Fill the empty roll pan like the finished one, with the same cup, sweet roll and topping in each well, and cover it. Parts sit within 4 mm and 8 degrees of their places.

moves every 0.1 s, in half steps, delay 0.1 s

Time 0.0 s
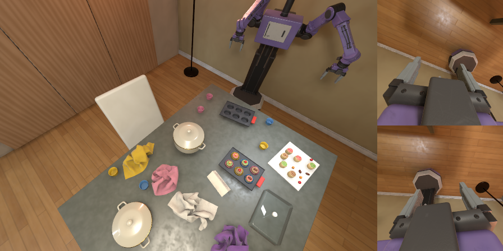C555 R615699612500600500411500545094e670595653 L786701507500600500411500545094e763607577

hold
L497502501
L490506503504504501500
L477516505509508503500e517508489
L461526508517514506500e532512481
L446532509523518506500e546518476
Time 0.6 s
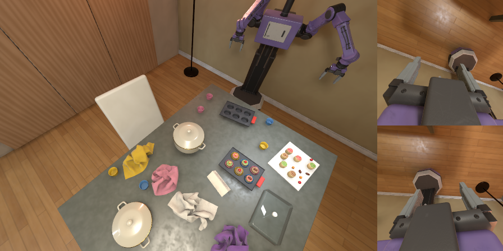C555 R615699613500600500411500545094e670596653 L784703507499600503412497548094e763607577

L436532508525522507500e555526470
L434524503525526507500e566534468
L437510493521526507500e574540468
L445494481513524505500e580544470
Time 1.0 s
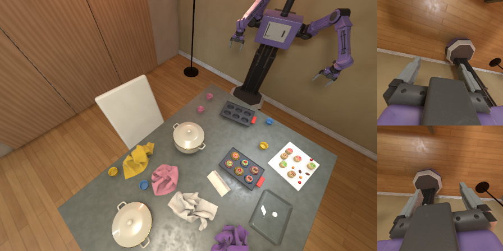C555 R615699612500600500411500545094e670596653 L773708508497598519420486558094e772612572

L463476466503518503500e585550474
L485460451496512501500e587554479
L513444439488502498500e587556486
L540434431482492498500e585556493
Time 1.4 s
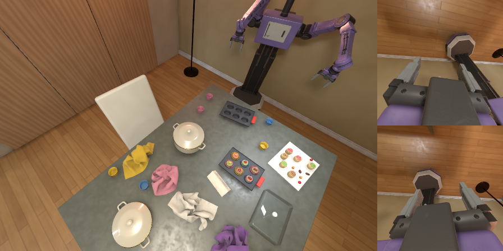C555 R615699612500600500411500545094e670596653 L767703502498598522427484566094e786620567

L566432432478482497500e580556500
L587434439476476496500e573552504
L598440449479470495500e563546509
L598450462482470496500e554540510
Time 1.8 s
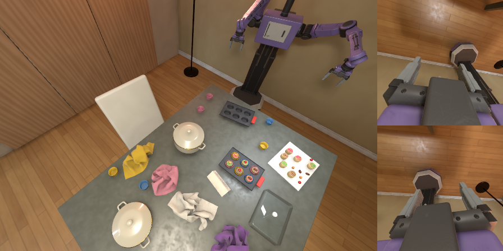C555 R615699612500600500411500545094e670595653 L778692491498600509420493559094e800630566

L586462472486472497500e541532510
L565474484491480497500e529524508
L539486492495488496500
hold
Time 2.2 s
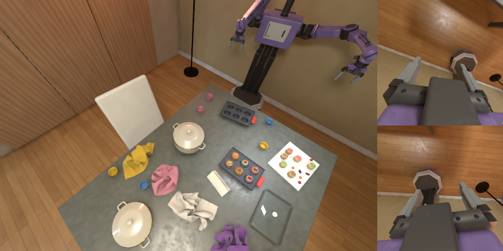C555 R615699612500600500411500545094e670595652 L793685486499600501411499546094e808636568

L504498499
hold
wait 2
R503500499
R506502496503494497500
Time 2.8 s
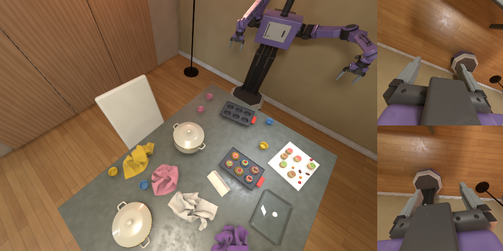C555 R615699612500600500411500545094e670596653 L794685486500600500411500545094e809636568

R513506487505488491500e471496498
R520510479509480486500e449496500
R526512469510472482500e430496499
R526510460511466480500e416500499
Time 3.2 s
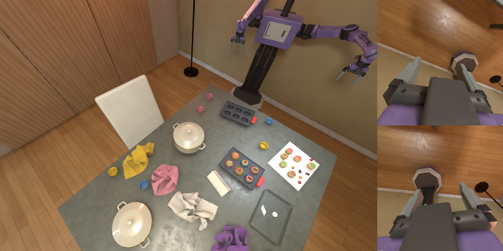C555 R617700611504600503408502540094e666595652 L794685486500600500411500545094e809636568

R525506452509462480500e399506499
R519500443507458479500e383514502
R505492436504458482500e372526505
R485484432499460485500e363538510
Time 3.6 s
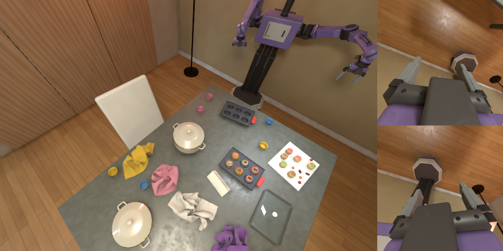C555 R621701603514598511403512519094e650596652 L794685486500600500411500545094e809636568

R459478429493468489500e359552515
R428474431489476496500e359564523
R397472437485488501500e364576532
R362472453481500506500e372586541
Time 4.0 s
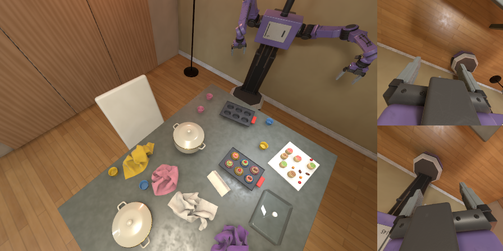C555 R616698590519597513402519497094e625604654 L794685486500600500411500545094e809636568

R333476475482512511500e384594549
R308484504483524513500e398598556
R295494536488534515500e415596562
R293506567492542516500e429592565
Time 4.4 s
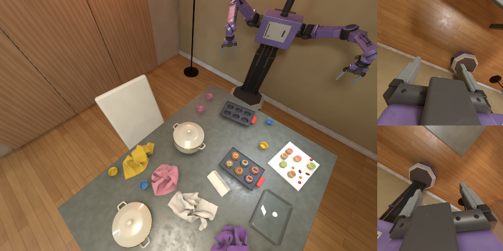C555 R589694584514599502401514499094e604620662 L794685486500600500411500545094e809636568

R303516593497546516500e444586565
R323524610501546515500e457576564
R350526618504544512500e470564557
R382526610505538510500e477550547
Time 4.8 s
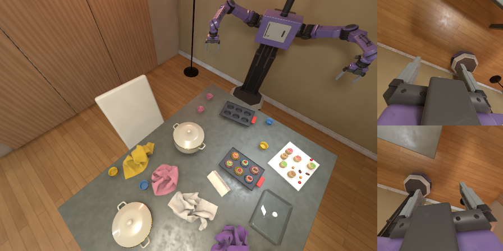C555 R554696599505600497403506525094e594635673 L794685486500600500411500545094e809636568

R414522591506530506500e489538538
R447514562505520504500e492526523
R474508531503510503500
R492502510
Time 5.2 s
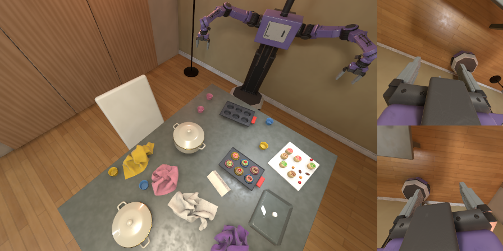C555 R536700616501600499410501544094e591643680 L794685486500600500411500545094e809636568

hold
hold
hold
R532498492 L475498523
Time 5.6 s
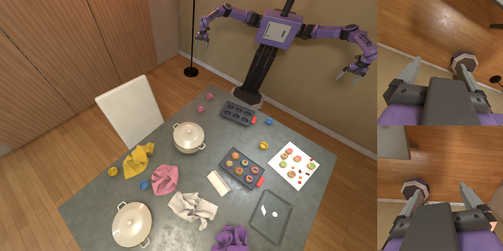C555 R535700617500600500411500546094e590644681 L794685486500600500411500545094e809636568

R567496485 L448496546497500501500
R603492478 L423492571
R622490478 L409490585e539496534
R633490476 L401490591e530496529
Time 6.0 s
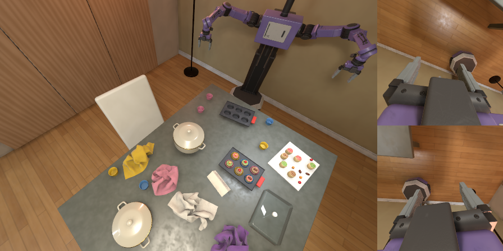C555 R544700615500600500411500545094e591643685 L787685492500600499411500545094e814635572

R634492472 L399492592e520494522
R635494470 L397492591e511486518
R634494472 L396494593e502480513
R636492473 L398492594e494474511
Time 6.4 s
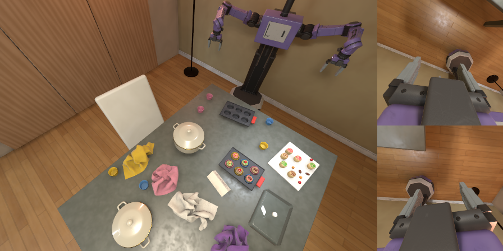C555 R567698610499600500411499545094e592643691 L770683508500600499411501545094e818634577

R636490473 L398492594e485470506
R638490473 L398492594e478464503
R636492473e508464469 L396492593e470458500
R637492471e512460460 L396492593e462454500
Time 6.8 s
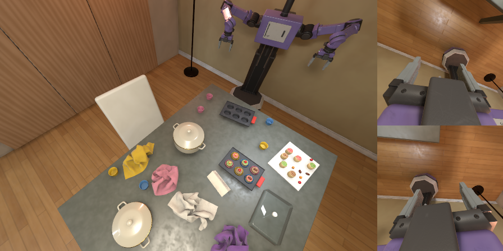C555 R591697605499600500411499545094e593639689 L752682524500600499411501545094e816629578

R636494473e516454453 L396492593e454452499
R636494473e521450444 L396494593e448450499
R632498473e525452441 L402498589e442452497
R605516479 L422518573
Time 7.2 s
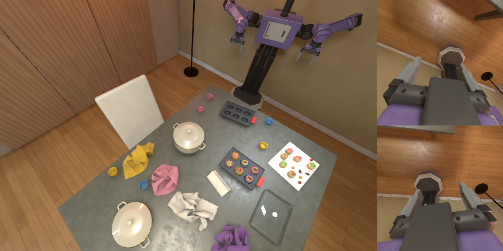C555 R614695600499600500411499545094e595631682 L734680540500600499411501545094e809621578

R573534485 L445534549
R539532492 L470532526
L486518510
hold
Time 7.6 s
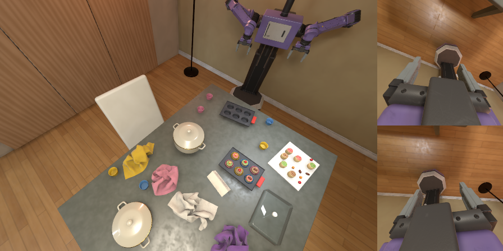C555 R629699598499600500411499545094e598626673 L723684550500600499411501545094e801616577

R502500501
hold
hold
B502500497
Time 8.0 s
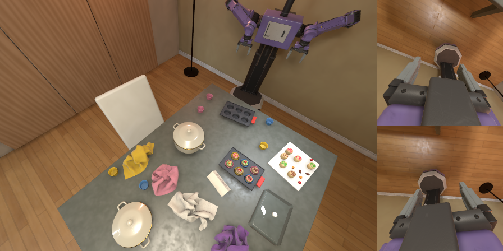C555 R629700598500600500411500545094e598626673 L723685550500600499411500545094e801616577

B505500491
B509500485
B513500478
B517500472
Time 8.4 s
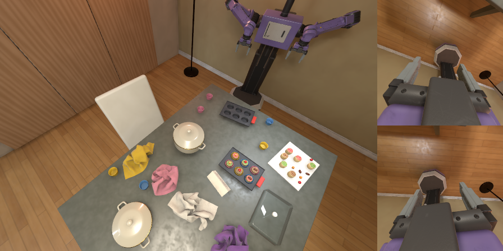C555 R627700598500600500412500547094e597626674 L719685549500600499412500547094e798616573

B520499466
L496500499 B523499461
B527499456
R497500501 L497500501 B530499451
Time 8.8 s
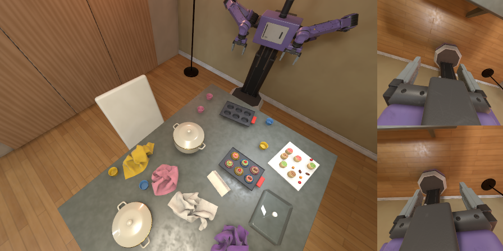C555 R616700600500600500417500556094e594626679 L703685542500600499417500556094e785616559

B533498445
R497502501 B536498440
B539498437
B541497433
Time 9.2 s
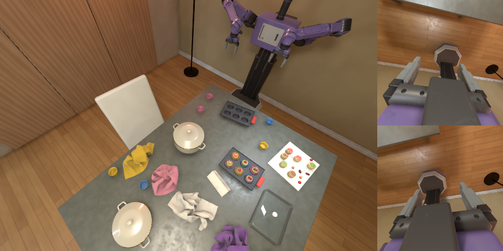C555 R600700607500600500427500568094e591626688 L676685535499600499427500569094e759616539

L497500501 B543497428
B545497426
B547497424
B548496420
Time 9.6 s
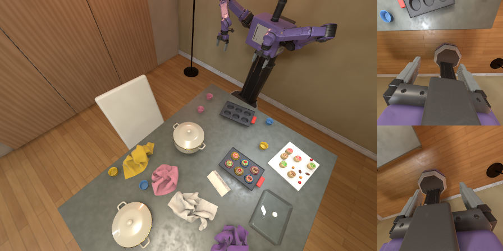C555 R580700619500600500443500582094e588626700 L639685533499600500443500582094e721616519

R499500502 B550496417
B551496417
B551496417
B551495415
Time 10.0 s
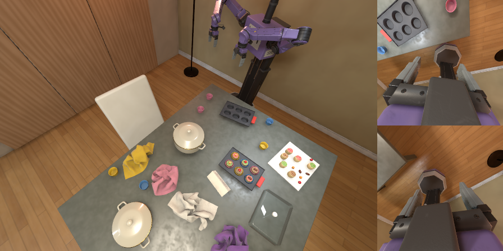C555 R560700638500600500465500594094e588626715 L597685540499600500465500594094e672616506

B552495414
B552495416
B551495418
B551496418
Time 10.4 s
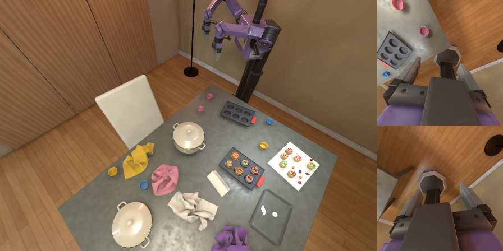C555 R546700663500600500491500600094e593626730 L555685559499600500491500600094e620616506

B550496420
B548496421
B547496422
B545496426
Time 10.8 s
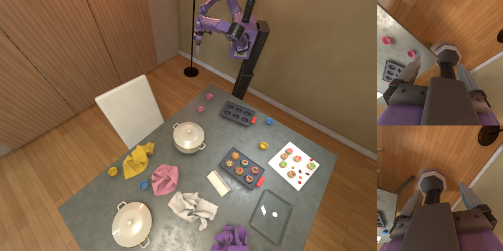C555 R537700689500600500515500599094e600626742 L521685585500600500515500599094e571616519

B543496430
B541496434
B539497439
B536497443
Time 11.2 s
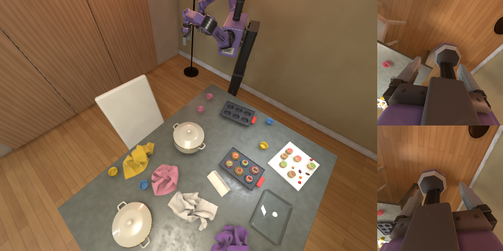C555 R536700713500600500537500593094e609626751 L498685616499600500537500593094e532616540

B533497448
B530498453
L503498499 B526498461
R501498498 B523498466
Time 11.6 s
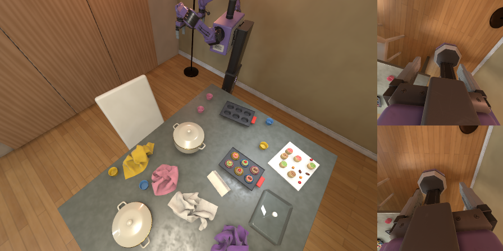C555 R539700732500600500552500585094e618626757 L485685643500600500552500585094e505616562

B520498471
B517499477
L501500498 B513499482
R499500497 L499500496 B509499487
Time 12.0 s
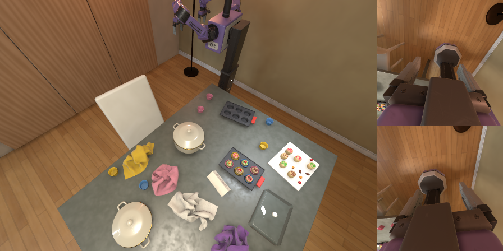C555 R542700743500600500560500580094e622626760 L479685660499600500561500580094e491616577

B505499491
B502499497
B505499501
B512499508
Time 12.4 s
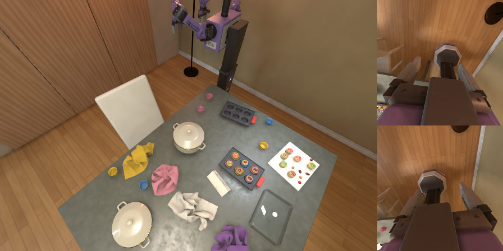C555 R542700746500600500562500578094e623626761 L477685664499600500562500578094e488616581

B520499517
B528500529
B536501540
R494500500 L494502498 B543502548
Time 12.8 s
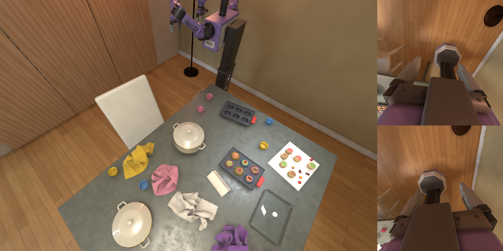C555 R535700749499600500561500579094e614626766 L471685666499600500561500579094e483616584

B550503553
B555503556
R496502501 B560504559
B565505562
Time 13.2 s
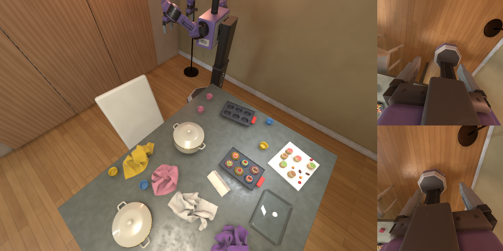C555 R504700753500600500550500587094e581626780 L452685662499600500550500586094e474616582

B569506564
R497500497 B571506563
B572506562
B572506561
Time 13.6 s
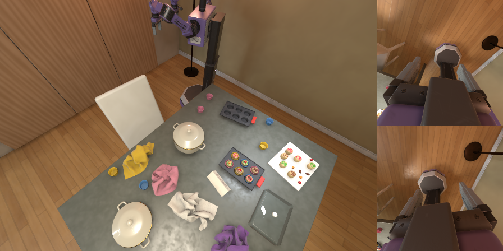C555 R461700753500600500534500594094e532626793 L426685654499600500534500594094e462616579

B572506559
B570506557
B568505553
B565505549
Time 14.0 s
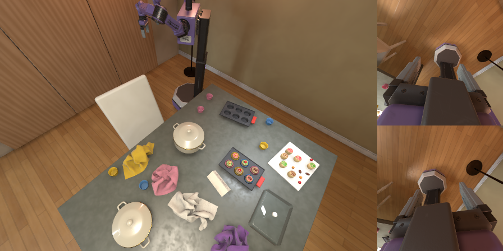C555 R417700744500600500516500599094e479626797 L401685640499600500516500599094e450616573

B561505546
B555504543
B549503536
R504498499500500500500 B543503531
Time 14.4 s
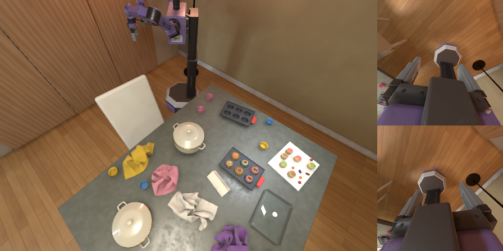C555 R381700730500600500501500600094e435626792 L380685626500600500501500600094e440616567

B536503527
R504498501 L504498501 B528502519
B520502511
R507498504 L505498504 B512502505
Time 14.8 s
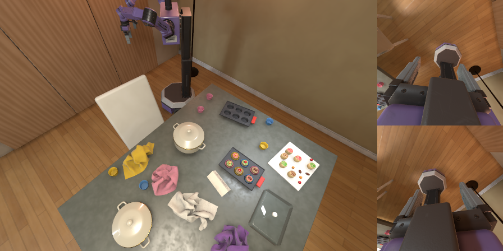C555 R360700719501600500491500600094e408626786 L370685615500600500491500600094e435616563

R507498504 B505502501
B503502500
B505502503
B510502506
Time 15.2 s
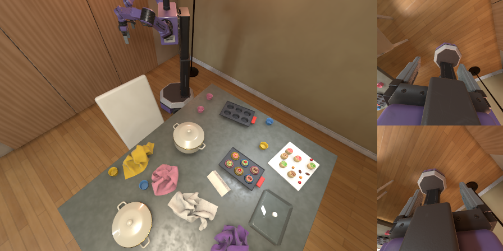C555 R357700719500600500490500600094e404626786 L367685615499600500490500600094e432616562

L495502496 B514502506
B518502504
B522501502
B525501502
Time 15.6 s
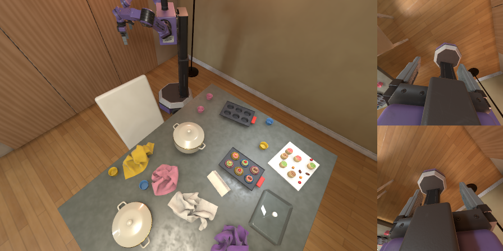C555 R350700713500600500486500599094e394626782 L364685610499600500487500599094e431616561

B529501501
B533501502
B536500502
B539500504
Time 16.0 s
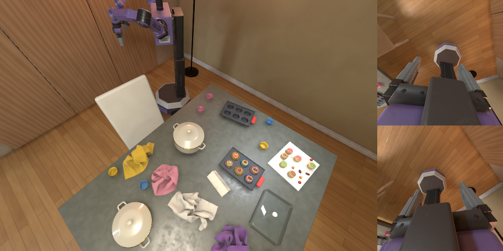C555 R336700707500600500482500598094e377626777 L356685604499600500482500598094e424616557

B543500507
B547499510
B550499511
B552499516
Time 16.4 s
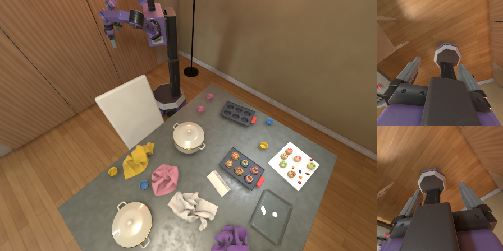C555 R317700697500600500477500597094e354626770 L341685595499600500477500597094e412616552

B555499520
B558499521
B560499524
B563500528
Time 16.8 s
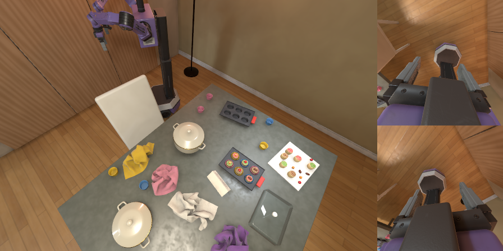C555 R292700684500600500471500596094e325626759 L323685584499600500471500596094e396616545

B565500531
R499500497 B567500532
B569500533
B571501535
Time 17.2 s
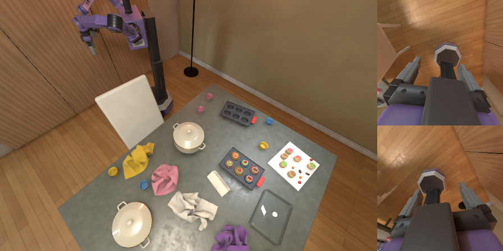C555 R265700665500600500463500593094e291626742 L303685568499600500463500593094e380616536

L501500498 B572501536
B573501536
R501500498 B574502536
B575502538
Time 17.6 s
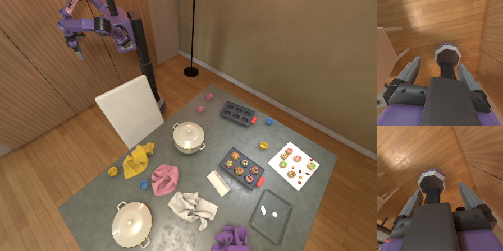C555 R236700640500600500454500589094e255626720 L284685547499600500454500589094e364616523

B576502536
B577502536
B577502537
B577502536
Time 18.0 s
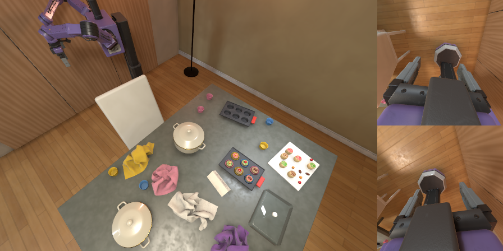C555 R209700611500600500445500583094e218626692 L267685524499600499445500583094e348616508

B577502536
B577503536
B576503536
B575502534
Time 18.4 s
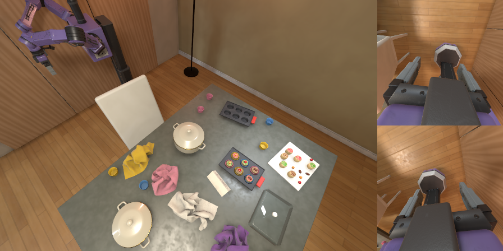C555 R184700578500600500436500577094e185626660 L251685498500600499436500577094e334616492

B574502532
B573502533
B572503534
B570502533
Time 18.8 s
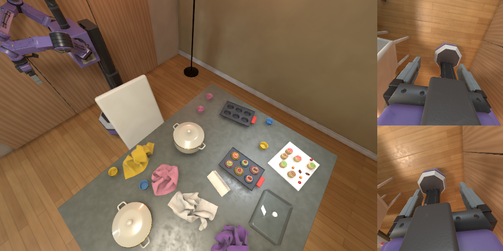C555 R164700545500600500428500570094e157626626 L239685472500600499429500570094e322616474

B568502530
B566502529
B564502530
B562502528
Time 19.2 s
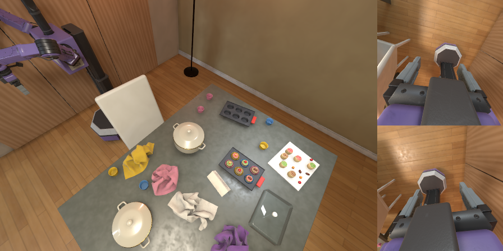C555 R149700512500600500422500563094e133626593 L230685447500600499422500563094e313616457

B560502527
B557502525
B554502523
B551501522
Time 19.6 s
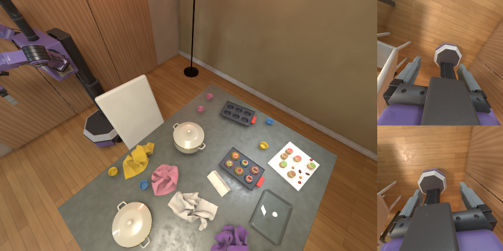C555 R138700482500600500417500556094e116626561 L225685424500600499417500556094e306616442

B548501521
B545501520
B542501520
B538501517
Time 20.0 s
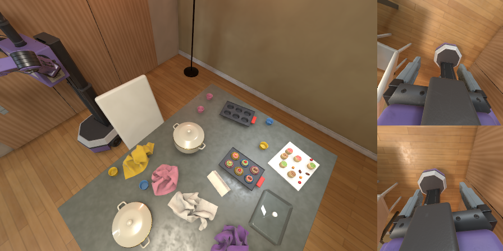C555 R131700458500600500413500550094e104626535 L221685406500600499414500550094e301616428

L499500502 B535501515
B531501513
B527501512
B523501510
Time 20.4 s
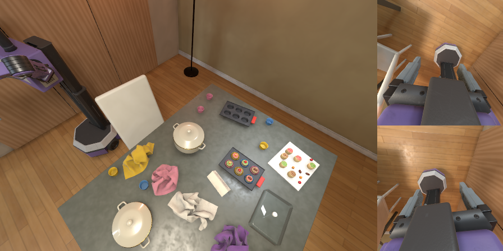C555 R127700440500600500411500546094e096626515 L220685392500600499411500546094e298616418

B520501508
B516501506
B512501505
B508501504
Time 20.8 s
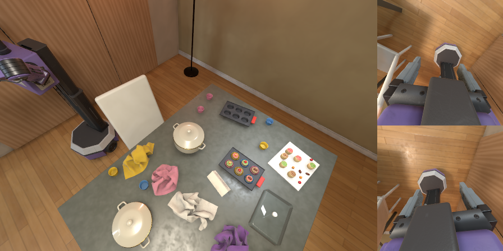C555 R125700429500600500410500543094e092626504 L219685384500600499410500543094e297616413

L501498503 B504501503
hold
hold
B501500501
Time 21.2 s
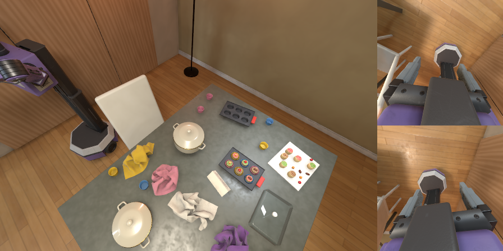C555 R124700427500600500410500543094e091626502 L218685382500600499410500543094e296616411

B504500503
B509500508
B516500515
B522500520
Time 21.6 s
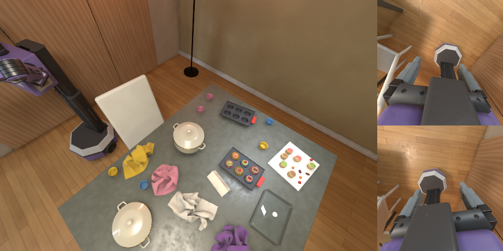C555 R124700425500600500409500542094e090626498 L219685381500600499409500542094e297616411

B528501524
B534501529
B540501533
L501502498 B545501539
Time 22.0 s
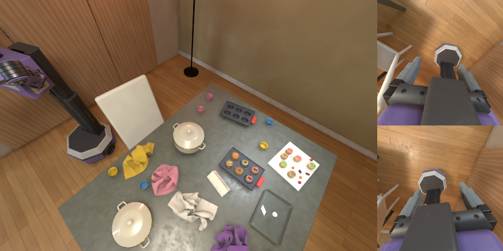C555 R126700406500600500406500534094e086626477 L225685371500600499406500534094e299616407

R501502496 B550502546
B555502552
R504500495 B559503555
B562503558
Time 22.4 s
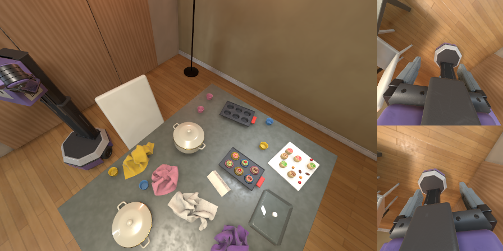C555 R132700375500600500402500521094e082626440 L234685354500600499402500522094e303616399

L503500499 B565503561
B568504564
B571504568
B572505568
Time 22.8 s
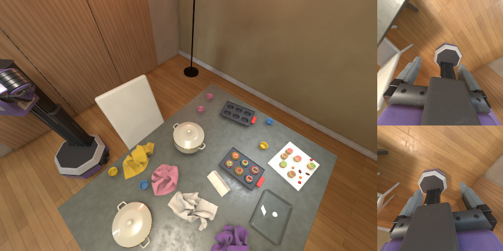C555 R146700335500600500400500503094e086626390 L250685333500600499400500503094e311616390

B573505568
B574505569
B574505568
B573505568
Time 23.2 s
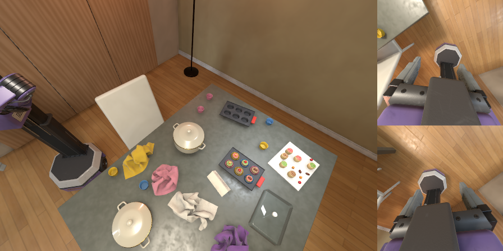C555 R171700294500600500402500482094e101626336 L274685313500600499402500482094e321616382

B572505567
B570505565
B568505563
B566504559
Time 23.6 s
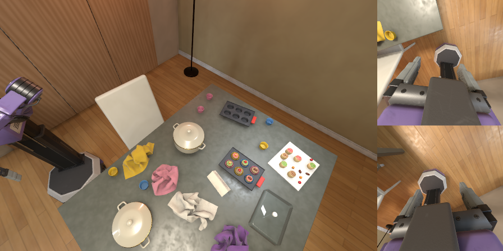C555 R204700260500600500407500462094e126626286 L300685300500600500407500462094e332616377

B562504556
B558504553
B554503549
B550503542
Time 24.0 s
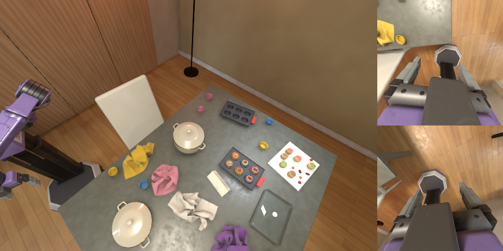C555 R238700236500600500416500446094e157626247 L326685293500600500416500446094e342616374

B545502539
B540502533
B534501528
R497498503 L497498501 B528501522
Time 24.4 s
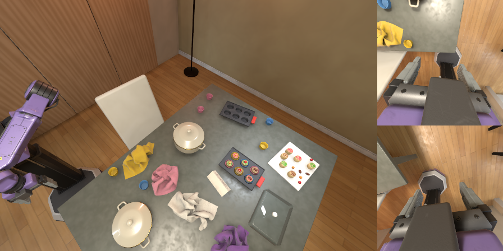C555 R265700222500600500424500436094e183626223 L345685290500600500423500436094e350616373

B522501516
R495498502 L496498501 B516500511
B509500506
hold
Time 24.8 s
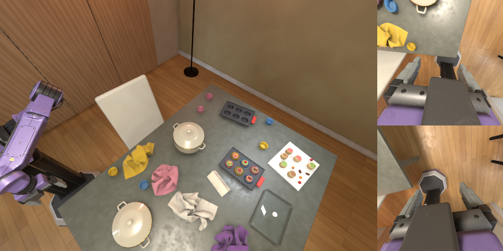C555 R279700217500600500428500431094e197626213 L354685289500600500427500431094e355616372

hold
hold
hold
hold
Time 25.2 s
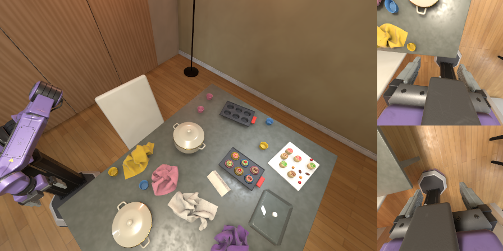C555 R279700217500600500428500431094e197626212 L354685289501600500427500431094e355616372

hold
hold
hold
L503502503500500500497
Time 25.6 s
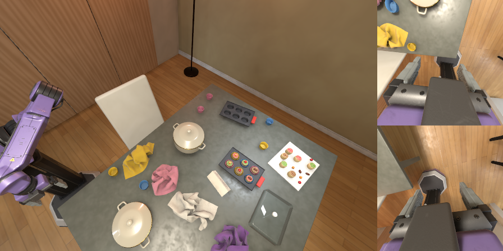C555 R279700217500600500428500431094e198626212 L354685289500600500428500431094e355616372

L524520510500498500500
L552540522502494501497
L578560533502492501500
L594572541500492500497e529554531
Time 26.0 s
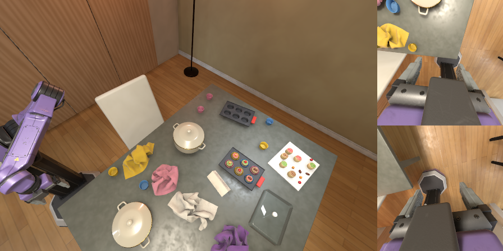C555 R279700217500600500428500431094e198626212 L358688291500600500429500430088e356618373

L600578543500490500500e531562532
L603580544500490500497
L603580544500490500500
L603582544501490498497
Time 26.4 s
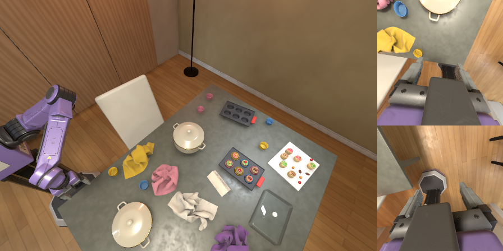C555 R279700217500600500428500431094e198626212 L375701298499600500433500426082e361628378

L603582544501490498500
L603580544501490498497e519548506
L605580545499490497500
L605580545499490497497
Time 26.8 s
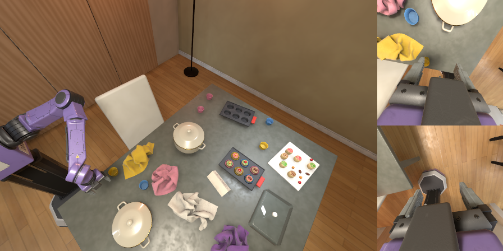C555 R279700217500600500428500431094e198626212 L393715305499600500437500422076e365636380

L605580545499490497500
L604580542501490498497
L604580542501490498500
L603580539501490498500e521546458
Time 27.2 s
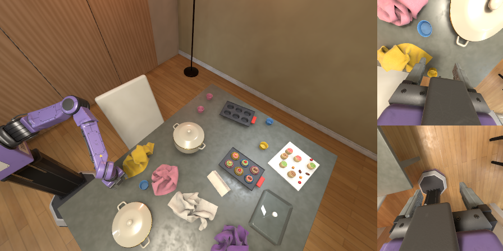C555 R279700217500600500428500431094e198626212 L411729313499600500442500418070e368643378

L596584539499490497500
L584590533499492497500
L558588522
L533578509499498497500
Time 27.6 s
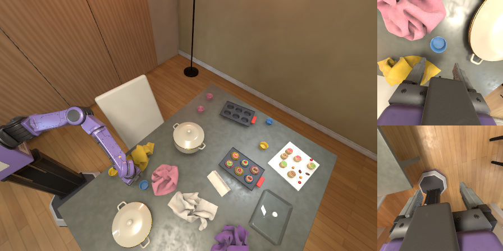C555 R279700217500600500428500431094e198626212 L427744320499600500447500415070e372651370

L512550502
hold
hold
hold
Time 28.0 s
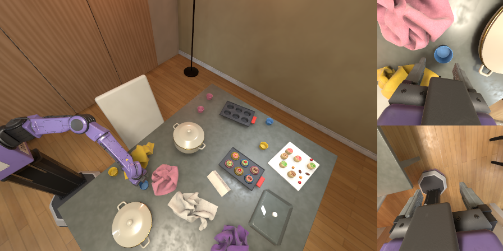C555 R279700217500600500428500431094e198626212 L432755322500600500448500415070e373657364

L501500498
L499504496500500500497
L498516489
L496530482
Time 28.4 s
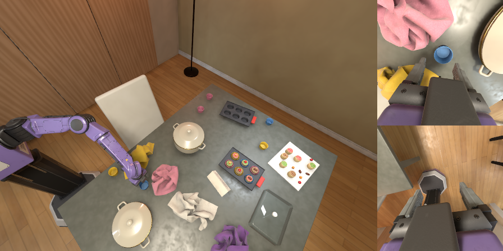C555 R279700217500600500428500431094e198626212 L432755321500600500448500415067e373657364

L497544484
L497554490
L499556496
L500552500500500500497
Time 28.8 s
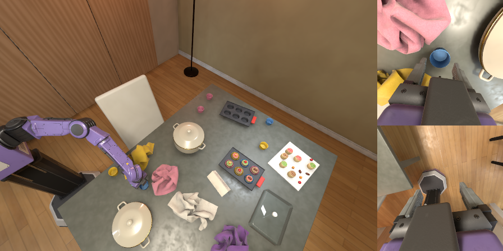C555 R279700217500600500428500431094e198626212 L431761319500600500448500415067e373661360

L500536500
L500520500
L500506500500500500497
hold
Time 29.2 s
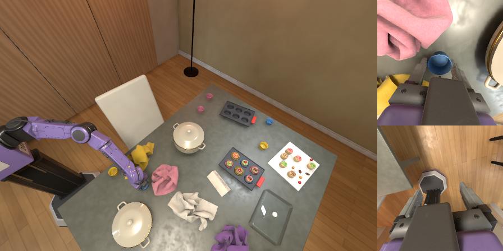C555 R279700217500600500428500431094e198626212 L431769319500600500448500415064e373666357

L500500500500500500497
L500500500
L500500500500500500497
hold
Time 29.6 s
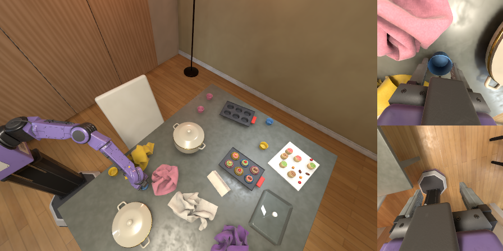C555 R279700217500600500428500431094e198626212 L431769319500600500448500415058e373666356

hold
L500500500500500500497
hold
hold
hold
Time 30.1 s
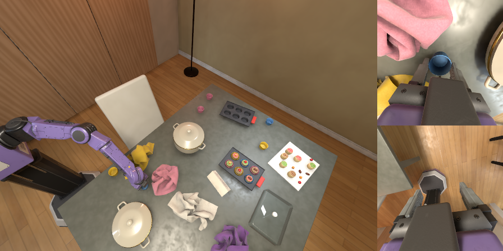C555 R279700217500600500428500431094e198626212 L431769319500600500448500415054e373666356

L500470500
L498436499498500499500e501460534
L492402497e501440547
L481390494e494434555
L449408482
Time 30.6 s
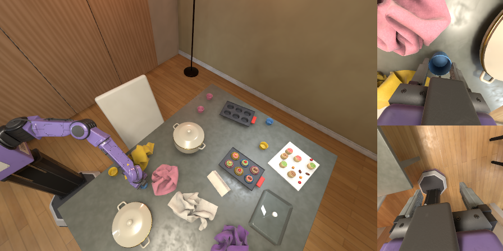C555 R279700217500600500428500431094e198626212 L431760318500600500448500415054e373660361

L416438469
L390466458
L380482455e490462522
L376492453e492468512
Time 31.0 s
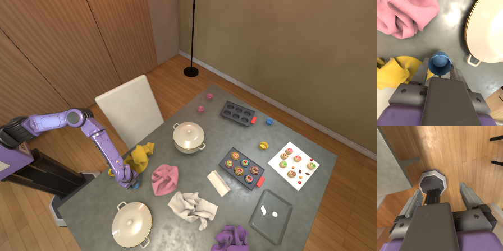C555 R279700217500600500428500431094e198626212 L419747314501600499448500415054e371649369

L376498453e494472500
L376508453e497476484
L378516454e499480472
L378526456e500482458
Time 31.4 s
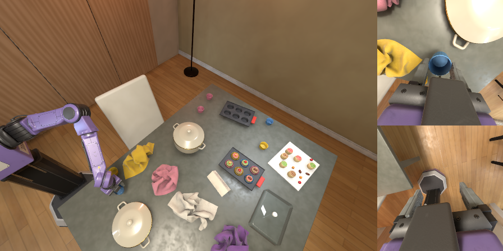C555 R279700217500600500428500431094e198626212 L398746306501600499448500415054e370644370

L380528455e500484445
L380530457e499486436
L382530455e497490427
L382534455e496494420
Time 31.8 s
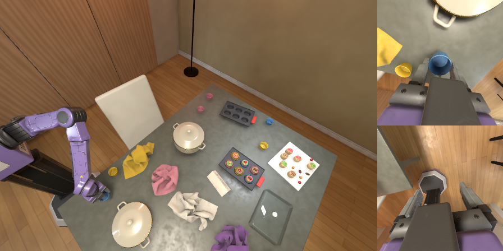C555 R279700217500600500428500431094e198626212 L377751298501600500448500415054e370641361

L390536458e493502415
L414546468e494514424
L443550481
L472538490
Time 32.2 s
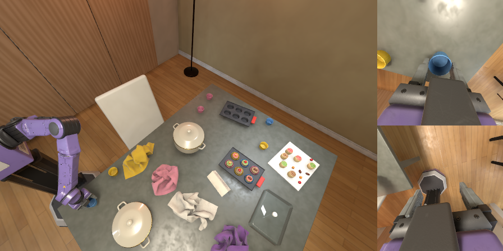C555 R279700217500600500428500431094e198626212 L358758291501600500448500415054e369641346

hold
hold
hold
hold
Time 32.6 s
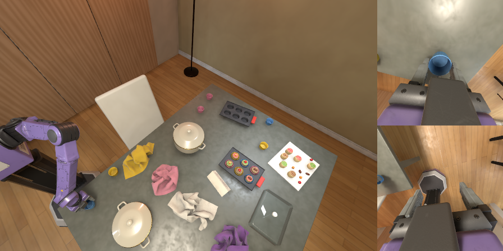C555 R279700217500600500428500431094e198626212 L354763289500600500448500415054e369643342

B499500502
B497500510
B493500522
B489500534
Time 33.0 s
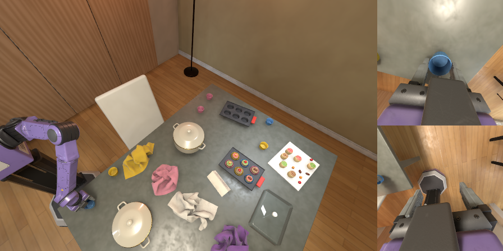C555 R280700217500600500428500430094e198626212 L354763291500600500449500414054e368643343

R501498504 L501498504 B485499544
R501498504 L501498504500498500500 B482499554
L501500504 B479499562
B477499568
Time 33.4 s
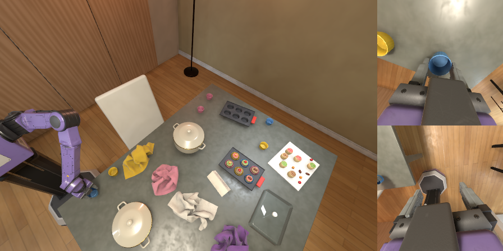C555 R289700227500600500438500422094e209626211 L354762309500600500460500408054e361643363

R499500502 B476498573
B475498578
B474498579
B473498579
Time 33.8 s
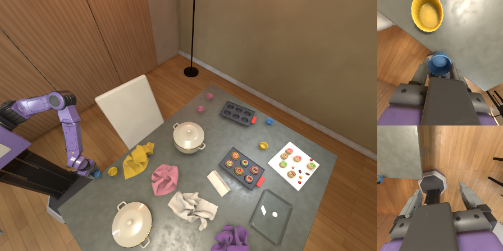C555 R303700246500600500456500410094e228626213 L348763340500600500481500402054e343643394

B473498578
L498498499 B475498575
B477498569
B479498563
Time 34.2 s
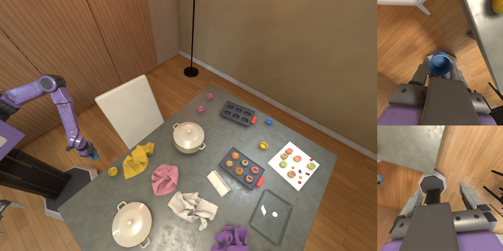C555 R311700269500600500478500402094e246626220 L333763371500600500505500400054e316643423

B481499555
R501500498 B484499546
B487499537
L501500496 B491499527
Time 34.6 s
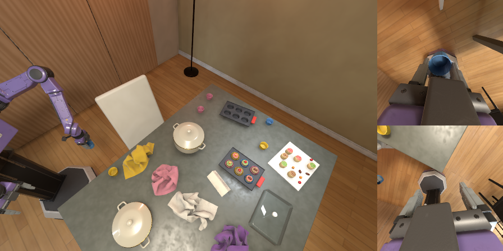C555 R314700287500600500495500400094e258626227 L318762391500600500521500402054e293643439

R501500498 B495499515
R501500496 B498500508
B500500514
B501500530
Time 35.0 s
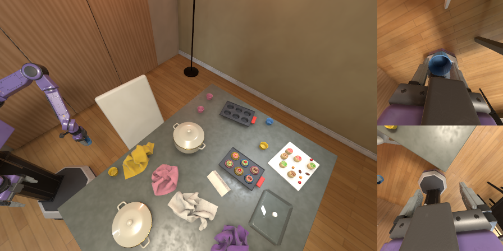C555 R314700293500600500501500400094e262626230 L313762397500600500527500404054e285643443

R501500503 B500500548
L498500506 B500500560
B500500566
R499500504 B500500566
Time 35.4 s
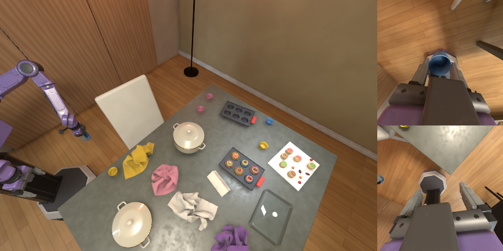C555 R320700306500600500513500401094e276626237 L306763409500600500539500408054e272643452

B500500561
R499500497 B500500551
B500500536
L501500498 B500500519
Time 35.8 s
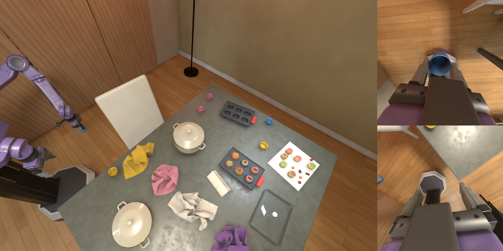C555 R325700327500600500531500405094e294626251 L292762426500600500555500416054e251643462

R499500496
L503500497
hold
hold
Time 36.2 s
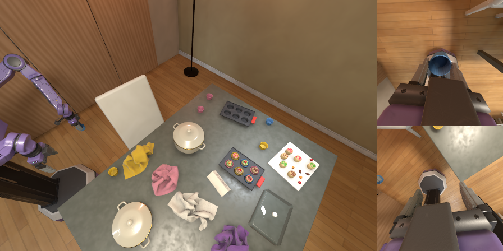C555 R326700331500600500534500406094e297626254 L289762429500600500558500418054e247643463

hold
R503504503500500500497
R520522505
R542546508500500500497
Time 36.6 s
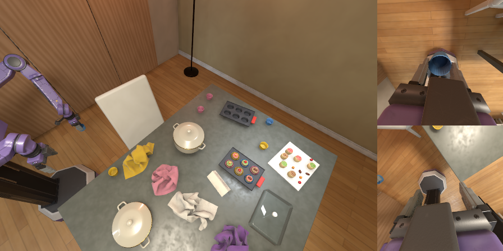C555 R326700331500600500534500406091e297626254 L290763429500600500557500418054e248643463

R563568513
R579584516500500500497e548534546
R586592519e551544549
R588594520501500498497e550548553
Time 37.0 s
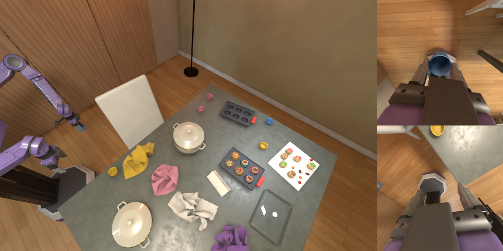C555 R335710332499600500534500406085e303629260 L290762429500600500557500418054e248643463

R587594517e546550556
R587594517501500498497e544556557
R586594519e541562560
R588594520501500498497e537568564
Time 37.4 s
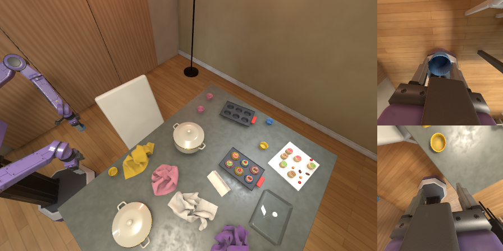C555 R350727336499600499534500406079e311638270 L290762429500600500557500418054e248643463

R588594520e532574566
R586594519501500498497e527580570
R578598518e518584570
R565600514501500496497e513586566
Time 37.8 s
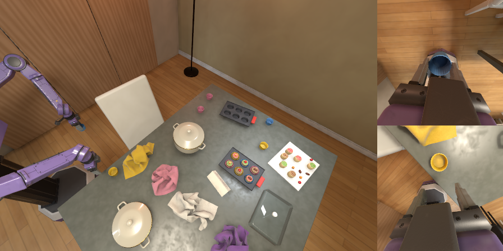C555 R365743339499600499534500406073e318651282 L290763429500600500557500418054e248643463

R543592510e504576550
R524578504
R510548501
hold
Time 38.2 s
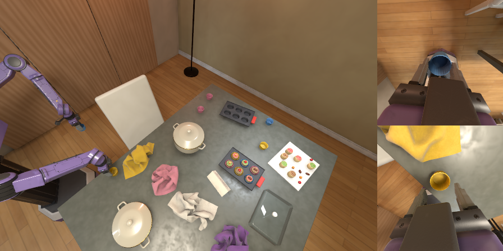C555 R374759341499600499534500406070e319664292 L290763429500600500557500418054e248643463

hold
hold
R500514500500500500497
R502528501500500500496
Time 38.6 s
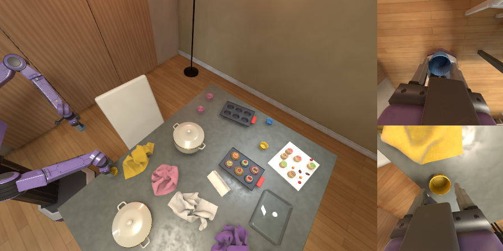C555 R374762341500600500534500406070e319666293 L290763429500600500557500418054e248643463

R500538500
R499534502500500500497
R500524500
R500514500500500500497
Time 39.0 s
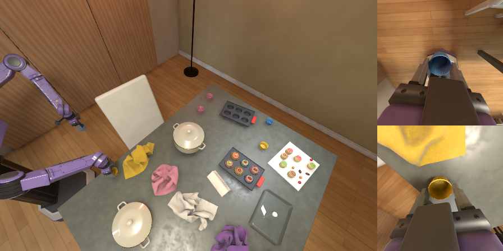C555 R375768341500600500534500406063e319670295 L290763429500600500557500418054e248643463

hold
R500502500500500500497
hold
hold
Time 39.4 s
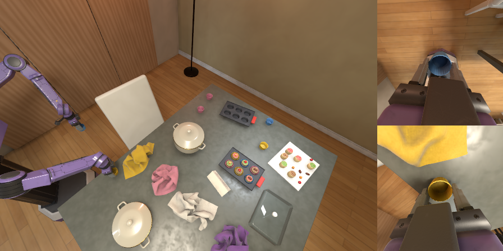C555 R375769341500600500534500406058e319671296 L290763429500600500557500418054e248643463

hold
R500500500500500500497 L500482500
R498494499500500500496 L500464500
R492470499500500500509 L500456500
R482442496501500498497 L500460500
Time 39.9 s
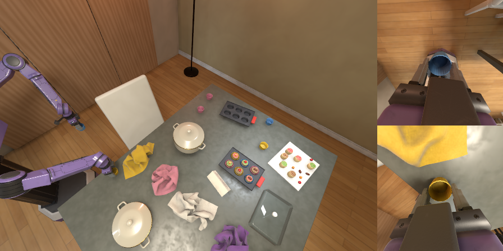C555 R375769341500600500534500406056e319671296 L290760429500600500557500418054e247641463

R449432489e503426436 L498474499e492486499
R414440479 L498486499e492496504
R386454474
R375464470
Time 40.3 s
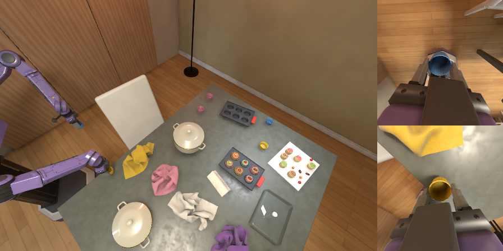C555 R367759340501600500534500406054e319660286 L289755429500600500557500418054e244638463

R371468470e479438432
R371470470e476450435
R371474470e474454440
R375480470e476460454
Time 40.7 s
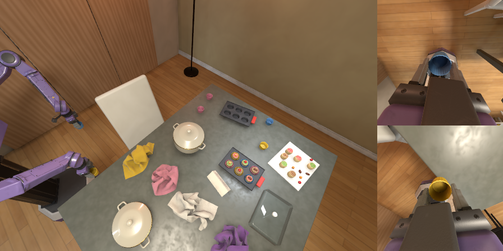C555 R346753335501600500534500406054e316648274 L290755429500600500557500418054e244638464

R398502476e484478471
R429522484
R463526491
R484516497
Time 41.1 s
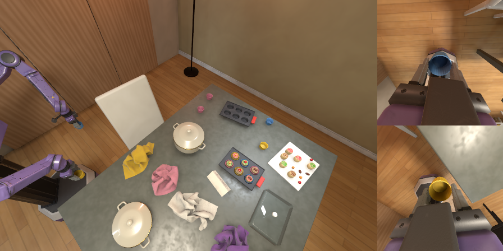C555 R328752330501600500534500406054e312643268 L289755428500600500557500418054e244638464

R496506499499500502500
hold
hold
hold
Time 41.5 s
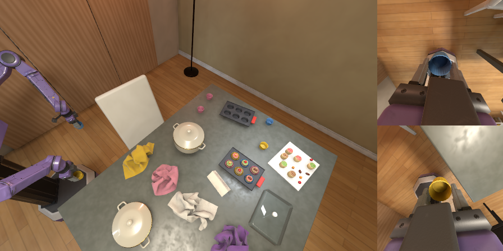C555 R326754330500600500534500406054e313644268 L290755429500600500557500418054e244638464

B499500504
B497500512
B495500521
R497498501 B493500529
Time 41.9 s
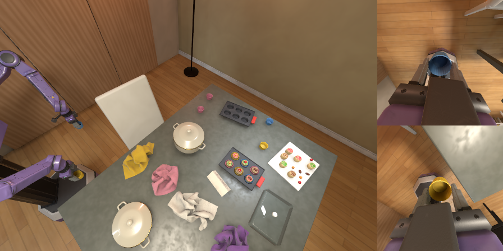C555 R326755331500600500535500406054e313644269 L288755429500600500559500419054e242638464

R499498504 B491500536
L497500501 B490500544
B488499551
B486499558
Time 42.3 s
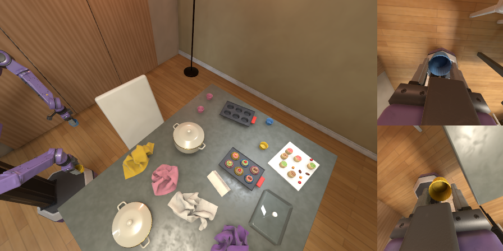C555 R323754342500600500545500411054e317644279 L275755436500600500567500425054e226638465

B485499563
B484499567
B482499572
B481499577
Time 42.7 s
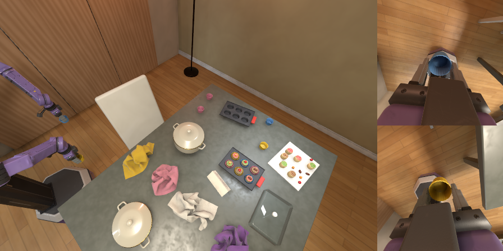C555 R315754361500600500561500421054e321644298 L251755444500600500579500439054e197638464

R498498499 L498498499 B481498580
R497498501 B481498582
B480498582
R500500500 B480498583
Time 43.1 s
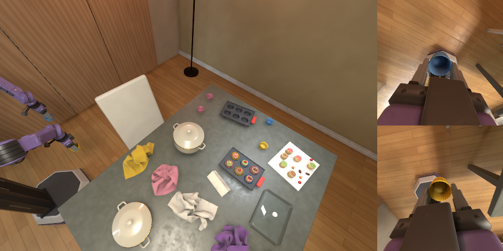C555 R300754382500600500578500437054e322644323 L218755447500600500592500460054e161638454

B480498583
B480498581
B480498579
B481498577
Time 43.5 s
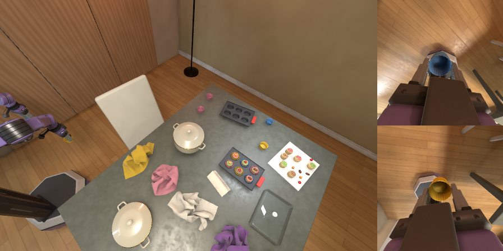C555 R280754400500600500591500459054e316644347 L185755442500600500599500484054e127638434

B483498573
B484499568
B485499563
B486499558
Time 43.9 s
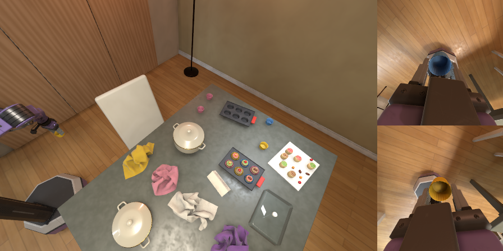C555 R259754410500600500598500480054e305644367 L156755431500600500600500506054e102638411

B488499553
B489499545
R502500501 B491499538
L502500501 B493499530
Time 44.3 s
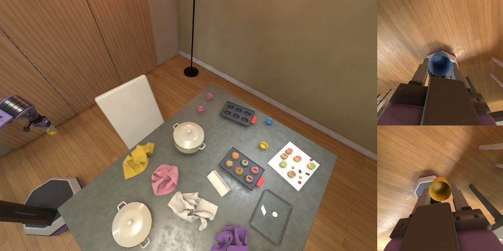C555 R243754415500600500600500496054e295644380 L138754419500600500598500522054e088638390

B495499522
R503502499 B497499514
L503500503
R503500499 B504499501
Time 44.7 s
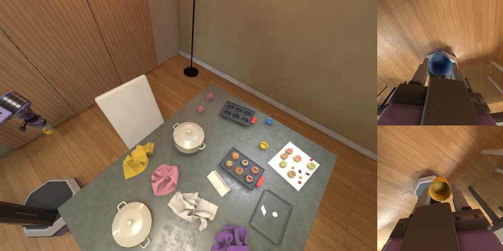C555 R236754416500600500600500502054e290644385 L131754413500600500596500528054e083638381

R502500501 B511499498
B519499497
B527499498
B534500498
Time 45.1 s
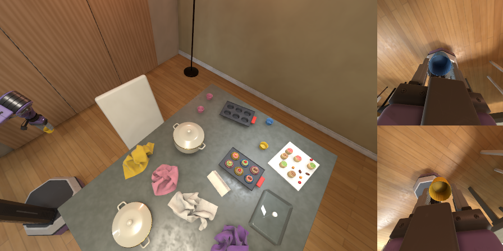C555 R238754419500600501600500501054e292644387 L133754418500600501596500527054e084638387

L499502502 B541500497
B548500493
B554499490
B558499488
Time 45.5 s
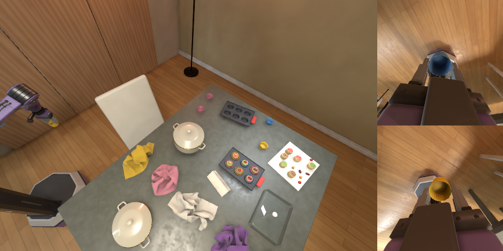C555 R240754435500600500600500499054e293644402 L135754436500600500597500525054e086638407

B562500488
B566500488
B569500485
B571499483
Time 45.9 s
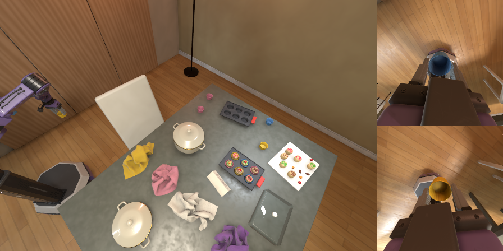C555 R245754460500600500600500494054e297644424 L141754465500600500598500521054e090638437

B572499483
B572499483
B571500484
B569500484
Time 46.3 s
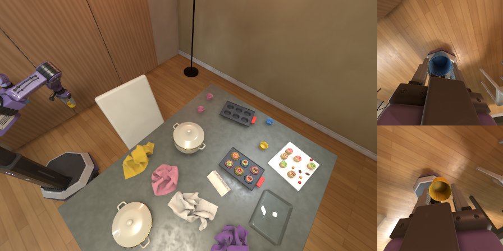C555 R253755487500600500599500489054e303644449 L149755499500600500599500515054e097638473

B567500483
B564499482
B559499484
B554500487
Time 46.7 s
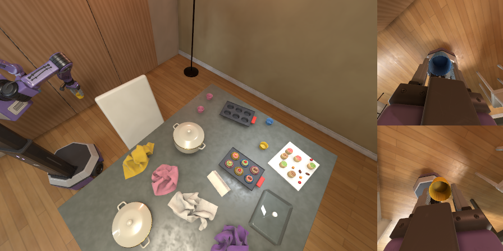C555 R262754513500600500599500484054e310644472 L158755529500600500599500510054e105638506

B549500489
B542500488
B535500489
B528500492
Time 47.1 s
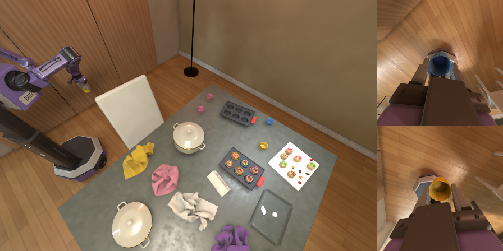C555 R269755532500600500598500481054e315644489 L166755552500600500600500507054e112638531

B521500494
B513500496
hold
B503500498
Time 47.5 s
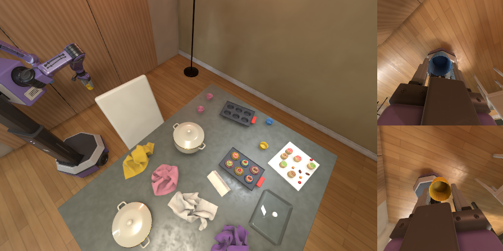C555 R273755540500600500598500479054e318644496 L170755562500600500600500505054e116638541

B505500497
B509500495
B512500494
B517500492
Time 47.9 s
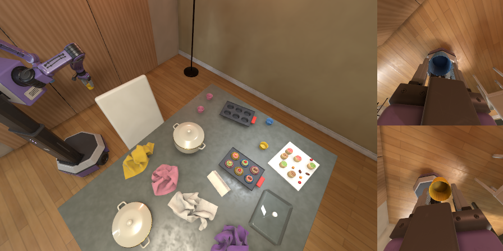C555 R274754541500600500598500478054e319644497 L171754563500600500600500504054e117638544

B521500490
B524500488
B527500487
B531500485
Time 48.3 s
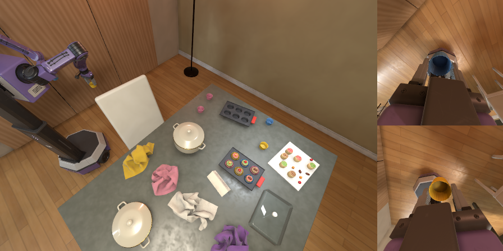C555 R278754547500600500597500475054e322644502 L176754573500600500600500502054e122638555

B534499483
B537499481
B541499481
B544499480
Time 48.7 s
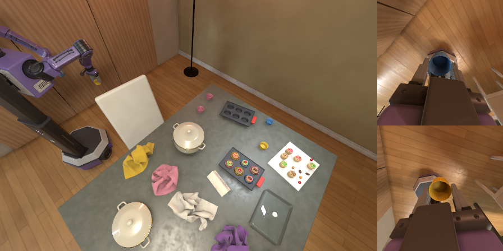C555 R287754557500600500596500470054e328644509 L186755588500600500600500496054e131638573

B547499477
B550499476
B553499474
B556499473
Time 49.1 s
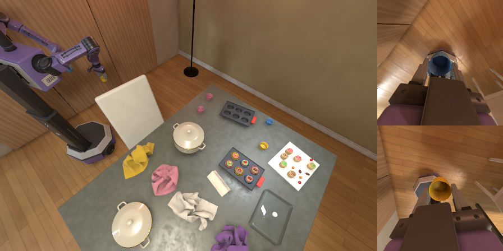C555 R298754570500600500593500464054e337644520 L200754608500600500599500490054e144638596

L502500501 B558498471
B560498470
R503500499 B563498470
B565498470
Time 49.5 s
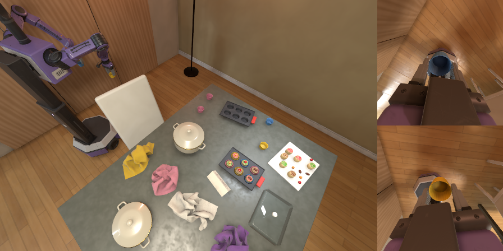C555 R315754585500600500590500456054e349644532 L221755631500600500598500481054e164638625

B567498468
B568498467
B570498466
B572497465
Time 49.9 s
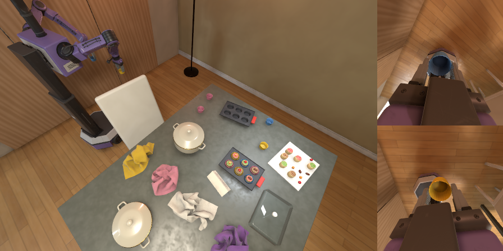C555 R335754601500600500585500448054e364644545 L246755656500600500596500472054e188638655

B573497464
B574497465
B575497465
B576497464
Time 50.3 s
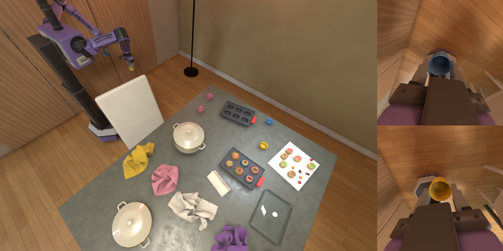C555 R359754616500600500579500439054e381644557 L276755680500600500592500461054e219638685

B576497464
B577497464
B577497463
B577497463
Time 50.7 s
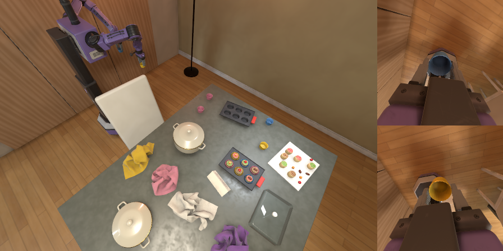C555 R386754629500600500572500430054e401644567 L311755702500600500587500451054e254638713

B577497464
B577497464
B576497464
B575497464
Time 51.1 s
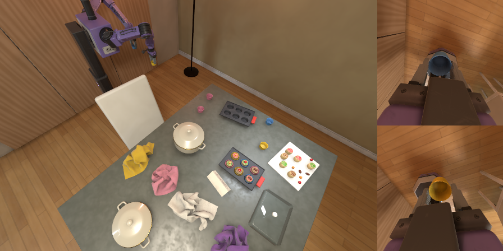C555 R414754638500600500563500423054e422644576 L348755720500600500581500442054e293638738

B574497465
B573497466
B572498467
B571498468
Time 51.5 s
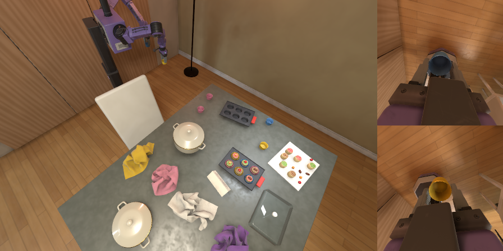C555 R442754644500600500554500416054e444644581 L385755732500600500574500433054e333638756

B569498467
B567498467
B565498469
B563498470
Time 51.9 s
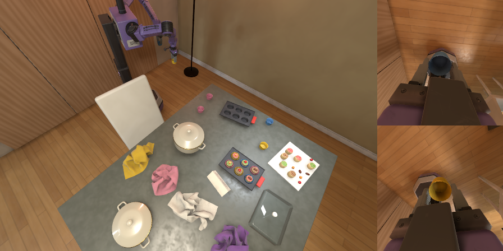C555 R469754648500600500545500411054e464644584 L421755741500600500567500426054e372638770

B561498472
B559498473
B556499474
B553499476
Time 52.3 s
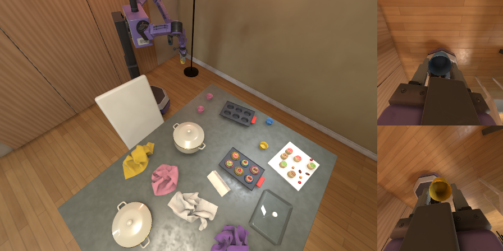C555 R493754648500600500537500407054e482644585 L454755745500600500560500420054e407638779

B551499477
B548499477
B545499479
B541499480
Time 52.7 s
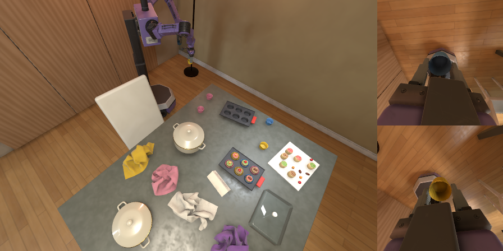C555 R513754647500600500530500405054e497644585 L481755747500600500554500416054e437638784

B538499482
R497498501 B535499484
B532499486
R499500502 L497500501 B529500488
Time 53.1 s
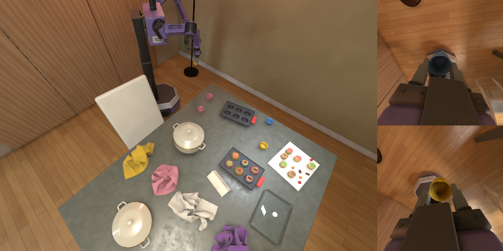C555 R528754644500600500524500403054e508644584 L502755746500600500549500413054e460638786

B525500490
B521500491
B517500491
L498498499 B514500493
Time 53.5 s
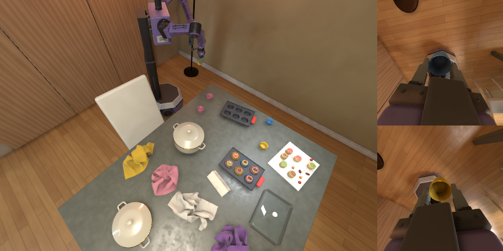C555 R538755643500600500521500402054e516644584 L515755746500600500546500411054e475638787

B510500494
B507500495
hold
B502500497
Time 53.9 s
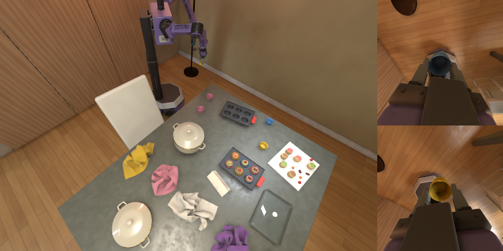C555 R542755642500600500520500402054e520644583 L521755745500600500544500410054e481638787

B504500497
B508500495
B512500494
B516500493
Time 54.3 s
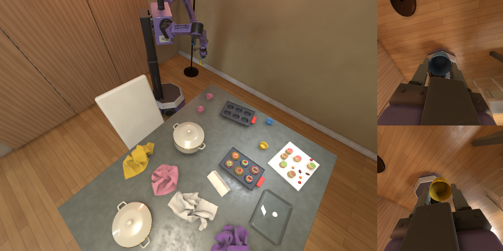C555 R543754642500600500519500402054e521644583 L523754745501600500544500410054e484638787

B520500492
B523500491
B527500489
B530500487
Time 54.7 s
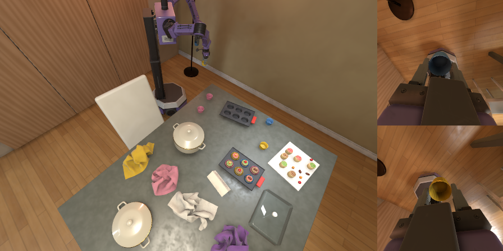C555 R550754640500600500516500401054e526644582 L533755744500600500541500409054e495638787

B534499485
B537499484
B540499483
B543499482
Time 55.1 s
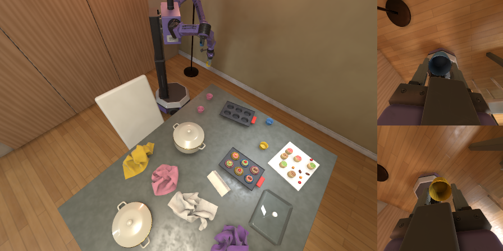C555 R563754637500600500511500401054e536644580 L551755741500600500537500407054e514638786

B546499479
R501500498 B549499478
L503500499 B552499477
B555499475
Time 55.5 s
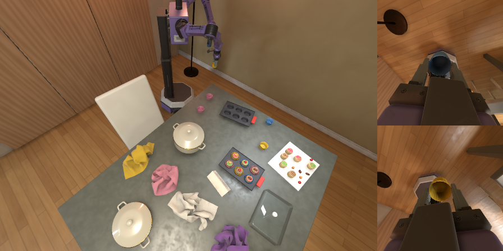C555 R580754632500600500505500400054e550644576 L574755737500600500531500405054e541638783

B558499474
B560498472
B562498471
B564498471
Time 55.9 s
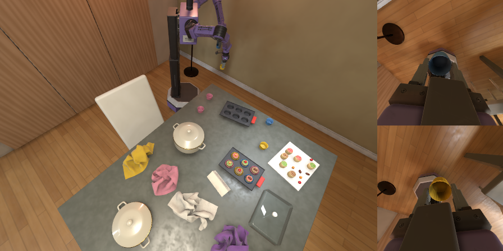C555 R600754624500600500497500400054e566644571 L603755729500600500523500403054e573638778

B566498472
B568498470
B570498469
B571498467
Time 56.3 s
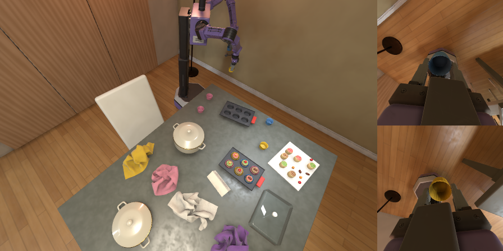C555 R623754613500600500488500401054e584644563 L635754717500600500515500401054e610638769

B572498466
L499500497 B574497466
B575497466
B575497467
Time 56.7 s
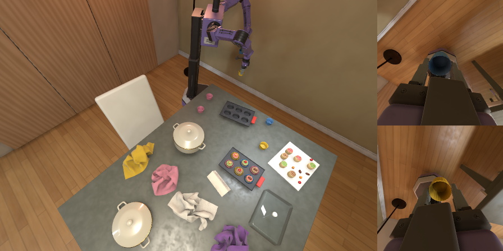C555 R647754598500600500478500402054e603644553 L670754700500600500504500400054e650638754

B576498468
B577497466
B577497465
B577497465
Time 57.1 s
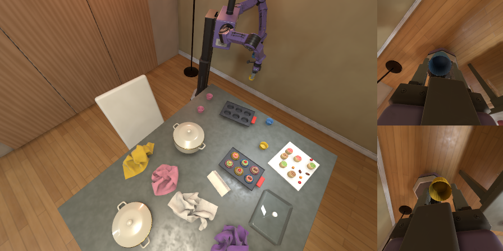C555 R671754580500600500468500405054e622644540 L704755680500600500494500400054e690638735

B577497467
B577497466
B576498467
B575498468
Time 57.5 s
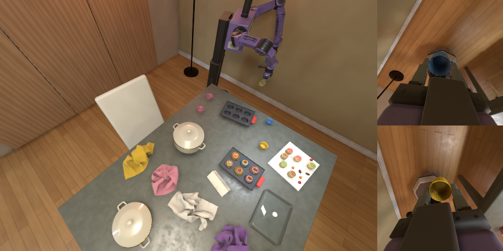C555 R692754559500600500458500409054e639644524 L736755654500600500483500401054e728638711

B575498467
B574498467
B573498467
B571498467
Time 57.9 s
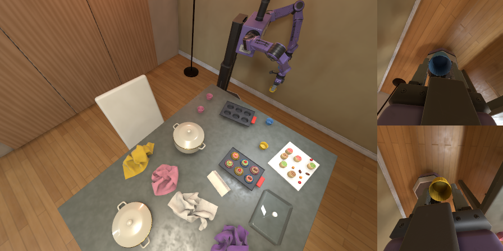C555 R711754537500600500449500414054e655644508 L764755628500600500473500404054e762638685

B570498468
B569498470
B567498470
B565498471
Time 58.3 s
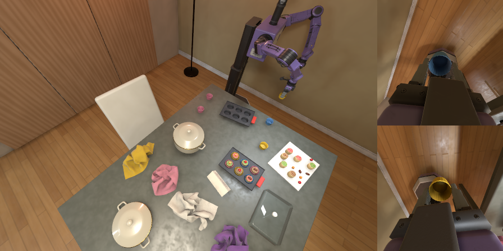C555 R727754515500600500441500419054e668644491 L788755599500600500464500407054e792638657

B562498472
B560498473
B558498474
B556498476
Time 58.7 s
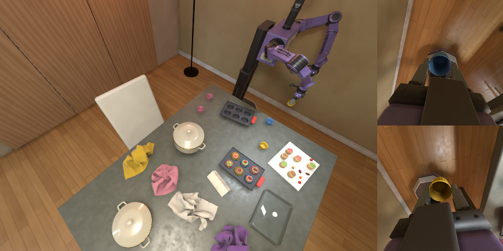C555 R739754493500600500434500425054e678644475 L808755572500600500456500410054e816638629

B553499478
B550499480
B547499480
L499498502 B544499481
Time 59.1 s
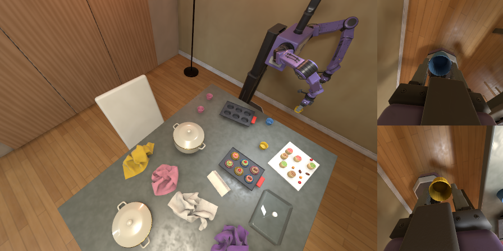C555 R747755474500600500429500430054e686644460 L822755548500600500449500414054e835638604

R499500502 L499498502 B541499483
B538499484
B534499486
B531500488
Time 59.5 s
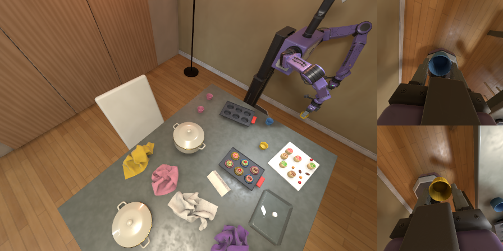C555 R753755459500600500425500434054e691644449 L832755528500600500444500417054e848638583

B528500490
B524500491
B520500491
B517500492
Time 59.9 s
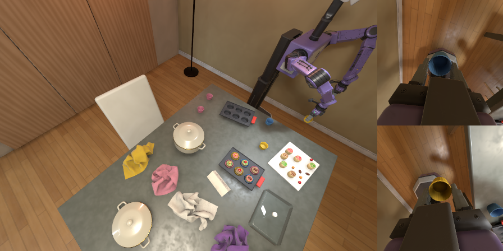C555 R757755449500600500422500437054e694644441 L838755515500600500441500419054e856638570

B514500493
B510500495
B506500496
hold
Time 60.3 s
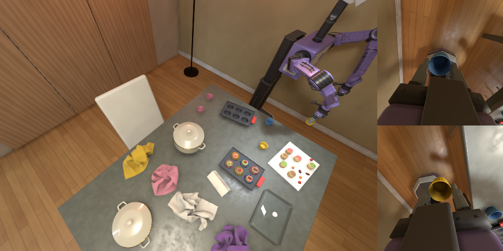C555 R759755443500600500421500438054e696644436 L841755508500600500440500420054e860638563

hold
hold
hold
hold
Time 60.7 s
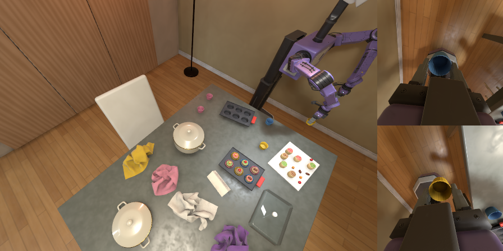C555 R759754443500600500421500439054e696644436 L841754508500600500440500420054e861638562

hold
hold
hold
B500500499
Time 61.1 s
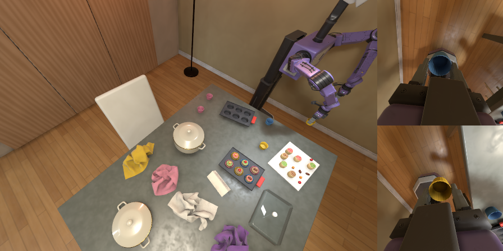C555 R758755443500600500421500439054e696644436 L841755507500600500440500420054e861638562

B501500494
B501500487
B502500479
R498500499 B503500472
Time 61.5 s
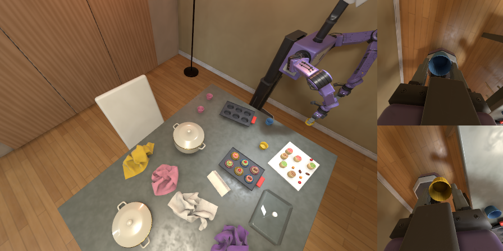C555 R756754442500600500419500441054e694644437 L840755505500600500438500422054e861638559

B504500466
R498500499 L499500497 B504500460
B505500454
B506500448
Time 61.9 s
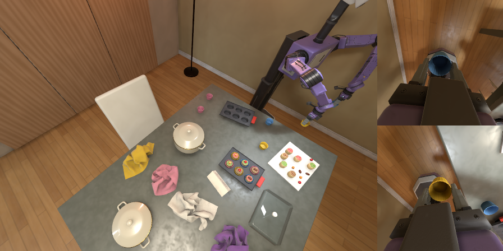C555 R744754439500600500414500450054e683644440 L835755492500600500430500429054e861638546

R498500499 B506500443
B507500438
B507500433
L498500499 B508499428
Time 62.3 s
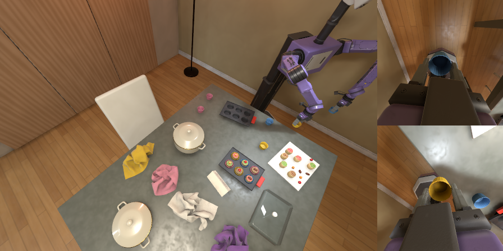C555 R724754437500600500406500466054e665644449 L823755473500600500418500442054e859638522

B508499425
R497500501 B508499422
B508499420
B509499417
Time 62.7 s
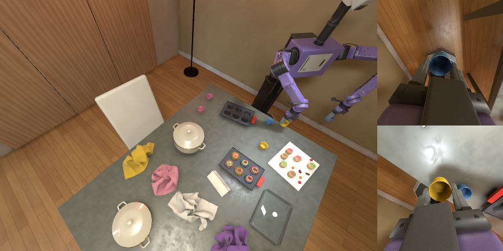C555 R699755440500600500401500488054e644644464 L803755452500600500407500463054e849638493

B509499416
B509499416
B509499415
B509499415
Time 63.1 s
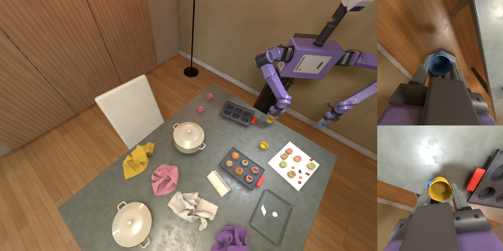C555 R672755450500600500401500513054e626644487 L776755435500600500401500487054e831638463

B509499416
B509499418
B508499420
B508499422
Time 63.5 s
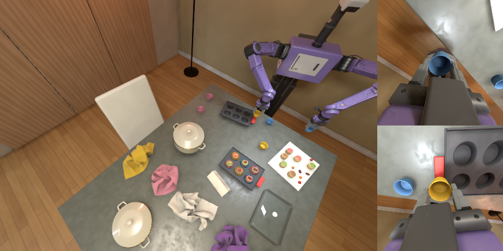C555 R649755466500600500407500538054e613644513 L746755426500600500401500512054e806638439

B508499425
B508499429
B507499433
B506499438
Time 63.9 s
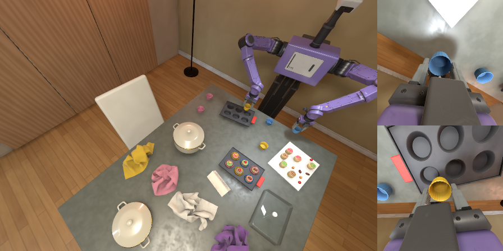C555 R633755484500600500418500557054e608644539 L719755424500600500406500534054e779638423

B506499443
L502498501 B505499448
R501500498 B505499453
B504499459
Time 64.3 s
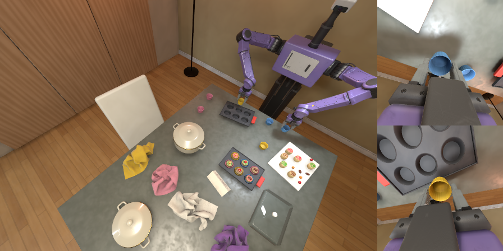C555 R623755500500600500429500570054e608644559 L698755426500600500413500549054e757638415

B504499466
L503500499 B503499473
B502499480
B501499487
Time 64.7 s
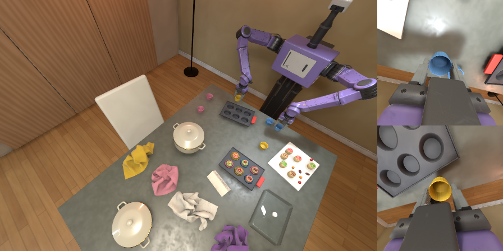C555 R619755509500600500436500577054e610644571 L686754429500600500418500557054e742638412

R503498499 L503500499 B500499493
hold
hold
R501500498
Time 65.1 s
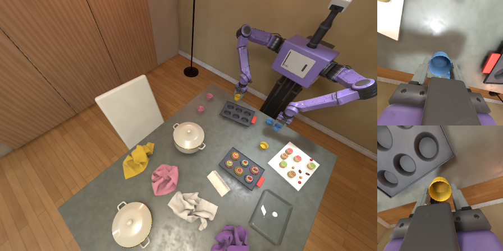C555 R619754511500600500437500578054e611644574 L685755430500600500419500559054e739638412

hold
hold
hold
L475498512 B500500500
L445496524
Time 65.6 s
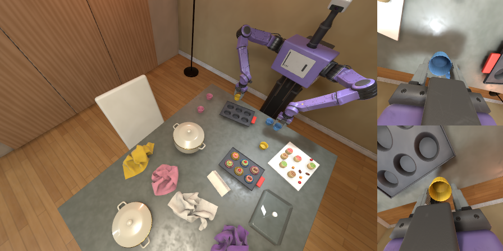C555 R619755511500600500437500578054e611644573 L685755430500600500419500559054e739638412

L416494537e426510525
L396494545e418516531
L388494550e414522536
L385494551e414526540
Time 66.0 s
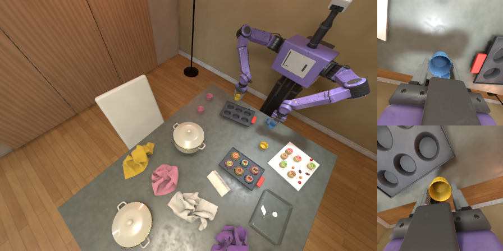C555 R619755511500600500437500578054e611644574 L672754435500600500419500559054e728639415

L386492550e417528545
L386492550e422530549
L386492550e425536552
L388496550e427540558
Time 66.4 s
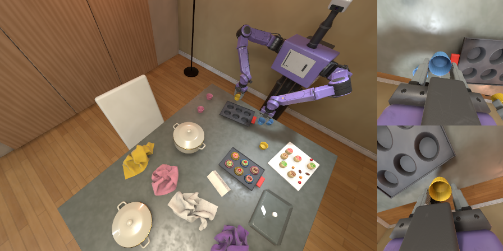C555 R619755511500600500437500578054e611644573 L652753443500600500419500559054e714644423

L393508548e431550561
L405524542e437560561
L435542529e455562546
L465550516
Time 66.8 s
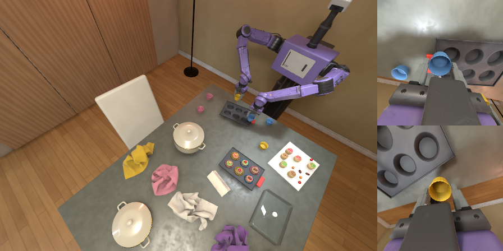C555 R619755511500600500437500578054e611644573 L634754452500600500419500559054e701653433

L488540504
hold
hold
hold
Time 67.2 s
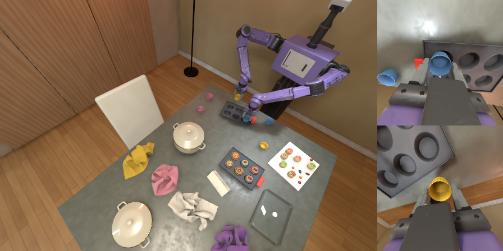C555 R619755511500600500437500578054e611644573 L629761454500600500419500559054e697660437

hold
L496502505
L492506510
L492518510
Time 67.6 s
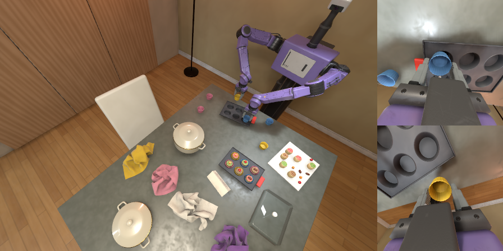C555 R619755511500600500437500578054e611644573 L629761454500600500419500559054e697660438

L496526507
L497532501
L500532500
L500522500
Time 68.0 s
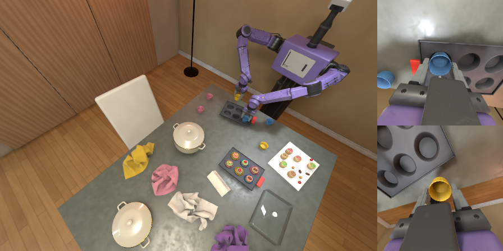C555 R619755511500600500437500578054e611644573 L628765456500600500419500559054e696663440

hold
hold
hold
L501500498499500497513
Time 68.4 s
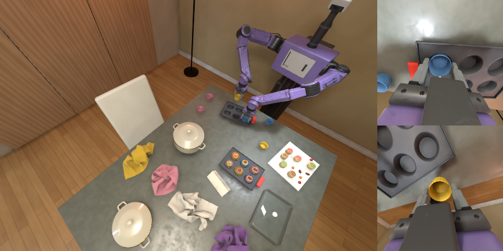C555 R619755511500600500437500578054e611644573 L628767456500600500419500559054e696665440

R499498504 L501496498
R490494524 L504472499
R479490548 L515446501e517454476
R468486576 L547436499
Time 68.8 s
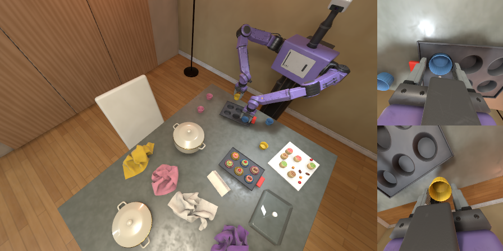C555 R618754513500600500437500578054e611644575 L628765455501600500419501559067e696664441

R459482594e517504616 L582446496
R454478603e527510625 L609466495
R454478605e536522629 L623480493
R456482603e546536630 L627488493
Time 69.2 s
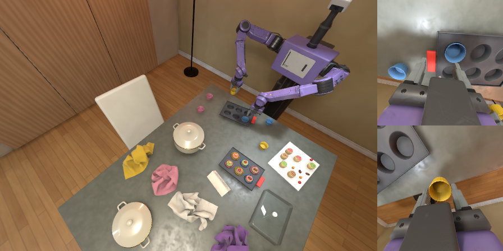C555 R610751529500600499437500578054e613644593 L642757455500600499419501559067e702651433

R457492600 L629492494
R470510576 L629494494
R481528550 L629496494e561452470
R490526524 L623508492e554466472
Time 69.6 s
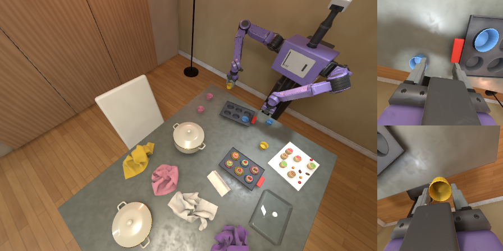C555 R604750545500600499437501578054e622651614 L664755453500600499419501559067e712640426

R495516509 L611524491e542482476
L578542495
L542550500
L516540501
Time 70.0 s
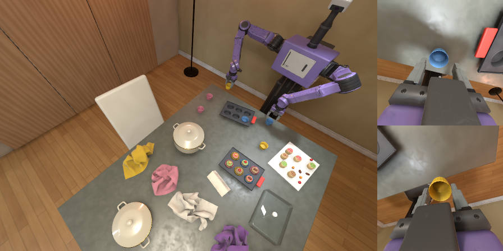C555 R603753547500600500437500578054e622653615 L681759452500600500419500559067e720636422

hold
hold
hold
hold
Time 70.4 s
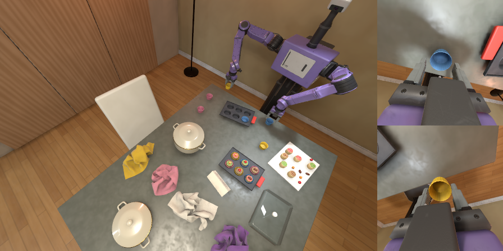C555 R603753547500600500437500578054e622653615 L682763452501600499419501559067e717639422

L497512501501500503500
L493526502
L495534502
L497532501500500500497
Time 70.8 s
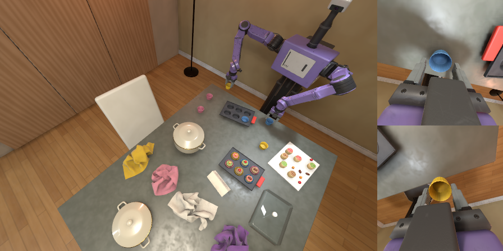C555 R603753547500600500437500578054e622653615 L682766452500600500419500559067e717640422

L500522500500500500496
hold
L500504500500500500497
hold
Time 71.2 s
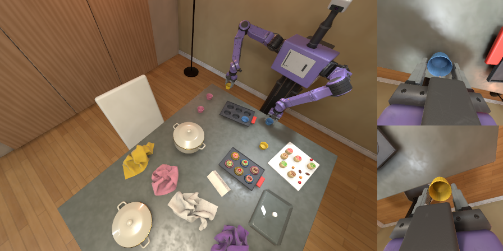C555 R603753547500600500437500578054e622653615 L681769453500600500419500559060e714643423

L500500500500500500497
hold
hold
L500500500500500500497
hold
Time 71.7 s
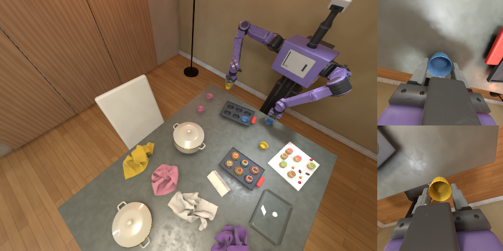C555 R603753547500600500437500578054e622653615 L681770453500600500419500559057e714643423

hold
L495470502e515482494
L485442507500500500497e520466498
L454426522499500502496e509460510
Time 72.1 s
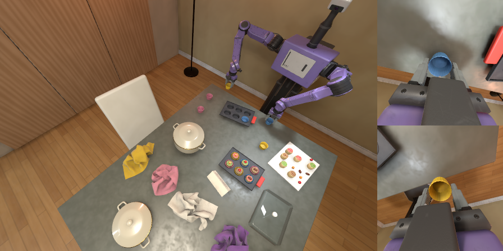C555 R603753547500600500437500578054e622653615 L681767453500600500419500559055e715643423

L426434538500500500509
L402448551500500500497
L390460555e450508540
L385472558e445522543
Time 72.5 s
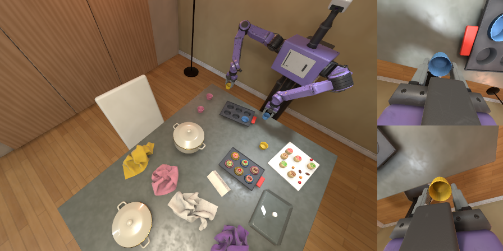C555 R603753547500600500437500578054e622653615 L668756459500600500419500559054e713637426

L382480559502500501496e441534548
L382490559502500501509e439542553
L382494561499500502497e437552561
L382498561499500502496
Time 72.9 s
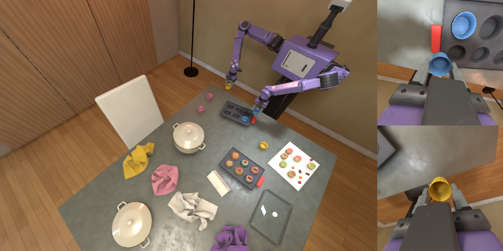C555 R603753547500600500437500578054e622653615 L647753469500600500419500558052e703642434

L382502559499500502509
L388514557501500503497
L398530550
L429556535499500502509
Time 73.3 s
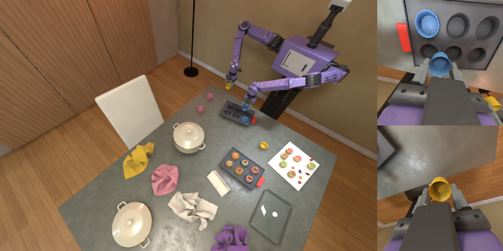C555 R603753547500600500437500578054e622653615 L627754480501600500419500559051e693653447

L463574517499500502509e481584549
L486572504
L497556497
L499534496
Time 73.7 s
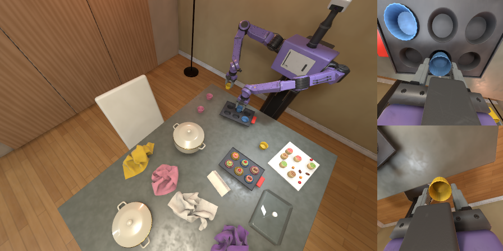C555 R603753547500600500437500578054e622653615 L620765484501600501419500559052e688667457

hold
hold
hold
hold
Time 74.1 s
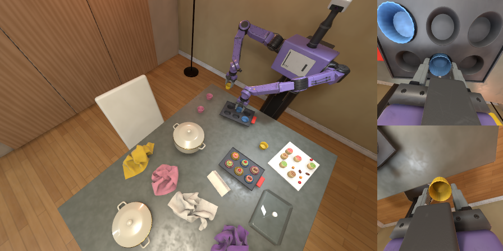C555 R603753547500600500437500578054e622653615 L620768483500600500419500559052e688670458

L502502501
L502502501500500500515
hold
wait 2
L500498500
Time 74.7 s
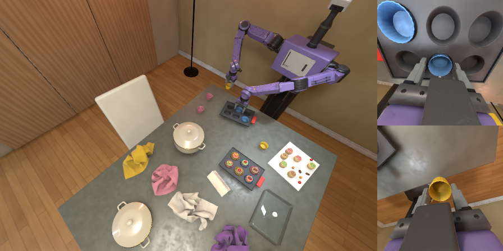C555 R603753547500600500437500578054e622653615 L620768483500600500419500559067e688671459

L500480500
L500460500
L500450500
L502454501
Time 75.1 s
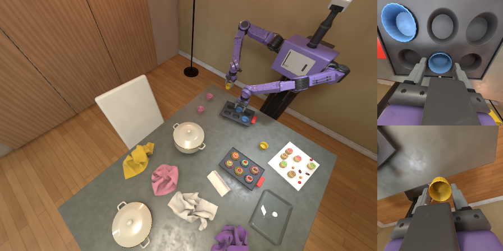C555 R603753547500600500437500578054e622653615 L620764483500600500419500559067e688668458

L501470498
L501484498
hold
hold
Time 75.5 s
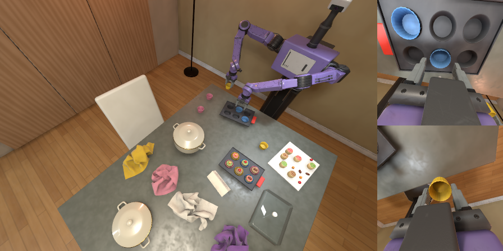C555 R603753547500600500437500578054e622653615 L620759483500600500419500559067e689663456

hold
B501500500
B509500499
B523500497
B538500495
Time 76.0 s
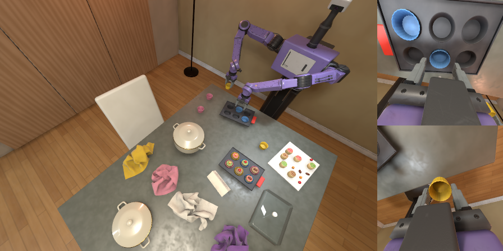C555 R602752546499600500437500578054e621653614 L619759482499600500419500559067e688663456

B549500494
R493504496501500498500 B555500494
L498502499 B553500493
B545500494
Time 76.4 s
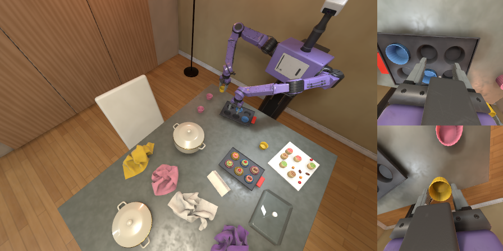C555 R584753534500600500439500579054e607653604 L600760470500600500420500560067e671663444

B533500495
B517500497
R506496502
hold
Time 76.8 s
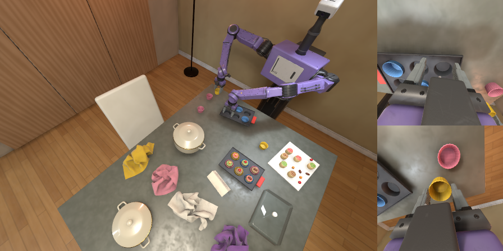C555 R574753529501600500440500580054e597653597 L590760465500600501421500561067e658663436

hold
hold
hold
R512500472 L512496470
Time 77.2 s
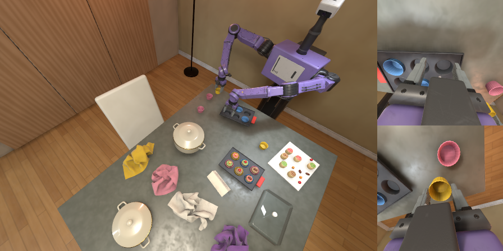C555 R576753529500600500440500580054e597653597 L591759466500600500421500561067e658663436

R531496447 L532490443
R548494417 L549484411
R557496397e452460386 L556482392e539454412
R562496386e456468377 L559482383e549458411
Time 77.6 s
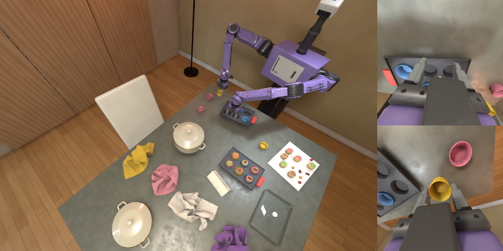C555 R580752520500600500440500580054e592648588 L596758455499600500421500561067e661658429

R564498387e465476374 L559480383501500498500e556464411
R564496387e476482373 L561480384e560466417
R564496387e484488374 L563480384e565470423
R564496387e493494377 L563480384e567474428
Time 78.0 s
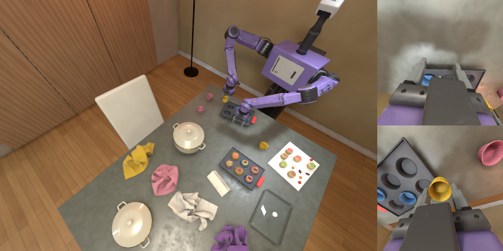C555 R591752500500600501440499580054e586643566 L607754435500600500421500561067e670651414

R562496386e501498380 L561480384e570478433
R562496386e509502382 L561482384e574482439
R560498387e516508385 L559482383e574486443
R557514397e521518391 L560484385e574492449
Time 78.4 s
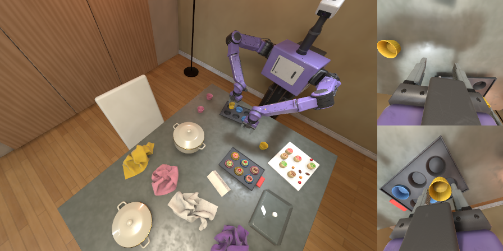C555 R602752480500600501440500580054e585642544 L617751414500600501421500561067e682647401

R548532409e521532402 L557488389e570498456
R533550440e516542427 L547510412e550512466
R515556467 L532528439
R501542492 L517528470
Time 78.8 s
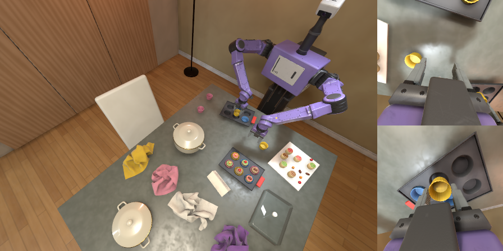C555 R611757466500600501440500580054e589646526 L627750396500600501421499561067e694646393

R496522501
hold
L502500501
hold
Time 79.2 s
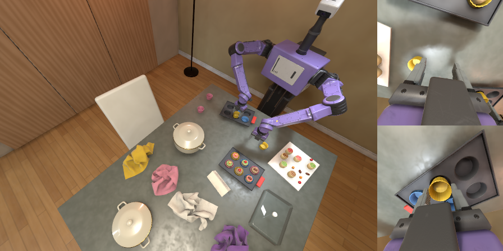C555 R610762465500600500440500580054e589650524 L628753394500600500421500561067e696649392

R500500500
R499504502
R501508504
R502516505
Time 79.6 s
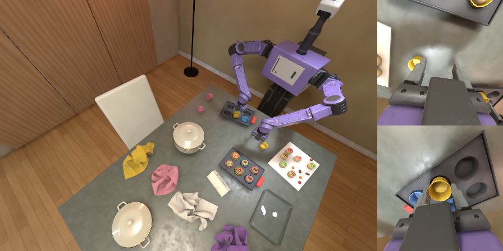C555 R610762465500600500440500580054e589650524 L628753394500600500421500561067e696648392

R501524503
R500530500
R498530499
R499522502
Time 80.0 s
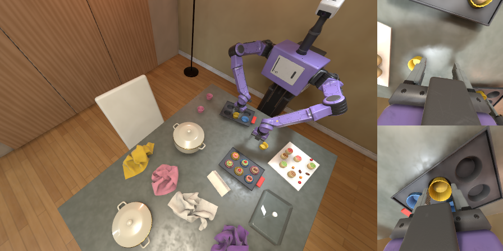C555 R610766466500600500440500580054e589652523 L628753394500600500421500561067e696648392

hold
hold
hold
hold
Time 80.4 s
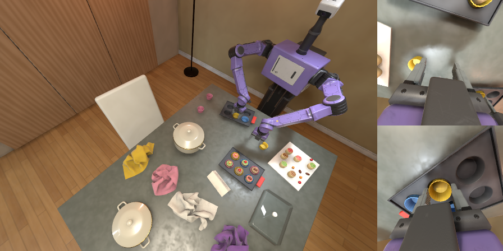C555 R610768466500600500440500580054e590654522 L628753394500600500421500561067e696648392

R500500500500500500513
hold
hold
hold
R498484499e497492508
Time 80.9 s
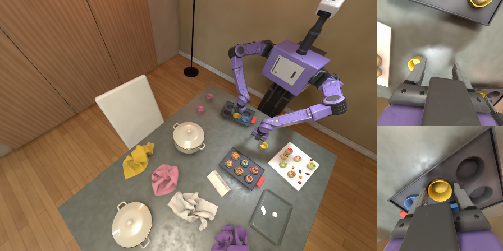C555 R610768466500600500440500580067e589654522 L628753394500600500421500561067e696648392

R496454501e495472520
R473436505e489464538
R440438515e483468556
R405456524e479482567
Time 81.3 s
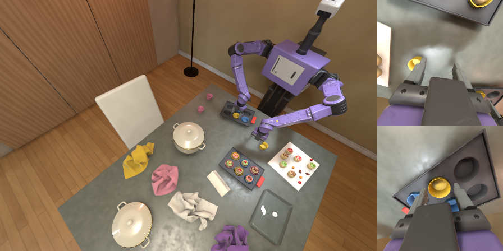C555 R609762466500600500440500580067e589650525 L628753394500600500421500561067e696648392

R384474530e479498569
R375488531e480512563
R373494532e483518556
R373494532e486522546 L500500500
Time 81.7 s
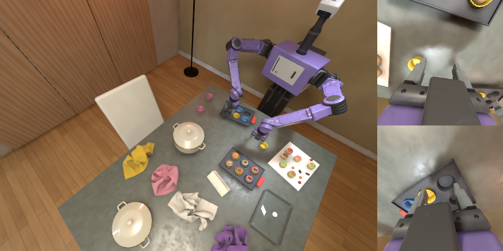C555 R591756471500600500440500580067e585649536 L628753394500600500421500561067e696648392

R373494532e490522537
R373494532e492522529
R373494532e494524523
R371494532e495530515
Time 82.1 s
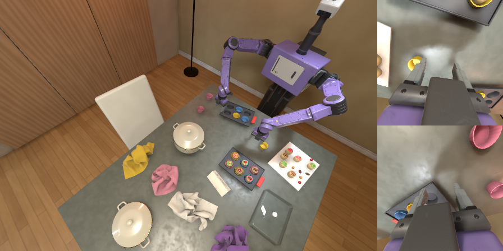C555 R568755476501600500440500580067e583653544 L628753394500600500421500561067e696649392

R373494532e496532505
R375502531e498542495
R382512529
R406532523
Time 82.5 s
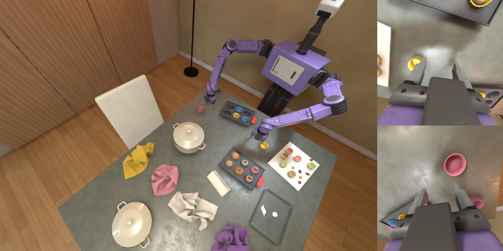C555 R546754482501600500440500580067e582658545 L628753394500600500421500561067e696649392

R440550513
R473550505
R493532502
R500512500
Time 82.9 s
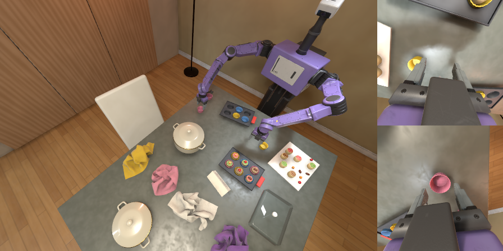C555 R533761485501600500440500580067e583667540 L628753394500600500421500561067e696649392

hold
hold
hold
R501514498
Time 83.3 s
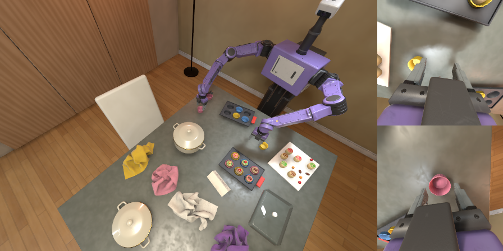C555 R533763485500600500440500580067e583668540 L628753394500600500421500561067e696649392

R501526498
R503534499
R501532498500500500497
R500522500500500500496
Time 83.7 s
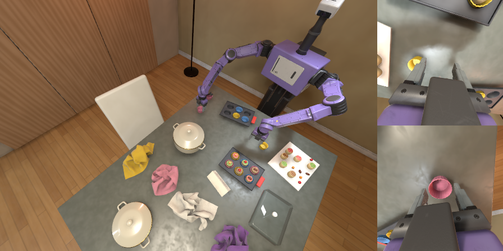C555 R533767485500600500440500580067e584671538 L628753394500600500421500561067e696649392

R500512500
R501504498500500500497
hold
R500500500500500500497
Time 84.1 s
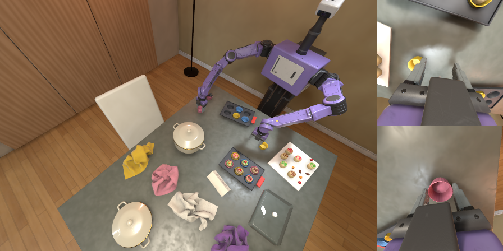C555 R533769485500600500440500580060e584673537 L628753394500600500421500561067e696649392

hold
hold
R500500500500500500497
hold
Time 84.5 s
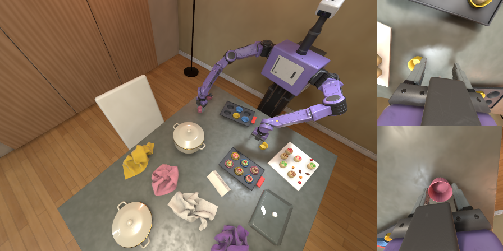C555 R533769485500600500440500580057e584673537 L628753394500600500421500561067e696649392

hold
hold
R508470501499500502497
R522440499499498502496
R554428495499496502509e484426552
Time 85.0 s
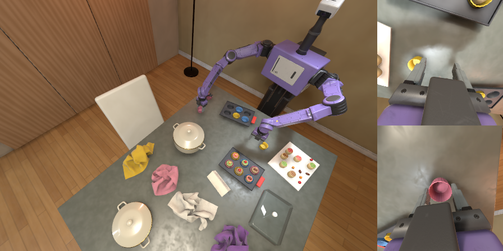C555 R534769485500600500440500580054e584672537 L628753394500600500421500561067e696649392

R592440491501494498497e491430550
R618456488501492498500e496436547
R630466485501490498500e500442532
R634472487501490498496e503448522
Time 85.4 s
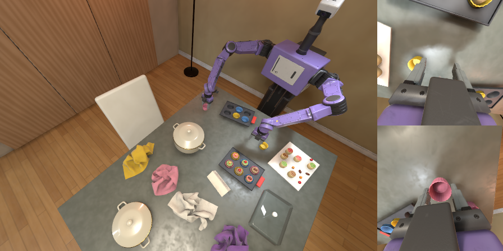C555 R546758483499600500437500578053e582659546 L628753394500600500421500561067e696649392

R635476487501490498509e504454512
R635480487501490498509e506460502
R636484485501490498500e506468487
R638490486500490500500e508470477
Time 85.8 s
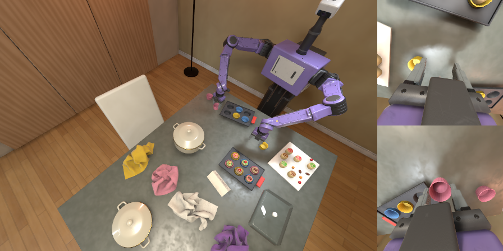C555 R569753481499600500433500574052e583650549 L628753394500600500421500561067e696648392

R636492485500490500500e509474467
R636494485500490500500e510478459
R635496487501490498500
R635498487501490498500
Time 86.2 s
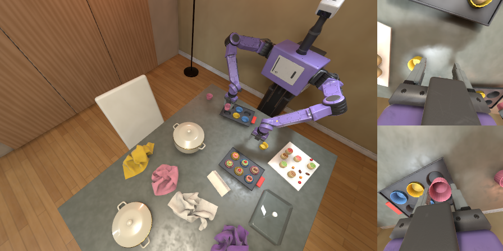C555 R593752478499600500428500570052e584645544 L628753394500600500421500561067e696648392

R635498487501490498500e521482431
R636498485500490500500e526486424
R634502487500490500500e530496419
R625518488500492500500e531508416
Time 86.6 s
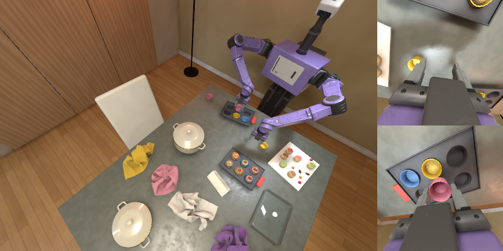C555 R617751476499600500424499565052e588642533 L628753394500600500421500561067e696649392

R610536489501492498500
R572562493
R537578496
R511574499e506556470
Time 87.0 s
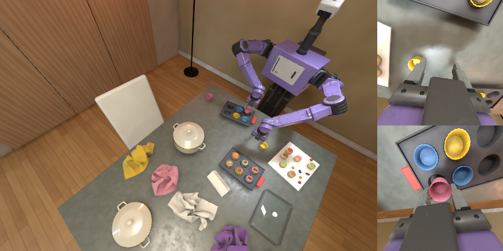C555 R636757474499600501421499562052e593645518 L628753394500600500421500561067e696648392

R502556501e501544484
R500532500e498524495
Re498512499
hold
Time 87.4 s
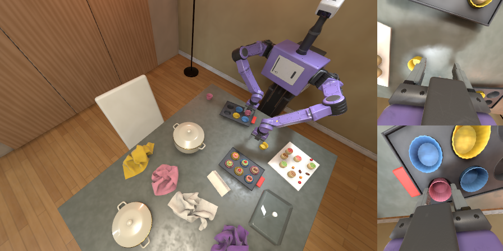C555 R638767474500600500421500561052e594653513 L628753394500600500421500561067e696648392

hold
hold
R497500501
R496500501498500499500
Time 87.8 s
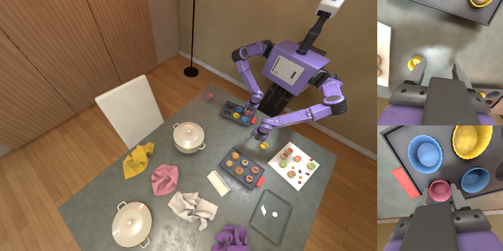C555 R638768473500600500421500561052e594654514 L628753394500600500421500561067e696649392

R496502501
R498502499500500500515
R500502500500500500500
hold
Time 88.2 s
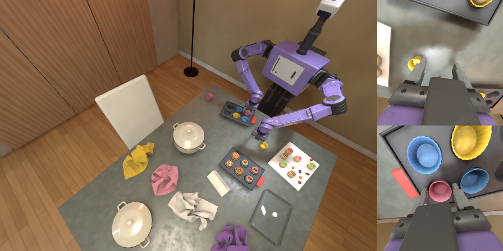C555 R637768474500600500421500561067e594654514 L628753394500600500421500561067e696649392

hold
R499494502
R497466503
R487438508
R457434526e477444562
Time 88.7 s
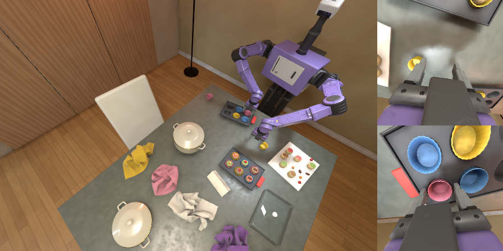C555 R637767474500600500421500561067e594652515 L628753394500600500421500561067e696649392

R426448549e464454593
R401470567e459470615
R388484574e465480621
R386492575e472488624
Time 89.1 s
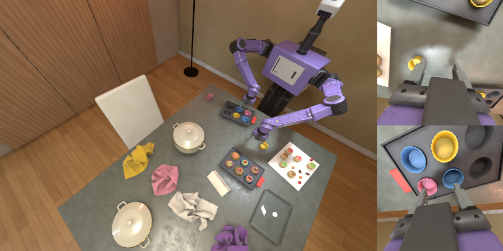C555 R627757480500600499421501561067e589644529 L628753394500600500421500561067e696648392

R386494575e481494624
R385496577e489498623
R383496576e498502618
R382496578e505506614
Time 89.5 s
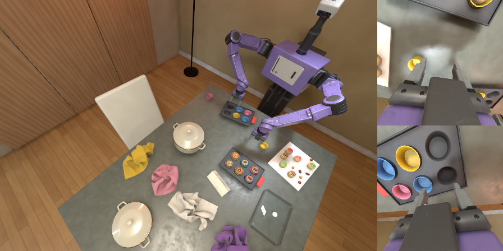C555 R607755493501600499421501561067e585642551 L628753394500600500421500561067e696649392

R383496576e511512610
R383496576e516514596
R383496576e519518587
R383496576e520520577
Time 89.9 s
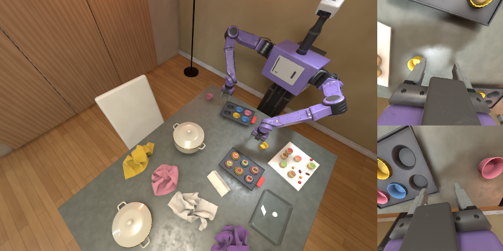C555 R586755507501600499421501561067e586644570 L628753394500600500421500561067e696649392

R383498576e518522563
R386506573e514524547
R396520568e506524525
R426540549e496524501
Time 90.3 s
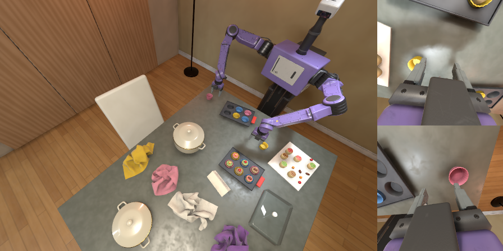C555 R566754520501600499421501561067e589648583 L628753394500600500421500561067e696649392

R459554528e489522483
R484544509e489516482
hold
hold
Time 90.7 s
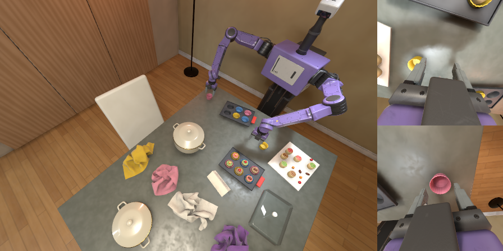C555 R556762527501600500421501561067e588652582 L628753394500600500421500561067e696649392

R500500500
hold
R500502500
R501514498
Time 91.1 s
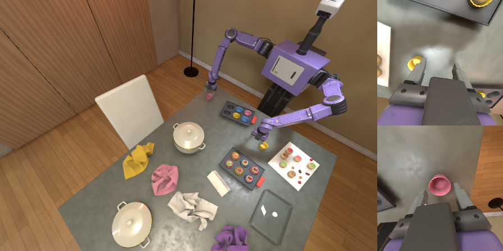C555 R556763526500600500421500561067e588653581 L628753394500600500421500561067e696649392

R503526499
R503532499
R501530498500500500497
R500522500500500500496
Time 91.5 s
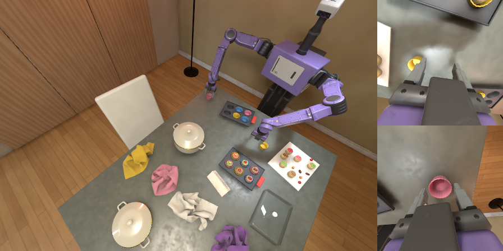C555 R556766526500600500421500561067e587654579 L628753394500600500421500561067e696649392

R500512500
R500504500500500500497
hold
R500500500500500500497
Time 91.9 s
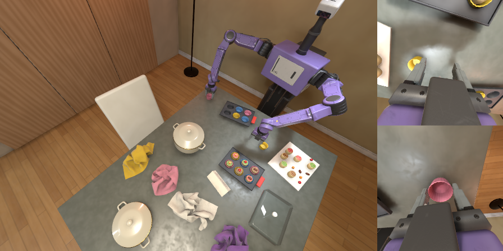C555 R556769526500600500421500561060e586655577 L628753394500600500421500561067e696649392

hold
hold
R500500500500500500497
hold
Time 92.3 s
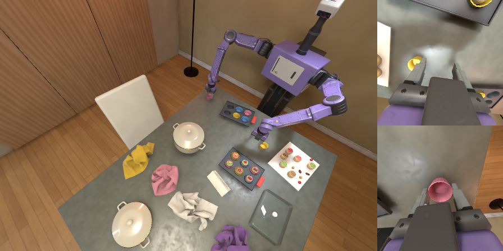C555 R556769526500600500421500561057e586655577 L628753394500600500421500561067e696649392

hold
hold
R503472497500500500497
R510446489500500500496e511478523
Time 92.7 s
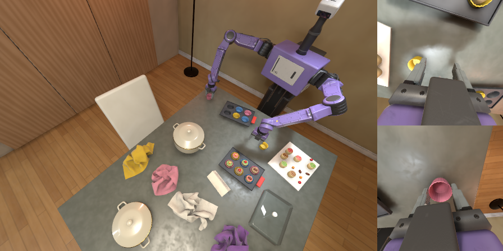C555 R556769526500600500421500561055e586655577 L628753394500600500421500561067e696649392

R528434463499500502509e508470509
R547440436502500501497e499470485
R563454414e490468454
R569466403
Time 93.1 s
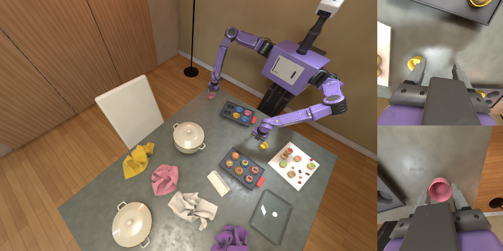C555 R562759519499600500421500561054e587650579 L628753394500600500421500561067e696649392

R572474402500500500496
R572476402498500499509
R574480403498500499497e492480413
R574484401498500499496e495486410
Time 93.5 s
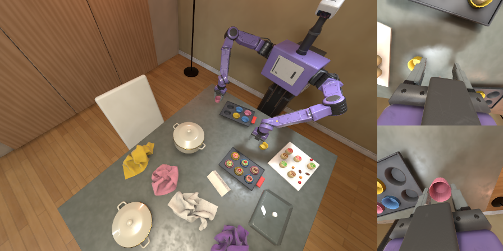C555 R574754502499600500421499562052e585644566 L628753394500600500421500561067e696649392

R575492399500500500509e498490406
R572500400500500500509
R568516407
R559536421
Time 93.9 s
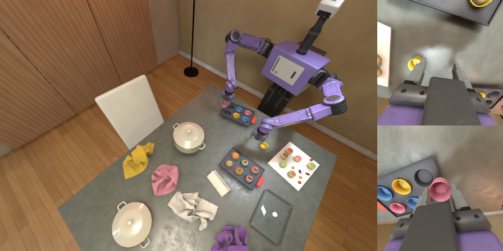C555 R587753484499600501421499562052e585642549 L628753394500600500421500561067e696649392

R539558448e502542431
R517570474e498550455
R504566493
R497550501
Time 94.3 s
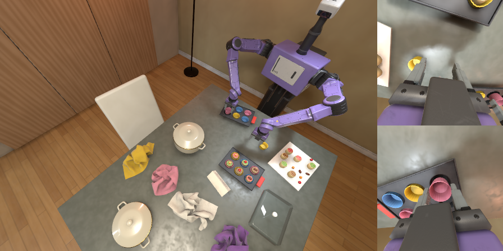C555 R593763475499600501421499562052e586648535 L628753394500600500421500561067e696648392

R499528502
hold
hold
hold
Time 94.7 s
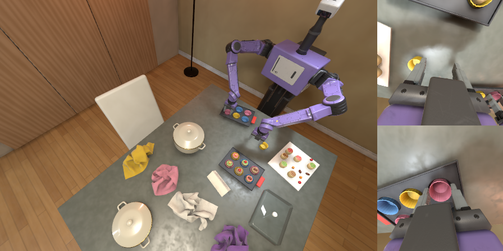C555 R593768475499600500421499562052e586652532 L628753394500600500421500561067e696648392

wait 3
R499500502
hold
hold
R499502502501500498500
R501504503499500497515
hold
hold
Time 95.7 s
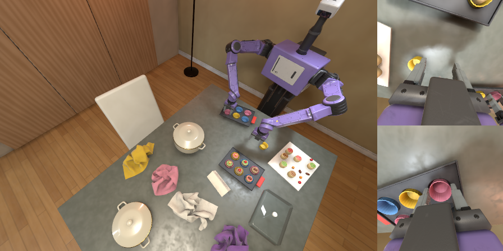C555 R593768476500600500421500562061e585652533 L628753394500600500421500561067e696648392

R500500500
R500494500 L504500499
R497468501 L526502498
R492440510 L551504499
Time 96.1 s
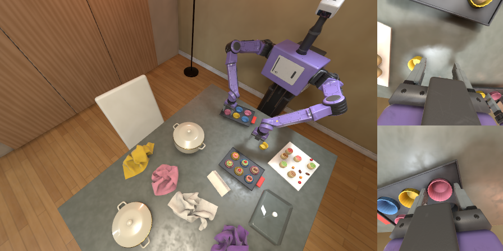C555 R593768476500600500421501562067e585652533 L628753394500600500421500561067e696648392

R473428535e496456562 L581504498
R451436563e492464590 L600508498
R432454589e492478609 L602518499
R421470600e496488615 L591532500
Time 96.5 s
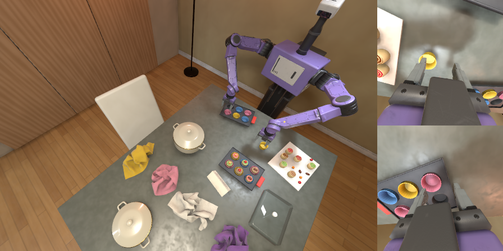C555 R587756483500600499421501562067e585645542 L642754393500600500421500561067e704645389

R417480605e502498611 L561546500
R417484605e508506606 L532550498
R417484605e514510606 L511536499
R417484607e520514602 L503518499
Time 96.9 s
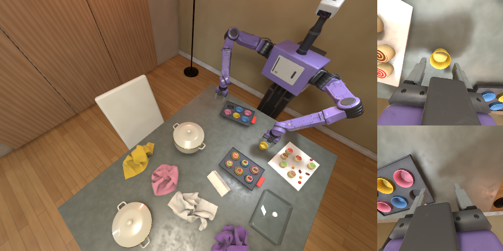C555 R573752501501600499421501562067e585644563 L652762393500600500421500561067e711647386

R417482607e524516595
R417482607e526520585
R417484605e527526577
R419490601
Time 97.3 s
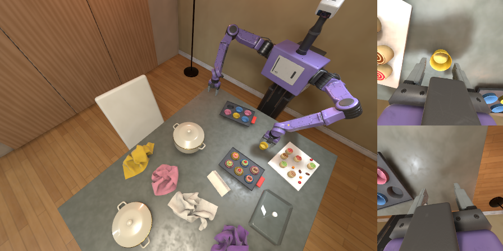C555 R559749519501600499421501562067e589647580 L653763393500600500421500561067e711648386

R436510582
R455528557
R475528530
R490516511
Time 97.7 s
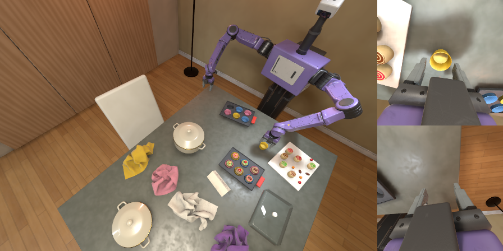C555 R548751533501600499421501562067e592651589 L653763393500600500421500561067e710648386

R497504501
hold
hold
hold
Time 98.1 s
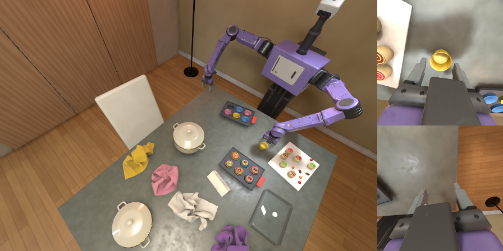C555 R547752533500600500421501562067e592651588 L653763393500600500421500561067e710648386

hold
R501500498
hold
R501500498
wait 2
L499514502497500501500
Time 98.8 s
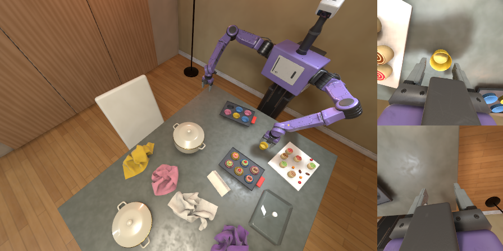C555 R548753533500600500421501562067e591651588 L653763393500600500421500561067e710648386

L500526506
L500534506
L501530504500500500497e487522500
L500522500500500500496
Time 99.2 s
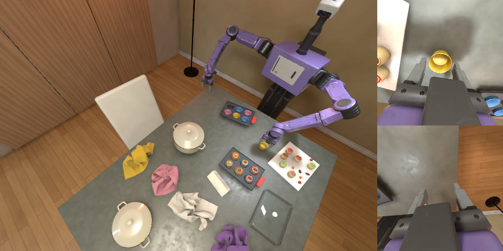C555 R548753533500600500421501562067e591651588 L653767394500600499421500561067e708649386

hold
L501504498500500500497
hold
L500500500500500500497
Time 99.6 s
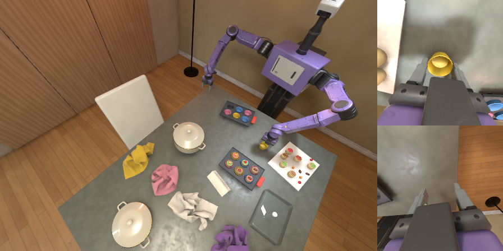C555 R548753533500600500421501562067e591651588 L653769394500600499421500561060e707651386

hold
hold
hold
L500500500500500500497
L500500500500500500496
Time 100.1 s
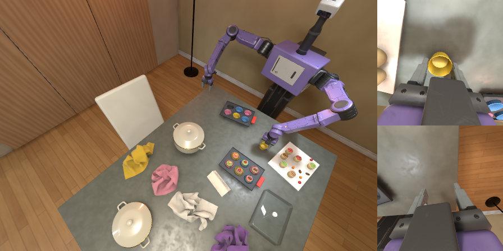C555 R547753533500600500421501562067e591651588 L652770393500600499421500561058e707651386

L500500500500500500509
L500500500500500500497
hold
L499496502
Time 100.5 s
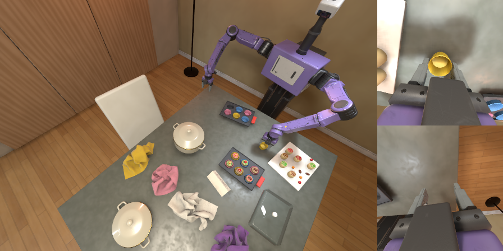C555 R547753533500600500421501562067e591651588 L652770393500600499421500561056e707651386

L497472508502500501496
L492444516502500501509
L478434545502500501497e499460508
L463442576500500500496e473460518
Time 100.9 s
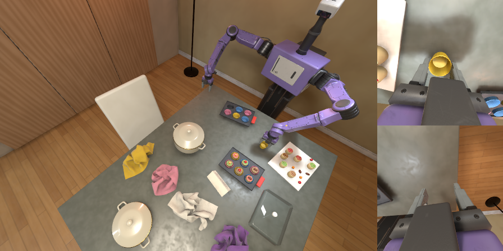C555 R547753533500600500421501562067e591651588 L652765395500600500421500561053e709649386

L450458601500500500509e444470527
L443468611500500500497e429478535
L442474613
L444476614501500498509
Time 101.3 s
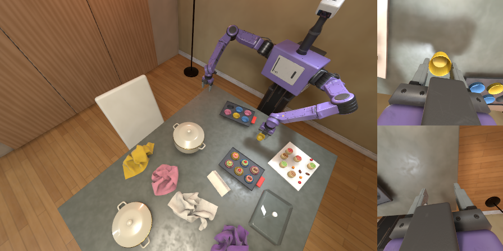C555 R548753533500600500421500562067e591651588 L644757410499600500421500561053e701643391

L444478614e423486552
L443480616e424492556
L443486616e427498558
L443488616e427502564
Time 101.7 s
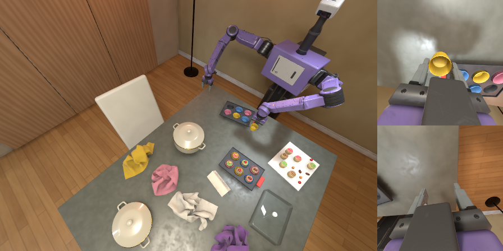C555 R548753533500600500421500562067e591651588 L634753430500600500421501561054e687640400

L441492615e430508567
L443496618e433514572
L443498618e436518575
L441500617501500503500e441520579
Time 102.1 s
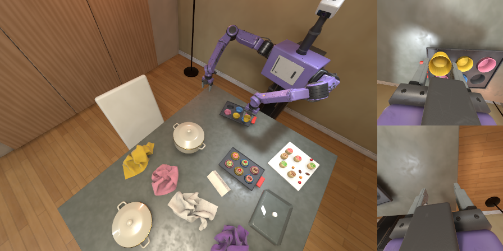C555 R547753533500600500421500562067e591651588 L624751450501600500421501561053e674641412

L441500615e445526580
L441500615e450530584
L443500616e455534588
L443502616e461548584
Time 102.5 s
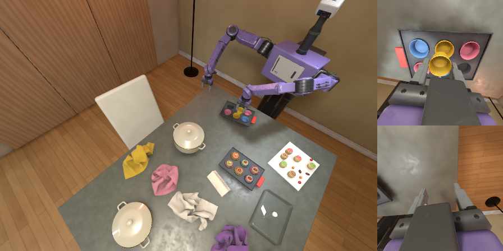C555 R547753533500600500421500562067e591651588 L614751470500600500421500561053e664646426

L448516607e468576567
L453530594e477596555
L468548561e487600538
L484556528e495586520
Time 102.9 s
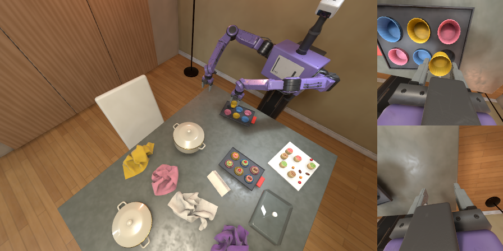C555 R547753533500600500421501562067e591651588 L605754490501600500421500561053e658658439

L494544504
hold
L501508498
L501502498
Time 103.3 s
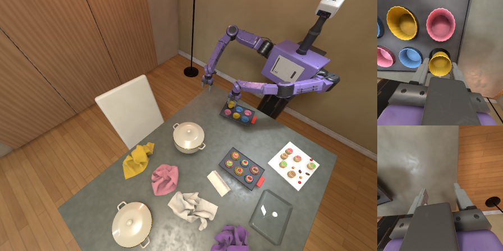C555 R547753533500600500421501562067e591651588 L603761494500600500421500561053e657669442

hold
L501502498
L501514496e501522498
L501526496e503536499
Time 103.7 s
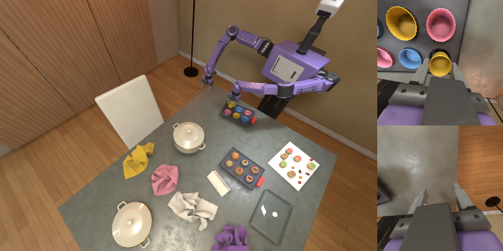C555 R547753533500600500421501562067e591651588 L603762493500600500421500561053e657669442

L501534496e504542499
L501534498500500500500e506540502
L501524498
hold
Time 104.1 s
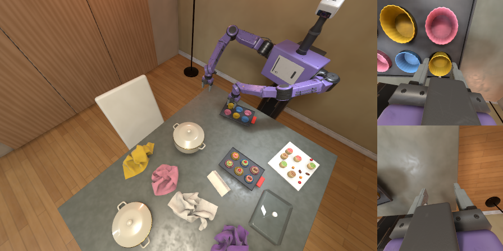C555 R547753533500600500421501562067e591651588 L603767493500600500421500561053e658675442

hold
hold
L500502500
L499502502500500500513
hold
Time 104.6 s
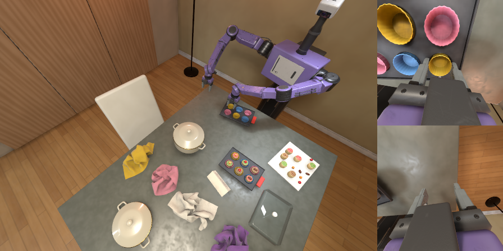C555 R547753533500600500421501562067e591651588 L603768493500600500421500561053e659677442

hold
hold
L501494498
L503470497
L508442490
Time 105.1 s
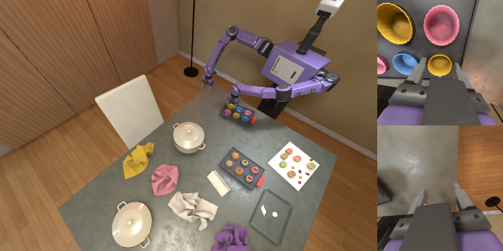C555 R547753533500600500421501562067e591651588 L603768493500600500421500561066e658677442

L525434464e509446437
L544444435500500500497e519444414
L562464407498500499496e534456393
Re500500500 L570480395e546460391
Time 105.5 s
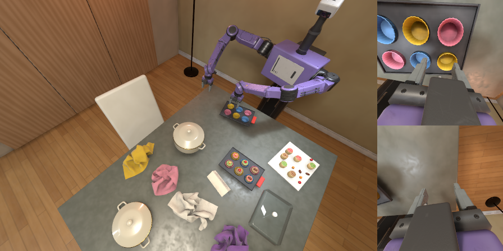C555 R547753533500600500421501562067e591651588 L607758486499600500421500561062e660668433

L575490392501500498500e554468392
L576494391e562472399
L576494391e572472402
L576496391e578476408
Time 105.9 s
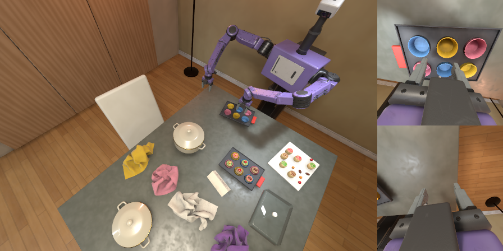C555 R547753533500600500421501562067e591651588 L620756467499600500421499561062e668662414

L576496391e581478418
L576496391499500497497e588482422
L576496391499500497496e594482429
L576496391e600486435
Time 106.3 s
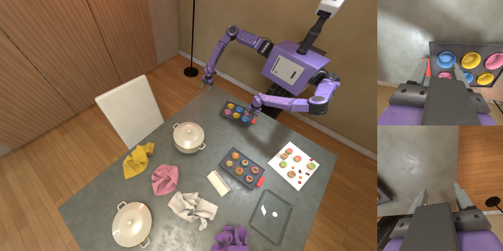C555 R547753533500600500421501562067e591651588 L633754448500600500421500561058e683658399

L576496391e609488440
L576494391e615492449
L576496389e619494456
L576496389500500500497e624500466
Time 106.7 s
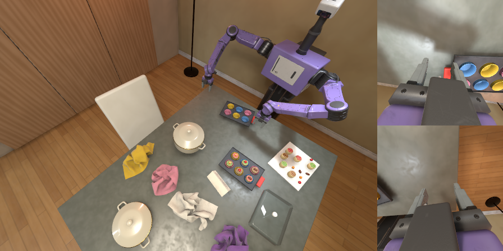C555 R547753533500600500421501562067e591651588 L645753429500600500421500561058e701656388

L576496391500500500496e625500475
L576496391e623506485
L576494391499500497500e618506494
L576496391e616510502
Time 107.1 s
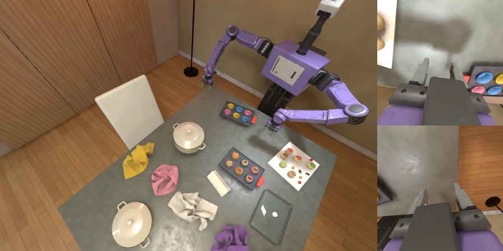C555 R547753533500600500421501562067e591652588 L658752410499600500421499561054e723655383

L576496391e609516510
L574496390498500499497e604522517
L576496391498500499496
L576498391
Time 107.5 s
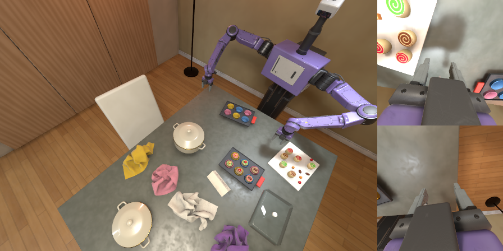C555 R547753533500600500421501562067e591651588 L671751391499600500421500561050e743658384

L572508396
L564522406
L546542433
L526552462
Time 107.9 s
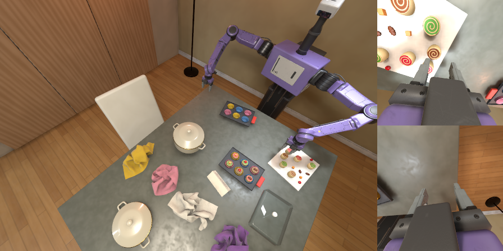C555 R548753533500600500421501562067e591652588 L683753374499600500421500561050e757662388

L511542487
L503522497
hold
hold
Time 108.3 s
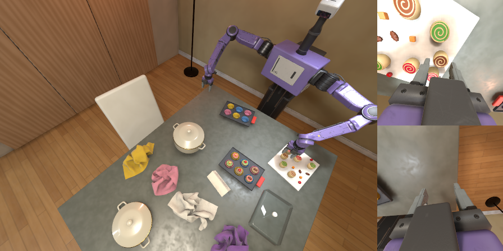C555 R547753533500600500421501562067e591652588 L685760371500600500421500561050e756662387

hold
L497514503
L496526505503500499500
L496534505
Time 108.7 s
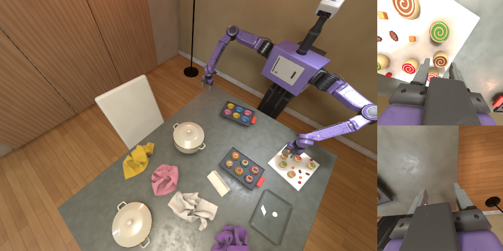C555 R548753533500600500421500562067e591652588 L685761371500600499421500561050e755662387

L499532502502500501497
L500524500500500500500
hold
L500504500500500500497
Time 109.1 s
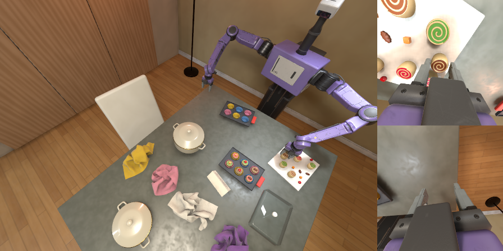C555 R547753533500600500421501562067e591652588 L684766371500600500421500561047e751662386

hold
L500500500500500500497
hold
hold
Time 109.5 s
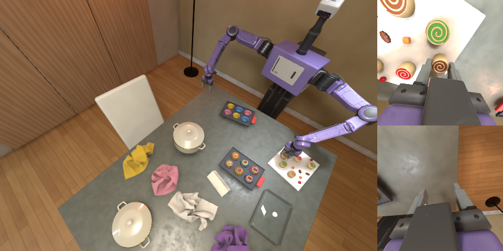C555 R547753533500600500421501562067e591652588 L684766371500600500421500561042e751662386

L500500500500500500497
hold
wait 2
L500500500499500502497
L499496502499500502496
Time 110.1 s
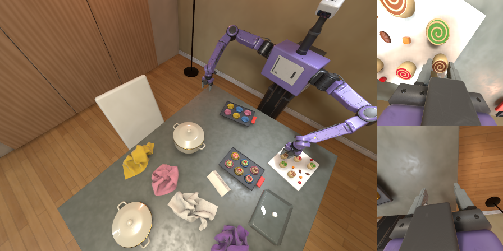C555 R547753533500600500421501562067e591652588 L684766371500600500421500561040e751662386

L499468504499500502509
L492438510500500500497
L471430536
L447442568e484488492
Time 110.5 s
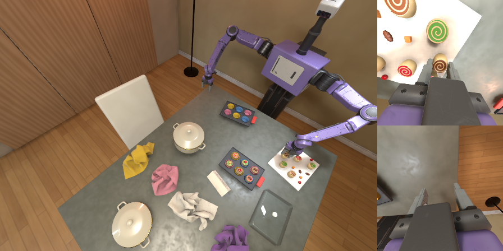C555 R547753533500600500421501562067e591652588 L684762372499600500421499561038e754662387

L428464594500500500496
L418482603500500500509
L415492606500500500497
L416494609500500500509
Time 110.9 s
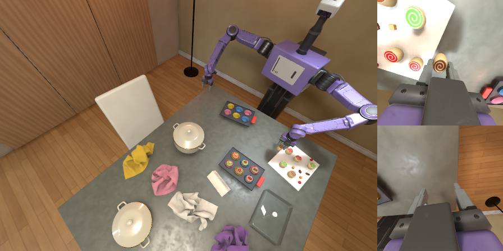C555 R548753533500600500421500562067e591651588 L673754386500600500421500561036e747659385

L416492609e382480491
L416492611e384486498
L416492609e384490507
L416494609e378490517
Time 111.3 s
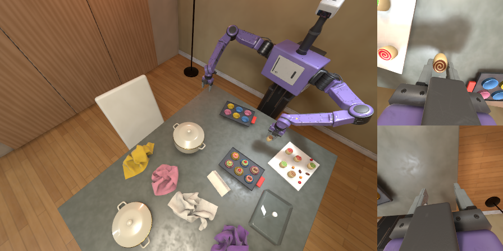C555 R547753533500600500421500562067e591651588 L658753405500600499421501561036e727655383

L416494609e377492525
L414492608e375496537
L414492608e381496546
L414494608e390502551
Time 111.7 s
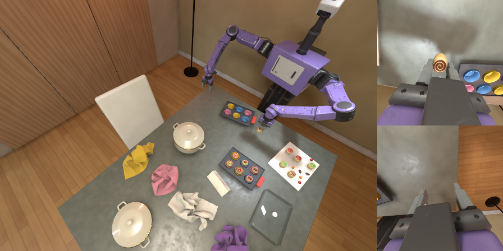C555 R547753533500600500421500562067e591651588 L644752424500600499421501561036e705654387

L414494608e393504560
L414494608e396512568
L414496608e403516574
L415500606e409522581
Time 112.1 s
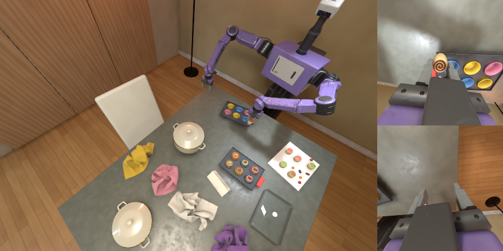C555 R547753533500600500421500562067e591651588 L629751443500600499421501561036e685654397

L417508605e418526584
L423522596e429538584
L445548568
L468572538
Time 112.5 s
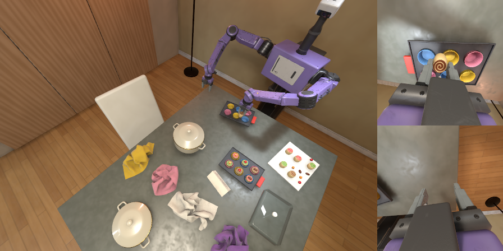C555 R547753533500600500421500562067e591651588 L615752461501600499421501561036e670659412

L487572513
L496558501
L498532495
L499516496
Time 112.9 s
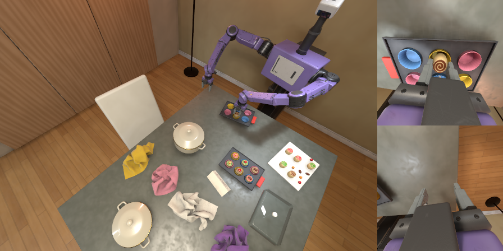C555 R547753533500600500421501562067e591651588 L610764466500600500421500561036e666667419

hold
hold
hold
L501498496
L501500496
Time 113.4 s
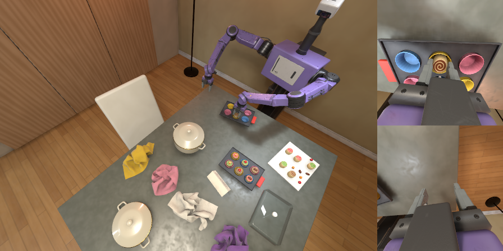C555 R547753533500600500421501562067e591651588 L610766466500600500421500561036e666668419

L501500496
L501500498501500498513
hold
L500500500
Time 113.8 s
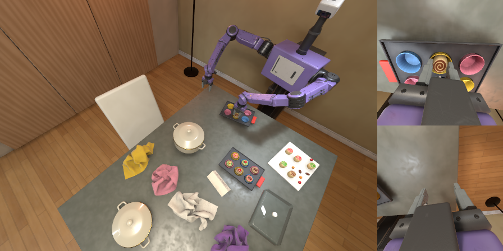C555 R547753533500600500421501562067e591651588 L610766465500600500421500561048e666668419

hold
L502496501e504502495
L506468496e507482486
L513440486e517460470
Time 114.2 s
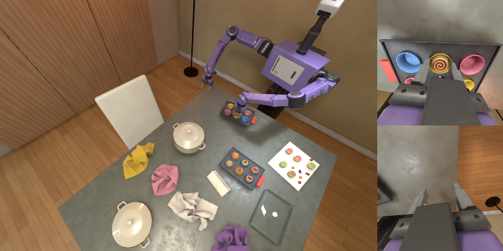C555 R547753533500600500421501562067e591651588 L611765465501600500421500561049e666668419

L535434459e535446447
L562450430500502500500e555448426
L584472410e575462411
L593486401500504500500e585470413
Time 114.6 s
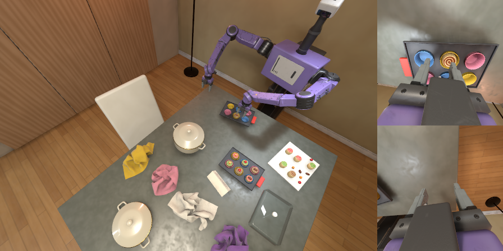C555 R547753533500600500421501562067e591651588 L617755458500600500421500562049e671660411

L596492398e594474418
L596494398e605478422
L598494400501502498500e611484430
L600494401501504498500e619486437
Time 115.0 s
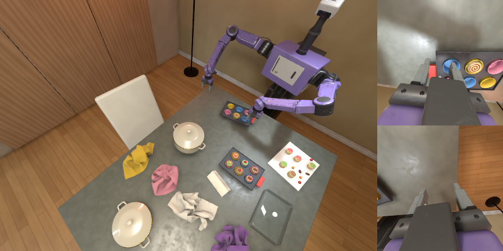C555 R547753533500600500421501562067e591651588 L634753440499600500422499563049e687655396

L601496402e624490447
L601496402e631494456
L601496402499502497500e636498466
L603496402e648506477
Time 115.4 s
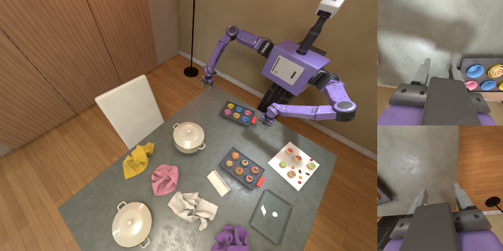C555 R547753533500600500421501562067e591651588 L651752423499600501423499564049e709653386

L603496404498504499500
L605496405
L605496405
L606496407501502498500
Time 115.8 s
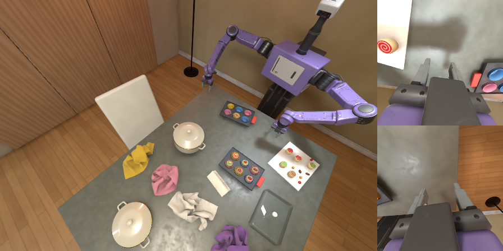C555 R547753533500600500421501562067e591651588 L668751406499600500425499566049e735655383

L607496410501504498500
L607500410
L604508413499504497500
L597522419
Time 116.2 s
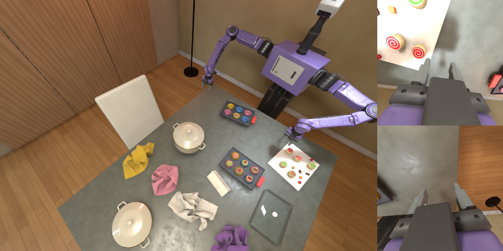C555 R548753533500600500421501562067e591651588 L686750390499600501426499567049e762663390

L571542442
L544556464
L520548486
L506526494
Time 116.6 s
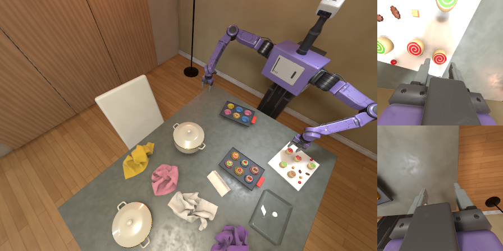C555 R548752533500600500421500562067e591651588 L698758381500600501426499568049e773670398

hold
hold
hold
L499514504
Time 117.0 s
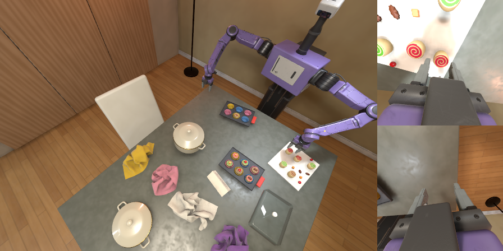C555 R548753533500600500421501562067e591651588 L698759381500600500426500568049e772669397

L498528506
L498534506
L499532502500500500497
L499522502500500500496
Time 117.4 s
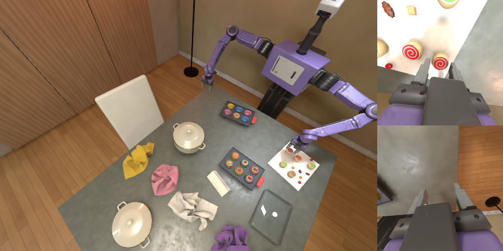C555 R547753533500600500421501562067e591651588 L698764381500600500426500568048e770668395

hold
L502506501500500500497
L500502500
hold
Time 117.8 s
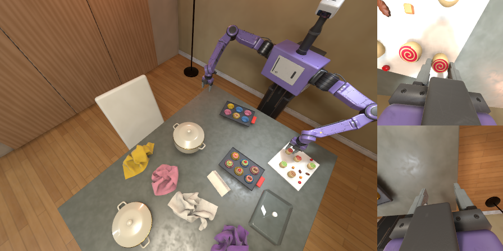C555 R547753533500600500421501562067e591651588 L698766382500600500426500568043e768667394

L500502500500500500497
hold
hold
L500500500499500502500
L500496500499500502497
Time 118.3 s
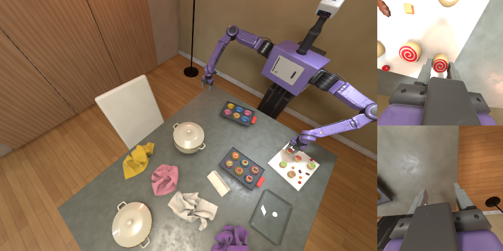C555 R548753533500600500421501562067e591651588 L698766382500600500426500568040e768667394

L494470506499500502496
L482442515
L456438542
L429452566
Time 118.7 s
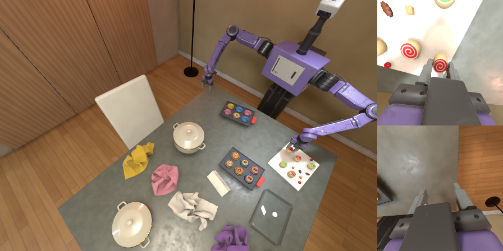C555 R548753533500600500421500562067e591651588 L696760383499600500426500568037e771668396

L409472585e396444439
L401484593e371440439
L401490597e359450449
L402490602e352458462
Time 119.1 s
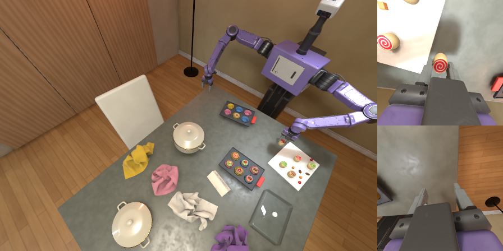C555 R547753533500600500421500562067e591651588 L681755397500600499426501568037e757661388

L406490603e352466477
L406490603e351474491
L406490603502500501500e353478504
L404490602e352482517
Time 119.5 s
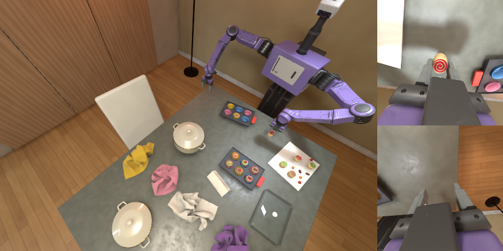C555 R548753533500600500421500562067e591651588 L664753415500600499426501568037e730654383

L407488605e356488531
L406488607e366494539
L408490608e371500551
L409488606e381502557
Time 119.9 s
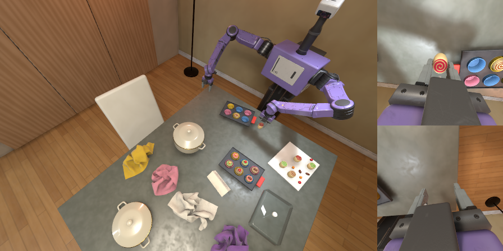C555 R547753533500600500421500562067e591652588 L648752433500600499427501568037e705651387

L410490609e386504567
L410488609e395510572
L414490610e404510577
L414488610e410516583
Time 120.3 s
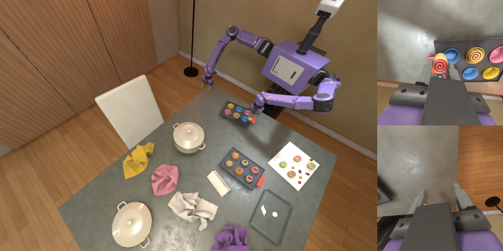C555 R547753533500600500421500562067e591651588 L633750452501600499427501568037e684652398

L416492611e416520590
L415494612e423524596
L417500613e429530602
L419504614e438532608
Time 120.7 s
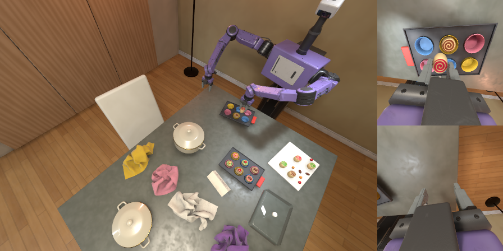C555 R547753533500600500421500562067e591651588 L618749471501600499426501568037e669655414

L424516611e445544612
L429532602e458554610
L449556574e475560586
L471576541e488564559
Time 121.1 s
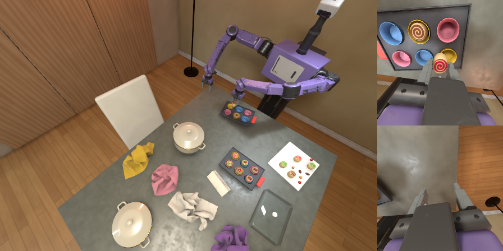C555 R547753533500600500421500562067e591651588 L605753490501600499427501568037e659662433

L487574514e498562531
L495560502e504558512
L496534499e506538502
L499514497
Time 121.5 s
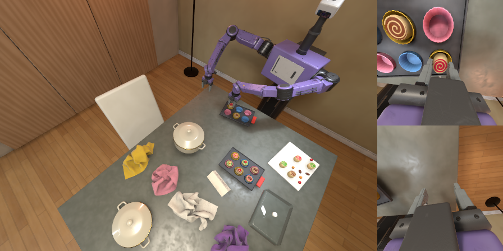C555 R547753533500600500421500562067e591651588 L603764493500600500426500568037e658673441

hold
hold
L501500498500500500511
L501496498
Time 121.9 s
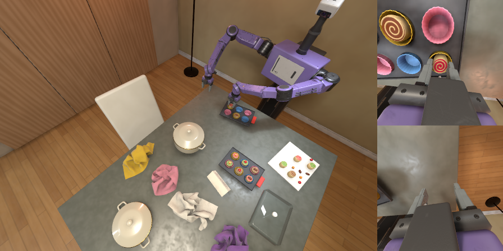C555 R547753533500600500421501562067e591651588 L603765493500600500426500568037e658675441

L502468494
L510442484
L525436452e513448431
L546452416e527450403
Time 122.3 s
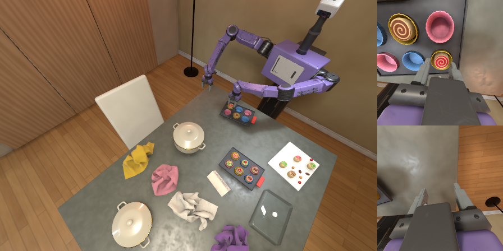C555 R547753533500600500421501562067e591651588 L604759492500600500426500568048e658672439

L559474391e544464384
L564486380e554466385
L567494377e562472394
L567496377e568472401
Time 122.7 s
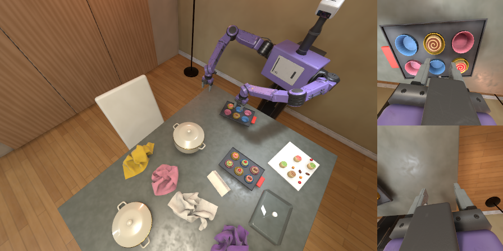C555 R547753533500600500421501562067e591652588 L613754473499600500427499568048e665664421

L567498379e577480404
L567496377e584486410
L567496377e592484415
L568496375e596484425
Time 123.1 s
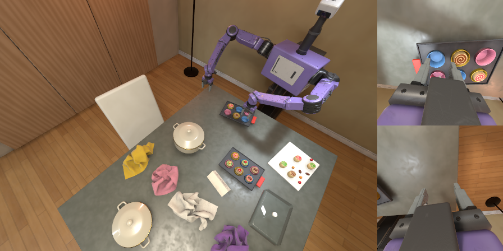C555 R547753533500600500421501562067e591652588 L625753452499600500427499568048e678660403

L567498377e602488431
L566496377e608492438
L567498377e609494448
L567498377e612496456
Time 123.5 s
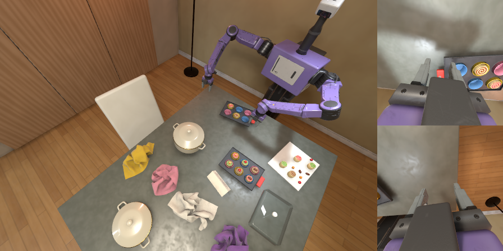C555 R547753533500600500421501562067e591651588 L636753431499600500427499568048e695658391

L567498379e607498467
L565494378500500500503e606500475
L567496379e603504483
L565496378e603506489
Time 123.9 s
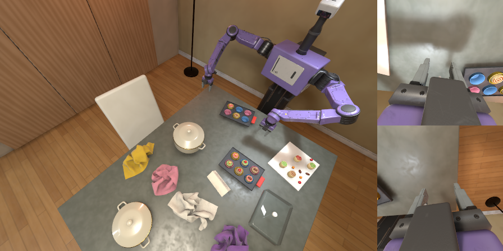C555 R547753533500600500421501562067e591651588 L648752410499600500427499568051e715657384

L565496378e592508496
L567496379499500497500e589510501
L567496379
L567496379
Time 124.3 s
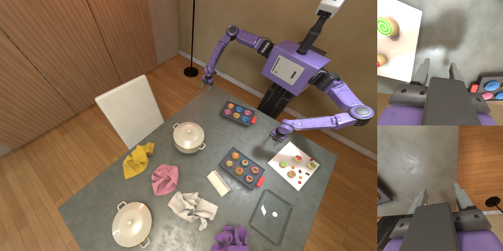C555 R547753533500600500421501562067e591651588 L659751388499600500427499568051e732658382

L565496378
L564498380
L563508384
L558520393e524514504
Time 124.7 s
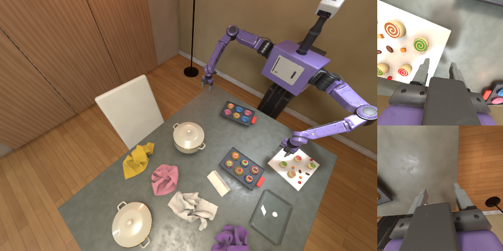C555 R548753533500600500421501562067e591651588 L670751367500600500427500568051e743660384

L540540425
L523554457
L508544484
hold
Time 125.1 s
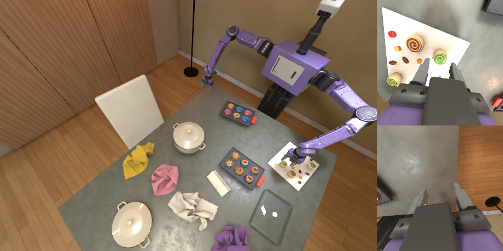C555 R548753533500600500421500562067e591651588 L677758355500600501427500568051e745662384

hold
hold
hold
hold
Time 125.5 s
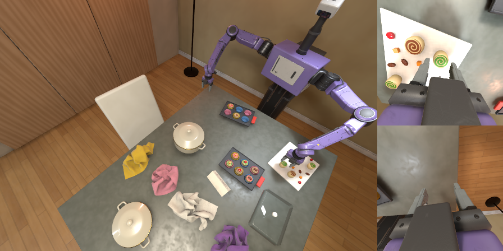C555 R548753533500600500421501562067e591651588 L677759354500600500427500568051e744663384

L497514503
L496528505
L496536505
L499534502500500500497
L500522500499500502496
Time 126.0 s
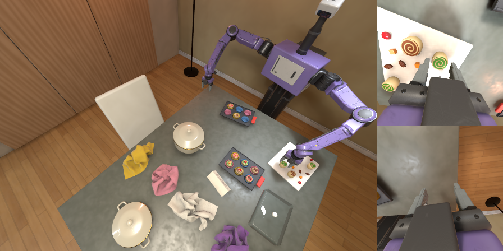C555 R547753533500600500421501562067e591651588 L677763355500600500427500568051e742664383

L500512500
L500504500500500500497
L500502500500500500500
L500500500500500500497
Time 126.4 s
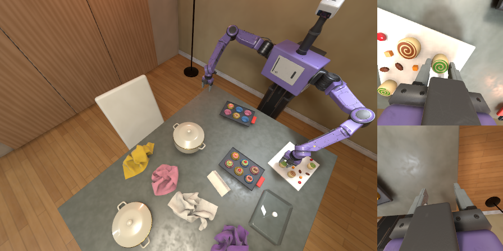C555 R548753533500600500421501562067e591651588 L677766355500600500426500568044e741664383

hold
hold
L500500500500500500497
hold
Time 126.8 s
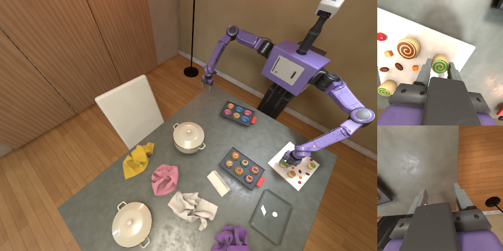C555 R547753533500600500421501562067e591651588 L677766355500600500427500568041e740664383

hold
hold
L500500500500500500497
L499496502500500500496
L496470507500500500509
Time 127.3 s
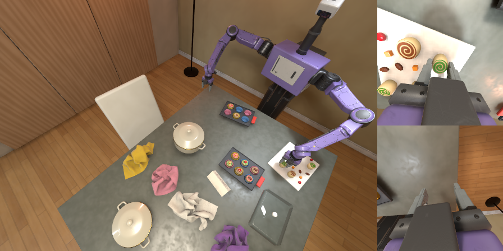C555 R547753533500600500421501562067e591651588 L677766355500600500427500568039e740664383

L487442519500500500497
L464436549e511486499
L444452582
L428472604501500498496
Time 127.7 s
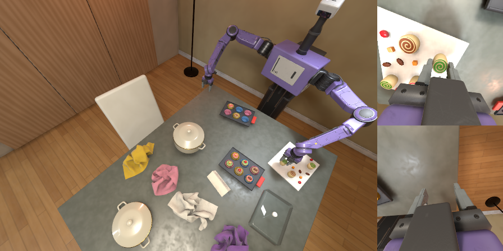C555 R548753533500600500421500562067e591651588 L674759358500600500426500568038e743662384

L421484613500500500509
L421490614500500500497
L421490614500500500509e425492496
L422490615
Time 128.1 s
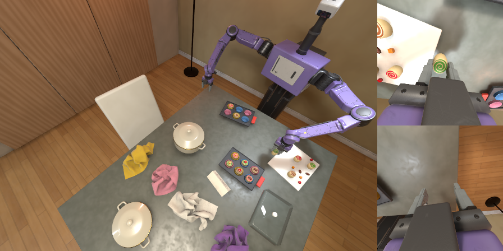C555 R547753533500600500421501562067e591651588 L661755377500600499426500568036e734659383

L422490615
L421490614
L421490614e404492516
L421490614e404494522
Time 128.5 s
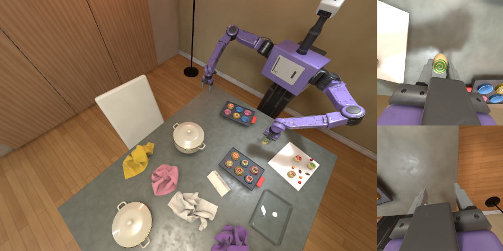C555 R548753533500600500421500562067e591651588 L647753397501600499426501568036e719657383

L423490613e401496530
L421488613e398498537
L421490614e398500545
L421490614e399498554
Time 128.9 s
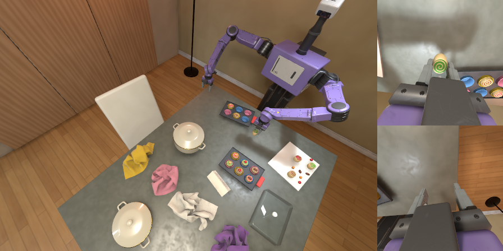C555 R547753533500600500421500562067e591651588 L634752417501600499426501568036e701657388

L422490615e403504560
L421488614e407504568
L422490615e411506575
L421492614e415512583
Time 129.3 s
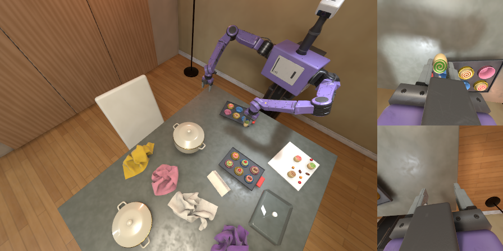C555 R547753533500600500421501562067e591651588 L620750437501600499426501568036e683657398

L421494613e424518586
L421494613e428524594
L423500613e433528602
L424512609e441538609
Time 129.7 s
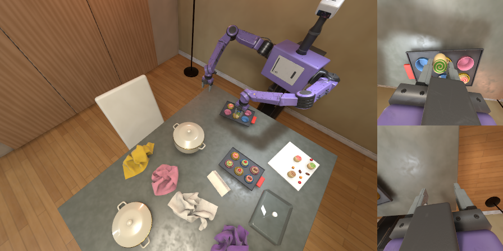C555 R547753533500600500421500562067e591652588 L606749457501600500426501568036e669660414

L433532597
L452560566
L474580533
L490578509
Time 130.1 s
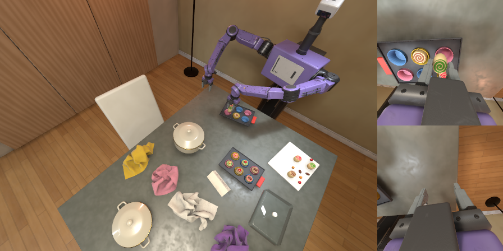C555 R547753533500600500421501562067e591651588 L594754474501600500426501568036e660668433

L498560499
L499534496
hold
hold
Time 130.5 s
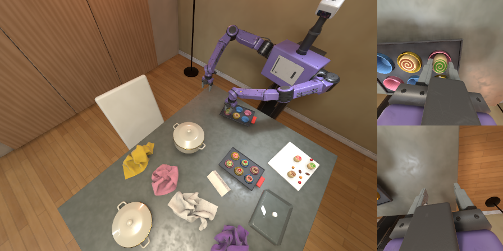C555 R547753533500600500421500562067e591651588 L593765476500600500426500568036e659675438

hold
hold
L503500497
L503500497
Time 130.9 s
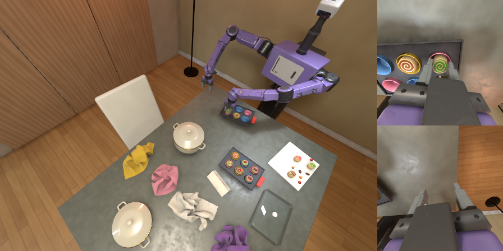C555 R547753533500600500421501562067e591651588 L593765476500600500426500568036e659675438

L503502497
L501502498502500501513
hold
hold
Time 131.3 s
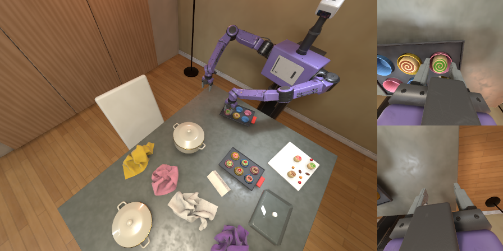C555 R547753533500600500421501562067e591651588 L593766475500600500426500568049e659675438

hold
L503494499e503502492
L506466496e503482478
L513440487e505460461
L538436462e519442426
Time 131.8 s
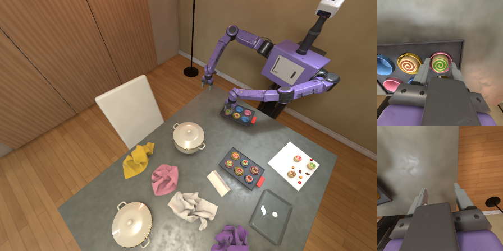C555 R547753533500600500421501562067e591651588 L593764475500600501426500568049e659674436

L569452435e534436402
L591472415e550444386
L600486405e564452389
L603494404e572460396
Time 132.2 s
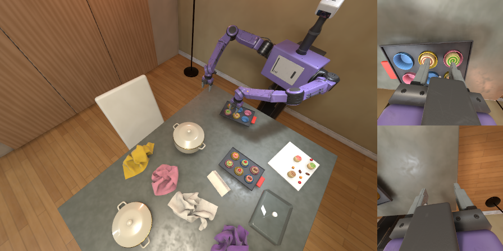C555 R547753533500600500421501562067e591651588 L603755466499600500427499568049e664664421

L603496404e577468404
L605496405e583472412
L605496405e592478417
L605498405e597478426
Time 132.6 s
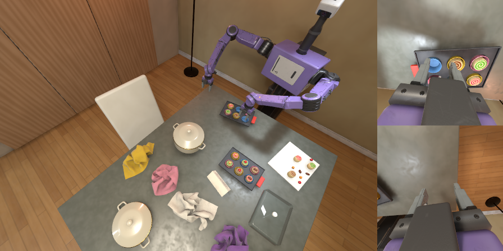C555 R547753533500600500421501562067e591651588 L620754449499600500427499568049e678657403

L603498404e606482431
L603496402e614486438
L605496403e625490444
L605496403e630492454
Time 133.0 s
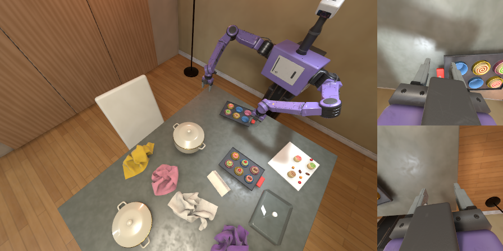C555 R547753533500600500421501562067e591651588 L638753433499600501427499568049e696654390

L603498404e632496465
L603498404e639504476
L603498404e646514487
L603498404
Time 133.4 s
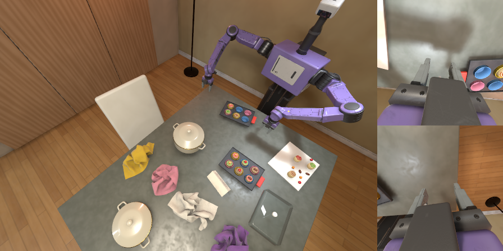C555 R547753533500600500421501562067e591651588 L655752416499600501426499568049e720653383

L605498405
L605498405
L605498405
L605498405
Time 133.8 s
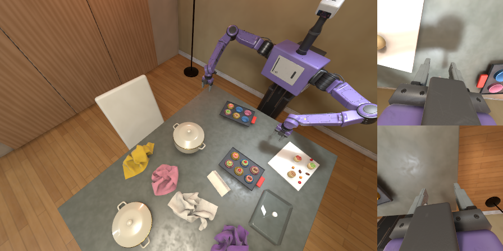C555 R548753533500600500421501562067e591651588 L673751399499600501426499568049e746657385

L605498405
L603498404
L605500405e588552564
L602510406
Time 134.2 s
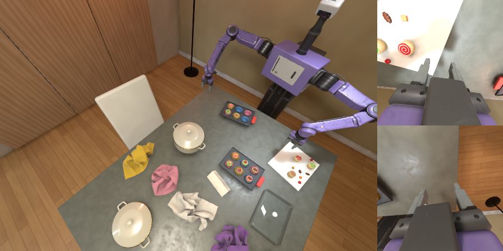C555 R548753533500600500421501562067e591651588 L690750383499600501427499568049e769667394

L595524414
L568544437
L540556463
L518546485
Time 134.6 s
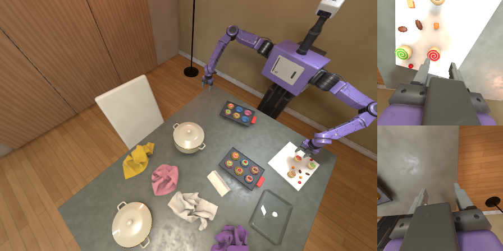C555 R548753533500600500421501562067e591651588 L706754368499600501427499568049e778672402

hold
L503506499498500499500
hold
hold
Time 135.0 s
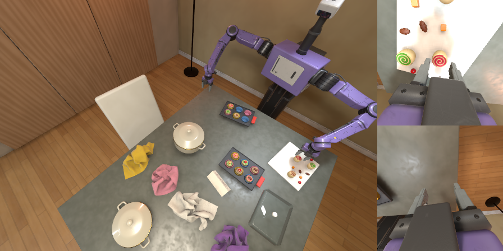C555 R547753533500600500421501562067e591651588 L708759366500600501427500568049e777672401

L500514500
L499528502
L502536501
L502532501500500500497
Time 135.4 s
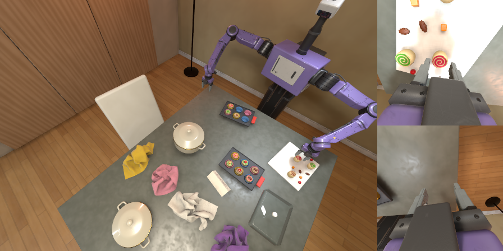C555 R548753533500600500421501562067e591651588 L708761366500600500427500568049e776671400

L500522500
L500512500500500500497
hold
L500504500500500500497
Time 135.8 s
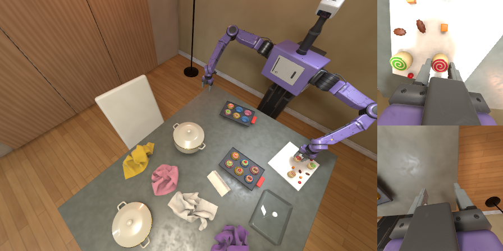C555 R548753533500600500421501562067e591651588 L708766366500600500426500568044e774670398

hold
hold
hold
L500502500500500500497
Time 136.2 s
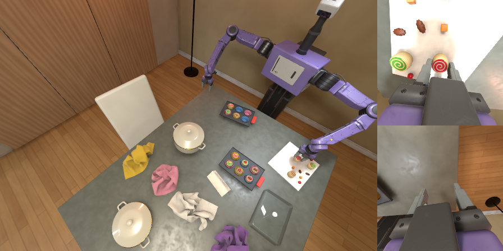C555 R548753533500600500421501562067e591651588 L708766366500600500426500568041e774670398

L499496502500500500496
L496470507
L484444516
L459438541
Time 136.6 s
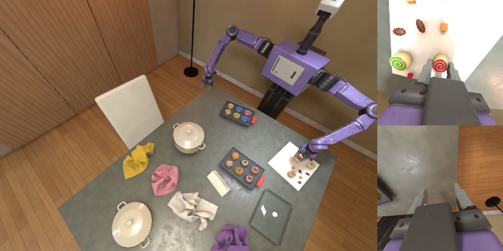C555 R547753533500600500421501562067e591651588 L708765367500600500427500568038e774670399

L433452566
L413472587500500500497
L404486594500500500496
L404492596500500500509
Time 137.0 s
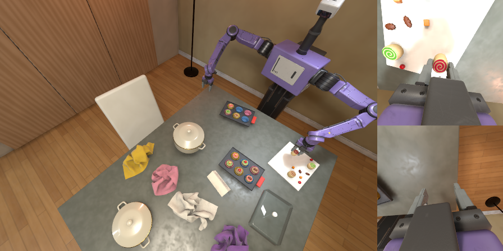C555 R548752533500600500421500562067e591651588 L698756376500600500426500568037e772669397

L406492597500500500497
L407492599502500501509
L408492602
L408492602502500501497
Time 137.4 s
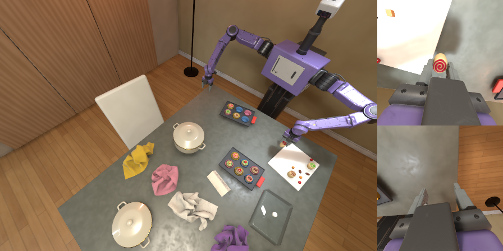C555 R548753533500600500421500562067e591651588 L681755393501600499426501568036e755660387

L408490602502500501509
L408490602e356470493
L407490604501500503509e361482505
L409492604e363488517
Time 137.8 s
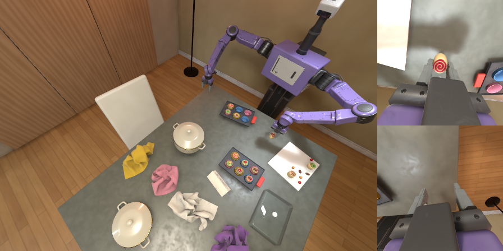C555 R547753533500600500421500562067e591651588 L666753410501600500426501568036e730653383

L409492604e369492525
L411492605e369494537
L411490607e377498544
L412492607e379504556
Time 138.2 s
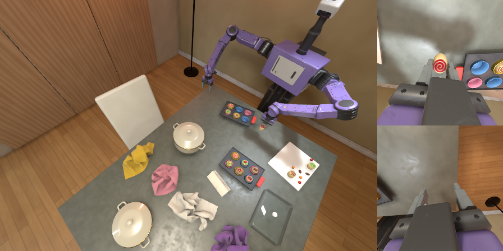C555 R547753533500600500421500562067e591651588 L650752428501600500426501568036e706651387

L412494607e388508563
L416506604e394514569
L425520597e407530568
L444548570
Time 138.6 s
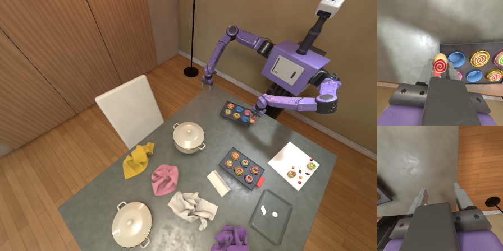C555 R547753533500600500421500562067e591652588 L635751447501600499426501568036e686652397

L467570540
L487572514
L495556502
L499532497
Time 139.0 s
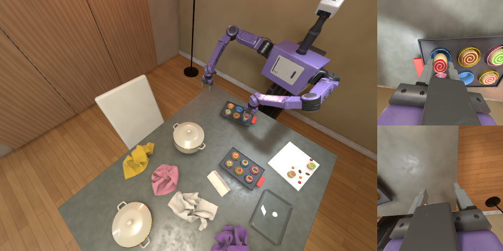C555 R547753533500600500421501562067e591651588 L628761456501600500426501568036e675659405

hold
hold
L500502500
hold
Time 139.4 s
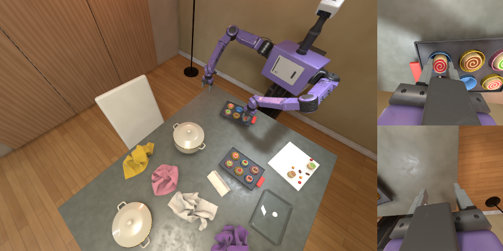C555 R547753533500600500421501562067e591651588 L628765456500600500426500568036e675661406

L500500500500500500513
hold
L501494498e504504495
L504468495e510486491
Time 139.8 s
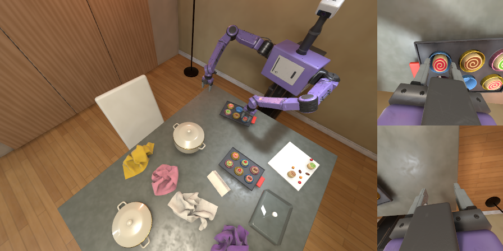C555 R547753533500600500421501562067e591651588 L628765456500600500426500568049e675662406

L508442482e522462480
L523436451e545452461
L541452417e571462442
L554474392e591474432
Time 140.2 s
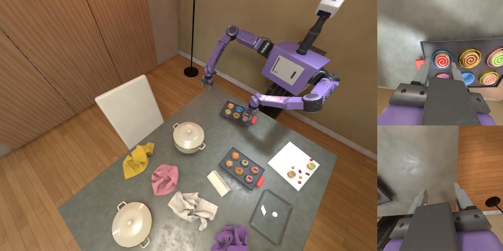C555 R547753533500600500421501562067e591651588 L629758453500600500426500568049e678657403

L561486379e598484436
L561492377e605492441
L561494377499500497500e606496450
L561496377e608500457
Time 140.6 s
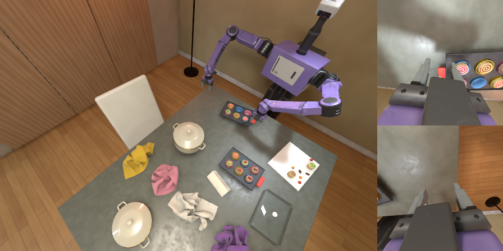C555 R548753533500600500421501562067e591652588 L639754433499600500426499568049e695653391

L561496377e609502466
L562496375e608504474
L560496375e606506481
L561496377e601508488
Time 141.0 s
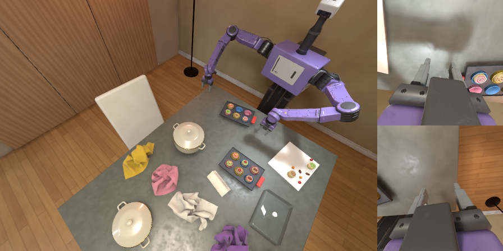C555 R547753533500600500421501562067e591651588 L650753412500600500426500568049e715653384

L559494377e595510494
L561496379e587510500
L561496377e579514504
L559494377
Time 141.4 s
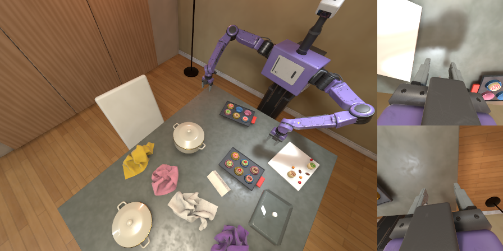C555 R547753533500600500421501562067e591651588 L660752390500600500427500568049e732655383

L559494377
L561494377
L561496377
L561496377
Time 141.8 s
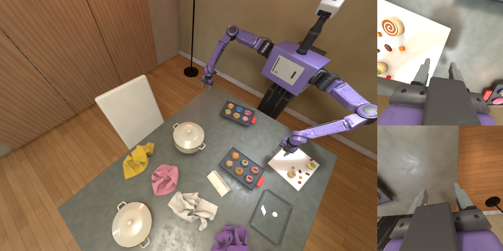C555 R548753533500600500421501562067e591651588 L670751368500600500426500568049e743657384

L559496378e518512504
L557506382
L554520392
L539540423
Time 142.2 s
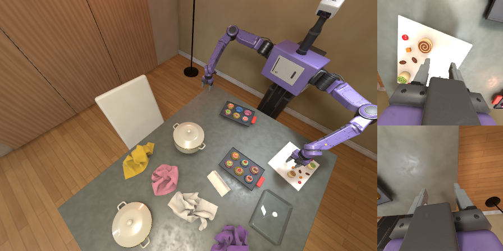C555 R548753533500600500421501562067e591652588 L681751347500600500426500568049e746659384

L519552456
L506544483
hold
hold
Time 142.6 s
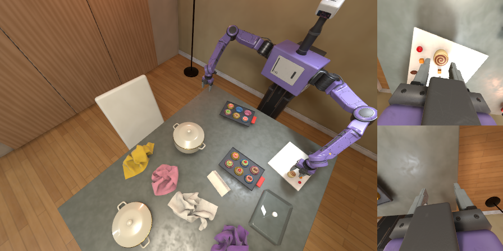C555 R548753533500600500421500562067e591652588 L686759337500600500426500568049e741661383

hold
hold
L499514504
L496528507502500501500
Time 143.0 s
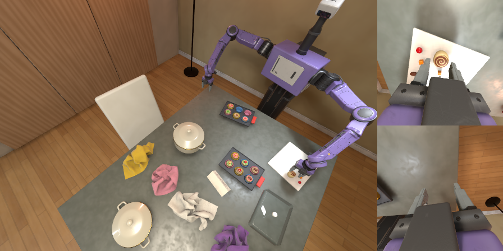C555 R548753533500600500421501562067e591652588 L686759337500600500426501568049e741662383

L496536507
L497532503500500500497
L499522502500500500496
L501512503
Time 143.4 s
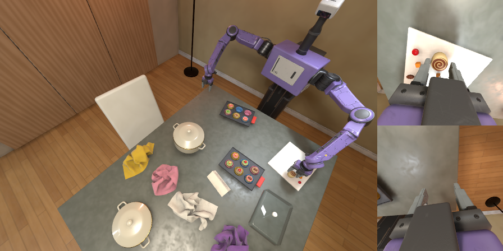C555 R547753533500600500421501562067e591652588 L685765338500600500426500568049e738663383

L502506501499500502497
hold
hold
hold
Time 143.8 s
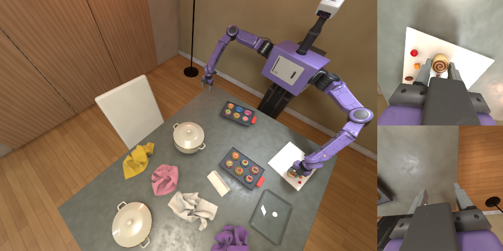C555 R547753533500600500421501562067e591652588 L685766338500600500426500568043e738664383

L500502500501500498497
L500500500501500498496
hold
hold
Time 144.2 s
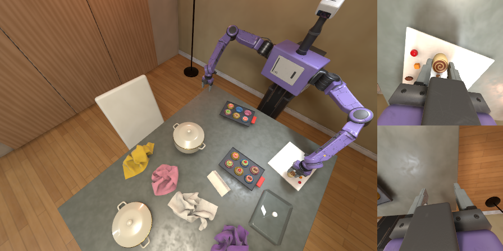C555 R548753533500600500421501562067e591652588 L685766338500600500426500568040e738664383

hold
L497470508
L493444521499502502497e539484505
L479438554499504502496e549478511
L469454591500506500509e544486509
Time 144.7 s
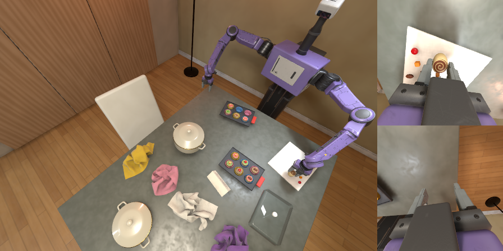C555 R547753533500600500421501562067e591652588 L685762339500600500427500568038e741662383

L460472615500506500497
L455486624500506500509
L455492626500506500500
L456494629502508501509
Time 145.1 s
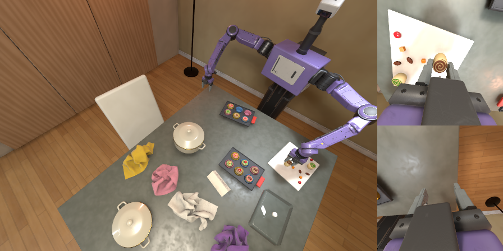C555 R548753533500600500421501562067e591651588 L679756356500600499429500570037e747660385

L455492631502508501500
L457494631503508499500
L454492628502508501500e454490493
L457492627500506500500e443490493
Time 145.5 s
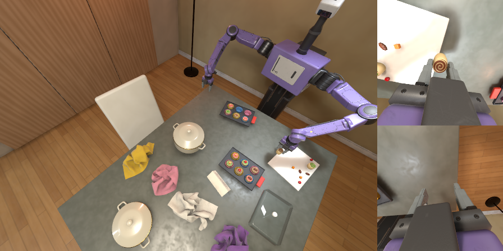C555 R548753533500600500421500562067e591651588 L671755379500600499432500574037e743657384

L456494629500506500500e437490493
L456492629502506501500
L456492629502508501500
L456492629502508501500e403486505
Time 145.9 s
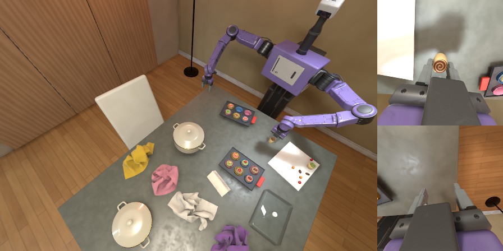C555 R548753533500600500421500562067e591651588 L663754401500600499435501576037e732655383

L456494629502508501500e394492512
L456494629502508501500e390490519
L457494627502508501500e390494526
L455492626500508500500e384494536
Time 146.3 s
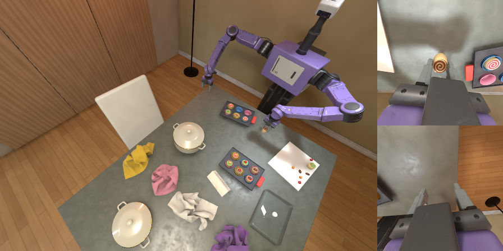C555 R547753533500600500421500562067e591651588 L655752424500600500439500579037e714653384

L454492628500506500500e385500545
L454492628500506500500e386500556
L456494629502506501500e391504566
L457496627502508501500e397506572
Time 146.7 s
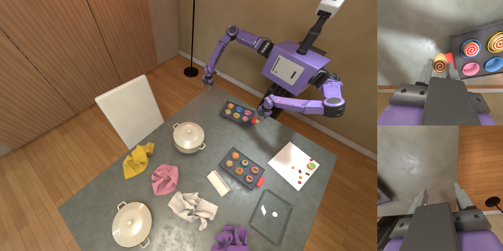C555 R547753533500600500421500562067e591651588 L647751446500600499442501581037e694652392

L456506622501508503500e403516579
L459522613501506503500e414528578
L472550581502504501500e436544563
L482570547e461554540
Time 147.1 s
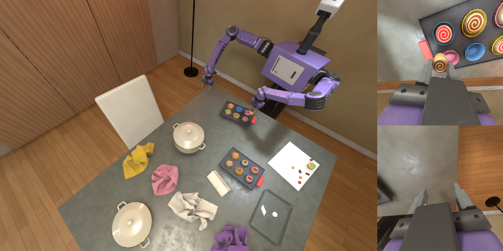C555 R547753533500600500421500562067e591651588 L640752468500600499446501584037e676654406

L492570516e478550520
L497556501e493538508
L501532498e496522505
L501514498e499512502
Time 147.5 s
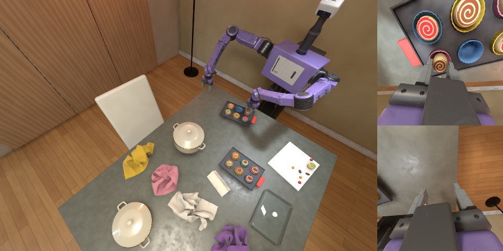C555 R547753533500600500421501562067e591651588 L638763474500600500446500584037e670663411

hold
hold
hold
L501500498500500500512
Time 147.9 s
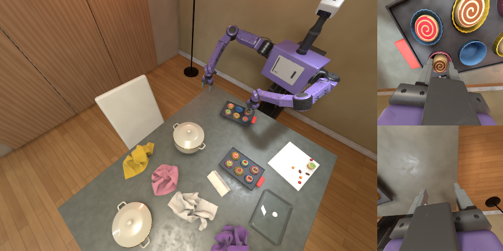C555 R547753533500600500421501562067e591651588 L638765474500600500447500584037e670664412

hold
hold
hold
L501494498
L502468494
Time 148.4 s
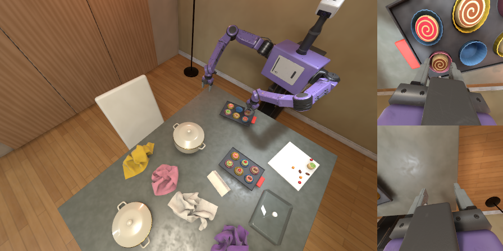C555 R547753533500600500421501562067e591651588 L638765474500600500447500584049e670664411

L506442483
L516438448e541454455
L528454412e568464430
L540474385500500500500e590472417
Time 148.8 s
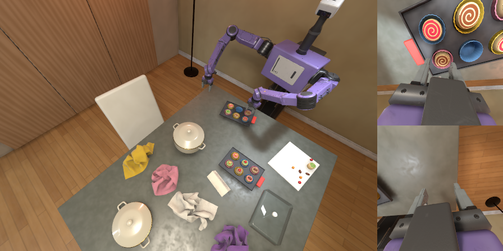C555 R547753533500600500421501562067e591651588 L639758470500600500447500585049e673658408

L545488374e599482422
L550494373e608484427
L554498375e616492434
L555496375e618490445
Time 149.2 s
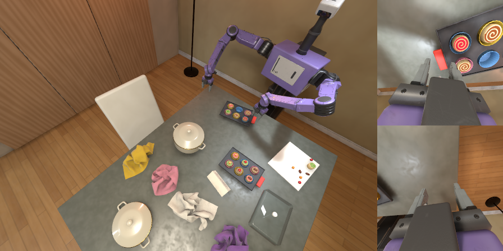C555 R548753533500600500421501562067e591651588 L646754450499600500447499585049e690654394

L559496377e626494452
L563496378e631496463
L567496379e636504473
L571498380
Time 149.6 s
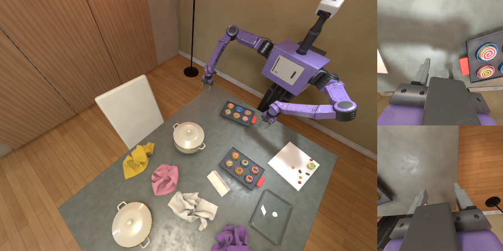C555 R547753533500600500421501562067e591651588 L656753428499600501447499585049e712653385

L574496384
L579498387
L581496388
L584498391
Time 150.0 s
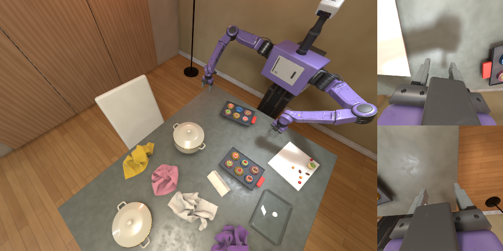C555 R547753533500600500421501562067e591652588 L668753408499600501447499585049e737655383

L588498393
L593498396
L596496400
L597496402e600556560
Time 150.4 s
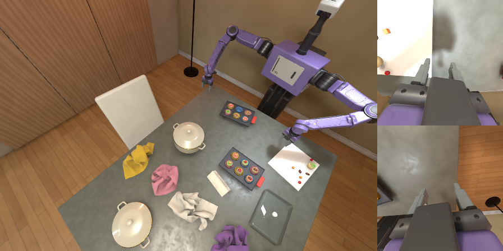C555 R547753533500600500421501562067e591652588 L683752389499600501447499585049e760661389

L601498403e584552563
L606498405
L608498408
L610496413
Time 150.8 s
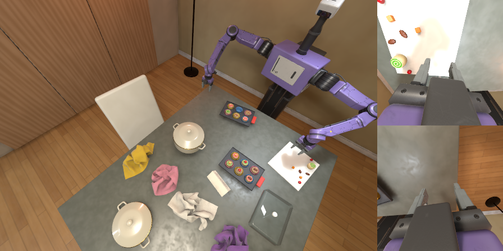C555 R548753533500600500421501562067e591651588 L700751373499600501447499585049e776671400

L611498416
L609508421
L601520429
L572542451e506514513
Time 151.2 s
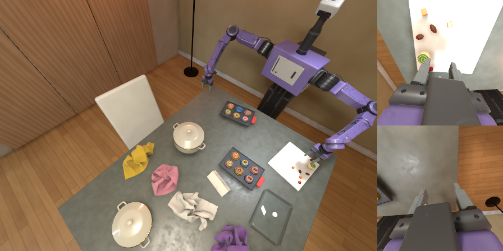C555 R548753533500600500421501562067e591651588 L718751358499600500447499585049e783676409

L541554472
L517544489
hold
L501506498
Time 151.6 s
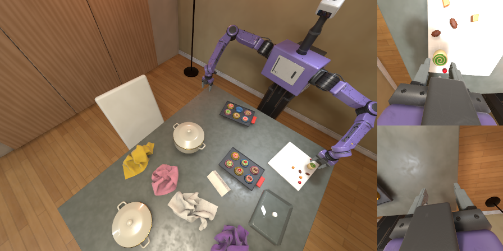C555 R548753533500600500421500562067e591651588 L728759352500600501447499585049e783678410

hold
hold
L497514501
L495526502
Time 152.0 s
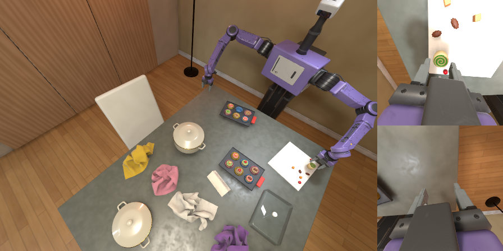C555 R548753533500600500421501562067e591651588 L728760352500600500447500585049e783678409

L497534503
L499532502498500499497
L500522500
L500514500500500500500
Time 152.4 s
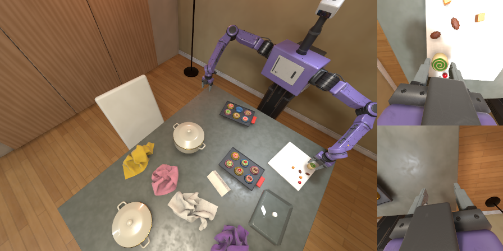C555 R547753533500600500421501562067e591651588 L727765352500600500447500585049e782677408

L500506500500500500497
hold
L500500500500500500497
hold
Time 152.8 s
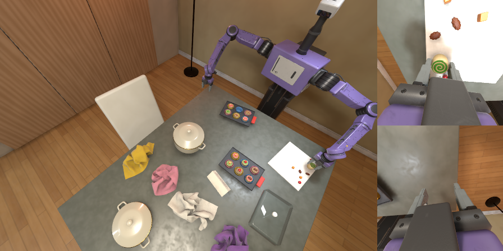C555 R547753533500600500421501562067e591651588 L727766352500600500447501585043e781677407

hold
hold
L500500500500500500497
L500500500500500500496
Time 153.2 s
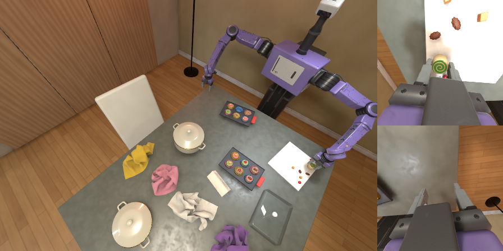C555 R548753533500600500421501562067e591651588 L727766352500600500447500584040e781677407

hold
hold
hold
L494468506
L482442517
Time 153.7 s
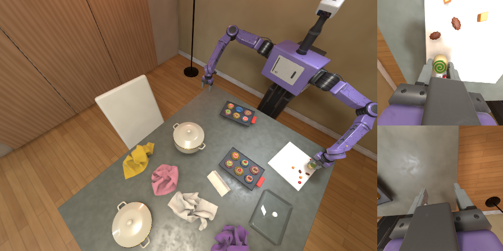C555 R547753533500600500421501562067e591651588 L727766352500600500447500584038e781677407

L453436539500500500497e509504511
L424454563500500500509
L403472581
L396484587502500501509
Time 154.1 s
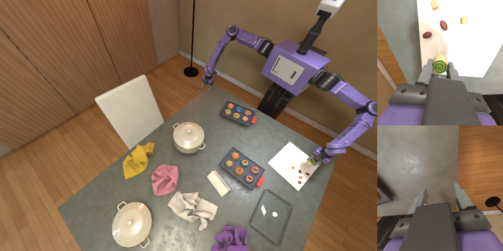C555 R548753533500600500421500562067e591651588 L721757358500600499446501584037e783677409

L395490591
L396492593
L397492596
L399492597
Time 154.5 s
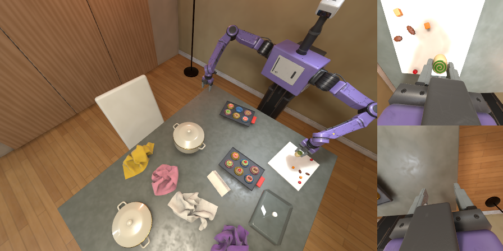C555 R548753533500600500421500562067e591651588 L702755373500600500446501584037e776672401

L400492599
L402490600
L406490603
L406490603
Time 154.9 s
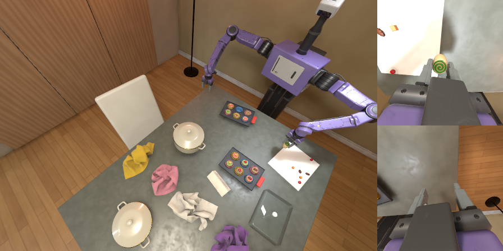C555 R547753533500600500421500562067e591651588 L685753390500600499446501584037e761662390

L407492604
L409492606e354462482
L410492609e358472494
L411492611e356482508
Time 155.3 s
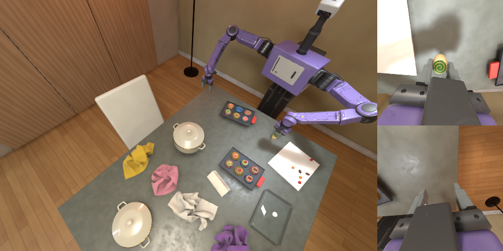C555 R547753533500600500421500562067e591651588 L669752408500600499446501584037e736652383

L415490612e361484518
L414490614e361486530
L416490615e368490539
L418492616e370498553
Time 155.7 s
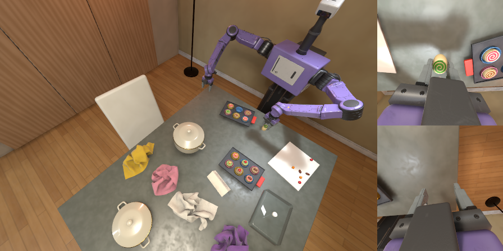C555 R547753533500600500421500562067e591651588 L654750427500600500446501584037e711649386

L420490616e380500560
L422492617e386504569
L423494620e394506574
L425496620e400512582
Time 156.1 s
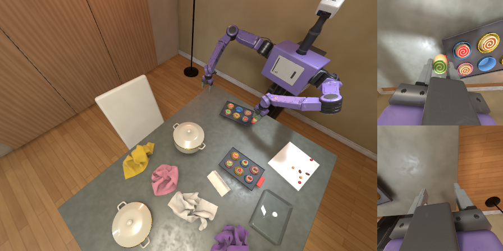C555 R547753533500600500421500562067e591651588 L641749447501600500446501584037e689649396

L426498623e409514587
L429502621e415522594
L434516619e426530593
L441532609e434544594
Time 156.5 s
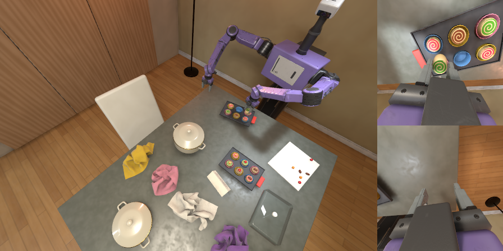C555 R547753533500600500421500562067e591651588 L628749468501600500446501584037e672651411

L458558579e454552571
L477578543e470560549
L490576516e487554525
L495560502
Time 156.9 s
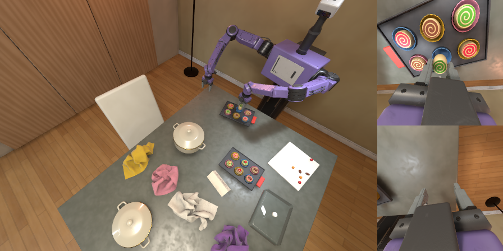C555 R547753533500600500421501562067e591651588 L621757483501600500446501584037e663660424

L496534499
hold
hold
hold
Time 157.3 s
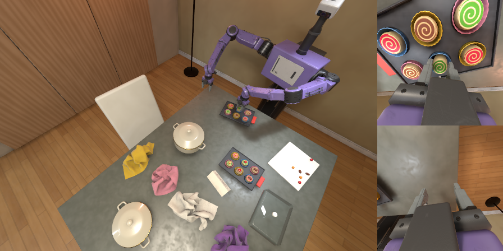C555 R547753533500600500421501562067e591651588 L620765483500600500446500584037e662665426

hold
L503500499
L503500499500500500512
hold
L502500501
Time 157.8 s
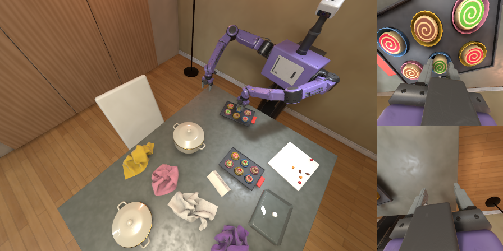C555 R547753533500600500421501562067e591651588 L620766483500600500446500584046e662665426

hold
L500496500500500500497
L502468494
L506440483500500500496
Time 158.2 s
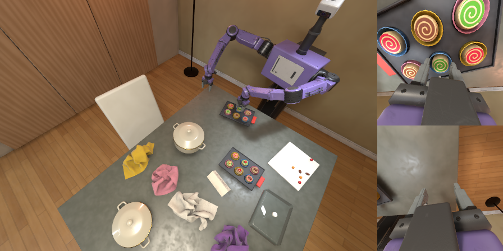C555 R547753533500600500421501562067e591651588 L620765483500600500446500584046e662665426

L520438448e530448445
L535454410500500500497e546458423
L546476385e562470407
L554490375501500498497e573476404
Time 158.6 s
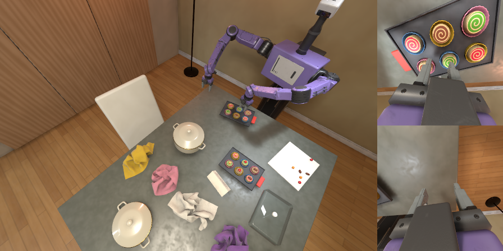C555 R547753533500600500421501562067e591651588 L624756473499600500446500584042e666657418

L558498374e580482409
L562500375499500497497e586484415
L566500377e592486422
L571500379498500499497e601488427
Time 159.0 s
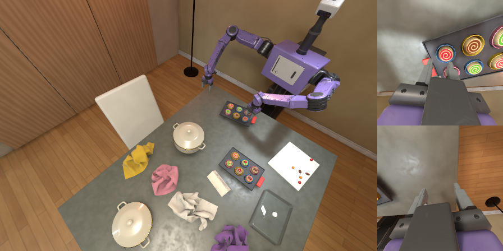C555 R547753533500600500421501562067e591651588 L634755452500600500447500584036e679653402

L577502380e613490431
L580502384500500500497e615494442
L583500387e626496448
L586500390e628498459
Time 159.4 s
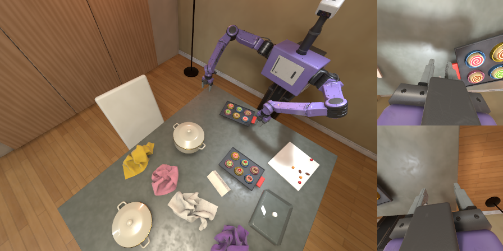C555 R547753533500600500421501562067e591651588 L647755431499600500447499585030e698651390

L591500394e636504468
L595502395e642508479
L598500398e642514492
L601502402e651520503
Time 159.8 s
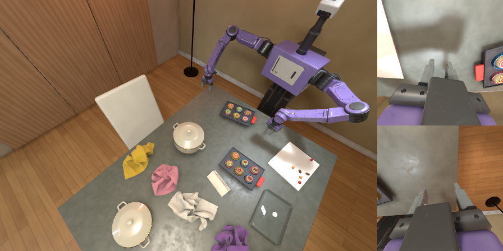C555 R547753533500600500421501562067e591651588 L662755412499600501447499585030e722652383

L606500407e654536519
L609502411
L612502414
L615502419
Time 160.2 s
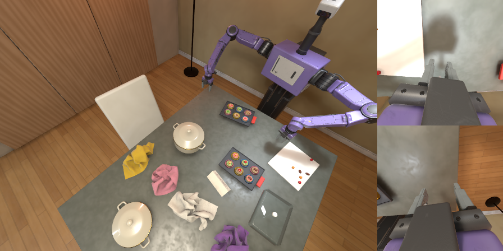C555 R547753533500600500421501562067e591651588 L680754396499600501447499585030e750657386

L617502424
L620502427e619588602
L623502430e597574605
L629502432e577558602
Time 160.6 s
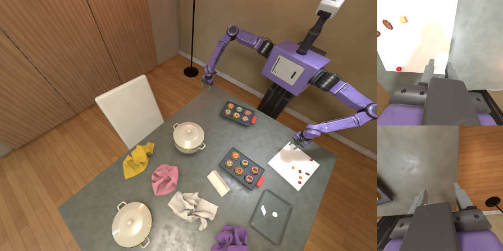C555 R548753533500600500421501562067e591651588 L700754383498600501447499585030e776673401

L630502435
L631504439
L628514442
L619524450e524524559
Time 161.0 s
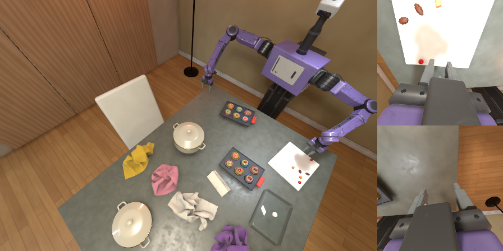C555 R548753533500600500421501562067e591651588 L721754372499600500447499585030e788682418

L586544464
L550556479
L522546491
L508526496
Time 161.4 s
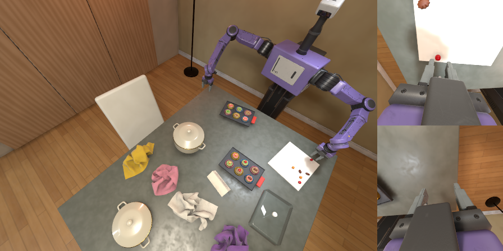C555 R548753533500600500421501562067e591651588 L735762366499600501447499585030e791685425

hold
hold
hold
L503516499498500499497
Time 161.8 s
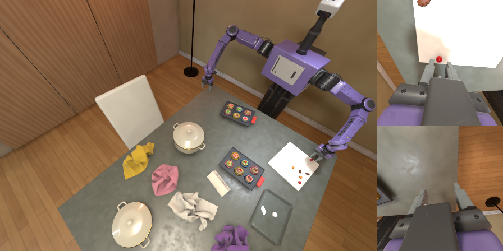C555 R548753533500600500421501562067e591651588 L735764366500600500447500585030e791686425

L503532497499500497496
L503542497e492512493
L503540499500500500497
L502528501
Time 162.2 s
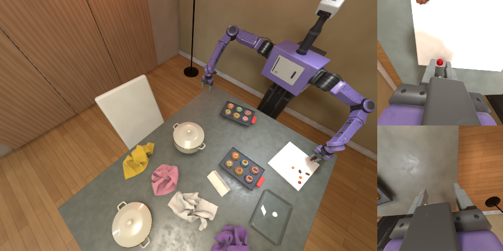C555 R547753533500600500421501562067e591651588 L736769366501600500447501585023e790686424

L502516501500500500497
hold
L500502500500500500497
hold
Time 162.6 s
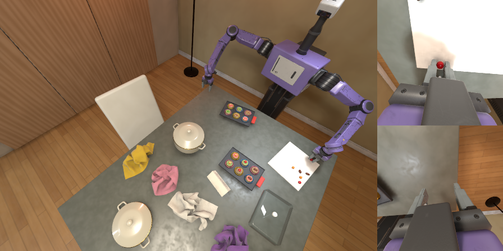C555 R548753533500600500421501562067e591651588 L736772366501600500447501585018e789688423

hold
L492470504
L480442510499500502500e508488507
L448438522e503484492
L415454538e488486468
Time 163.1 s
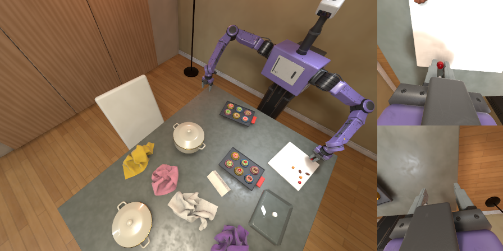C555 R548753533500600500421500562067e591651588 L735768366500600500447500585018e790686424

L390474549e475478443
L380484554e463476428
L379490558e452470418
L382492561
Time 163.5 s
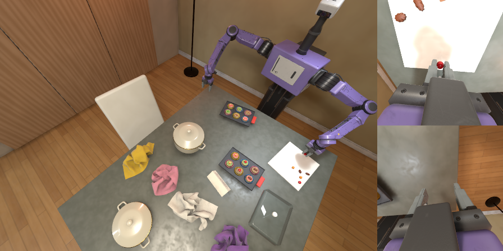C555 R547753533500600500421500562067e591651588 L718762374500600499447501585018e787683416

L382492565
L384492566
L386490567
L388490567
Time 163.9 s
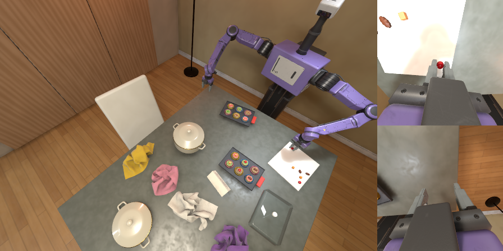C555 R548752533500600500421500562067e591651588 L697760385500600499447501585018e773672398

L391492572
L389494578e331432461
L389492583e344460480
L389492583e354476494
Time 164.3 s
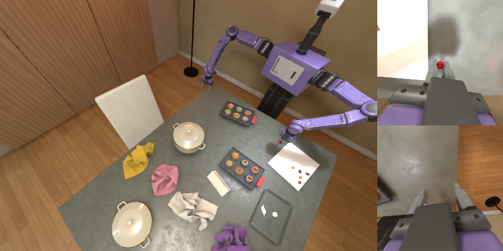C555 R547753533500600500421500562067e591651588 L678759397501600499446501584018e742651384

L390492585e358482506
L394492588e365488517
L396492589e373494526
L399490592e378496536
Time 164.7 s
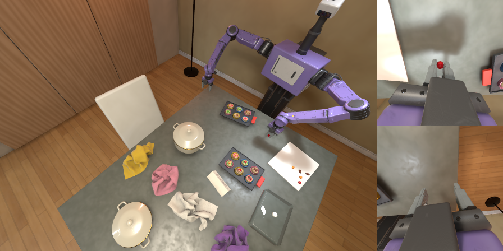C555 R547753533500600500421500562067e591651588 L660757411501600499447501584018e717647385

L400490595e384502543
L402490595e390504549
L404492596e400508552
L407492599e403512560
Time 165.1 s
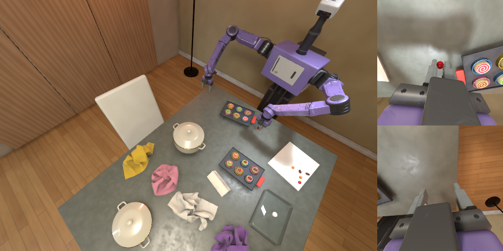C555 R547753533500600500421500562067e591651588 L643756427500600499447501585018e696647392

L408492602e407512568
L412490603e415516570
L416490604e422518573
L419494606e427522578
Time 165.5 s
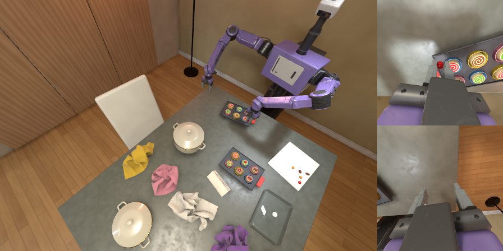C555 R547753533500600500421500562067e591651588 L627755444500600499447501585018e679649403

L425510601e432534580
L435526590
L456542561
L477548530
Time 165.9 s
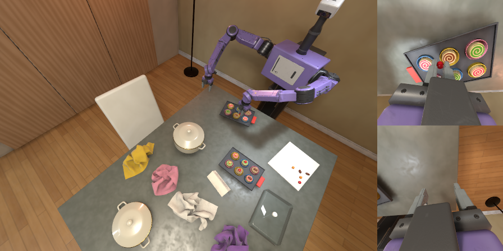C555 R547753533500600500421500562067e591651588 L614756462501600499447501585018e667655417

L491536508
L498520499
hold
hold
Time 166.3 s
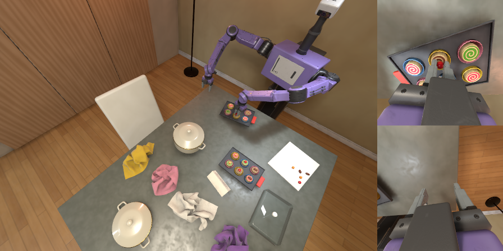C555 R547753533500600500421501562067e591651588 L610762466500600500447500585018e664660422

hold
L501500498
L503500497
L503502497
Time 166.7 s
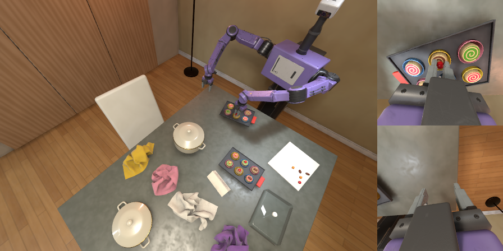C555 R547753533500600500421501562067e591651588 L611763466500600500447500585018e664660422

L501502498500500500510
L500502500
hold
hold
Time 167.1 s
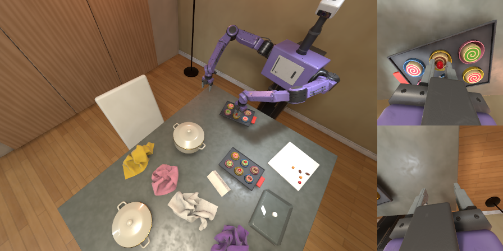C555 R547753533500600500421501562067e591651588 L611763466500600500447500585028e664660422

L500494500
L503466499e509482486
L507438492
L528432463500494500500
L549446432501490498500
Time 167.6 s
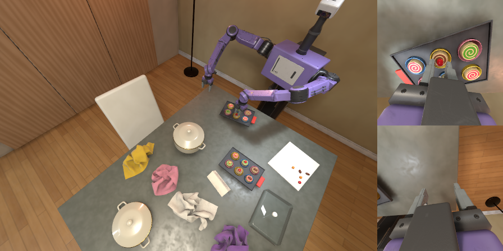C555 R547753533500600500421501562067e591651588 L611758465500600500447500585028e665657420

L568472405501486498500e565454421
L576490395503486499500e575468416
L583500389500484500500e580476420
L583504389500484500500e587480424
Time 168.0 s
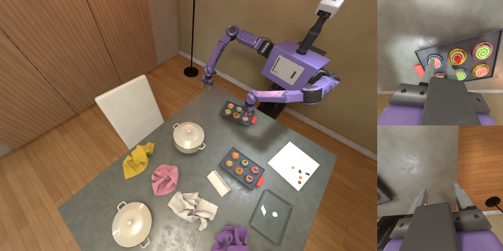C555 R547753533500600500421501562067e591651588 L621751452500600500441500581028e675648408

L584504389501484498500e592484430
L584504389501484498500e596490436
L583504389499484497500e600490443
L583506387498484499500e604498449
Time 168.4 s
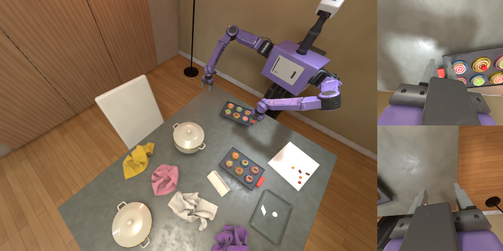C555 R547753533500600500421501562067e591651588 L635752432499600501434499575028e691645395

L583506389498484499500e608500457
L583504389500484500500e614500463
L583504389501484498500e613506471
L583504389501484498500e611512479
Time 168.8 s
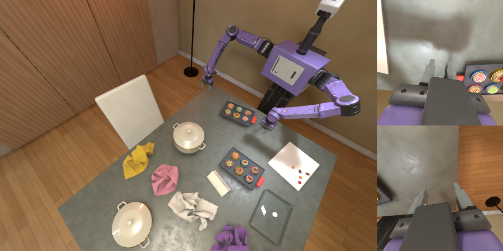C555 R547753533500600500421501562067e591651588 L649753413499600500427499568028e710645387

L583506389499484497500e611518485
L581506388498484499500e608520493
L583504387498484499500e606524500
L583504387498484499500e599526507
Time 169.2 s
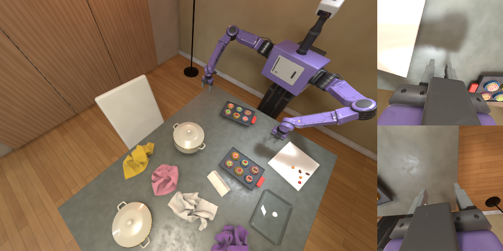C555 R547753533500600500421501562067e591651588 L664753393499600501420499561028e730647384

L583504387499484497500e594530511
L583504389499484497500
L581504388499484497500
L581506388498484499500
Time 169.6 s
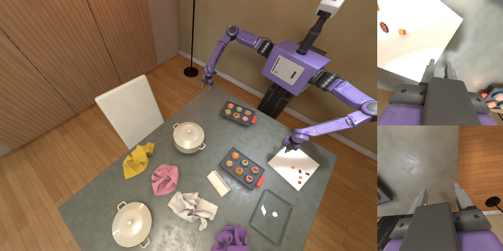C555 R548753533500600500421501562067e591651588 L678754374500600500415499553028e747653385

L577514391498484499500
L574528403500486500500
L552546429500490500500
L529558459
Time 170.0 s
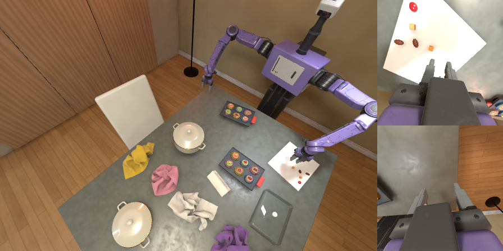C555 R548753533500600500421501562067e591651588 L691756355499600501410499544028e755657387

L510544484
L502522494e489504496
L500506500498500499500e502504501
L500500500
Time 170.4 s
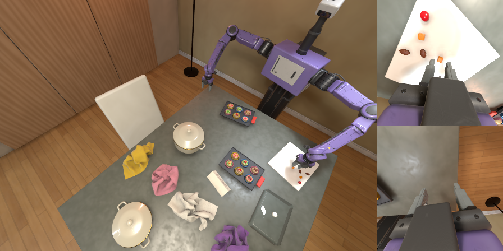C555 R547753533500600500421501562067e591651588 L695764350500600501409499542028e751657386

hold
hold
L500506500500506500497
L500512500500514500496
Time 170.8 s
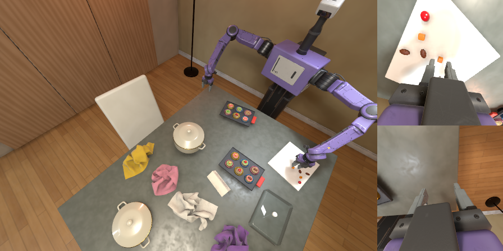C555 R548753533500600500421500562067e591651588 L695764350500600500409500542028e751658386

L500518500500522500500
L498520499500524500497
L500528500500518500500
L499534502500512500497
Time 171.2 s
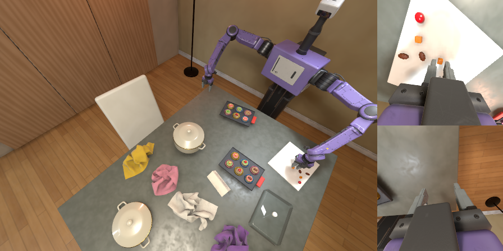C555 R548753533500600500421501562067e591651588 L695767350500600500414500552021e749658385

L500528500
L500518500500502500497
hold
L500502500500500500497
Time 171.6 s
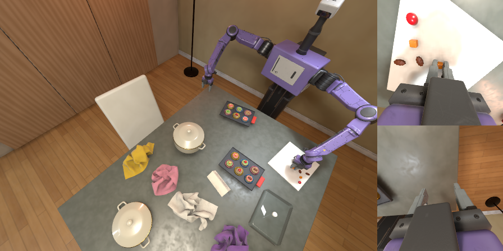C555 R547753533500600500421501562067e591651588 L695772350500600500417500556015e746659384

hold
hold
L496470505498498499500
L488442517
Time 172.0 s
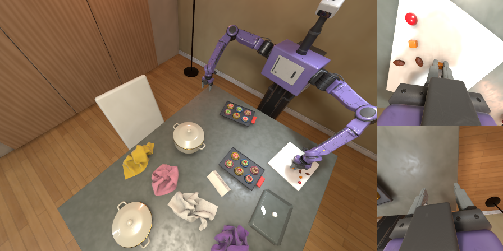C555 R548753533500600500421501562067e591651588 L695772350500600500417500556013e745659384

L464436545e532482511
L441450573e509486503
L426470593500498500500e474478495
L418480599e453472490
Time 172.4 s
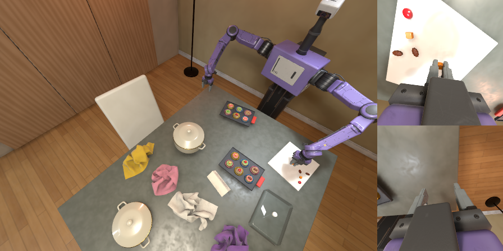C555 R548753533500600500421500562067e591652588 L690763357500600499417500555013e750657386

L416488602e436472489
L416488604
L417488605502498501500
L416488604
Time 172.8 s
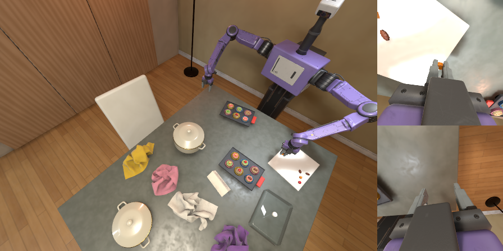C555 R547753533500600500421500562067e591651588 L675760374500600499416501555013e740652384

L416490602e404478503
L416490602500498500500e404482507
L416488602e400486514
L416488604500498500500e398486520
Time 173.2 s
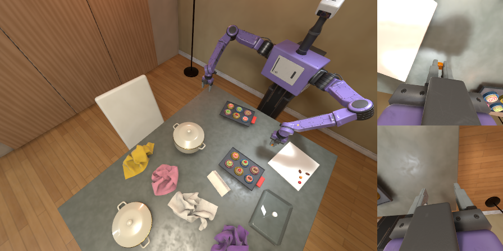C555 R547753533500600500421500562067e591651588 L661758392501600499416501554013e723647384

L416488604502498501500e397488528
L416488604e400494533
L416488602501498503500e401492542
L416488602e403498547
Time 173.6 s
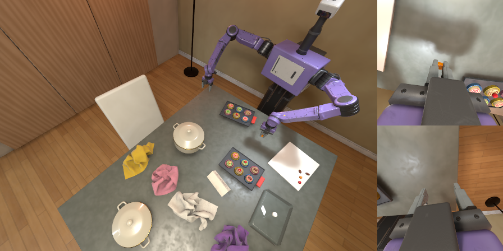C555 R547753533500600500421500562067e591651588 L646756410501600499415501552013e704645389

L416488602499498502500e405498554
L417488605500498500500e411506556
L417488605e415508562
L416488604502498501500e420514566
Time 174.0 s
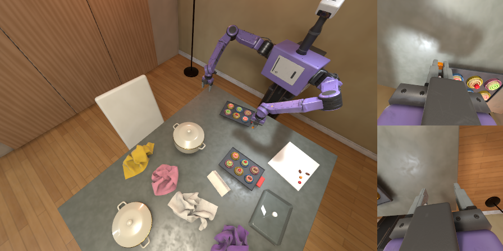C555 R547753533500600500421500562067e591651588 L631754428501600499414501551013e687645398

L416490602e425516570
L416488602501496503500e430518573
L416490602e433524578
L416492602e438530582
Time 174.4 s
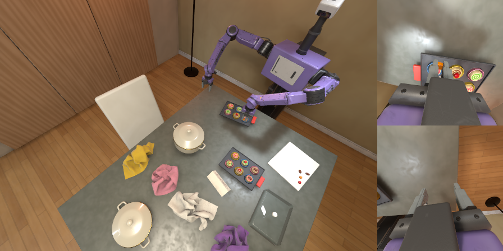C555 R547753533500600500421500562067e591651588 L617752446501600499414501550013e673648410

L416498602e442536590
L419506601500498500500e449546594
L424524592e454560598
L435544579e464574593
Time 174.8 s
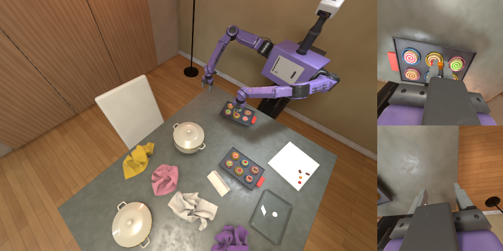C555 R547753533500600500421500562067e591651588 L602752464501600500413501549013e663654426

L457556553e479578567
L479556524e493570533
L492538506
L499522496
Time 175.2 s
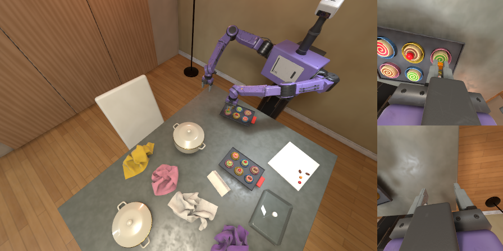C555 R547753533500600499421501562067e591651588 L593760476501600500413501549013e658667439

hold
hold
hold
L499500497
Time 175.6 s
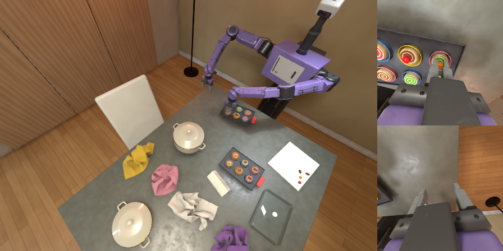C555 R547753533500600500421501562067e591651588 L593762476501600500413501549013e658670439

L499502496501500503500
hold
L501502498501500503511
hold
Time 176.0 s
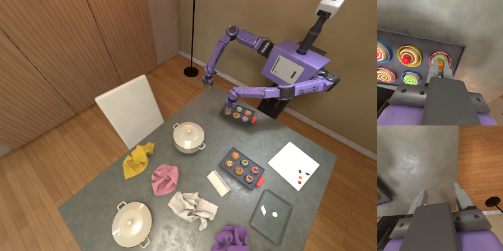C555 R547753533500600500421501562067e591651588 L593763475500600500413500549013e658669439

hold
hold
L500496500
L501470498
L507442492500500500503
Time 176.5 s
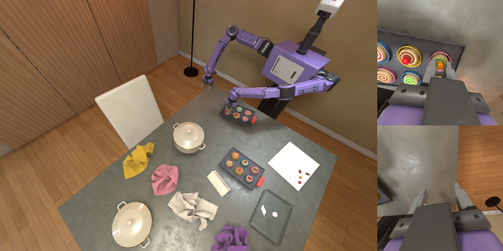C555 R547753533500600500421501562067e591651588 L593763475499600500413499549024e658669438

L525432464e512440447
L545444435e528438419
L563466408e543444400
L572484396501498498503e551454401
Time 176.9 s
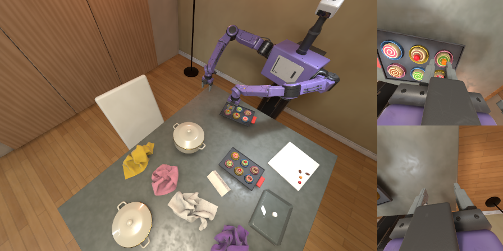C555 R547753533500600500421501562067e591651588 L596753470499600500413499549027e660660430

L576496391e558464404
L577502391e563474409
L577504391e570476414
L578504389e574480420
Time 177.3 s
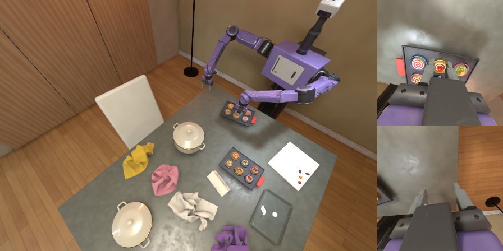C555 R547753533500600500421501562067e591651588 L608751452499600500412499548030e670653413

L578504389e579486424
L578502389e583488429
L578504389e588490435
L576504391e590492442
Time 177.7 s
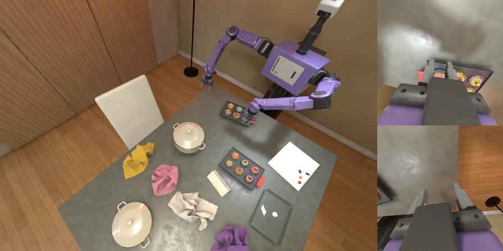C555 R547753533500600500421501562067e591651588 L622752433499600500412499548030e684650399

L577504391e592496449
L576502391e594502454
L576502391e598502460
L576504391e598506466
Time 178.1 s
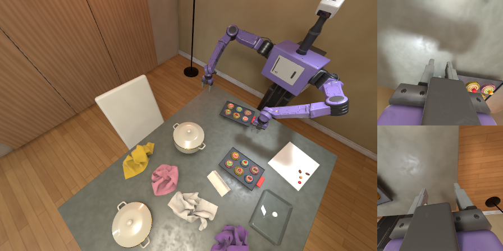C555 R547753533500600500421501562067e591651588 L635752413499600500412499548030e700649390

L575504392e596506474
L576504391e594512479
L576502391e592514485
L576502391e588516490
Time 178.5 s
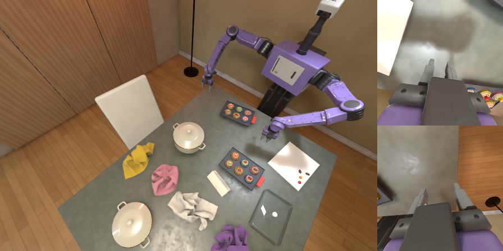C555 R547753533500600500421501562067e591651588 L648753394499600500412499548030e717650384

L576502391e584516495
L577504391
L577504391
L575504392
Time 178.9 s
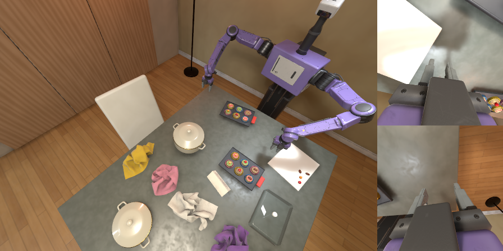C555 R548753533500600500421501562067e591651588 L661753375499600500412499548030e732653383

L573502392e551520505
L574502390
L576502391
L576504391
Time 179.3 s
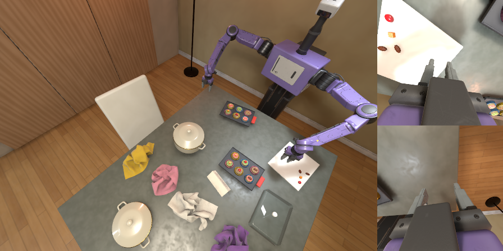C555 R547753533500600500421501562067e591651588 L674753356499600501412499548030e742656384

L576502391
L575504392
L571514398
L564528406e477528494
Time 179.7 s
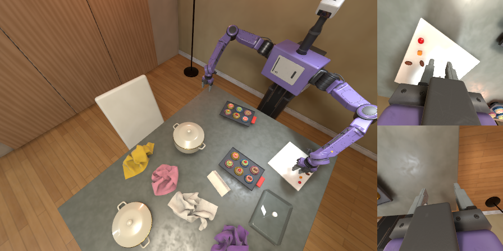C555 R548753533500600500421501562067e591651588 L688754337499600501412499548030e744658384

L544546435
L525556464
L508544488
hold
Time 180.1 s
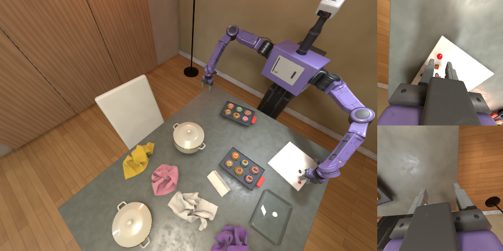C555 R548753533500600500421500562067e591651588 L697761324499600501412499548030e739664383

L500506500
hold
hold
L497518503500500500497
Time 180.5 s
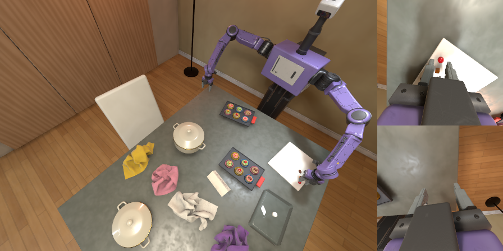C555 R548753533500600500421501562067e591651588 L697764323499600500412499548030e737665383

L494534504499500497496
L494544504
L495540502
L499528502
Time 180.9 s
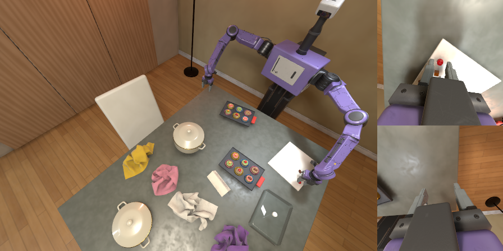C555 R548753533500600500421501562067e591651588 L696768324501600500412501548030e734667383

L500514500499500502497
hold
L500502500500500500497
hold
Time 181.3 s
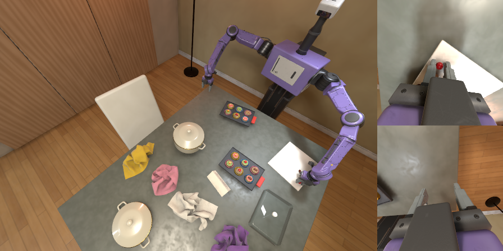C555 R548753533500600500421501562067e591651588 L696772324500600500412500548023e733669383

L500500500500500500497
hold
hold
hold
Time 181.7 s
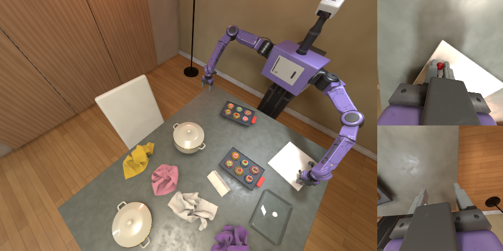C555 R547753533500600500421501562067e591651588 L696772324500600500412500548018e733669383

L499468504
L494438513502502501500
L479428543e556454504
L465444579502504501500
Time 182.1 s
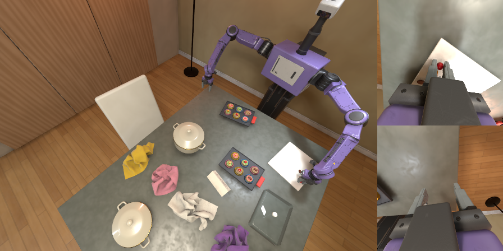C555 R547753533500600500421501562067e591651588 L695766325500600500413500549018e735666383

L451466606500506500500
L445482618
L441490623501506498500
L441494623503506499500e508488503
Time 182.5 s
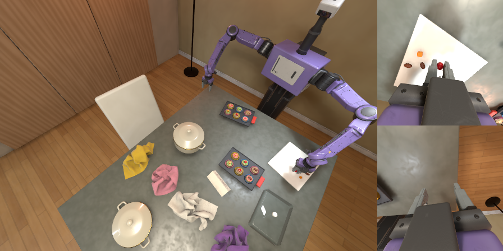C555 R548753533500600500421501562067e591651588 L687760343500600500414500551018e744660384

L441494623502506501500
L443494624502506501500
L443494624500506500500
L441494623500506500500e464488494
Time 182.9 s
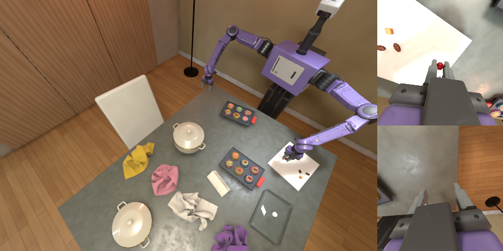C555 R548753533500600500421500562067e591651588 L677759364500600500416500554018e744657384

L441494623502506501500e451484494
L441494623502506501500e441482494
L441494623502506501500e427482496
L443494622502506501500e420484500
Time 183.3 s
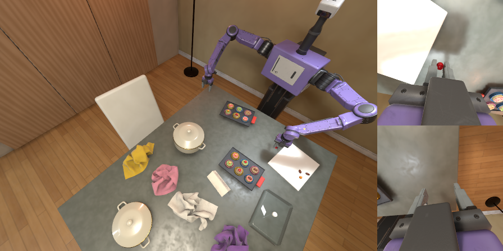C555 R547753533500600500421500562067e591651588 L666758386500600500418500557018e736654383

L443494622502506501500e416486503
L443494622500506500500e404486509
L441494623500506500500e397488516
L441494623502506501500e395488523
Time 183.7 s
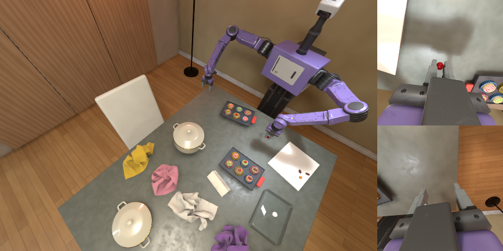C555 R548753533500600500421500562067e591651588 L656757407500600500420501560018e721651383

L441494623502506501500e397494528
L443492624502506501500e397498536
L443492622500506500500e396500545
L443494622500506500500e397500554
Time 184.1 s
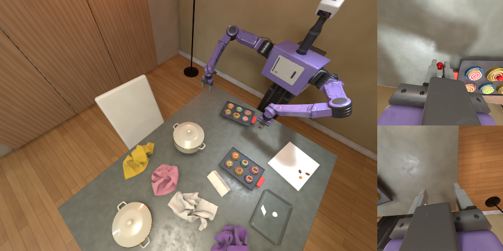C555 R547753533500600500421500562067e591651588 L646755429501600500422500563018e702650388

L441494622501506503500e401502561
L443494624502506501500e405504569
L441494623502506501500e412508571
L441494622e416514579
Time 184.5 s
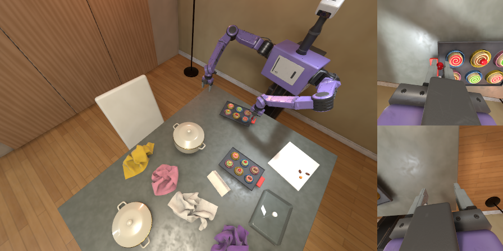C555 R547753533500600500421500562067e591651588 L636755450501600500424500565018e684650399

L441494622501506503500e423518583
L444498620499506502500e430520586
L446510615499506502500e435534590
L452528602502504501500
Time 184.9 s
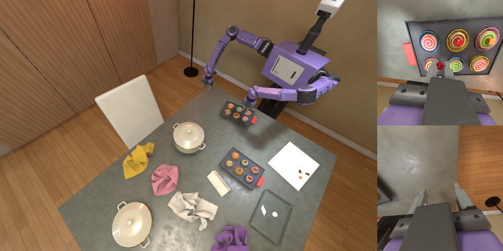C555 R547753533500600500421500562067e591651588 L626754472500600500427500568018e670653414

L466544569502504501500
L482550534
L493538508
hold
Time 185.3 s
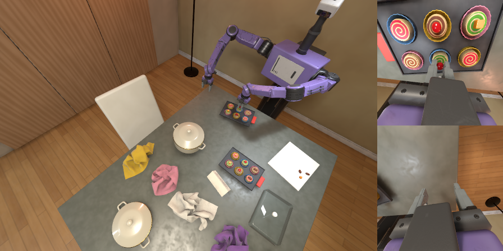C555 R547753533500600500421501562067e591651588 L620761483501600500428500569018e662660426

hold
hold
hold
L503500499
L503502497
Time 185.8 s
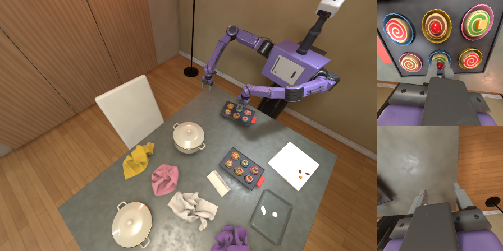C555 R547753533500600500421501562067e591651588 L620763483500600500428500569018e662661427

hold
L501502498500500500510
hold
hold
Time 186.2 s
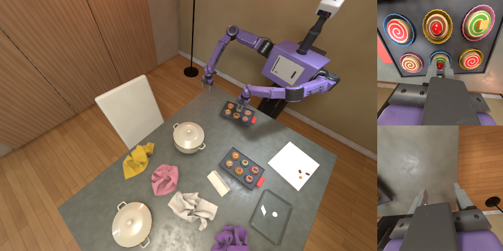C555 R547753533500600500421501562067e591651588 L620763483500600500428500569028e662661426

hold
L502496501
L503468499e505480491
L504442493e511462480
L519432464499498502500e526448456
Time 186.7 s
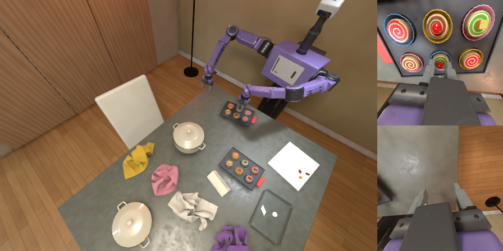C555 R547753533500600500421501562067e591651588 L620762483500600500428500569028e662661426

L538444433500494500500e538450437
L554468404500494500500e556456418
L561488390501492498500e563472416
L562500386501492498500e572478415
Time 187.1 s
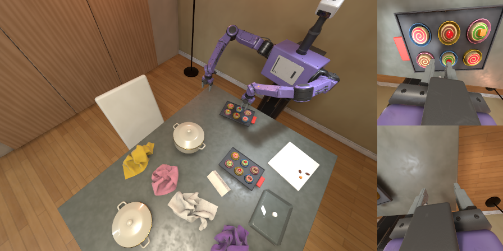C555 R547753533500600500421501562067e591651588 L625752474499600500427499568028e668652416

L563504384498492499500e579484417
L565504385498492499500e586486422
L566504383498492499500e593488426
L566504383499492497500e600490431
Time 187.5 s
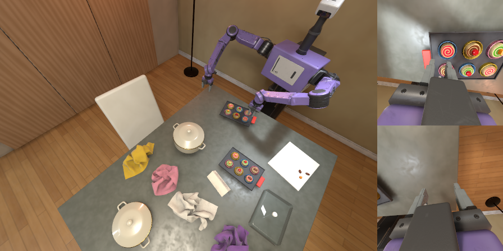C555 R547753533500600500421501562067e591651588 L636752454499600500423499564028e682648401

L566504383501492498500e603492440
L566504383501492498500e609498447
L566504383500492500500e616500453
L566504383498492499500e617506462
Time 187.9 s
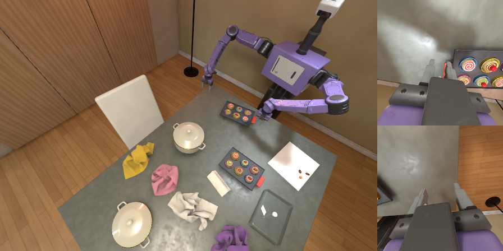C555 R547753533500600500421501562067e591651588 L647752433499600501420499561028e700647390

L566504383498492499500e615508472
L566506383499492497500e613512479
L564504382499492497500e610514487
L564504382499492497500e608518495
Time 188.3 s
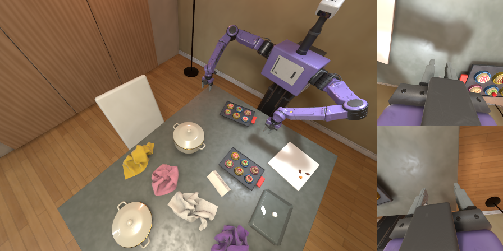C555 R548753533500600500421501562067e591652588 L658753413499600500418499557028e721648384

L564504382498492499500e603522502
L565504385498492499500e595524507
L566504383498492499500e589526512
L566504383498492499500e580526515
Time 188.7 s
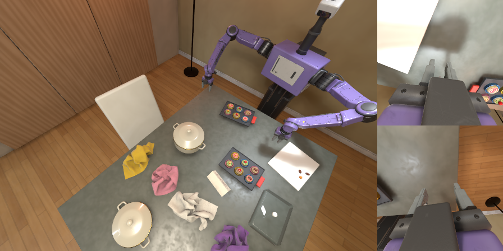C555 R547753533500600500421501562067e591651588 L669753393499600500415499553028e739652384

L564504382500492500500e569528515
L563504384501492498500e556526515
L566504383499492497500e540518514
L563504384498492499500e530514510
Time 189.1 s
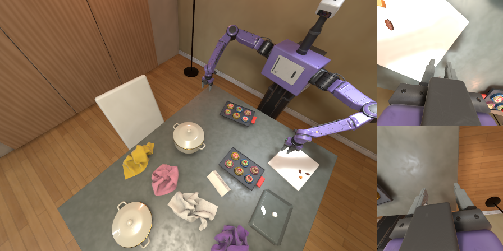C555 R548753533500600500421501562067e591651588 L681754372499600501413499549028e752657386

L563502384498492499500e519512506
L563502384
L563504384498494499500
L559514389498492499500
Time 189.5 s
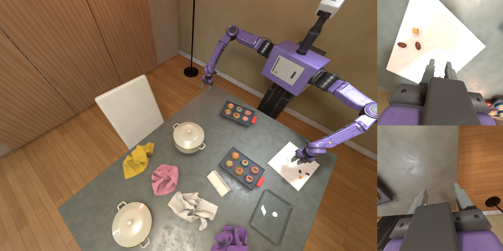C555 R548753533500600500421501562067e591651588 L692754352500600500411500545028e756659388

L555530401
L539546431498494499500
L520554460
L507542486
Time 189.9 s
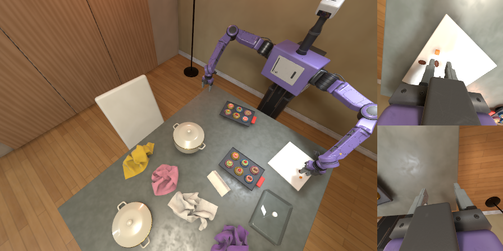C555 R548753533500600500421500562067e591651588 L701759335500600500409500541028e751659386

L501522496
hold
hold
L499512502500510500497
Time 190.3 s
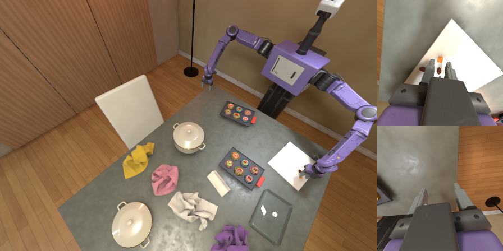C555 R547753533500600500421501562067e591651588 L702764333500600500409500541028e747660385

L499524502502518501496
L499538502502518501500
L499542502500514500497
L500532500
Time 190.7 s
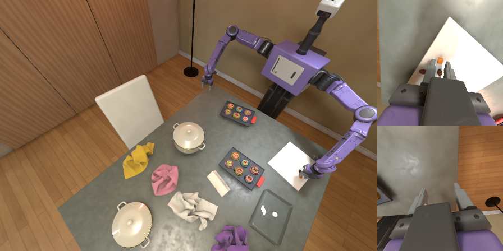C555 R548753533500600500421501562067e591651588 L702768333500600500412500547024e745662384

L500518500500504500497
L500506500
L500502500500500500497
hold
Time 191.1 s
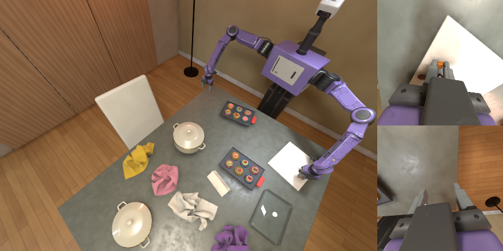C555 R547753533500600500421501562067e591651588 L702772333500600500414500551018e742663384

L500500500500500500497
L500500500500500500500
L499494502
L498468506
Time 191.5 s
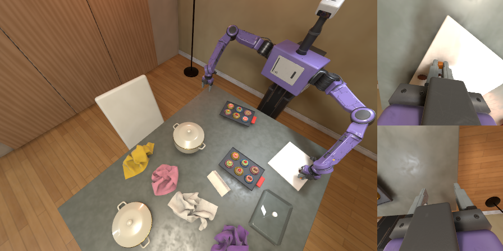C555 R547753533500600500421501562067e591651588 L702772333500600500414500550013e742663384

L492442516e543480510
L472434543e550480513
L453448577
L436466601
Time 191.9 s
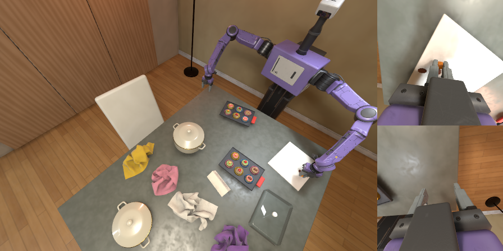C555 R548753533500600500421501562067e591651588 L700765336500600500414500550013e748661385

L430482611
L429488615
L428492617e479484495
L428490617e471486492
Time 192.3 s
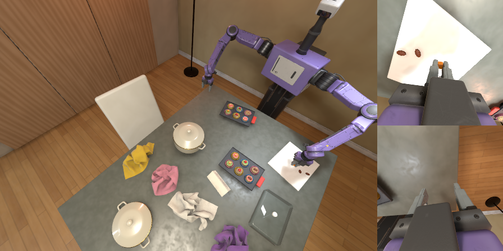C555 R547753533500600500421501562067e591651588 L689760354500600500414500550013e751658386

L429490615500498500500
L429490615
L429492615
L430492618502500501500
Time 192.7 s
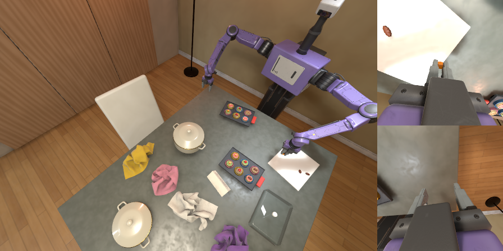C555 R548753533500600500421500562067e591651588 L676758375500600499413501550013e744654384

L430492618e415478496
L431490616e406480502
L429490615e398482507
L427490614e392484514
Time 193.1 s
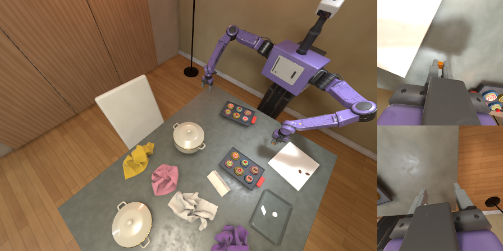C555 R547753533500600500421500562067e591651588 L664757395500600499413501550013e729650383

L428490617e392488520
L429490615e391492528
L429490615e390492538
L429490615e394494544
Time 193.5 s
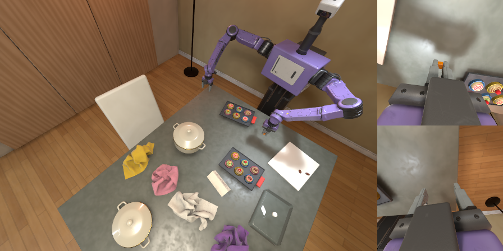C555 R547753533500600500421500562067e591651588 L651755415500600499413501550013e709647387

L429490615e396498551
L428490617502498501500e400502557
L429490615e404506564
L429492615e411506569
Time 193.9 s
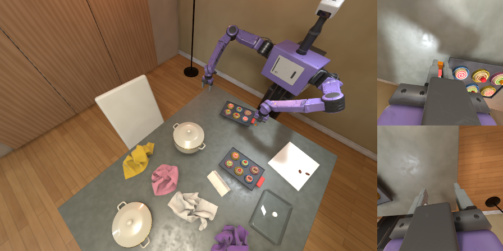C555 R547753533500600500421500562067e591651588 L639753435501600500413501549013e690646395

L429490615e415510575
L428490617e420514580
L429492615e427518583
L429494615e432524589
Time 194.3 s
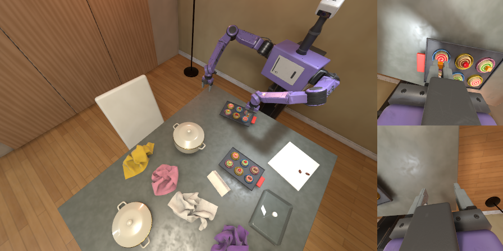C555 R547753533500600500421500562067e591651588 L626752456501600500413501549013e675648408

L429496615e440530589
L429500615e444536597
L429506613e450542601
L435524604e460556598
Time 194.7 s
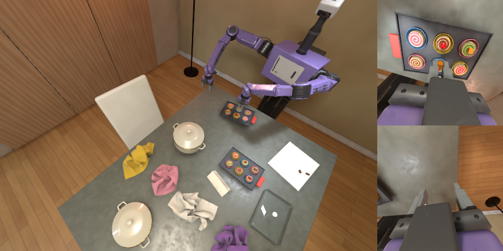C555 R547753533500600500421500562067e591651588 L614751476501600500413501549013e663653424

Re500500500 L444542591e470580587
L463556559e488586555
L480558527e497582528
L492540504e502550507
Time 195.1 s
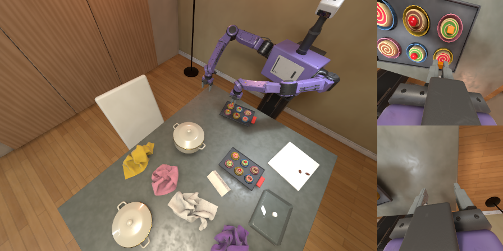C555 R547753533500600500421501562067e591651588 L604757493501600500413501549013e657665440

L498522495e503524499
Le501506498
hold
hold
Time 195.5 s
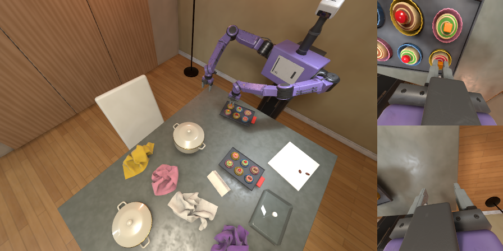C555 R547753533500600500421501562067e591651588 L603762494500600500413500549013e658671441

L501502496499498502500
hold
L501502496
L501502498498500499511
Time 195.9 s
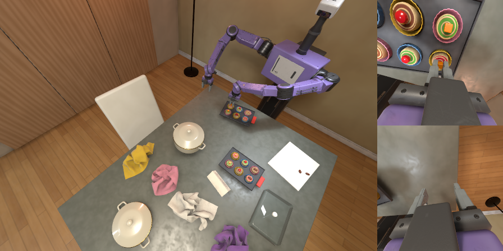C555 R547753533500600500421501562067e591651588 L603763493500600500412500548013e658671441

hold
L500496500
L501468496
L508440490500502500500e503458472
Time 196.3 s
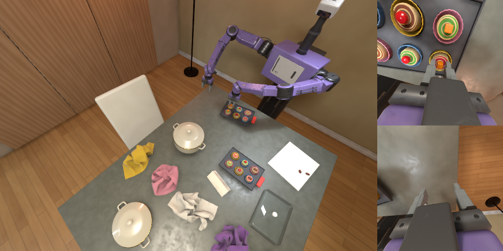C555 R547753533500600500421501562067e591651588 L603763493500600499412500548024e658671441

L528432463502512501500e511448438
L551444433502520501503e528446406
L570468406500528500500e543456386
L579484394500532500500e555466383
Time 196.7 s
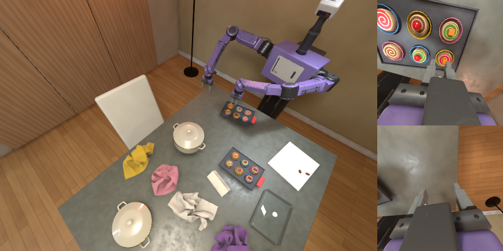C555 R547753533501600500421501562067e591652588 L607753488499600500415500553027e660663432

L584498389499534497500e564480387
L584502389499534497500e573484392
L584502389499534497500e579488400
L584504389501534498500e587488405
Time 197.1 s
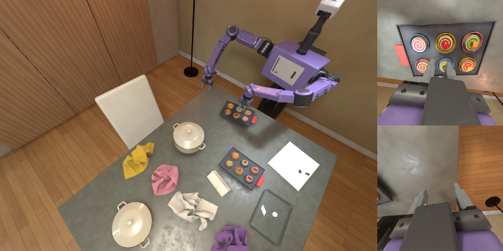C555 R547753533500600500421501562067e591651588 L620751469499600500427499568027e670658412

L585506388501534498500e596492412
L585506388499534497500e604494417
L585506388498534499500e609498428
L584504389498534499500e620500433
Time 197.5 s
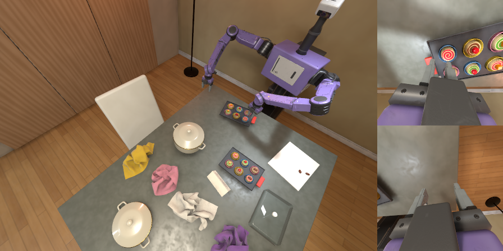C555 R547753533500600500421501562067e591652588 L635752450499600500442499582027e686657396

L586506390501534498500e628502442
L586506390499532497500e633502452
L585506388499532497500e634506466
L585508388499534497500
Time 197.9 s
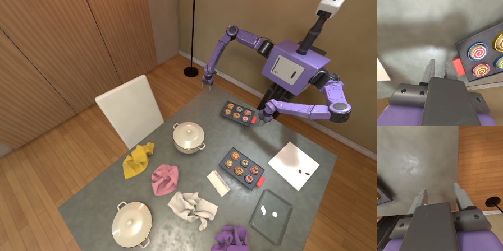C555 R547753533500600500421501562067e591651588 L649752431499600500460499592027e708657385

L585506388499534497500
L584506389500534500500
L584506389500534500500
L587506388498534499500
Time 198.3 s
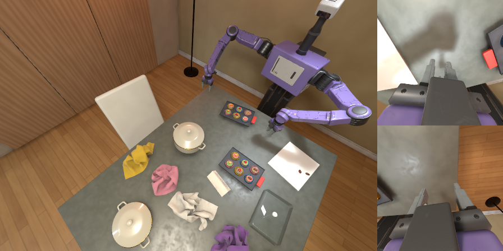C555 R547753533500600500421501562067e592652588 L663753411499600500479499598027e732658382

L587506388499534497500
L585506388499534497500
L585506388499534497500
L585508388498534499500
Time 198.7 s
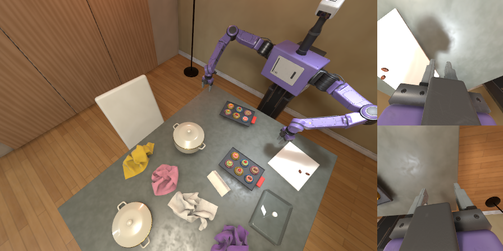C555 R548753533500600500421501562067e592652588 L678754392499600500499500600027e754662387

L587506388498534499500
L587506388499534497500e554516533
L587506388499534497500e540512524
L585506388499534497500e528508518
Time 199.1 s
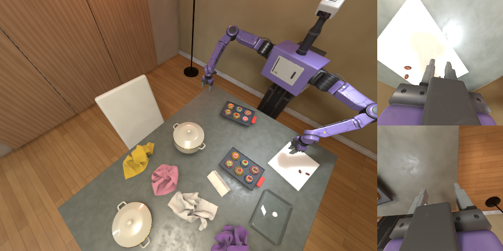C555 R548753533500600500421501562067e591652588 L692754373499600500520500598027e767666393

L584506389500532500500e521506513
L584506389500532500500
L581516394498532499500
L574528403498530499500
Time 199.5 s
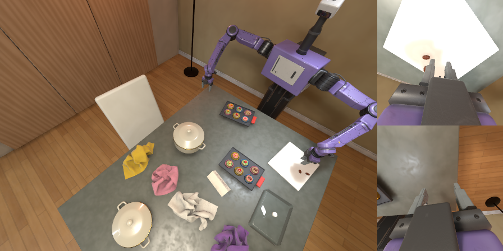C555 R547753533500600500421501562067e591651588 L707755353499600501539499592027e771667396

L551546431498520499500
L529556459498512499500
L512544483
L506524496
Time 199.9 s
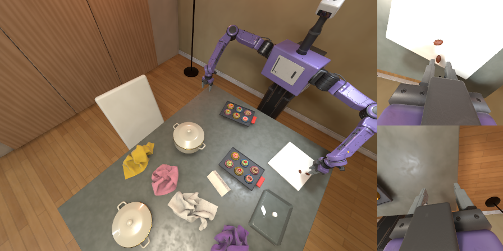C555 R548753533500600500421500562067e591651588 L717762340499600501551500586027e767666393

hold
hold
hold
L498516499500494500497
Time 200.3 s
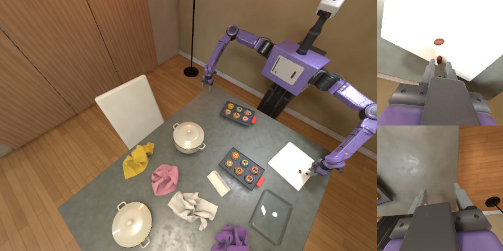C555 R548753533500600500421501562067e591651588 L718765339500600500552500585027e765666392

L498530499501490498496
L500538500
L500534500498494499497
L501524498
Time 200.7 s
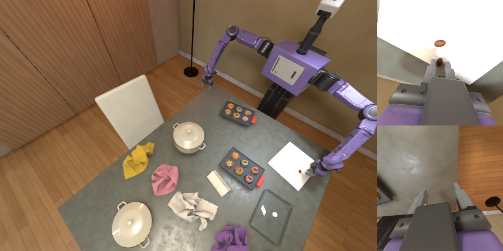C555 R548753533500600500421501562067e591651588 L717769339500600500549499587023e762665390

L500514500500500500497
L500506500500500500500
L500502500500500500497
hold
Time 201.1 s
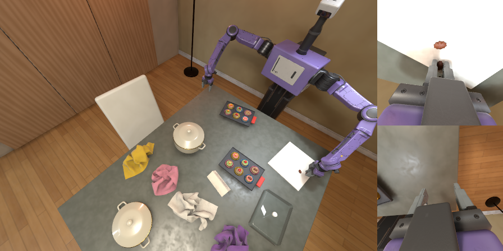C555 R548753533500600500421501562067e591651588 L717773339500600500548500588017e760665389

hold
L499468502
L494440506
L473432531
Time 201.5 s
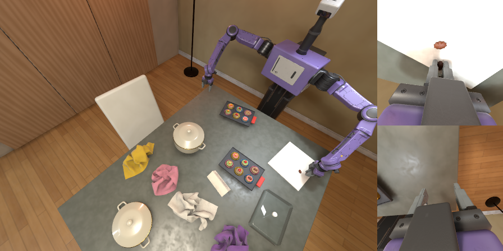C555 R547753533500600500421501562067e591651588 L717772339500600500548500588015e761665390

L450446559
L431466584
L421480595
L417490600
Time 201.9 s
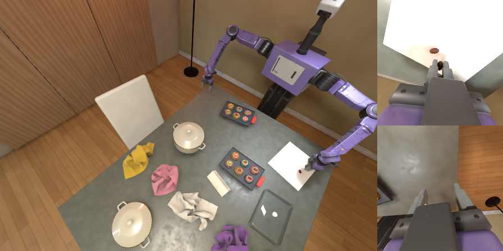C555 R548753533500600500421500562067e591651588 L710762347500600500548500588015e768666394

L418494603
L420494604
L421492606
L423492607
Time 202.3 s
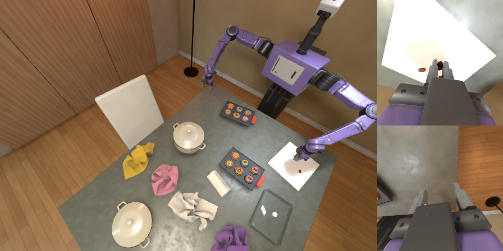C555 R548753533500600500421500562067e591651588 L696760365501600499548500588015e765665392

L425494608e450488474
Re502506505 L427494608e441490475
L429494609
L430492611502502501500
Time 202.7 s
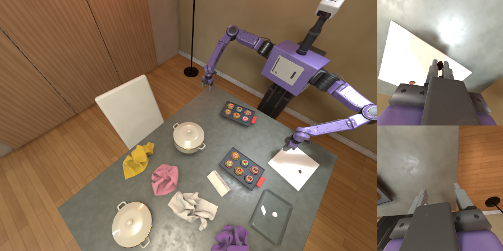C555 R548753533500600500421500562067e592652588 L683759384501600499548500588015e755663387

L431494614
L431492614e401486481
L434492613
L438492614
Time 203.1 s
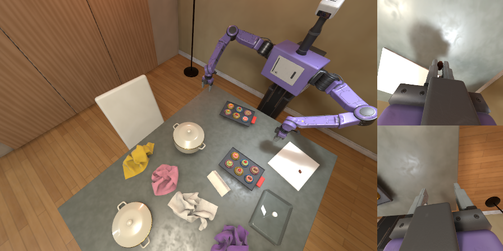C555 R547753533500600500421500562067e592652588 L671758403501600499548500588015e739659383

L438494614
L439494616e380498512
L438492618
L442492620
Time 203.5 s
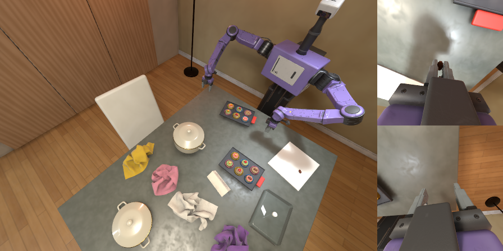C555 R548753533500600500421500562067e591652588 L659757423501600499548500587015e718657383

L445492618e380502541
L446494619e386504548
L446494619e392510556
L448494620e395508565
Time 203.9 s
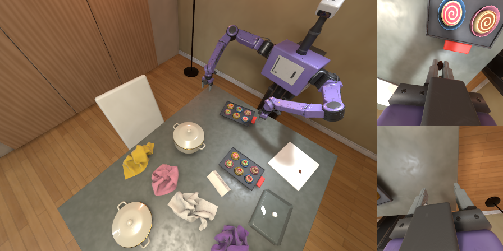C555 R547753533500600500421500562067e591651588 L650755444501600500548500588015e697658390

L451496618e404514571
L453510611e414522572
L460528598
L473542567
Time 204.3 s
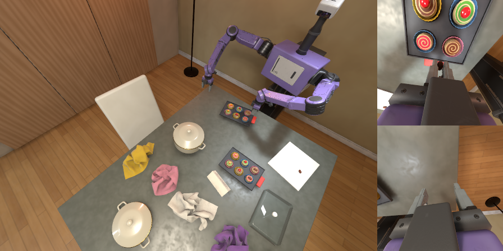C555 R547753533500600500421501562067e592652588 L641755465501600500548500588015e679660402

L486548533
L496536507
hold
L501504498
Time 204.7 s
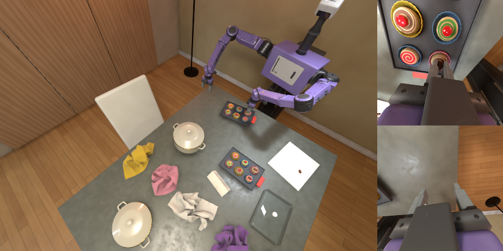C555 R547753533500600500421501562067e592652588 L637763474501600500548500588015e672665410

hold
hold
L501502498499502502500
L503502497
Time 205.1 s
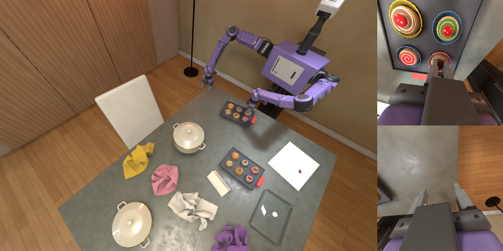C555 R547753533500600500421501562067e592652588 L637763474500600500548500588015e672666410

L503502497
L503502499500500500510
L500502500
hold
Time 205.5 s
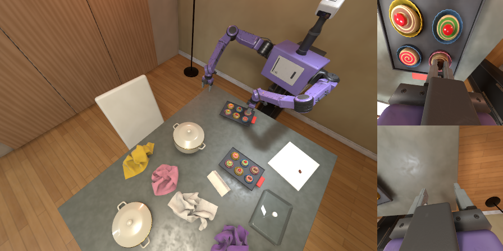C555 R548753533500600500421501562067e592652588 L638763473500600500549500587023e672666410

hold
L500494500
L501466496e508484490
L505438485500504500500e521462476
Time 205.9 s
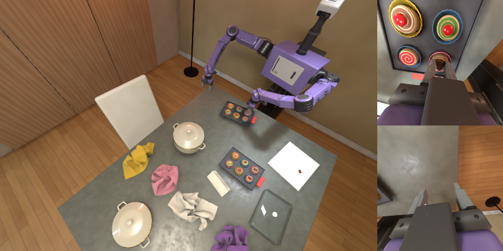C555 R547753533500600500421501562067e592652588 L638763473500600500549500587025e672666410

L519436450500514500503e544456452
L534454414500526500500e573466428
L546478385500532500500e596480417
L552492374500536500500e611488417
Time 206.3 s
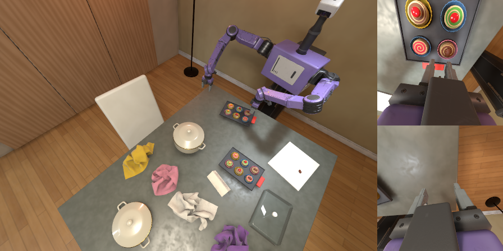C555 R547753533500600500421501562067e591651588 L641753464499600500557500582028e678659402

L555500371500538500500e618492426
L557504371498538499500e626498435
L557504371498538499500e630504447
L559506372499538497500e633502457
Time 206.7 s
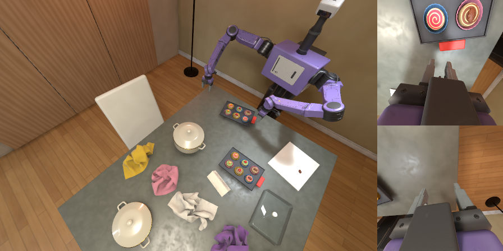C555 R547753533500600500421501562067e591651588 L650753441499600500574501567028e699658389

L561504373499538497500e633502470
L561504373498538499500e629504483
L562504373498538499500e632510492
L564504374498538499500
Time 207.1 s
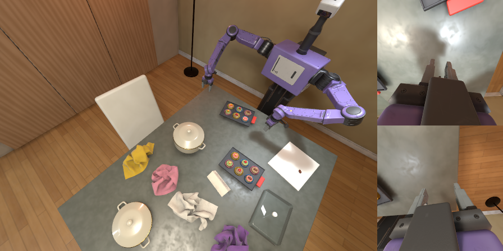C555 R548753533500600500421501562067e591651588 L661754419499600500587501548028e722659383

L566506375498538499500
L566504377500538500500
L567504377500538500500
L569504378498538499500
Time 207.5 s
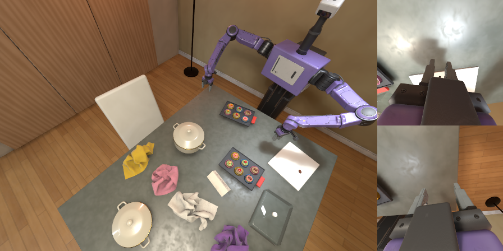C555 R548753533500600500421501562067e591651588 L672754397499600501596501527028e744660384

L571504379498538499500
L573504381499538497500
L573504381499538497500
L574504382498538499500
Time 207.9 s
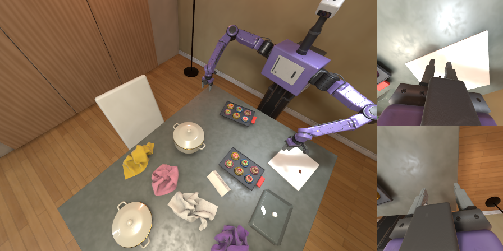C555 R548753533500600500421501562067e591651588 L684755376500600501600500505028e758663388

L576504382500538500500
L578504385500540500500
L574514388500538500500
L569526399498534499500
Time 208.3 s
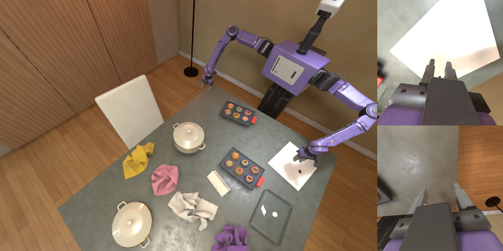C555 R548753533500600500421501562067e591651588 L697756356500600501598501482028e764664391

L548546428498524499500
L529556459498514499500
L510544482
L504524495
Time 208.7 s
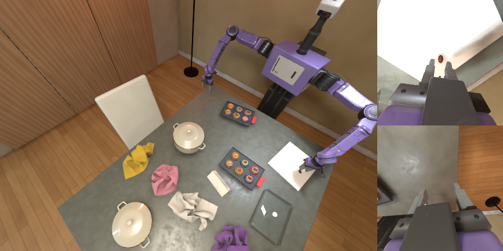C555 R548753533500600500421500562067e591651588 L706764344500600501595501469028e761664390

hold
hold
hold
L498506499498494499497
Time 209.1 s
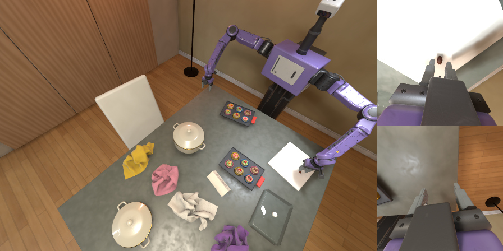C555 R548753533500600500421501562067e591651588 L706765344500600500595500468028e759664389

L498512499498488499496e496504501
L497518501498480499500e492508497
L497520501500478500500
L498526499500482500500
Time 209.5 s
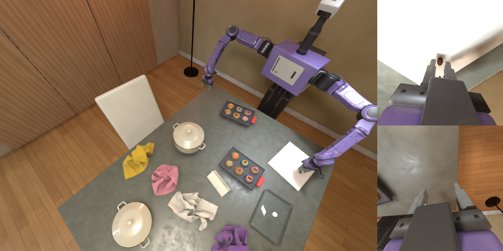C555 R547753533500600500421501562067e591652588 L705767344500600500597500476024e759665389

L498532499500490500497
L500526500500494500496
L500516500500498500500
L500506500500500500497
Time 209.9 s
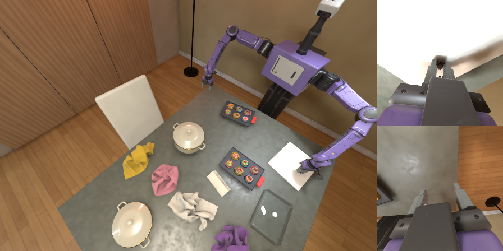C555 R547753533500600500421501562067e591652588 L705772343500600500598500483020e755666387

hold
L500500500500500500497
hold
hold
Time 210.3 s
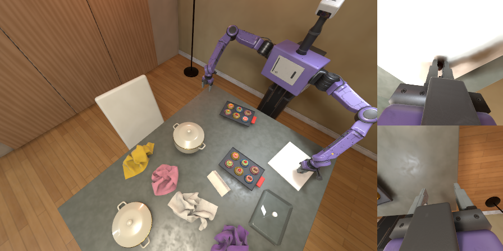C555 R548753533500600500421501562067e591652588 L705773343500600500598500482015e755666387

L496470505500498500500
L490444518499494502500
L470436545499486502500
L449452574500478500500
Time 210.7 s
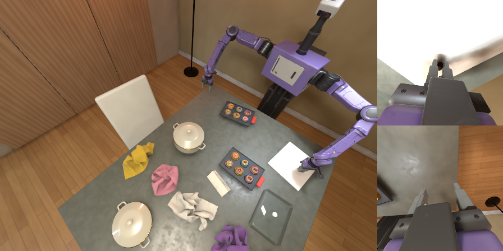C555 R547753533500600500421501562067e591652588 L704767345500600500599500485015e758665388

L433470596501470498500
L428484604501466498500
L427490608500466500500
L425490608502466501500
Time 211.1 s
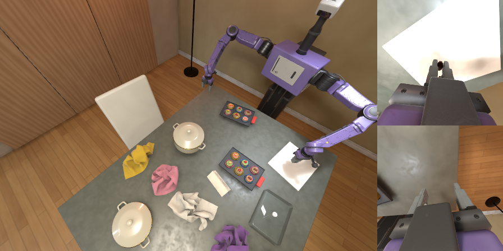C555 R547753533500600500421501562067e591652588 L693762361500600499600500502015e760664389

L426490610502466501500
L427490608502466501500e448492480
L427492608500466500500e438492479
L425492608500464500500e429494478
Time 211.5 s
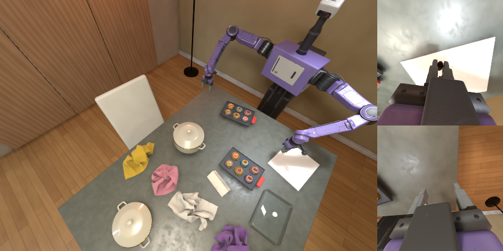C555 R548753533500600500421500562067e591652588 L680760380500600499598500522015e753662386

L426490610502464501500e414488481
L427490608502466501500e404484484
L427490608501466503500e400484489
L427492608500466500500e392488495
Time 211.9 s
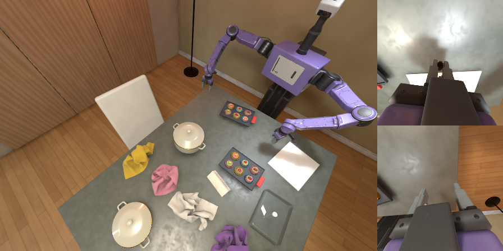C555 R548753533500600500421500562067e591651588 L667759399501600499591500542015e739660383

L425490608500464500500e385488503
L425490608502464501500e384494511
L425490608501466503500e383494521
L427492608501466503500e385494528
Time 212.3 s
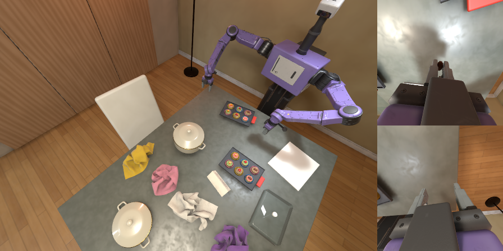C555 R547753533500600500421500562067e591651588 L654757418501600499580500560015e719658383

L427490608500466500500e381494539
L427490608500466500500e384494547
L427490608502466501500e390500555
L428492606502466501500e399500560
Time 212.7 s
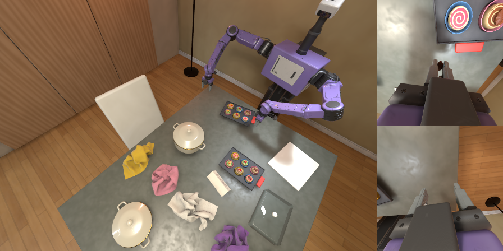C555 R547753533500600500421500562067e591652588 L641755437501600499566500575015e698657389

L432508599502468501500e406516565
L440526587501472503500e419526563
L461542558499480502500e444536546
L480548529e469532529
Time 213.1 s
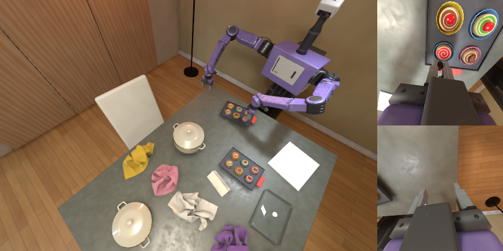C555 R547753533500600500421500562067e591651588 L630758454501600500551500586015e681659400

L493536508
hold
hold
hold
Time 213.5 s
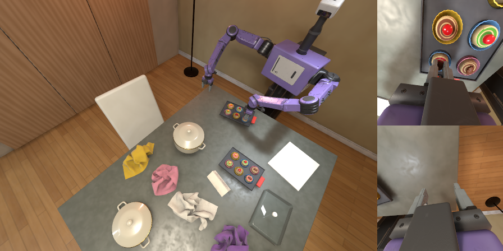C555 R548753533500600500421500562067e591651588 L628763456500600499548500588015e676663405

hold
L501500498502500501500
L501502496
hold
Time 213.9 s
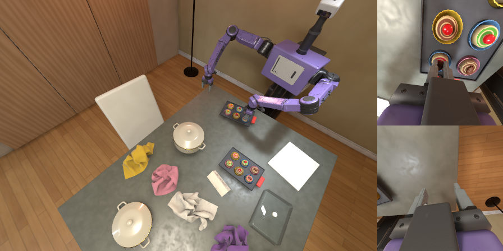C555 R547753533500600500421501562067e591651588 L628763456500600500548500588015e676663404

L503502499500502500510
L500502500
hold
hold
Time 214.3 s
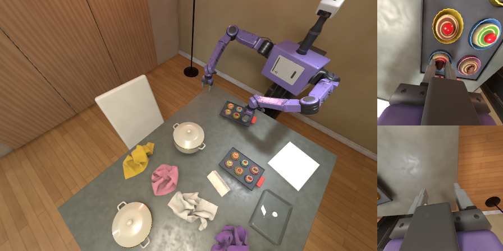C555 R547753533500600500421501562067e591651588 L628764456500600500549500587025e677664404

R503500497 L500496500
R524496479 L502478501
R549494456 L502456501
R574490432e491482476 L500446500e512468489
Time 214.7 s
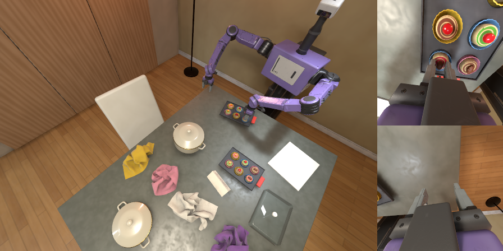C555 R549752531500600500421501562067e591651588 L628762456500600500549500587025e677663404

R587486418e488474462 L501448498
R596486412e486474455 L501466498
R596486410e483472439
R598488411e484470431
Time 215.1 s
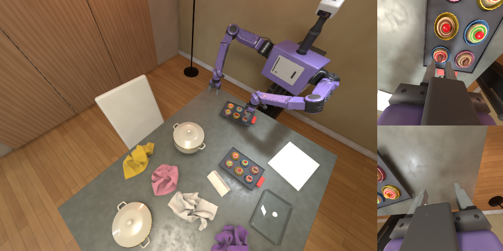C555 R564750517500600500421500562067e589647582 L628754455500600500549500587025e679658402

R599488409e484470418
R599490409e486472413
R596494412e489478409
R576512431e490494418
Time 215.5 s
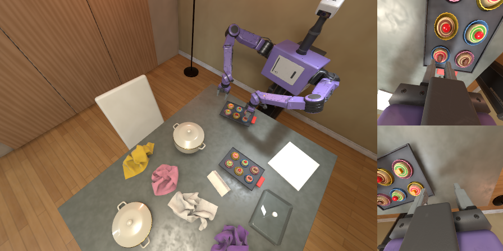C555 R581748501500600500421500562067e587641568 L628754456500600500549500587025e679658402

R552530454e492510432
R525530477e493516458
R510518491
hold
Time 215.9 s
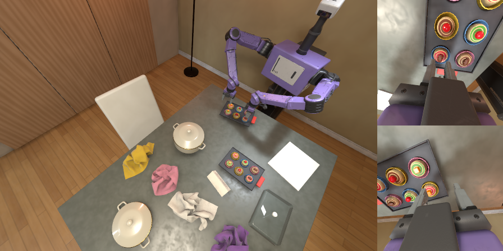C555 R590752493500600500421500562067e585641556 L628754455500600500549500587025e679658402

R500500500500500500500
hold
hold
R500500500
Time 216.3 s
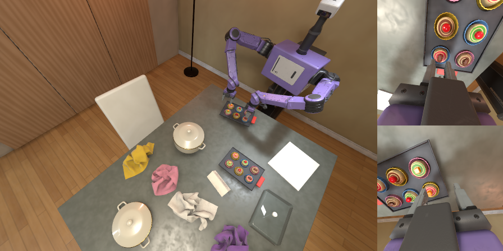C555 R590753493500600500421500562067e585641555 L628754455500600500549500587025e679658402

hold
B499500498
B496500492
B491500482
L501498503 B486500472
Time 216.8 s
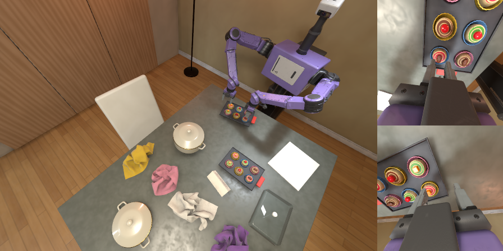C555 R591753495500600500422500563067e586641557 L628754457500600500550500586025e678658403

R502498505 L502498505500500500500 B482501463
B478501455
R501498504 L501498504 B474501448
B471502442
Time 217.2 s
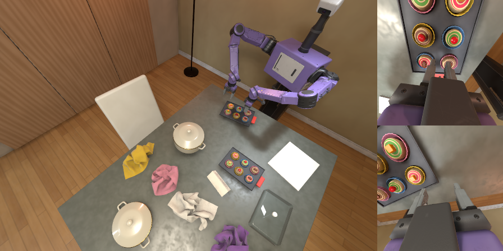C555 R596753514500600500430500572067e597641573 L629754472500600500560500580025e673658411

B468502434
B465502430
B463503426
R502500501 B461503421
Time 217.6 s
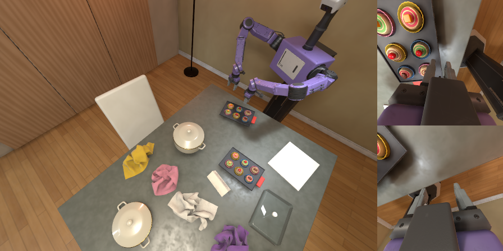C555 R610753544500600500446500584067e622641600 L634754495500600500575500566025e665658426

R502500501 L500500500 B460503420
B459503420
B460503418
B460503419
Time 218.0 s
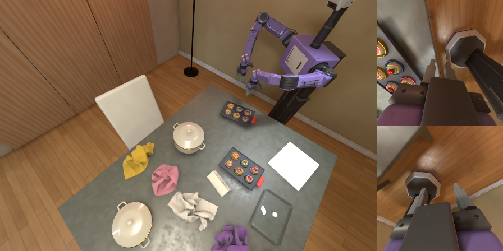C555 R635753575500600500468500595067e660641627 L646754522500600500589500546025e660658447

B461503421
B462503425
B465503429
B467503435
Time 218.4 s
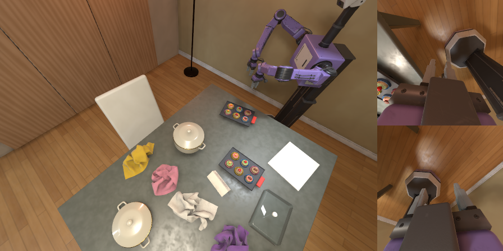C555 R666753598500600500491500600067e702641643 L664754545500600500597500524025e660658469

L499500497 B470502441
B474502448
B478502455
R496500499 B481502463
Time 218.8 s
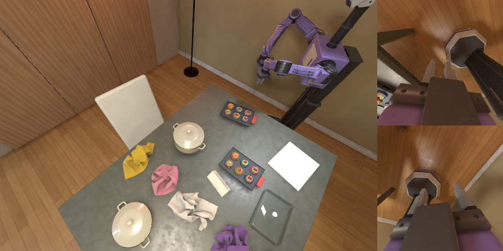C555 R692753610500600500509500600067e737641648 L681753558500600500600500507025e663658485

R496500499 B485501472
L499500497 B490501481
B495501489
R496502499 B498501494
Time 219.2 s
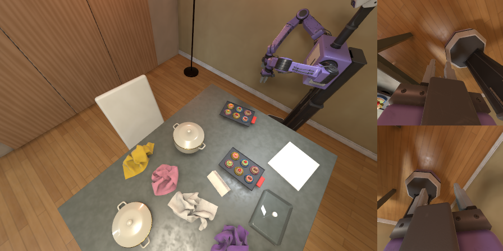C555 R703752614500600500516500599067e754641648 L689753562500600500600500499025e666658492

R496502499 L496502499 B497501494
B492501490
B486501485
B481501483
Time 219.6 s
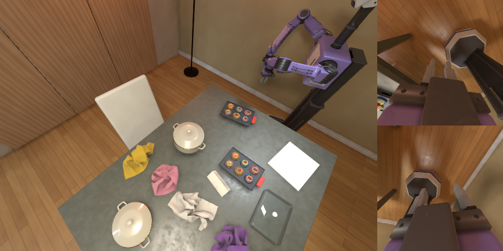C555 R707753614501600500518500598067e758641648 L691754563501600500600499497025e667658494

B477501481
B472501479
L500500500 B468501475
B464502470
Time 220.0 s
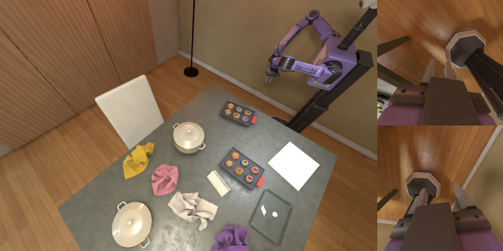C555 R724753615500600500526500597067e776641645 L704754565500600500599499489025e674658497

R504498499 B460502465
B456502463
B452502460
R501498498 B448502455
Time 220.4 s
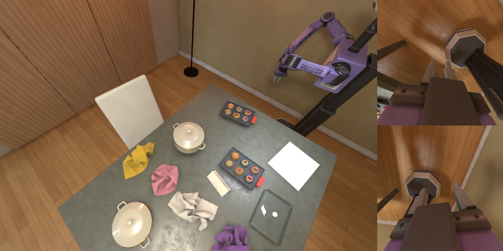C555 R751753612500600500537500593067e805641636 L726754565500600500597500477025e687658501

B445502451
L503498499 B442503448
L502498501 B439503444
B437503442
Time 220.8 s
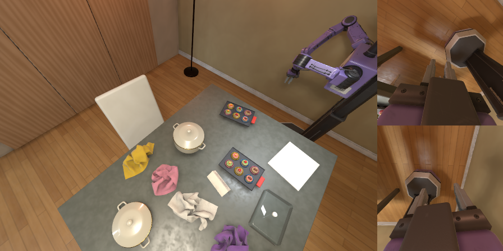C555 R787753603500600500551500586067e843641619 L755754561500600500593500462025e705658504

R501498498 B435503440
B432504437
B430504434
B428504433
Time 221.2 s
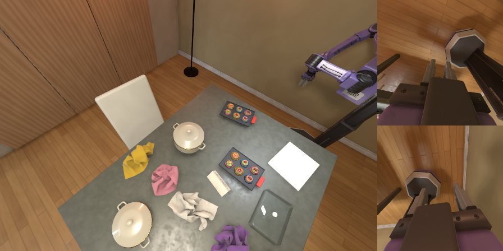C555 R827753586500600499567500574067e884641591 L787754550500600500584500445025e728657504

B427504432
B426505429
B425505428
B425505429
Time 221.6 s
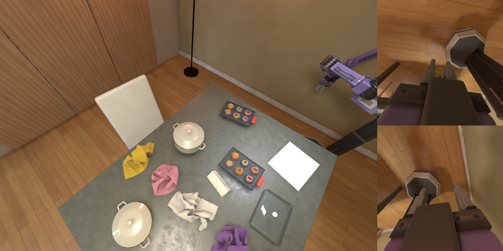C555 R867753557500600500581500559067e924641551 L821754532500600500570500429025e752657499

B425505429
B425505428
B425505430
B425505430
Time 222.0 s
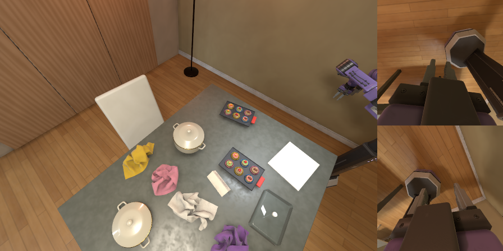C555 R901753520500600500592500540067e955641502 L850754505500600500553500415025e776657488

B426505431
B428505432
B430505434
B432505437
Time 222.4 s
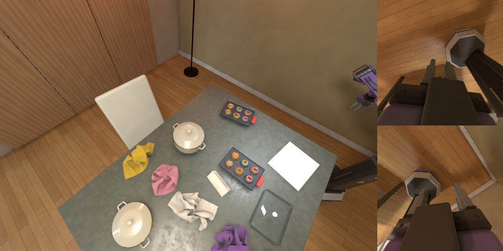C555 R925753478500600500598500519067e974641448 L872753474500600500534500406025e796657473

B434504440
B436504442
B439504444
B442503447
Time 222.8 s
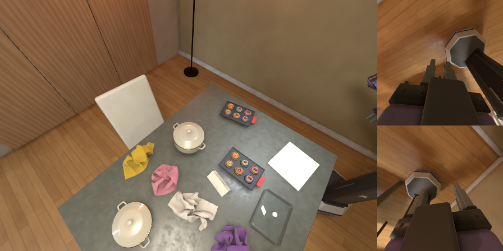C555 R939753436500600500600500500067e981641397 L886754443500600500515500401025e812657456

B445503452
B448503454
B452502457
B456502462
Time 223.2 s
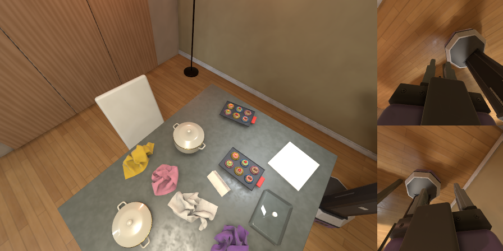C555 R944753401500600500599500484067e979641354 L893754416500600500499500400025e822657440

B460502465
B464501469
B468501474
B472501477
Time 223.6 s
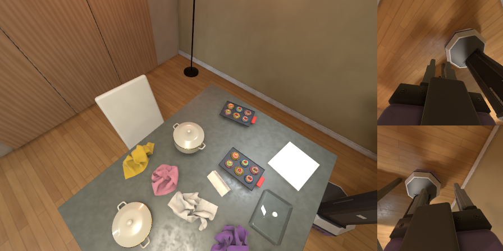C555 R944753375500600500596500473067e973641323 L895753395500600500488500401025e827657427

B477500481
R499502504 L497500501 B481500487
B486500489
L499502504 B491500491
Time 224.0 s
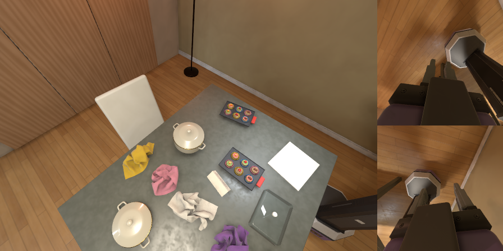C555 R942753361500600500595500468067e968641306 L894753384500600500482500402025e829657419

B496500495
B496500501
B491500512
B482500527
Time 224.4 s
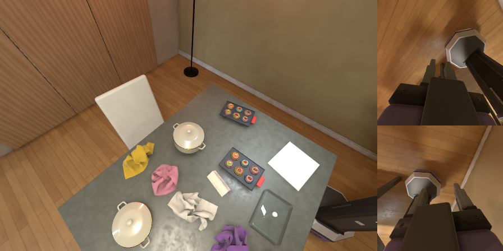C555 R941753359500600500595500467067e966641302 L893754383500600500482500402025e828657416

L495496496 B473499543
R492494497 L493496496 B466498558
B460497569
R497498501500498500500 L496500501 B455496575
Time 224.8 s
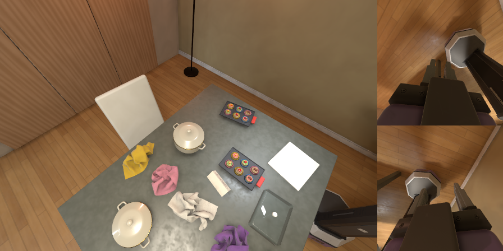C555 R926753361500600500598500479067e960641307 L876754378500600500494500400025e811657406

L497500501500498500500 B452496578
B451496578
B453496576
B455496572
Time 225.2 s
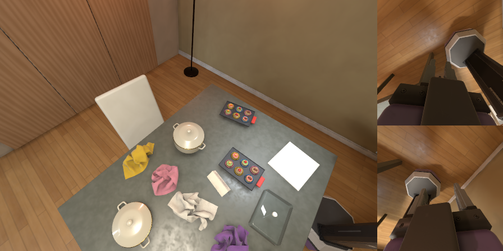C555 R901753361500600500600500503067e946641316 L848754366500600500518500402025e779657380

B460496564
B466497552
L504500501 B474498539
B482498525
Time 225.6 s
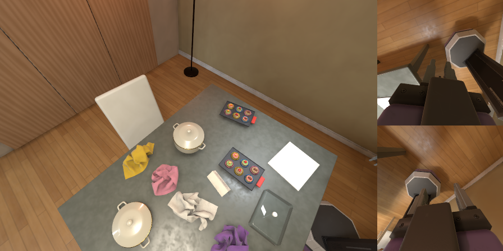C555 R881752357500600500598500521067e933641322 L827753353500600500536500407025e756657351

R504502501 B491499512
L503502503500502500500
R503502503 L503502503
hold
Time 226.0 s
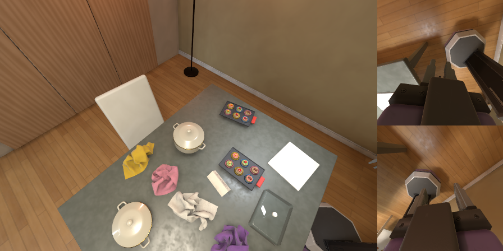C555 R878753355500600500597500524067e930641321 L825754349500600500538500408025e752657343

hold
hold
L466498501500498500507 B500500500
L430498506500498500515
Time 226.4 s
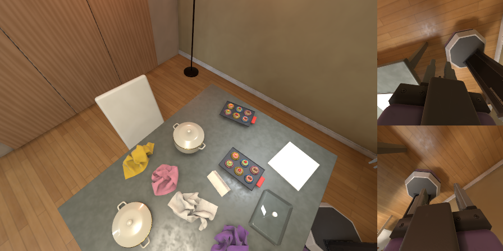C555 R878753356500600500597500524067e930641321 L825753349500600500538500407029e752657343

L394496508500496500500e403486475
L373494505500496500500e388488464
L361494503e377490451
L360494501500496500500e377490439
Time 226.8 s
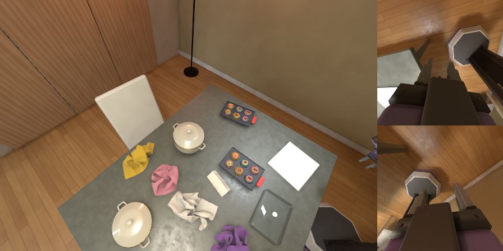C555 R878753356500600499597501524067e930641321 L807753351501600500540500408040e738655340

L359494498499496502500e379496427
L360494496499494502503
L361494492
L360494488499496502500
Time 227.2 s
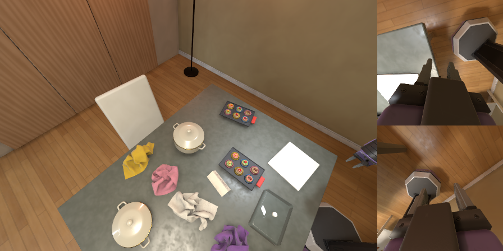C555 R878753356500600500597501524067e930641321 L782752351501600500542500409040e716654327

L360494484499496502500e402516380
L360494482499494502500
L359494479499494502500
L361494473499494502500
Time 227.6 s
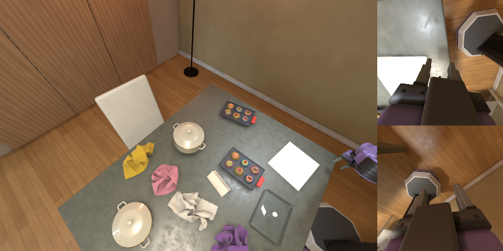C555 R878753356500600500597501524067e930641321 L758751348501600500545500411043e699656307

L362494470
L364494464499496502500
L364494460499494502500
L365496456e506564358
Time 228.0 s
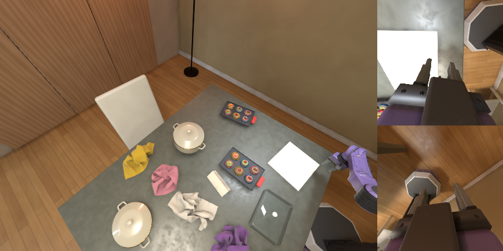C555 R878753356500600500597501524067e930641321 L734749343501600501547500412043e690665280

L364496453499494502500
L365494449
L366494446497494501500
L368494440497494501500
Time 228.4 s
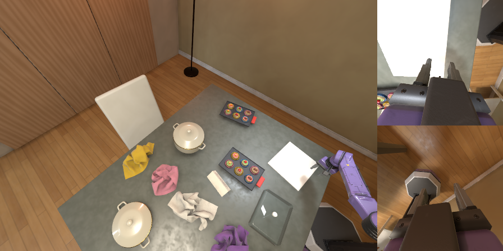C555 R878753356500600500597501524067e930641321 L711748335501600501550500413043e692675256

L372494437499494502500e533524422
L373494431499494502500e533524433
L375492427e532520443
L378492424499494502500e529516453
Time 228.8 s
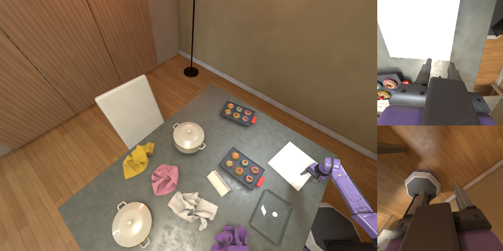C555 R878753356500600500597500524067e930641321 L689747324501600501553500415043e697680242

L380492423e526512460
L382494419499494502500e521510469
L385492416e519510475
L389494411497494501500e515508480
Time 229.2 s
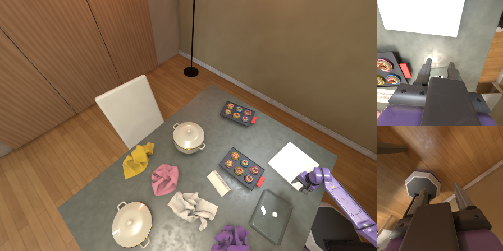C555 R878753356500600500597500524067e930641321 L669746311501600501555500417043e702683235

L392492408e513508486
L395492407499494502500e510506491
L396492403e506506496
L399496400499494502500e503504499
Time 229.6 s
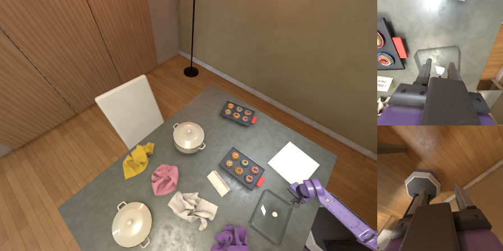C555 R878753356500600500597500524067e930641321 L650745295501600500558500418043e705684232

L403504401e495506509
L413516409499496502500e493508514
L435536436e493516521
L464552464499498502500
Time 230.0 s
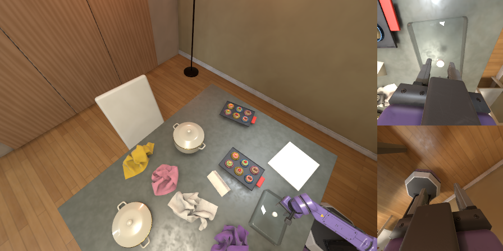C555 R878753356500600500597500524067e930641321 L634746278501600501560500420043e704686233

L484544486
L495524496
hold
hold
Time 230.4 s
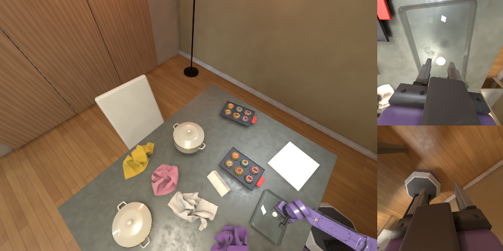C555 R878753356500600500597500524067e930641321 L631753275500600500560500420043e704688235

hold
L502516501500500500496
L504532499
L504542499498500499496
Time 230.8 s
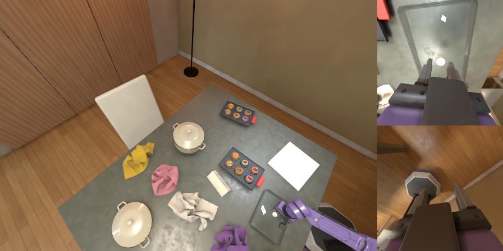C555 R878753356500600500597500524067e930641321 L631755275500600500560500420039e704688235

L502538501
L500526500
L500514500
hold
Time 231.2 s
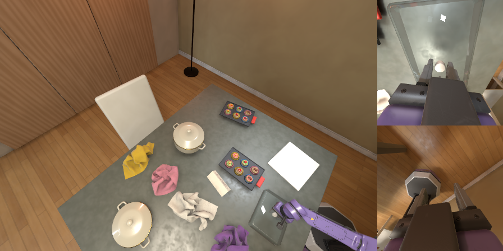C555 R878753356500600500597500524067e930641321 L631761275500600499560499420035e704690237

hold
hold
L500500500502500501496
hold
L500500500500500500496
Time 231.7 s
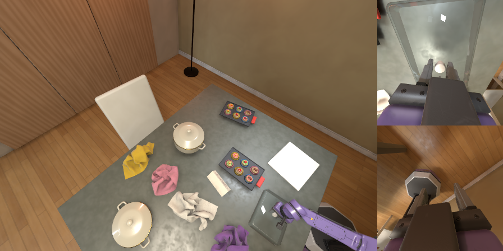C555 R878753356500600500597500524067e930641321 L631761275500600500560500420031e704690237

hold
L502500501500500500496
Le504508499
L500500500500500500496
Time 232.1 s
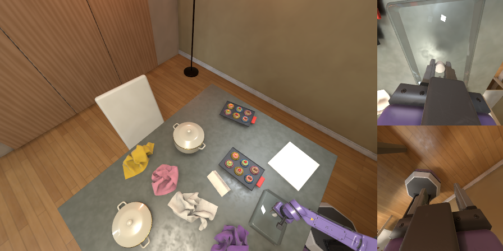C555 R878753356500600500597500524067e930641321 L631761275500600500560500420025e704690237

hold
L500500500500500500496
hold
hold
L500470500
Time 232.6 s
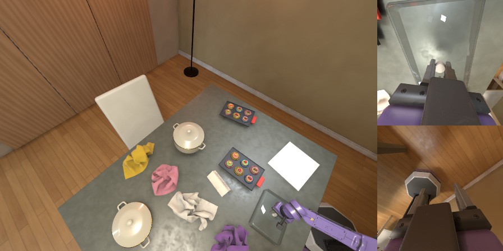C555 R878753356500600500597500524067e930641321 L631761275500600500560500420025e704691237

L500436500
L500402500e499466478
L503386499e499464478
L503394499e497466484
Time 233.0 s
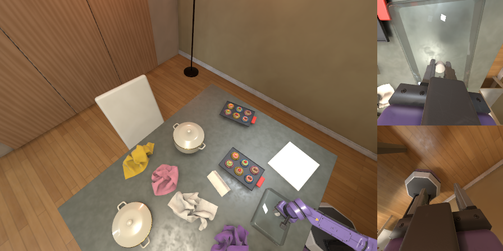C555 R878753356500600500597500524067e930641321 L631750275500600500560500420025e704687235

L500414500e498470489
L499448502500500500500
hold
L500492500
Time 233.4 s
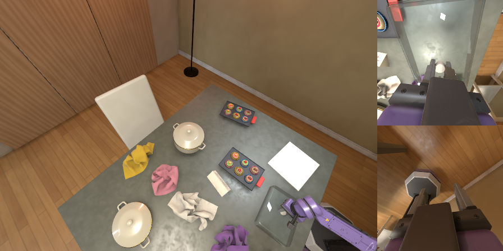C555 R878753356500600500597500524067e930641321 L631736275500600500560500420025e704682232

hold
hold
B500500499
B505500492
B513500479
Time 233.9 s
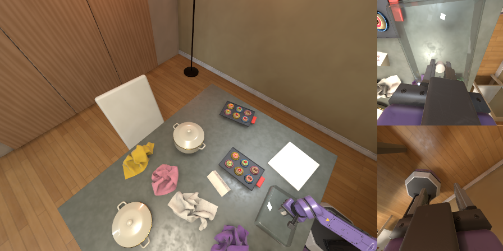C555 R878753356500600500597500524067e930641321 L631736275500600500560500420025e704682232

L502498507 B522499464
R504504506 L502498511 B530499451
B537498442
L502498505 B541498434
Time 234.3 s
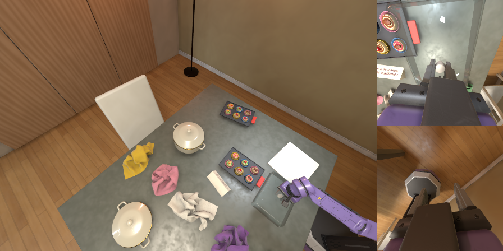C555 R888752358500600500599500514067e937641319 L635736302500600500552500415025e703682252

B544497428
B545497426
R503502499 L504496501 B545497428
B541497434
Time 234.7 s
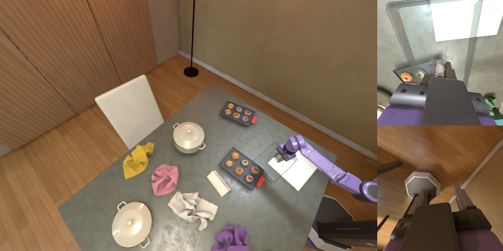C555 R912752360500600500600500493067e951641312 L652736360500600500533500406025e708682296

B536498441
B530498453
L496498492 B523499465
L496498494 B513499479
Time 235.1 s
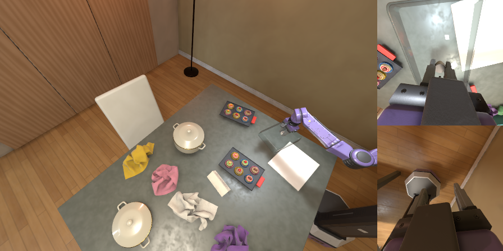C555 R932753359499600500597501476067e961641304 L677736405500600500516500401025e719682332

R496498499 L496500494 B505500493
R496496499 L494500492 B504500503
R496496499 B508500509
L500498500 B514500515
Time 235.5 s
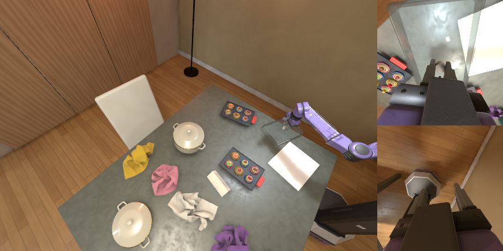C555 R936753359499600500596501472067e964641303 L682736412500600500512500401025e723682339

B521500521
L503498503 B527500527
B532501533
R499500502 B536501540
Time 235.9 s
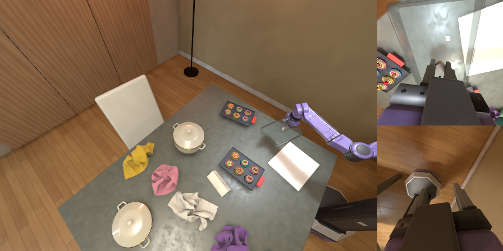C555 R936753372499600500597500478067e967641317 L680736411500600500518500402025e725682340

L497500497 B541501544
B546502548
B551502554
B554503557
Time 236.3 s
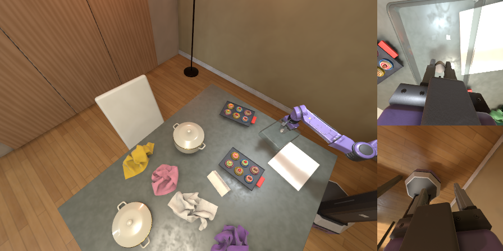C555 R934752399500600500599500490067e972641349 L675736405500600500530500405025e729682341

B558503560
B562504564
R497500501 L498500499 B565504567
B567505570
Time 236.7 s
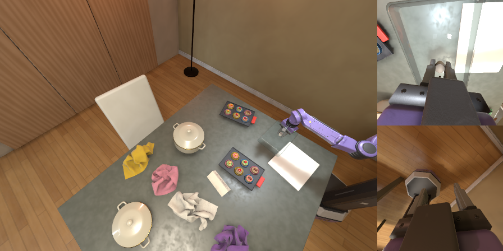C555 R926753436500600500600500508067e971641394 L669736397500600500546500411025e734682343

B570505572
B572505573
B573506573
B574506575
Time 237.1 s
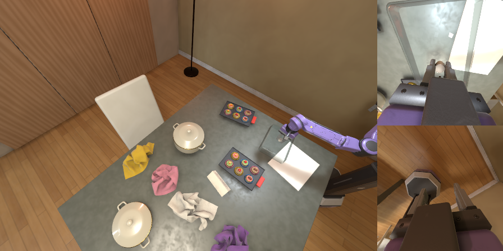C555 R907753480500600500596501529067e960641448 L665736386500600500564500423025e739682347

B575506574
B575506573
B575506574
B574506573
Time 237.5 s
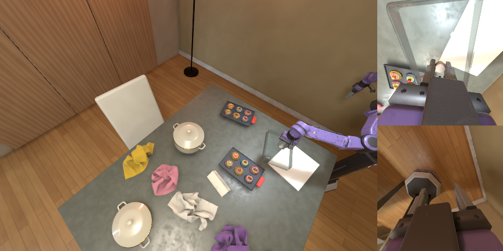C555 R876753520500600499587501550067e936641502 L663736373500600500580500440025e744682353

B572505571
B570505570
B569505569
B567505567
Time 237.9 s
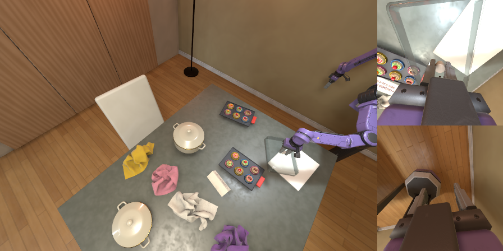C555 R839753552500600499573501568067e901641547 L663736362500600500591500459025e747682359

B563505563
B560504559
B556504555
B553504551
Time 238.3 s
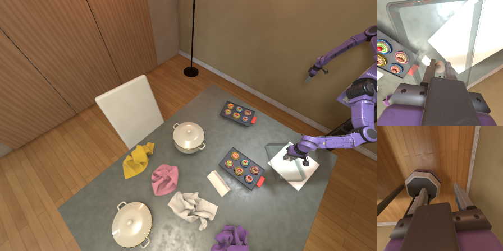C555 R801753573500600499558501581067e863641580 L666736351500600500598500478025e749682365

R503498499 B548503547
L500498500 B544503540
B539502536
L502498501 B534502531
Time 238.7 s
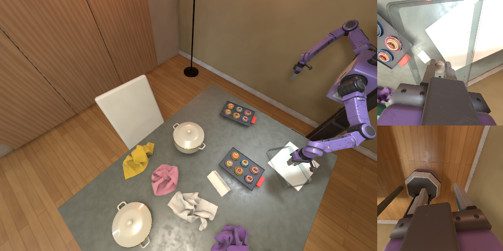C555 R769753583500600499545500589067e829641600 L669736343500600500600500494025e749682370

B529501524
B524501519
L500498500 B518501513
R504500501 L499498502 B512501509
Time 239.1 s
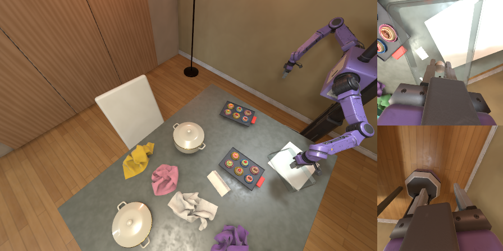C555 R749753587500600499537500593067e807641609 L672736339500600500600500503025e749682373

B506501504
hold
hold
L503498499
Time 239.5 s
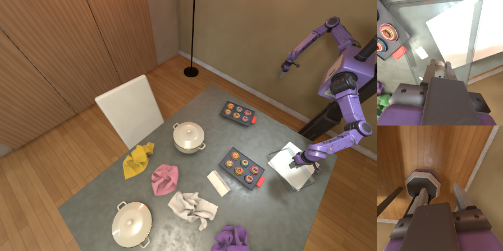C555 R745753588500600499535500593067e803641611 L671736340500600500600500504025e747682374

hold
hold
hold
hold
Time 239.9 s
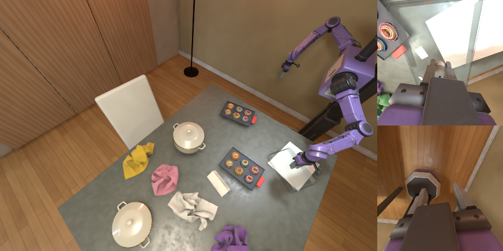C555 R745753588500600499535500594067e803641611 L671736339500600500600500504025e748682374

hold
hold
hold
L487498532500496500500 B500500500
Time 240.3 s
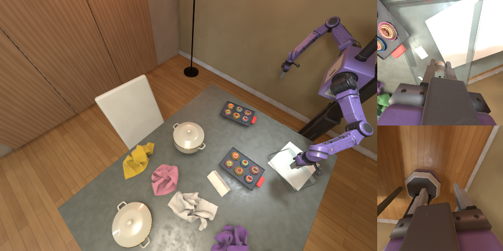C555 R745753588500600500535500594067e802641611 L672736339500600500600500505025e748682374

L474498563500490500500
L461498596500486500500e494492498
L455500613500482500500e486490497
L449500624500482500500e477490499
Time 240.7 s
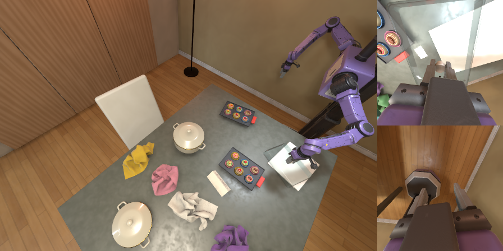C555 R745753588500600500535500594067e802641611 L667736350500600499599500511025e748680374

L448500626502480501500e469486498
L448498626502480501500e460484499
L448500626502480501500e447480501
L448498628500480500500e442478503
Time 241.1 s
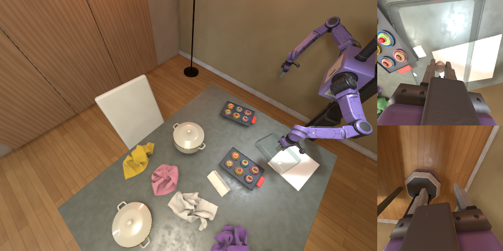C555 R745753588500600500535500594067e802641611 L658736372500600499597500523025e743678374

L448500626500482500500e434478507
L448498626502482501500e428478511
L448500626502482501500e420476517
L448500626502480501500e416478524
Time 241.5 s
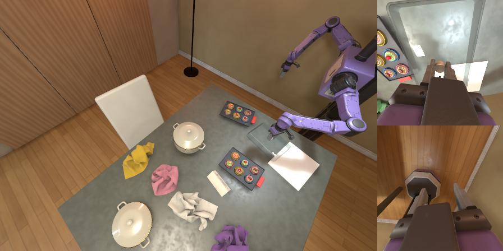C555 R745753588500600500535500594067e802641611 L649736394500600500594500534025e732674375

L448498626500480500500
L448498626500480500500
L448498626500480500500
L449498624502480501500
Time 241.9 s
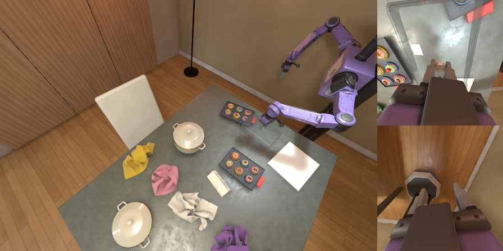C555 R745753588500600500535500594067e802641611 L639737416501600499589500546025e716670380

L449498624502480501500
L448498626502482501500
L448498626499482502500
L448498626499482502500
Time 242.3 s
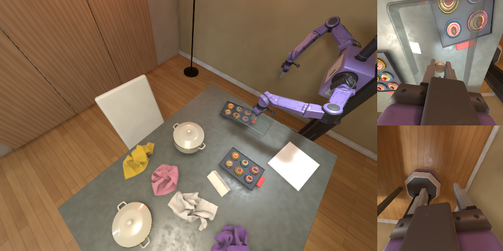C555 R745753588500600500535500594067e802641611 L631737438501600500583499556025e700663390

L446498625499480502500e423478601
L446498625502480501500
L449504624502480501500
L454522609501484503500
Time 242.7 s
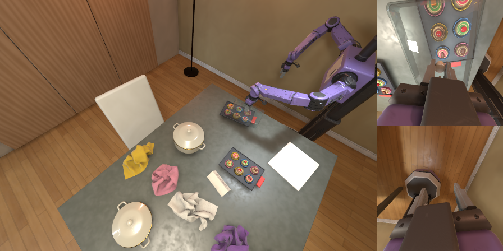C555 R745753588500600500535500594067e802641611 L621737460501600500575500566025e686659408

L463546589499488502500
L477564555501492503500
L487566525
L494548504
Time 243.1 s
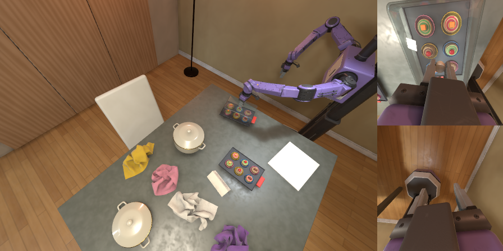C555 R745753588500600499535500594067e802641611 L616745475501600499570500571025e678660426

hold
L501504496500500500500
hold
hold
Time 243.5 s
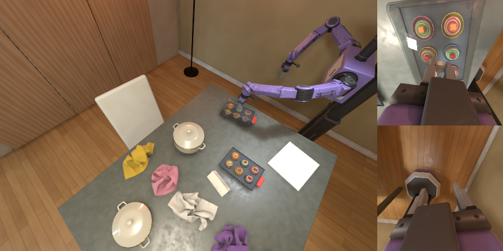C555 R745753588500600500535500594067e802641611 L615750474500600500570500571025e678663428

L500498500
hold
L500500500
L500504500
L498510499
L498514499e502514501
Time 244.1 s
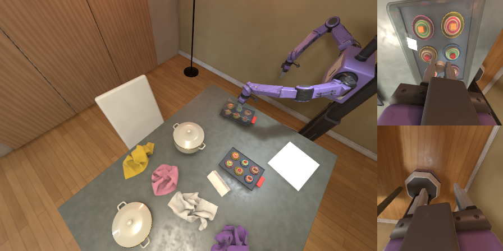C555 R745753588500600499535500594067e802641611 L615750474500600500570500571025e678663429

L498518499
L500516500
L501516498
hold
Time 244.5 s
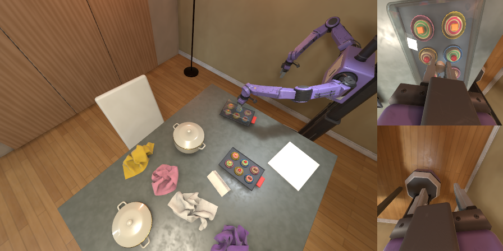C555 R745753588500600499535500594067e802641611 L615753474500600500570500572025e677665429

hold
hold
L500500500499500502513
L500496500
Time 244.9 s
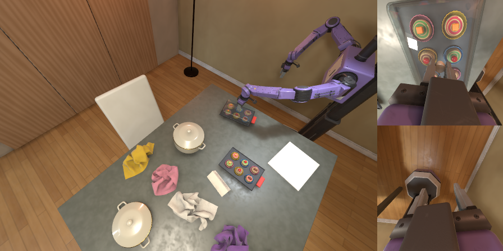C555 R745753588500600499535500594067e802641611 L615755474500600500570500571025e677666430

L502468501
L507434498500500500508
L528406493
L555396487500500500509
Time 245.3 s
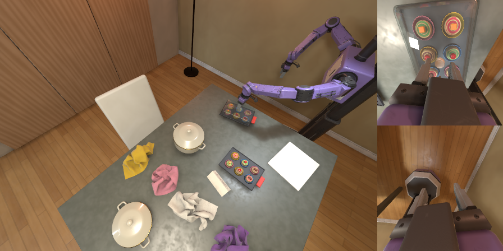C555 R744753588500600499535500594067e802641611 L616748474499600500570500572046e678663428

L578394482e536460409
L587402481499500497505e542476409
L578430482
L561462487499500497500
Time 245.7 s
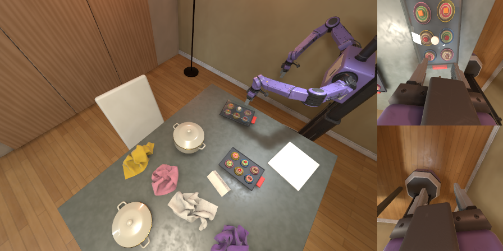C555 R745753588500600499535500594067e802641611 L628730471499600500570501571060e683656413

L537488491
L518498498
hold
L502500501
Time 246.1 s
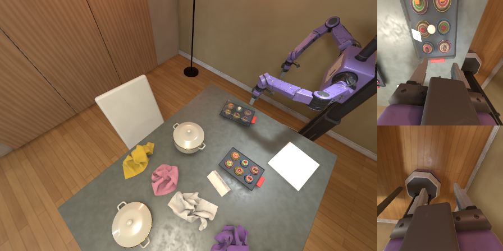C555 R745753588500600499535500594067e802641611 L634727470500600500570501572060e687656406

hold
hold
hold
hold
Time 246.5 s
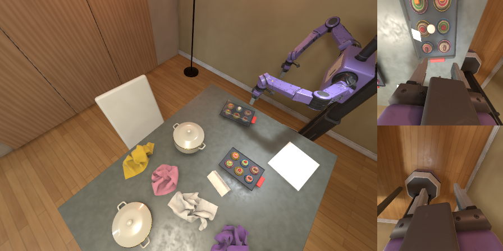C555 R745753588500600499535500594067e802641611 L635727470500600500570500571060e687656407

hold
hold
hold
hold
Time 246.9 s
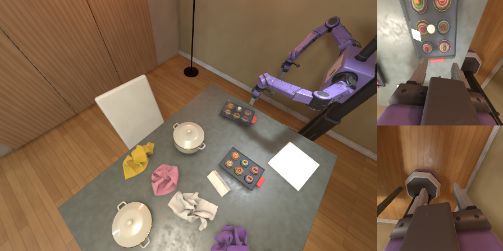C555 R745753588500600499535500594067e802641611 L635727470500600500570500571060e687656407

done
